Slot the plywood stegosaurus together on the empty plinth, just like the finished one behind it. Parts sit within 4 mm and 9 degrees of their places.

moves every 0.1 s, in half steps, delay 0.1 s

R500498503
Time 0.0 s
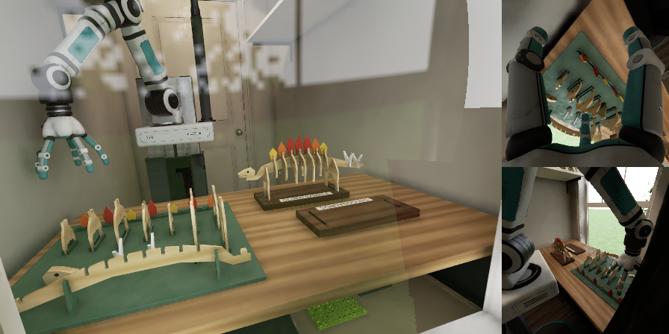C512 R362528429500600500599500515158t500410647i585472647m553573647r447573647l415472647e387398501

Ri502499499l498499499
Ri510497495l490497495
Ri519494489l481494489
Ri518494489l482494489
Ri516495489l484495489
Ri512496491l488496491
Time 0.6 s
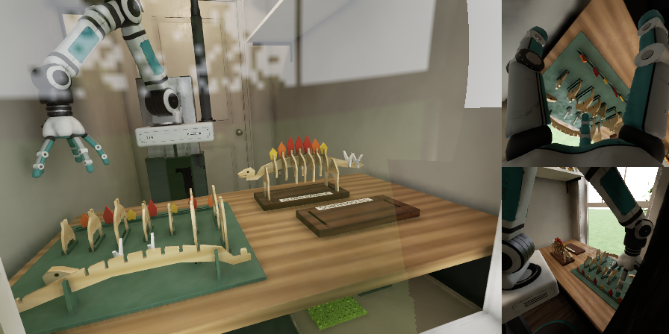C512 R362527429500600500599500515158t500410647i605466635m553573647r447573647l395466635e387398501

hold
hold
R503500500
R520500492t500504500m498497500r502497500
R540502480t500507500m496494500r504494500
R558504470t500510500m494492500r506492500
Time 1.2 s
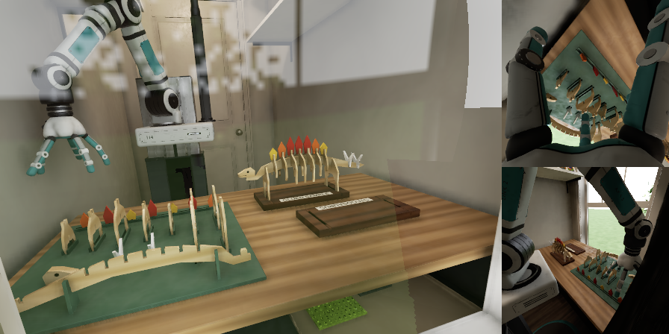C512 R364528428500600500599500515158t500411647i613463629m552572647r448572647l387463629e388398501

R568504466t500510500m494492500r506492500
R572504465t500509500m494492500r506492500
R571504466t500507500m494491500r506491500
R571502466t500505500m494491500r506491500
R571504466t500505500m494491500r506491500
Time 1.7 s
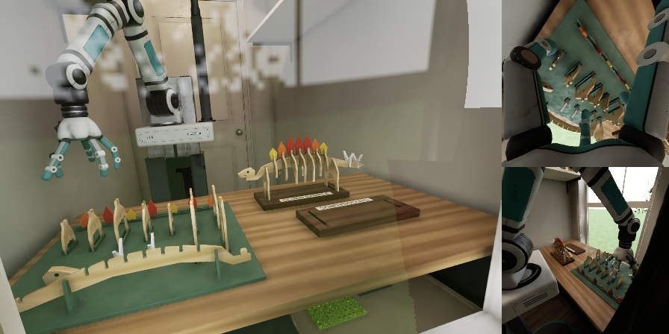C512 R383529418499600501599500515128t500427647i613463629m542558647r458558647l387463629e394401493

R569504465t500506500m494491500r506491500
R568504466t500507500m493491500r507491500
R561504470t500508500m493491500r507491500
R550502476t500508500m493491500r507491500
R528500486t500508500m493491500r507491500
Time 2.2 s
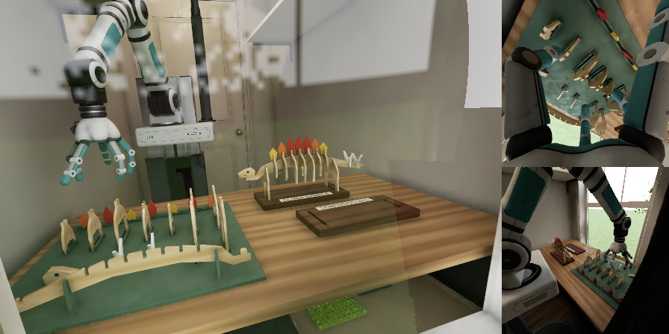C512 R400531409499600501599500515103t500436647i613463629m534546647r466546647l387463629e399404488

Rt500508500m493491500r507491500
R499498501499500499500t500509500m493490500r507490500
Rt500510500m493490500r507490500
Rt500510500m493490500r507490500
Rt500511500m493490500r507490500
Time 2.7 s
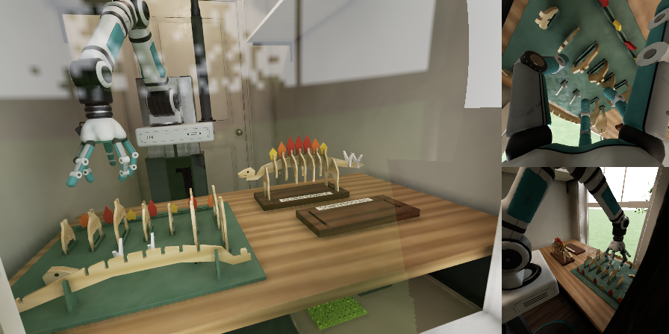C512 R404531407500600500599500515071t500449647i613463629m523532647r477532647l387463629e401404487

Rt500511499m493490499r507490499 B500501500
Rt500511499m496495499r504495499 B503508502
Rt500511500m496495500r504495500 B508519506
Rt500511500m498497500r502497500 B513533511
Rt500511500 B517544514
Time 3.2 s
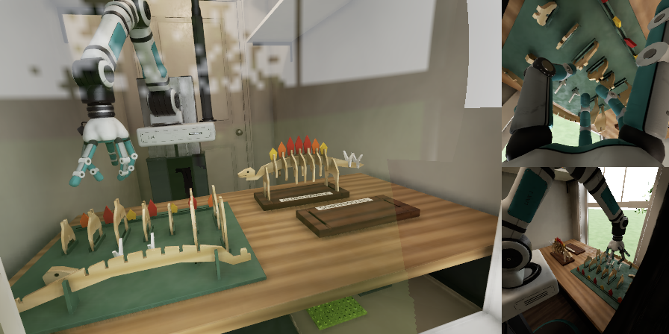C512 R407531406501600500599499516041t500466646i613463629m515521647r485521647l387463629e405404486

Rt500508497i499501501m495493497r505493497l501501501 B520552517
Rt500501500i500501500m500499500r500499500l500501500 B521557518
Rt500501500i500500499l500500499 B522558519
Rt500506498i499500501m497496498r503496498l501500501 B521556518
Rt500516492i495501504m491489493r509489493l505501504 B519551517
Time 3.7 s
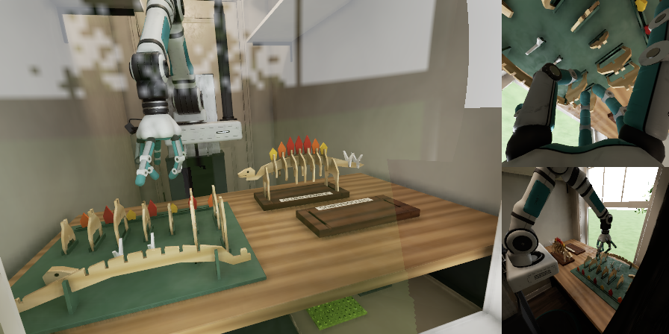C512 R446531401500600500597500522029t500475646i612464630m513517646r487517646l388464630e438404481

Rt500500501i501500499m501502500r499502500l499500499 B516543514
Rr496506503 B513533511
Rm506508504 B508520507
B503508503
hold
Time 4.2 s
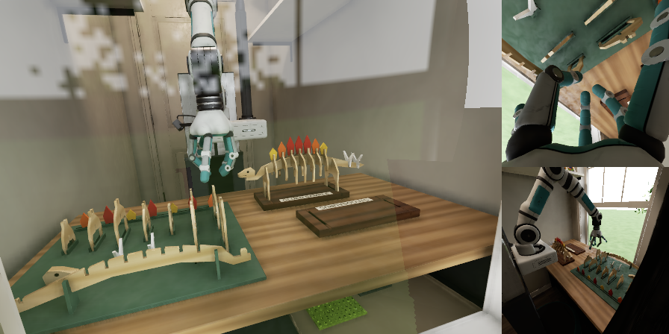C512 R476531400500600500596500527027t500478646i612464629m513517646r487518646l388464629e463404478

hold
hold
hold
hold
hold
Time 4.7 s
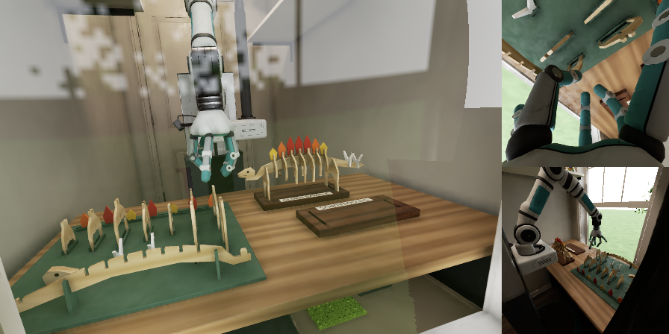C512 R476531400500600500596500527030t500477646i613464629m514519646r486519647l387464629e463404478

hold
R500496492
R503498477
R507516462
R510536456
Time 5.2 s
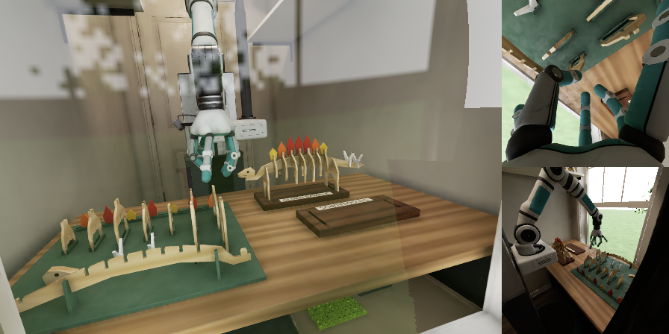C512 R476531397500600500596500527030t500477646i613464629m514519646r486519647l387464629e464405477

R507542467
R503538483
R499522496
hold
hold
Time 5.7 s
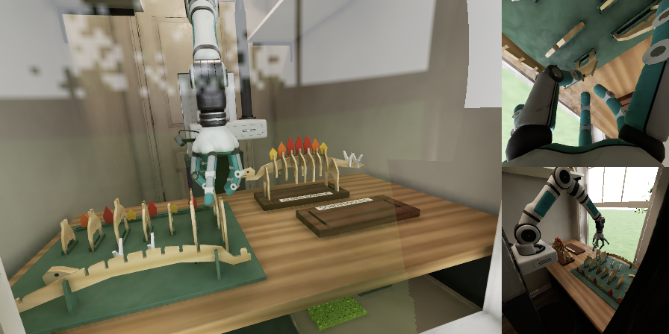C512 R478540390500600500596500527030t500477646i613464629m514519646r486519647l387464629e465413468

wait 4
R497496503
hold
hold
hold
R499516499t500503500m498498500r502497500
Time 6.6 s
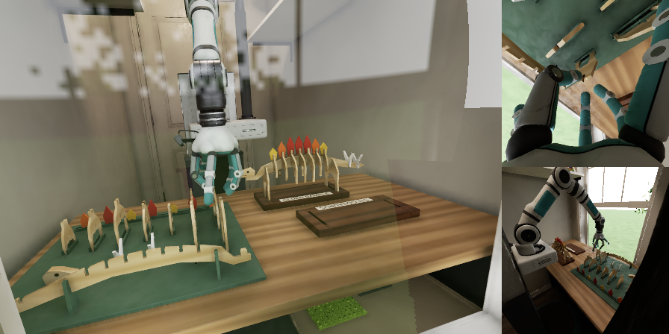C512 R478540390500600500596500527030t500477646i613464629m514519646r486519647l387464629e465412468

R499534499501500499500t500505500m497496500r503496500
R500542500r503495500
R500540500t500505500m497496500r504495499
R499532501t500505500m497496500r504495499
R497520503t500505500m497496500r503495500
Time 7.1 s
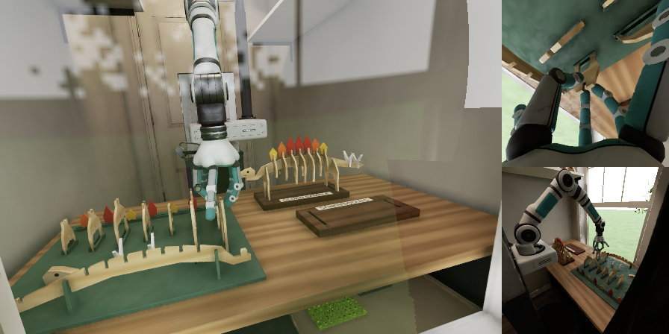C512 R478549390501600501596499527018t500483647i613464629m510514647r490513647l387464629e466417463

R499508501t500505500m497496500r503496500
Rt500505500m497496500r503496500
R499498501t500505500m497496500r503496500
Rm497495500
Rt500500499m496495499r501500499
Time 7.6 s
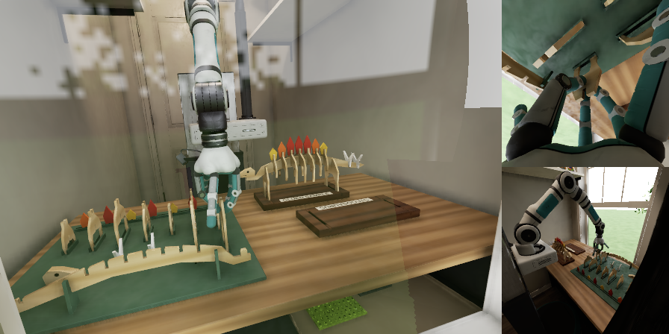C512 R478551390501600501596499527007t500489647i613464629m507510647r493509648l387464629e466418462

Rt500503498m498497498r503497498
Rt500507496i498500502m496496496r504495496l502500502
Rt500510495i496501504m495494495r506492495l504501504
Rt500511494i494502505m494493494r507492494l506502505
Rt500510495i494502505l506502505
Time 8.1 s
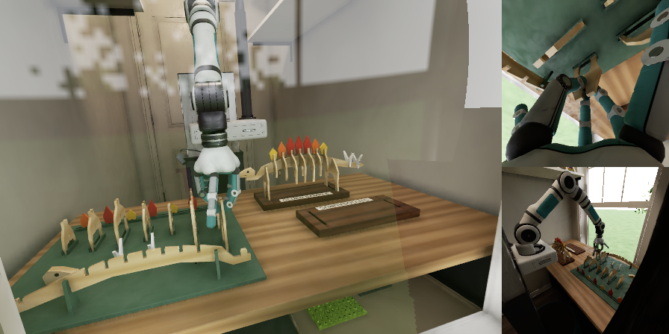C512 R478551390501600501596499527005t500490647i612464630m507508647r494508647l388464630e466418462

R499496501i494502505l506502505
R499486501t500509495i494502505l506502505
R501474501i494502504l506502504
R518464510i494502504l506502504
R540460517i493502504l507502504
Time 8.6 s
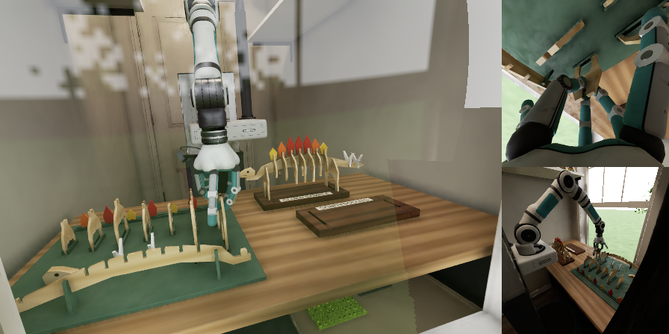C512 R478549390501600501596499527004t500491647i603467638m507508647r494508647l397467638e466417464

R568466526i493502504m494493495l507502504
R589474533i493502504l507502504
R599480537i494502503l506502503
R598482538i494502503l506502503
R596484537
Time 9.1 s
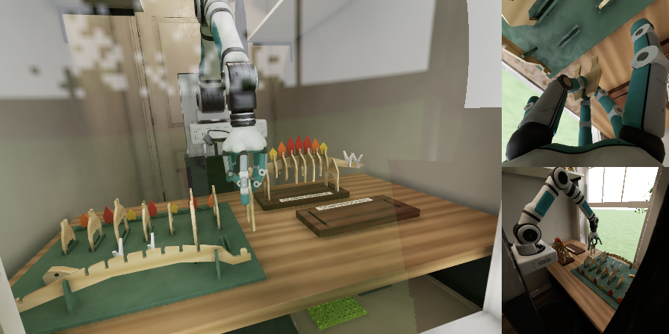C512 R500540397500600500596500527004t500491647i592470643m507508647r494508647l408470643e476412472

R596484537499498499500
R596484537
R598486538
R599488537
R598492535
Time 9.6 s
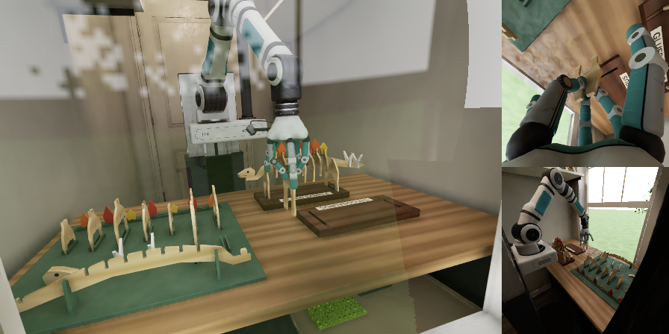C512 R524537406500600500596500528004t500491647i589471645m507508647r494508647l411471645e484411476

R596494537
R596494537
R596494537
R596498537
R598500538
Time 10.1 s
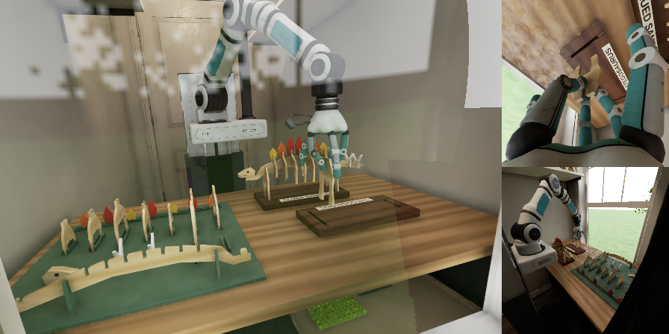C512 R551536415500600500596500528004t500491647i589471645m507508647r494508647l411471645e496415479

R598500538
R599502537
R598504535499498499500
R596506537m494494496r507491494
R596508537
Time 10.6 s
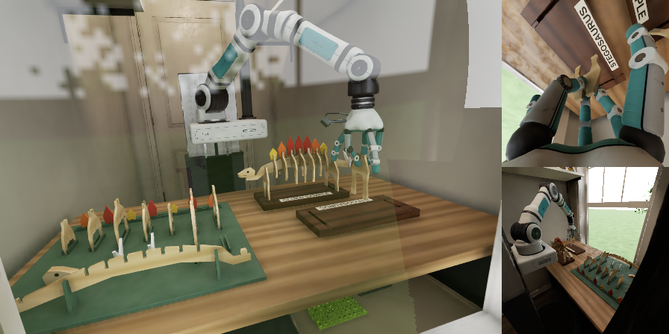C512 R578537425500600499596500528004t500491647i589471645m507508647r494508647l411471645e510424482

R596510537500500497500
R592514535
R566526527
R540534517499500499500
R516522507
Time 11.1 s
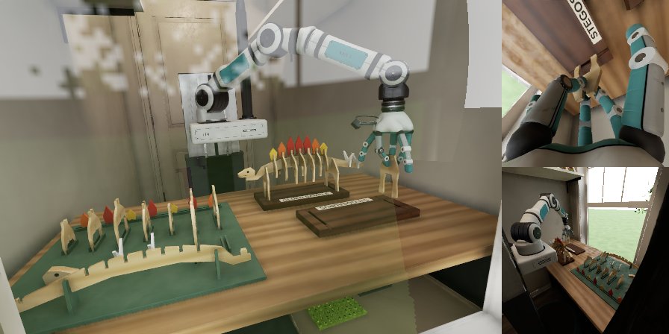C512 R603542433500600499596500529004t500491647i589471645m507509647r494508647l411471645e523438484

R503506503
R496498501
hold
hold
Rt501509495r508491494
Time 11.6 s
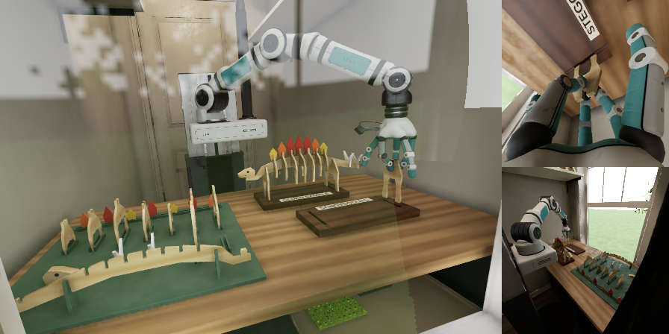C512 R605545434501600499596500528004t500491647i589471645m507509647r494508647l411471645e524441484

R497500500
R497502497500502500500
R499506496
R499508499
R497508500
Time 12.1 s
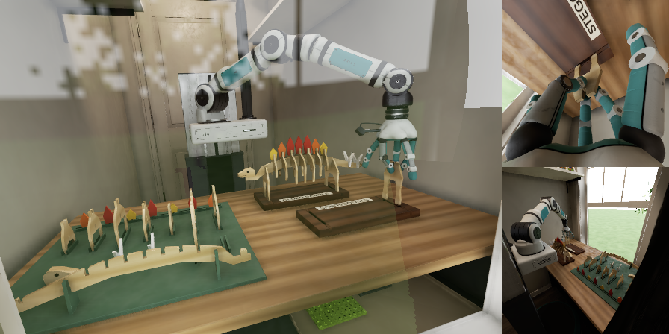C512 R605546433501600499596500528004t500491647i589471645m507509647r494508648l411471645e525442483

R497508503499500499500
R497508503
R499508501
R497508500
R496508501
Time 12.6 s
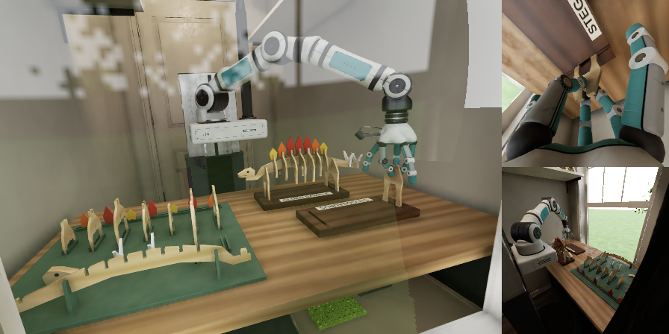C512 R606549433501600498596499528004t500491647i589471645m507509647r494508648l411471645e525444483

R496506501
hold
R499500501t501509495r509491493
hold
hold
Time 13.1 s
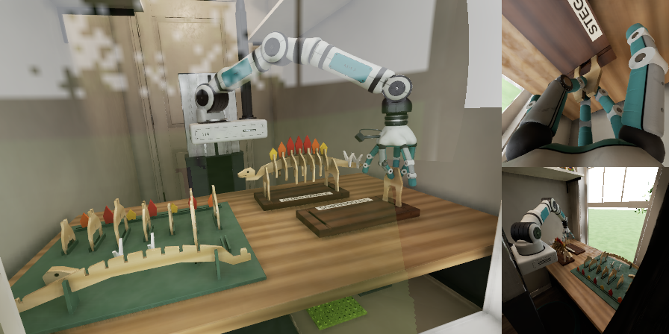C512 R605550433501600498596499528004t500491647i589471645m507508647r495508647l411471645e526445483

Rt501506497m495496497r506494495
R496498501t500502499m499499499r502498499
Rt500499500m500501500r500501500
Rm500501500r500501500
Rt500499500m500501500r500501500
Rm500501500r499501500
Rt500497499m502502499r498502499
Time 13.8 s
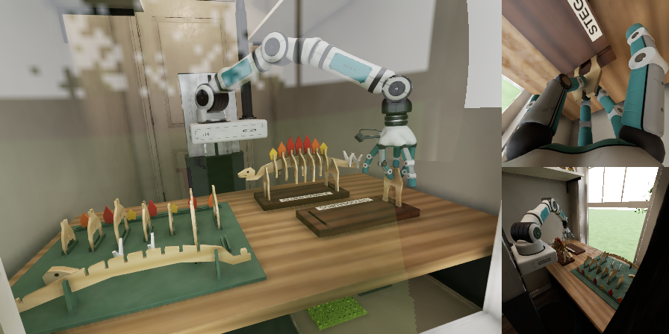C512 R605551433501600498596499528008t500489647i589471645m508510648r493510648l411471645e525444483

R499494501t500493499i509497495m503505499r496505499l491497495
R499480501t500491499i516495491m505507499r495507499l484495491
R497464503t500491500i516495491m505507500r494508500l484495491
R492442500i514495490m503505500r496505500l486495490
R483426497i509497492l491497492
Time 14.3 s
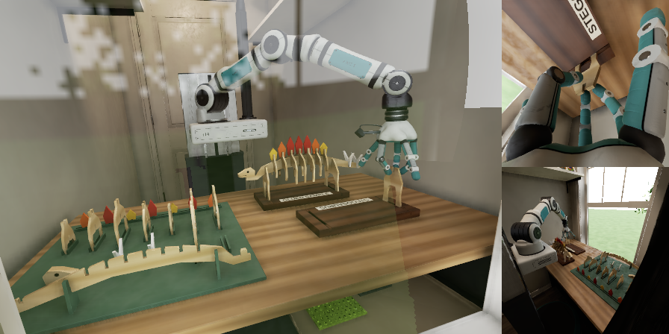C512 R605546433501600498596499528026t500479646i605466636m513517647r488517647l395466636e525443483

R459424487i504498496l496498496
R431440479i504499496l496499496
R411466470i506498494
R402488467
R398500466501500501500i506498494
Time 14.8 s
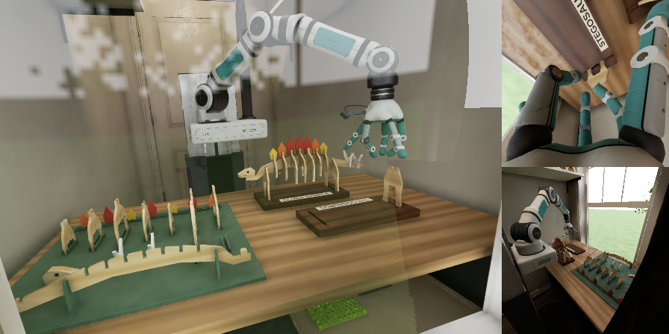C512 R590532428502600498596499528030t500477646i609465633m513519647r487519647l392465634e515427484

R397502467i504499496
R397502467
R397500467i504499496
R398500466i504499496
R398500466
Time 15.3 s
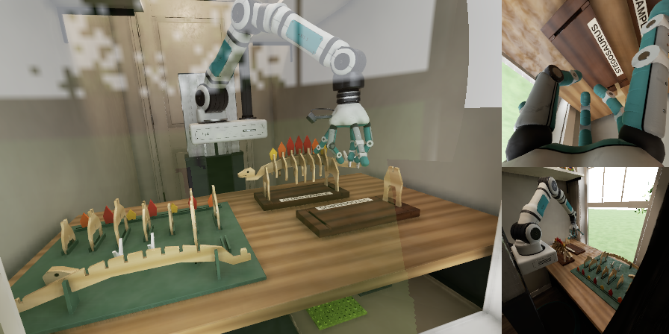C512 R562533419501600499596499528030t500477646i610465632m514519647r487519647l392465634e501417482

R397502467
R397502467
R398502466
R398500466
R398500466
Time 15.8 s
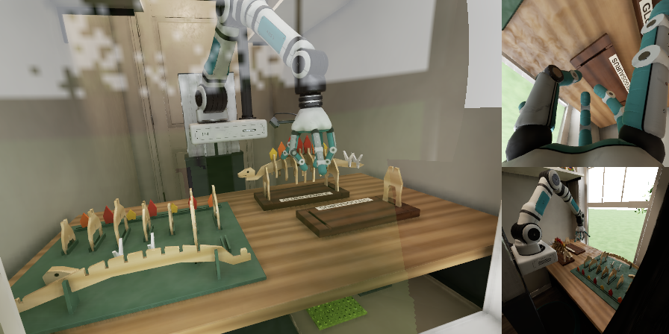C512 R532534409501600499596499528030t500477646i610465632m514519647r487519647l392465634e487410479

R397502467501500501500
R397502467
R398500466
R398500466
R397502467
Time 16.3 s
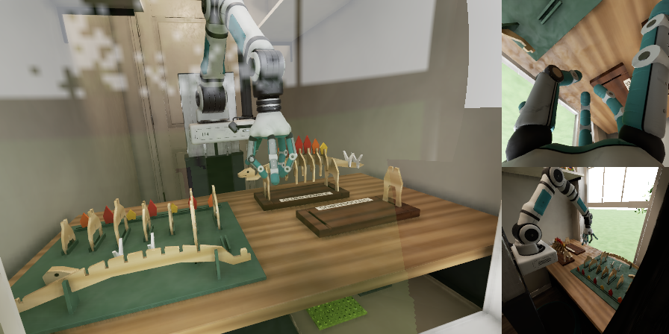C512 R508534400501600500596499528030t500477646i610465632m514519647r487519647l392465634e478409476

R397502467
R398502466
R398502466
R397502467
R398502469
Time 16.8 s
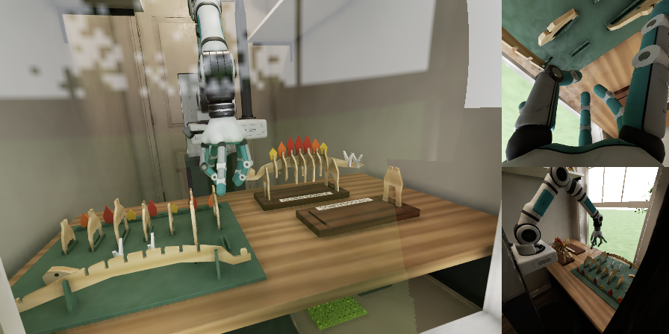C512 R481535391501600500596499528030t500477646i610465632m514519647r487519647l392465634e467410471

R404504469
R425516476
R452526483500500503500
R477520494
R494506500
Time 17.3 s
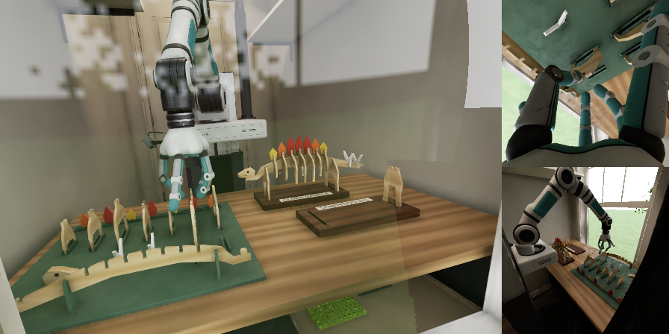C512 R461540385500600500596499528030t500477646i610465632m514519647r487519647l392465634e458414466

hold
R500498503
R499500501t500501500i503499497m499499500r501498500l495498495
R499514501t500505500m497496500r503496500
R499530501r503496500
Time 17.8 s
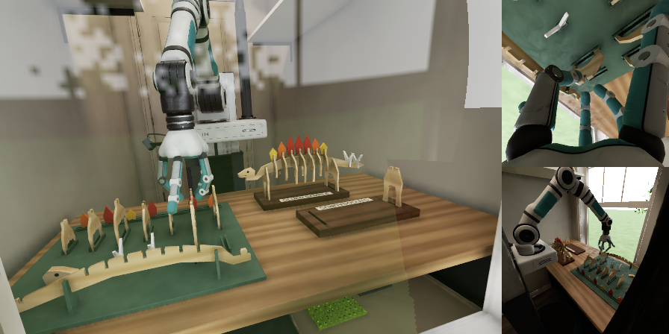C512 R461540385500600500596500528028t500478646i610465632m513518647r487518647l392465633e458414465

R499540501501502499500t500505500m497496500r503495500
R499538501t500505500m497496500r503495500
R500530503t500505500m497496500r503495500
R500518503t500505500m497495500r504495500
R500508503t500505500m497495500r504495500
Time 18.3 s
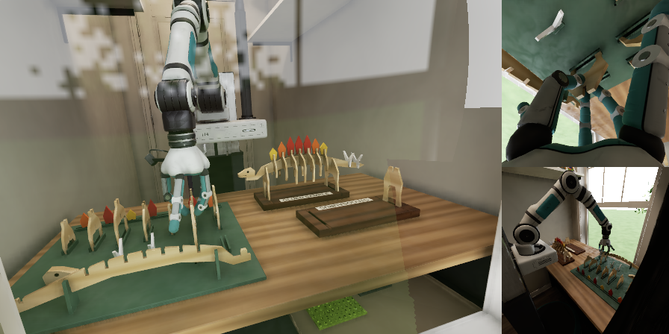C512 R461550385501600501596499527013t500486647i610465632m509512647r491511647l391464632e458419461

Rt500505500m497495499r504495499
Rt500505500m496495499r505494501
Rt500499500m495494501r501499499
Rt500504497m497497497r503495496l497499497
R499500501t500507495i500500499m495495495r505493493l499500499
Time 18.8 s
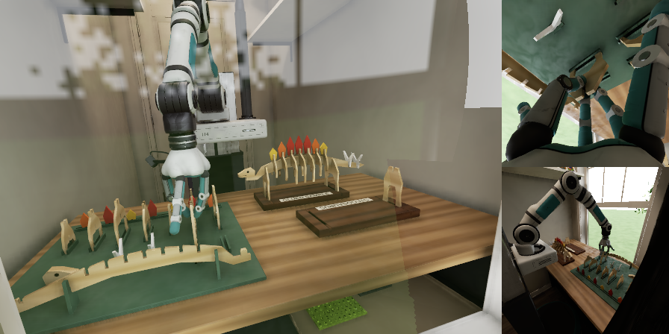C512 R461550385501600501596499527006t500489648i610465632m507508650r493508649l391464632e458419460

Rt500511494i497501503m494494493r507492494l503501502
Ri494502505l505502504
Rt500509495i495501504r506492494l505502504
Ri495501504m495494495l503501502
R499496501i496501503
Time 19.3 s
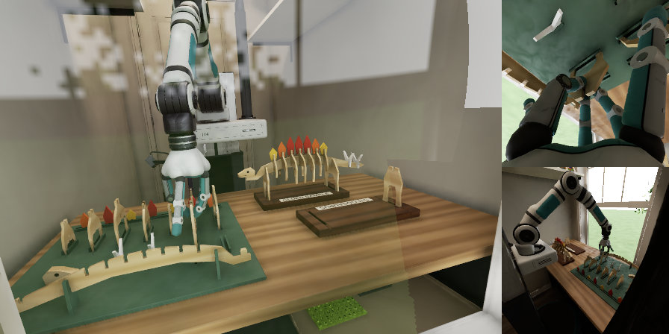C512 R461551385501600501596499527004t500490646i604466637m507508647r494508648l399468640e458419460

R499486501
R503474503i498501501l498499499
R518468510
R538470516
R565478526i496501502
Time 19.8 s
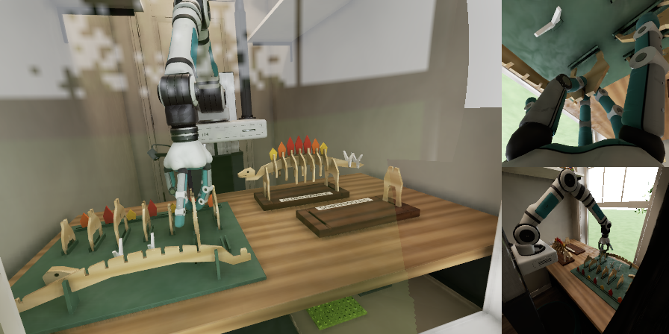C512 R464546386501600501596499527004t500490646i599468640m507508647r494508647l401468641e459417462

R586488535i495502503
R596494540i494502503
R596494540499498499500i495502503m495495496r507491494
R595494538
R593494540i496501502l501500500
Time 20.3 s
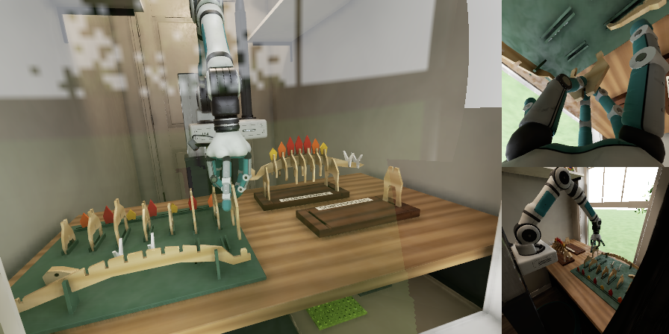C512 R490543396500600500596500528004t500490646i593470644m507508647r494508647l400468640e471412469

R593494540500500500500
R592494538l502501501
R593494537l504502502
R595494538499500499500i499500500l505502503
R593494540
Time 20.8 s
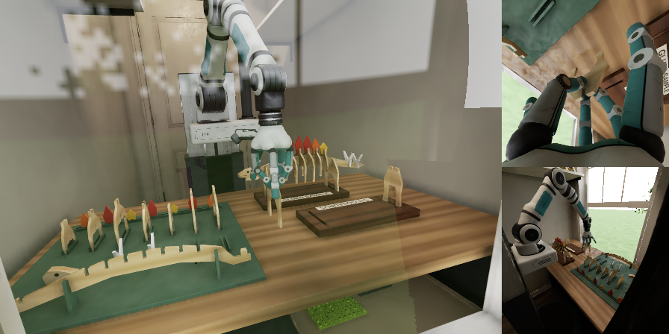C512 R514542404500600500596500528004t500491646i590471645m507508647r494508647l404469642e480412473

R592494538l505501502
R592494538
R588496537
R565512528t501509495m495496497l502501501
R540526517
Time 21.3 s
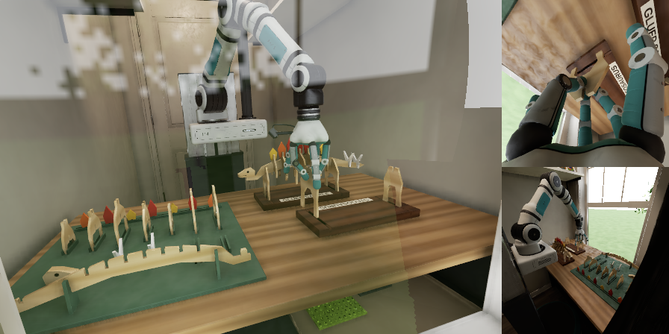C512 R539542414500600499596501528004t500491646i589471645m507508647r494508647l410470644e491413478

R516522507
hold
Rt501509495m494493495r507490493
hold
hold
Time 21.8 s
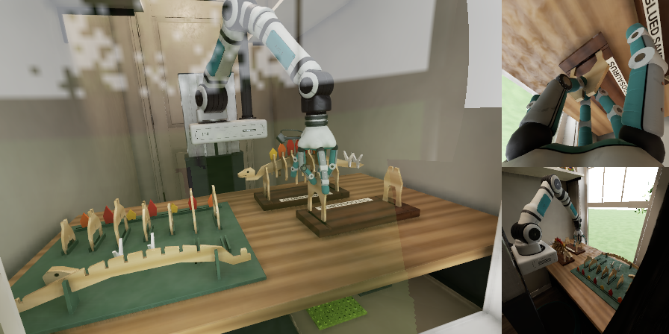C512 R542546415500600499596500528004t500491646i589471645m507508647r494508647l411471645e494416477

hold
R497500500499500499500
R496504501497498497500
R496506501497498497500
R499506501
R499508501
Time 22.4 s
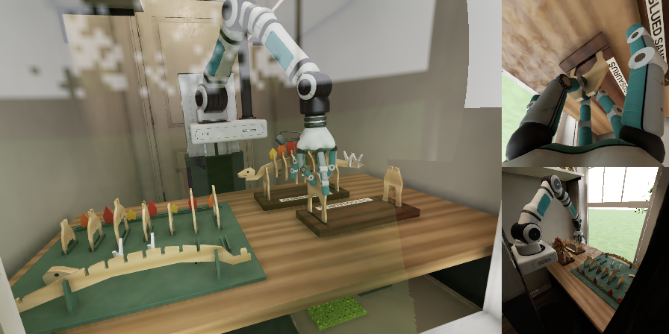C512 R542547415502600498596499529004t500491646i589471645m507508647r494508647l411471645e494416477

R499508501
R496508501
R496506501
R499506501
R499508501
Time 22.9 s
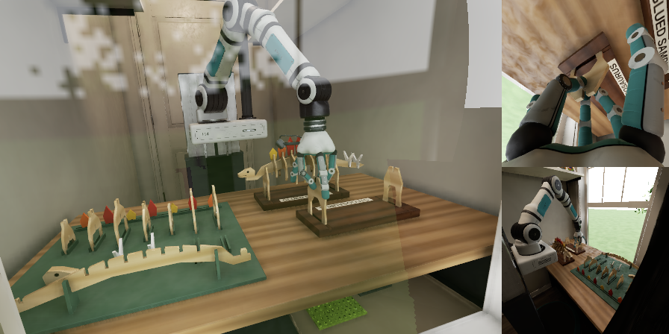C512 R542549415502600498596499528004t500491646i589471645m507508647r494508647l411471645e495417476

R499506501t501509495m493493494r506490493
hold
hold
Rt500497500i499501500m502502500r499502500l501500500
Ri497501501l502501501
Rt500496500r499502500l502501501
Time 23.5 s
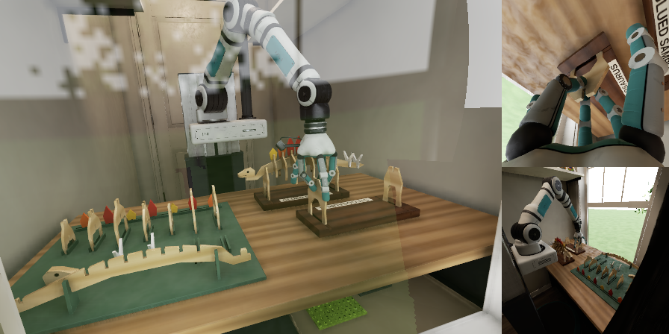C512 R542550415502600498596499528006t500489646i588471645m507509647r493509647l412471645e495418475

Rt500496500i497501501r499502500l503501501
Rt500496500i497501501r499502500l502500500
Rt500496500m500501500r499502500
Rt500496500i497501501r499502500l502500500
Rt500496500r499502500l503501501
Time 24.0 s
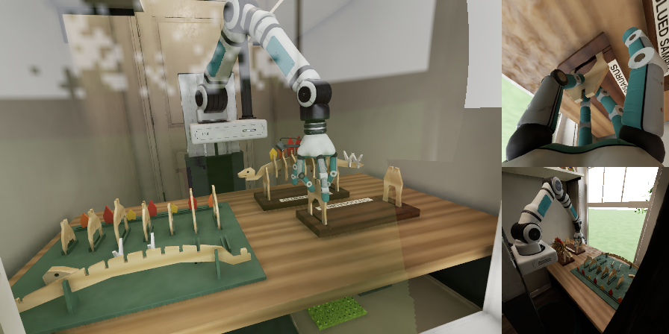C512 R542551415502600498596499528012t500484646i585473646m508510647r492511647l415472646e495418475

Rt500496500m500501500r498502500
Rt500496500i498501500l503501501
Rt500496500r498502500
Rt500496500r499502500
R497496500t500496500i498501500r499502500l502501500
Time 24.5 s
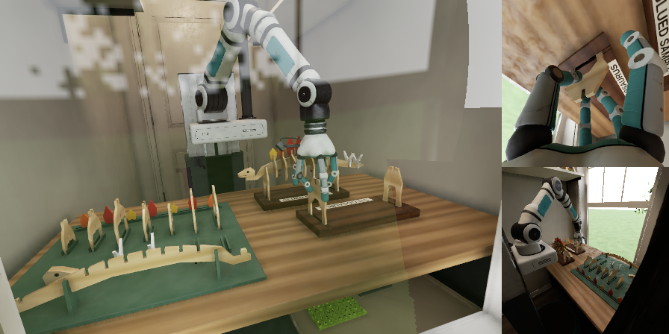C512 R542551415502600498596499528019t500478646i581474647m508511647r490513647l418473647e495418475

R496480501t500496500i497501501r499502500
R496460501t500496500r499502500l502501500
R494436500t500496500i497501500r499502500l502501500
R490420496500504500500t500496499i498500500r498502500l502501500
R472412483500514500500t500496499l502501500
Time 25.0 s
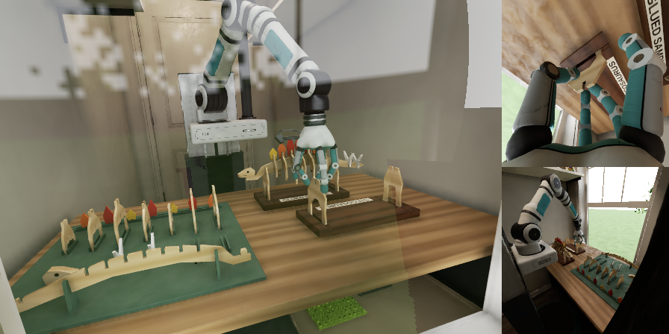C512 R541541415502600497596499528026t500471646i577475648m508511647r489516647l422475647e491412480

R451420470501522501500t500495500i498500500r498502500l503501500
R432452458504530501500t500494501i498501500
R421488449504534501500t500493501i498501500r499502500l503501500
R417508445501536501500t500494501i498501500r499502500l503501500
R415514446501538501500t500494500i498501500r499502500l503501500
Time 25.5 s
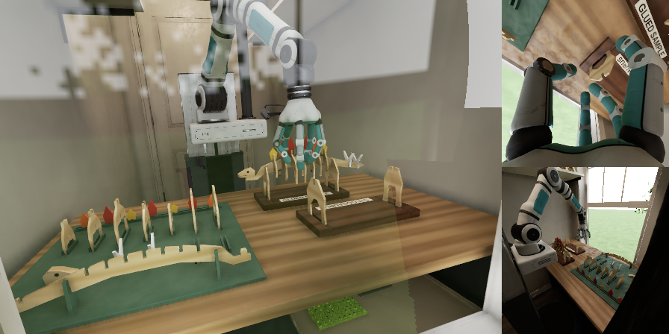C512 R528528406501600499600499507033t500464646i575476648m508511647r487518647l425476647e484409480

R415516446503538503500t500494500i498501500r499502500l503501500
R415516446503538503500i498501500r498502500l503501500
R415516446501538501500i498500500l503501500
R415516446501538501500i498500500r498502500
R415518446503538503500i498500500r499502500l503501500
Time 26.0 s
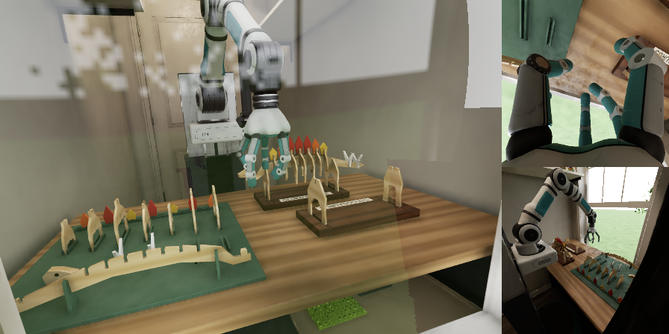C512 R505533391499600502596501472040t500456647i572477648m508511647r485521647l430477647e476413470

R415516446501538504500i498501500r499502500
R415516446501538504500i498501500r499502500
R415516446501536504500i498501500r499502500l502501500
R414518445500536503500r499502500
R415516446500538503500i498501500r498502500
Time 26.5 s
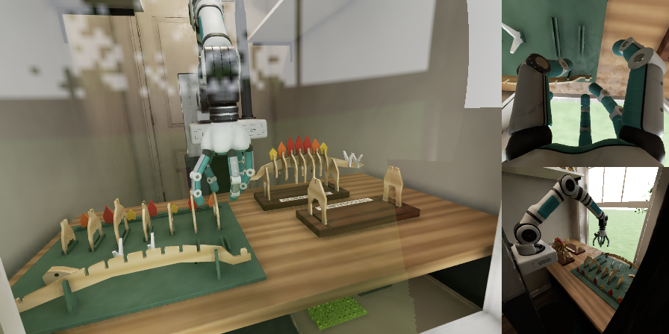C512 R481538375497600505578505438043t500456647i569478647m508511647r483524647l433478647e466424457

R415516446503538503500l502500500
R415516446503538503500r498502500
R415516446501538504500i498500500
R417516448500536506500r499502499
R418516446501536504500r499502499
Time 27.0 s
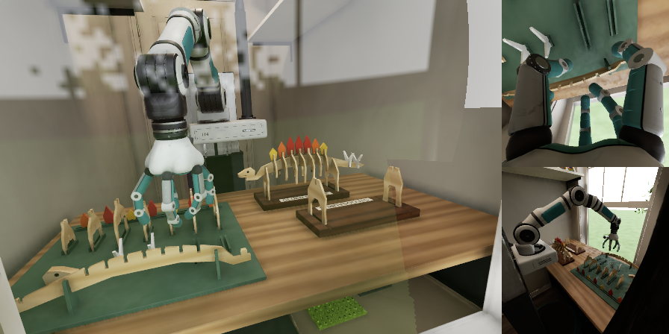C512 R460542362497600508554508416045t500455647i567478647m508511647r481526647l435479647e458435449

R421518449500536503500r498502500l501501499
R438528460500528503500i499501499r498503500
R459534476500518503500r498503501
R482524490i499501500r498503500
R494506497499502501500i499500500
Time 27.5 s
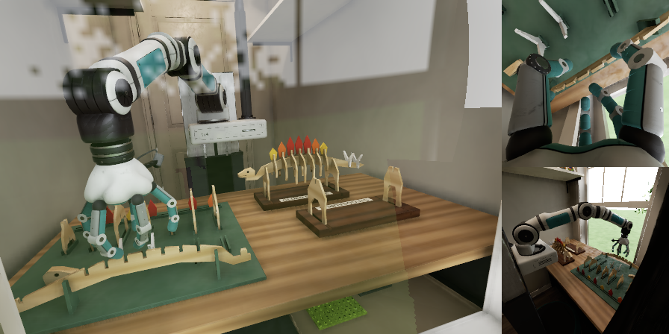C512 R442549350497599511529511405047t500455647i565479647m508511647r479529646l436479646e450455441

Ri499500500
hold
R500500503
hold
hold
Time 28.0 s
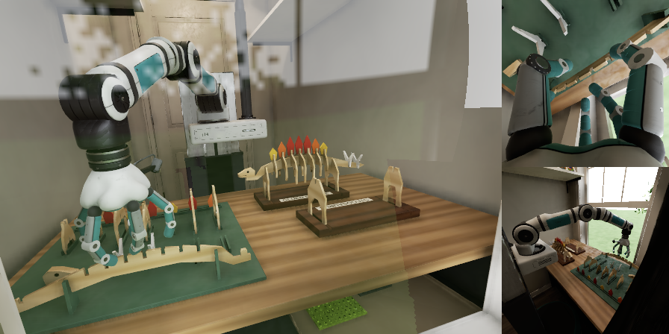C512 R441551350497599510528511404049t500455647i564479647m508511647r477531646l436480646e450457440

R501498504
hold
hold
hold
R499516501499502499500
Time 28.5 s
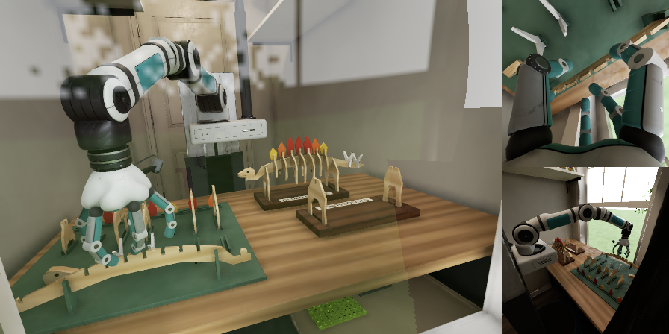C512 R442551350497599510528511405049t500455647i564479647m508511647r477531646l436480646e450456440

R499534501
R499544501
R499540501499500499500
R500532503
R500520503
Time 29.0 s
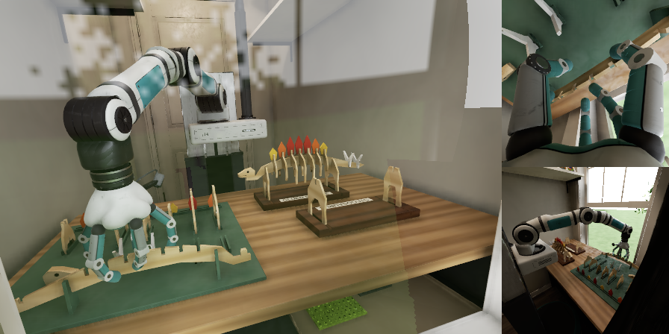C512 R441559350498599510527510404049t500455647i564479647m508511647r477531646l436480646e450461439

hold
R500502503
hold
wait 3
R500496503
hold
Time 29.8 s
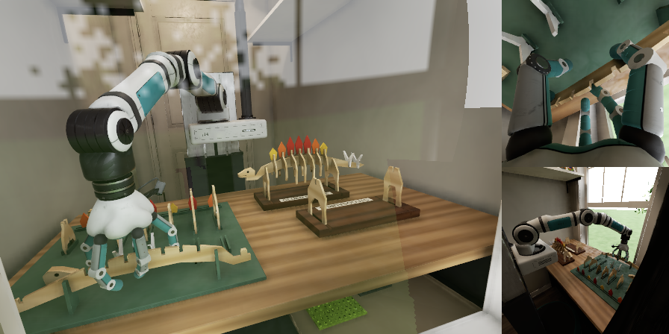C512 R441562350498600510527510404049t500455647i564479647m508511647r477531646l436480646e450463439

hold
hold
Ri488504500m491488491l512503500
hold
Rm492488492
Ri495502500m495493495
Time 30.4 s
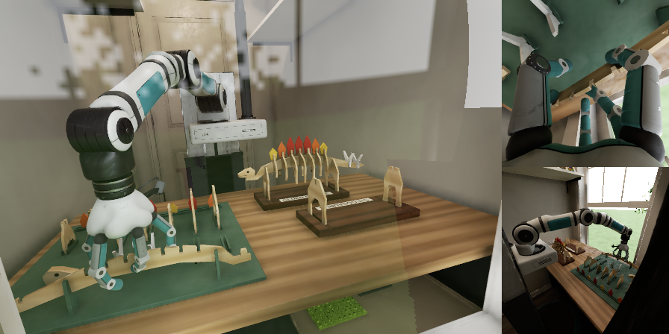C512 R441562350498600510527510404041t500455647i555482647m501502640r477531646l445482646e450463439

Ri495502500m494492494l502501500
R499496501i494503499m494490492l502503501
R499496501i494505499m494489491l503504501
Ri495506499m494488490l504505501
Ri497507499m495487488l504506500
Ri498508499m495486488l504507499
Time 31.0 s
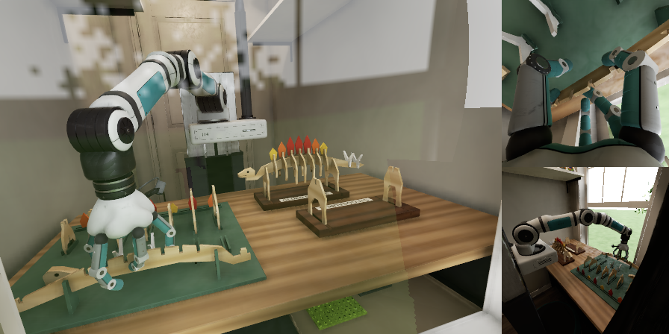C512 R442562350498600510527510404041t500455647i551482646m498500639r477531646l447482647e450463439

hold
hold
R499490504
R500484503
R500482503
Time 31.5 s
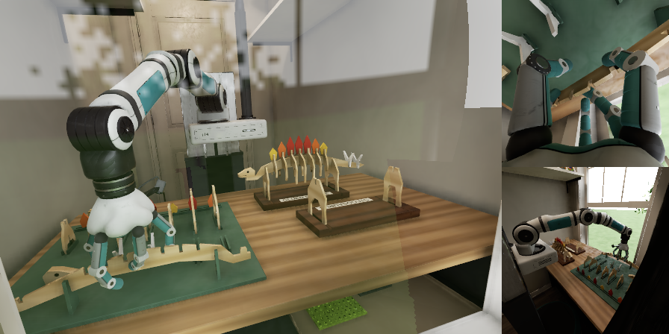C512 R442561350498600509527510404041t500455647i551482646m498500639r477531646l448482647e450462439

R499482501
hold
hold
hold
R499482504
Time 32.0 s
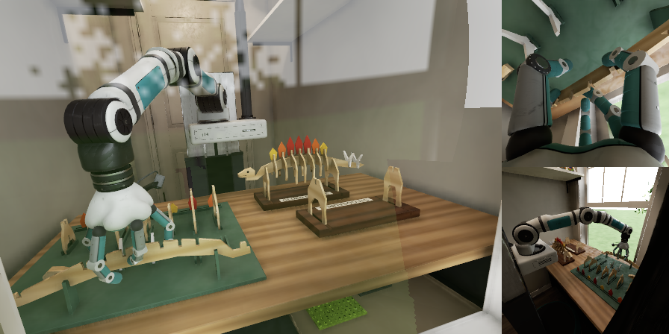C512 R442559350498600510527510404041t500455647i551482646m498500639r477531646l448482647e450461439

R501466504
R514450511
R533446521i503501501m500495496l500501499
R558450535i505501502m500493494l500502499
R581460547i507502502m500491493l500503499
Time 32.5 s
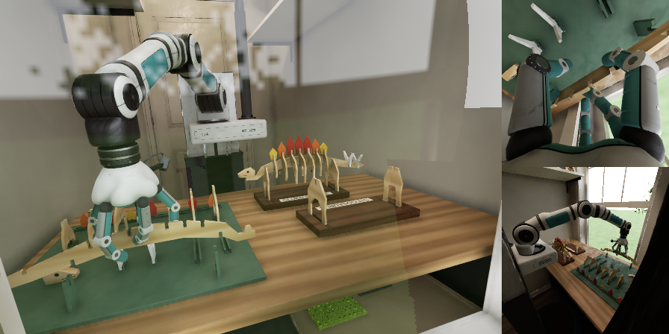C512 R448548354498600509527510404041t500455647i552482647m498500638r477531646l448481646e453448443

R593464554i506504501m499489491l500505499
R595464555i503506500m498487489l499506499
R592466555500500500500i500508498m497486488l499508500
R592470555
R592472555
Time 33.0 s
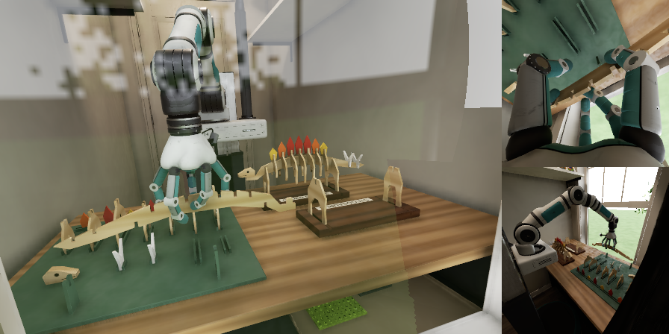C512 R471540366497600509527509404041t500455647i555481647m499499638r477531646l448481646e462433451

R593472554i497502500m498497499l500502501
R593472554i494503500m497495498l500504501
R592474555i492505500m497493496l500505501
R592476555499500499500i492506500m497490494l501507501
R593478557m498488491l503508500
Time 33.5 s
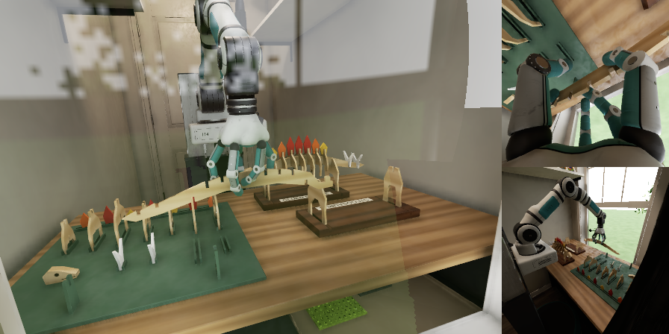C512 R497533380497600509527509404042t500455647i551482647m497500639r477531646l446482647e473422460

R595478555i496507499m500486490l505508499
R593480554
R593484554
R593484557
R593484557
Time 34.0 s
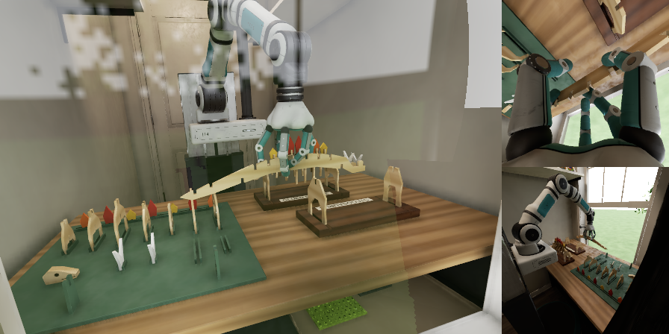C512 R523529395497600508527508404042t500455647i550482647m497499639r477531646l446483647e483417469

R592486555
R592490555500500500500
R593492557
R595494555
R593494554
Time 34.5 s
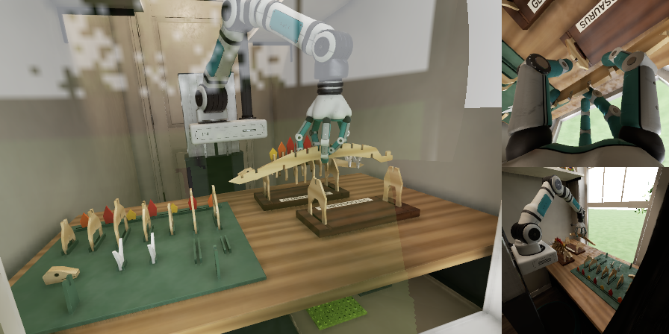C512 R552526411497600508527508404042t500455647i550482647m497499639r477531646l447483647e496417477

R592502555499500499500
R585514551
R558536535
R525548517
R506534506
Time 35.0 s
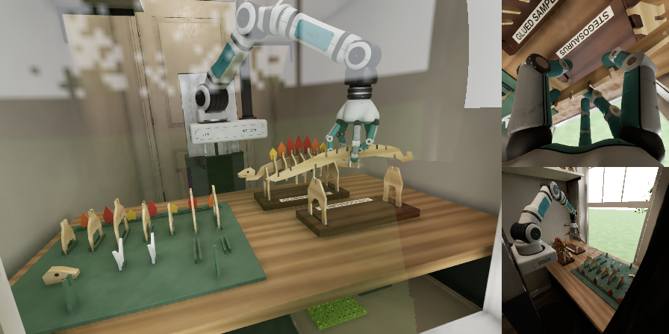C512 R570533421497600507527508404042t500455647i551482647m497499639r477531646l447483647e506423479

hold
R496498501
hold
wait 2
R497496500
R496496499
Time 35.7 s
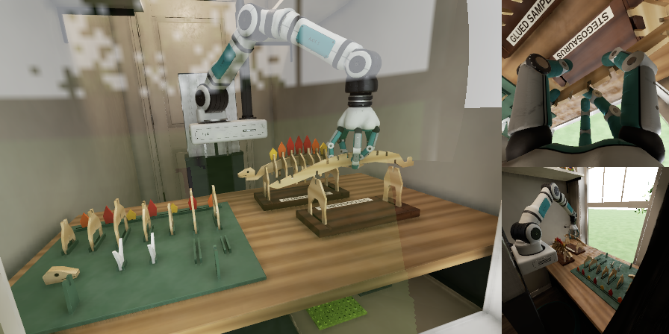C512 R570535421497600507527508404042t500455647i551482647m497499639r477531646l447483647e506424478

hold
hold
hold
R499506501
R499514501499500499500
R497518503
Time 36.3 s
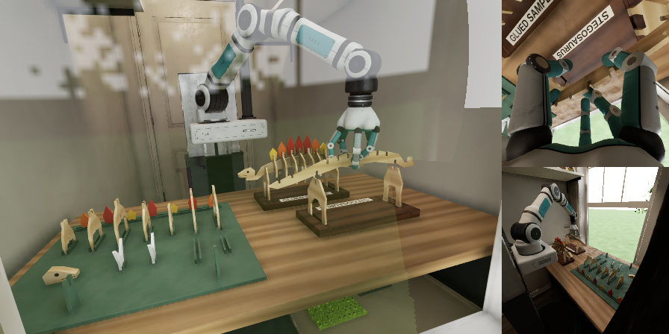C512 R570536421497600507527508404042t500455647i550482647m497499639r477531646l447483647e507424478

R497516503
R497510503
hold
hold
hold
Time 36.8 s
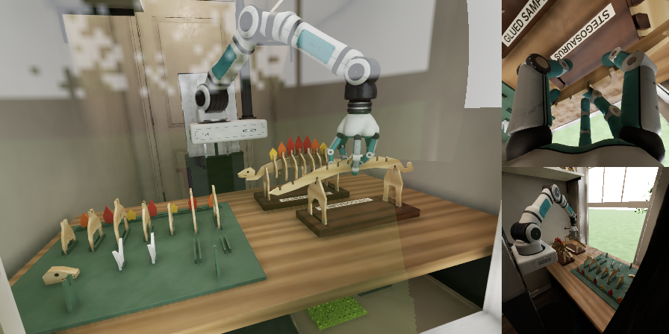C512 R570539421498600507527507404042t500455647i550482647m497499639r477531646l447483647e507425477

R499504501
R499510501499500501500
R497514500
R497512500
hold
R499500501
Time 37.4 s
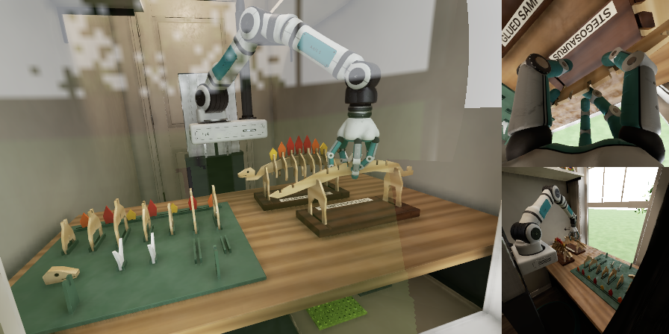C512 R570542421497600506527507404042t500455647i550482647m497499639r477531646l447483647e508427477

hold
hold
R496506501
R496514501
R496510501
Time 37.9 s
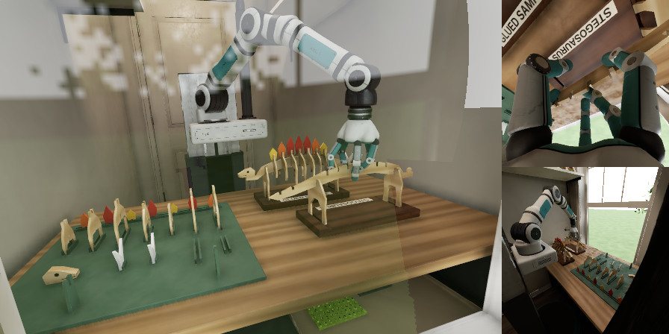C512 R570544421497600506527507404042t500455647i550482647m497499639r477531646l447483647e509428476

hold
hold
R499498501
Rt500502500i527493500m509509508r501499500l476492500
Rt500505500i562481482r503496500l441481482
R497496500t500509500r505494500
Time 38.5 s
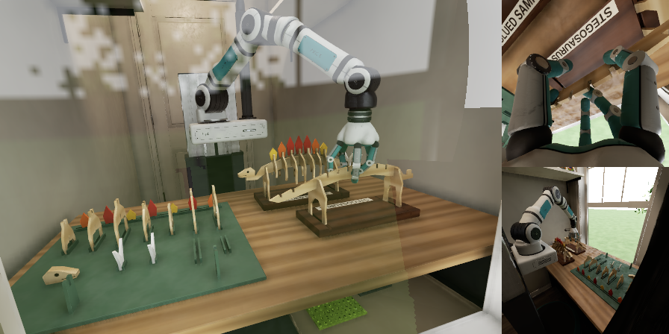C512 R570545421497600506527507404039t500456647i562479648m500501641r478531646l436479649e509428476

Rt500510500m504505503r506492500
Rt500511500i513496491r507491500
R497498503t500511500r503496500
Rr503496500
Rt500505500r502497500
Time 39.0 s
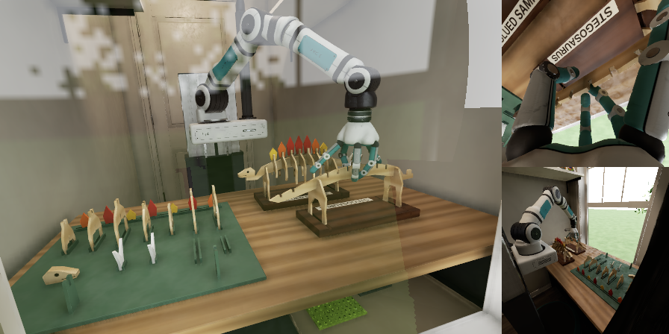C512 R570545421497600506527507404027t500472647i613463628m506509646r485521647l388464630e509428476

R499494501t500504500m507510500
R499482501
R496468501
R487446501499498499500
R473430501500492497500
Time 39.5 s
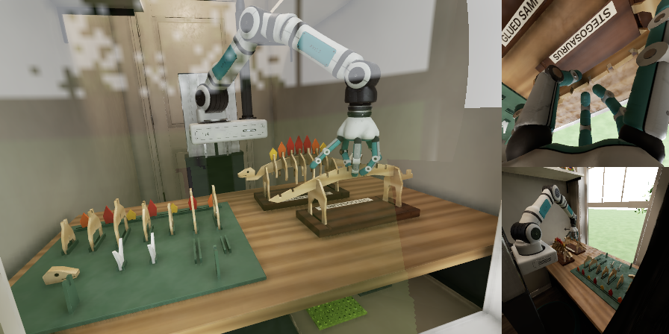C512 R570538421497600506527506404029t500477647i613463629m513518646r487519647l388464629e507424478

R441440497500480497500
R409462497500470500500
R393478497500466500500
R390486497499464499500
R388492496499464499500
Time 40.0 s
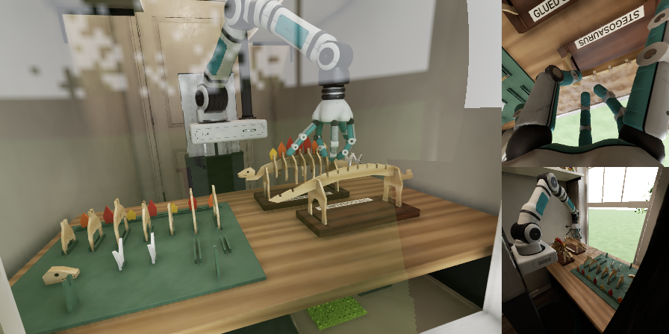C512 R547529420498600504551505414030t500477647i613463629m513518646r487519647l388464629e492411483

R388492496499464499500
R390494494500462500500
R390496497500462500500
R390500497500464500500
R388500496499464499500
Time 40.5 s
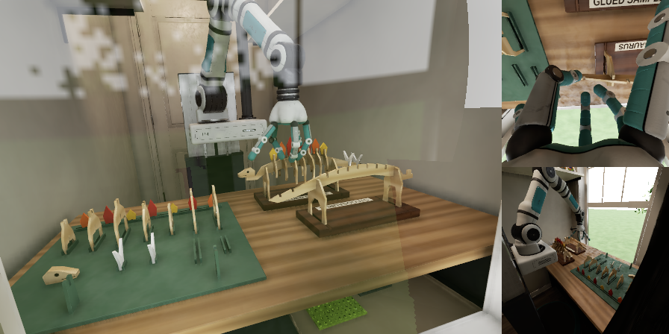C512 R520528419498600503575503434030t500477647i613463629m513518646r487519647l388464629e481404486

R390502494499464499500
R391504496500464500500
R390506497500462500500
R388508496497462500500
R388510496497464500500
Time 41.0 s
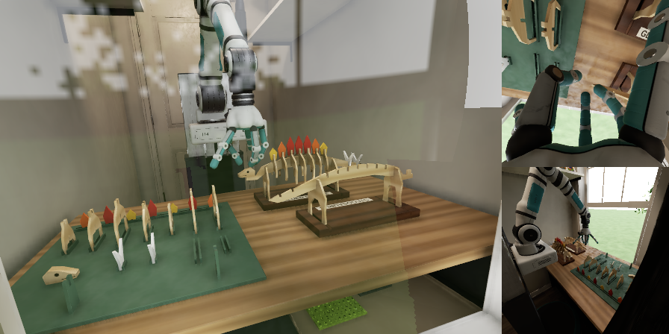C512 R491529417499600502593502464030t500477647i613463629m513518646r487519647l388464629e469399489

R391512496500464500500
R391514496500464500500
R391516496497464500500
R390518497497464500500
R391520498499464501500
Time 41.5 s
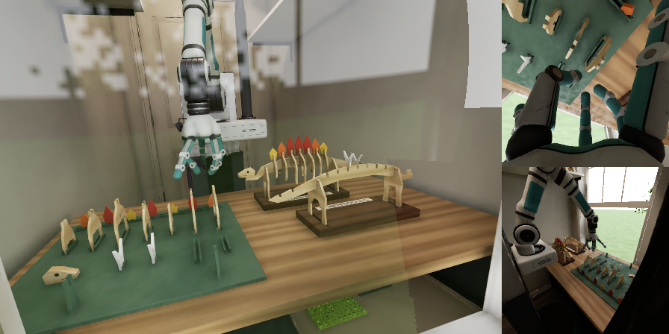C512 R459534416500600500600500500030t500477647i613463629m513518646r487519647l388464629e457399487

R393520497499464501500
R398522494499464501500
R421532497500472500500
R449538500500484500500
R477524500499492501500
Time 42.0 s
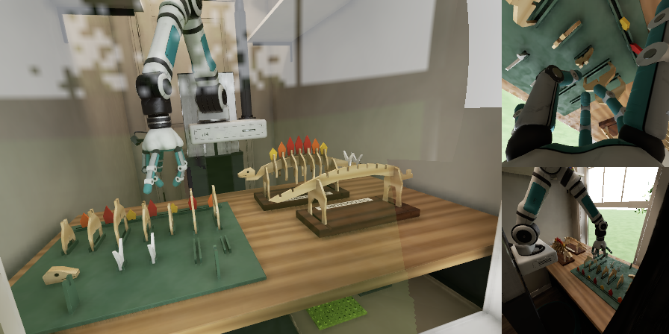C512 R436542415501600500596499526030t500477647i613463629m513518646r487519647l388464629e448403481

R493508501
R500498503
hold
hold
hold
R501498501
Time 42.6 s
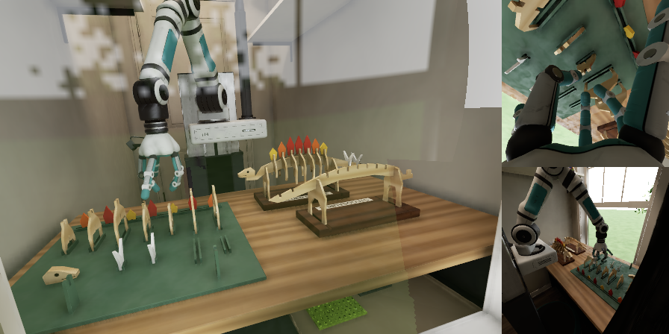C512 R435543415500600500596500528030t500477647i613463629m513518646r487519647l388464629e447403480

hold
hold
R500500503
hold
hold
R500522503t500504500m498497500r502497500
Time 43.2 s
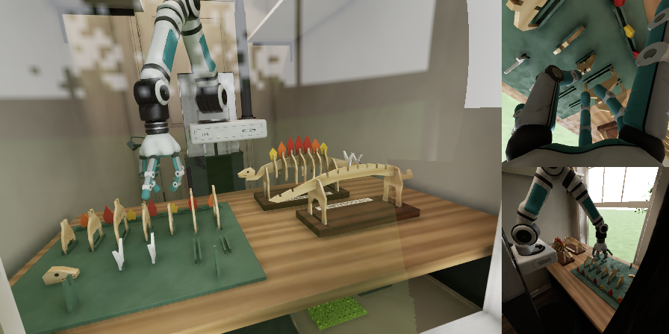C512 R436543415500600500596500528030t500477647i613463629m513518646r487519647l388464629e447403480

R500546503501500499500t500505500m497496500r503496500
R501558501503500500500t500505500r503496500
R500556500t500505500m497496500r503496500
R500544503t500505500m497496500r503496500
R500528503t500505500m497496500r503496500
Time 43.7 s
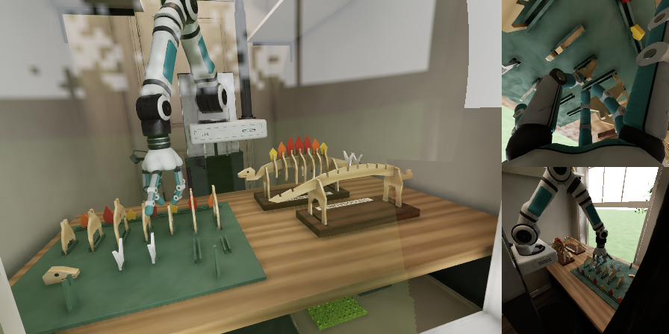C512 R436555415500600501596500528019t500483647i613463629m511515647r490515647l388464629e446409472

R500512503t500505500m497496500r503495500
Rt500505500m497496500r503495500
Rt500506500m497495500r503495500
Rm497495500r504495500
Rt500503498m498498498r502497498
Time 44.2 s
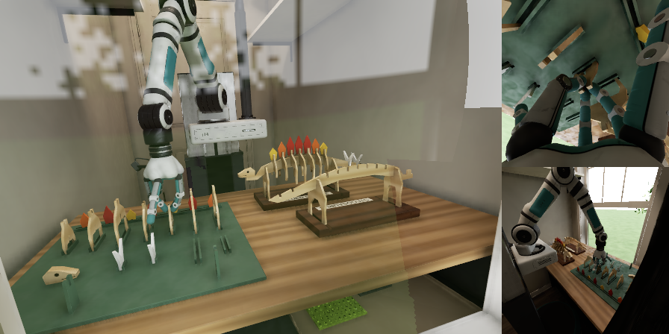C512 R436559415500600501596500528007t500490648i613463629m507510648r493509648l388464629e446411470

Rt500506496i499501501m496496496r504495496l502500502
Rt500509494i495502504m495494495r506493494l505501504
Rt500510494i493502506m494493495r506492494l506502505
Ri494502505l506502505
Ri494502505l506502505
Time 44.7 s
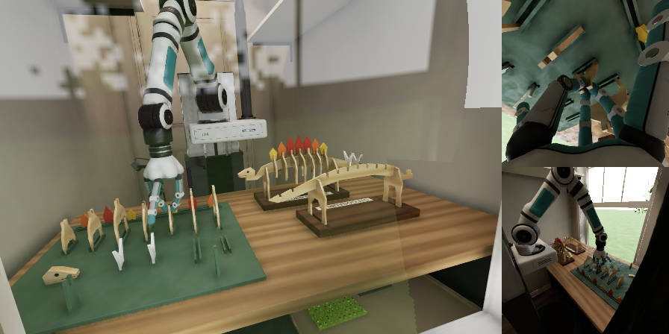C512 R436559415500600501596500528004t500491647i609465633m507509647r494508647l392465633e446411470

R499496501i494502505l506502505
R499484501i494502504l506502504
R499470501i494502504l506502504
R501448501i494502504l506502504
R504428501i494502504l507502504
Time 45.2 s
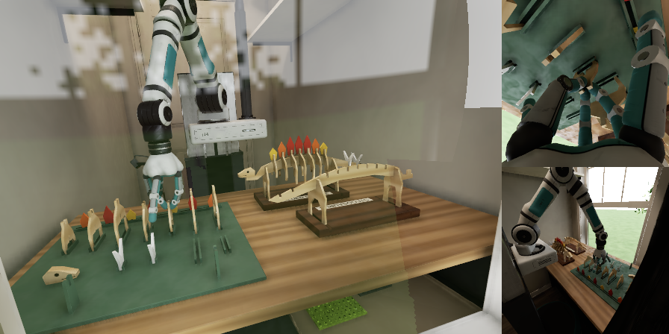C512 R436556415500600501596500528004t500491647i600468640m507509647r494508647l400467639e446409472

R513408504i495502503l506502504
R521396504
R535396504l503501502
R548402506i498500501l501500500
R568416509
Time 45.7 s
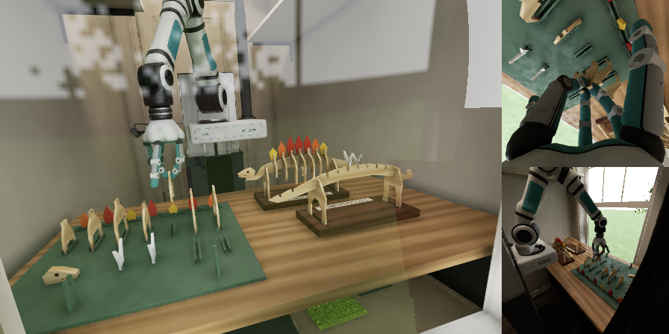C512 R441532416500600501596500528004t500491647i593470644m507509647r494508647l408470644e451399488

R582432511
R595452513l502501501
R602468511
R606480513500500497500
R607482511
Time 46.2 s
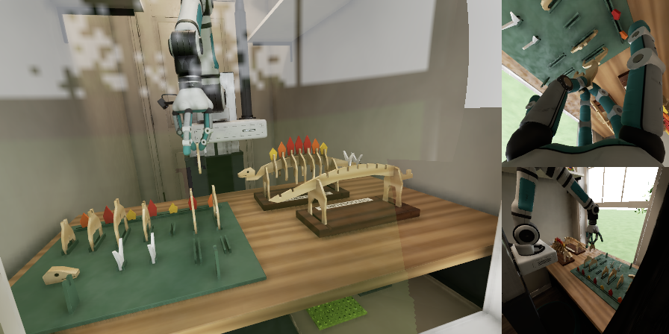C512 R467515418499600501596500528004t500491647i592470644m507509647r494508647l410470645e459394501

R606486513
R606488513
R607490514
R609490513
R609492513
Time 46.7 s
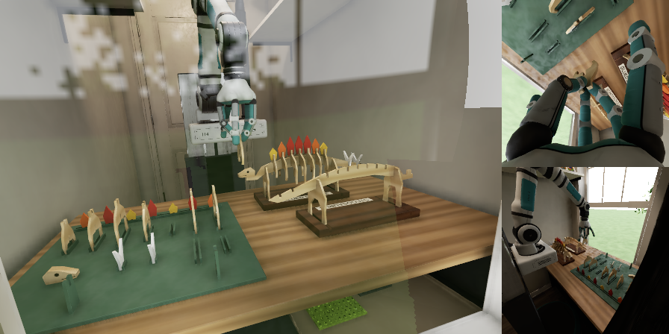C512 R493512421500600500596500528004t500491647i592470644m507509647r494508647l410471645e465394501

R606494513
R606496513
R606498513500498497500
R607500514
R606500513
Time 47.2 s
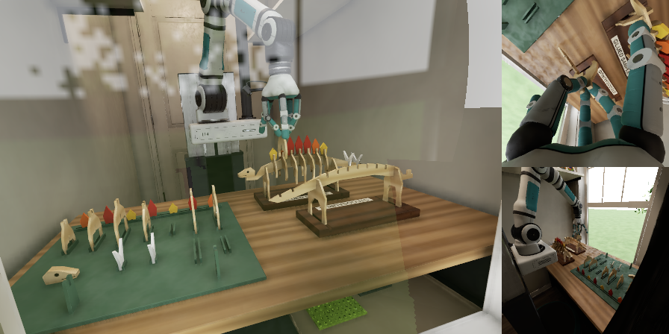C512 R523511424500600501596500528004t500491647i592470644m507509647r494508647l410471645e475397497

R606500513
R606502513
R606504513
R606506513
R606506513499500496500
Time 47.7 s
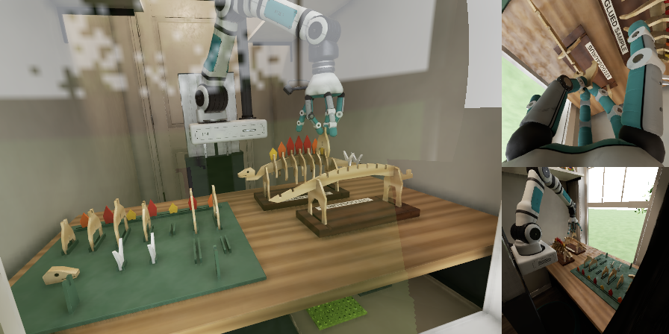C512 R553512427500600501596500528004t500491647i592470644m507509647r494508647l410471645e489404492

R606508513
R606508513
R606512513
R603518513
R593528511
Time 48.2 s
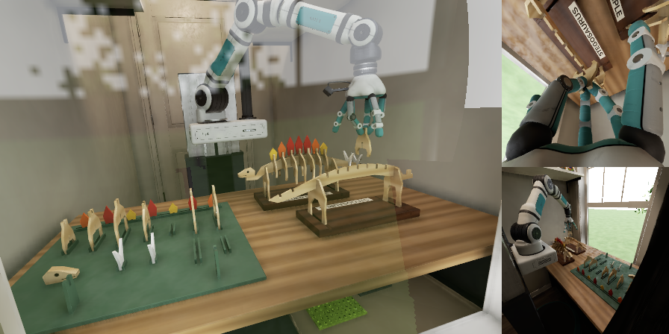C512 R582515429501600500596499528004t500491647i592470644m507509647r494508647l410471645e506416488

R562544509
R527552504
R504534501
R499510501
hold
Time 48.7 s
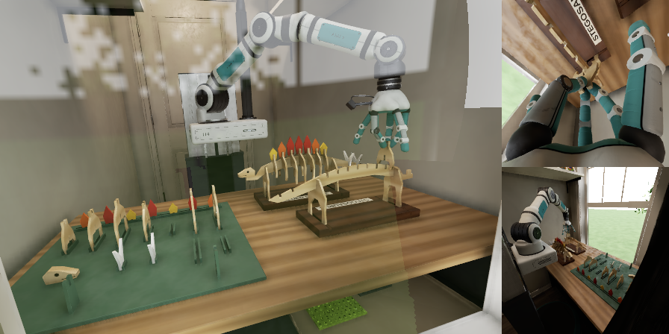C512 R597526431501600500596499528004t500491647i592470644m507509647r494508647l410471645e516428485

hold
hold
hold
R494496500
hold
hold
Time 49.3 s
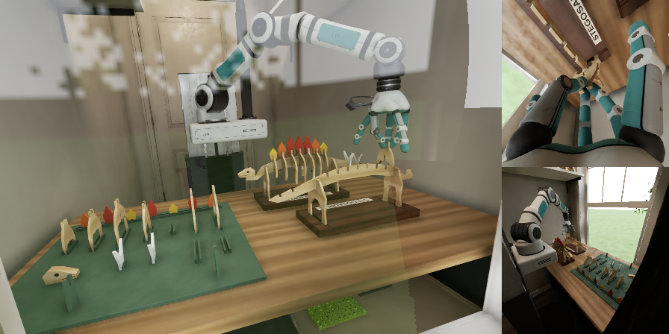C512 R597526431502600500596498528004t500491647i592470644m507509647r494508647l410471645e516428485

hold
R499500501
R500502500501498501500
R500506500
R497508500
R496510501501500501500
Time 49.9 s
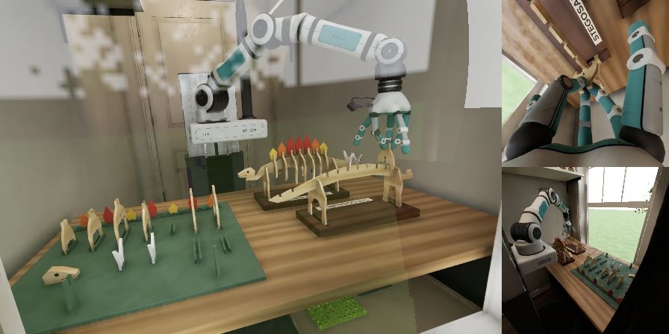C512 R597527431501600501596499529004t500491647i592470644m507509647r494508647l410471645e517430484

R496508501
R497508503
R497508503
R499510501
R497510500
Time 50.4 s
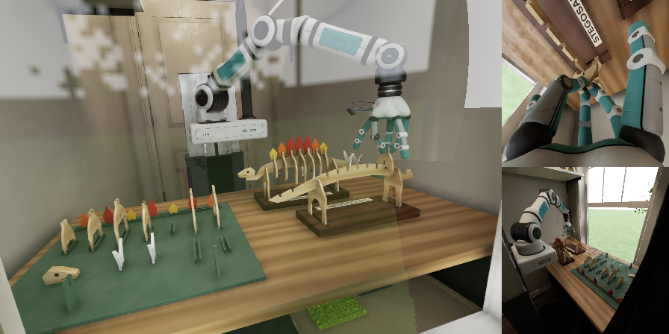C512 R597530431500600501596499529004t500491647i592470644m507509647r494508647l410471645e518431484

R497508500
R496508501
R497508503
R497508503
R499508501
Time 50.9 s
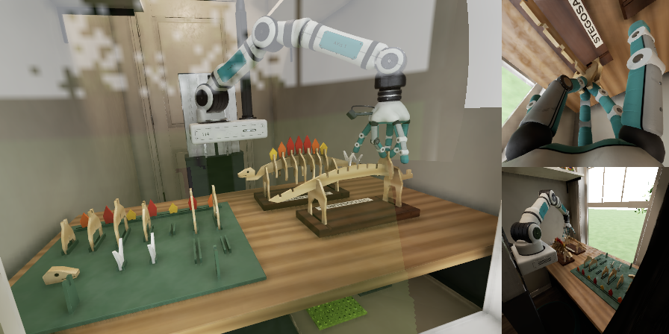C512 R597533431500600501596499529004t500491647i592470644m507509647r494508647l410471645e518432483

R497510500
R497508500
R496508501
R497506503
hold
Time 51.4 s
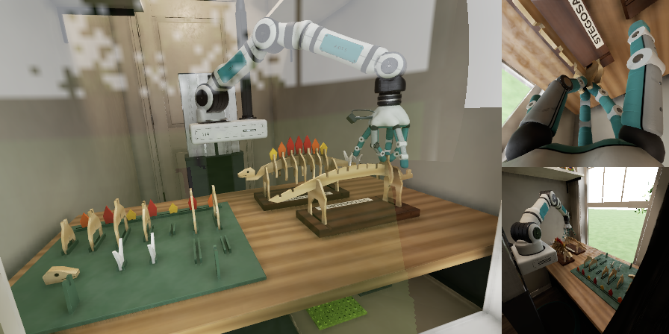C512 R597536431500600501596499529004t500491647i592470644m507509647r494508647l410471645e519433483

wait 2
Rt500504498m497497498r503496498
R497496500t500499500m500499500r500499500
Rm500501500r500501500
Rm501501500r500501500
Rt500500499r500501499
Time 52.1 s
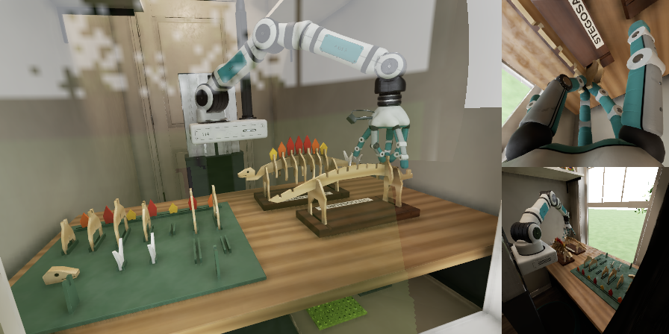C512 R597536430500600501596499529007t500489647i592470644m507509648r493509648l410471645e519434483

Rt500499499m501501499r499501499
Rt500495499i501500499m502504499r497503499l499500499
R497494503t500491500i511497493m504506500r496506500l488496493
R497482503t500490500i513496492m506508500r495508500l483494489
R493468501t500492500i513496491r496507500l483494488
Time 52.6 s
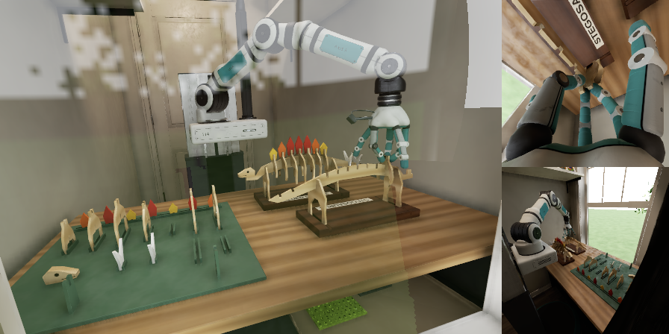C512 R597536431500600501596499529015t500485646i594469643m509513646r491512647l408470644e519433483

R475452497t500496500i511496491r497504500l488496491
R449446494i508497493l492498494
R419466493i506498495
R397492490i504499497l498500498
R388504487
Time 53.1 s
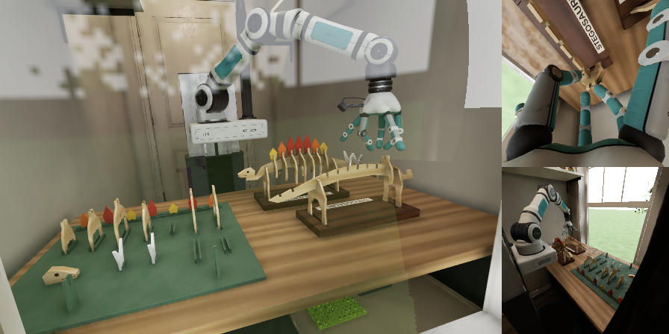C512 R587526429501600501596499529030t500477646i611464631m514519647r487518647l388464630e511423485

R388504487
R387506489l497499497
R387506489l498499497
R387506489l496498496
R390506489
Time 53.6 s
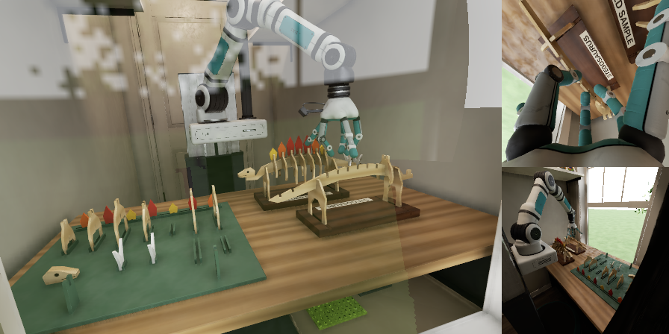C512 R558528426501600501596499529030t500477647i613463629m514519647r487519647l389464631e496410486

R390506489499502501500
R388506487l499500499
R387506489
R387506489
R388506487
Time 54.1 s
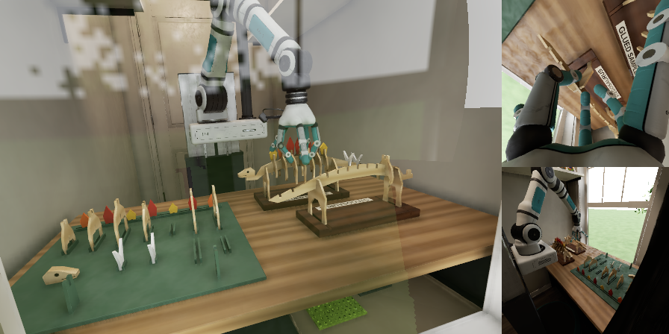C512 R528531423501600501596499528030t500477647i613463629m514519647r487519647l387463629e482403488

R388506487
R388506487
R387506489
R388504487
R390506489
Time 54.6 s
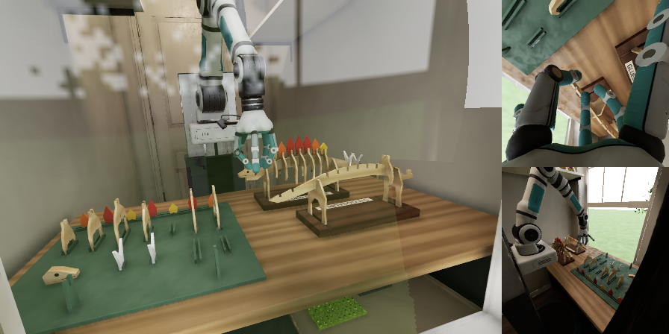C512 R498533419501600501596499528030t500477647i613463629m514519647r487519647l387463629e470400488

R390506489
R387506489499502501500
R387506489
R387508489
R388508487
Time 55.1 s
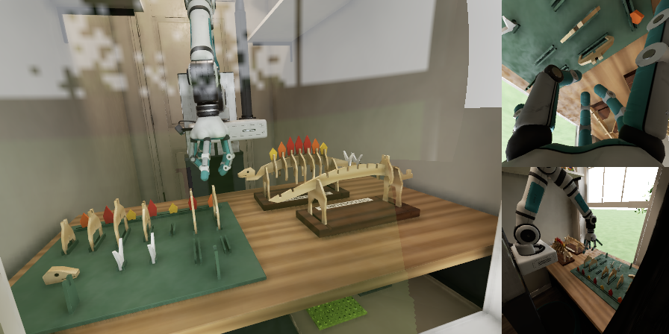C512 R468535416501600500596499527030t500477647i613463629m514519647r487519647l387463629e460399487

R388506487
R390506489
R390506489499500501500
R390506489
R394508490
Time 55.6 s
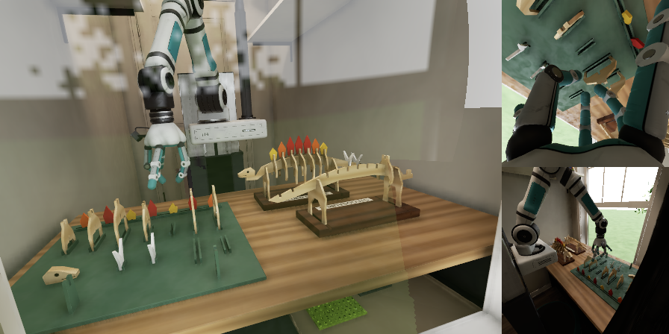C512 R435537412501600500596499528030t500477647i613463629m514519647r487519647l387463629e446402482

R418520491
R446530494
R476522499
R493506501
hold
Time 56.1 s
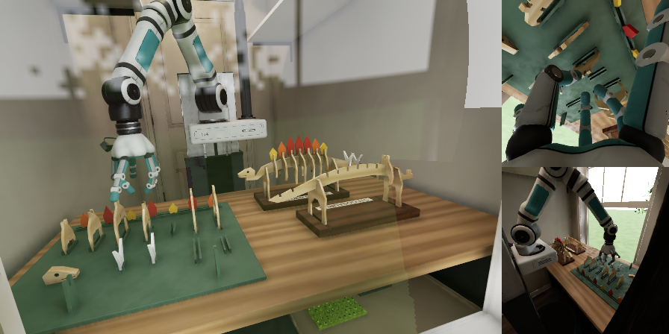C512 R419543411501600500596499528030t500477647i613463629m514519647r487519647l387463629e440406478

hold
hold
hold
R503500503
hold
hold
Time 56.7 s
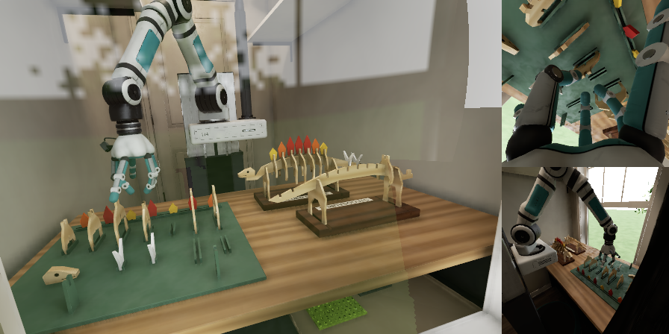C512 R420543411501600500596499527030t500477647i613463629m514519647r487519647l387463629e441406478

hold
R501516501t500503500m498497500r502497500
R501534501t500505500m497496500r503496500
R501544501t500505500m497496500r503495500
R500542503t500505500m497496500r503495500
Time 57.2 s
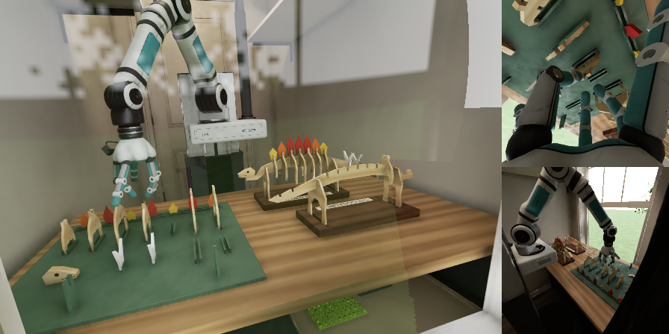C512 R420547411501600500596499527024t500481647i613463629m512516647r488516647l387463629e440409474

R500532503t500505500m497496500r504495500
R499520501t500505500m497496500r504495500
Rt500505500m496495500r504495500
R501502501t500505500m496495500r504495499
R501498501t500505500m496495499r504494500
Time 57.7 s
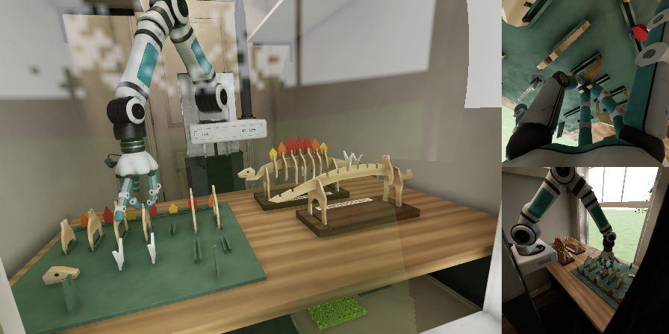C512 R420554411501600500596499527010t500487647i613463629m509511647r493510647l387463629e439411471

Rt500501500m496495500r504495502
Rt500500499m495494501r501499498
Rt500504498m497497498r504495495
Rt500509496i498501501m495495494r506493493l503501503
Rt500512494i495502505m494493492r508491493l506502505
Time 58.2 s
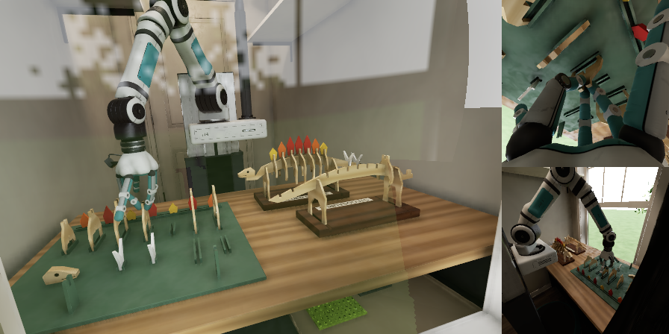C512 R420554411501600500596499527005t500488647i613463629m506507650r494507649l387463629e439411471

Ri492502507l506502505
Ri493502505r507490493l506502505
R499496501i494502505l506502505
R499484501t500509495i496502503l506502505
R500468503i494502504l506502504
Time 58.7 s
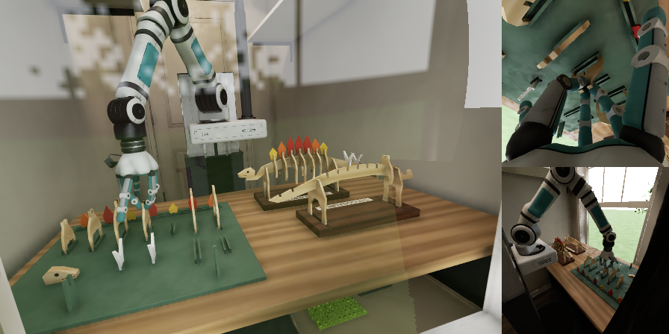C512 R420554411501600500596499527003t500490647i603467638m507508648r494507648l395466636e439411471

R503448503i497501502l506502504
R507428501i496501502
R518410501i497501502l505502503
R533400501
R554406497i496501502l504501502
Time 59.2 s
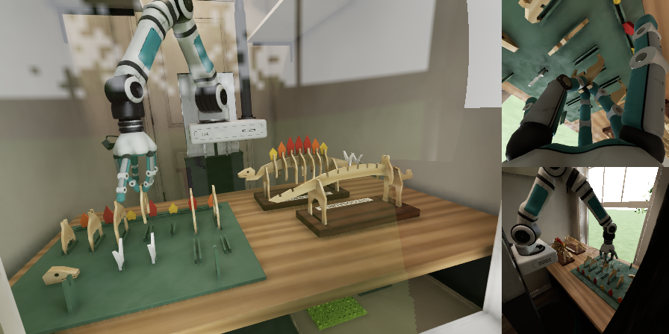C512 R422538410500600500596500527003t500490647i597469641m507508648r494507648l403469641e442404480

R571420494i498501501l503501502
R589442493
R600460493i498501501l503501501
R606476493l501500500
R607482494
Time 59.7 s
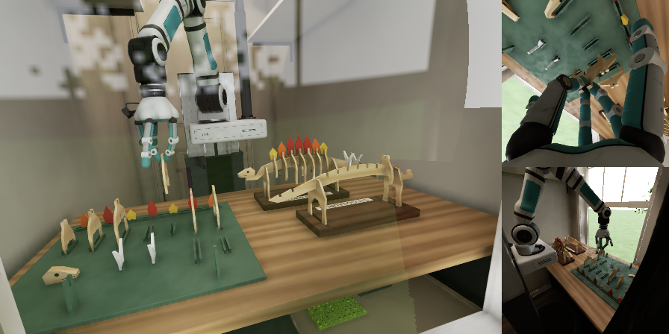C512 R442520409500600500596500527003t500490647i594470643m507508648r494507648l408470644e452398491

R609486499i498500501l502501501
R610486500
R609486502
R607488503499500499500
R607492506
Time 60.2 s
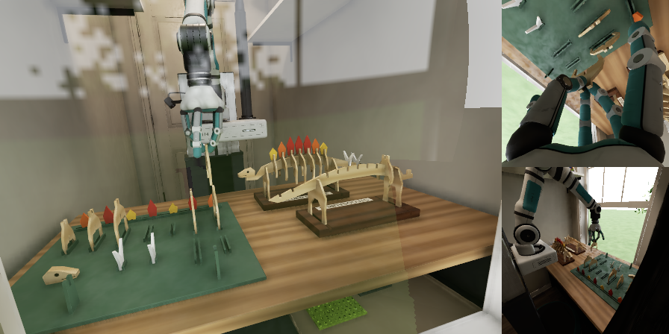C512 R472516407500600500596500527003t500490647i591470645m507508648r494507648l410471645e461397492

R607492509
R609494510
R609496513
R607496514
R606496516
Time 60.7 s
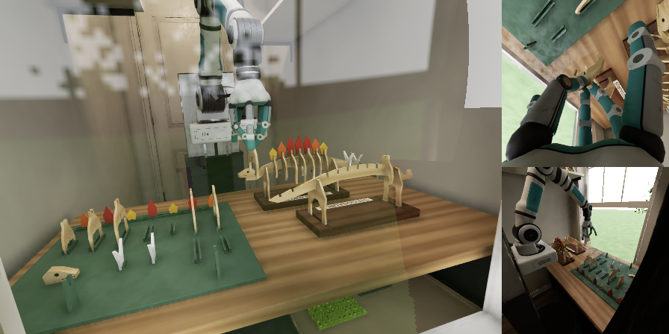C512 R505514409500600500596501527003t500490647i591470645m507508648r494507648l410471645e472399490

R606498518
R606500518499500499500
R606500521
R605502523
R606504524
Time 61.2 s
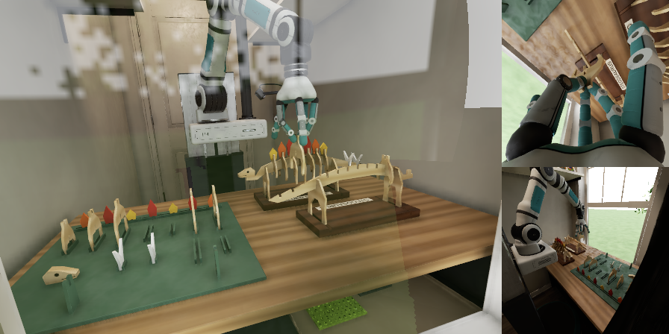C512 R535515414499600499596501527003t500490647i591470645m507508648r494507648l410471645e484404488

R605504526
R603506527
R603506527
R605506528499500496500
R603508533
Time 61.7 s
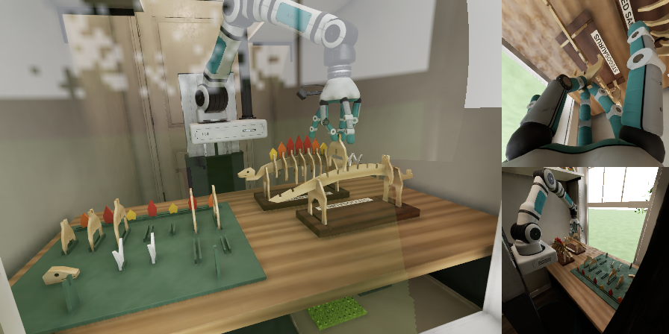C512 R564517420500600499596501527003t500490647i591470645m507508648r494507648l410471645e499412486

R602510534499500499500
R598512533
R574524526
R544534516
R518524507
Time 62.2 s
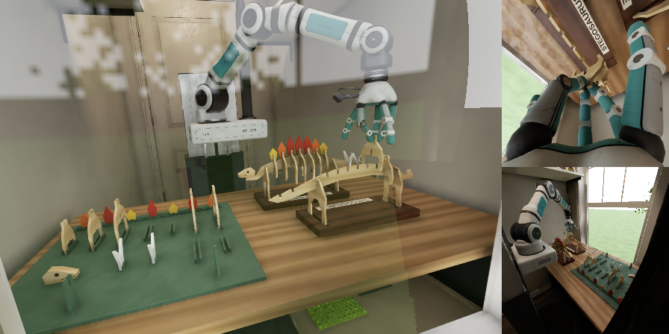C512 R587521427500600498596501527003t500490647i591470645m507508648r494507648l410471645e510421486

hold
hold
hold
hold
hold
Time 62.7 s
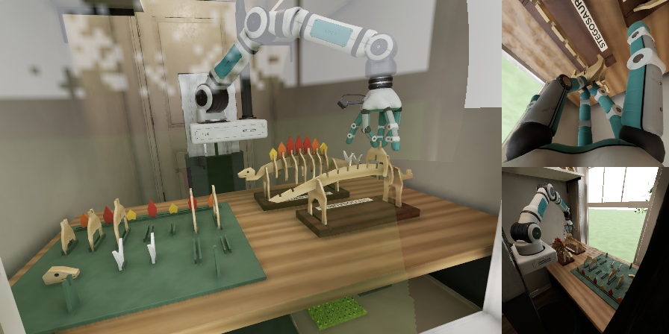C512 R590524428500600498596500527003t500490647i591470645m507508648r494507648l410471645e512424485

R496498501
R494496500
hold
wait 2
R497500503499498499500
R497504506497498500500
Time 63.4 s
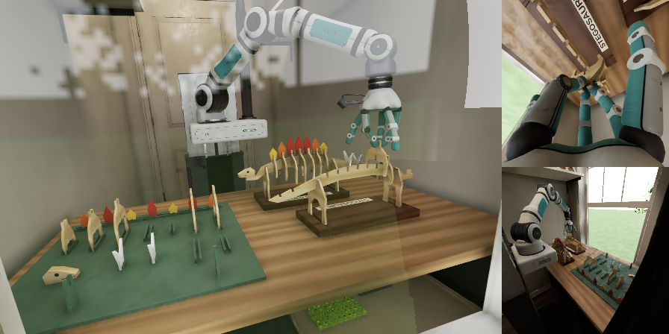C512 R590524428501600498596500527003t500490647i591470645m507508648r494507648l410471645e512424485

R497506506
R497508503497500500500
R497508503
R497508503
R497508503
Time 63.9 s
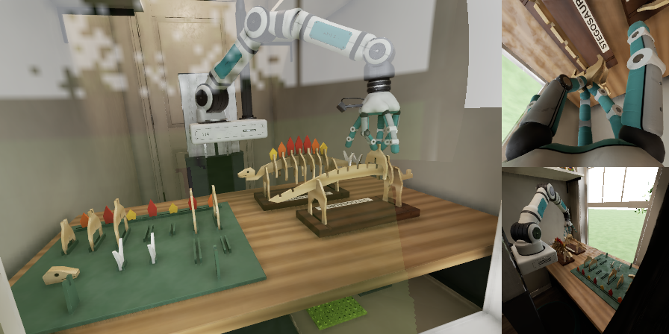C512 R590527428501600496596501528003t500490647i591470645m507508648r494507648l410471645e512424486

R497508500
R497508500
R496508501
R497510503
R499510501
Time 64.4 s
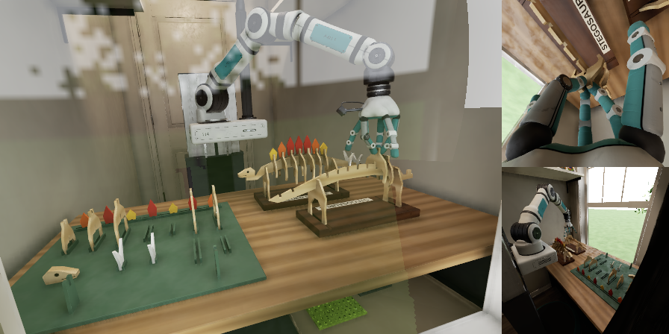C512 R589530428501600496596501528003t500490647i591470645m507508648r494507648l410471645e513424485

R499508501
R496508501
R496508501
R497508503
R499508501r506489493
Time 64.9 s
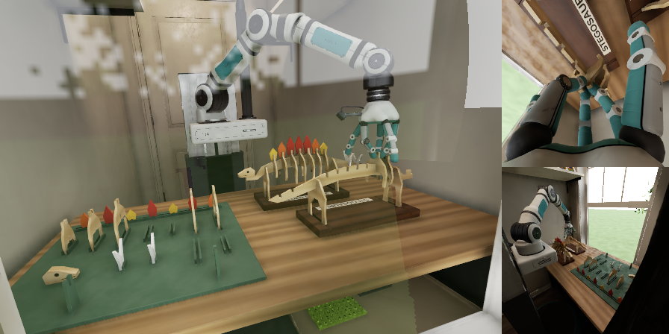C512 R589533428501600496596501528003t500490647i591470645m507508648r494507648l410471645e514426485

R499508501
R497506500
hold
hold
R497498503
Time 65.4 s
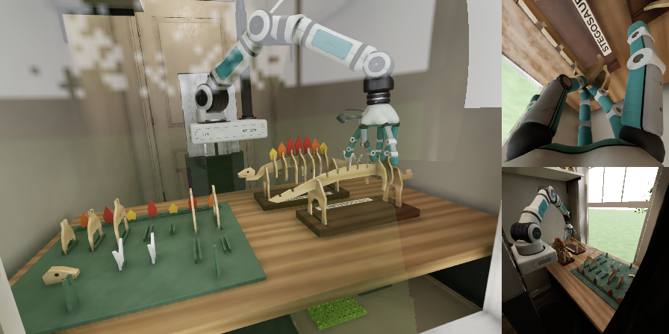C512 R589535428501600496596501528003t500490647i591470645m507508647r494507648l410471645e514427484

hold
hold
Rt500507496m495495496r505492495
R497496500t500502499m498498499r502497499
Rt500499500m501500500r500501500
hold
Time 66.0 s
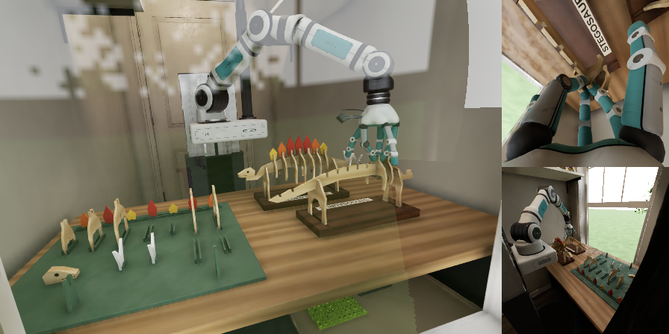C512 R589534428501600496596501528005t500489647i591470645m507508648r494508649l410471645e514426484

Rm500501499r499501499
Rt500499499m500501499
Rt500497499m501502499r498502499
R497494503t500493499i507498496m503505499r496506499l492497496
R497484503t500491500i513496492m504507500r495508500l487495492
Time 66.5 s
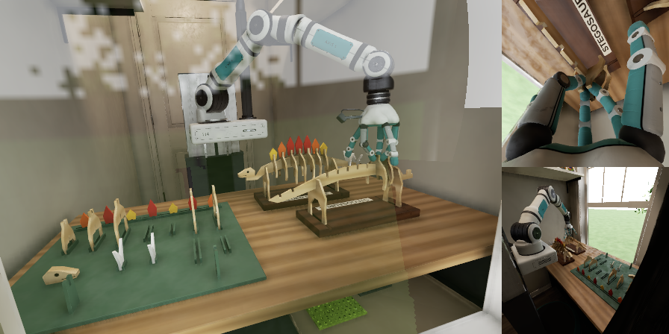C512 R589534428501600496596501528012t500485646i592470644m509510647r492510647l409471645e514426484

R494470503t500491500i516495489m505508500r494509500l483494489
R479452501t500495500i514496490r496506500l485495489
R458446500i510497492l489497491
R428466496i506498495
R405494496503500500500i503499497l497499497
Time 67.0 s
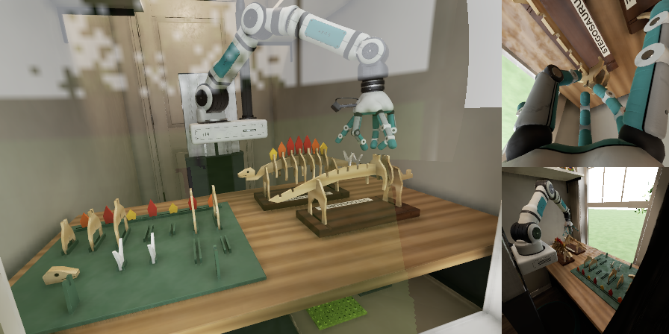C512 R581525428501600496596500528030t500477646i611464631m513518647r486518647l390464631e507418487

R393508497l498499498
R393508497
R393508497i502499498
R393508497i503499497
R393510497501500501500
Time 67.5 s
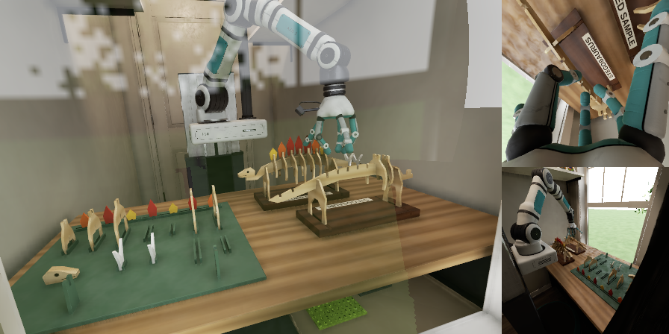C512 R553528427501600497596500528030t500477646i611464631m514518647r486519647l388464630e492407489

R394510496
R394508496
R394508496
R393508497501500501500
R393510497
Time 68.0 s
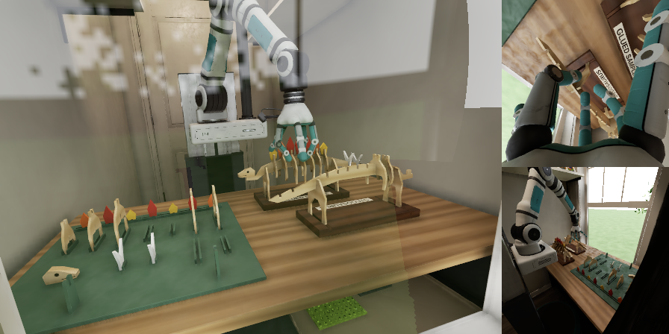C512 R527530426501600498596500528030t500477646i612464630m514518647r486519647l388464629e482402491

R393510497501502501500
R394510496
R394510496
R393508497
R394508498501500501500
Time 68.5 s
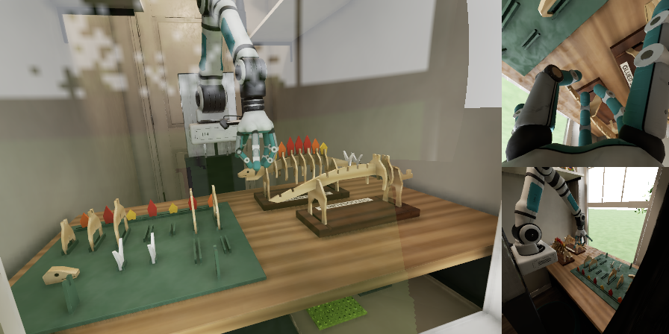C512 R499533425501600499596499527030t500477646i612464630m514518647r486519647l388464629e471398492

R395508497
R394510496
R398512497
R422522499
R449532500
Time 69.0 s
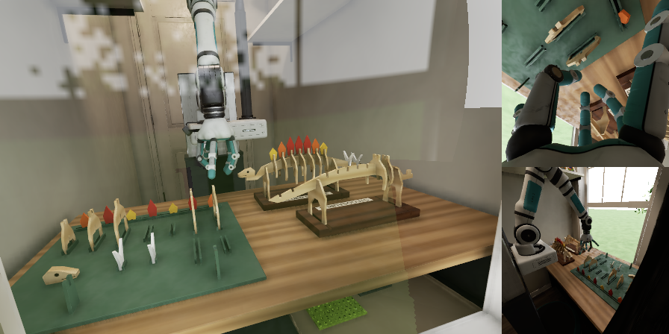C512 R472537424501600500596499527030t500477646i612464630m514518647r486519647l388464629e462397491

R476522499
R493506501
hold
hold
hold
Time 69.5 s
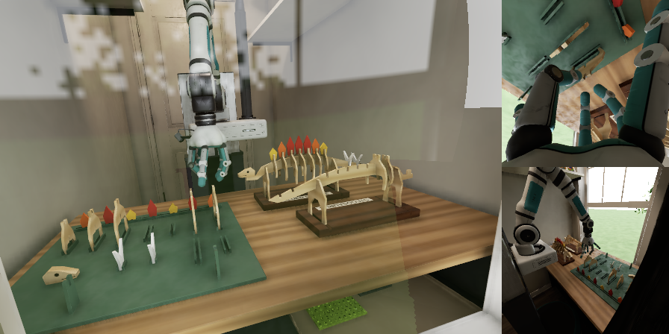C512 R467541424501600500596500527030t500477646i612464630m514518647r486519647l388464629e460399488

hold
R500500500
hold
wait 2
R497512503t500503500i501499499m498497500r503497500
R497526503503500500500t500505500m497496500r504496500
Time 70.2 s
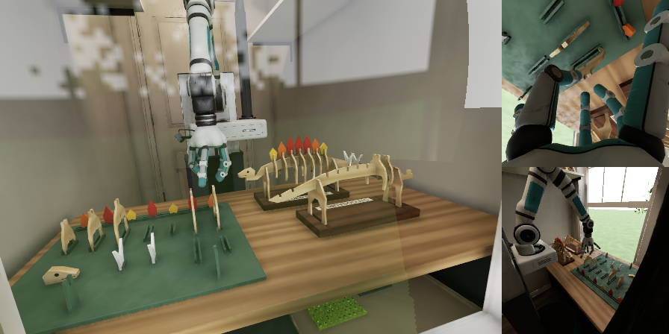C512 R467541424500600500596500527030t500477646i612464630m514518647r486519647l388464629e460399488

R500532503m497496500r504495500
R499532501t500505500i501500499m496495499r504495499
R499524501t500505500m497495499r503495499
R499516501t500505500m497496500r503495500
Rt500505500m497496500r503496500
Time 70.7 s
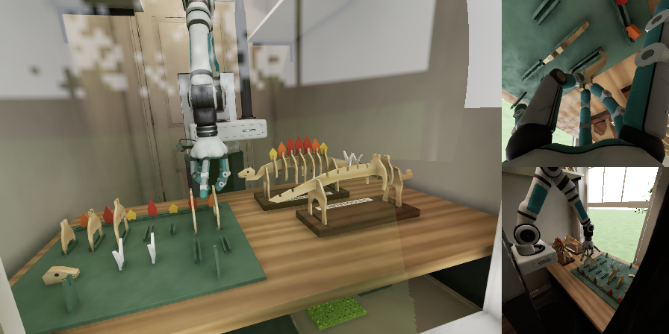C512 R467549424500600501596499527015t500484647i612464630m509513646r491513647l388464629e461402482

Rt500505500m497496500r503496500
Rt500505500m497496500r504495500
Rt500505500m496496500r504495500
Rt500502499m498498499r502498499
Rt500505496i501500499m497496496r503496495l502500502
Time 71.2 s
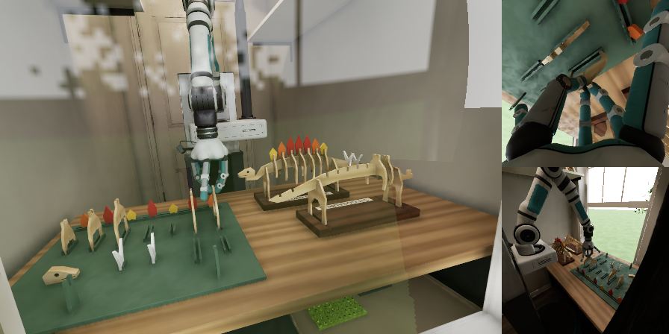C512 R468549424500600501596499527006t500490648i611464631m507509648r494508649l388464629e461403481

Rt500508494i497501502m495494494r505493493l505502505
Rt500509494i494502505m494493494r506493494l506502505
Ri493502505l506502505
Ri496501503m495494496l506502505
R497496503t500508496i498501501l506502505
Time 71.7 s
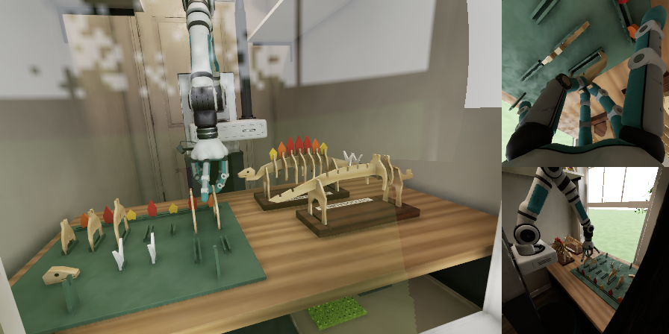C512 R468550424500600501596499527004t500491646i603467638m507508646r494508647l394465635e461403481

R499484501
R500468503
R504446501i502499498
R514428503
R538418501
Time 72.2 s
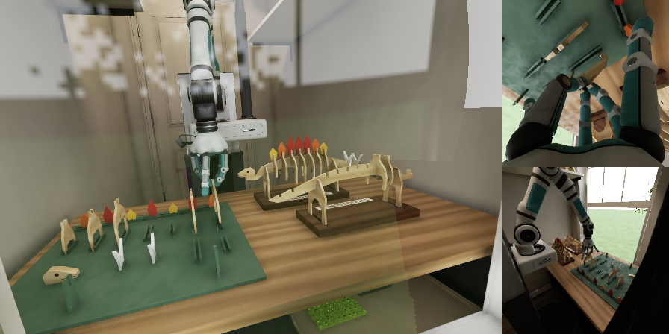C512 R468543424500600501596499527004t500491646i596469643m507508647r494508647l399467639e460400486

R562420503
R585434503
R598448504
R605456503
R605460503
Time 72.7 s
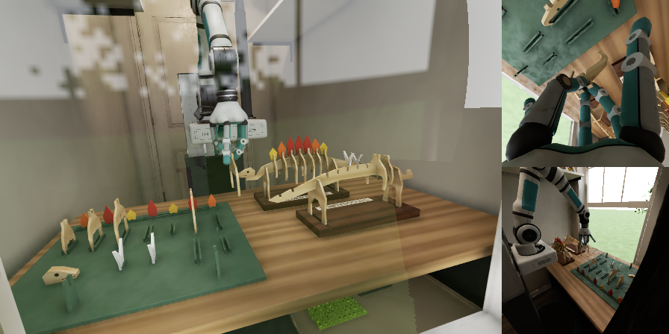C512 R486525425500600501596500527004t500491646i595469643m507508647r494508647l400467640e464395498

R606464504
R606466504
R606470504
R606472504
R606474504
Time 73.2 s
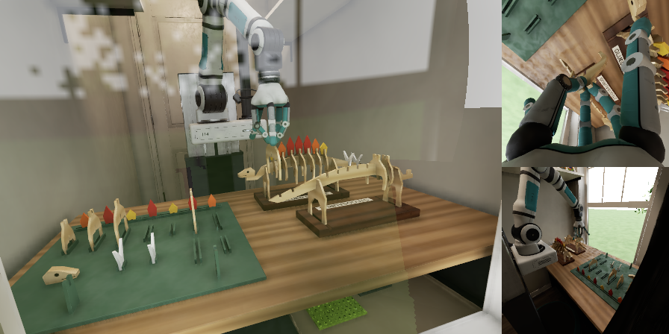C512 R518515425500600501596500527004t500491646i595469643m507508647r494508647l400467640e475397497

R607476503
R607480503
R609482504
R609486504500500500500
R609488504
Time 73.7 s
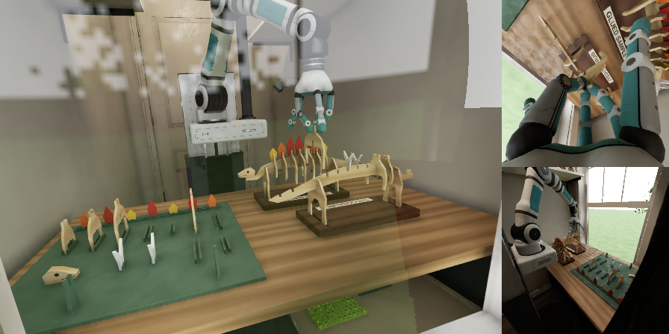C512 R549509425499600501596500527004t500491646i595469643m507508647r494508647l400467640e488403492

R609492504
R607500503
R596528503
R578554504
R545568503
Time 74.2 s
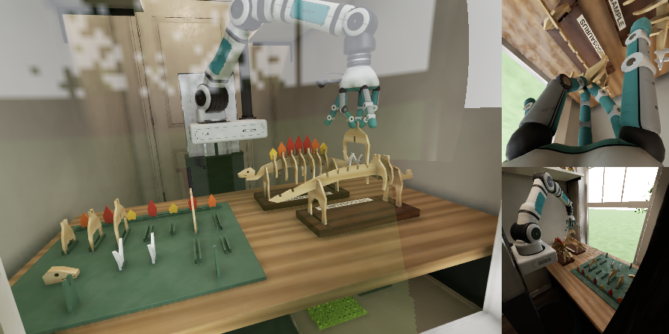C512 R577513426499600501596501527004t500491646i595469643m507508647r494508647l400467640e505417486

R518564501
R501538501
hold
R496498501
hold
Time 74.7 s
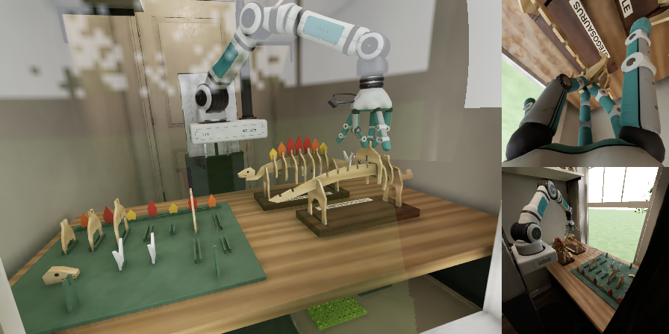C512 R582524426499600501596500527004t500491646i595469643m507508647r494508647l400467640e508421484

hold
hold
hold
R496496501
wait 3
R497500503501500501500
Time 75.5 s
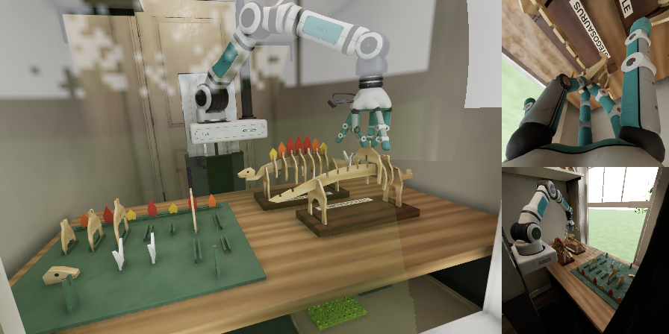C512 R581523426499600501596500527004t500491646i595469643m507508647r494508647l400467640e508420484

R499504504500502506500t500509495r505494496l501500501
R500506503500502506500
R500506503
R497508500
R496510501
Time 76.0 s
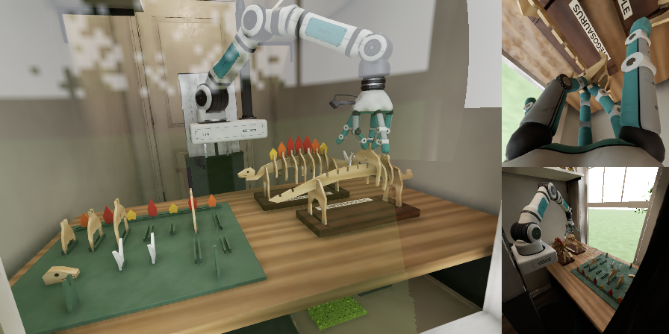C512 R582525426496600501596503526004t500491646i595469643m507508647r494508647l401468640e510422484

R497508500
R499508501
R499508501
R497508503
R497508503
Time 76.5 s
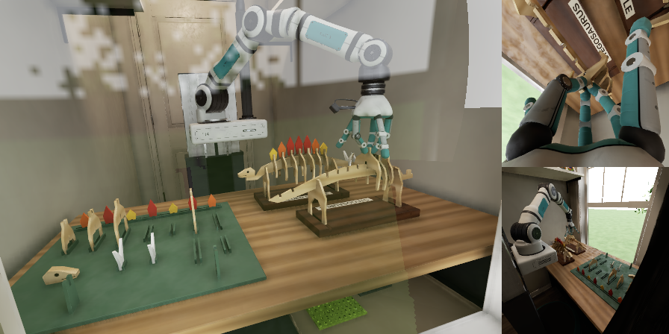C512 R582528426496600501596503526004t500491646i595469643m507508647r494508647l401468640e510424483

R497508503
R497508500
R497508500
R497508500
R497508503
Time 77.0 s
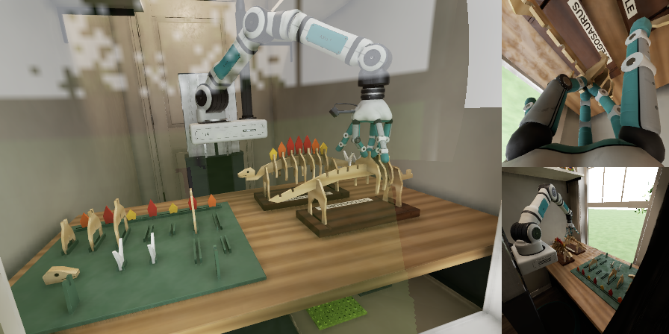C512 R582531426496600501596503526004t500491646i595469643m507508647r494508647l401468640e511425483

R497508503
R499508501
R499506501
hold
hold
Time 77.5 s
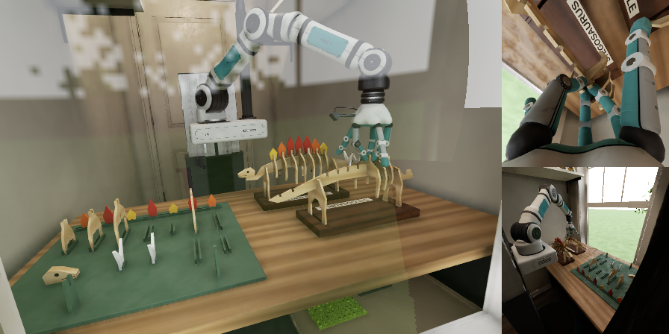C512 R582534426496600501596503526004t500491646i595469643m507508647r494508647l401468640e512426482

hold
Rt500504497i503499499m498497498r503497498
R497496500t500499500i501500500m500499500r500499500
Rm500501500r500501500
Ri498501501m500501500r499501500
R497498503t500500499m501501500
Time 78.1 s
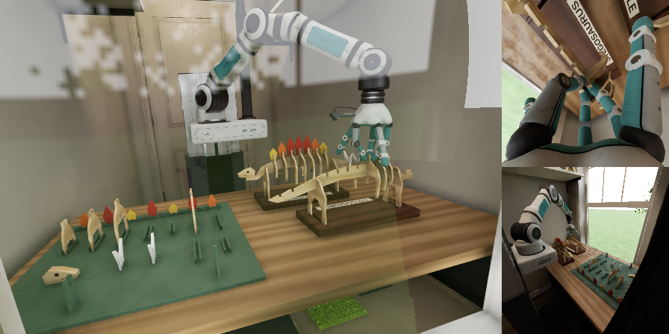C512 R582534426496600501596503526007t500489647i595469643m507509647r493510647l401468640e512426482

Rt500499500i499500500m501501500r499501500l499500499
Rt500495500i505498497m503504500r497504500l497499498
R497494500t500490500i511496493m504506499r495507499l492497494
R497482500t500489500i512496491m505508499r494508499l491497493
R493466501i510497492m504506500l494498495
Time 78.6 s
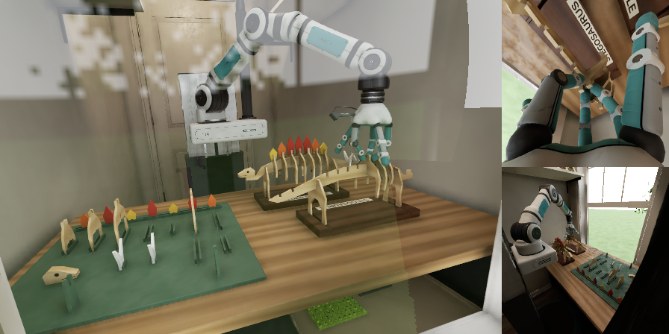C512 R582533426496600501596503526019t500482646i601467639m510513646r490514646l396466637e512425482

R473454501l495499496
R449450500l495499496
R419470496l496499496
R397494496i504499497l497499497
R387508494500500500500l497499497
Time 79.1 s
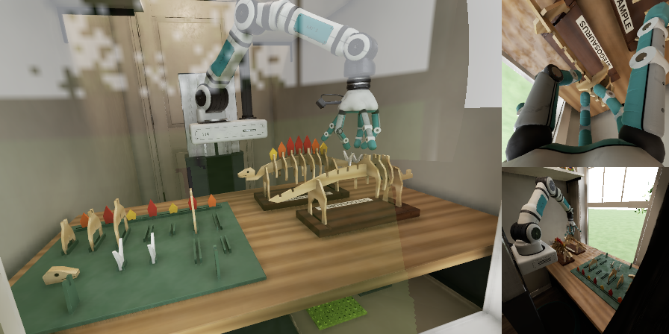C512 R566525425497600501596503526030t500477646i607465635m513518647r486519646l390464632e501414485

R387510494i504499497
R388510496500500500500i504498496
R388510496
R387510494499500499500i503499497
R387510494
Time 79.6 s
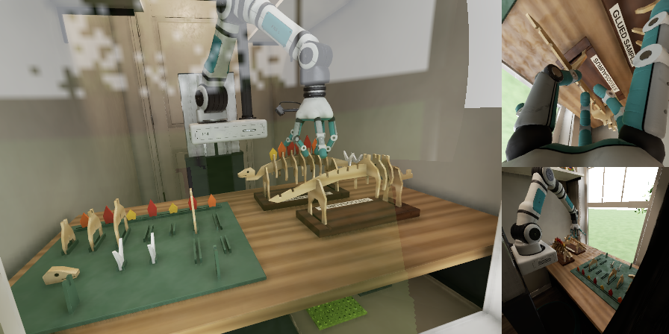C512 R539527424498600501596502527030t500477646i610464631m513518647r486519646l389464631e489406487

R388510496
R388510496i503499497
R387510494500500500500
R387510494
R388510496
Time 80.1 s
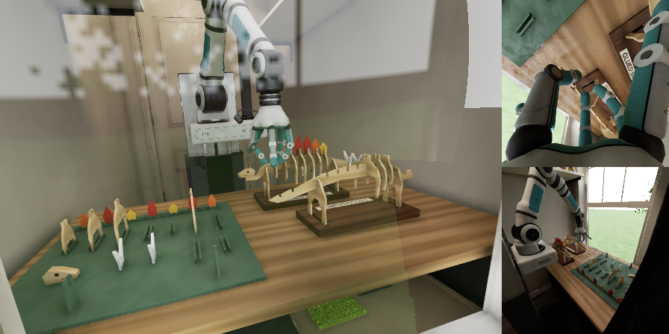C512 R509531422499600501596501527030t500477646i611464631m513518647r486519646l389464630e476400490

R388510496
R387510494
R387510494500498500500
R388510496
R388510496499500499500
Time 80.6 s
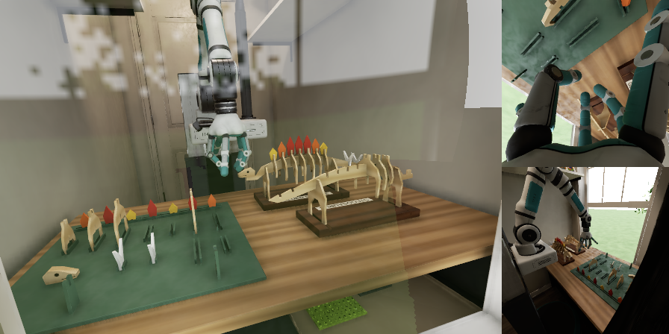C512 R479534421500600501596500527030t500477646i611464630m513518647r486519646l388464630e465398490

R388510496
R393512494
R417522496
R445530499
R475522500
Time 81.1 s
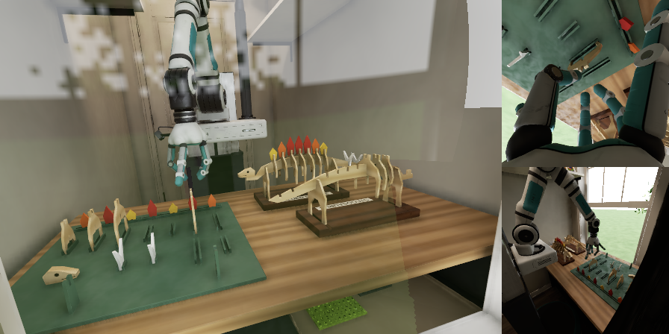C512 R452540420501600500596499527030t500477646i611464630m513518647r486519646l388464630e454400486

R493508501
hold
R500498503
hold
hold
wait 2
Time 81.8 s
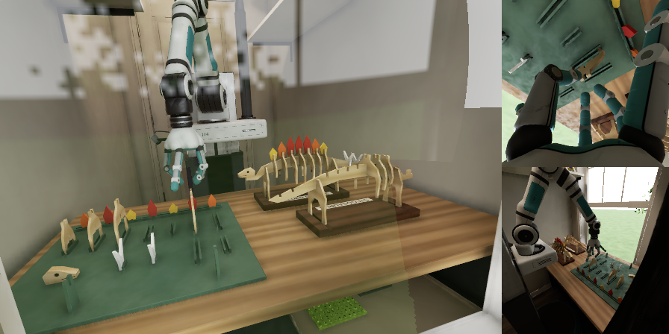C512 R451541420500600500596500527030t500477646i611464630m513518647r486519646l388464630e454400485

hold
R501512501t500503500i501500499m498497500r502498500l499499499
R501526501t500505500m497496500r503497500
R500534503m497496500r503497500
R500534503t500505500m497496500r503496500l499500499
R500524503t500505500m497496500r502496500
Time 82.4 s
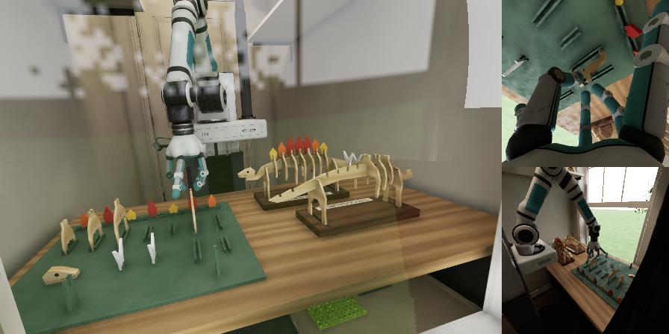C512 R452547420500600500596500527022t500481646i610464632m511515647r489516646l388463630e454402482

R499516501500500500500t500505500m497496500r503496500
Rt500505500m496496500r503496500
Rt500505500m496495500r503496500
Rt500505500m496495500r503496500
Rt500505500m496494500r503496500
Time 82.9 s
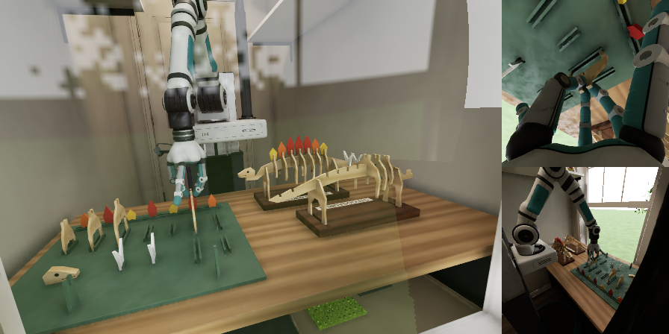C512 R452550420500600500596500527007t500489647i610464632m506509648r492510647l389464631e454404479

Rt500500499m499499499r504495500
Rt500499499r505494501
Rt500505498m496494497r503497497
Rt500509497i501500499m493492496r504495495l501500500
Rt500512494i497501503m492490494r505494492l504501503
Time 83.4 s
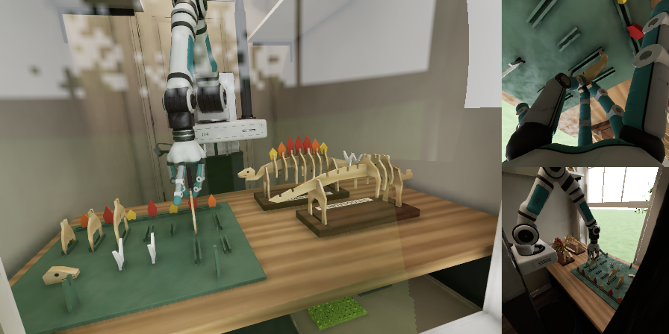C512 R452550420500600501596500527004t500490648i610464632m506508649r493508648l390464632e454404479

Ri494502505m492490494r506493494l506502505
R499498501i493502505l505502504
R499486501i494502505l503501502
R501470501i494502504l502501501
R508452503i494502504
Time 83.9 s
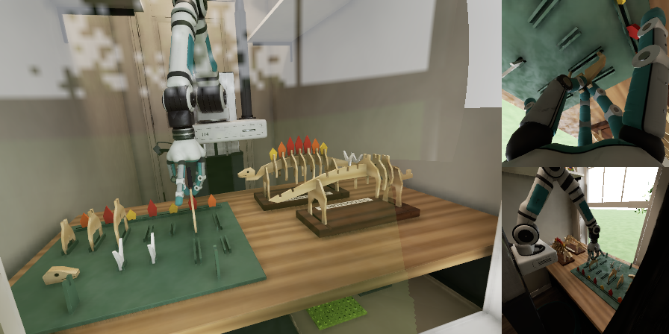C512 R452547420500600501596500527004t500490647i602467638m506507649r493508647l402468641e454403481

R523438503
R549438504i496501503l497499498
R578444504i496501502
R593450506i498501501
R598454507i501500499
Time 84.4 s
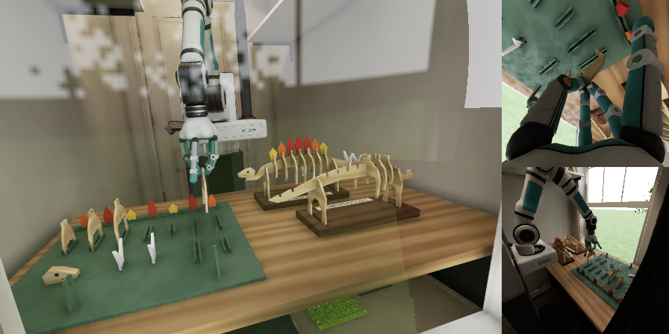C512 R465533420500600500596500527004t500490647i595469643m506507649r493508647l403469642e458398490

R598458507i499500500m492490493
R599460506i497501501
R599462506
R600464504i496501502
R599466506
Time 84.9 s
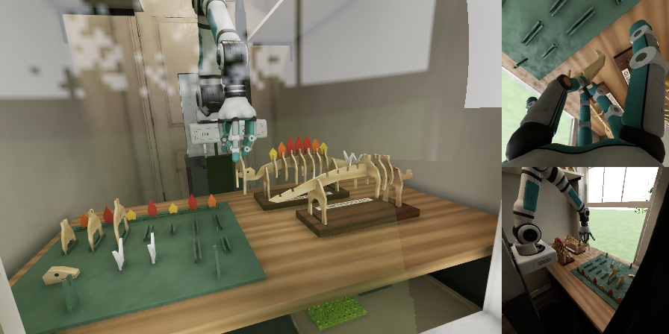C512 R492523421499600500596500527004t500490647i592470644m506507649r493508647l403468642e466396496

R599466506
R602468506
R602472506
R602474506
R600476507
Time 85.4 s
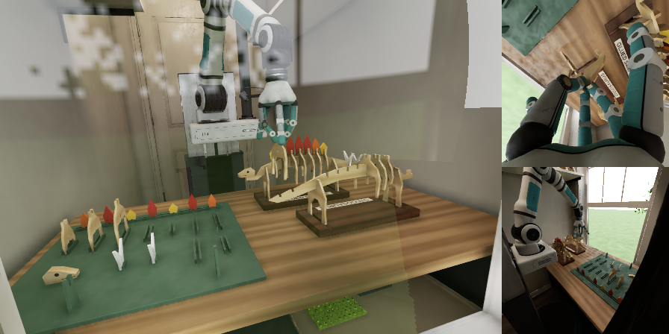C512 R523514422499600500596500527004t500490647i590471645m505507649r493508647l403468642e476398495

R602478506
R602480506
R603482507
R603486507
R605488506
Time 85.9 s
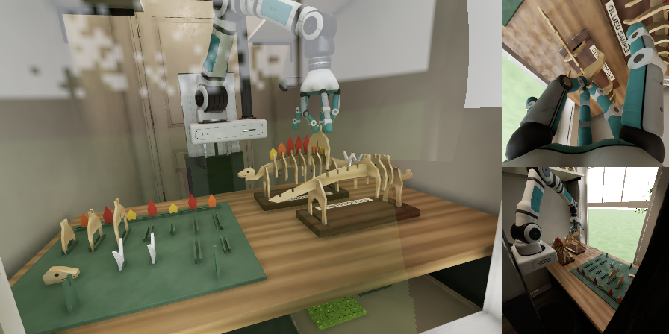C512 R552509424499600501596500527004t500490647i590471645m505507649r493508647l403468642e488404491

R602496506
R589524504
R572552504
R542566503
R514560503
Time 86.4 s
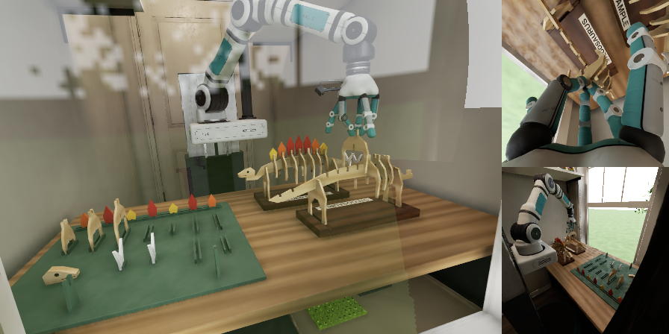C512 R574518424499600501596500527004t500490647i590471645m505507649r493508647l402468642e503415485

R499534501
R496510501
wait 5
R496496501
hold
hold
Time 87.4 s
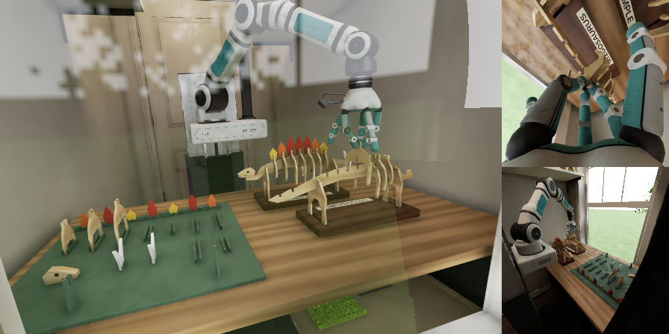C512 R574523424500600500596500527004t500490647i590471645m505507649r493508647l402468642e504417485

hold
R496500501503500497500
R496502499511502494500
R494506497513502493500
R496508499
R497506503
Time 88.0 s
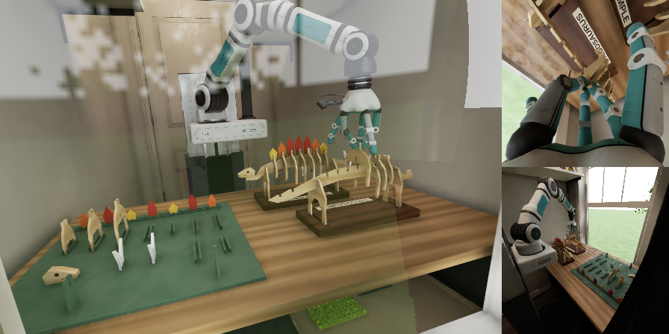C512 R573524424503600506596495526004t500490647i590471645m505507649r493508647l402468642e503418482

R497508503500500500500
R499510501
R497510500
R497508503
R497508503
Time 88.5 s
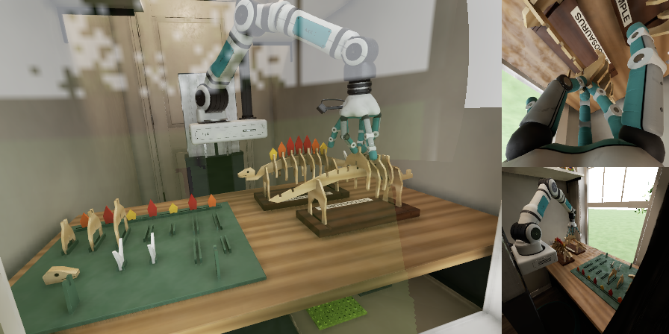C512 R574527424504600507596495526004t500490647i590471645m505507649r493508647l402468642e504419482

R497508503
R497508500
R497508500
R497508500
R497510503t500509495i499500500r506494496
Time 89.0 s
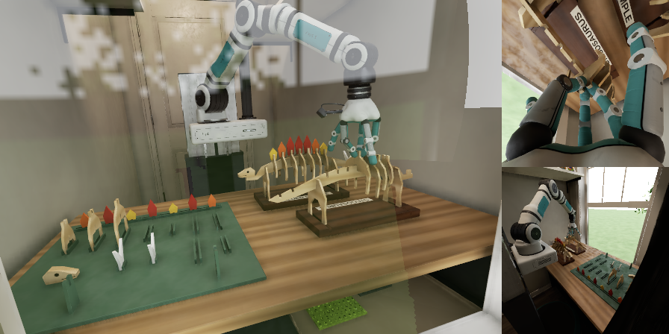C512 R573530424504600507596495526004t500490647i590471645m505507649r493508647l402468642e504420481

R497510503
R497510503
R497508500r506493495
R497506500
hold
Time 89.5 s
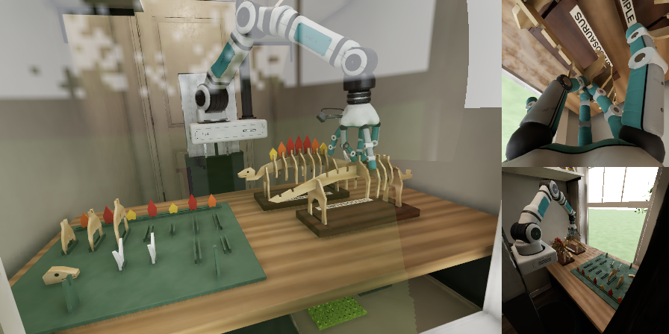C512 R573533424504600507596495526004t500490647i589471645m506507649r493508647l402468642e505421480

hold
Rt500507496m494493495r505495496
R497498503t500502499m498497499r502498499l499500500
Rt500499500m500500499r500501500
Rm500501499
Rt500499500m501501499r499501500
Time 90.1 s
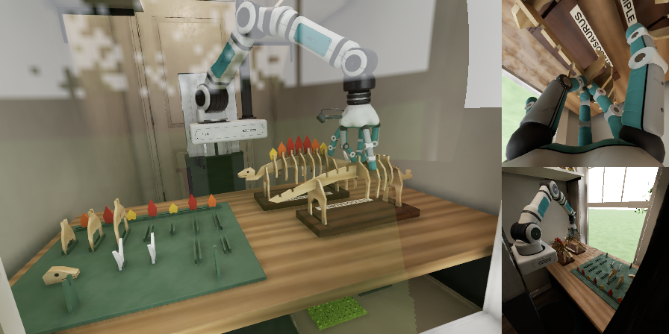C512 R573533424504600507596495526006t500489648i589471645m506508649r493509648l402469641e505421480

Rl501500501
R497496500t500497499i502500499m502502499r498502499l500500501
R497494500t500494499i509497495m504506499r497505499l495498496
R499482501t500491499i516495491m505508499r496507499l493497494
R496468501t500490500i516495490m506509499r495508500l488496491
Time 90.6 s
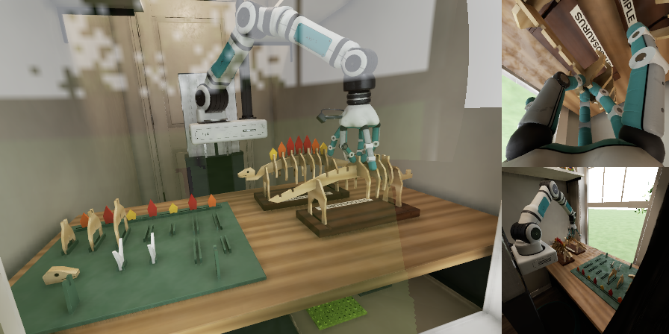C512 R573533424504600507596495526012t500486647i591470644m508510648r491511647l402468641e505421480

R477452500t500494500i514496490l488496490
R455448497i509497493m502503500l492497493
R425466493499500501500i506498495
R404492491i503499497l496499497
R393506489
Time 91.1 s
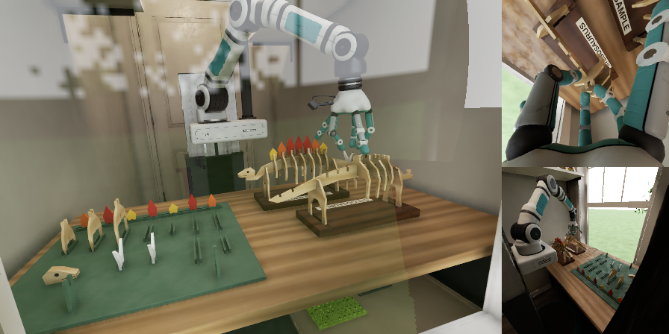C512 R562524423503600506596495526030t500477646i611464630m514519647r486518647l395465636e495412484

R391506490
R391506490499500501500l496499497
R393506489l496499496
R393508489499500501500l496499496
R393508489499500501500
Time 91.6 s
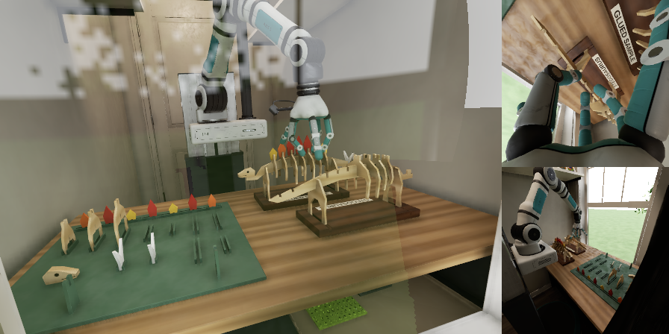C512 R533526420503600506596495526030t500477646i612464630m514519647r486519647l390464631e482404486

R391506490
R391506490499500501500
R393506489497500503500
R394508490
R394508490
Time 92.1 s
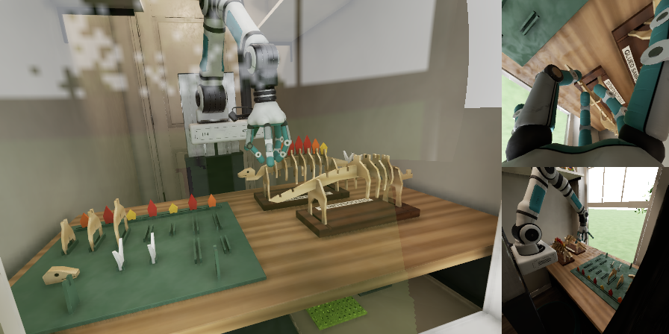C512 R507528417503600505596496526030t500477646i612464629m514519647r486519647l387464629e473401487

R393508489499500501500
R391506490
R391506490
R393508489499498501500
R393508489497498503500
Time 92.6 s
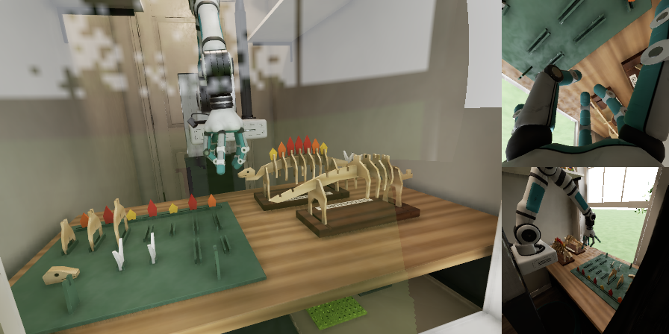C512 R476531414502600504596497526030t500477646i612464629m513519647r486519647l387464629e461400486

R394508490
R394508490
R394508490499500501500
R394506490
R394506490497500503500
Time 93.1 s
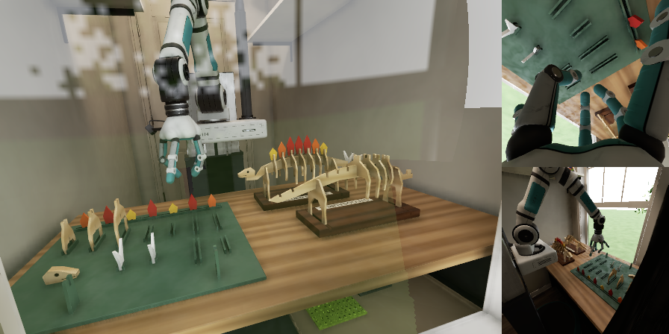C512 R447533411502600502596498527030t500477646i612464629m513519647r486519647l387464629e451401483

R393508489
R394508490
R394506490499500501500
R394506490
R398510491
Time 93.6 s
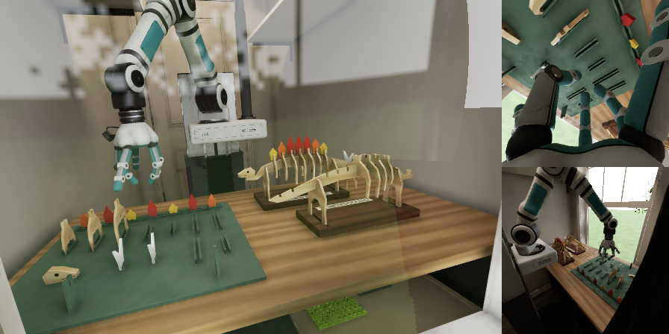C512 R421535408501600501596499527030t500477646i612464629m513519647r486519647l387464629e442404480

R422520493497500503500
R451530496
R477522500
hold
hold
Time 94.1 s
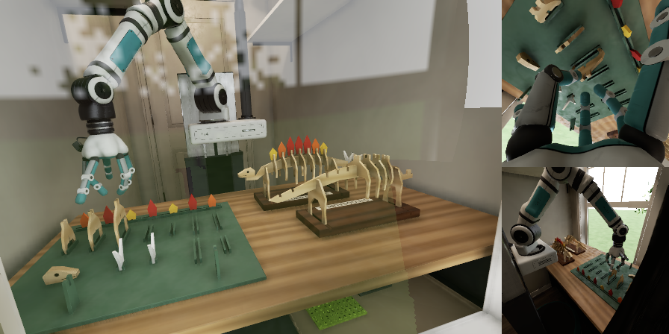C512 R403541406500600500596500528030t500477646i612464629m513519647r486519647l387464629e434410475

hold
hold
hold
R504498501
hold
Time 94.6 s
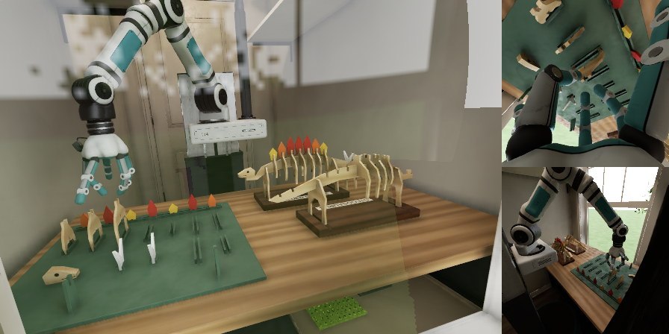C512 R404541406500600500596500528030t500477646i612464629m513519647r486519647l387464629e434409475

hold
hold
R501512501t500503500m498497500r503497500
R501526501t500505500m497495500r504496500
R501534501503500500500m497495500r504496500
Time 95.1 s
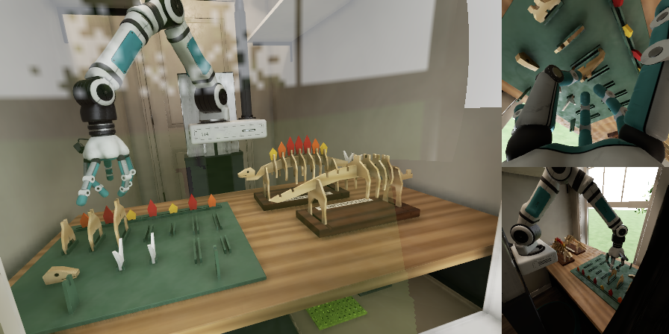C512 R404543406500600500596500528027t500478646i612464629m513518647r487518647l387464629e434410475

R500532503t500505500m496495499r503495499
R500526503t500505500m496495499r503495499
R501516504t500505500m496496500r503495500
R500506503t500505500m497496500r503496500
Rt500505500m497496500r503496500
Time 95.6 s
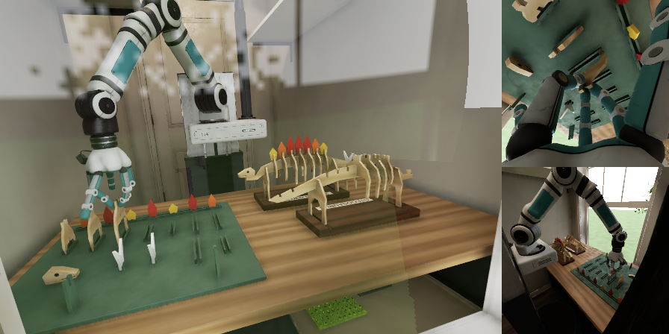C512 R404550406500600501596500528011t500486647i612464629m508511647r492511647l387464629e432414471

Rt500505500m497495500r503496500
Rt500505500m496495501r504496500
Rt500502499m498498499r502498499
Rt500505497i499500501m497496496r503496497l502500502
Rt500508494i495501504m495494493r505494494l505502505
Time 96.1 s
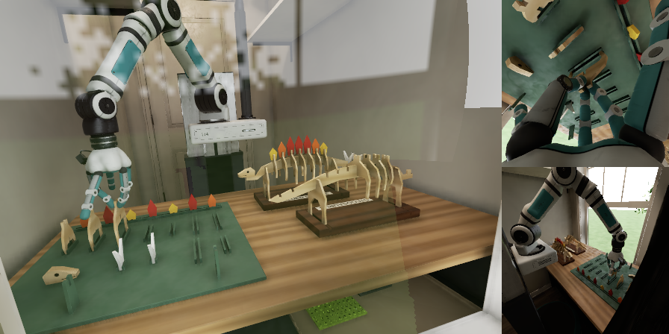C512 R404550406500600501596500527006t500489648i612464629m506508649r493509648l387464629e432414471

Rt500509494i494502505m494492493r506493494l506502505
Ri494502505l506502505
Ri494502505m494493495l506502505
R500496503i494502505l506502505
R501484501i494502504l506502505
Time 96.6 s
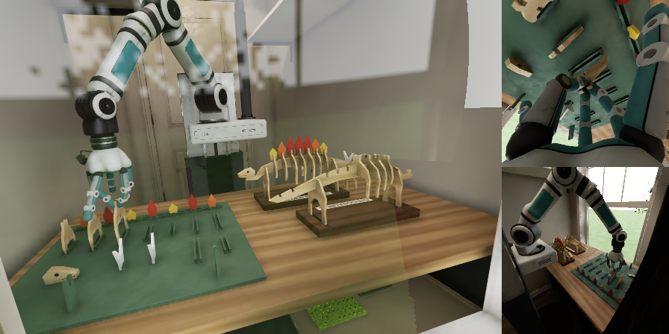C512 R404550406500600501596500528004t500490646i604466637m506508647r494508647l396466637e432414471

R506470503i494502504l506502504
R527460499i494502504
R552456496i493502504r505494496l502500501
R581458493i493502504l503501502
R599462494l504501502
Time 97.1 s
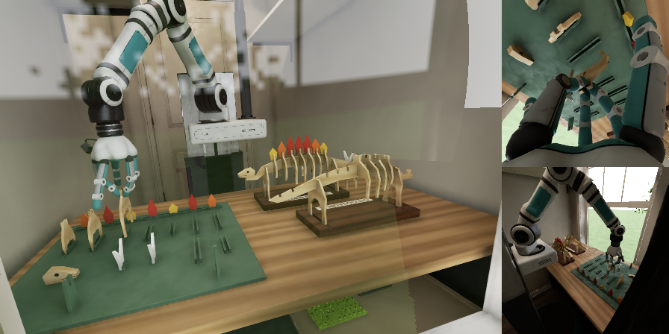C512 R412541405500600501596500527004t500490646i595469642m506508647r494508647l402468641e436410474

R607466494i495502502
R609466496499500499500
R607468497l503501501
R606470499
R607470500l504501502
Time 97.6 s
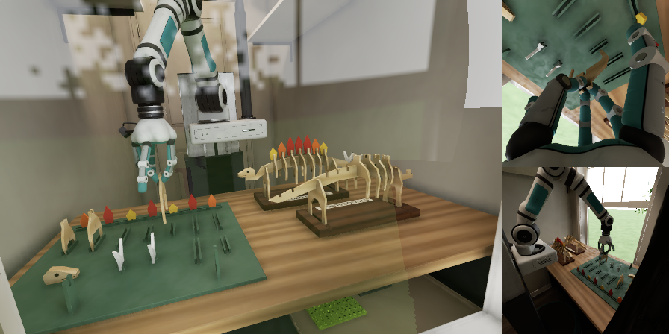C512 R444532403499600501596500527004t500490646i589471645m506508647r494508647l408470644e451403480

R609470502
R609472504
R609474504
R609476507
R607476509
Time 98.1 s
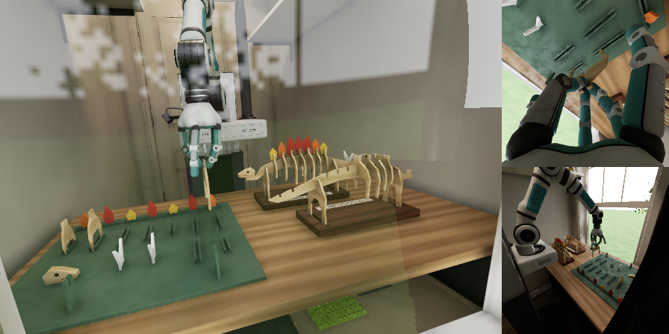C512 R470525404499600501596501527004t500490646i589471645m506508647r494508647l410471645e460401484

R607478511
R607480514499500499500
R607480514
R607480517
R607482520
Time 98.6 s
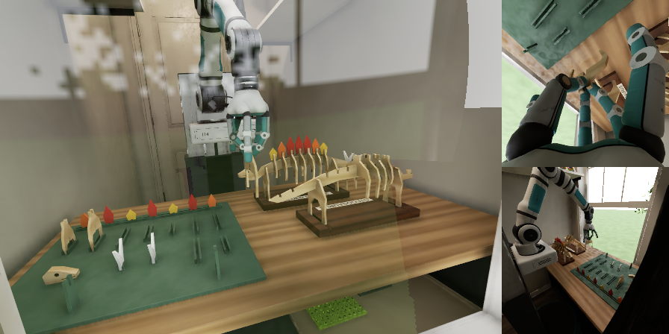C512 R500520406499600500596501527004t500490646i589471645m506508647r494508647l410471645e470401486

R607486520
R606486521
R606486524
R606488527
R606490527
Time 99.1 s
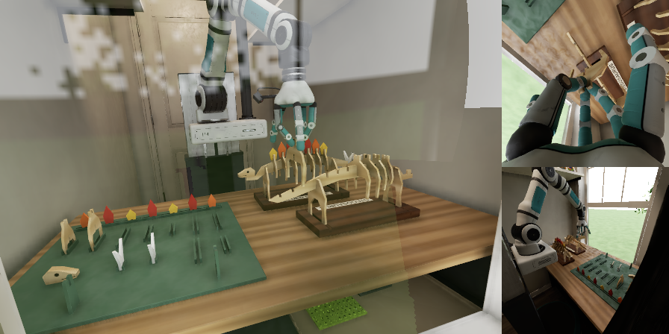C512 R533516412499600500596501527004t500490646i589471645m506508647r494508647l410471645e483404486

R606492530
R605492531
R602500534
R595512533
R565534523
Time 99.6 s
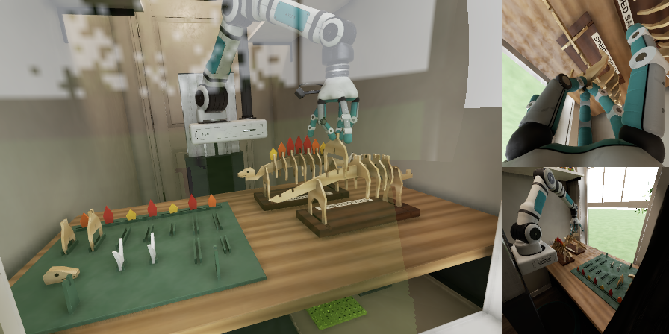C512 R559516420499600500596501527004t500490646i589471645m506508647r494508647l410471645e493409486

R531548511
R507534504
R497510503
hold
hold
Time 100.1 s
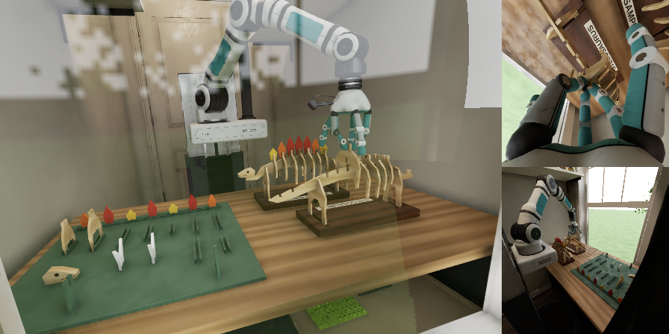C512 R566524422500600500596500527004t500490646i589471645m506508647r493508647l410471645e500414484

hold
hold
hold
R494498500
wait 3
R499500504
R499504504499500499500
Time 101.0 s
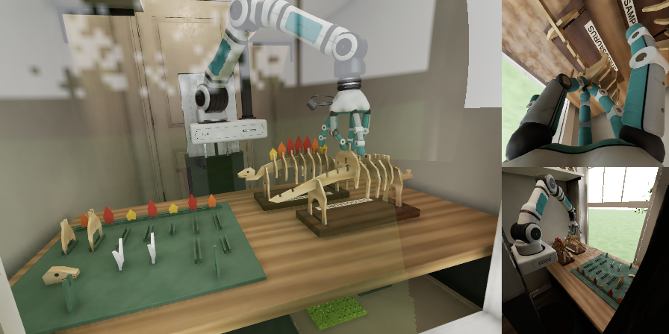C512 R565524422500600500596500527004t500490646i589471645m506508647r493508647l410471645e500414484

R500506503497500497500
R499508501
R497508503
R497508500
R497508500
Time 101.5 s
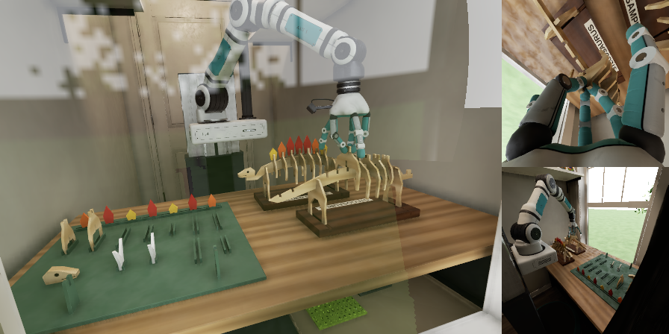C512 R566526422501600499596500527004t500490646i589471645m506508647r493508647l410471645e500414484

R499508501
R497508503
R497508503
R496508501
R497508500
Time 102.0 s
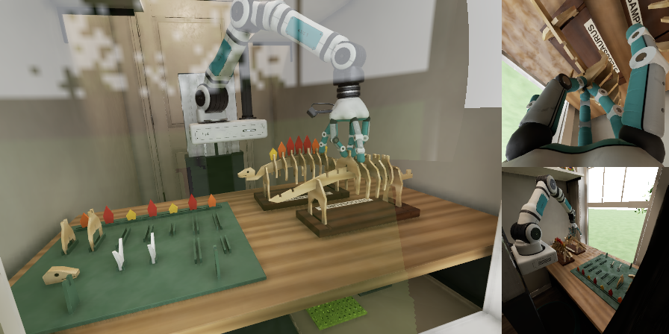C512 R566529422501600499596500527004t500490646i589471645m506508647r493508647l410471645e501415484

R499508501
R499508501
R497508503
R496510501
R497510503
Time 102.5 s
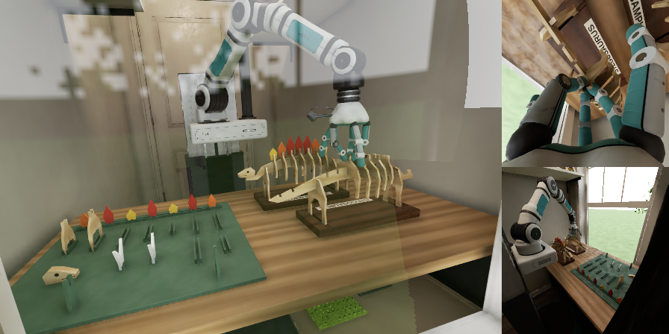C512 R566532422501600499596500527004t500490646i589471645m506508647r493508647l410471645e501416483

R499508501
R499504501
hold
R496500501
hold
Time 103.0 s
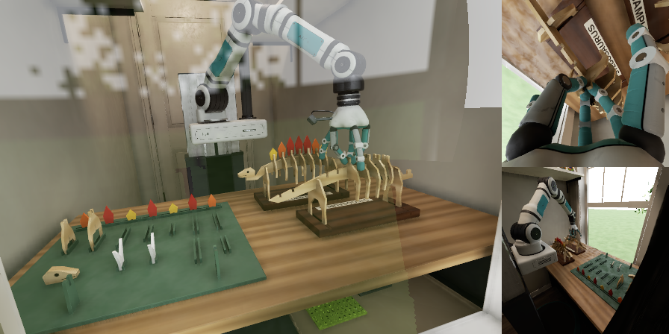C512 R566534422501600499596499527004t500491646i589471645m506508647r493508647l410471645e502417482

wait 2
Rt500504498m497496498r502497499
R499498501t500499500m500499500r500499500
Rm500501500r500501500
Rm500501499r500501499
Rt500500499m501501499r499501499
Rt500499500i502499499m501501500r499501500l498500499
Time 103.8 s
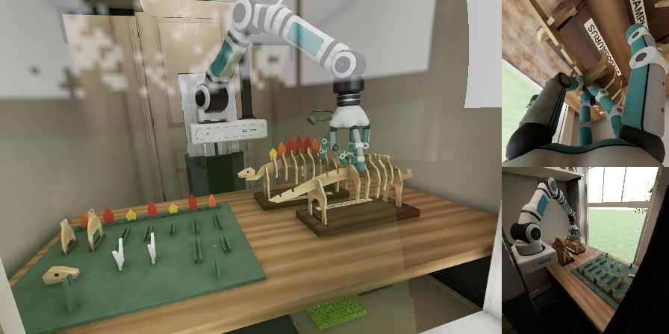C512 R566534422501600499596500527007t500489646i589471645m507509647r493509647l410471645e502417482

Rt500495500i503499499m503504500r497504500l497499499
R496494501t500490500i513496493m505507500r496506500l487496493
R496482501t500489500i516495491m506509500r495508500l487496492
R493468501t500493500i515495490l489496492
R475454500i511496491m502504500l495498496
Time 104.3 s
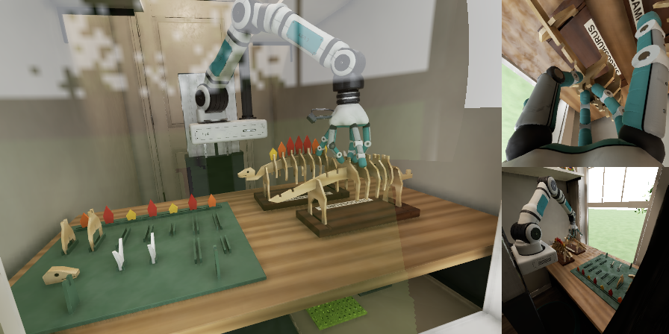C512 R566532422501600499596499527025t500479646i603467637m512516647r488516647l398467639e502416483

R451450496i505498496l494498495
R419468490i508498493l488496490
R395494489i507498494
R388508487i503499497
R388510487501500501500l496499496
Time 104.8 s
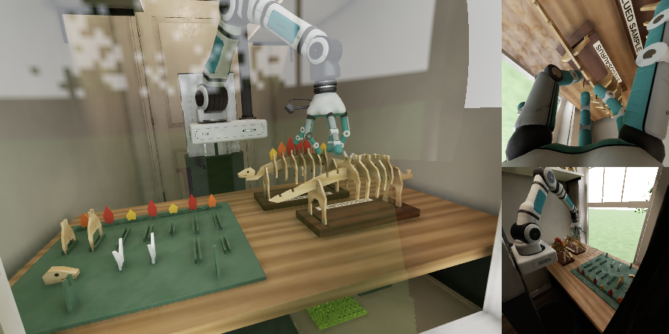C512 R544526419501600499596499527030t500477646i613464629m513519647r487518647l389464631e489407486

R387510489
R387510489
R387508489l497499497
R388508487l497499498
R388510487
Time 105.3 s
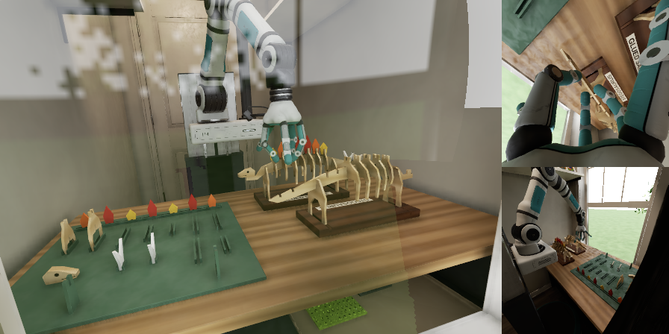C512 R517528416501600499596499527030t500477646i612463629m513519647r487518647l389464631e479403487

R388510490
R387510489
R388510487
R388508487
R388508487
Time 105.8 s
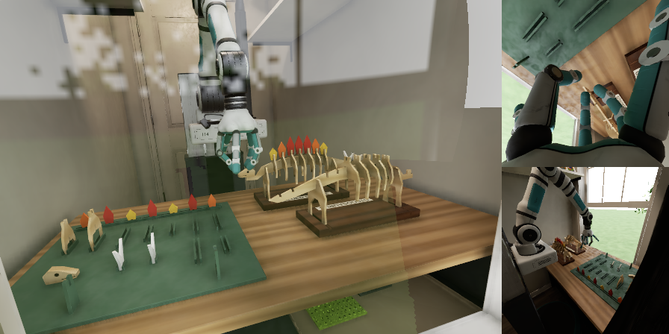C512 R487531413501600500596499527030t500477646i612463629m513519647r487518647l388463629e468400486

R388510487
R388510490
R388510490
R388510487500500503500
R388510487
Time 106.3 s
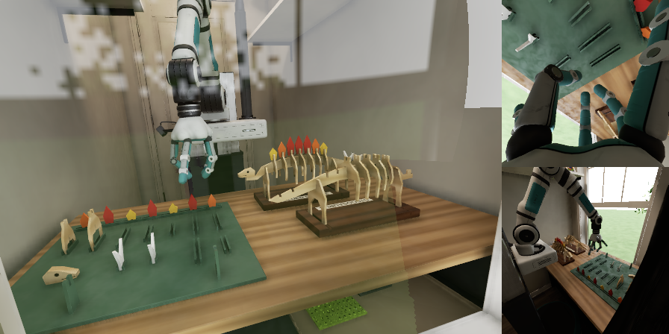C512 R457534410501600499596499527030t500477646i612463629m513519647r487518647l387463629e457401484

R388510487
R388508487
R390510489
R390510489
R390510489
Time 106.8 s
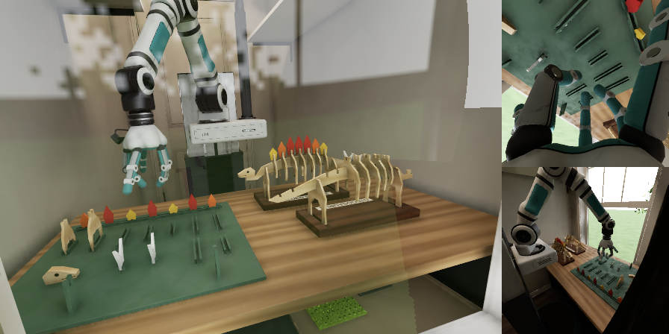C512 R427537406501600500596499528030t500477646i612463629m513519647r487518647l387463629e446404479

R390508489
R390508489501500501500
R390510489
R395512489
R419522493
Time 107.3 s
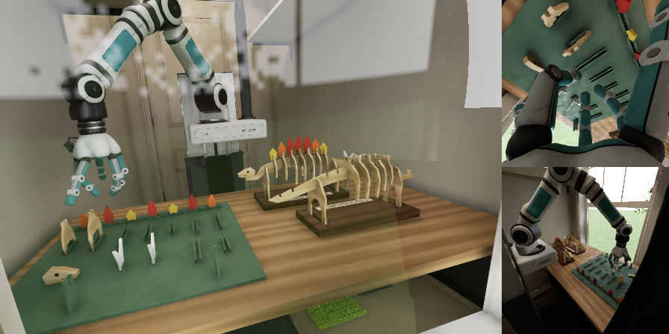C512 R397541403501600501596499528030t500477646i612463629m513519647r487518647l387463629e432411474

R448530496
R476522499
hold
hold
hold
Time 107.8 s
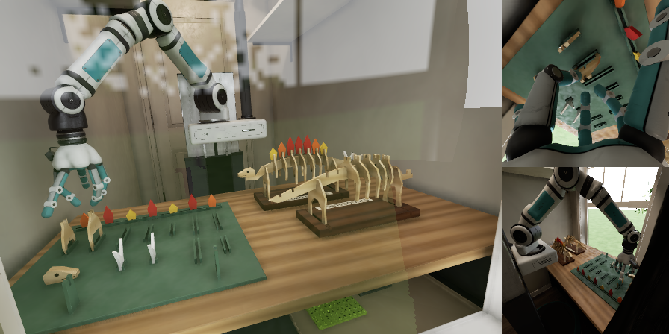C512 R387545402500600501596500528030t500477646i612463629m513519647r487518647l387463629e425417470

hold
hold
R503498503
R506498503
hold
hold
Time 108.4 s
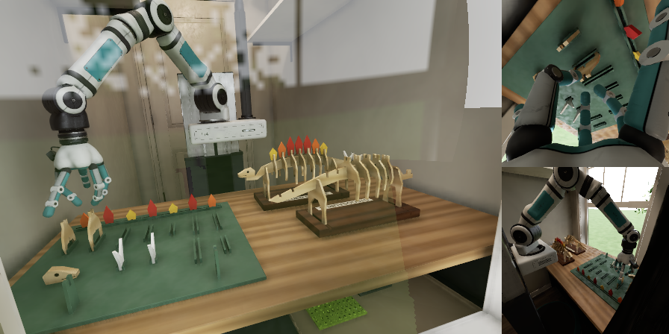C512 R388545402500600500596500527030t500477646i612463629m513519647r487518647l387463629e425417470

hold
R500512503t500502501m498497500r502497500
R501526501t500504501m497496500r503495500
R501532501t500504500m497496500r503495500
R500530500t500506500m497495500r504495500
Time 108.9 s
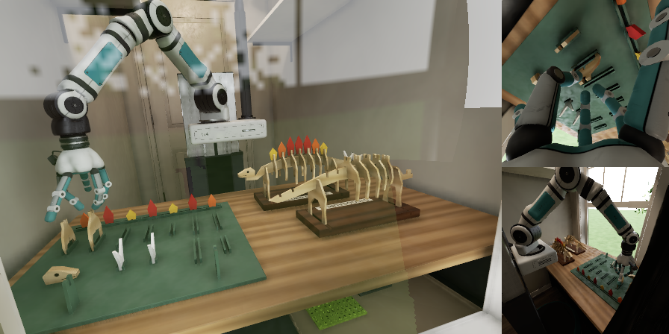C512 R388549402500600501596500527024t500480647i612463629m512516647r488516647l387463629e425418469

R500524503t500506500m497495500r504495500
R500516503t500505500m497495500r504495500
Rt500506499m496495499r504495499
Rt500506499m496495499r504495499
Rt500505500m496495500r504494501
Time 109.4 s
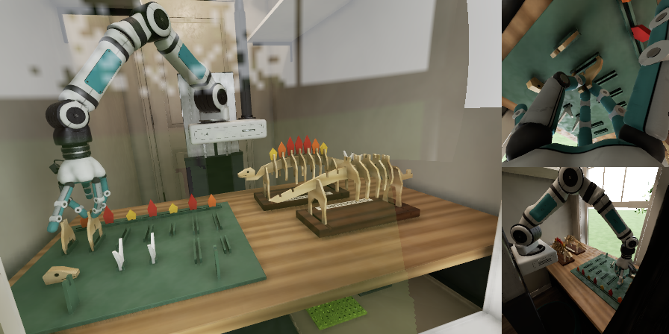C512 R388554402500600501596500527007t500489647i612463629m507509647r493509647l387463629e424421467

Rt500499500r502498500
Rt500502498m498498498r503497497
Rt500506496i498501502m496496496r504495494l502501502
Rt500510495i494502505m495494495r506493494l505502505
Rm494494495r507492494l506502505
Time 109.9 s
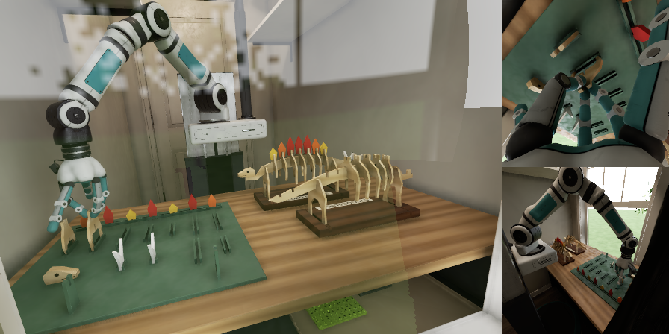C512 R388554402500600501596500527004t500490646i611464631m507508647r494507647l389464631e424421467

Ri494502505l506502505
Ri494502505l506502505
R501496501i494502505l506502505
R501484501i494502504l506502504
R506472503i494502504l506502504
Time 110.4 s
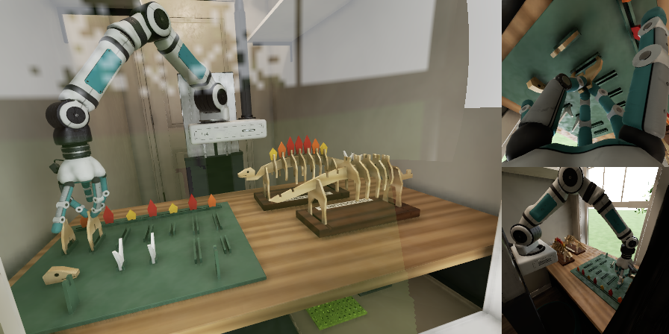C512 R388553402500600501596500527004t500490646i602467638m506508647r494507647l398467638e424421467

R524460507i494502504l507502504
R548456509i493502504l507502504
R576456509
R598462513501500501500l506502503
R605466514i497501501
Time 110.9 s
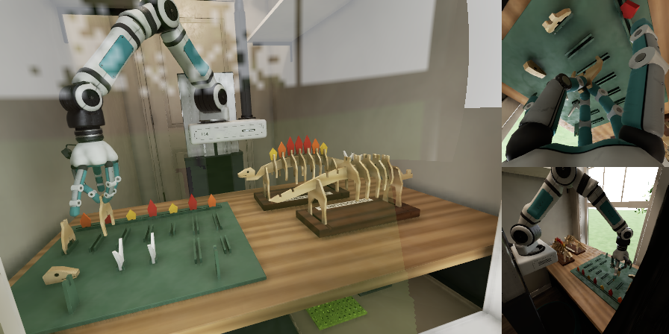C512 R400544403500600500596500527004t500490646i593470643m506508647r494507647l406470643e430414471

R605466514i497501501l504501502
R605468514i497501501
R605468514
R605470514
R605472514
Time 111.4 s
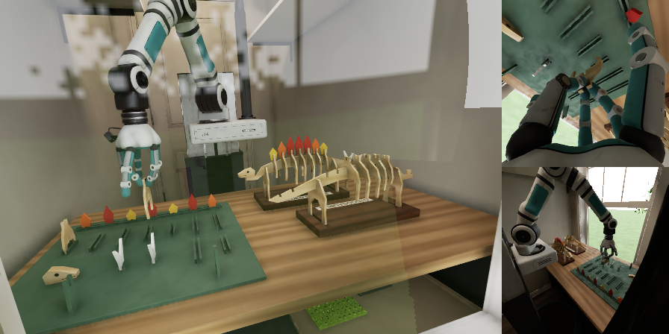C512 R429535406499600501596501527004t500490646i590471645m506508647r494507647l411471645e444405479

R607472514
R606472513
R605474514
R605474514
R605476514501498499500
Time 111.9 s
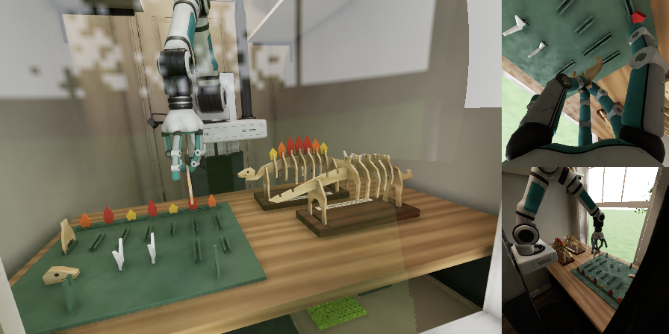C512 R458528409499600501596501527004t500490646i589471645m506508647r494507647l411471645e456400486

R606478513
R606478513
R606480516
R605480514
R606482513500500500500
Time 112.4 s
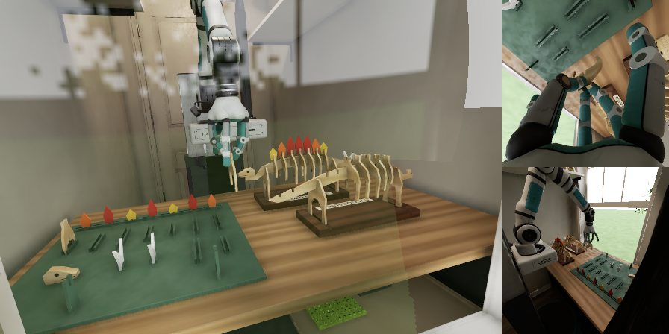C512 R487523412499600501596501528004t500490646i589471645m506508647r494507647l411471645e465398490

R606484513
R606484513501500499500
R605484514
R605486514
R606486513
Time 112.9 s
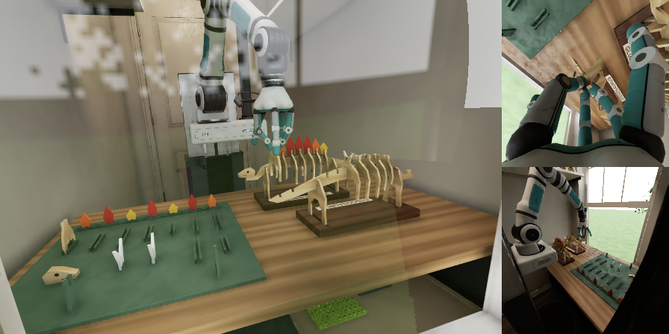C512 R519519416498600502596501528004t500490646i589471645m506508647r494507647l411471645e477401489

R606488513
R607490514
R606492516
R605498514m493494495r507493495
R596510511
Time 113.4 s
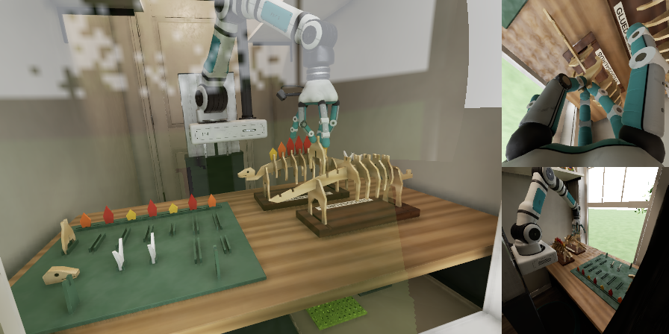C512 R549517419498600502596501528004t500490646i589471645m506508647r494507647l411471645e490407486

R565534509500498500500
R528550506
R506534503
R499510501
hold
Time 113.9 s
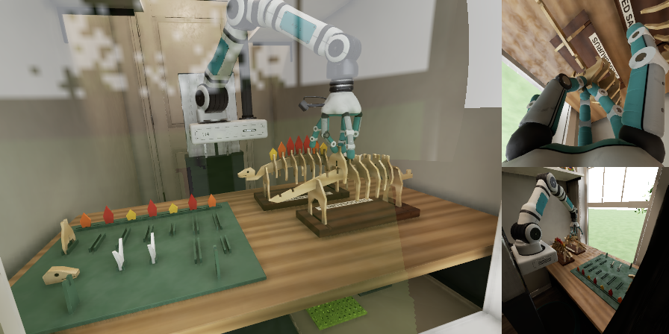C512 R558525420497600502596502529004t500490646i589471645m506508647r494507648l411471645e497413483

hold
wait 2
R494496500
R493496501
hold
R496498501
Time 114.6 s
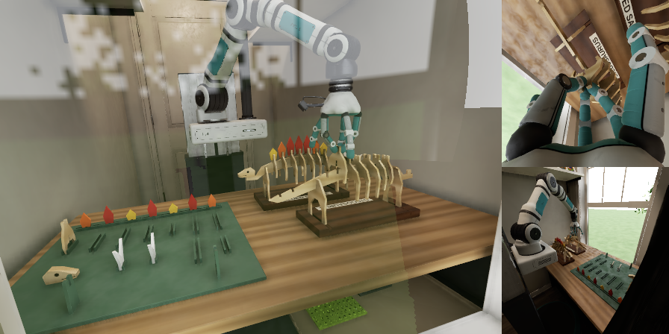C512 R558525420498600502596502529004t500490646i589471645m506508647r494507648l411471645e497413483

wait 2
R499500501
R499504501499498499500
R499506501497498500500
R496508501
R497508500
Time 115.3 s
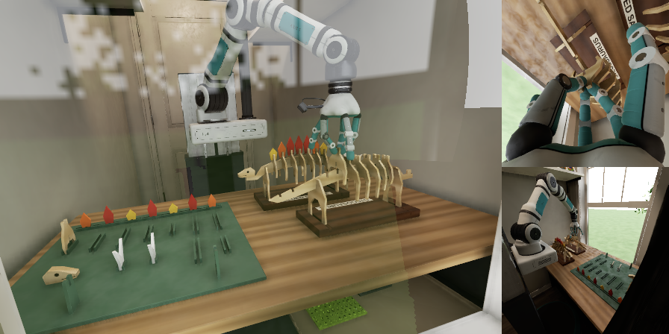C512 R558526420498600501595502530004t500490646i589471645m506508647r494507648l411471645e497413483

R497508500
R499508501
R497508503
R497508503
R497508500
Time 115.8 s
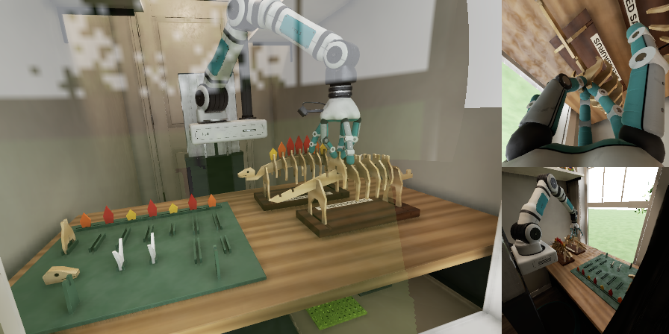C512 R558529420498600501595502530004t500490646i589471645m506508647r494507648l411471645e498414482

R497508500
R499508501
R497508503
R497508503
R497508500
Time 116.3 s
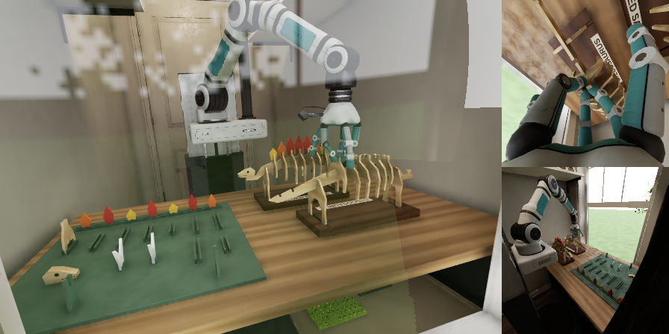C512 R558532420498600501595502530004t500490646i589471645m506508647r494507648l411471645e499415482

R497508500
R499508501
R497508503
R499506501
hold
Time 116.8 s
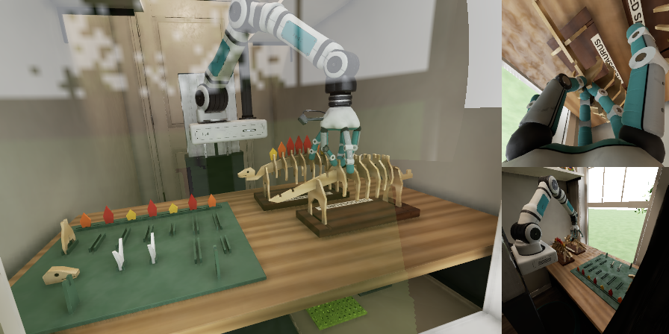C512 R558535420498600501595502530004t500490646i589471645m506508647r494507648l411471645e499416481

hold
Rt499506497m495495496r505494496
R496498501t500502499m498498499r502498499
Rt500499500m500501500r500501500
Rm500501500r500501500
Rt500499500m500501500r500501500
Rm501501499r499501499
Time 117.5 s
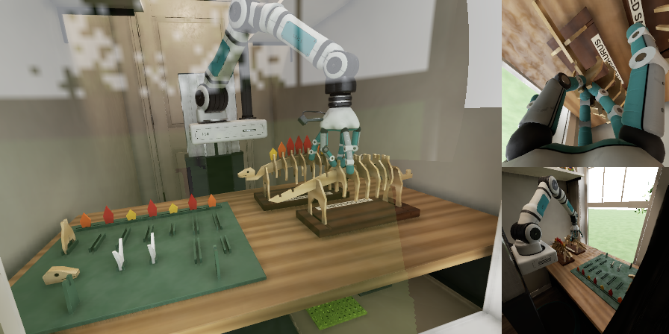C512 R558535420498600501595502530007t500488647i589471645m507509647r493509648l411471645e499416481

R499498501t500497499m502502499r498502499
R499496501t500493499i508498496m503505499r496506499l492497496
R499482501t500490500i513496493m505507500r495508500l487496492
R493466501t500491501i513496492m505508501r495508500l487496492
R475454500t500495501i513496491l487496491
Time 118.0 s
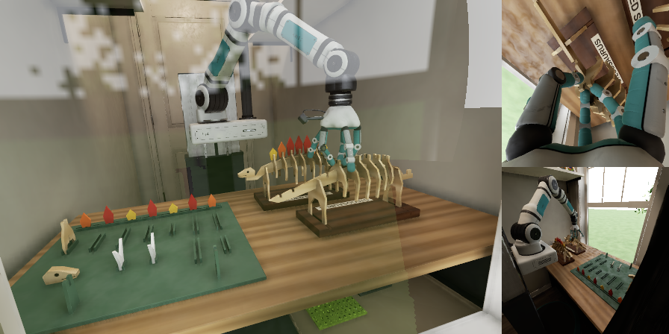C512 R558533419498600501595502530021t500480646i598468640m511514646r489515647l403468641e499416481

R451450496t500498500i511496492m502503500l489497492
R422470490i508497493l491497493
R400496487i505498495l494498495
R391510487
R390510489
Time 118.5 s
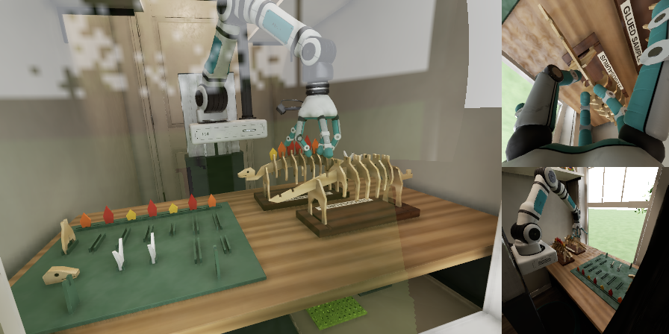C512 R537527417498600501595502530030t500477646i611464630m513518646r486518647l388464630e487407484

R390510489500500500500
R388510487i501500500
R390512486500502500500
R390512489
R390510489
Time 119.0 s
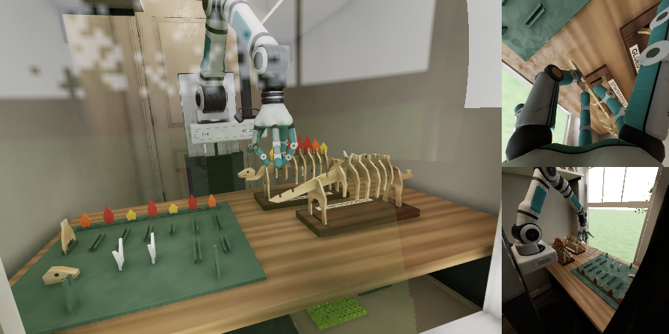C512 R507530414499600501596501529030t500477646i613463629m513518646r486518647l387463629e475403485

R391510487
R391510487
R390510489
R388510487
R390512486
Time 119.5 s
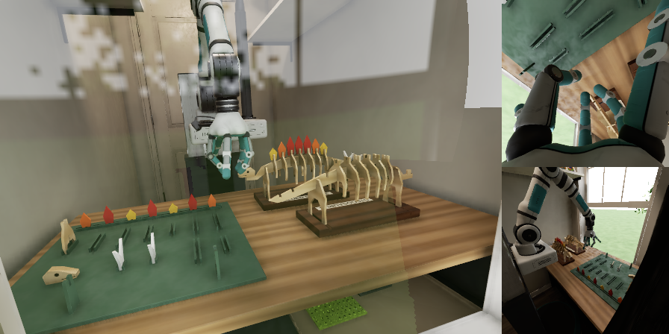C512 R478533410499600501596501529030t500477646i613463629m513518646r486518647l387463629e464402483

R391512487
R391510487
R390510489
R391512487499502499500
R391512487
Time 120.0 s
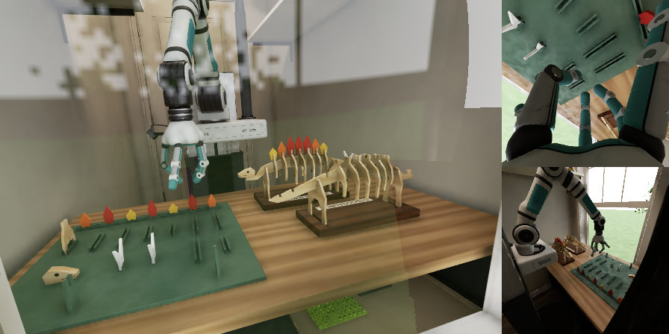C512 R449537406500600501596500529030t500477646i613463629m513518646r486518647l387463629e453403479

R391510487
R393510489
R393510489
R391512487
R391512487
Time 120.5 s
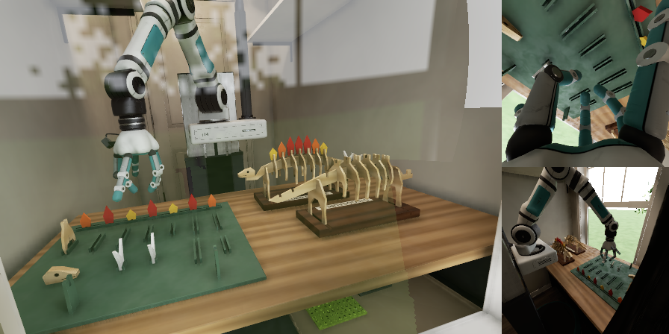C512 R423540403500600501596499528030t500477646i613463629m513518646r486518647l387463629e443407476

R391512487
R393510489
R393510489
R393510489
R393512489
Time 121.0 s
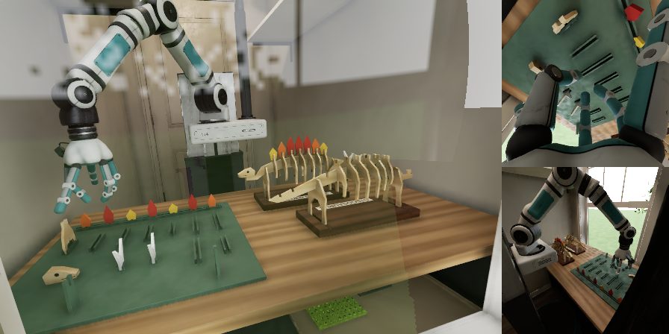C512 R390544399500600501596499528030t500477646i613463629m513518646r486518647l387463629e427417470

R398514489499502501500
R421522491
R451530496
R479522499
hold
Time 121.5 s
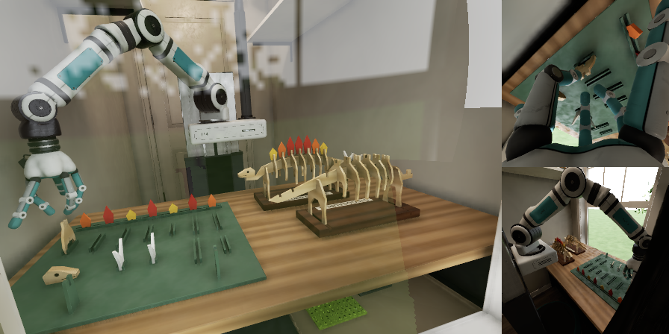C512 R372550397500600501596500527030t500477646i613463629m513518646r486518647l387463629e417427466

hold
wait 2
R500498503
R503498503
hold
hold
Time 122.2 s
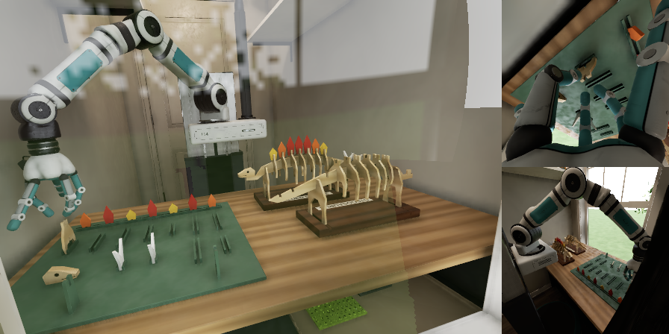C512 R372550397500600500596500527030t500477646i613463629m513518646r486518647l387463629e417427466

hold
R503512503t500503500m498498500r503497499
R503526503t500505500m497496500r504495499
R503532503501500499500r503496500
R501530501t500505500m497496500r503496500
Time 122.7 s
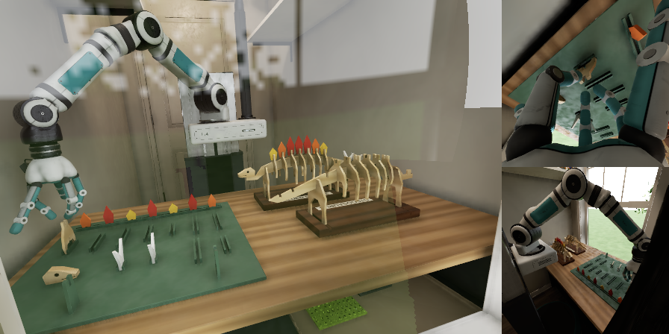C512 R372553397500600500596500527025t500479647i613463629m512517646r488516646l387463629e416428465

R500524503t500505500m497496500r503496500
R500514503t500505500m497496500r503496500
Rt500505500m497496500r503496500
R503500503t500505500m497496500r503496500
Rt500505500m497496500r503495500
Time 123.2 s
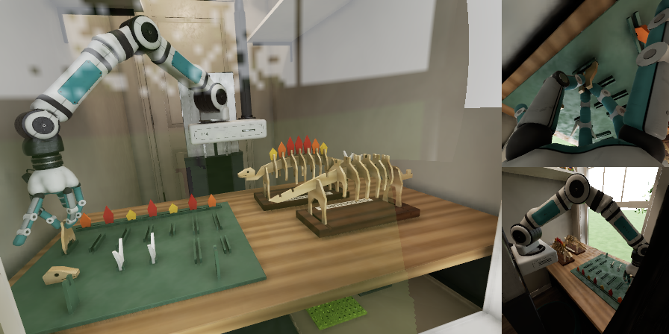C512 R372559397500600501596499527011t500487647i613463629m508511647r492511647l387463629e415431463

R501498501t500505500m497495500r503495500
Rt500500499m496495500r501499499
Rt500503497m497497497r503497497
Rt500507495i498501502m496495495r505494495l502501502
Rt500511494i494502505m495493493r507492494l506502505
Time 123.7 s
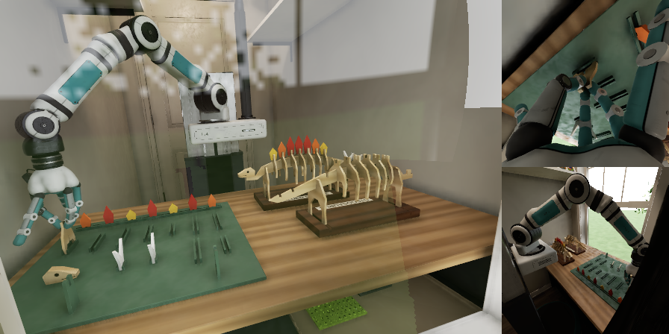C512 R372559397500600501596499527006t500489647i613463629m506508648r493508648l387463629e415431463

Rt500510495i493502506l507502506
Ri494502505l506502505
R501496501i494502505l506502505
R501484501i494502505l506502505
R506472503i494502504l506502504
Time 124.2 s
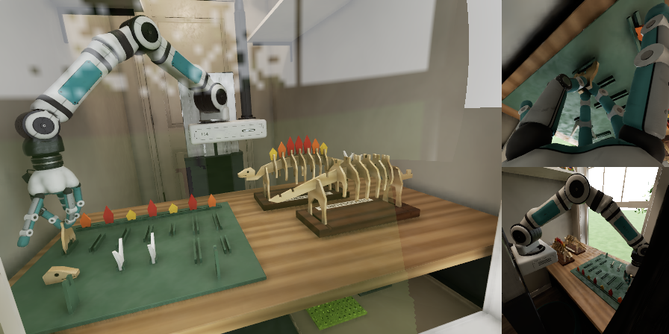C512 R372559397500600501596499527004t500491646i605466636m507508647r494508647l395466636e415431463

R524464507
R548462509
R576466511i495501503m494494496l504501502
R596472514i494502504l505502503
R605476514l506502503
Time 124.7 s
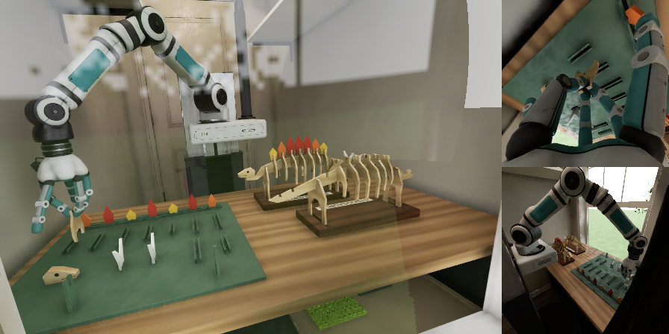C512 R382551398500600501596500527004t500491646i598468640m507508647r494508647l402468641e421423466

R606478516
R605478514t500508496i499500500m494493495l504501502
R605478514l504501502
R605478514
R606478516i498501501
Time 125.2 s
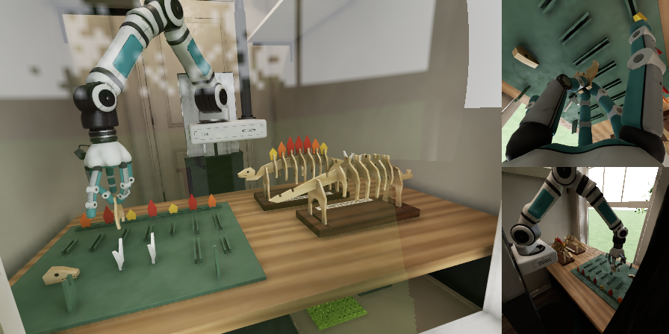C512 R410545402500600501596500527004t500491647i593470644m507508647r494508647l409470644e436412471

R605476514499500499500
R605476514
R603478516
R603480516
R605478514
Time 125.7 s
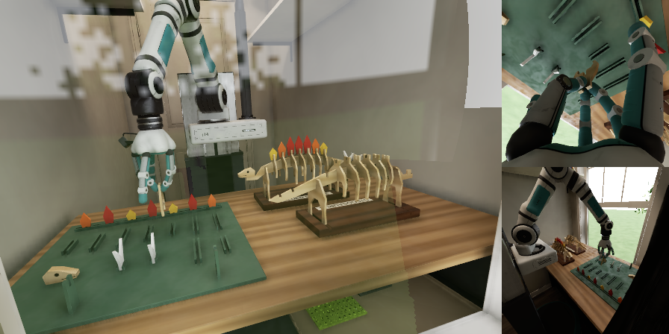C512 R441539405500600500596500527004t500491647i591471645m507508647r494508647l411471645e451404478

R603476513
R602478514
R603478516
R603478516
R602478514
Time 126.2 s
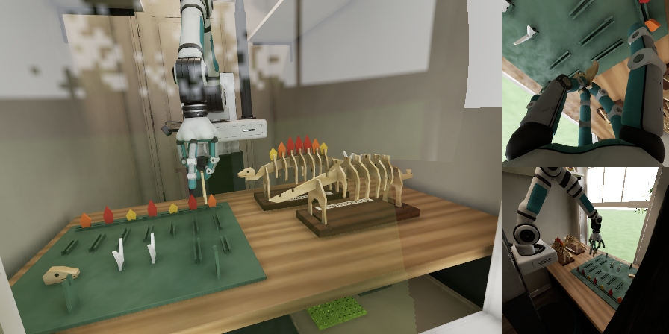C512 R467534408500600500596500527004t500491647i591471645m507508647r494508647l411471645e460402483

R603478513
R603478513500498497500
R602478514
R602478514499500499500
R602478514
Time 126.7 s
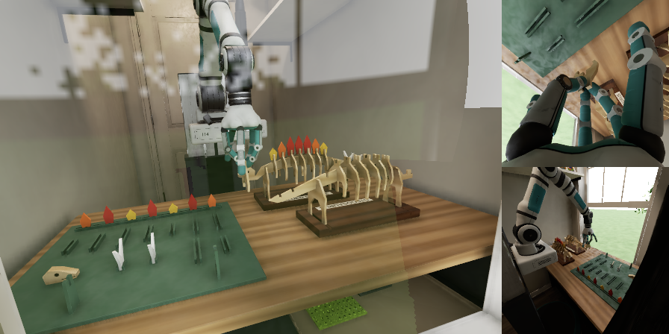C512 R498528412500600500596500528004t500491647i591471645m507508647r494508647l411471645e472401487

R602478514
R602478514500500497500
R602478514
R602478514t501508495i499500500m494494495r506492494
R602480514
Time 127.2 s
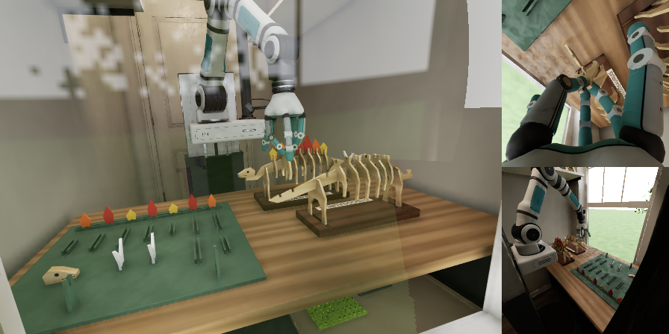C512 R524523415500600499596500528004t500491647i591471645m507508647r494508647l411471645e479403487

R602484514
R593496514t501508495i499500500
R564522510
R530544504
R507534501
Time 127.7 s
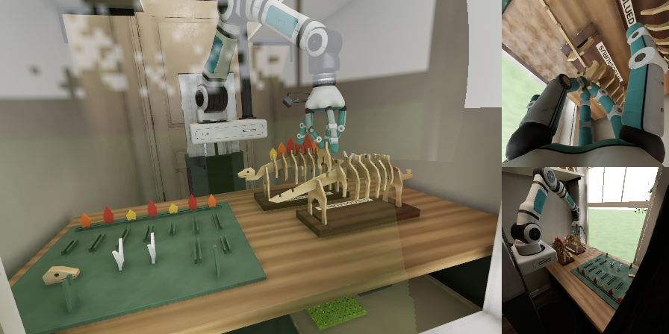C512 R549522418500600499596500528004t500491646i589471645m506508647r494508647l411471645e491408485

hold
hold
R496498501499500499500
hold
hold
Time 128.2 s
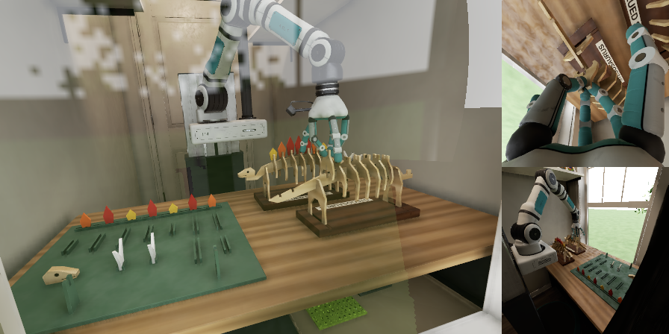C512 R550527418501600499596499528004t500491646i589471645m506508647r494508647l411471645e493410484

hold
hold
R496496501
hold
hold
R497498500
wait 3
R497502503500500503500
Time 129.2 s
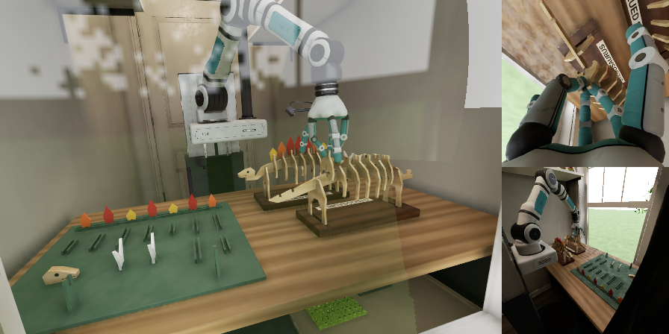C512 R550527417501600499596499528004t500491646i589471645m506508647r494508647l411471645e492410484

R496506501t501508496m494495496r507492494
R496508501
R496508501
R499508501
R499508501
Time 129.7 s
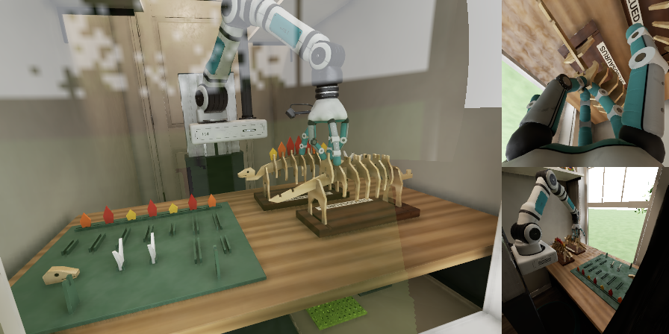C512 R550529417500600499596501528004t500490647i589471645m506508647r494508647l411471645e493411483

R499508501
R496508501
R496508501
R499508501
R499508501
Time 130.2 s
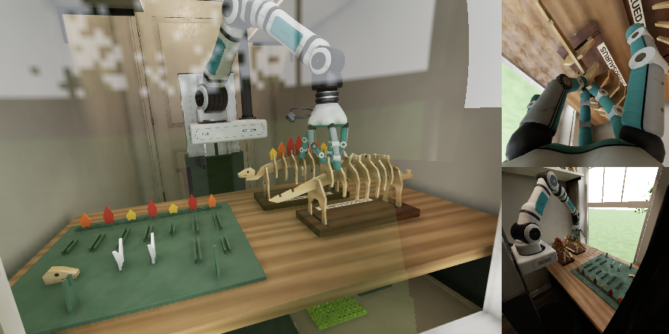C512 R550532417500600499596501528004t500491647i589471645m506508647r494508647l411471645e494412482

R499508501
R496508501
R496508501
R497508503
R499508501
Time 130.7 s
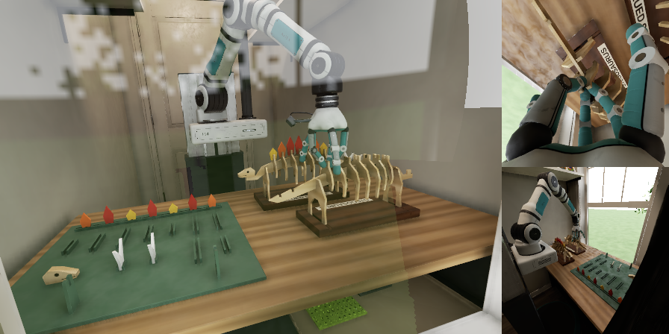C512 R550535417500600499596501528004t500490647i589471645m506508647r494508647l411471645e495413481

R499508501
R497506500
hold
hold
hold
R497498503t501504498m497498498r504496497
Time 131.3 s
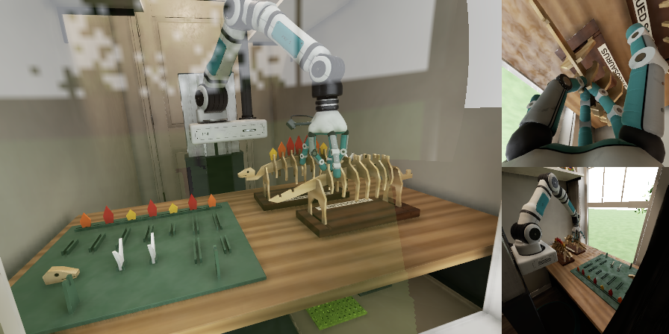C512 R550536417500600499596501528004t500491646i589471645m506508647r494508647l411471645e495414481

Rt500499500m500499500r500499500
Rm500501500r500501500
Rm500501500r500501500
Rt500500499m500501499r500501499
Rt500499500m501501500r499501500
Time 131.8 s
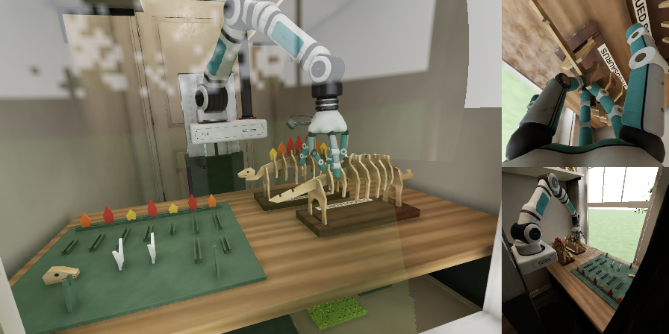C512 R550536418500600499596501528007t500489647i589471645m508510647r493509647l411471645e495413481

Rt500495500i502500499m503504500r497504500l498500499
R499494501t500491500i511496494m504506500r496506500l488496493
R499480501t500489500i516495491m505508500r494508500l482494489
R493466501m504506500l482494488
R475450506500508500500t500496500i512496491l488496491
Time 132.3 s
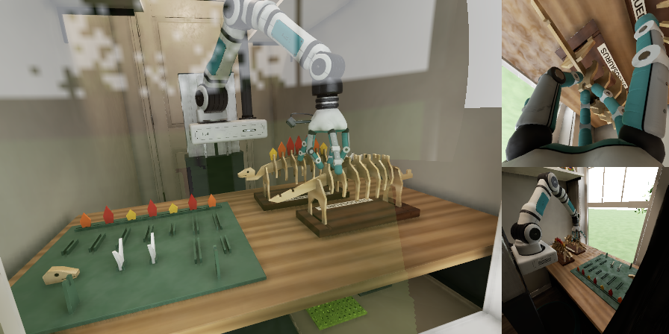C512 R549533418500600499596501528027t500478647i603467637m512517647r488517647l395466636e494412482

R452446511500516500500t500499500i509497492l493498494
R424462517500526500500i507498494l496499496
R402488521500534500500
R392502523500538500500i502499498
R392504523500540500500
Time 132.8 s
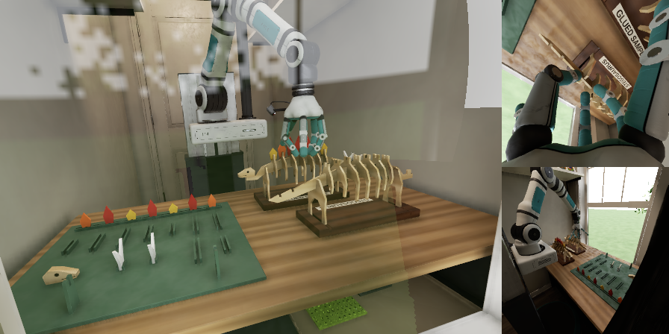C512 R532526421500600499600500506030t500477647i612464630m514518647r486518647l388464630e484404488

R394506524500540500500
R394508524500538500500
R392512523501538501500
R392514523501538501500
R395516523501538501500l499500500
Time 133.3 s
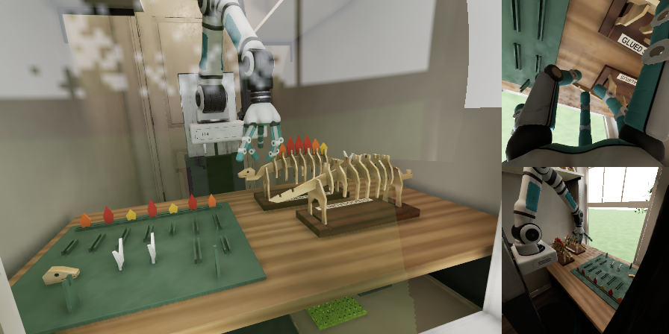C512 R501529428500600499594500467030t500477647i612463629m514518647r486518647l388464629e470396496

R394518524500540500500
R392520523500540500500
R392522523501538501500
R394524524501538501500
R394526524500538500500
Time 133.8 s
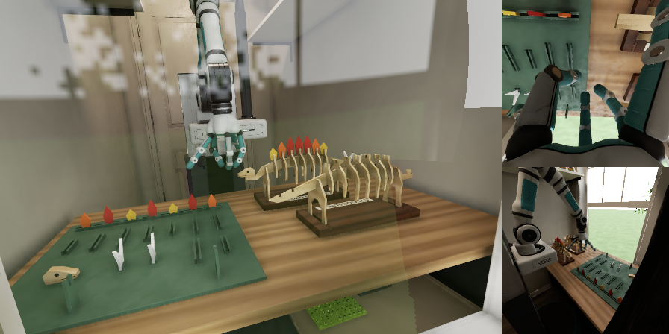C512 R475534434500600500578500438030t500477647i612463629m514518647r486518647l387464629e462395499

R394528521500538500500
R394530521501538501500
R395534523500538503500
R394536524500538503500
R395538523500538503500
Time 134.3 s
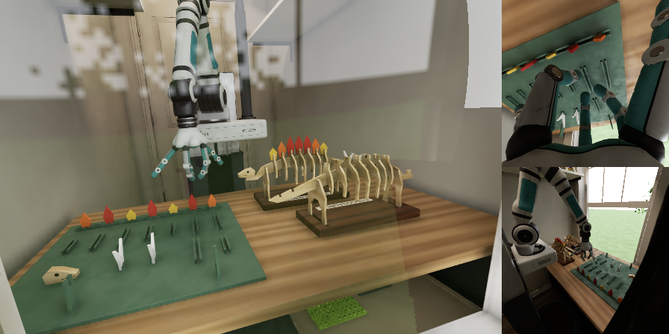C512 R445544441501600500548500412030t500477647i612463629m514518647r486518647l387464629e452396495

R400540521501536501500
R422544515501528501500
R450544510500518503500
R477530503
hold
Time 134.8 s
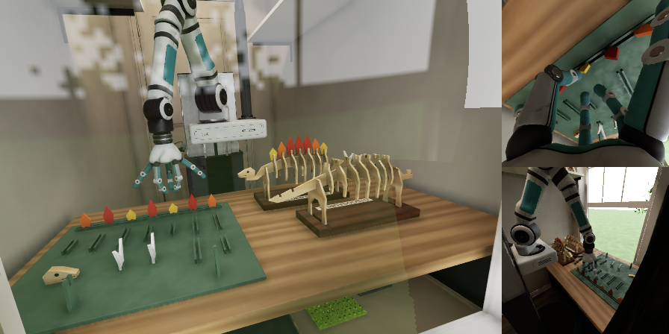C512 R427555444500600501528501404030t500477647i612463629m514518647r486518647l387464629e442401487

R499498501500500500500
R500498503
hold
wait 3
R501500501
hold
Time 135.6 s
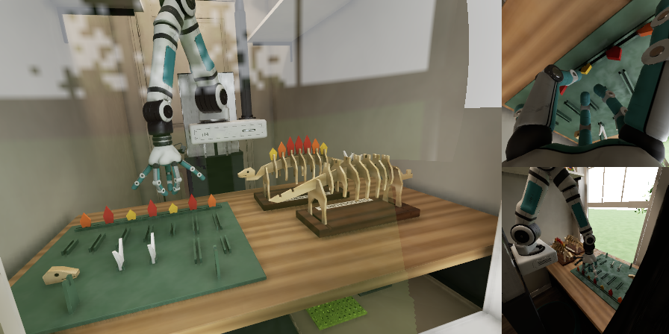C512 R427555444500600501528501404030t500477647i612463629m514518647r486518647l387464629e442401486

hold
hold
R500520500t500504500m497497500r503497500
R500542500t500505500m497495500r504496500
R500552500t500505500m497495500r504495500
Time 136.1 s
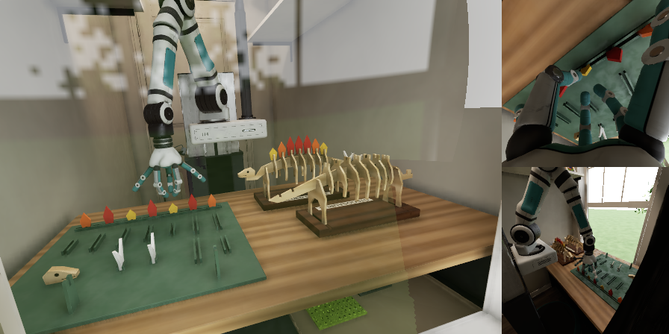C512 R427559444500600501528501404025t500480647i612463629m512516647r488516647l387464629e441403482

R500550500t500505500m496495500r504495500
R499538501t500505500m496495500r503495500
R500524503t500505500m496495499r504495499
R500512503497502500500t500505500m496495499r504494499
Rt500505500m496495500
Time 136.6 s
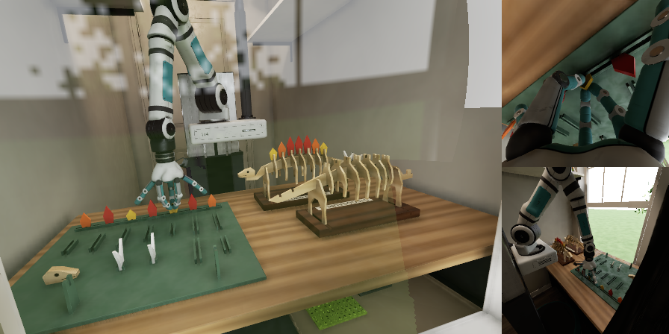C512 R427569444500600500527500404008t500487647i612463629m507509647r493510647l387464629e438409474

R499498501500500500500t500505500m496496500r503495500
Rt500501499m496495501r503497500
Rt500504497i499501501m497497497r503496497l501500501
Rt500508495i497501503m495494494r505494495l504501504
Rt500510494i494502505m494493492r506493493l506502505
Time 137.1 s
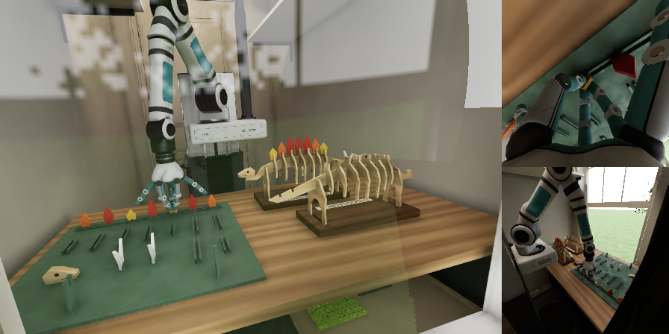C512 R427569444500600500527500404004t500489647i611464630m506507648r493507648l388464630e438409474

Ri494502505l507502506
Rt500509495i494502505r506493495l506502505
Ri494502505m494493495l506502505
R500496503i494502504l506502505
R501486501i494502504l506502504
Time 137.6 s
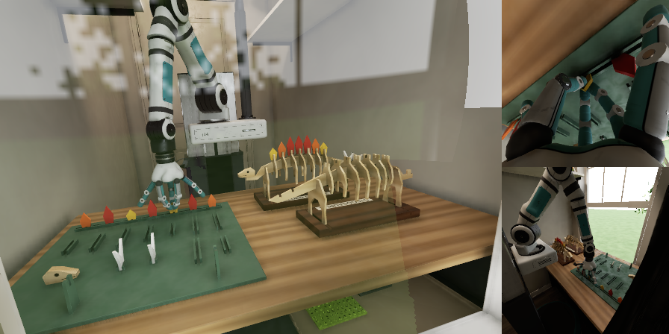C512 R427568444500600500527500404004t500490646i604466637m506508647r494507647l396467637e438409474

R501472501i494502504l503501502
R504450501i493502504r507492495
R513432501i493502504
R535422499i493502504
R561424499i494502503
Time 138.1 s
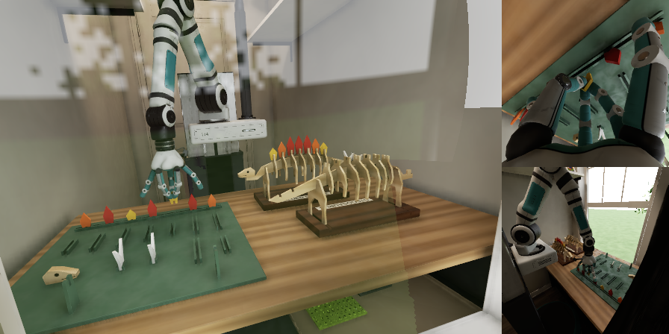C512 R431554444500600500527500404004t500490646i593470643m506508647r494507647l403469642e444400487

R583438496
R596454494
R600462493501500501500
R602464492
R603466493
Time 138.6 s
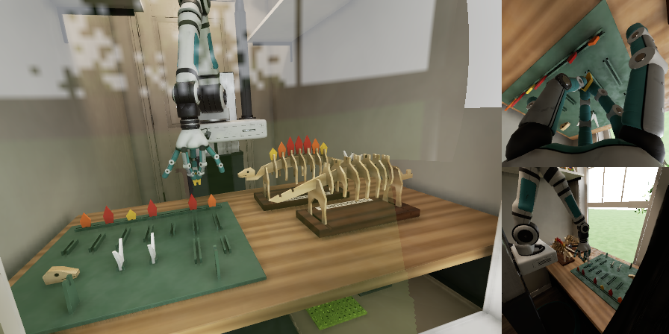C512 R456541442498600501527501404004t500490646i589471645m506508647r494507647l403469642e456394499

R603468493
R603470493501500499500
R605470492
R605470492
R605472492m493494496r507492494
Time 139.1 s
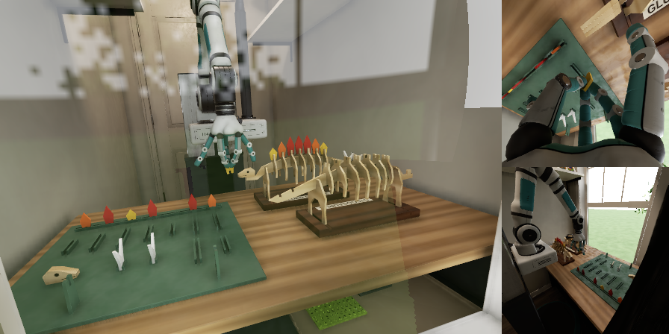C512 R484533440497600501527502404004t500490646i589471645m506508647r494507647l403469642e464394503

R605474492500500500500
R605474492
R605476492501500499500m494492494r507491493
R603476493
R603476493501500499500
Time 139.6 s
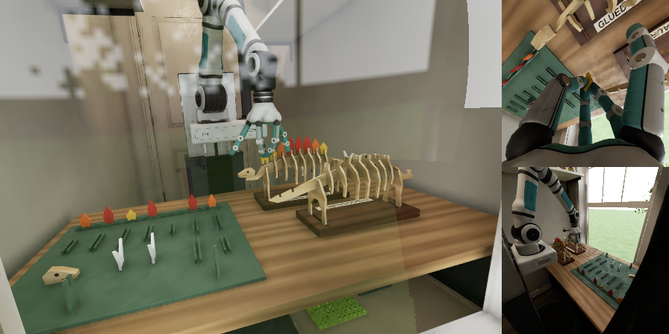C512 R510527437497600502527503404003t500490646i589471645m506507647r494507647l403469642e471395501

R605478494
R605480494500498500500
R603480493
R603480493500500500500
R603482493
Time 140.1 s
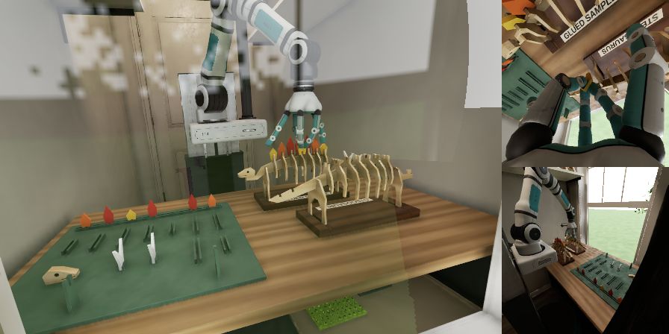C512 R542521435495600502528503404003t500490646i589471645m506507647r494507647l403469642e486401495

R605482494501500499500
R605484494503500500500m493493495r507492494
R605486492
R605486492500500500500
R605486494
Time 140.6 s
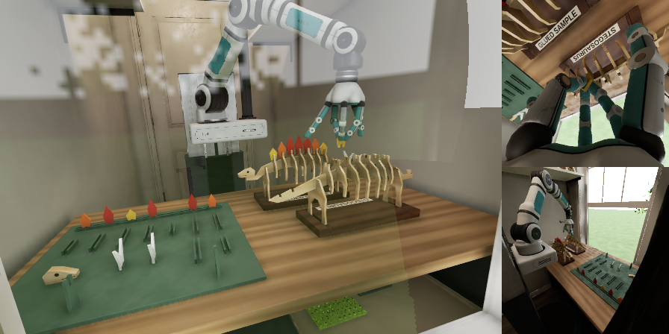C512 R568518433494600504527505404003t500490646i589471645m506507647r494507647l403469642e499410490

R605490494
R602498494500500500500
R596508494
R565530497
R530546499
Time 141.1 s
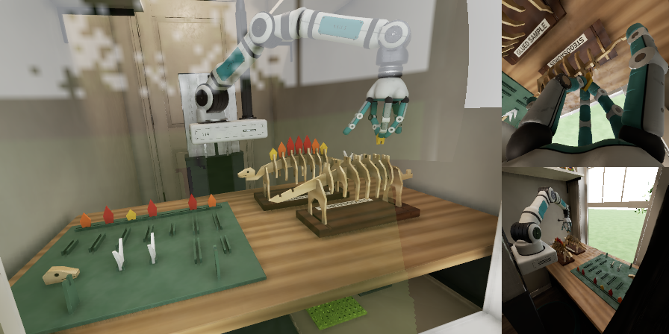C512 R596518431493600504527506404003t500490646i589471645m506507647r494507647l403469642e516428485

R506532500
hold
R496498501
R497498500m492493494r506491494
hold
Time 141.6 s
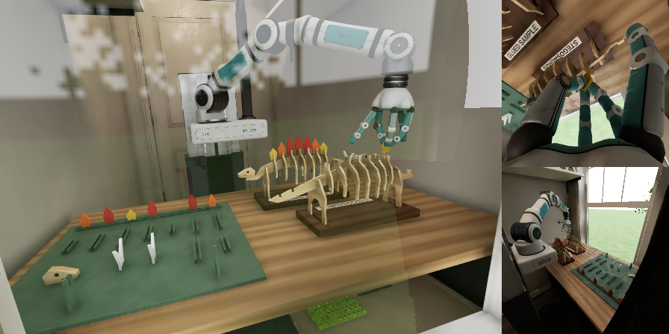C512 R598524431494600504527505404003t500490646i589471645m506507647r494507647l403469642e519434483

R496502501496498496500
R493506501492498492500
R493504501
R496502501
R497506500
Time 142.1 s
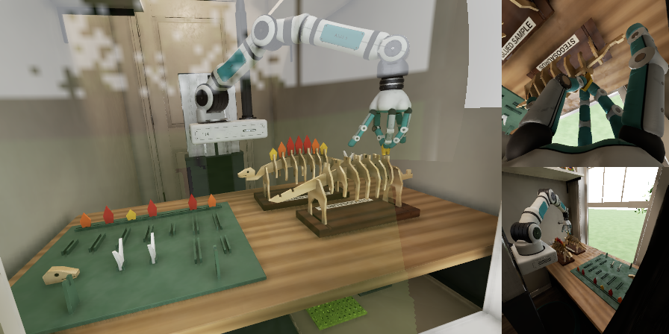C512 R597526430497600500528501404003t500490646i589471645m506507647r493507647l403469642e518431484

R497508500
R497508500
R497508503
R497508503
R497508503
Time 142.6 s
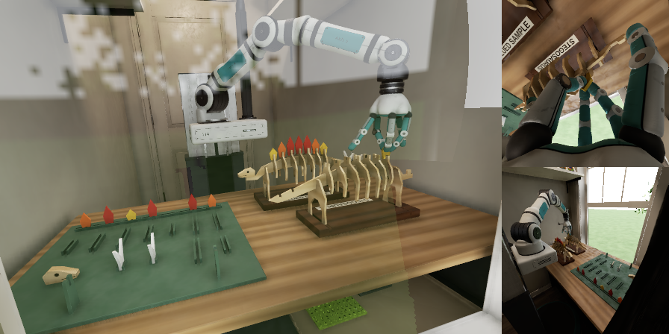C512 R597529430497600500528501404003t500490646i589471645m506507647r493507647l403469642e518432484

R496508501
R496508501
R497508500
R499508501
hold
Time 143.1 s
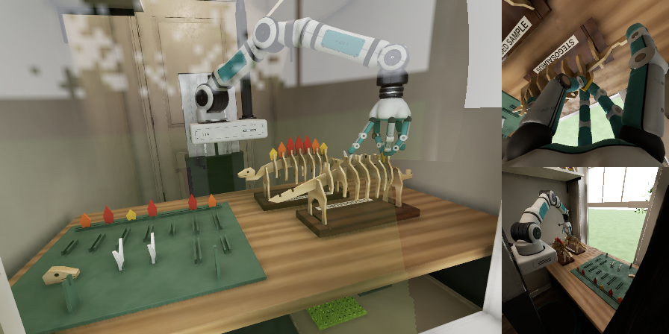C512 R597531430497600500528501404003t500490646i589471645m505507647r493507647l403469642e519433484

R499498501
R496498501
hold
hold
hold
hold
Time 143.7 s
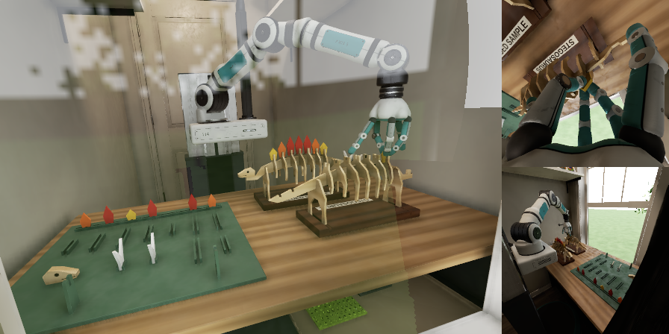C512 R597531430497600500528501404003t500490646i589471645m505507647r493507647l402469642e519433484

R497498503t500503498i498501501m499500499r501499499
Rt500497500m501502500r499502500
Rm501502500r498502500
Rt500496500m502502500r498502500
Rt500496500
Rt500496500i499500500r499502500
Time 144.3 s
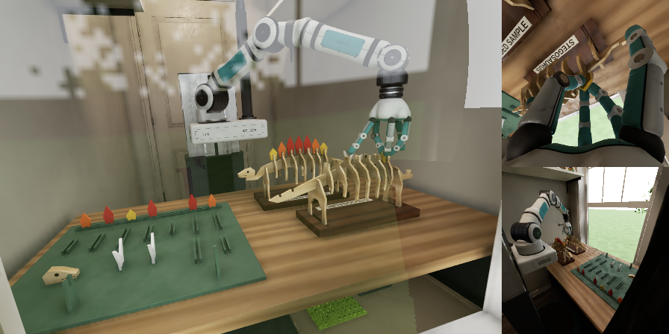C512 R597531430497600500528501404009t500487646i587472646m506509647r491509647l402469642e519433484

Rt500496500m502502500r499502500
Rt500496500r499502500
Rt500496500i499501500m501502500r499502500
Rt500496500i498501500m501502500r499502500
Rm501502500r499502500
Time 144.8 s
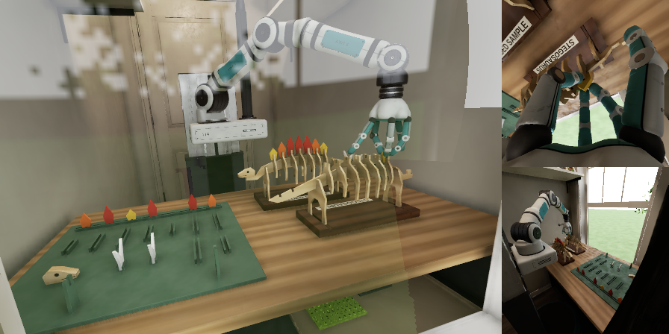C512 R597531430497600500528501404017t500480646i586472646m509511647r490512647l402469642e519433484

Ri498501501m501502500r499503500
Ri497501501m501502500
Rm501502500r499503500
Rm502502500
R496496501r499502500
Ri498500500m502502500r499502500
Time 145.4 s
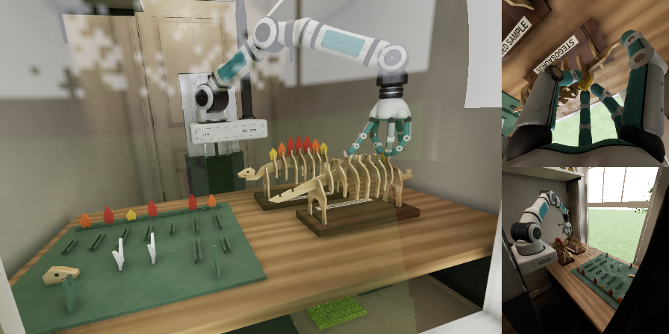C512 R597531430497600500528501404024t500478646i582474647m511514646r488516647l402469642e519433484

Rm501502500r499502500
Rm501502500r499502500
Ri498501500m502502500
R497488503
R497474503i498501500m501501500
R487458501i498501500
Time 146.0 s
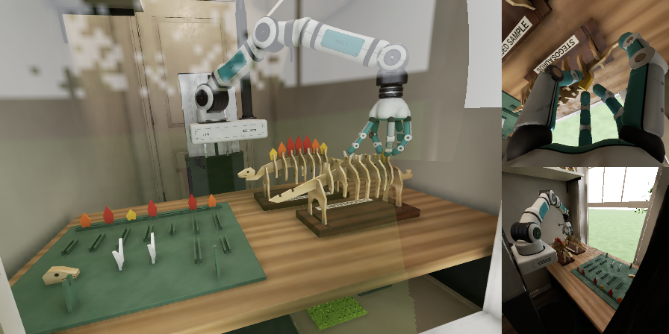C512 R597530430497600500528501404028t500478646i578474647m513517646r487518647l402468642e518432484

R466446500i498501500
R438454500i498501500
R411482498i498501500
R394504498i498501500
R387512497500500500500i498500500
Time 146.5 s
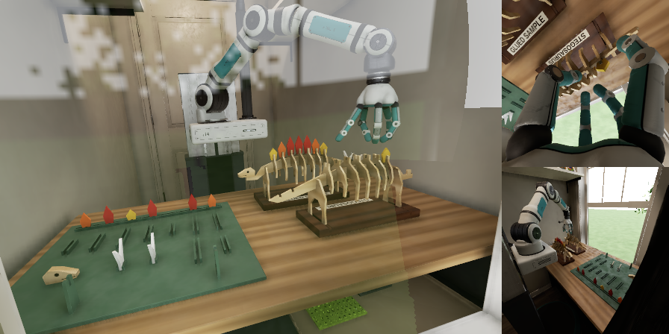C512 R585521430498600500528500404029t500478646i575476647m513518646r487518647l402468641e510420487

R388512498i498500500
R388512498i498500500
R388512498i498501500
R388512498i498501500
R391512498i498501500
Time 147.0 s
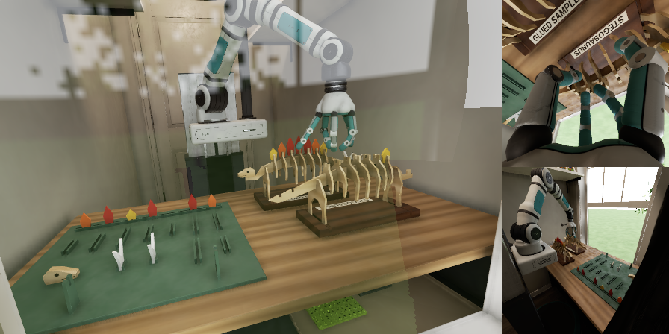C512 R555525430498600500528500404029t500478646i572476647m513518646r487518647l402468641e494408489

R391512498500500500500i498501500
R388512498i498501500
R388512498i498501500
R388512498i498500500
R390512497i498500500
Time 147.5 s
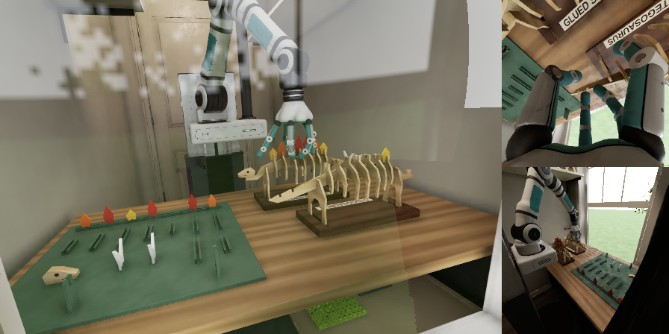C512 R526529429499600500528500404029t500478646i570478647m513518646r487518647l402468641e480401492

R390512497i498500500
R390512497
R388512498i498501500
R388512498500500500500
R390514500
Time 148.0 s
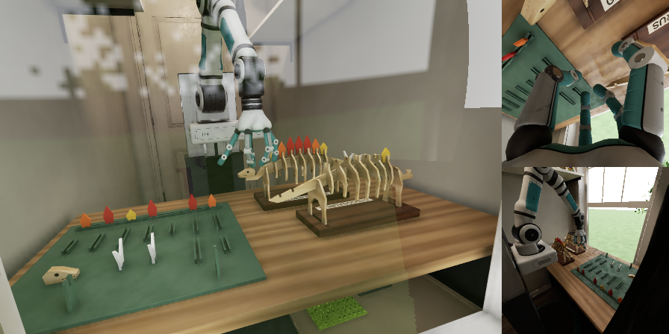C512 R497533428499600500528500404029t500478646i568478647m513518646r487518647l402468641e469397494

R391512498
R390512497
R388512498
R388514498
R391514498
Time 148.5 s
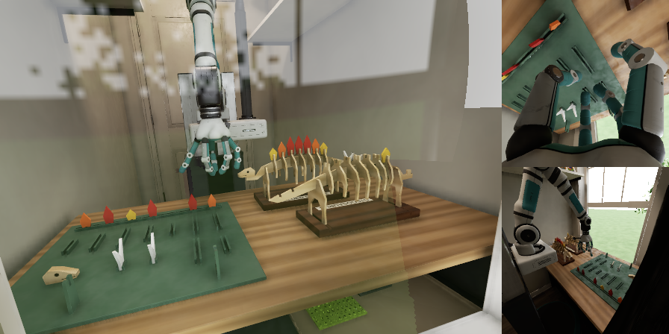C512 R467536428500600500528500404029t500478646i567478647m513518646r487518647l402468641e460396494

R391514498
R390512497
R390512497
R390514497500500500500
R390512497
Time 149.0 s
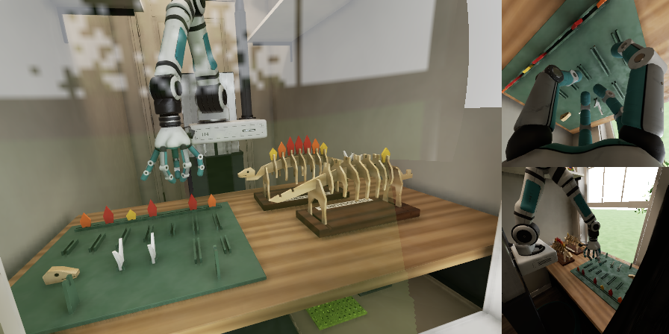C512 R435541427500600500528500404029t500478646i567478647m513518646r487518647l402468641e447399489

R390512497
R390512497
R390514497
R391514498
R391514498
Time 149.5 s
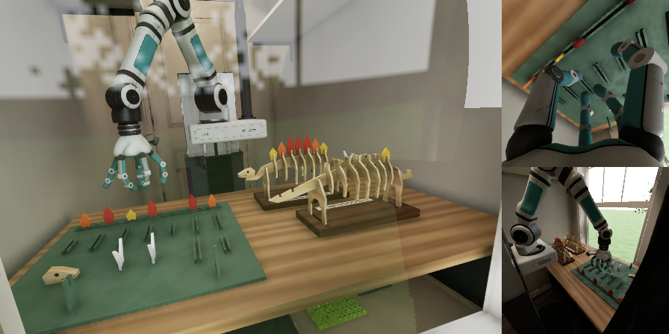C512 R408544427500600500529500404029t500478646i567478647m513518646r487518647l402468641e436403485

R391512498
R390512497
R393512497
R393512497
R408518498
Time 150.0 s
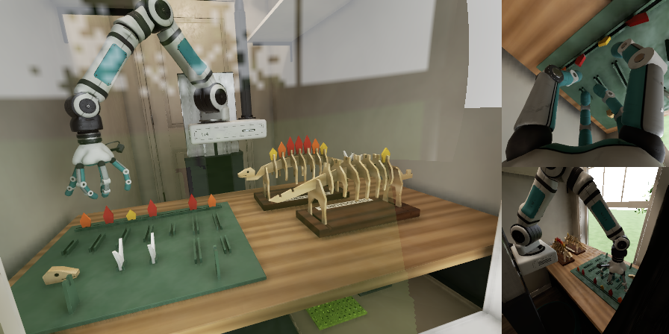C512 R379548426500600500528500404029t500478646i567478647m513518646r487518647l402468641e421411481

R435530500
R465530501
R487514501
R499500501500500500500
hold
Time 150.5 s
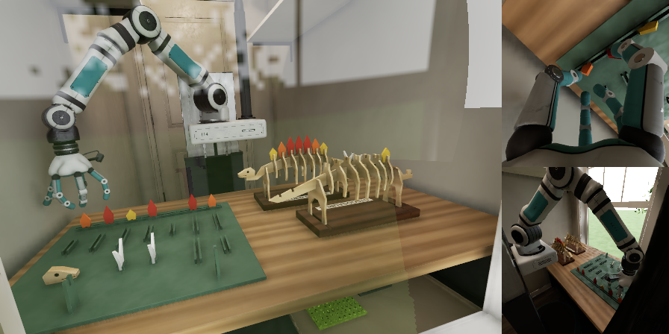C512 R363554426500600500528500404029t500478646i567478647m513518646r487518647l402468641e412419478

hold
R506518503l496498497
R507540504500502500500
R506550503
R504548501
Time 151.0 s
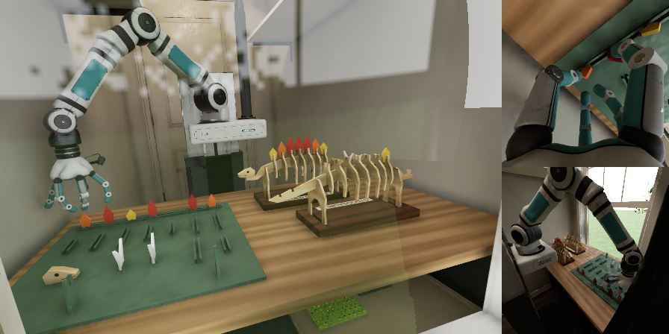C512 R364560426501600501528500404029t500478646i567478647m513518646r487518647l400467640e409423476

R504538501l498500499
R501524501
R500510503l499500499
Rl501500501
Rl503501502
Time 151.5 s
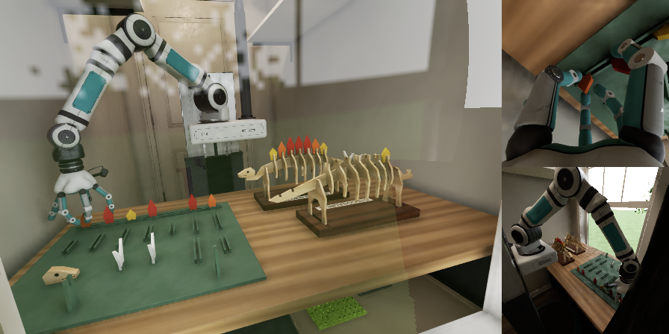C512 R364568426501600501528500404029t500478646i567478647m513518646r487518647l399467639e408426473

Rl504501502
Rl503501502
Rl503501501
R504498501l504501502
hold
R504498501l505501502
Rl504501502
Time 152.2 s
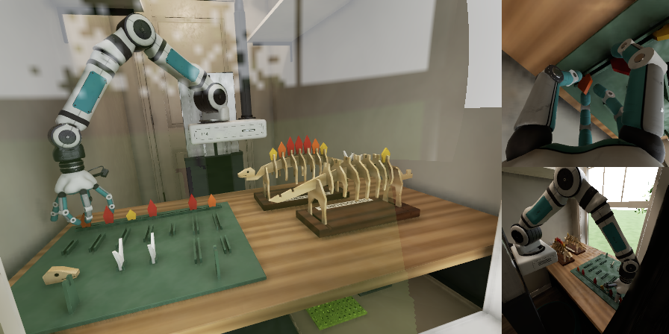C512 R364568426501600501528500404029t500478646i567478647m513518646r487518647l406469643e408426473

Rl504501502
Rl504502501
Rt500508500m497496500r503496500l503501501
Rt500509500r504495499l502501501
Rt500509499m496495499r504494498l504501501
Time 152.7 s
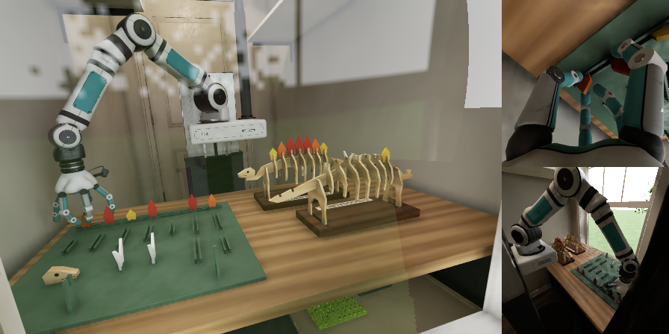C512 R364568426501600501528500404024t500481647i567478647m512516647r488517647l412471646e408426473

Rt500511497m495494498r505493497l503501501
Rt500512496m495494498r505493497
Rt500512495m495494497r505494497l503501500
Rt500512495m495493497r505494497
Rt500512494m495492496r504493496l503501500
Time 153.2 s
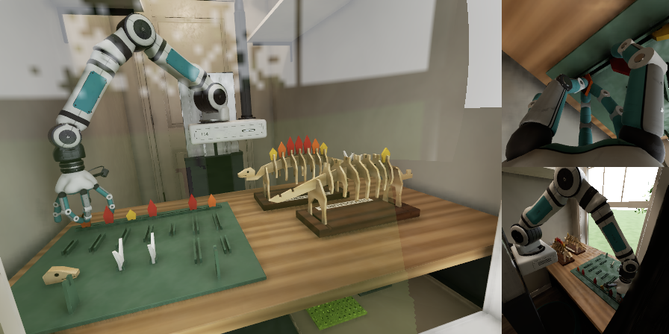C512 R364568426501600501528500404006t500493645i567478647m507511646r493511645l417473647e408426473

Rt500513494r504492496l504501500
Rt500514492l504502501
Rm496492495l505502501
Rl505502500
hold
R501492501
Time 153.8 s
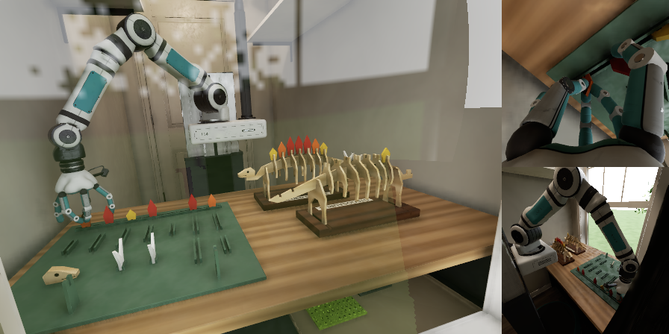C512 R364567426501600501528500404006t500495646i567478647m507512646r493512646l425476647e408426474

R501478501
R508460500
R520442500
R545438497
R576448492500502500500
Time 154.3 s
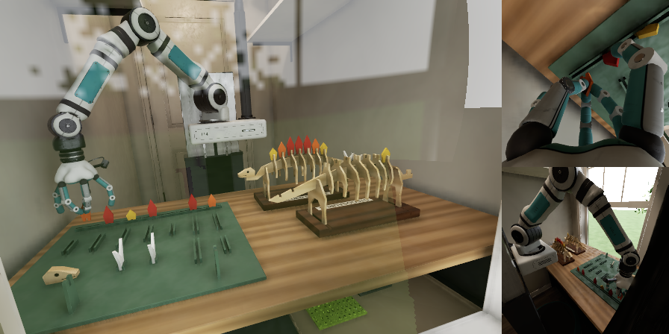C512 R369557426500600500528500404006t500495645i567478647m507512647r493512646l426476647e414418477

R596458489
R605464489
R606468490500500497500
R607470492
R606468493
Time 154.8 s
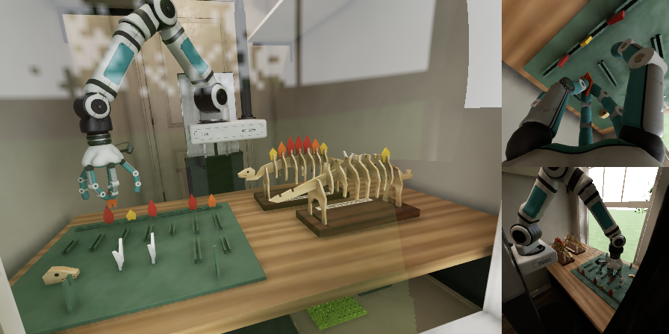C512 R396547422501600500527500404006t500495645i567478647m507512647r493512646l426476647e429408480

R606468493
R605470494
R606472496501502499500
R606472496
R606472496
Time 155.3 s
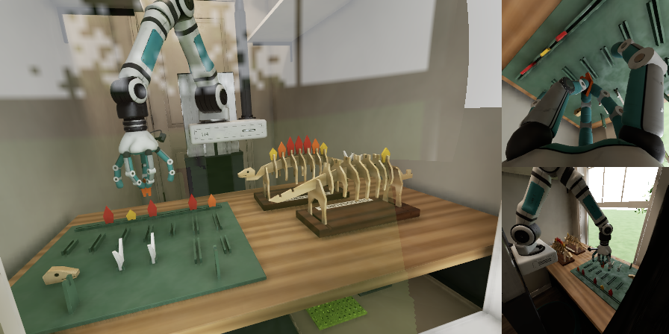C512 R425540420500600501526501403006t500495645i567478647m507512647r493512646l426476647e444401485

R607472497
R606472499500500497500
R606474499
R605474500
R606476502
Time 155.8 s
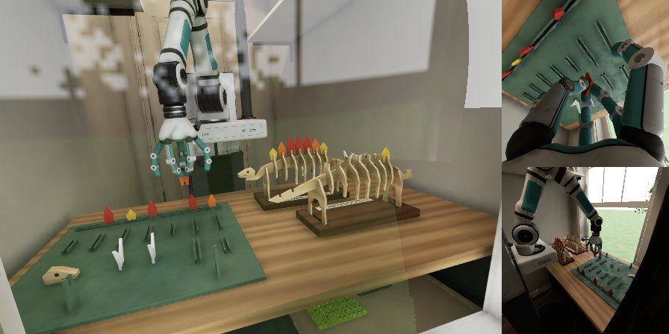C512 R454533419501600501526501403006t500495645i567478647m507512647r493512646l426476647e455398490

R606476502
R606476502
R605476503
R606476504500502497500
R605478506
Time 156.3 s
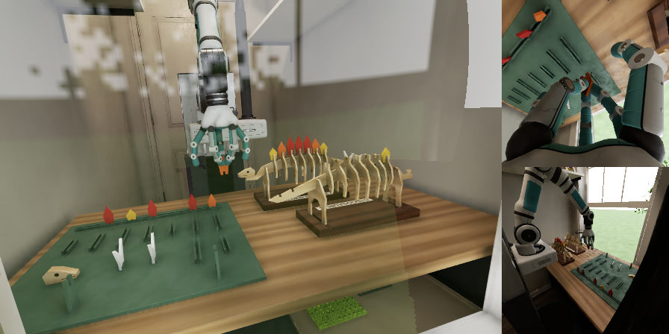C512 R483527419501600501525501403006t500495645i567478647m507512647r493512646l426476647e464397493

R605478506
R606480507
R606480507
R606480510
R606480510
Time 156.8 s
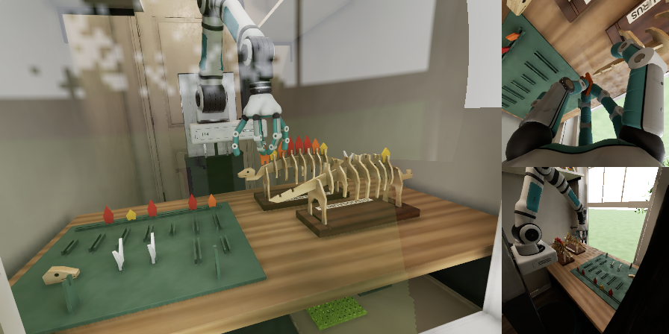C512 R510522420501600501525501403006t500495645i567478647m507512647r493512646l426476647e471398493

R605482511
R605482511501500496500
R605484511
R605484514
R606484516
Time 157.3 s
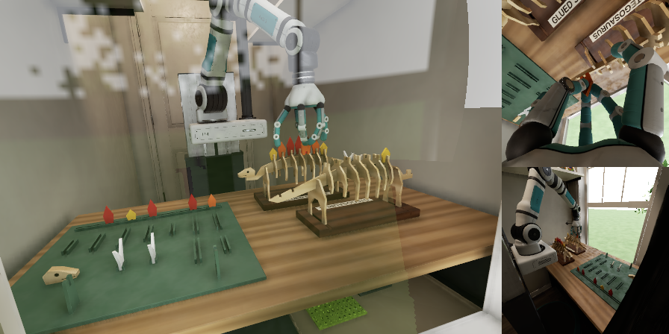C512 R542517423502600502525501403006t500495645i567478647m507512647r493512646l426476647e485403490

R606484516500502500500
R605486517
R605486517500500497500
R605486517
R603492518
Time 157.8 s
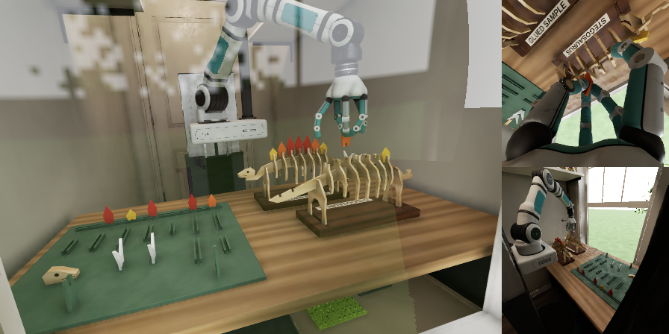C512 R568514426502600502524501403006t500495645i567478647m507512647r493512646l426476647e496409488

R603500521
R582516517
R547540510
R516544504
R500522503
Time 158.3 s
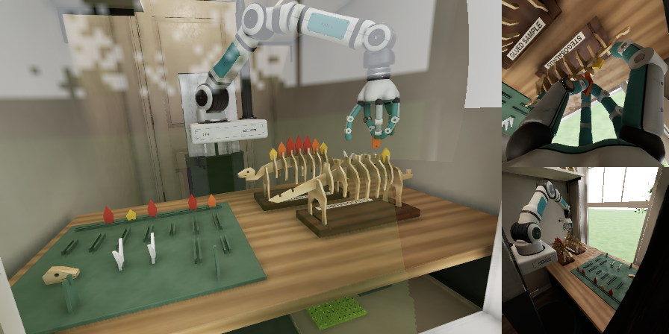C512 R590521430502600502524501403006t500495645i567478647m507512647r493512646l426476647e511422486

R497502503
hold
R497498500500502500500
R497498500
hold
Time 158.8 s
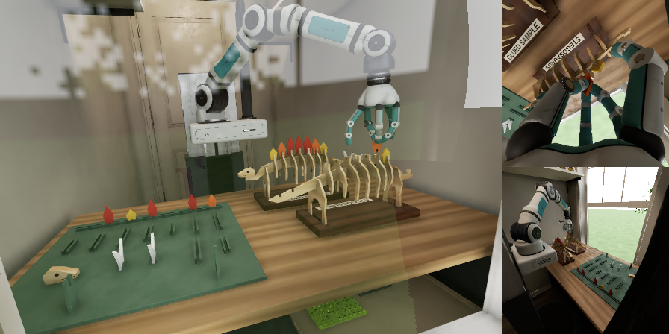C512 R590521430503600502523501403006t500495645i567478647m507512647r493512646l426476647e511422485

R496498501494496500500
R496496501483490500500
R494496503482488499500
R496496501489494500500
R497498500
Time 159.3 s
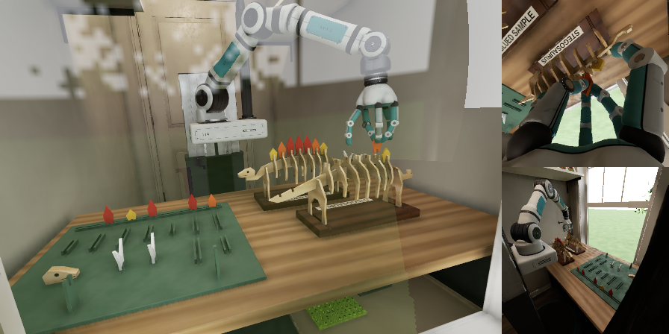C512 R589521430503600492529492405006t500495645i567478647m507512647r493512646l426476647e510419488

R499496501499500499500
hold
R497496503
R497500500
R497504500
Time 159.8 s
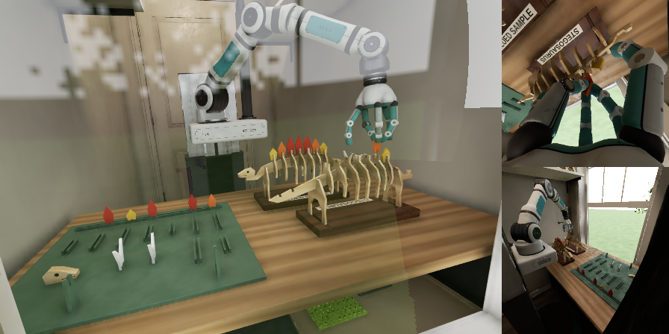C512 R589521430503600491529491405006t500495645i567478647m507512647r493512646l426476647e510419489

R497506500
R497506503
R497506503
R497508503
R497508500
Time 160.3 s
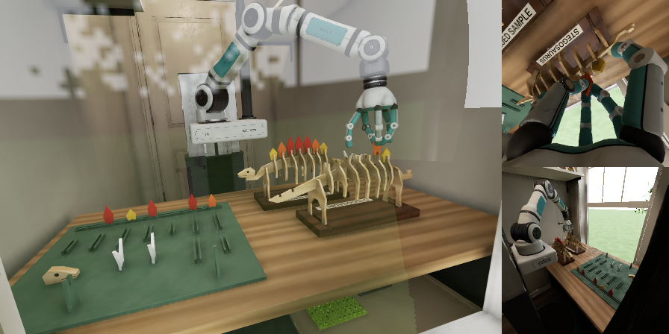C512 R589524430503600492529491405006t500495645i567478647m507512647r493512646l426476647e510420488

R497508500
R497508503
R497508503
R497506503
R497506500
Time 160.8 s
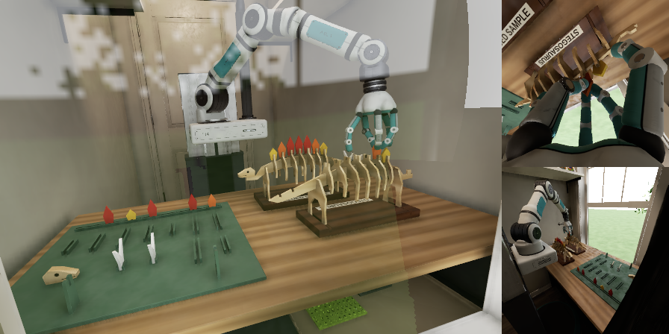C512 R589526430503600492529491405006t500495645i567478647m507512647r493512646l426476647e511420488

R497508500
R499508501
R497504503
hold
hold
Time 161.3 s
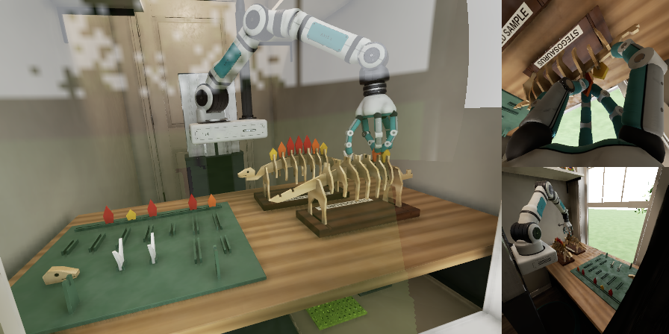C512 R589528430503600491529491405006t500496645i567478647m507512647r493512646l426476647e511421488

hold
Rt500506496m498495498r502495498l502501500
Rt500499500m500499500r500499500l500499500
R499498501m500501500r500501500l499500500
Rm501501500r499501500l499500500
Rt500500499
R496498501t500499500i503499500m501501500r499501500l498499500
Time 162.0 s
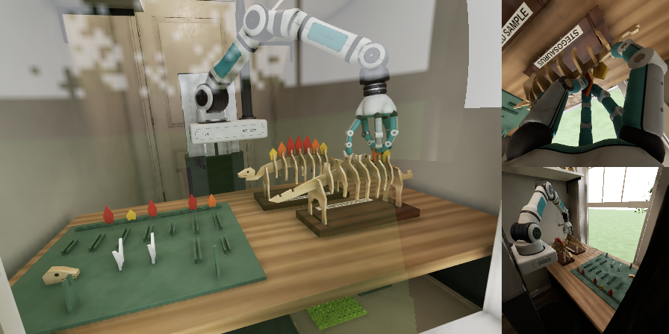C512 R589528430503600492529491405009t500494646i567478647m508514647r492514647l426476647e511421487

Rt500489500i522493497m504503499r496503499l480493495
R496494501t500483500i533489492m506506499r494506499l475492492
R499482501t500485501i534489488m507507500r493507500l476492490
R496466501t500492501i520494490m504505501r496505501l480493488
R483446503t500498501i514495490m502501501r498502501l488496492
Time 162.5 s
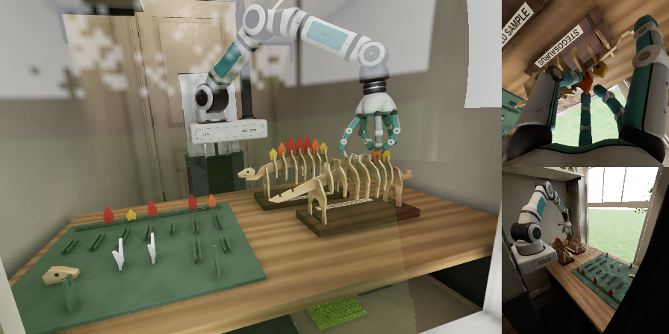C512 R589526430503600491529491405031t500478646i601467639m514520646r486519646l401468639e511421488

R463438506501500501500i509497493m499499500r500499500l492498494
R434452510i507498494m499498500r501498500l494498495
R405480513503502500500i503499497
R391496513
R390500514501500501500
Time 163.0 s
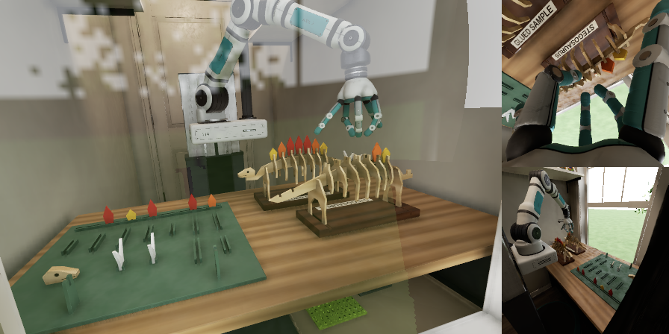C512 R573516432503600493529492404031t500477647i610464632m514519647r486519647l388463630e500410492

R391502515503500503500
R393504514i503499498
R391506513
R391508515501500501500i503499497
R391508515
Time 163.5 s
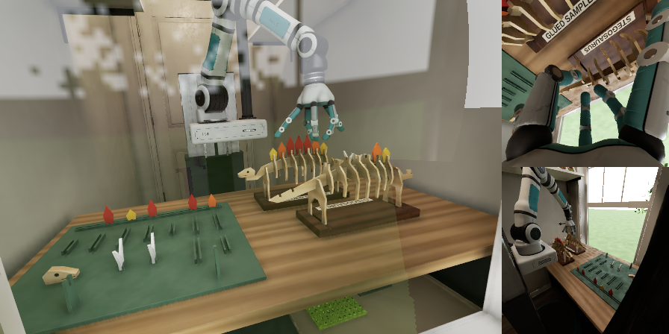C512 R544518435503600494529494404030t500477647i611464631m514519647r486519647l387463629e484399499

R393510514501500501500
R394512513503500500500
R393514514
R393514514503500503500
R393516514
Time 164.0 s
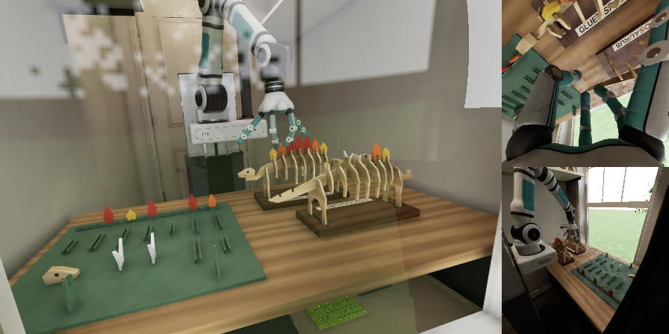C512 R513522440503600496529496404030t500477647i612464630m514519647r486519647l387463629e468393507

R394518513
R394520513501502501500
R394522513
R395522514501500501500
R395524514503500503500
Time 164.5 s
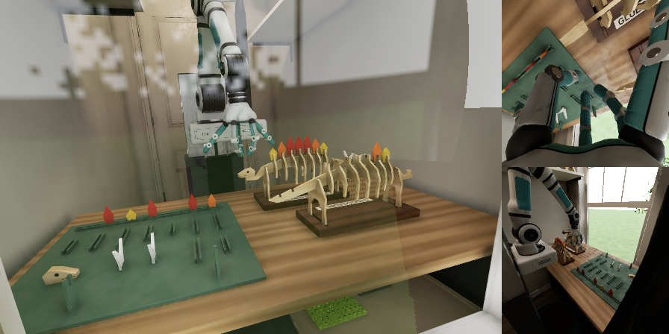C512 R485528443503600498528497404030t500477647i612464630m514519647r486519647l387463629e461391512

R394526513
R394528513
R397530513501500501500
R398534511
R401540511501500504500
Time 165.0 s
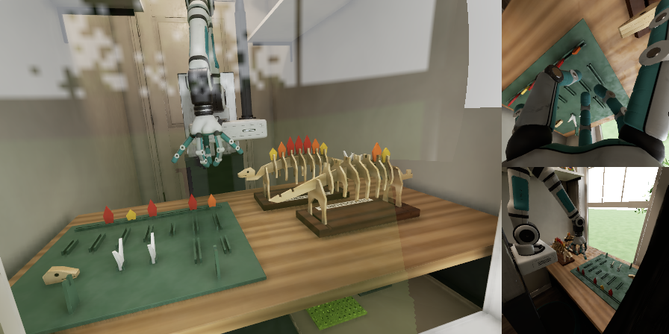C512 R457536447502600499528499404030t500477647i612464630m514519647r486519647l387463629e456392509

R417558510
R436576507
R462578504
R482566501
R494538500
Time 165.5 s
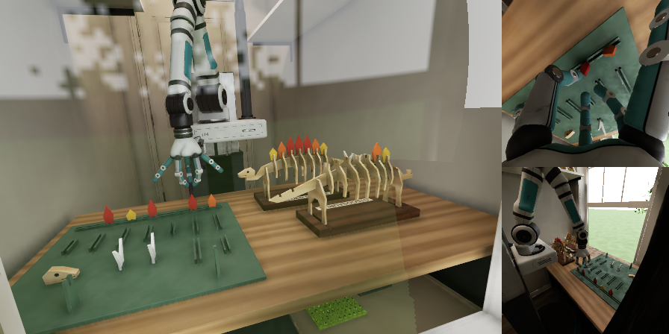C512 R443554449501600500528500404030t500477647i612464630m514519647r486519647l387463629e450398490

R500512500500500500500
hold
hold
R499498501
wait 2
R497500500
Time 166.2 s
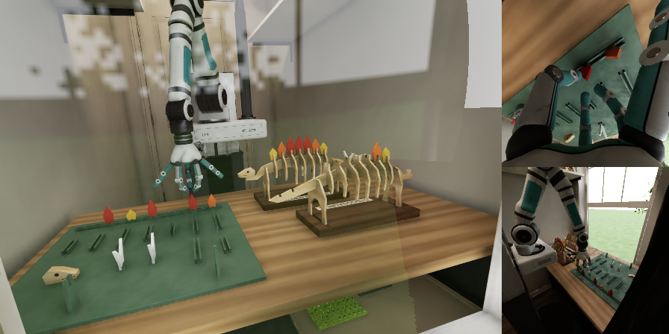C512 R443555449501600500528500404030t500477647i612464630m514519647r486519647l387463629e449399488

hold
hold
hold
R500516503499502501500t500504500m498497500r502497500
R501534501499504501500t500505500m497496500r503496500
R501542501t500505500m497495500r503496500
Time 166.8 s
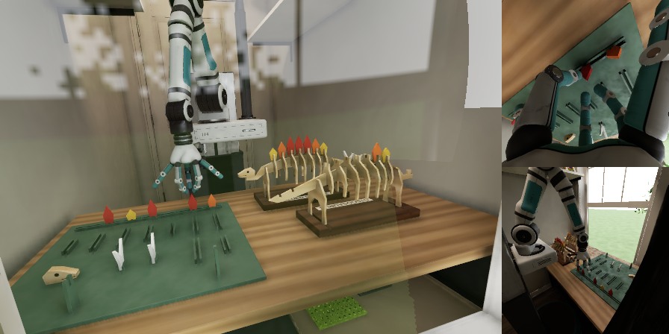C512 R443557449501600500528500404029t500478647i612464630m513518647r487518647l387463629e449400487

R500540500t500505500m496495500r503496500
R500532503t500505500m496495500r503496500
R500520503497502500500t500505500m496495500r503495500
R499508501t500506500m496495500r503495500
R499502501500500500500t500506500m496495500r503495500
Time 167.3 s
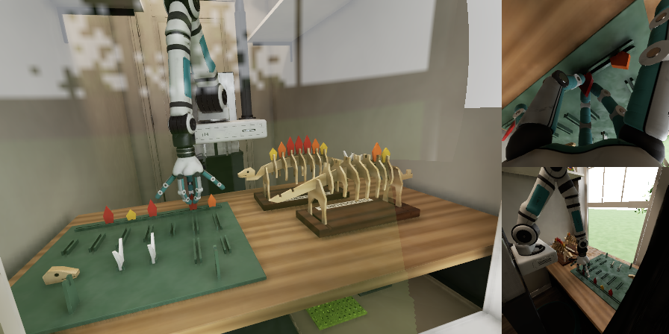C512 R443566449500600499526499403012t500487647i612464630m508511647r491512647l387463629e447406477

Rt500506500m496494500r504495500
Rt500501499m496495501r505494500
Rt500504497m497496496r503497497l501500501
Rt500508495i496501503m495493494r505495495l504502504
Rt500511494i494502505m494492492r506493493l506502505
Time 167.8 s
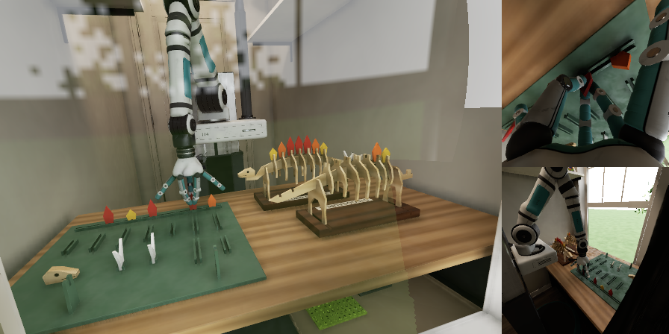C512 R443566449500600499526499403005t500489648i612464630m506508650r493508649l387463629e447406477

Ri494502505m494493494r506493494l506502505
Ri494502505l506502505
Ri494502505l506502505
R499496501i494502504l506502505
R499484501i494502504l506502504
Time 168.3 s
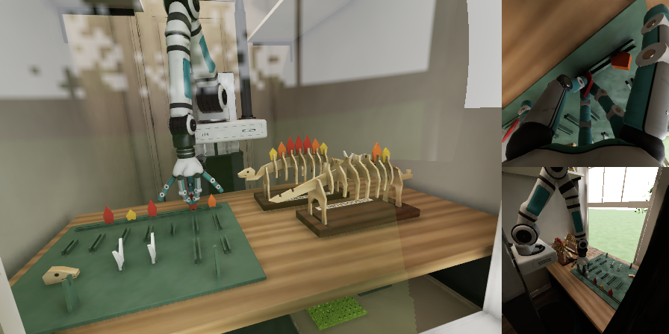C512 R443566449500600499526499403004t500491647i604466636m506508648r493509647l396466636e447406476

R501468501i494502504l505502503
R506448500i493502504l503501502
R514430500i493502504l504501503
R537418497i494502503m495493495l505501503
R561418493i495502503l502500501
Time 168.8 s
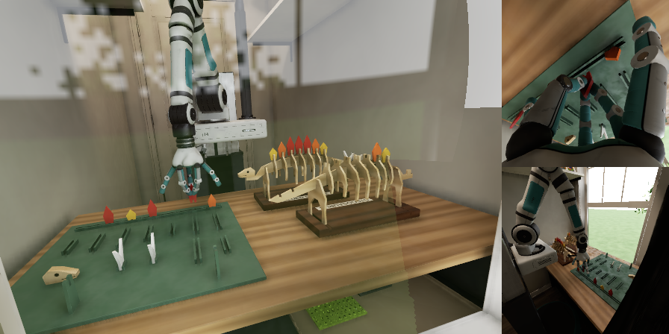C512 R445554448500600499526499403004t500491647i594469643m506508648r493509647l403468642e452397492

R582432489l498499499
R596446486l499500499
R602454483503500500500
R602456483i499500500r506492494l500501500
R603458485l502501501
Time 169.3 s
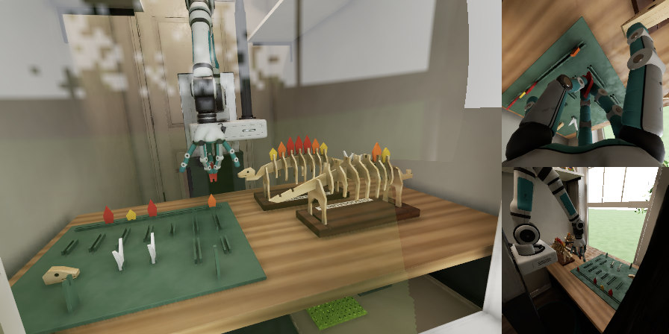C512 R469537445499600500526500403004t500491647i590471645m506508648r493509647l405469643e460393505

R603460485
R605462483501498499500
R605464483m495494496l502501501
R605466483501500499500
R605466483l502500501
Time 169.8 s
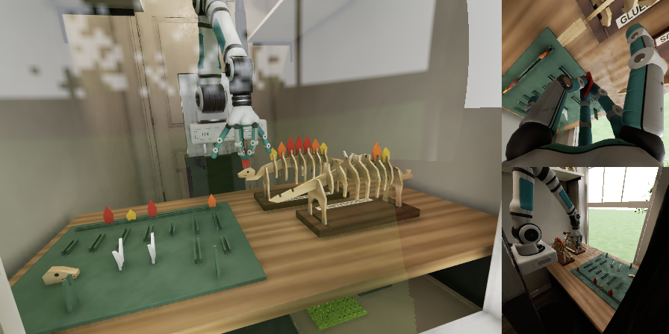C512 R498527440498600500527501404004t500491646i589471645m506508648r493509647l407470644e467393505

R606468485501500499500
R606470485
R605470483501500499500
R605472483
R606474485501500499500
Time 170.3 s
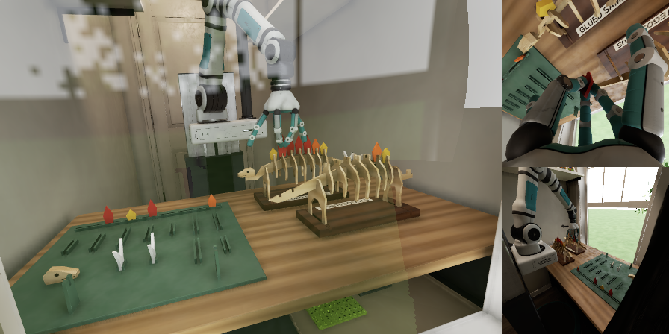C512 R524520436498600501526502404004t500491646i589471645m506509648r493509647l408470644e475396500

R606476485
R606478485501498499500
R606478485
R607480483500500500500
R606484485t500510494m495495496r507492494l501501500
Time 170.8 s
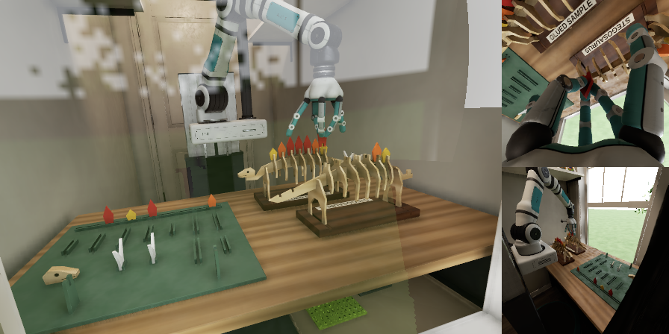C512 R553514431498600503527503404004t500491646i589471645m506509648r493509647l408470644e490404493

R606492485
R599502486501500499500
R568528492l502500501
R533546496
R507534499
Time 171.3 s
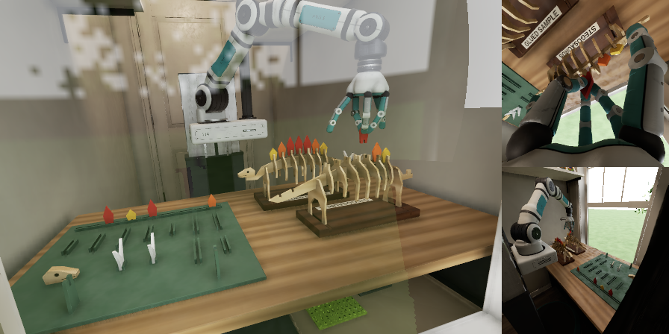C512 R580515427497600504527505404004t500492646i589471645m506509648r494509647l410471645e506418485

hold
hold
hold
hold
R497502503497498497500
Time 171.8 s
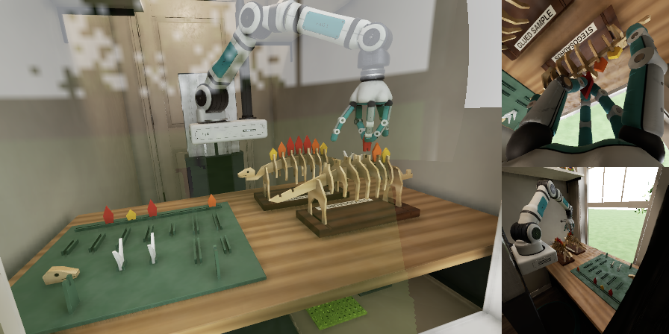C512 R581519426497600504527504404004t500492646i589471645m506509648r494509647l411471645e508420484

R497506503496498496500
R497508503496498496500
R497508503m495494496r507491493
R497508503
R497506500
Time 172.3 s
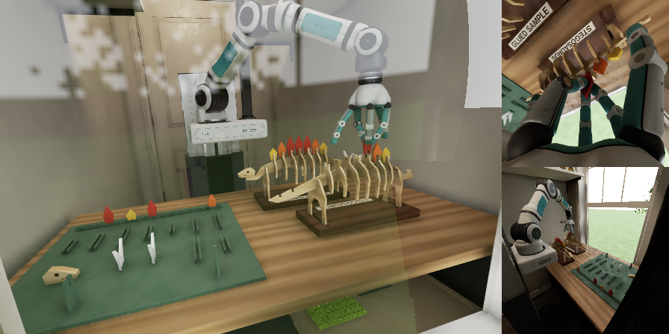C512 R581521427500600501528501404004t500492646i589471645m506509648r494509647l411471645e507419485

R497506500
R497508500
R497508503
R497508503
R499508501
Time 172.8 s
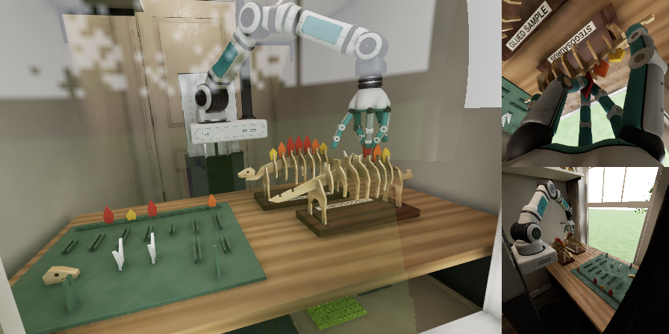C512 R581524426500600501528501404004t500492646i589471645m506509648r494509647l411471645e508420484

R497508500
R497508500
R497506503
R497502503
hold
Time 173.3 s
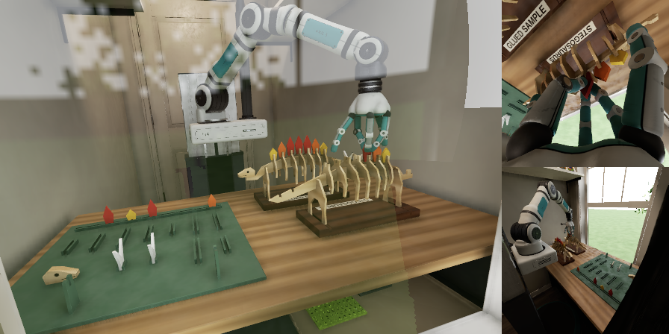C512 R581527426500600501528501404004t500492646i589471645m506509648r494509647l411471645e508421484

hold
Rt500505497m497497498r504495496
R499496501t500499500m500499500r500499500
Rm500501500r500501500
Rm501501500r500501500
Rt500500499r500501499
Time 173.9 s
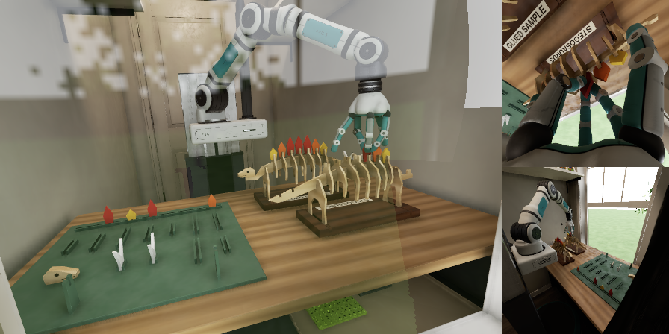C512 R581526426500600501528501404008t500490646i589471645m507510648r493511647l411471645e508421484

Rt500499499m501501499r499501499
Rt500495500i502500499m503504500r497503500l498500499
R496496501t500490500i512496493m504506499r495506500l487496493
R496484501t500489501i513496492m506508499r494508500l487496492
R496466501i513496492r496505500l487496492
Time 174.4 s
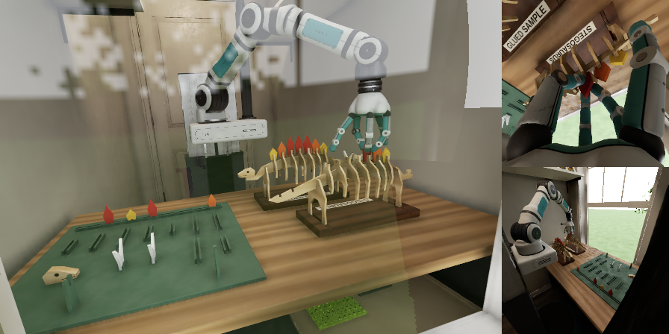C512 R581526426500600501528501404019t500483646i595469642m510514647r490515647l405469642e508421484

R486444503i511496492m503503500l488496491
R469432503i509497494m501501500l489497491
R435450506t500499500i507498494l492498493
R404482508i505498496
R387502508
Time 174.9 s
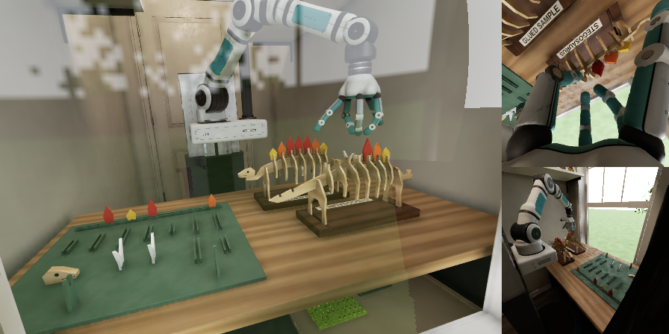C512 R568514428500600501528501404029t500477647i610464632m513518647r487518647l388464630e498410489

R387508508i504499496l499499499
R388512510i502499498
R388512510
R388512510i502499498
R390514508i501500499
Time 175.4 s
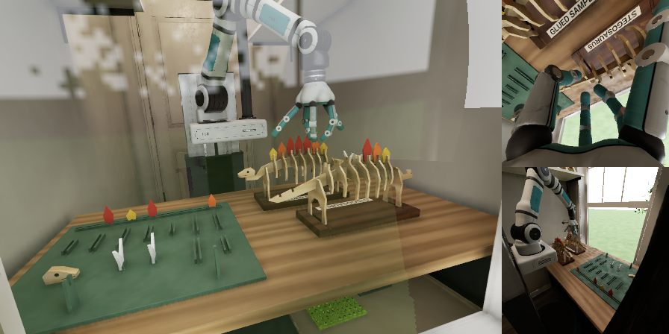C512 R539517430500600501528501404030t500477647i612463630m513518647r487518647l387463629e482400495

R390516508
R390516508
R388516510
R388518510
R390520508
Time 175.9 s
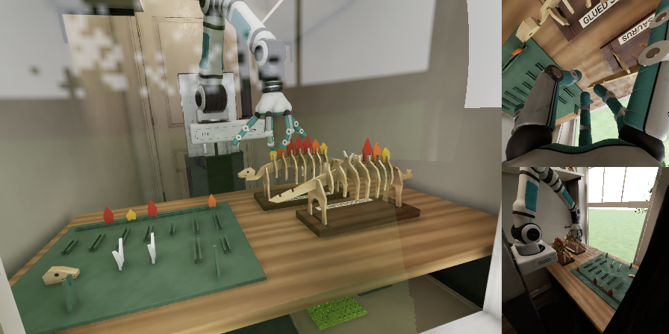C512 R512522432500600501528501404030t500477647i613463629m513518647r487518647l387463629e472396499

R390522508
R390522508499502501500
R390524508
R393524508
R393526508
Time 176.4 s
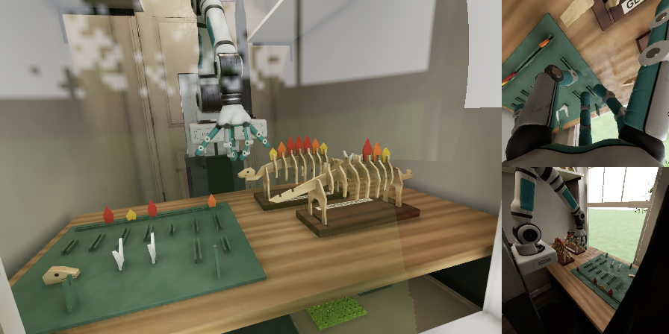C512 R483529434500600501528501404030t500477647i613463629m513518647r487518647l387463629e463394503

R391528510
R391528507
R391530507
R393530508
R393532508
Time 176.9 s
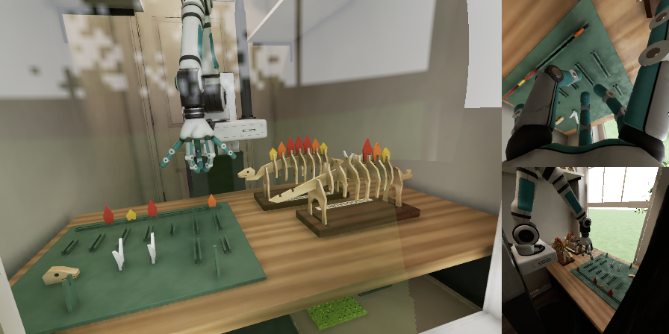C512 R454536437501600501528500404030t500477647i613463629m513518647r487518647l387463629e456394500

R394532507
R394534507
R394534507499500501500
R394536507
R398538506
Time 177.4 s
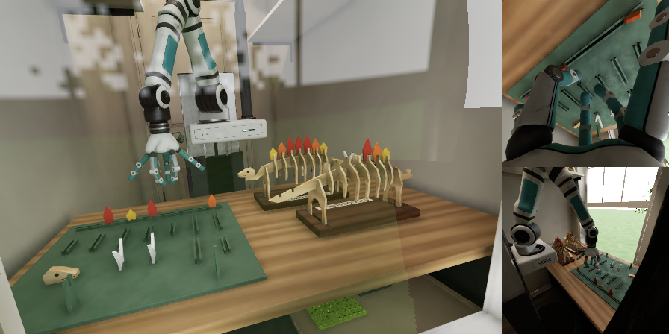C512 R423547439501600500528500404030t500477647i613463629m513518647r487518647l387463629e442399491

R422542504
R449544503
R477528500
R494510500
hold
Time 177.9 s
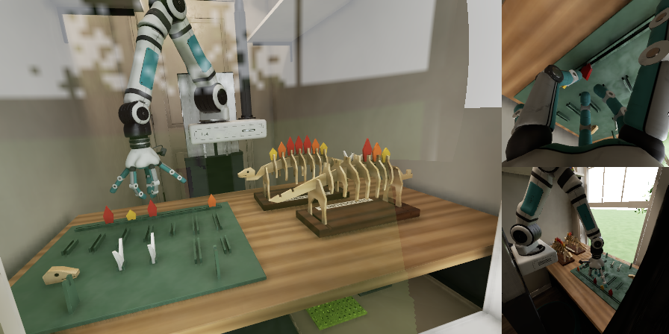C512 R411555440501600500528500404030t500477647i613463629m513518647r487518647l387463629e434404484

hold
hold
hold
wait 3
R501516501500502500500t500504500m498497500r502497500
R503534500499502499500t500505500m497496500r503496500
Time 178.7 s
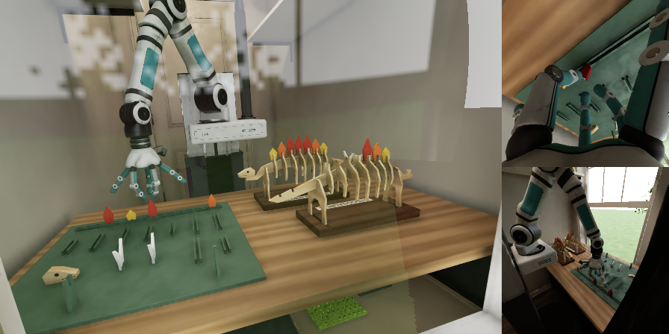C512 R411555440500600500527500404030t500477647i613463629m513518647r487518647l387463629e434404484

R503544500499502499500t500505500m497496500r503496500
R500542500t500505500m497496500r503496500
R500532503t500505500m497496500r503496500
R500520503t500505500m497496500r503496500
Rt500505500m497495500r503495500
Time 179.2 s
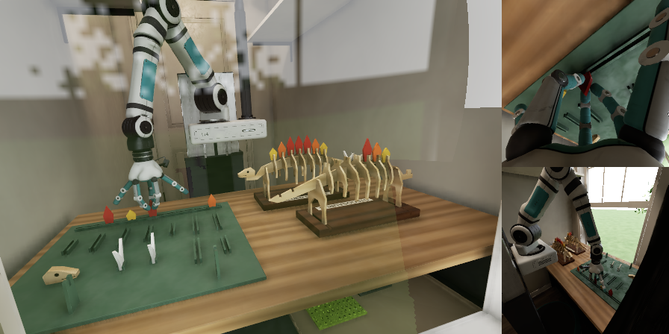C512 R412566440501600500526500403015t500485647i613463629m509513647r491513647l387463629e430410477

Rt500505500m497495500r504495500
Rt500505500m496495500r504495500
Rt500502500m496495500r505494501
Rt500503498m497497497r503497497
Rt500506495i497501503m496495495r504495494l503501503
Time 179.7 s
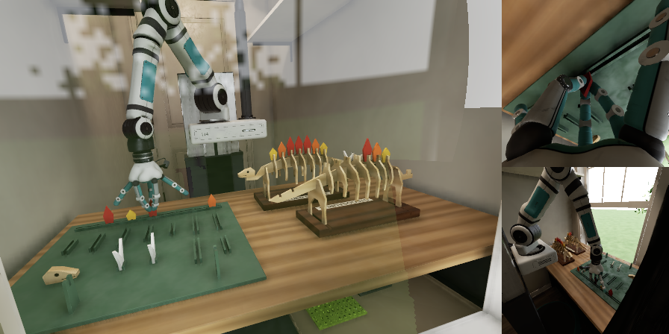C512 R412566440501600499526499403005t500489648i613463629m507508649r494508650l387463629e430410476

Rt500510493i494502505m494493493r506493492l506502505
Rt500509495i494502505l506502505
Ri494502505r505493495l506502505
Ri494502505l506502505
Ri494502505r505494496l506502505
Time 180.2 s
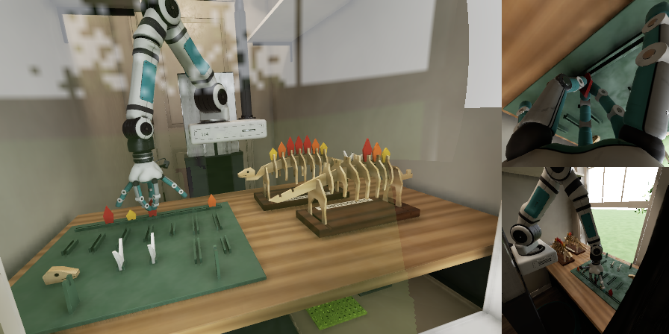C512 R412566440501600499526499403004t500490646i606466635m506508647r494508647l394465635e430410476

R500486500i494502504l506502504
R504470501i495502504l506502504
R524458499i496501503l506502504
R549452499i496501502l507502504
R575452496i500500499l506502503
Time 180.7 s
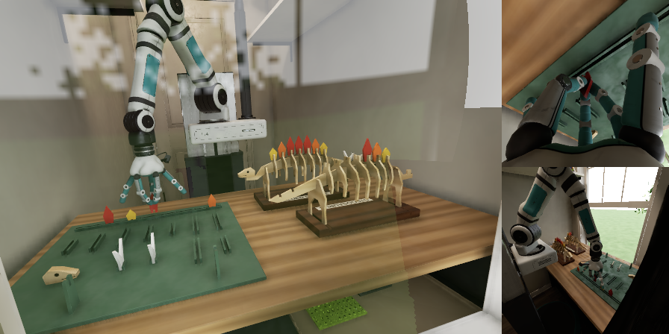C512 R415560439501600499526499403004t500491646i599468641m506508647r494508647l403468641e433407480

R595454493
R603456493i497501501l504502502
R605456492i493502504
R605458492
R605458492i494502503
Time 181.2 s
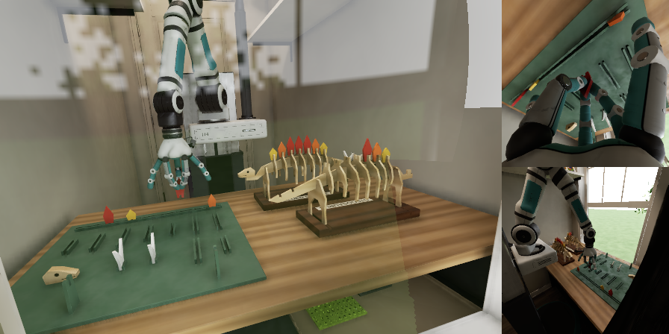C512 R441548437500600499526499403004t500491646i593470643m506508647r494508647l410471645e448399489

R605460492500500497500
R605462492501498496500
R606462493
R606462490
R606464490
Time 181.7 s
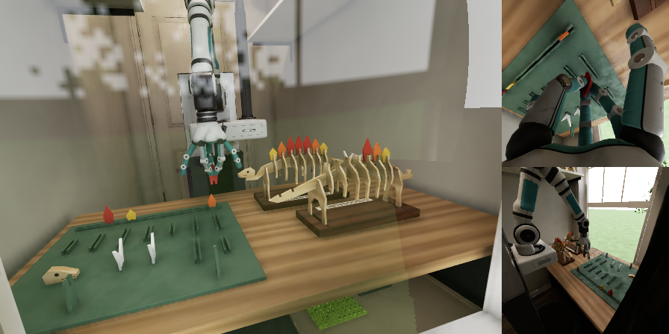C512 R469538434500600500527500404004t500491646i589471645m506508647r494508647l410471645e459395497

R606466490t500509495r504495497l501500500
R606466490
R607468492
R607470492
R607470492501500496500
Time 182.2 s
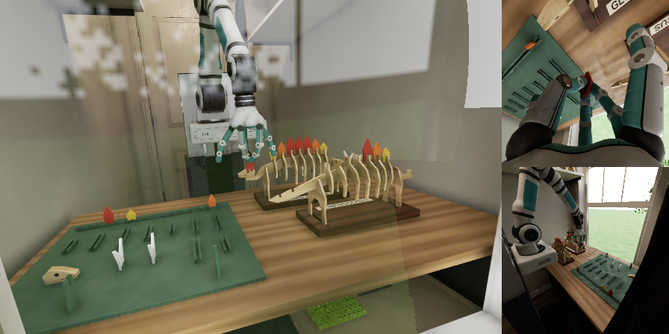C512 R501528431501600500527500404004t500491646i589471645m506508647r493509648l411471645e469396498

R606472490
R606472490
R607474492501498499500
R607474492
R606476490
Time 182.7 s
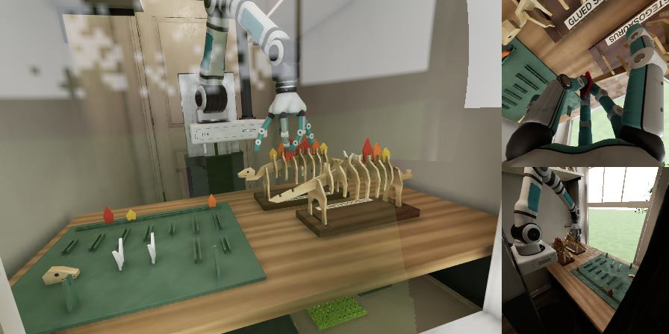C512 R531521428501600501528501404004t500491646i589471645m506508647r493509648l411471645e480400494

R606476490500500497500
R607478492m494491494
R607480492
R607482492
R603486493
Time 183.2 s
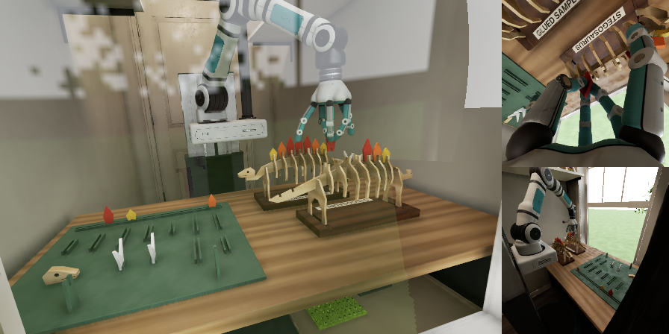C512 R561516425502600501528501404004t500491646i589471645m506508647r493509648l411471645e494408489

R578504496500498497500
R548520497
R521516499500500497500
R506504500
hold
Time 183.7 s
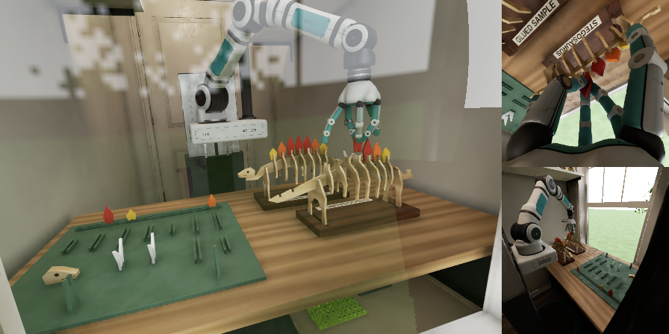C512 R574519424503600502528501404004t500491646i589471645m506508647r493509648l411471645e502415485

R496498501
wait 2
R496498501
hold
R496496501
R496496501
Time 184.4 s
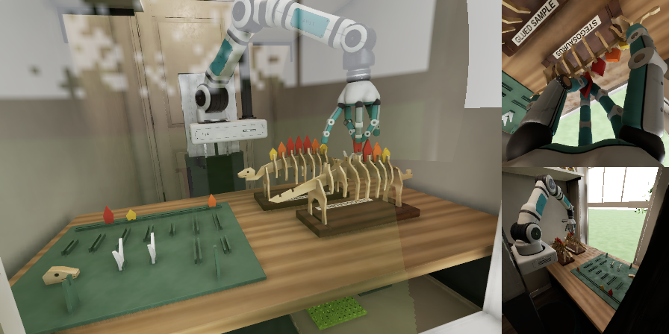C512 R573519424503600502528501404004t500491646i589471645m506508647r493509648l411471645e501414485

hold
hold
R499500501
R497504503499500501500
R497506503497500503500
R497508503
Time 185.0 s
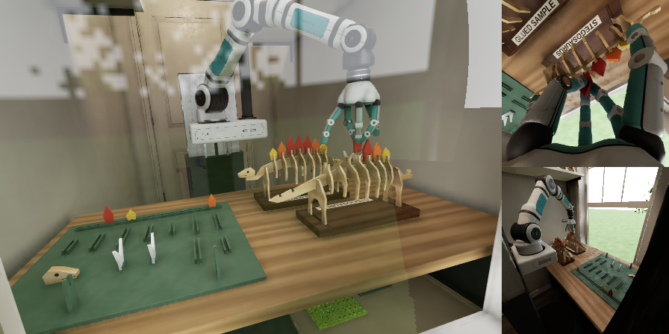C512 R573519424503600501528500404004t500491646i589471645m506508647r493509648l411471645e502415485

R499508501
R497508500
R496506501
R496508501
R496508501
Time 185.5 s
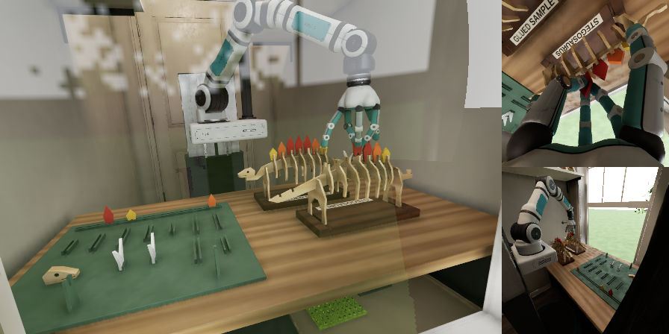C512 R573522424502600500528500404004t500491646i589471645m506508647r493509648l411471645e502415485

R499508501
R499508501
R499508501
R496508501
R496508501
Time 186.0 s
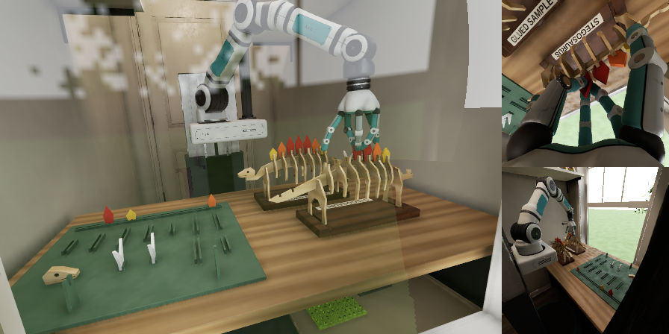C512 R573525424502600500528500404004t500491646i589471645m506508647r493509648l411471645e503417484

R496506501
hold
hold
R499498501t499509495r505496497
hold
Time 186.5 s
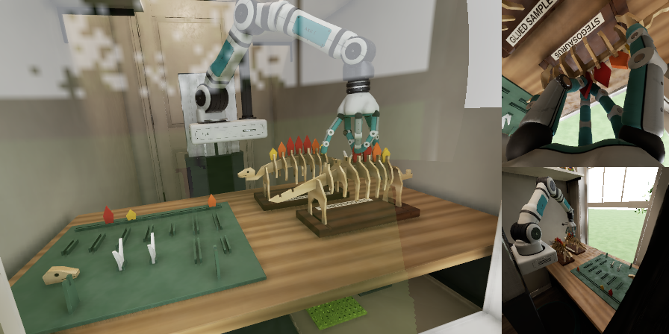C512 R573526424502600500528500404004t500491646i589471645m506508647r494509648l411471645e503417484

Rt499509494m493491493
hold
hold
hold
R497496503t499508496m494491494r504496497
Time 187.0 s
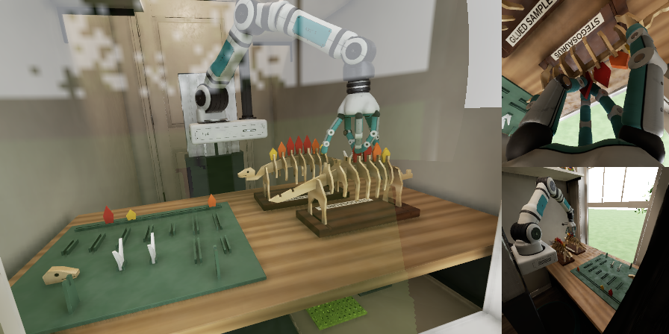C512 R573526424502600500528500404004t500491645i589471645m506508647r494509648l411471645e504417484

Rt500504498m497496498r502498499
Rt500500499m500501500r500501500
R497496500t500500499
Rt500499500m500501500r499501500
Rt500499500m500500499
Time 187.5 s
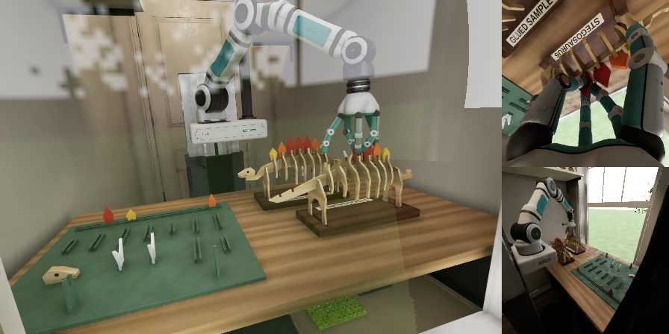C512 R573526424502600500528500404008t500490646i589471645m507510647r493510648l411471645e503417484

Rt500498500m501501500r499501500
R497496503t500494499i504499498m503504499r497505499l496499498
R497484503t500491500i513496493m505507500r495507499l486495492
R496468501t500490501i516495491m505508500r494508499l484495491
R486446500i515495490l487496492
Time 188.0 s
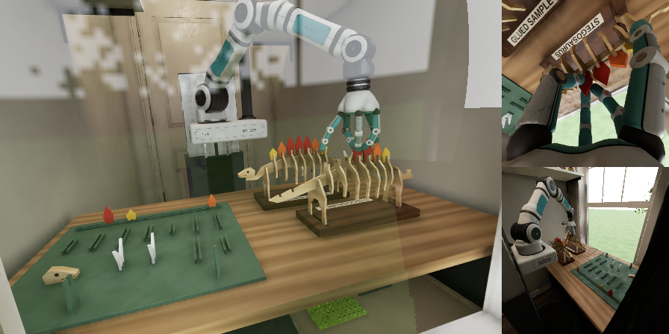C512 R573523424502600500528500404023t500481646i599468640m511516646r489516647l400468639e503416485

R467434501i511497492r498503500l489496492
R435458503i508498493m501501500l492497493
R405494504i506498495l494498494
R391514504
R391518504i504499496l498499498
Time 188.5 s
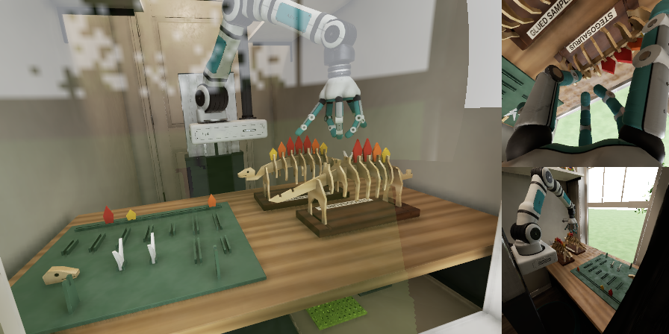C512 R558516425502600500528500404030t500477647i610464632m513519647r487519647l391464633e494408489

R391520504i503499497l498499498
R391520504
R391518504l496499496
R391518504
R391520504
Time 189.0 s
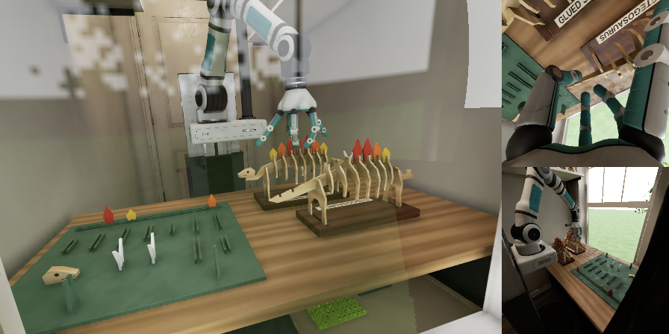C512 R526522426502600500528500404030t500477647i612464630m513518647r487519647l391464633e478399494

R391520504
R388520504
R390518503
R391520504
R391520504500500503500
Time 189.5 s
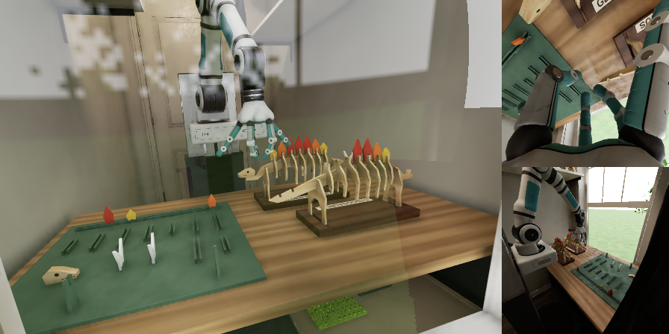C512 R497528427502600500528500404030t500477647i612464630m513518647r487519647l391465633e468396496

R391520504
R390518506
R388518504
R390520503
R391522504
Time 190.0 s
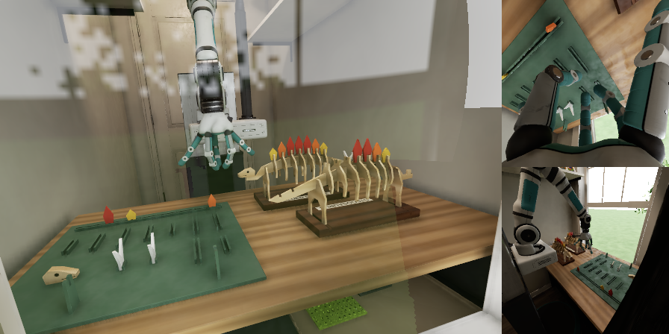C512 R470533428502600500528500404030t500477647i612464630m513518647r487519647l391465633e461395496

R391520504
R391520504
R391520504
R391520501
R391520501
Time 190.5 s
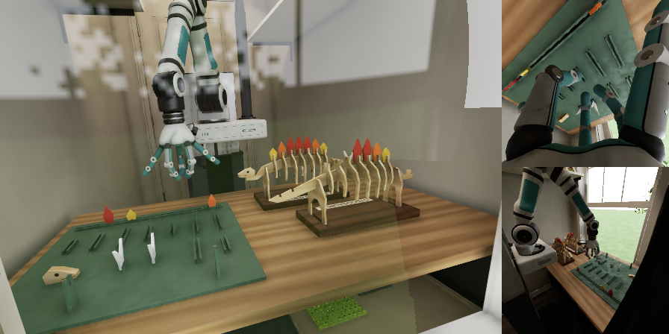C512 R441539429502600501528500404030t500477647i612464630m513518647r487519647l391465633e451397493

R391520504500500503500
R391520504
R391520504
R391520501
R391520501
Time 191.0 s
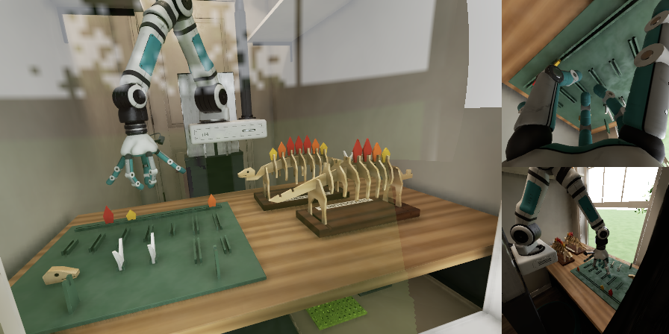C512 R412544430502600501528500404030t500477647i612464630m513518647r487519647l391465633e439401487

R393520503
R393520503
R397522504
R421530503
R449536503
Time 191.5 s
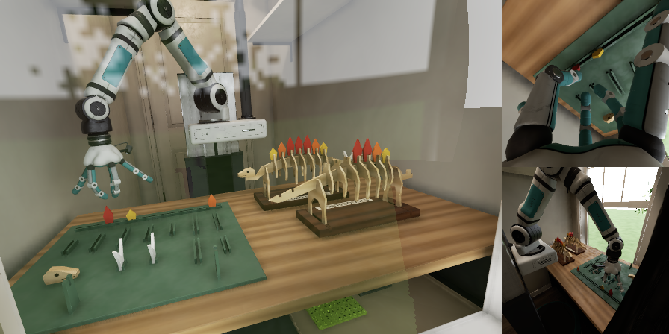C512 R384551431502600501528500404030t500477647i612464630m513518647r487519647l391465633e424409483

R477524500
hold
R501498501
hold
R501498501499500501500
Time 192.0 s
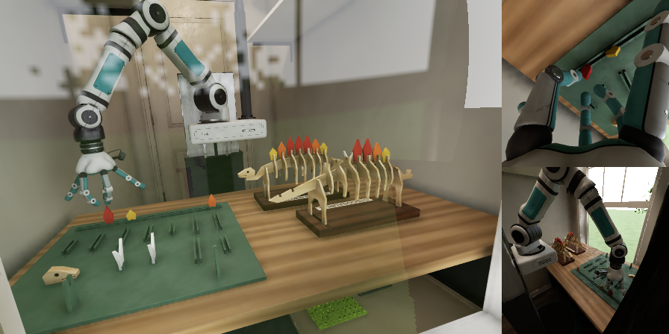C512 R379555431501600501528500404030t500477647i612464630m513518647r487519647l391465633e419413480

hold
R503508503t500503500i501499499m498497500r502497500
R504524501500502500500t500505500m497496500r503496500
R504538501499504499500t500505500m497496500r503496500
R503542500t500505500i501500499m497496500r503495500
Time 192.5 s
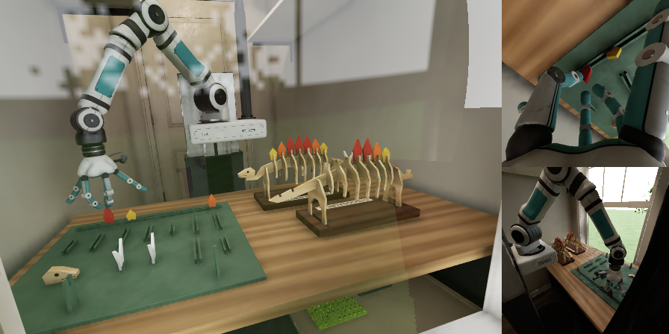C512 R380559431501600500527500404023t500481647i612463630m511516647r488516647l391465633e418414479

R501538501t500505500m497496500r503495500
R501526501499500501500t500505500m497495500r503495500
R500514503t500505500m497495500r504495500
Rt500505500m497495500r504495500
Rt500505500m496495500r504495500
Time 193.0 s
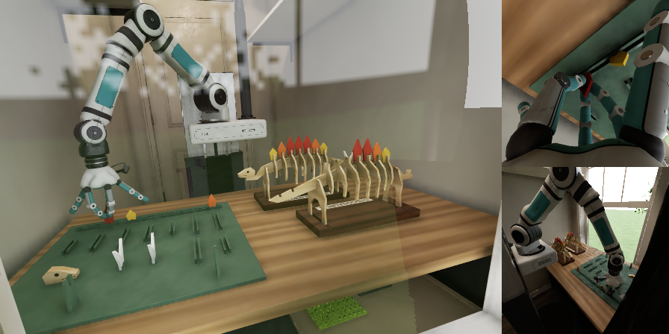C512 R380567431501600499527499404008t500489647i611464631m507510647r493510648l391465633e415419475

Rt500502500m495494501r505493501
R501498501t500503498m497497497r503496497
Rt500507496i499500500m496495495r505494494l498500498
Rt500511493i496501504m494493492r506493491l502501502
Rt500510494i494502505r506493493l505501504
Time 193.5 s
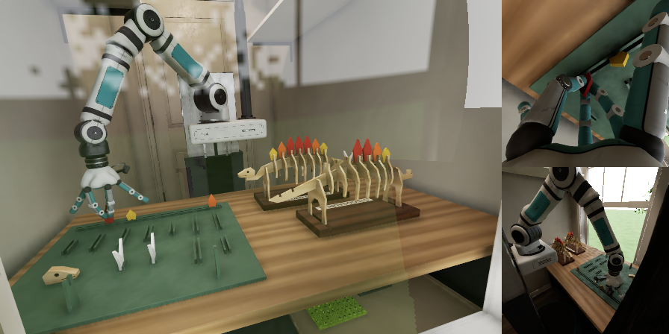C512 R380566431501600499527499404004t500490647i609464632m507508648r494508648l392465634e415419475

Rt500508495i494502505l505501504
Ri495502504m495493495l505502504
Ri495502504
hold
R501498501l502501501
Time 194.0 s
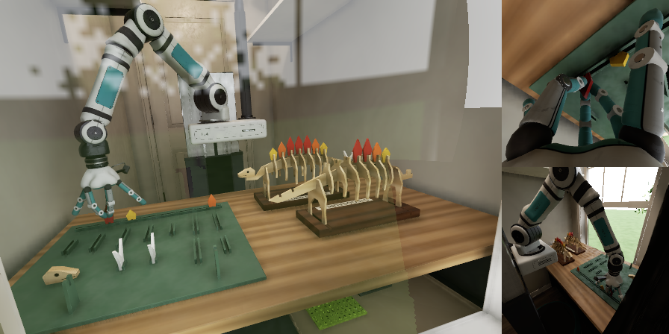C512 R380566431501600499527499404004t500491646i601467639m506508647r494508647l398467639e415419475

R504498501
hold
Rl504501502
Rl506501503
hold
R501496501l505502503
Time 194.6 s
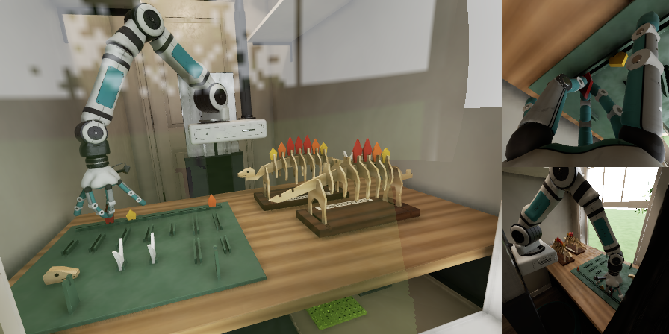C512 R380566431501600499527499404004t500491646i600468640m506508647r494508647l403469641e415419475

R501484501l505502503
R503470503
R514450503
R533436501
R564438499
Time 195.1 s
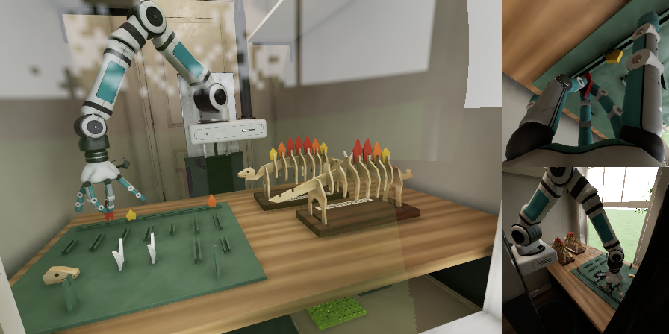C512 R382559431500600499527499404004t500491646i600468640m506508647r494508647l410471645e420412479

R592450499
R606458499
R606462499
R607464497
R607466497m496493496r507492495
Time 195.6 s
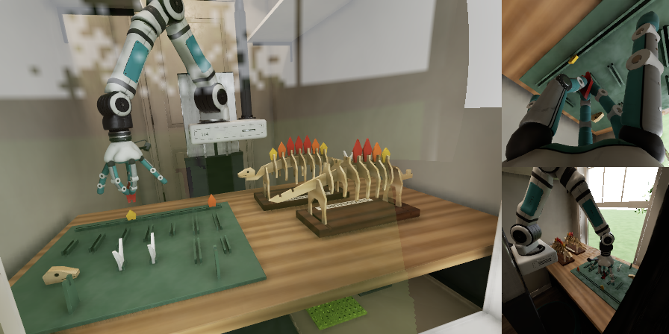C512 R404547430500600499527499404004t500491646i600468640m506508647r494508647l410471645e434404485

R607466497
R607466497
R609468499
R609468499
R609470496
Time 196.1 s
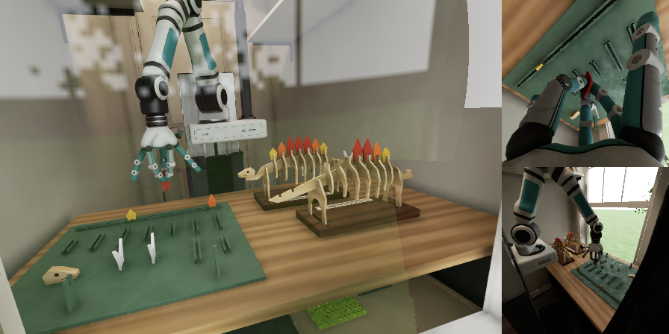C512 R434539429500600499527499404004t500491646i600468640m507508647r494508648l410471645e448397492

R609470496501500496500
R609472496
R609472496
R609474496
R609474496
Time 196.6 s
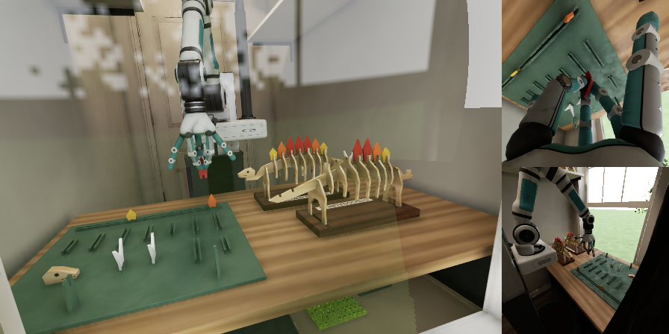C512 R463531427500600499527499404004t500491646i600468640m507508647r494508648l410471645e458395498

R609474496
R610476497
R609478496
R610478494
R610478494501498499500
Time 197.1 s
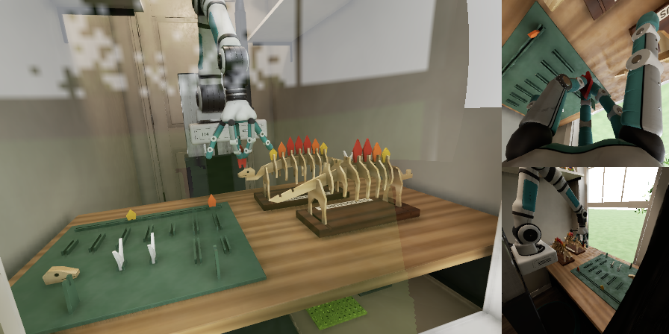C512 R493525426500600499527499404004t500491646i600468640m507508647r494508648l410471645e466395499

R609480496r507492494
R609480496
R609482499
R609482499500500497500
R607482497
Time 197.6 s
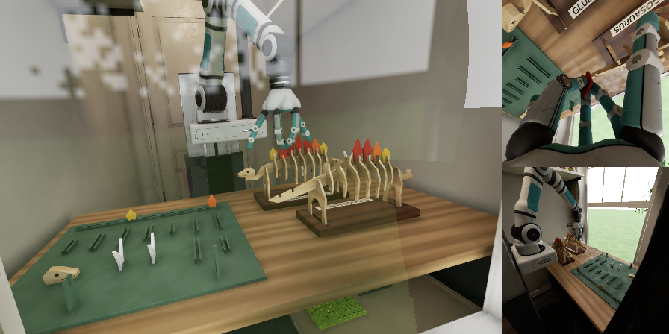C512 R523520424500600500527500404004t500491646i600468640m507508647r495508648l410471645e477399494

R609484496
R609486496
R609486496
R603490499
R579508500
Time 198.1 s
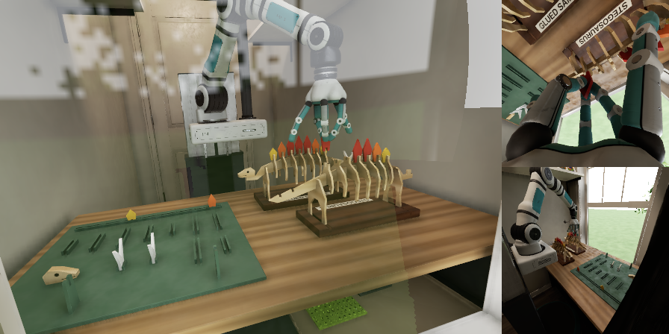C512 R553516423501600500527500404004t500491646i600468640m507508647r495508648l410471645e491406489

R549524499t501508496m496494496r507491493
R521518499
R504504501
hold
hold
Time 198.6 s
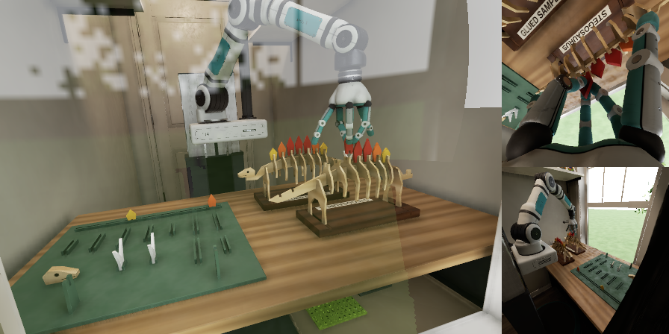C512 R566519422501600500527500404004t500491646i600468640m507508647r495508647l410471645e498412486

hold
hold
R494498500
hold
hold
hold
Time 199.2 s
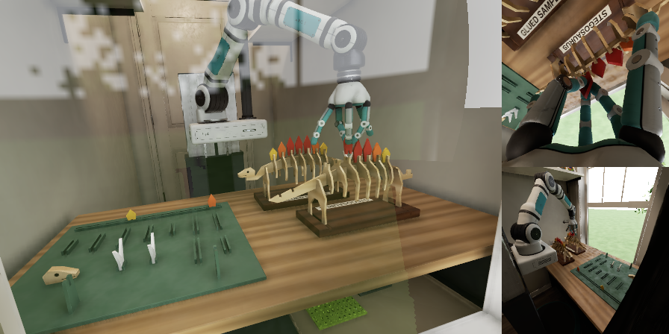C512 R566519422501600500527500404004t500491646i600468640m507508647r495508647l410471645e498412486

R496500501t501508495
R494504500503500500500
R494506497504500501500
R496506499
R499504501
R497506503
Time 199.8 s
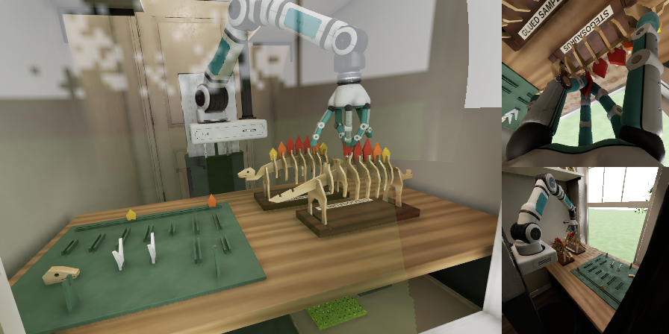C512 R565521422501600502527502404004t500491646i600468640m507508647r495508647l410471645e499413484

R497508503
R497508500t501508495m495495496r506491493
R499508501t501508495
R499508501t501508495
R497508503t501508496r506491494
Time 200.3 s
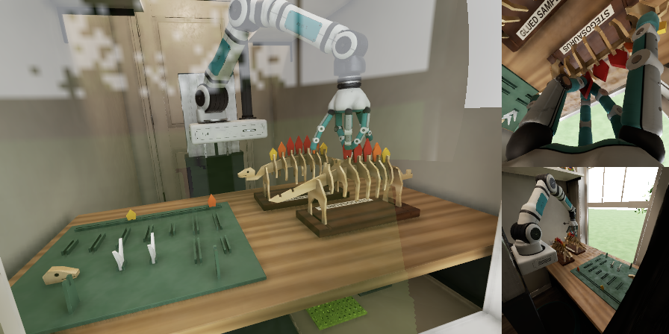C512 R565524422501600502527502404004t500491646i600468640m507508647r494508647l410471645e500414484

R496508501t501508496
R496508501t501508496
R499508501t501508496
R499506501t501508496
Rt501508495
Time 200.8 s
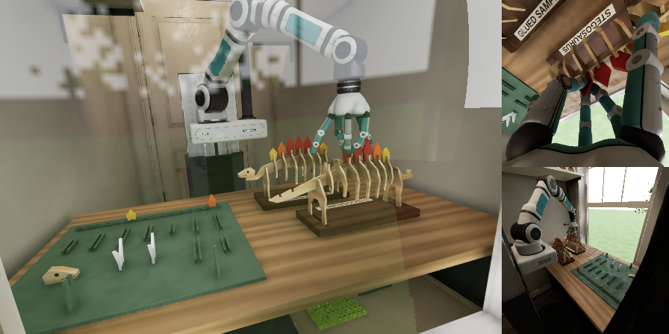C512 R565526422500600502527502404004t500491646i600468640m507509647r494508647l410471645e500415483

Rt501508495
Rt501508495
Rt501508496
Rt501504498m498497498r503495497
Rt500500499m500499500r500499500
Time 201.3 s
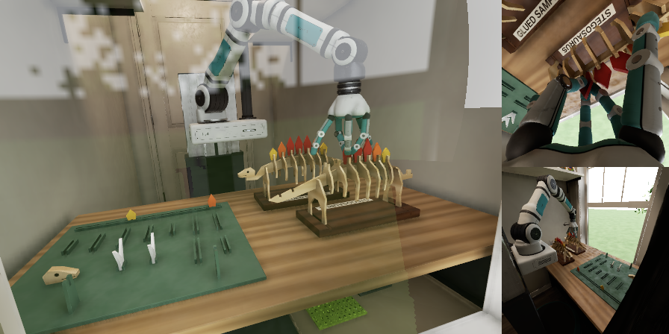C512 R565527422501600502527502404004t500491646i600468640m507509647r494509647l410471645e500415483

R499496501t500499500m500501500r500501500
Rm500501500r500501500
Rt500500499m501501499r499501499
Rt500499499
Rt500495500i501500499m503504500r497504500l499500499
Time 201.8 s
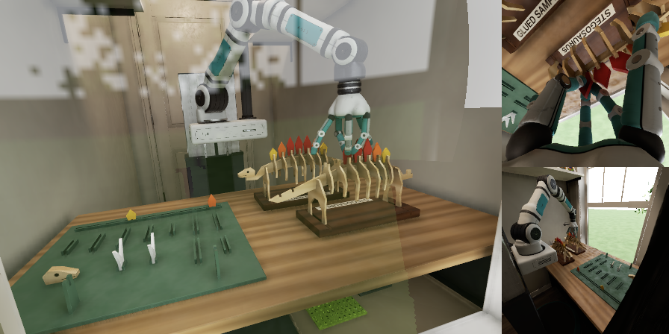C512 R566526422501600502527502404008t500489646i600468640m508510647r493510647l410471645e500415483

Rt500490500i506498495m504506500r495506500l488496493
R496490501t500489501i505498496m505508500r494508500l484495490
R496476501i512496490l483494488
R490454499l489496492
R477434494i508497494l492497493
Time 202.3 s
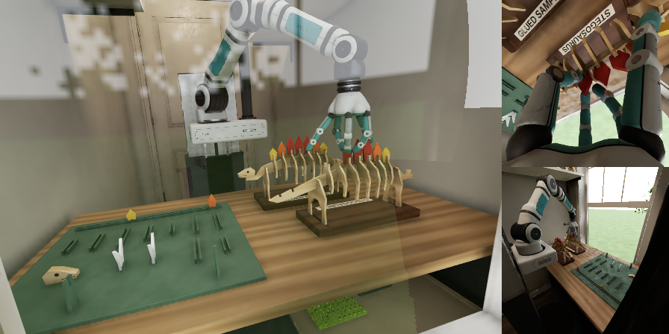C512 R565524422501600502527502404027t500478647i602467638m512517647r488517647l396466637e500414484

R452440486
R417472476i504499497l497499497
R395502469i504499496
R391512465
R393514466i502499498
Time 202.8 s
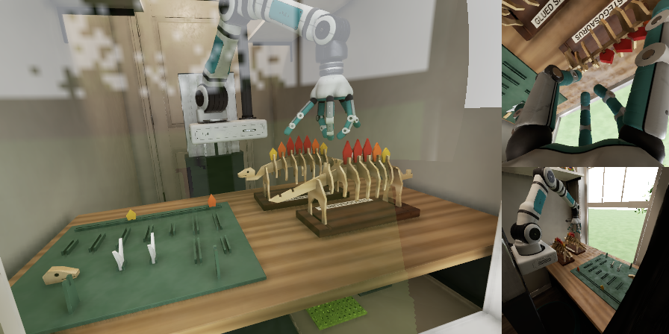C512 R550515417501600502527502404030t500477647i611464631m514519647r486519647l388463630e490407486

R393516466i502499498
R391516467
R393516466499500501500i502500498
R393518466
R393520466i501500499
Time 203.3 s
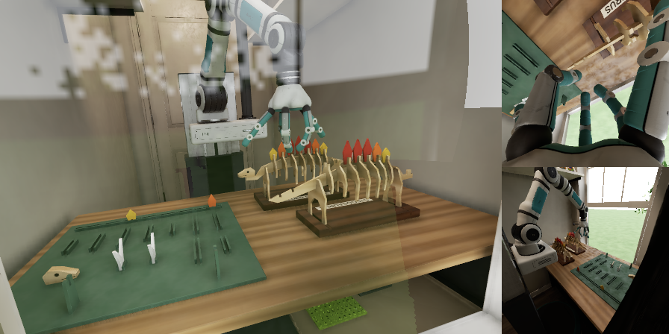C512 R521520407501600502527502404030t500477647i612464630m514519647r486519647l388463629e479404483

R393520466
R393520466
R394522467
R394524467
R394524467499502501500
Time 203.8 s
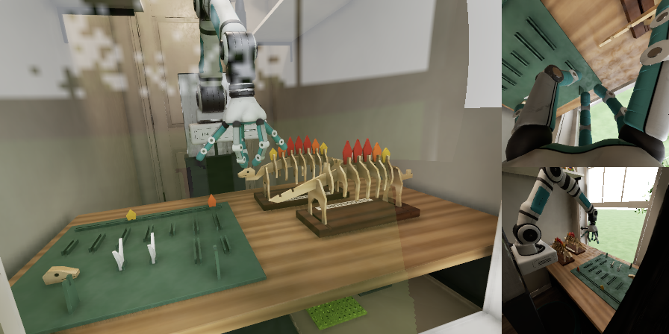C512 R493526398501600502527502404030t500477647i613464629m514519647r486519647l388463629e469405478

R393524466
R394526467499500501500
R394528467
R395528466
R397530467
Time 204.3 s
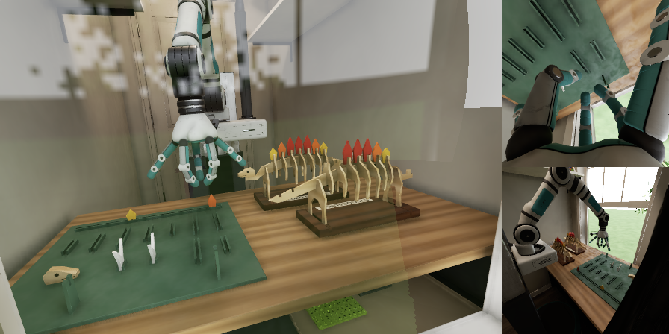C512 R464533389501600502527501404030t500477647i613464629m514519647r486519647l388463629e459410470

R397530467
R397530467
R395532469
R398534469
R398534469
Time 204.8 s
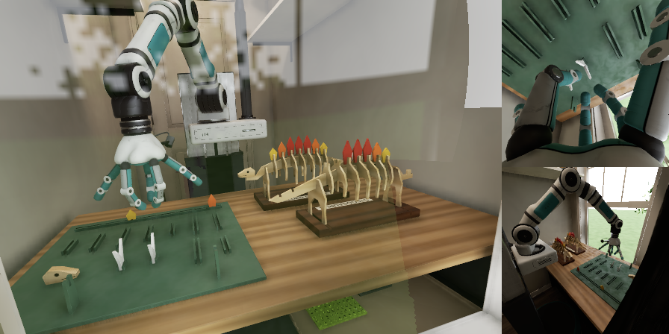C512 R436542380501600502527501404030t500477647i613464629m514519647r486519647l388463629e447419461

R398534469497500503500
R398534469
R400534467
R400536467
R401538469
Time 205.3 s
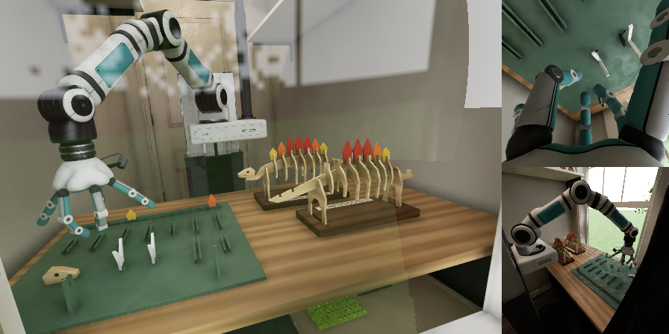C512 R406553370500600501527501404030t500477647i613464629m514519647r486519647l388463629e431438451

R415542474
R439546482
R467536490
R489516497
hold
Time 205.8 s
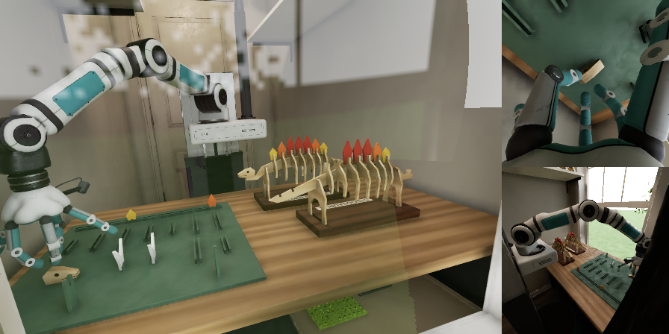C512 R389564365500600501527501404030t500477647i613464629m514519647r486519647l388463629e423453448

R503496503
hold
R501504501499500499500
R503518500
R503528500
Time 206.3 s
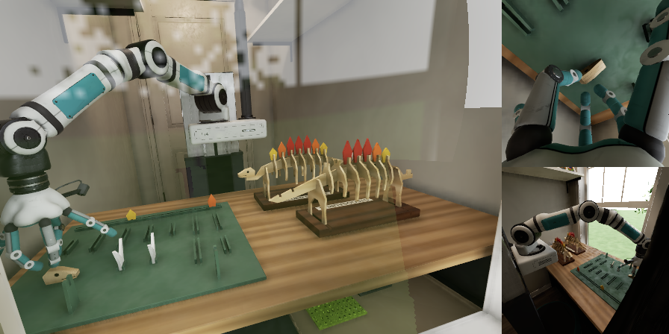C512 R389564365500600500527500404030t500477647i613464629m514519647r486519647l388463629e423453448

R504532501
R503528503
R501520501
R501510501
hold
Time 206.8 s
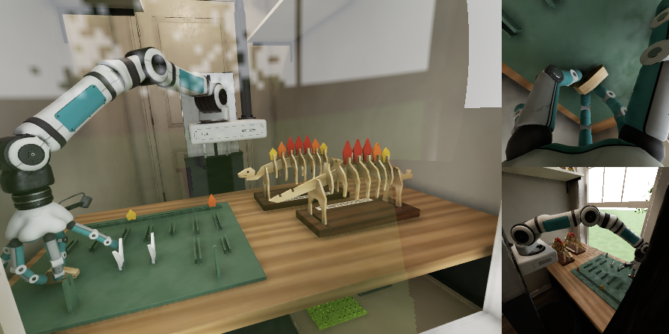C512 R389572364500600500527500404030t500477647i613464629m514519647r486519647l388463629e423458446

hold
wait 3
R503496503
R504496504
hold
hold
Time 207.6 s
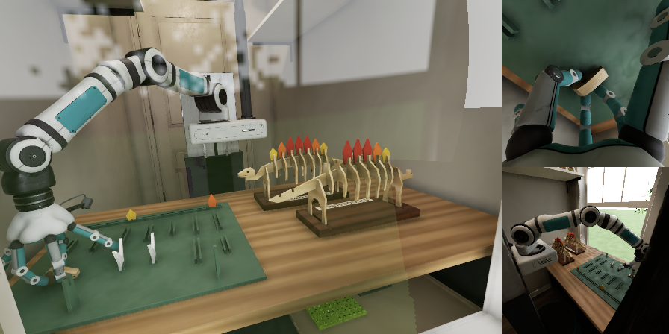C512 R390572365500600500527500404030t500477647i613464629m514519647r486519647l388463629e423458446

hold
Rt500509500m497496500r503496500l501500500
Rm497495500r503495500
Rt500509499m496495499r504495499l501501501
Rt500512497m496494498r505494498l503501502
Rt500510497m495493497r505493497
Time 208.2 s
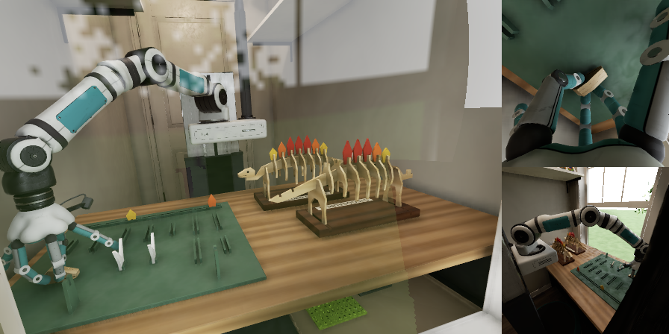C512 R390572365500600500527500404021t500484647i613464629m511516647r489516647l389464630e423458446

Rt500510498
Rt500512496m496493497
Rr503493497
hold
Rm497492496r503492496
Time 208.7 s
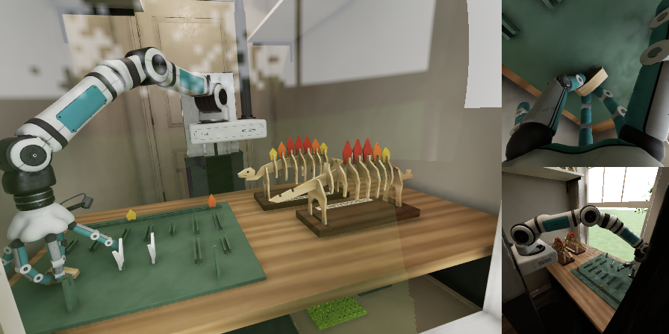C512 R390572365500600500527500404019t500487649i613464629m510517648r490517648l392465632e423458446

hold
hold
R501476501
R506448503
R518420504
R537406509
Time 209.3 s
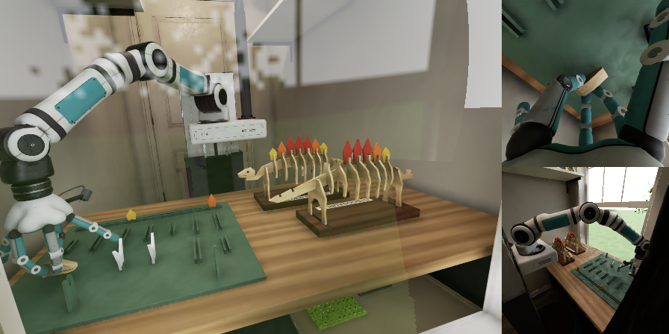C512 R390565365500600500527500404019t500487649i613464629m510516648r490517648l392465632e424454447

R558410513
R576424517
R592444518
R602458520
R605466520
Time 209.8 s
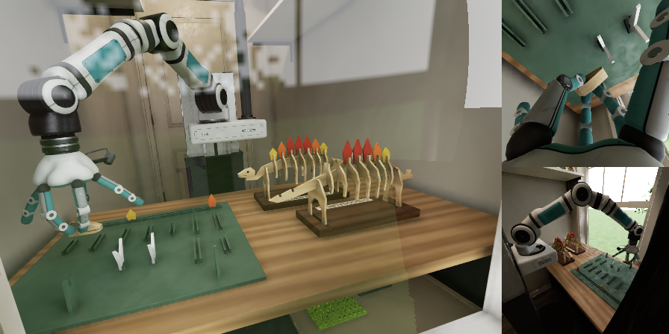C512 R409546368500600500527500404019t500487649i613464629m510516648r490517648l392465632e433434453

R603466521
R603468524
R603468524
R605470523
R605470526
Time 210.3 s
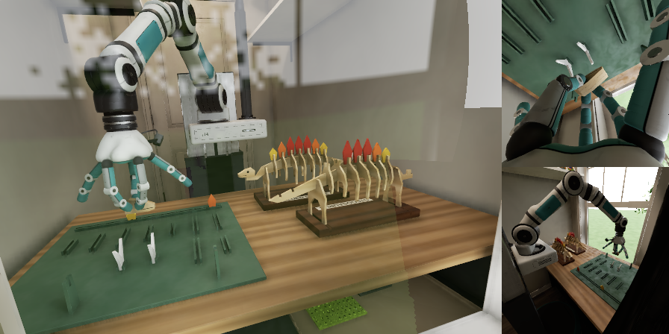C512 R437537373500600500527500404019t500487649i613464629m510516648r490517648l392465632e447422459

R603470527
R603470527
R603472527
R603472527
R602474528
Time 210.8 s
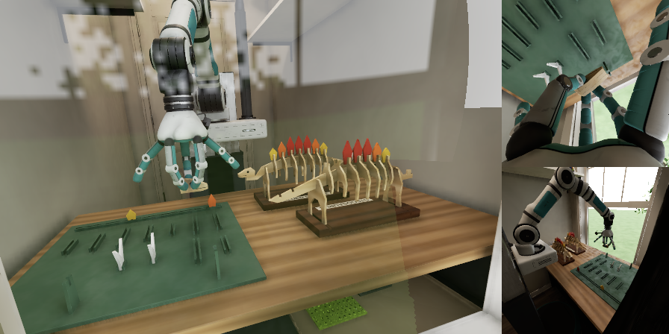C512 R466530380500600500527500404019t500487649i613464629m510516648r490517648l392465632e459414466

R602472528
R602474531
R602474531
R600476533
R600476533
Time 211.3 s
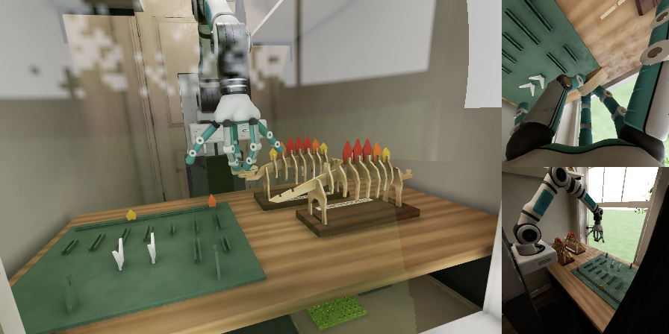C512 R494523387500600500527500404019t500487649i613464629m510516648r490517648l392465632e470410472

R600476533
R602476534
R600476535
R599478537
R599480537
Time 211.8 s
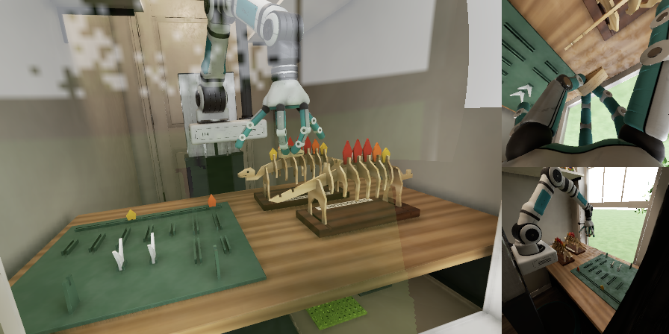C512 R522517396500600500527500404019t500487649i613464629m510516648r490517648l392465632e480409477

R599480540
R599480540
R599480540
R598482541
R598482541
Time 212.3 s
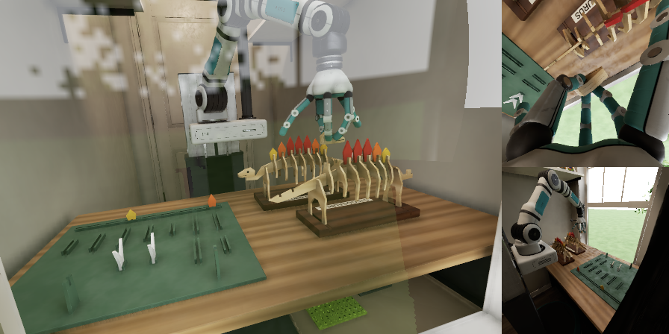C512 R550513406500600500527500404019t500487649i613464629m510516648r490517648l392465632e490411480

R598482544
R598484544
R596484545
R596484545
R596486548
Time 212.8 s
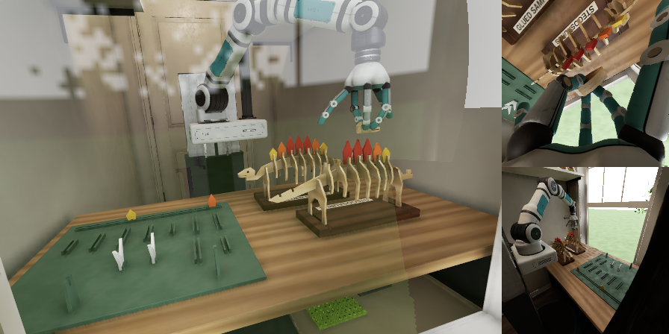C512 R577509417500600500527500404019t500487649i613464629m510516648r490517648l392465632e502417483

R596488548
R596490548
R595496550
R590516548
R585536545
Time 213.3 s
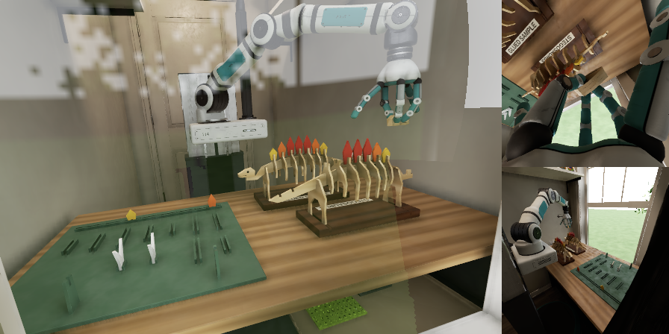C512 R606508431500600500527500404019t500487649i613464629m510516648r490517648l392465632e520433485

R571562537
R555582530
R534596520
R520600514
R507588507
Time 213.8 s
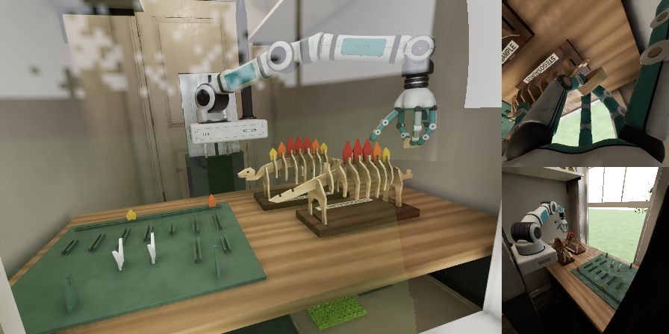C512 R620531438500600500527500404019t500487649i613464629m510516648r490517648l392465632e531454486

R501570504
R499536501
hold
R496496501
hold
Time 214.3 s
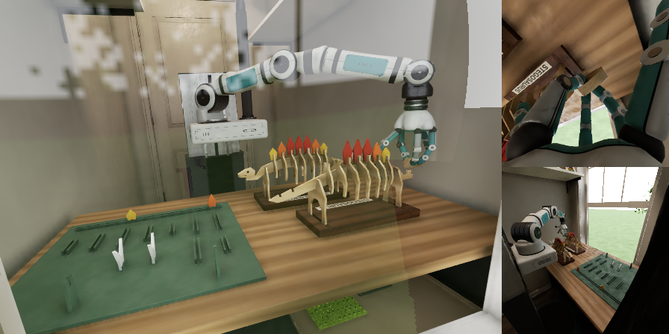C512 R621541438500600500527500404019t500487649i613464629m510516648r490517648l392465632e532458485

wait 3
R496496501
R493496501
hold
hold
R496498501
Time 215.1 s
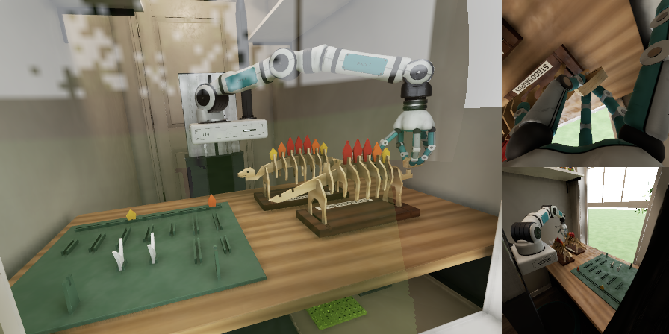C512 R620541438500600500527500404019t500487649i613464629m510516648r490517648l392465632e532457485

hold
R496498501503500500500
R494502500508498500500
R494506500511498500500
R496504499508500500500
R496502501
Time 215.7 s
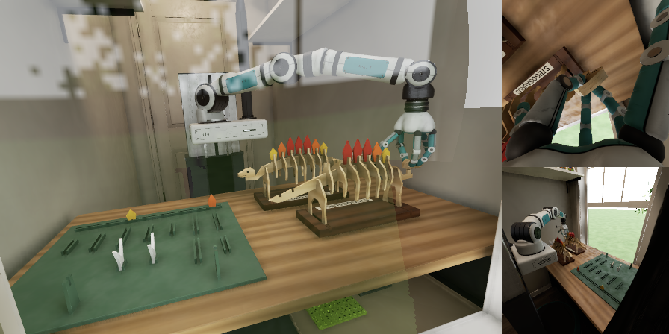C512 R620542438500600506528506404019t500487649i613464629m510516648r490517648l392465632e532461484

R496502504
hold
R497500503
R496502501
R496502501
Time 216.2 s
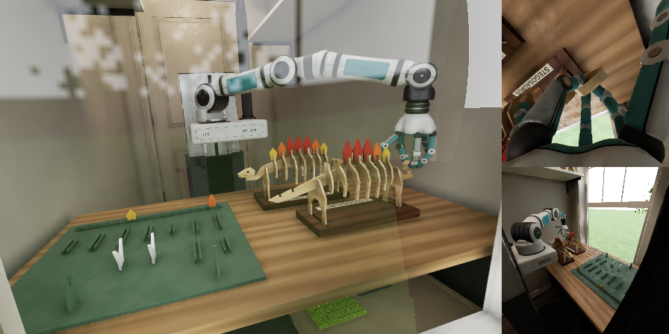C512 R620543438500600507527506404019t500487649i613464629m510516648r490517648l392465632e532463483

R496500501
R497502503
hold
hold
hold
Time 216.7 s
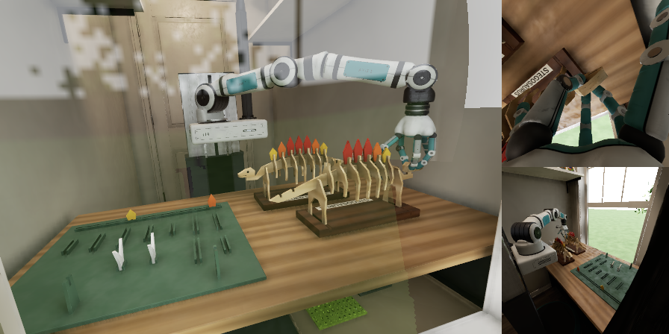C512 R620544438500600507527506404019t500487649i613464629m510516648r490516648l392465632e532464483

R494498503
R494502503
R496506501
R496508501
R496506501
hold
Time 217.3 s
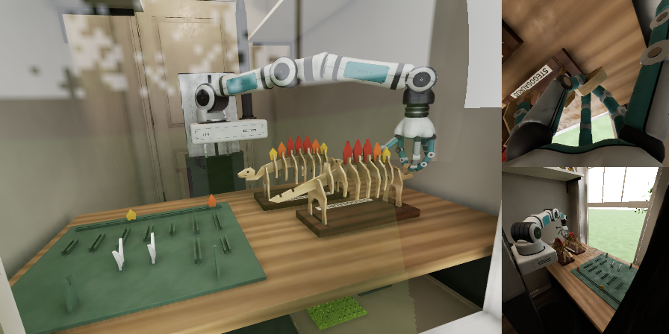C512 R620545438500600507527507404019t500487649i613464629m510516648r490516648l392465632e532464483

hold
hold
R497496503t500507497m498495498r502495498
R497494503t500501500m500499500r500499500
Rt500499500m500501500r500501500
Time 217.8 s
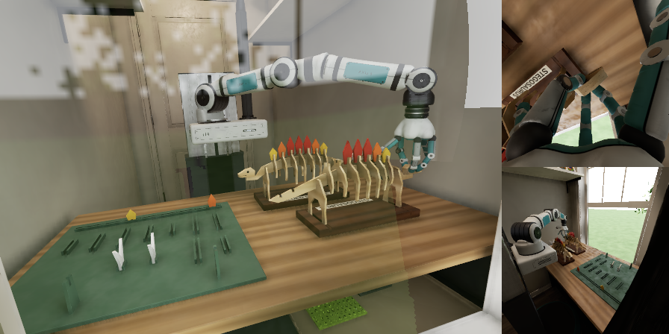C512 R620546438500600507527506404020t500486650i613464629m511517648r489517648l392465632e532465483

Rm501501500r499501500
Rt500500499
Rt500499499m501501499r499501499
Rt500496499m503503499r497503499
R496496501t500491498m504504499r496504499l498499499
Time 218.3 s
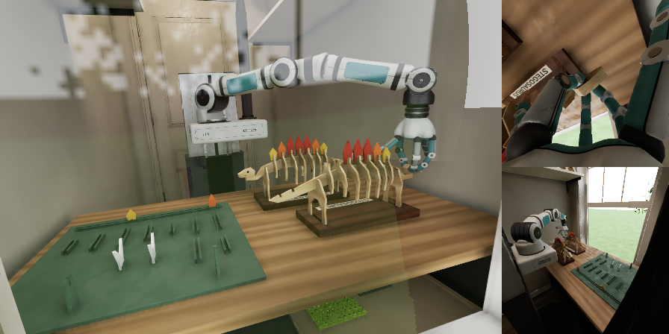C512 R620546438500600507528506404024t500483649i613464629m512519647r488519647l392465632e532465483

R496484501m504504499r496504499l497499498
R494468503m502502500r498502500l497499498
R492442503t500499499m501500500r499500500
R484420504m499498500r501498500
R467410504m499497500r501497500l499500500
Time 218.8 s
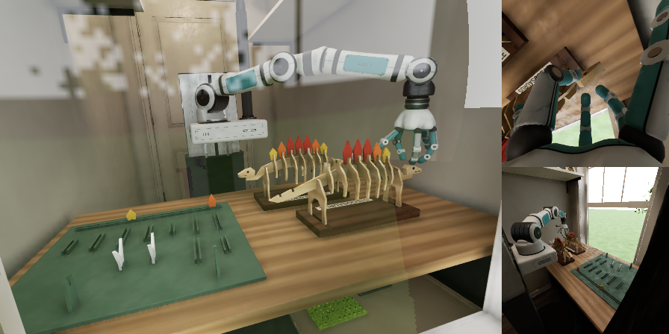C512 R619535438500600507528506404035t500476647i613464629m515521647r485521647l388463629e531457484

R449412503t500501500m498497500r502497500
R429432503m499498500r501498500
R415454506497500500500
R404470506
R395478506
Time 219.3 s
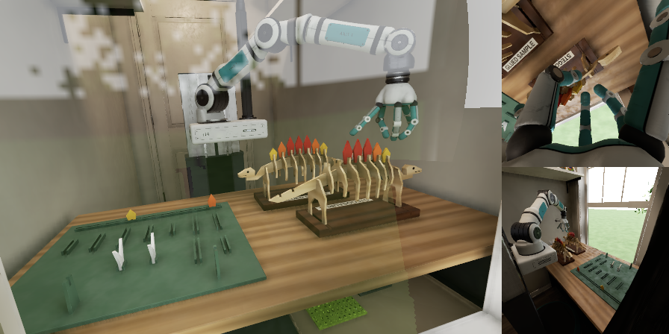C512 R603520439501600505528505404030t500477647i613464629m514519647r486519647l387463629e520432487

R390486506
R390488506499500501500
R390490506
R390490506
R388492504499500501500
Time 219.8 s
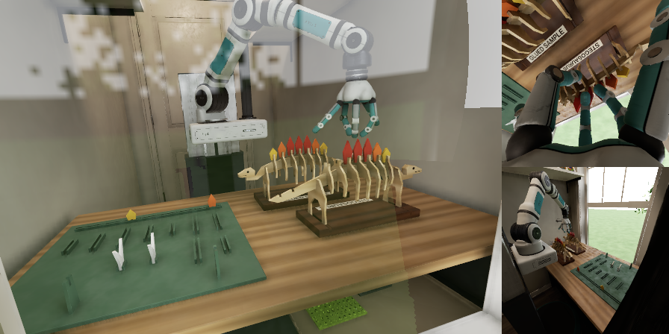C512 R574517440501600504528504404030t500477647i613464629m514519647r486519647l387463629e502411492

R390494506
R390496506
R390498506499502501500
R390500506
R390500506499500501500
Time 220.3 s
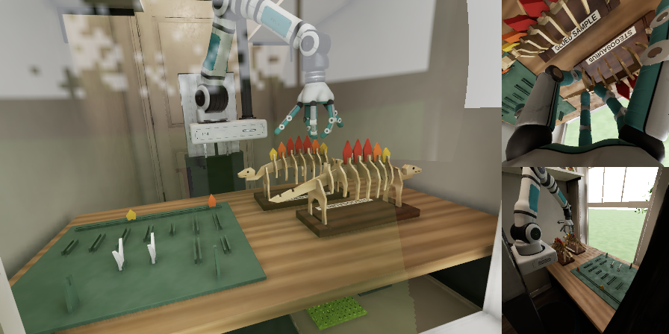C512 R545516441501600503527503404030t500477647i613464629m514519647r486519647l387463629e484399499

R390502506
R390504506
R390506506497500500500
R390508506
R390508506
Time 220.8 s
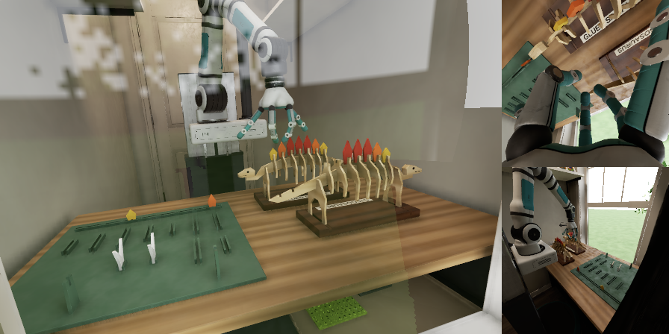C512 R515518442501600501527501404030t500477647i613464629m514519647r486519647l387463629e470393507

R391510504499502501500
R391512504
R391512504
R391514504499500501500
R391514504
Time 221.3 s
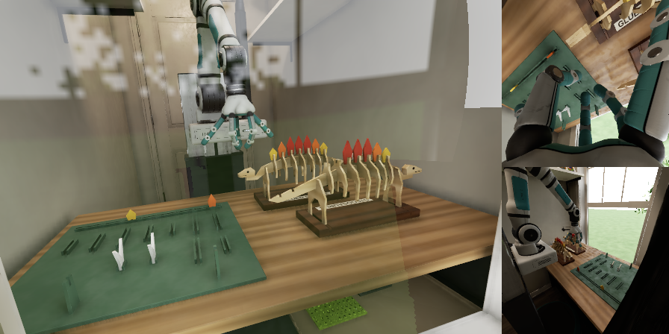C512 R487521444501600501526500404030t500477647i613464629m514519647r486519647l387463629e460391515

R405520504499500501500
R429528503
R459526501
R482512499
R494502500499500501500
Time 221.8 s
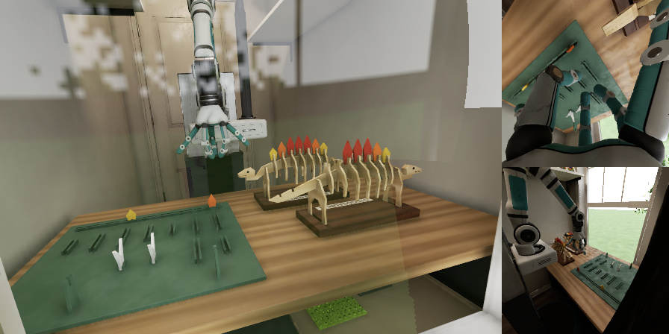C512 R468527445501600500526500404030t500477647i613464629m514519647r486519647l387463629e457391515

hold
hold
B495498500
B485492501
B474487502
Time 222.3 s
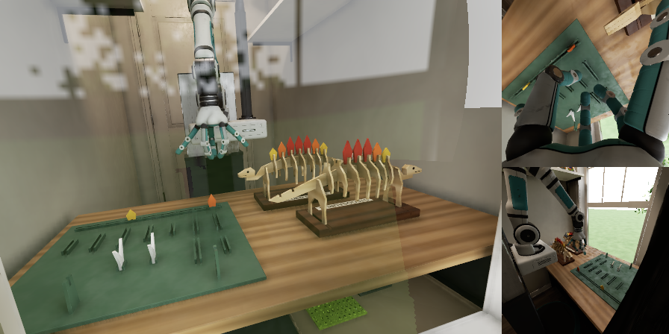C512 R467527445501600500526499404030t500477647i613464629m514519647r486519647l387463629e457391515

B472485502
B481490501
hold
hold
hold
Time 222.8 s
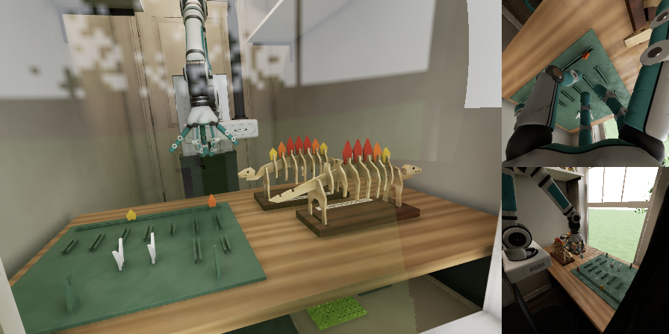C512 R459527454501600499527499404030t500477647i613464629m514519647r486519647l387463629e449391524

hold
hold
R497498503
hold
hold
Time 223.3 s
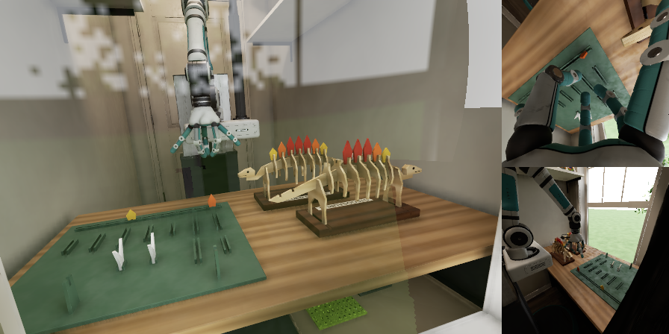C512 R460527453501600499527499404030t500477647i613464629m514519647r486519647l387463629e450391523

R497512500
R496528501
R494558500
R494584500
R494596500
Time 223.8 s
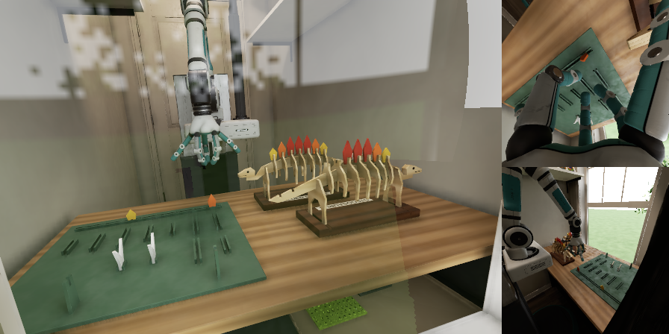C512 R460536453501600500527499404030t500477647i613464629m514519647r486519647l387463629e450392517

R494594500
R497580500
R499560501
R500530503
R499508504
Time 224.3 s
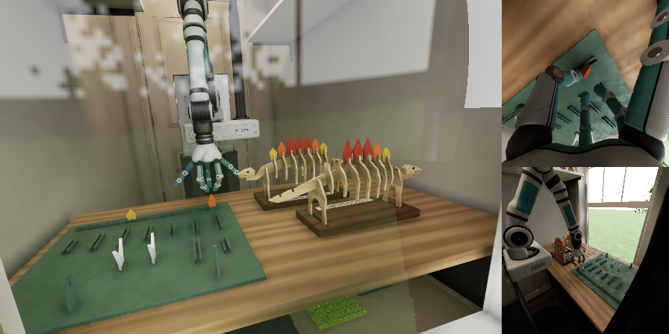C512 R459558453501600500527500404030t500477647i613464629m514519647r486519647l387463629e453400493

hold
hold
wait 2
R500500500
hold
R500500500
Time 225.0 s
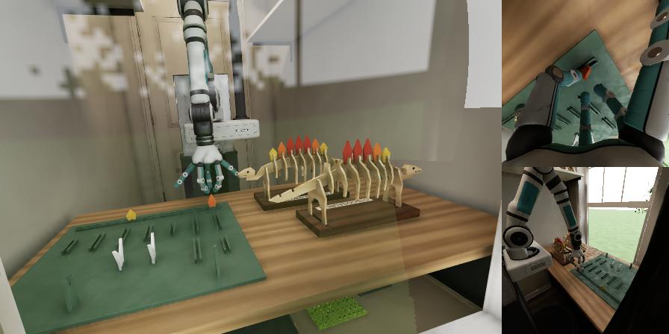C512 R459558453501600499527499404030t500477647i613464629m514519647r486519647l387463629e454401492

hold
hold
R497512503501500501500t500502500m499498500r501498500
R497528503503500500500t500506500m497496500r503496500
R497536503m497496500r503495500
R496534501t500506500m496495500r504495500
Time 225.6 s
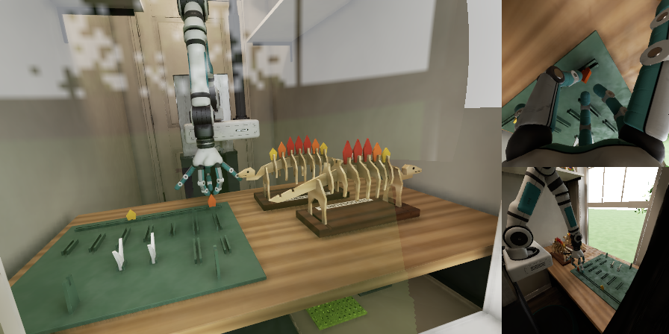C512 R459561453500600501527500404026t500479647i613464629m513517647r487517647l387463629e454403489

R497526503500502500500t500506500m496495500r504495500
R499516501t500506500m496495500r504495500
R499508501t500506499m496495499r504495499
Rt500506499m496495499r504495499
Rt500506499m496495499r504495499
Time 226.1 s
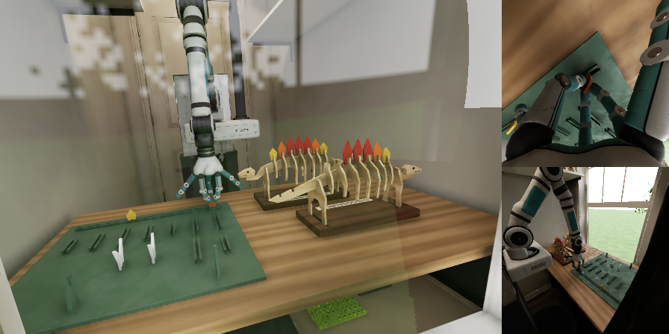C512 R459567453501600501526501403009t500489647i613464629m508510647r493510647l387463629e455407482

Rt500502499m499498499r502498499
Rt500504496i498500502m497496496r503496496l501500501
Rt500508494i494502505m495493494r505493494l504502504
Rl507503506
Ri494502505m495494496l507503506
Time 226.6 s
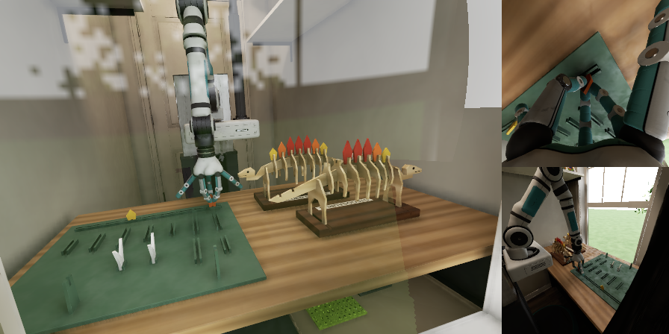C512 R459568453501600501526501403005t500490646i611464631m507509646r494508647l389464631e455407482

Ri494502505m495495496l507502505
Ri494502505l506502505
R499496501i494502504l506502504
R499484501i494502504l507502504
R499470501i493502504l504501502
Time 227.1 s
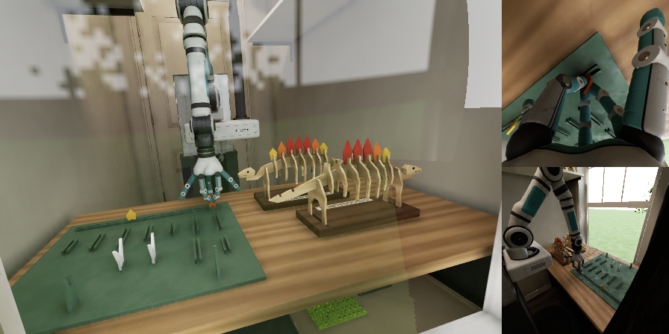C512 R459567453501600501526501403004t500491646i602467638m506508646r494508646l399467639e455407483

R501450501i493502504l505501503
R503430500i494502503l506502503
R511412497i495502503
R521400493
R535400487i496501502l503501501
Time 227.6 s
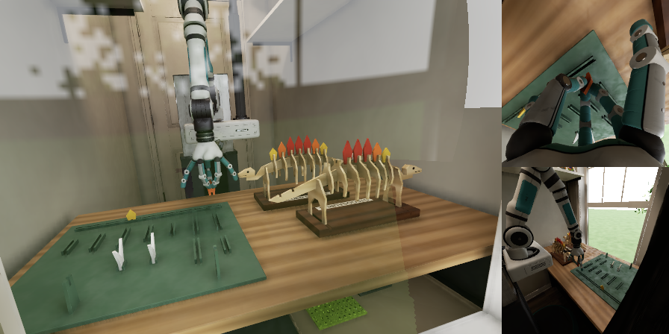C512 R460552453501600501526500403004t500491646i593470644m506508646r493508646l408470644e453398498

R550408484501498501500
R566422479
R581436473
R589450468
R593460469503500500500
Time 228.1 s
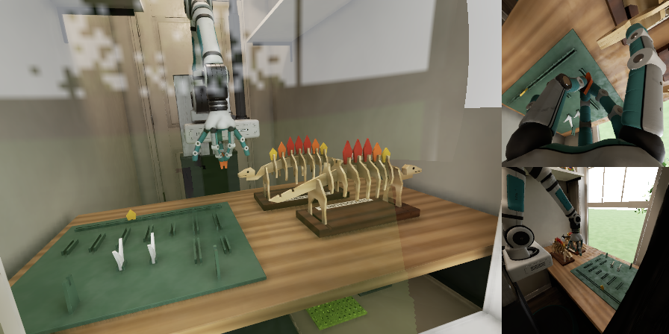C512 R476529448499600501527501404004t500491646i589471645m506508646r493508646l411471645e455393514

R596468469
R598470468
R598474468
R598478468
R599482466501500499500
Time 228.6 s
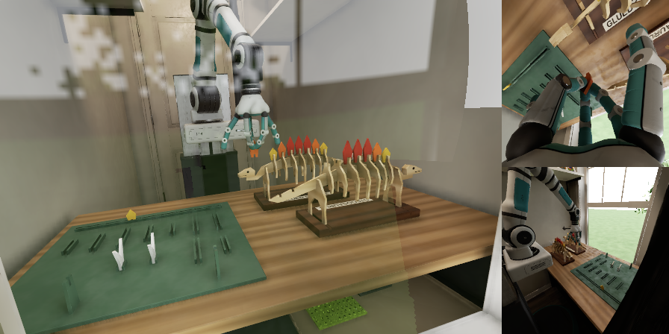C512 R505520438499600502527503404004t500491646i589471645m506508646r493508646l411471645e465397506

R599484466
R599488466500500500500
R600490468
R600492468
R600494468501498499500
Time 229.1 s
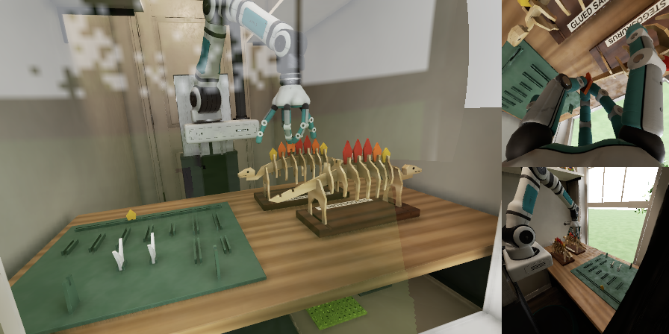C512 R530517429498600503527504404004t500491646i589471645m506508646r493508646l411471645e477404497

R599498466
R593504469500500500500
R571518477
R544530487
R517522494
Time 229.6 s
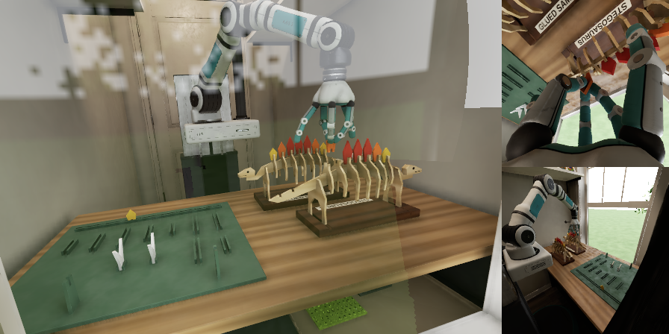C512 R555519420497600504527505404004t500491646i589471645m506508646r493508646l411471645e492418487

R501506499
R496498501
hold
hold
hold
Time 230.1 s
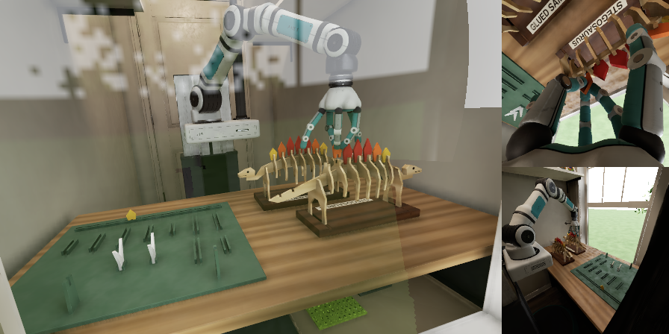C512 R558522420498600504527504404004t500491646i589471645m506508646r493508646l411471645e494420486

R499498501499496499500
R497498503497490497500
R499498504497488497500
R497500503
R499504501t500508495m496496497r506494496
R497506500
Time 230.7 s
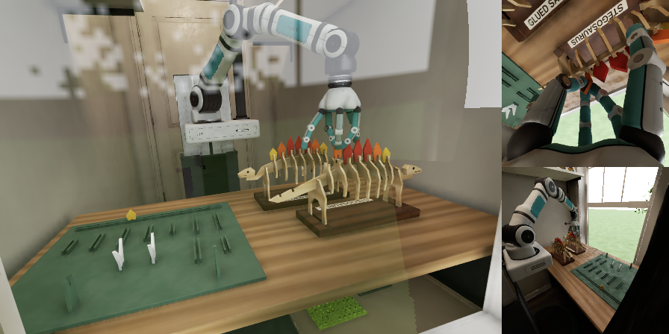C512 R558522420499600502533502406004t500491646i589471645m506508646r494508646l411471645e494420487

R497508500
R496508501
R497508503
R497508503
R499508501
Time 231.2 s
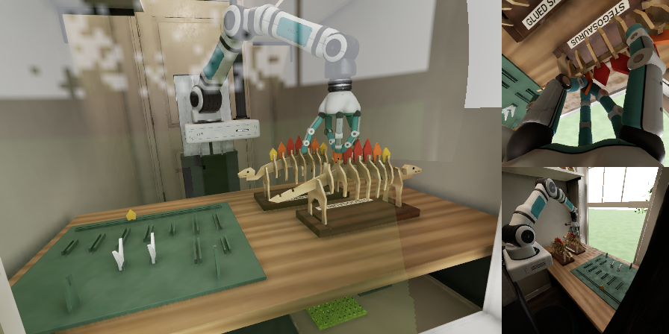C512 R558525420499600502533502406005t500491646i589471645m507509646r494509647l411471645e494420486

R499508501
R499508501
R496510501
R496506501
hold
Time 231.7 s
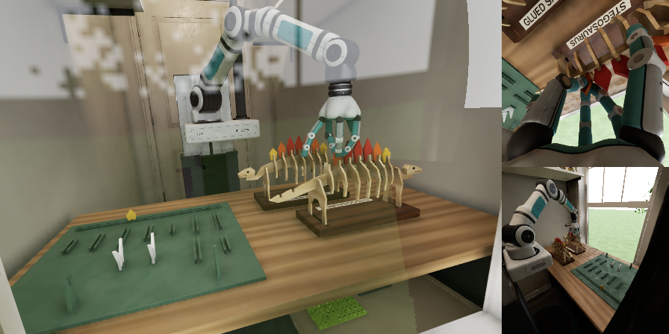C512 R558528420499600502533502406004t500491646i589471645m507509646r494509647l411471645e495422485

hold
Rt500505497m496496497r505495496
R499496501t500502499m499499499r502498499
Rt500499500m500501500r500501500
Rm500501500
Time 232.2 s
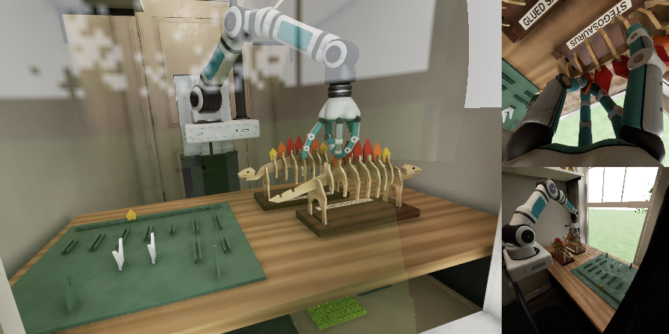C512 R558528420499600502533502406005t500491646i589471645m507509647r494509647l411471645e495422485

Rm500501500r499501500
Rt500499500m501501500
Rt500497500i502499499m502502500r498503500l498499499
R496494501t500493500i509497495m504505500r496505500l491497495
R496480501t500490500i513496492m505507499r494508499l487496493
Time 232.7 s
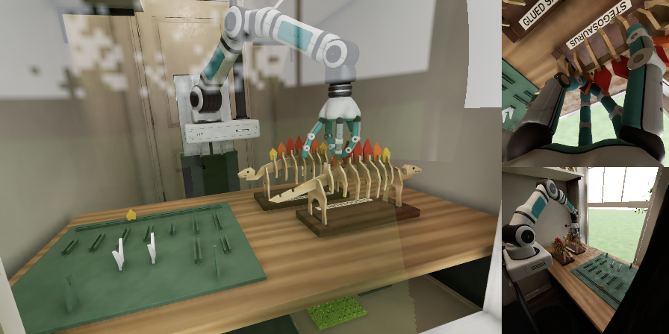C512 R558528420499600502533502406010t500488646i589471645m508511647r492511647l411471645e495422485

R493464501t500491501i516495490m504506500l487496492
R477450503i513496491l486495490
R455448506i510497492l489496491
R424474508t500499500i507498494l493497494
R400506510l495499496
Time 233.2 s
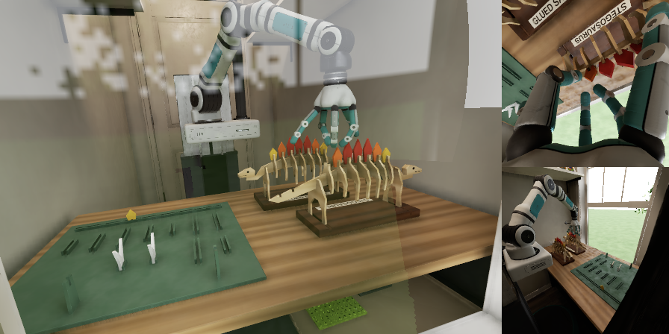C512 R552518420499600502533502406029t500478647i609465633m513518647r487518646l391464632e488413489

R388524510500502500500
R388524510
R388524513
R390524511i501500499
R390526511500502500500
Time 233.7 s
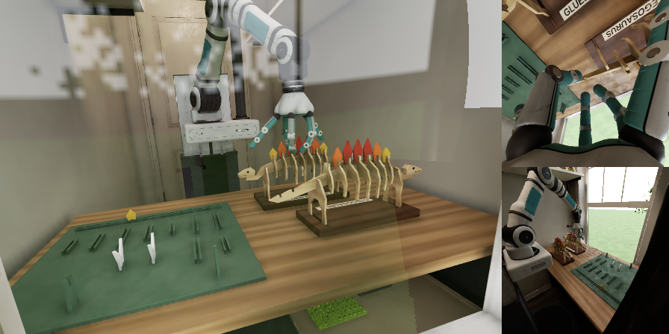C512 R525524423500600502532502405029t500477647i612464630m513518647r487519646l387464629e477406493

R390526511
R390524511
R390524511499502501500
R390526511
R390526511
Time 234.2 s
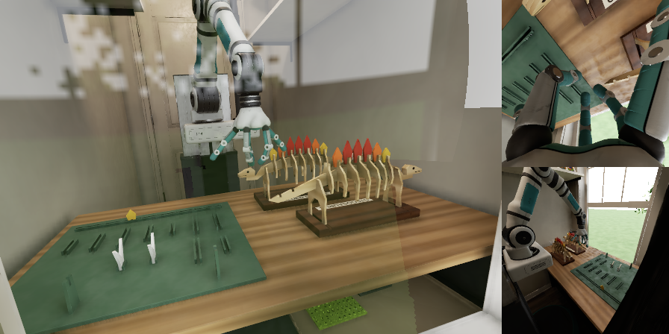C512 R496531426500600502531502405029t500477647i613464629m513518647r487519646l387464629e465401495

R390524511
R390524511500502500500
R390526511
R390526511
R390526511499502501500
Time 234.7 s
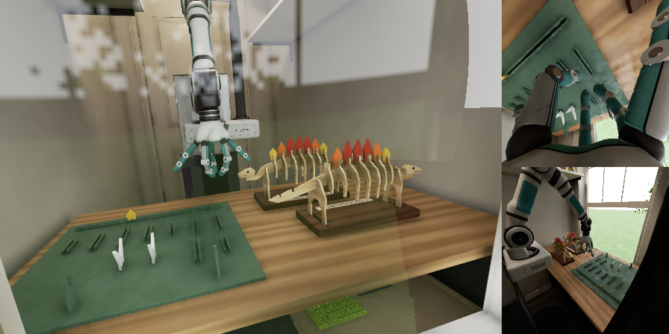C512 R467538429501600501530501405029t500477647i613464629m513518647r487519646l387464629e455400495

R390524508
R391526510
R391526510
R390526511
R390524511499502501500
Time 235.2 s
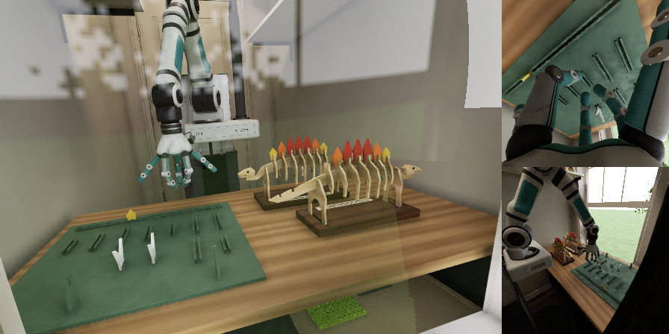C512 R434547432501600501529501404029t500477647i613464629m513518647r487519646l387464629e441402491

R391524510
R391524510
R391526510
R395526511500502503500
R419534510
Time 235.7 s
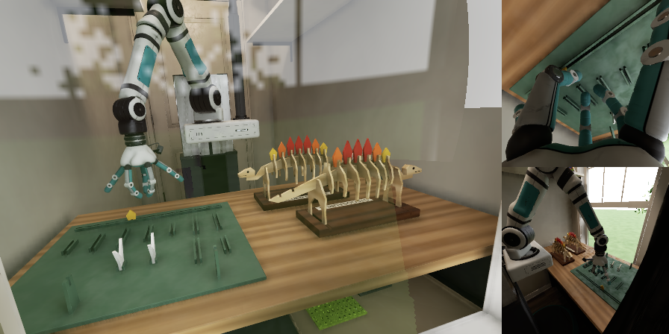C512 R408553434501600500528500404029t500477647i613464629m513518647r487519646l387464629e429406487

R449538506
R477526503
hold
hold
R501498501
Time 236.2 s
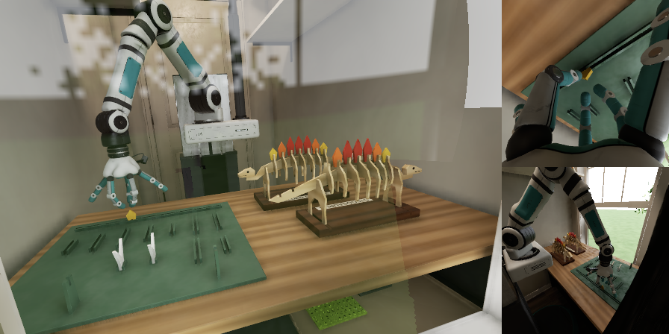C512 R395560435500600501528501404029t500477647i613464629m513518647r487519646l387464629e421412483

Rt500502500m499499500r500499500
R500512500499500499500t500505500m497496500r502497500
R503524500t500505500
R501532501t500505500m497496500r503497500
R501530501t500505500m497496500r503497500
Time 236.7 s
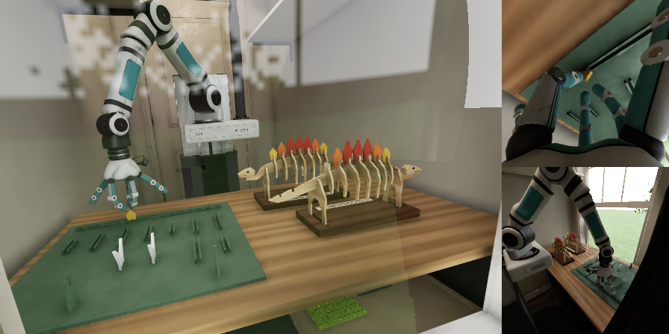C512 R396563435500600500528500404023t500481647i613464629m511515647r488517646l387464629e420413482

R501524501t500505500m497496500r503497500
R501514501t500505500m497495500r502496500
R500506503t500505500m497495500r502496500
Rt500505500m496495500r503496500
Rt500505500m496495500r503496500
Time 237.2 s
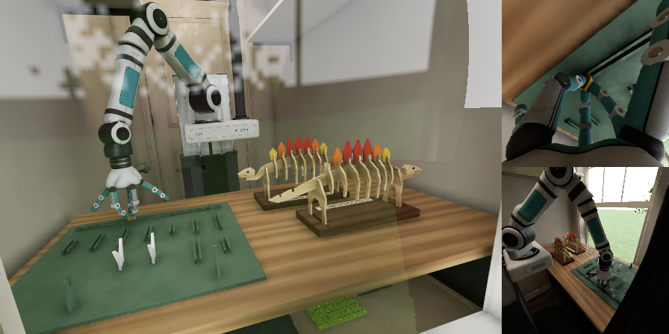C512 R396569435500600500528500404010t500489647i613464629m507510647r491512647l387464629e418417479

Rt500500499m499499499r503496500
Rr504495500
Rt500504498m497495497r502498498
Rt500509497i498500502m494493497r503496497l502500502
Rt500511495i494502505m492491495r504495495l506501505
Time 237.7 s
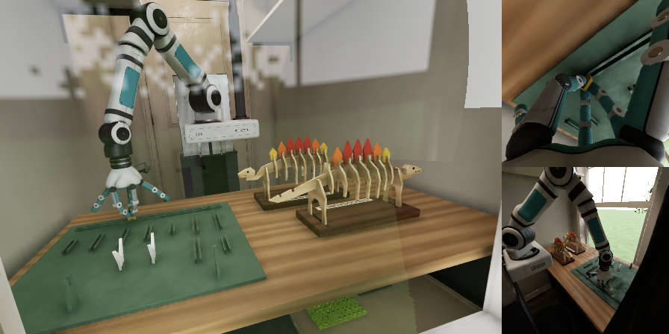C512 R396569435500600500528500404006t500489647i613464629m507508648r493509648l387464629e418417479

Rt500511494m492489493r505493495
Ri494502505r506493494l506502505
Ri494502505r506493495l506502505
Ri494502505m493489493l506502505
Ri494502504l506502505
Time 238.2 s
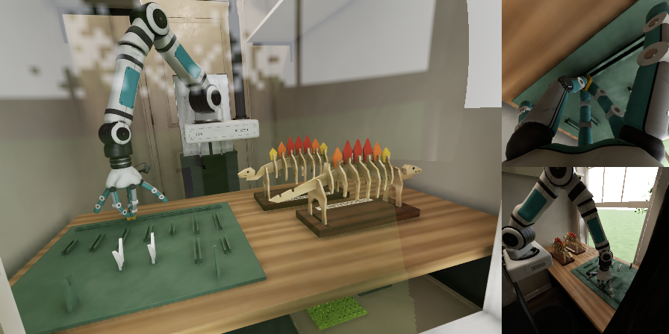C512 R396569435500600500528500404004t500491647i606466635m506508648r493509647l394465635e418417479

R501498501i494502504l506502504
Ri493502504
Ri493502504r506494495l502501501
Ri493502504l503501502
Ri494502503l504502502
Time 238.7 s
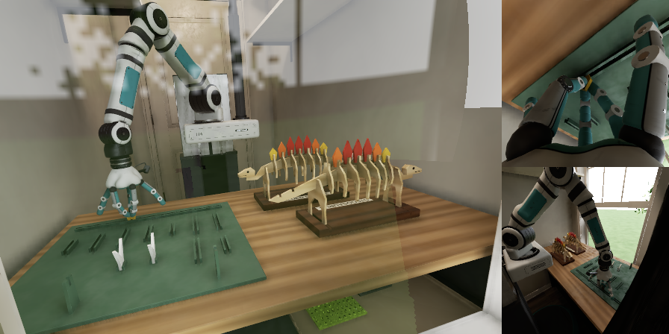C512 R396569435500600500528500404004t500491647i596469642m506508648r493509647l402468641e419417479

R500492503
R500480503
R513468501i498500501m493488492l504501502
R533460499
R559460494
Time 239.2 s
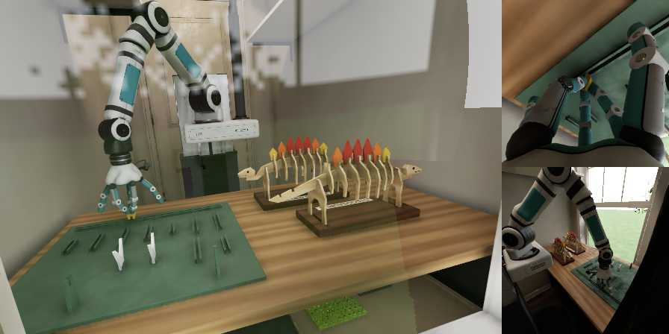C512 R398564435500600500528500404004t500491647i590471645m506508648r493509647l407470644e422413482

R585464492
R600468490500500497500
R605470492
R602470492t500510495m492488492r505495496l502500500
R602470492
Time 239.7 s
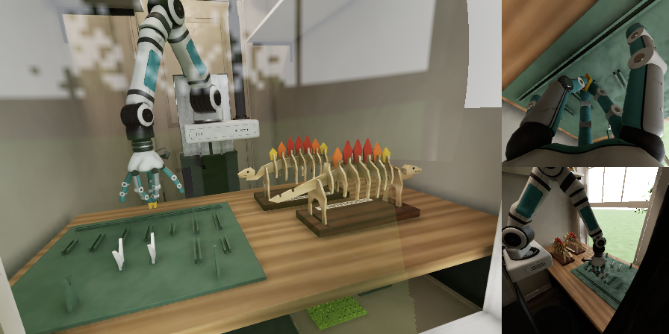C512 R419556432501600500527500404004t500491647i589471645m506508648r493509647l409471645e434407485

R602470492
R602470492499500496500
R600470490
R600470490
R602470489
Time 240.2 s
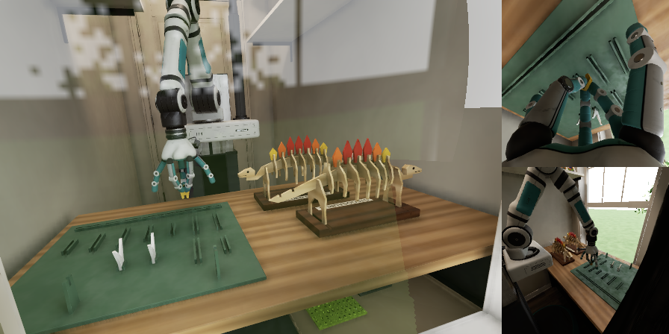C512 R447548429502600500527499404004t500491648i589471645m506508648r493509647l411471645e447403489

R603470490
R602470492500500497500
R600468490
R600470490
R600470490500500497500
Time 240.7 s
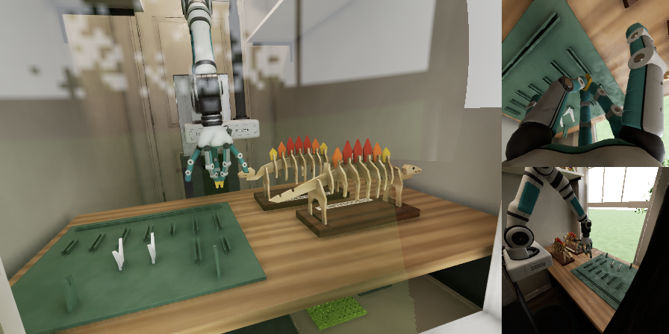C512 R477539426502600499527499404004t500491648i589471645m506508648r493509647l411471645e460402493

R600470490m492487491r505495497
R600470490499500496500
R599470489
R599470489
R600470490
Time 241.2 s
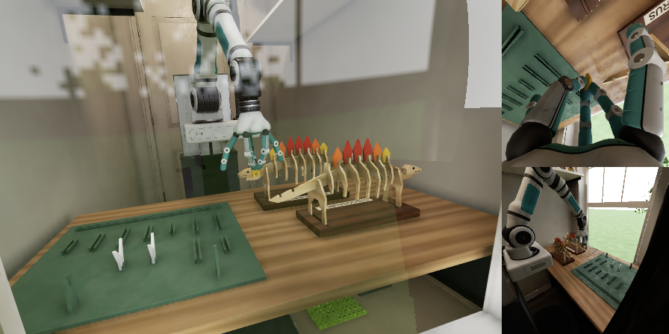C512 R502533423504600499527498404004t500491648i589471645m506508648r493509647l411471645e467403493

R599470492
R599470492500500497500
R599468492
R599468489
R599470489
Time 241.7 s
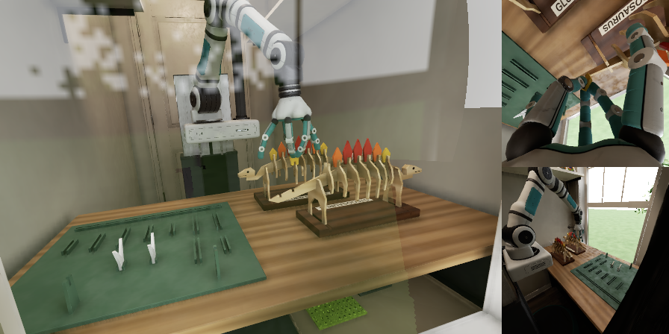C512 R530525420504600499527498404004t500491648i589471645m506508648r493509647l411471645e478408491

R585484492500500497500
R559508497
R531516497
R510508499
R499500501499500499500
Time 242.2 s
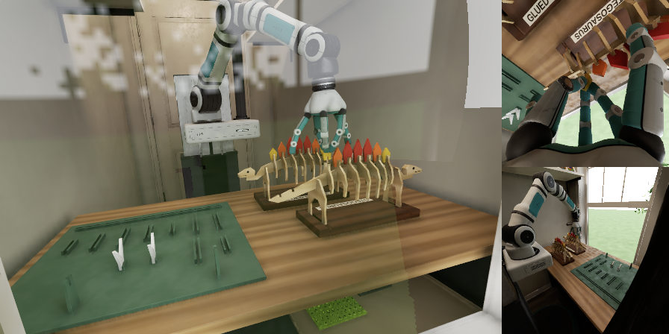C512 R550524417505600499527498404004t500491648i589471645m506508648r493509647l411471645e488415488

hold
hold
hold
hold
R494498500
hold
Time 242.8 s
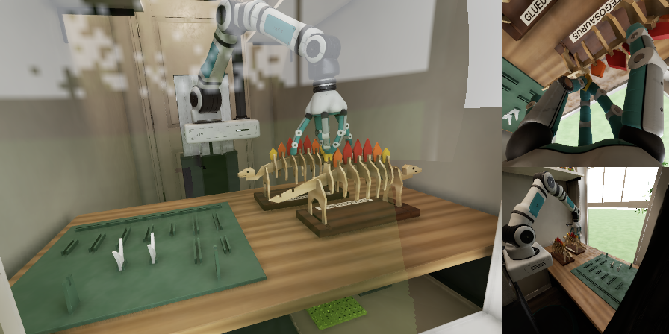C512 R550524417505600499527497404004t500491648i589471645m506508648r493509647l411471645e488415488

hold
hold
R499500501501504501500
R499502501508510506500
R497504500510512507500r504496497
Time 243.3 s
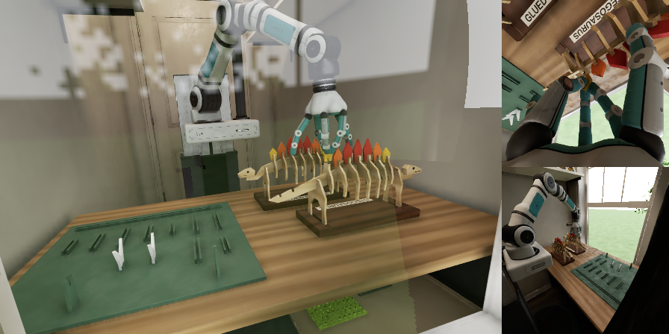C512 R550524417503600501524500403004t500491648i589471645m506508648r493509647l411471645e488416487

R497504500
R496504501
R497506503
R499508501
R499508501
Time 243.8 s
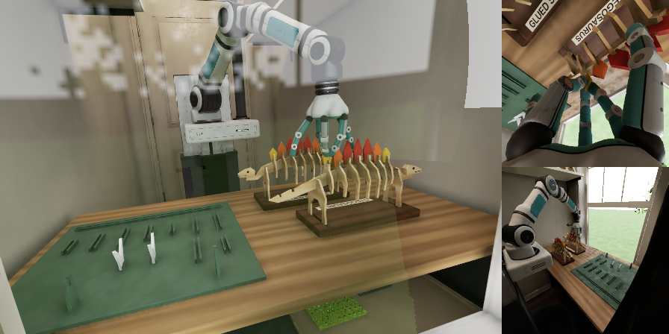C512 R550526417502600503521503402004t500491648i589471645m506508648r493509647l411471645e489418485

R497508503
R496508501
R497508500
R497508500
R499508501
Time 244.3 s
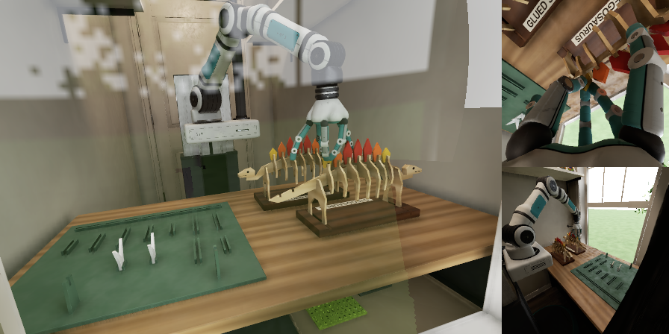C512 R550529417502600503521503402004t500491648i589471645m506508648r493509647l411471645e490419485

R497508503
R497506503
hold
Rt499509495r505493495
hold
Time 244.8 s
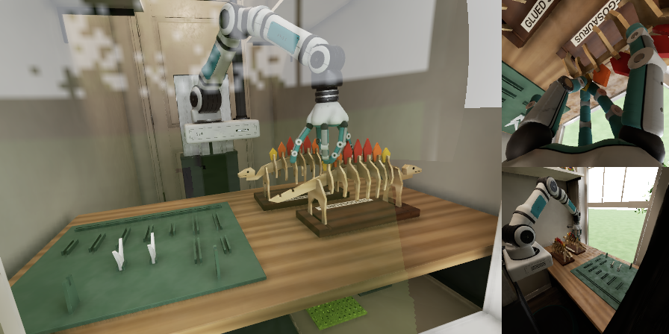C512 R550531417502600503521503402004t500491648i589471645m506507648r493509647l411471645e490419484

hold
Rt500505498m496493496r503497498
R499498501t500501500m500501500r500501500
Rt500500499
Rt500500499m500501500r499501500
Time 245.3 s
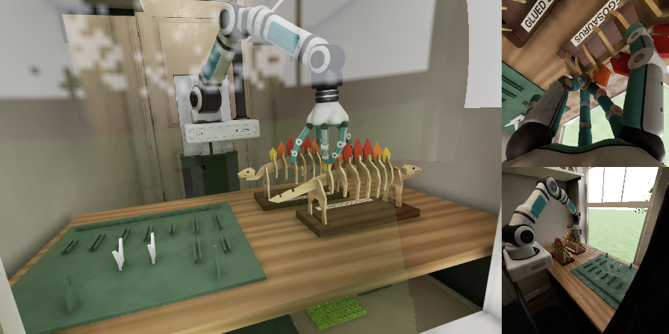C512 R550531417502600503521503402006t500490648i589471645m506509648r492510647l411471645e491420484

R496498501t500499500m501500500
Rt500499500i502500499m501501500r499501500l498500499
Rt500495499i504499498m504505499r498504500l496499498
R499496501t500491498i513496493m506508498r496506499l486496493
R499484501t500491499i513496492m507510499r495508500l486495492
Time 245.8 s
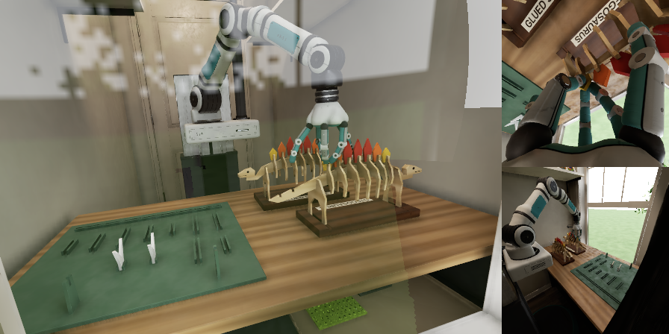C512 R550531417502600503521503402012t500486648i591470644m508510647r491512647l409470644e490419484

R497468500t500492500i513496491r495508500l484495489
R493444501500502500500t500496500i512496491m503504500r497505500l489496491
R484428499500504500500i509497493r499502500l491497493
R462424490501512501500i506498495
R438438480504522504500i502499498r501499500
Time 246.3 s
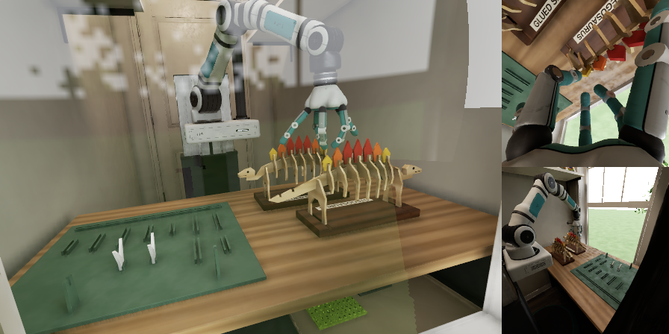C512 R548518417502600503518503402031t500477647i611464631m514519646r486519646l389463630e488415487

R418474474506530506500i503499497
R410510472506534506500
R405530470506536506500
R404536472506536506500
R404538472504536507500
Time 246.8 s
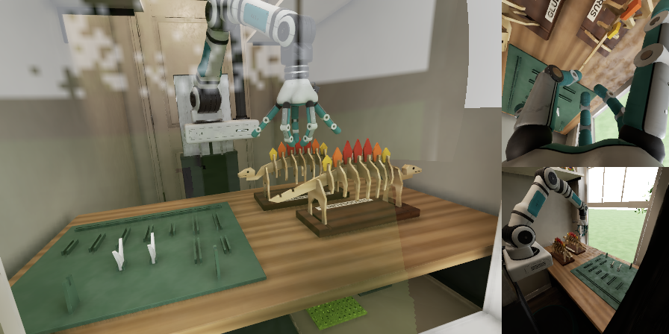C512 R525517409499600508489508401030t500477647i611464631m514519646r487518646l388463630e479412485

R404538472504536507500
R404536469503534506500
R404536469503534506500
R404536472503536508500
R404536472504536510500
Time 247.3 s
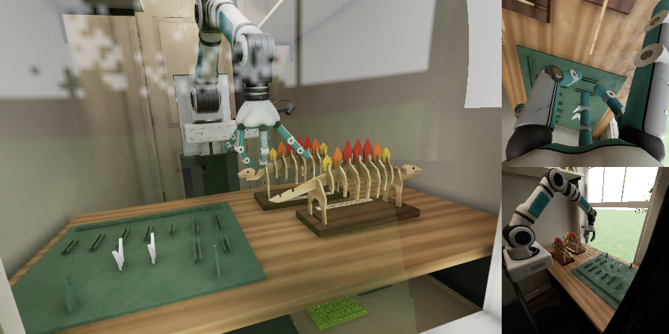C512 R500528401497599513456510411030t500477647i611464631m514519646r487518646l388463630e471415477

R405536470503534508500
R405538470503534508500
R402538470503534508500
R402536470503534508500
R404536469503536508500
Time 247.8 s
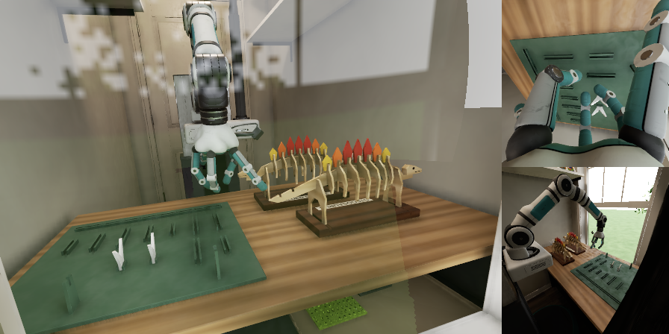C512 R472539393494598519427509432030t500477647i611464631m514519646r487518646l388463630e460424466

R405538470503536508500
R407538472504534510500
R405536470504534510500
R405536470503534508500
R408538473501532510500
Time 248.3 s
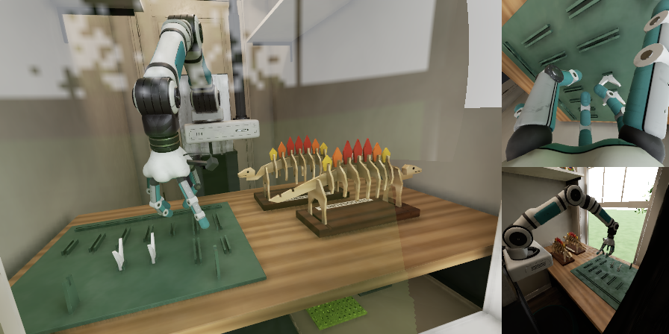C512 R449548385493597525410505457030t500477647i611464631m514519646r487518646l388463630e451434458

R432542480501524507500
R459542487500516506500
R482526496
R496508501
hold
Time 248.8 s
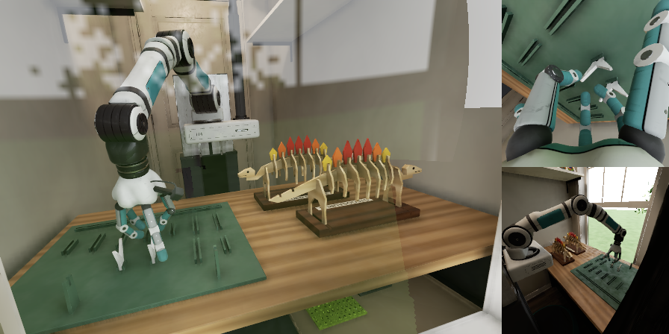C512 R436558381493596527404501473030t500477647i611464631m514519646r487518646l388463630e444446452

hold
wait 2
R501498501
R503498503
hold
hold
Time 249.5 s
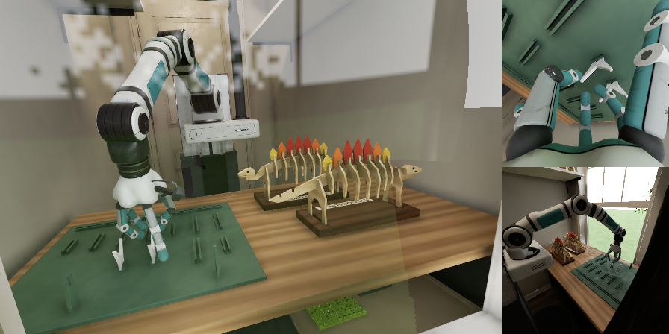C512 R436558381493596527404500472030t500477647i611464631m514519646r487518646l388463630e444445453

hold
R497512503t500504500i502500498m498498500r502498500
R497528503t500505500m497497500r503496500
R499536504t500505500m497497500
R500534503t500505500i502499498m497496500r503496500
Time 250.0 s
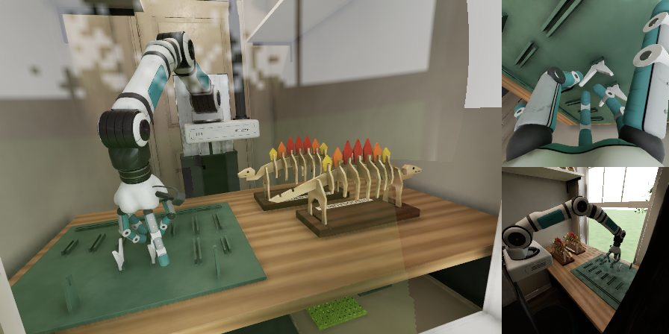C512 R436562382493596527404500472024t500481647i611464631m512517646r489516647l388463630e444447452

R499524501t500505500m497496500r503496500
R499516501t500505500m497496500r503496500
R499506501t500505500m497496500r503496500
R500502503t500505500m497496500r503496500
Rt500505500m497496500r503495500
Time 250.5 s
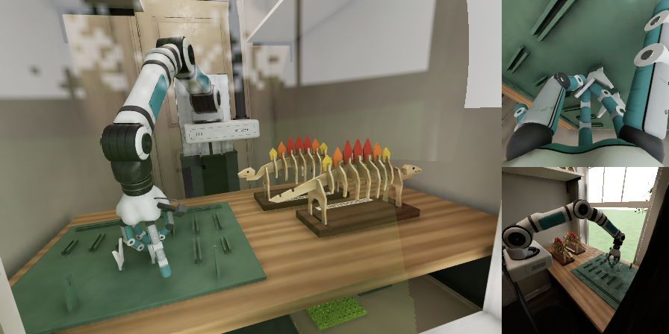C512 R436567382493596527404500472010t500488647i611464631m508512647r492511647l388463630e444451450

Rt500505500m497495500r503495500
Rt500500499m496495499r501499499
Rt500504498m498497498r503497498
Rt500508495i499500500m497496496r505494495l502501501
Rt500511494i496501504m496494495r506492495l505502505
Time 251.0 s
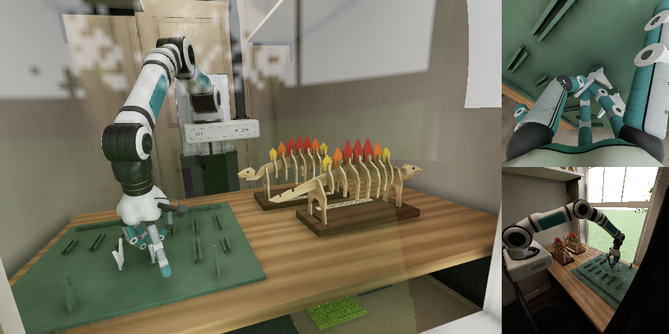C512 R436567382493596527404500472006t500490647i611464631m507509648r493509648l388463630e444451450

Ri493502506m495493495r506492494l506502505
Ri494502505l506502505
R500496503i494502505r505492495l506502505
R499484501l506502505
R501470501i497501502l506502504
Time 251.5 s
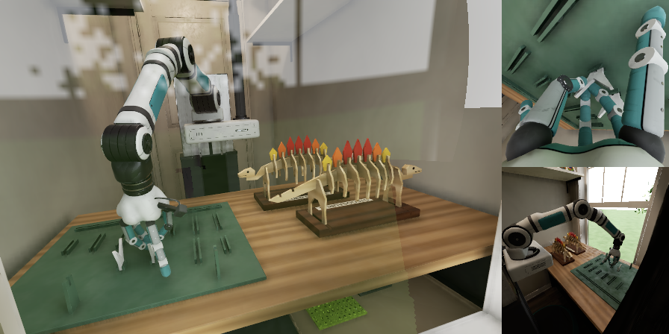C512 R436567382493596527404500472004t500491647i603466638m507509647r494508647l396466637e444451450

R508452506
R521442510
R551446520i497501502l505502503
R579458531i496501502l506502504
R593466537503500500500
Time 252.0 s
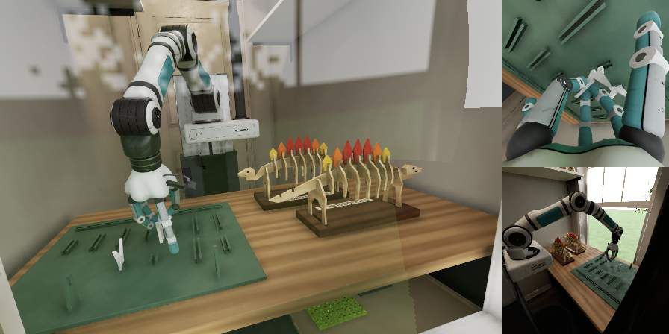C512 R444555385493596526404500472004t500491647i599468640m507509647r494508647l403468641e447442454

R595470538i497501502l504501502
R595472538i496502502l501500500
R595472538
R595472538503500500500m495494496l501501500
R595474538i497501501l503501501
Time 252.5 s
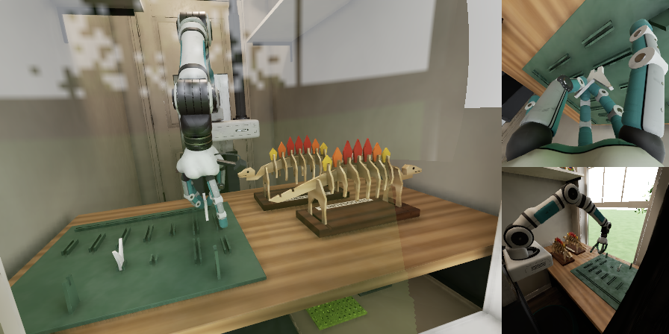C512 R470547394492596527404500472004t500491647i593470644m507509647r494508647l407470644e459431460

R595474538i497501501
R595472538501498499500
R595472538
R595472538501500499500
R592472538
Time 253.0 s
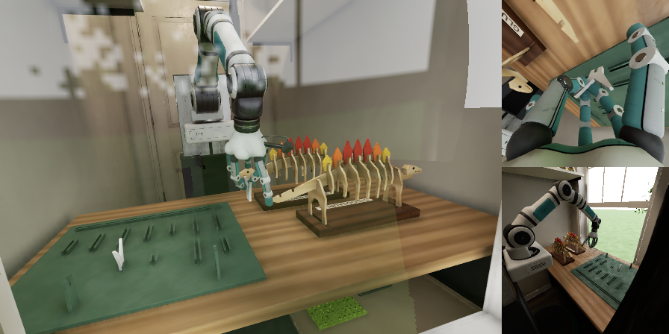C512 R499540405492595529404500471004t500491647i589471645m507509647r494508647l410471645e473426468

R589476535503500500500
R568496528
R542518517501500499500
R517516509
hold
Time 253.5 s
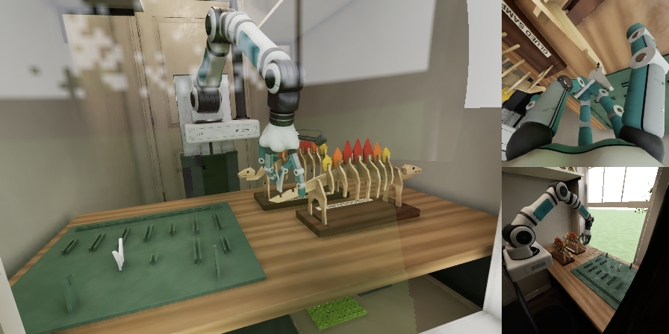C512 R515540411492595530404501471004t500491647i589471645m507509647r494508647l410471645e480427470

hold
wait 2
R496500501
hold
hold
R497498500
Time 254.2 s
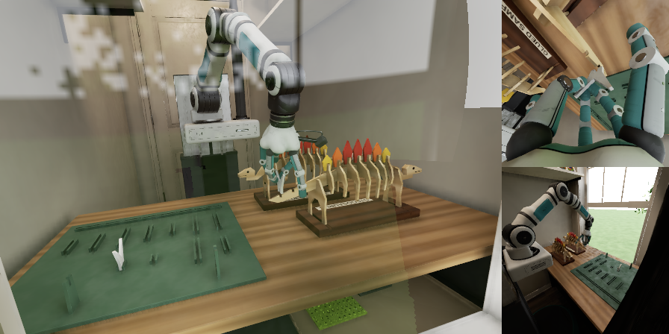C512 R514540411492595530404501471004t500491647i589471645m507509647r494508647l410471645e480427470

hold
Rr504491495
R497500503
R496502504497498497500
R496506504
R497508503
R499508501
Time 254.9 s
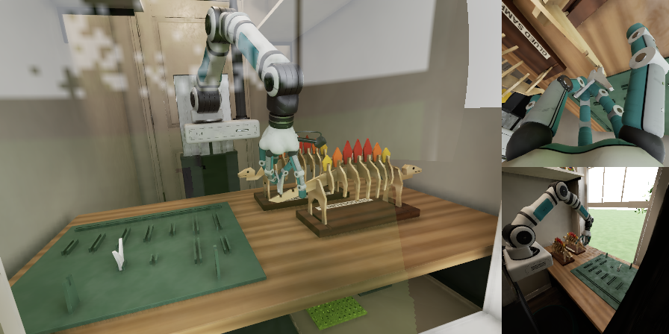C512 R514541411493595529404502471004t500491647i589471645m506509647r493508647l410471645e480426471

R497508500
R496506501
hold
R499498501
hold
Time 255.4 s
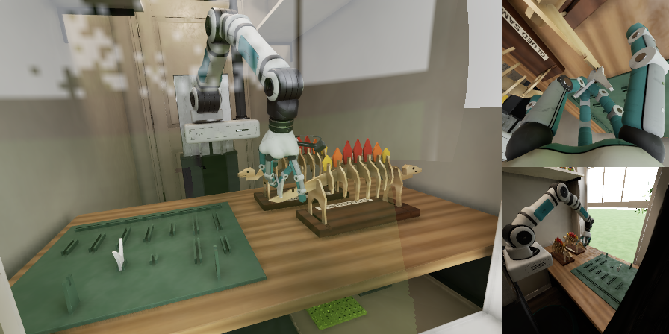C512 R514543411493595529404502471004t500491647i589471645m506509647r493508647l410471645e480427470

hold
R499502501500498500500
R497506503500496497500
R497510503
R499508501
R499510501
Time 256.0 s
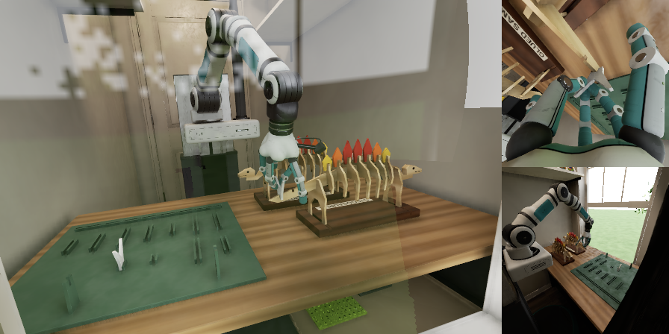C512 R514545411493596529405503469004t500491647i589471645m506509647r493508647l410471645e480428469

R499508501
hold
R497500500
hold
hold
R497496503t500507496m497495497r504494496
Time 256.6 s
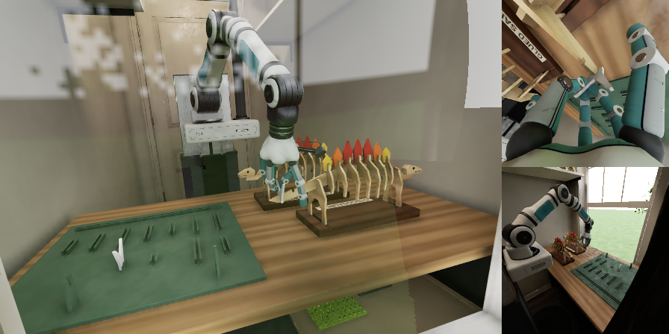C512 R514547411493596529405503469004t500491647i589471645m506509647r493508647l410471645e481429469

Rt500502499m499498499r501498499
Rt500499500m500501500r499500500
Rm500501500r499501500
Rm501501500
Rt500499500r500501500
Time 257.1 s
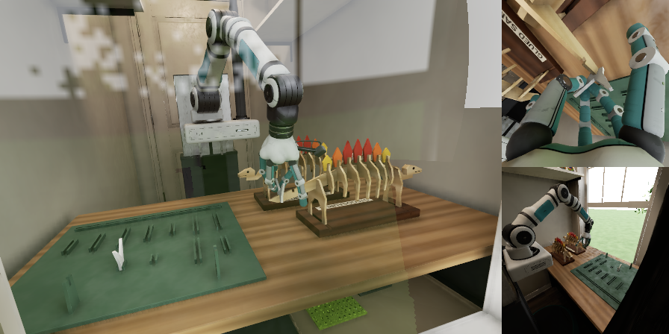C512 R514547411493596529405503469008t500489647i589471645m507510647r492509648l410471645e481429469

Rt500497500m502502500r498502500
R499494501t500492499i508497496m504506499r496505499l492498496
R499482501t500490499i513496493m505507499r495507499l485495491
R494466500t500491500i513496492m506507500r495508500l484495490
R480450494i513496491m503504500r497505500l486495490
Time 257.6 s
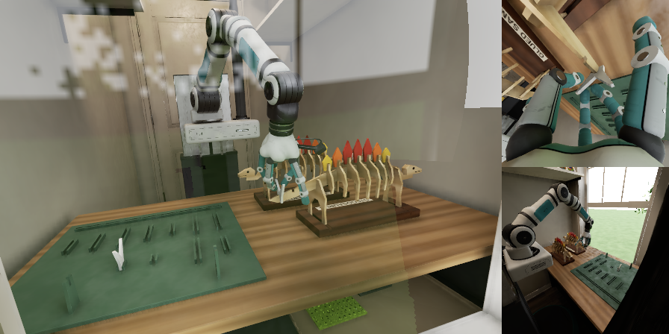C512 R514544411493596529405503469022t500481646i598468640m511516646r488514646l401468640e480428469

R462442487i511496491l490497492
R432468477t500499500i509497493r500501500
R408500470499502501500l496499497
R397518465i503499498
R398518463
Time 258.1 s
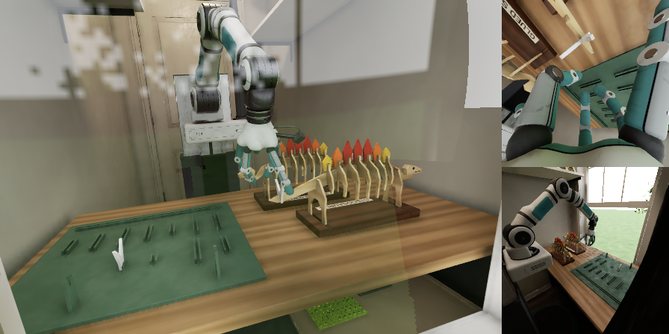C512 R498538406493596528405502470029t500477647i612464630m513518646r487518647l388464630e473424470

R398518463
R397520465499502501500
R397520465i502499498
R400518465
R400518465
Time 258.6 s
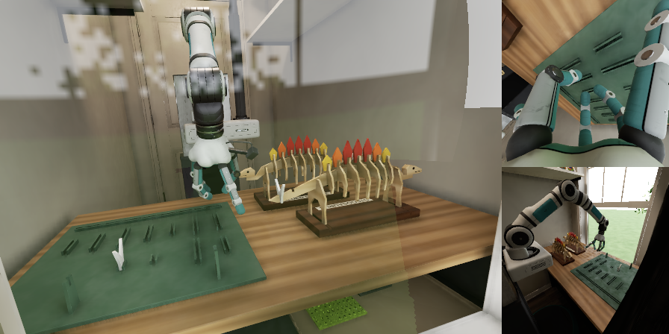C512 R471543396494596528404502471030t500477647i612464630m513518646r487518647l387464629e462427464

R397520465499502501500
R397520465
R398518466
R400518465499500501500
R400520465
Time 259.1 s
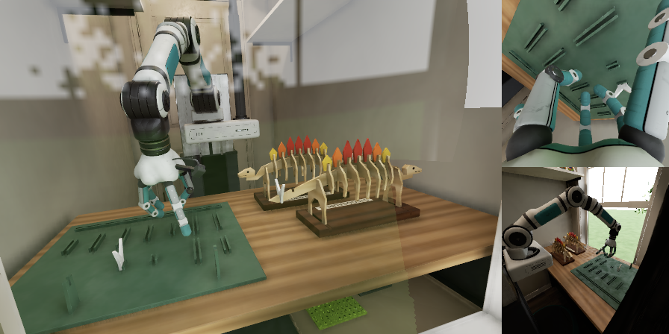C512 R444549386494596528404502472030t500477647i613463629m513518646r487518647l387464629e449435457

R400520465499502501500
R404520466
R426528474
R455536486499500501500
R480524494
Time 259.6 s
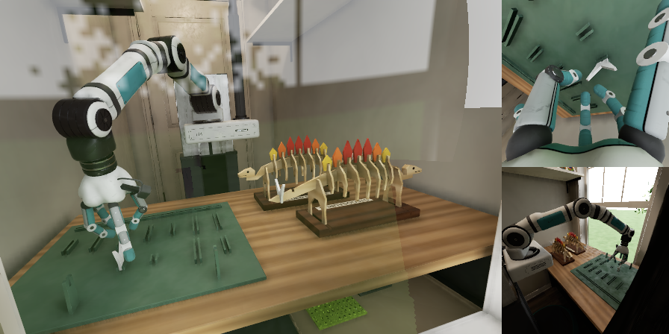C512 R419557377494596528404501473030t500477647i613463629m513518646r487518647l387464629e436452451

R494506500
hold
hold
hold
hold
R503498503
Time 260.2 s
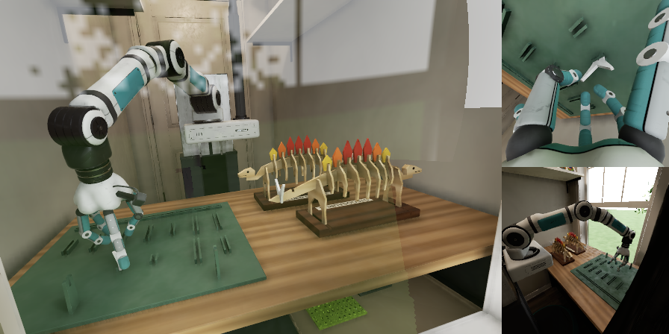C512 R419558377493596527404501473030t500477647i613463629m513518646r487518647l387464629e436453451

hold
hold
R501498501
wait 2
R500512503t500504500m499498500r502497500
R499526501497500500500t500506500m498497500r503496500
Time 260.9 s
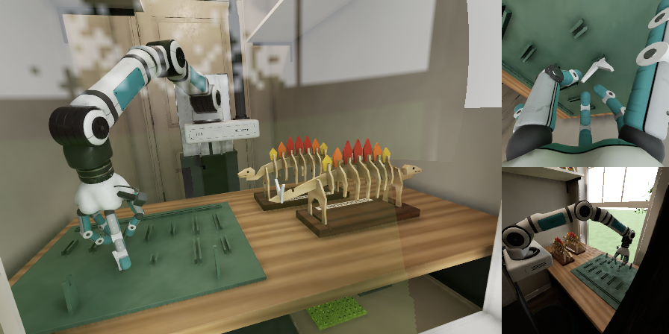C512 R419559377493596527404501473029t500478647i613463629m513518646r487518647l387464629e436453450

R499534501r503496500
R500534503t500506500m497496501r503496500
R500526503500502500500t500506500r503496500
R500516500t500506500m497496500r503495500
R500508503500500500500t500506499m496495499r504495499
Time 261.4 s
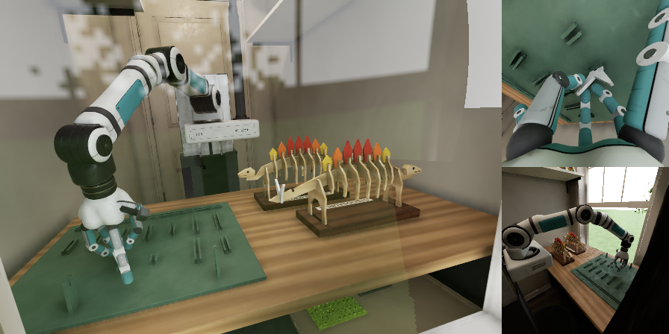C512 R419566377493596526404500473015t500486647i613463629m510514647r491513647l387464629e436457449

Rt500506499m496495499r504495499
Rt500505500m497495500r504495500
Rt500499500m497495500r500500499
Rt500503498i499500501m498498498r502497498
Rt500507495i498501502m497496496r504495496l502500502
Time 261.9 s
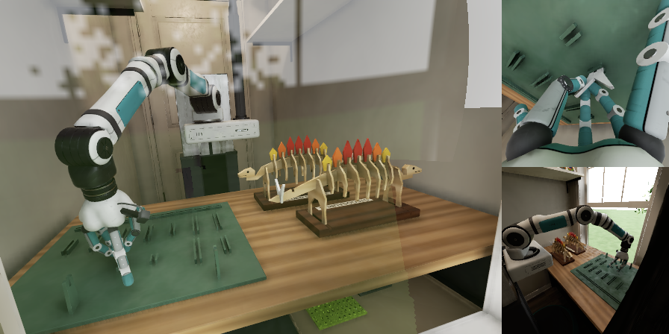C512 R419567377493596527404500473006t500489647i613463629m507509648r493509647l387464629e436458449

Rt500511494i494502505m496495495r506493495l505502505
Ri493502506l506502505
Ri494502505m495494496r505493495l507502506
Ri494502505l506502505
R499496501i494502505l506502505
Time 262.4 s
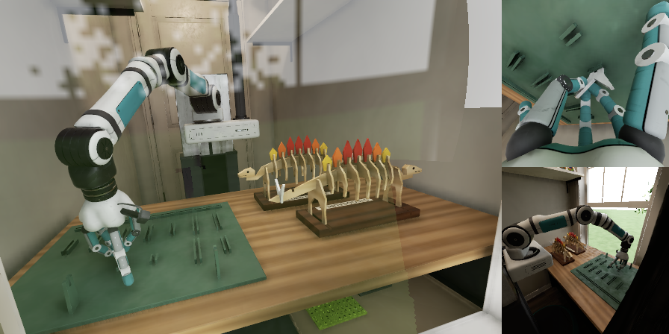C512 R419567377493596527404500473005t500492646i605466636m507509647r494509647l395466636e436458449

R499484501i494502504l505502504
R501470501i494502504r504492496
R508454506
R520442511i495502503l501500501
R545436517
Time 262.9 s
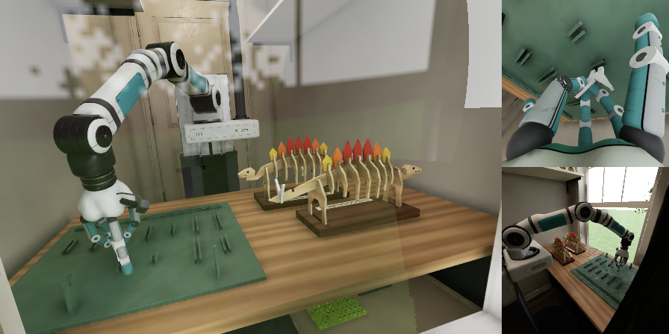C512 R420560377493596526404500473005t500491646i598468641m507509647r493509647l399468640e436454450

R571440528
R585448534i497501501r504492495
R589454535
R592458535i497501501
R592460535501500499500i496501502l501500500
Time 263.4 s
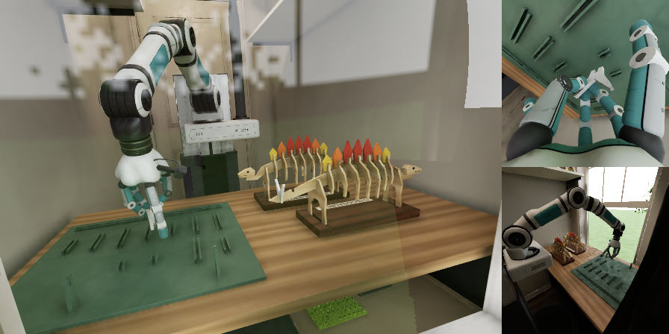C512 R443545385493596526404500473004t500491647i592470644m507509646r493508647l400468640e448434458

R592462535
R592464535l502501501
R593466537l504502502
R593470537m496495496l505502503
R593472537501500499500
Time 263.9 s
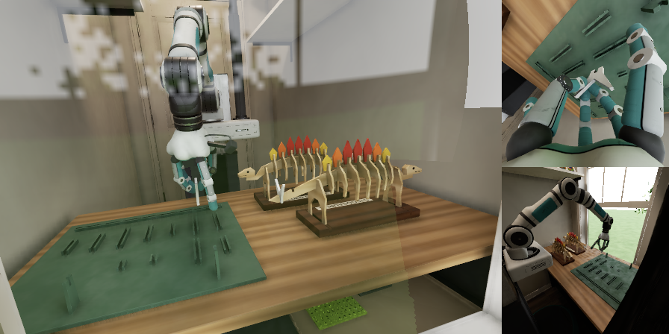C512 R466537394493596526404500473004t500491647i589471645m507509646r493508647l404469642e457426464

R593474537l505501502
R593476537
R595480538
R596482537501500499500l502501501
R595484535
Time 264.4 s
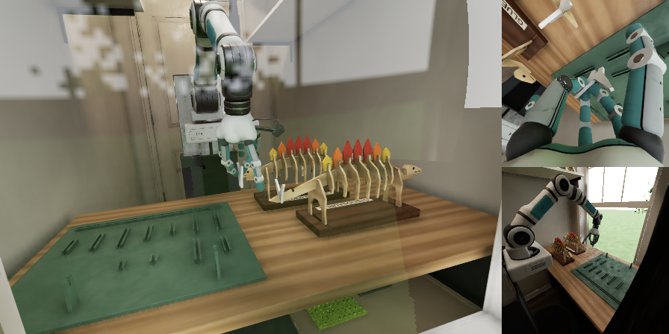C512 R492531403493596527404501473005t500491647i589471645m507509646r493508647l410470644e467421470

R595488535
R595490538
R592502538
R585514534
R557534523
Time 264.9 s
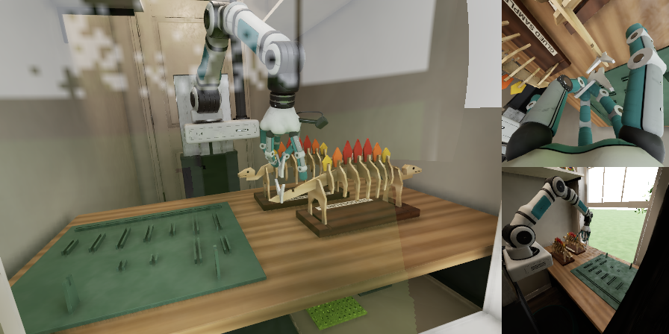C512 R518530413493596527404501473005t500491647i589471645m507509646r493508647l411471645e479421475

R524546510
R503534503
hold
R497498503
hold
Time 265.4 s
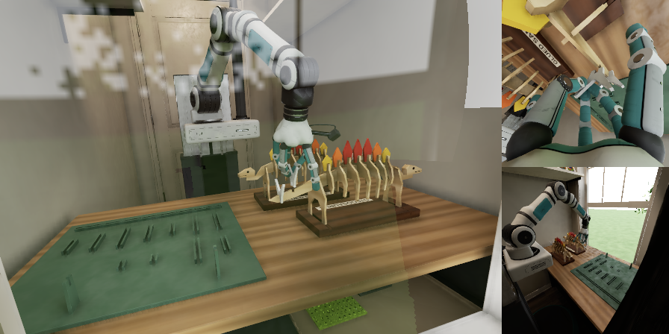C512 R524538414493596527404501473005t500491647i589471645m507509646r493508647l411471645e483425473

hold
hold
R494498500m497495498r504491495
hold
hold
hold
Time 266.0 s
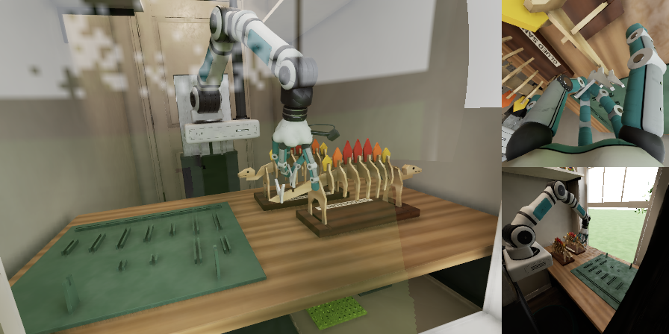C512 R523538414493596527404501473005t500491647i589471645m507509647r493508647l411471645e483425473

R496502499501494499500
R496506499503492497500
R496508499500494497500
R497508500
R497508503
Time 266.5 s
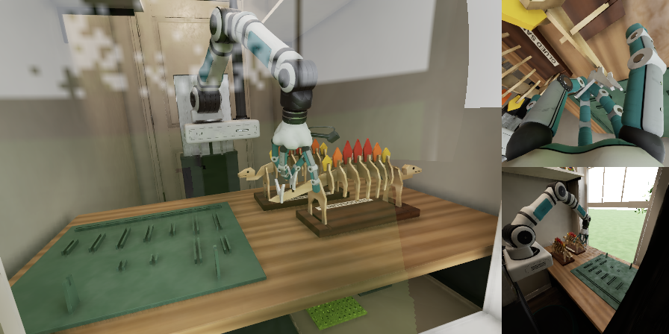C512 R523539414494596528405503469005t500491647i589471645m507509647r493508647l411471645e483426473

R497508503
hold
hold
hold
R497502500
R499506499
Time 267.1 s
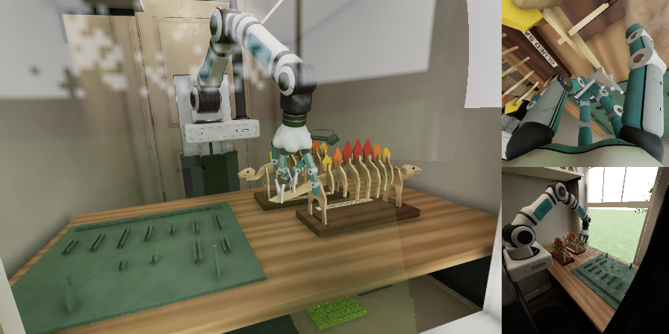C512 R523541414494596528405503469005t500491647i589471645m507509647r493508647l411471645e484427472

R499508501
R499508501
R499508501
R497508500
hold
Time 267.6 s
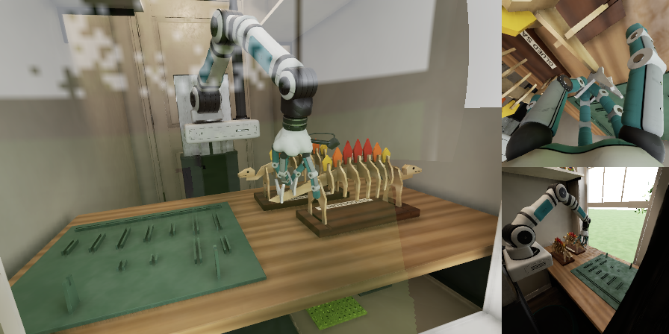C512 R523543414494596528405503469005t500491647i589471645m507509647r493508647l411471645e484428471

hold
hold
Rt500504497m498497498r502495497
R497496503t500500499m500499500r500499500
Rt500499500m500501500r500501500
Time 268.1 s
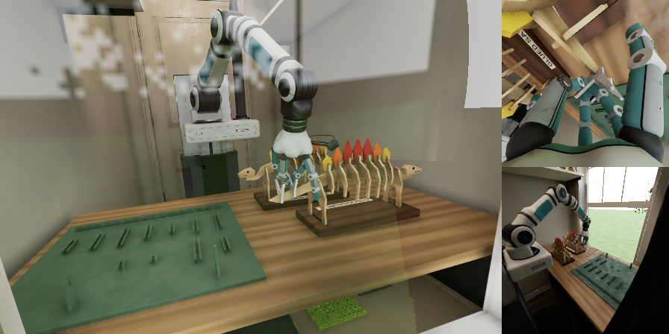C512 R523544414494596528405503469005t500491647i589471645m507509647r493508647l411471645e484429471

Rm501501500r499501500
Rt500500499m501501500r499501500
R499496501t500499500m501501500r499501500
R499482501t500496500m503504500r498503500
R499466501m502503500
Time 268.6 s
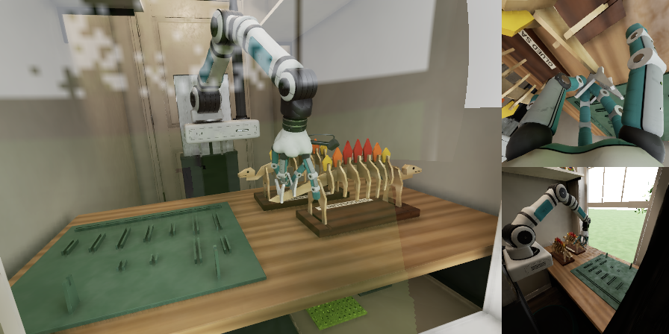C512 R523543414494596528405503469010t500488647i589471645m508511647r492510647l411471645e484428472

R496450501i509497495m501501500l491497495
R496444501i515495491r500501500l487496492
R497460500i518494488l487496492
R499484501i514496490l488496492
Ri510497492l491497494
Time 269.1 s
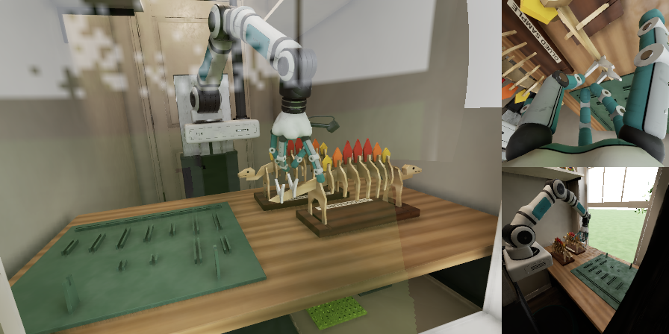C512 R523533414494596527405503469015t500485647i606465635m509513647r491513647l397467637e482423474

Ri506498495l492497494
Ri504499497l494498495
R494496503t500499500i502499498
R486480503497502500500t500495500m502503500r498503500
R473462504492504500500t500492500m504506500r496506500l498499498
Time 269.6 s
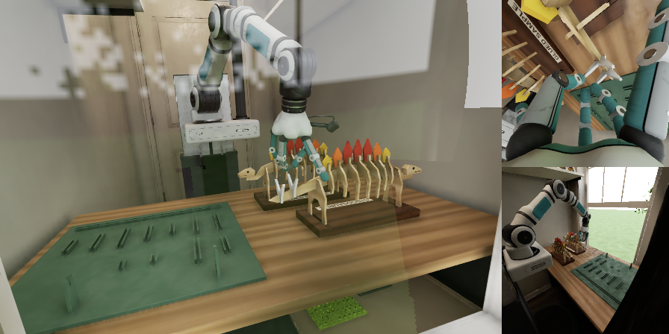C512 R523533414494596527405503469015t500485647i612464630m509513647r491513647l389464630e482423474

R450450507487508499500t500490500m506509500r494509500
R431448510483512497500t500489500i502499498m507510500r493510500
R422448510480514497500t500489500i502499498m507510500r493510500
R421450511480514497500t500488500m507510500r493510500
R422450510480514497500t500489500i504499496m507510500r493510500
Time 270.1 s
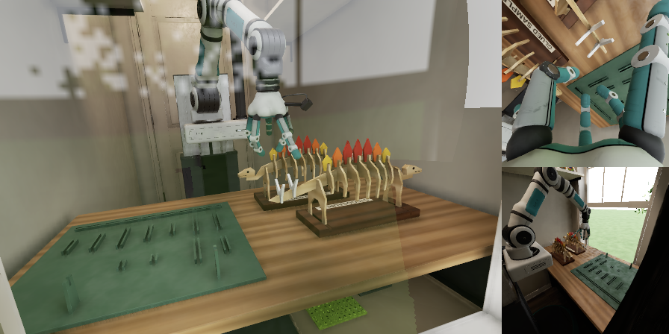C512 R507520415497599514402500478045t500469647i609464633m517524647r482524647l387463629e472409485

R425454510482514499500t500489500m507510500r493510500
R438472508484512499500t500489500m507510500r493510500
R455492506490508499500t500489500i503499498m507510500r493510500
R477502503t500490500m506508500r494508500
R493500501i504499496
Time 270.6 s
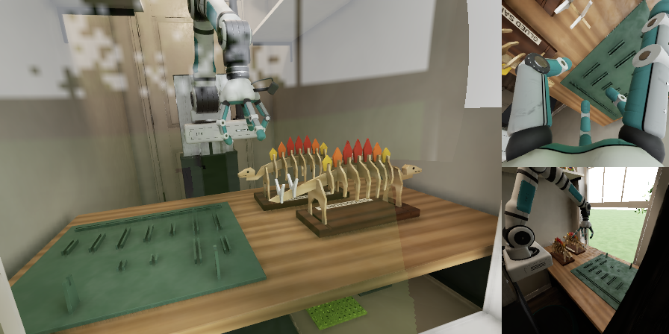C512 R492513417500600500401500488083t500450647i610464631m529540647r471540647l387463629e461399499

Ri503499498
hold
R497498503m501501500
hold
R497498500499500499500
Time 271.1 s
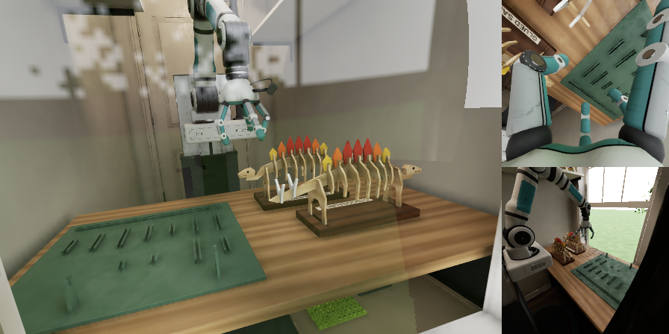C512 R492513417500600500401500488089t500447647i612463630m531542647r469542647l387463629e461399499

hold
hold
R497498503
hold
hold
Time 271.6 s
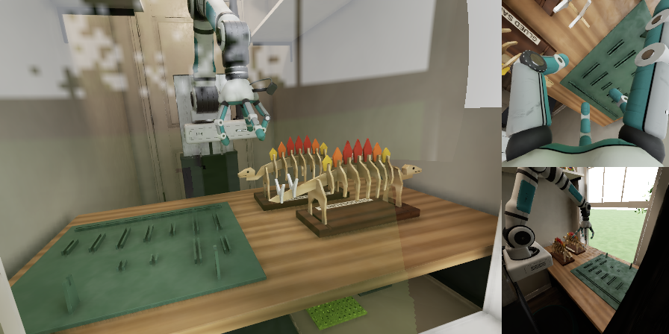C512 R492513417500600500401500488089t500447647i612463630m531543647r469542647l387463629e461398500

hold
hold
hold
hold
hold
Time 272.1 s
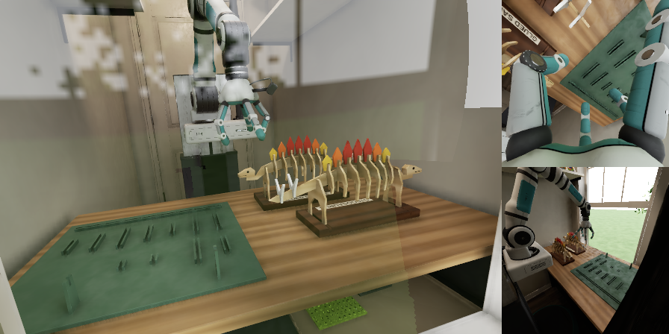C512 R492513417500600500401500488089t500447647i612463630m531543647r469542647l387463629e461398500

done
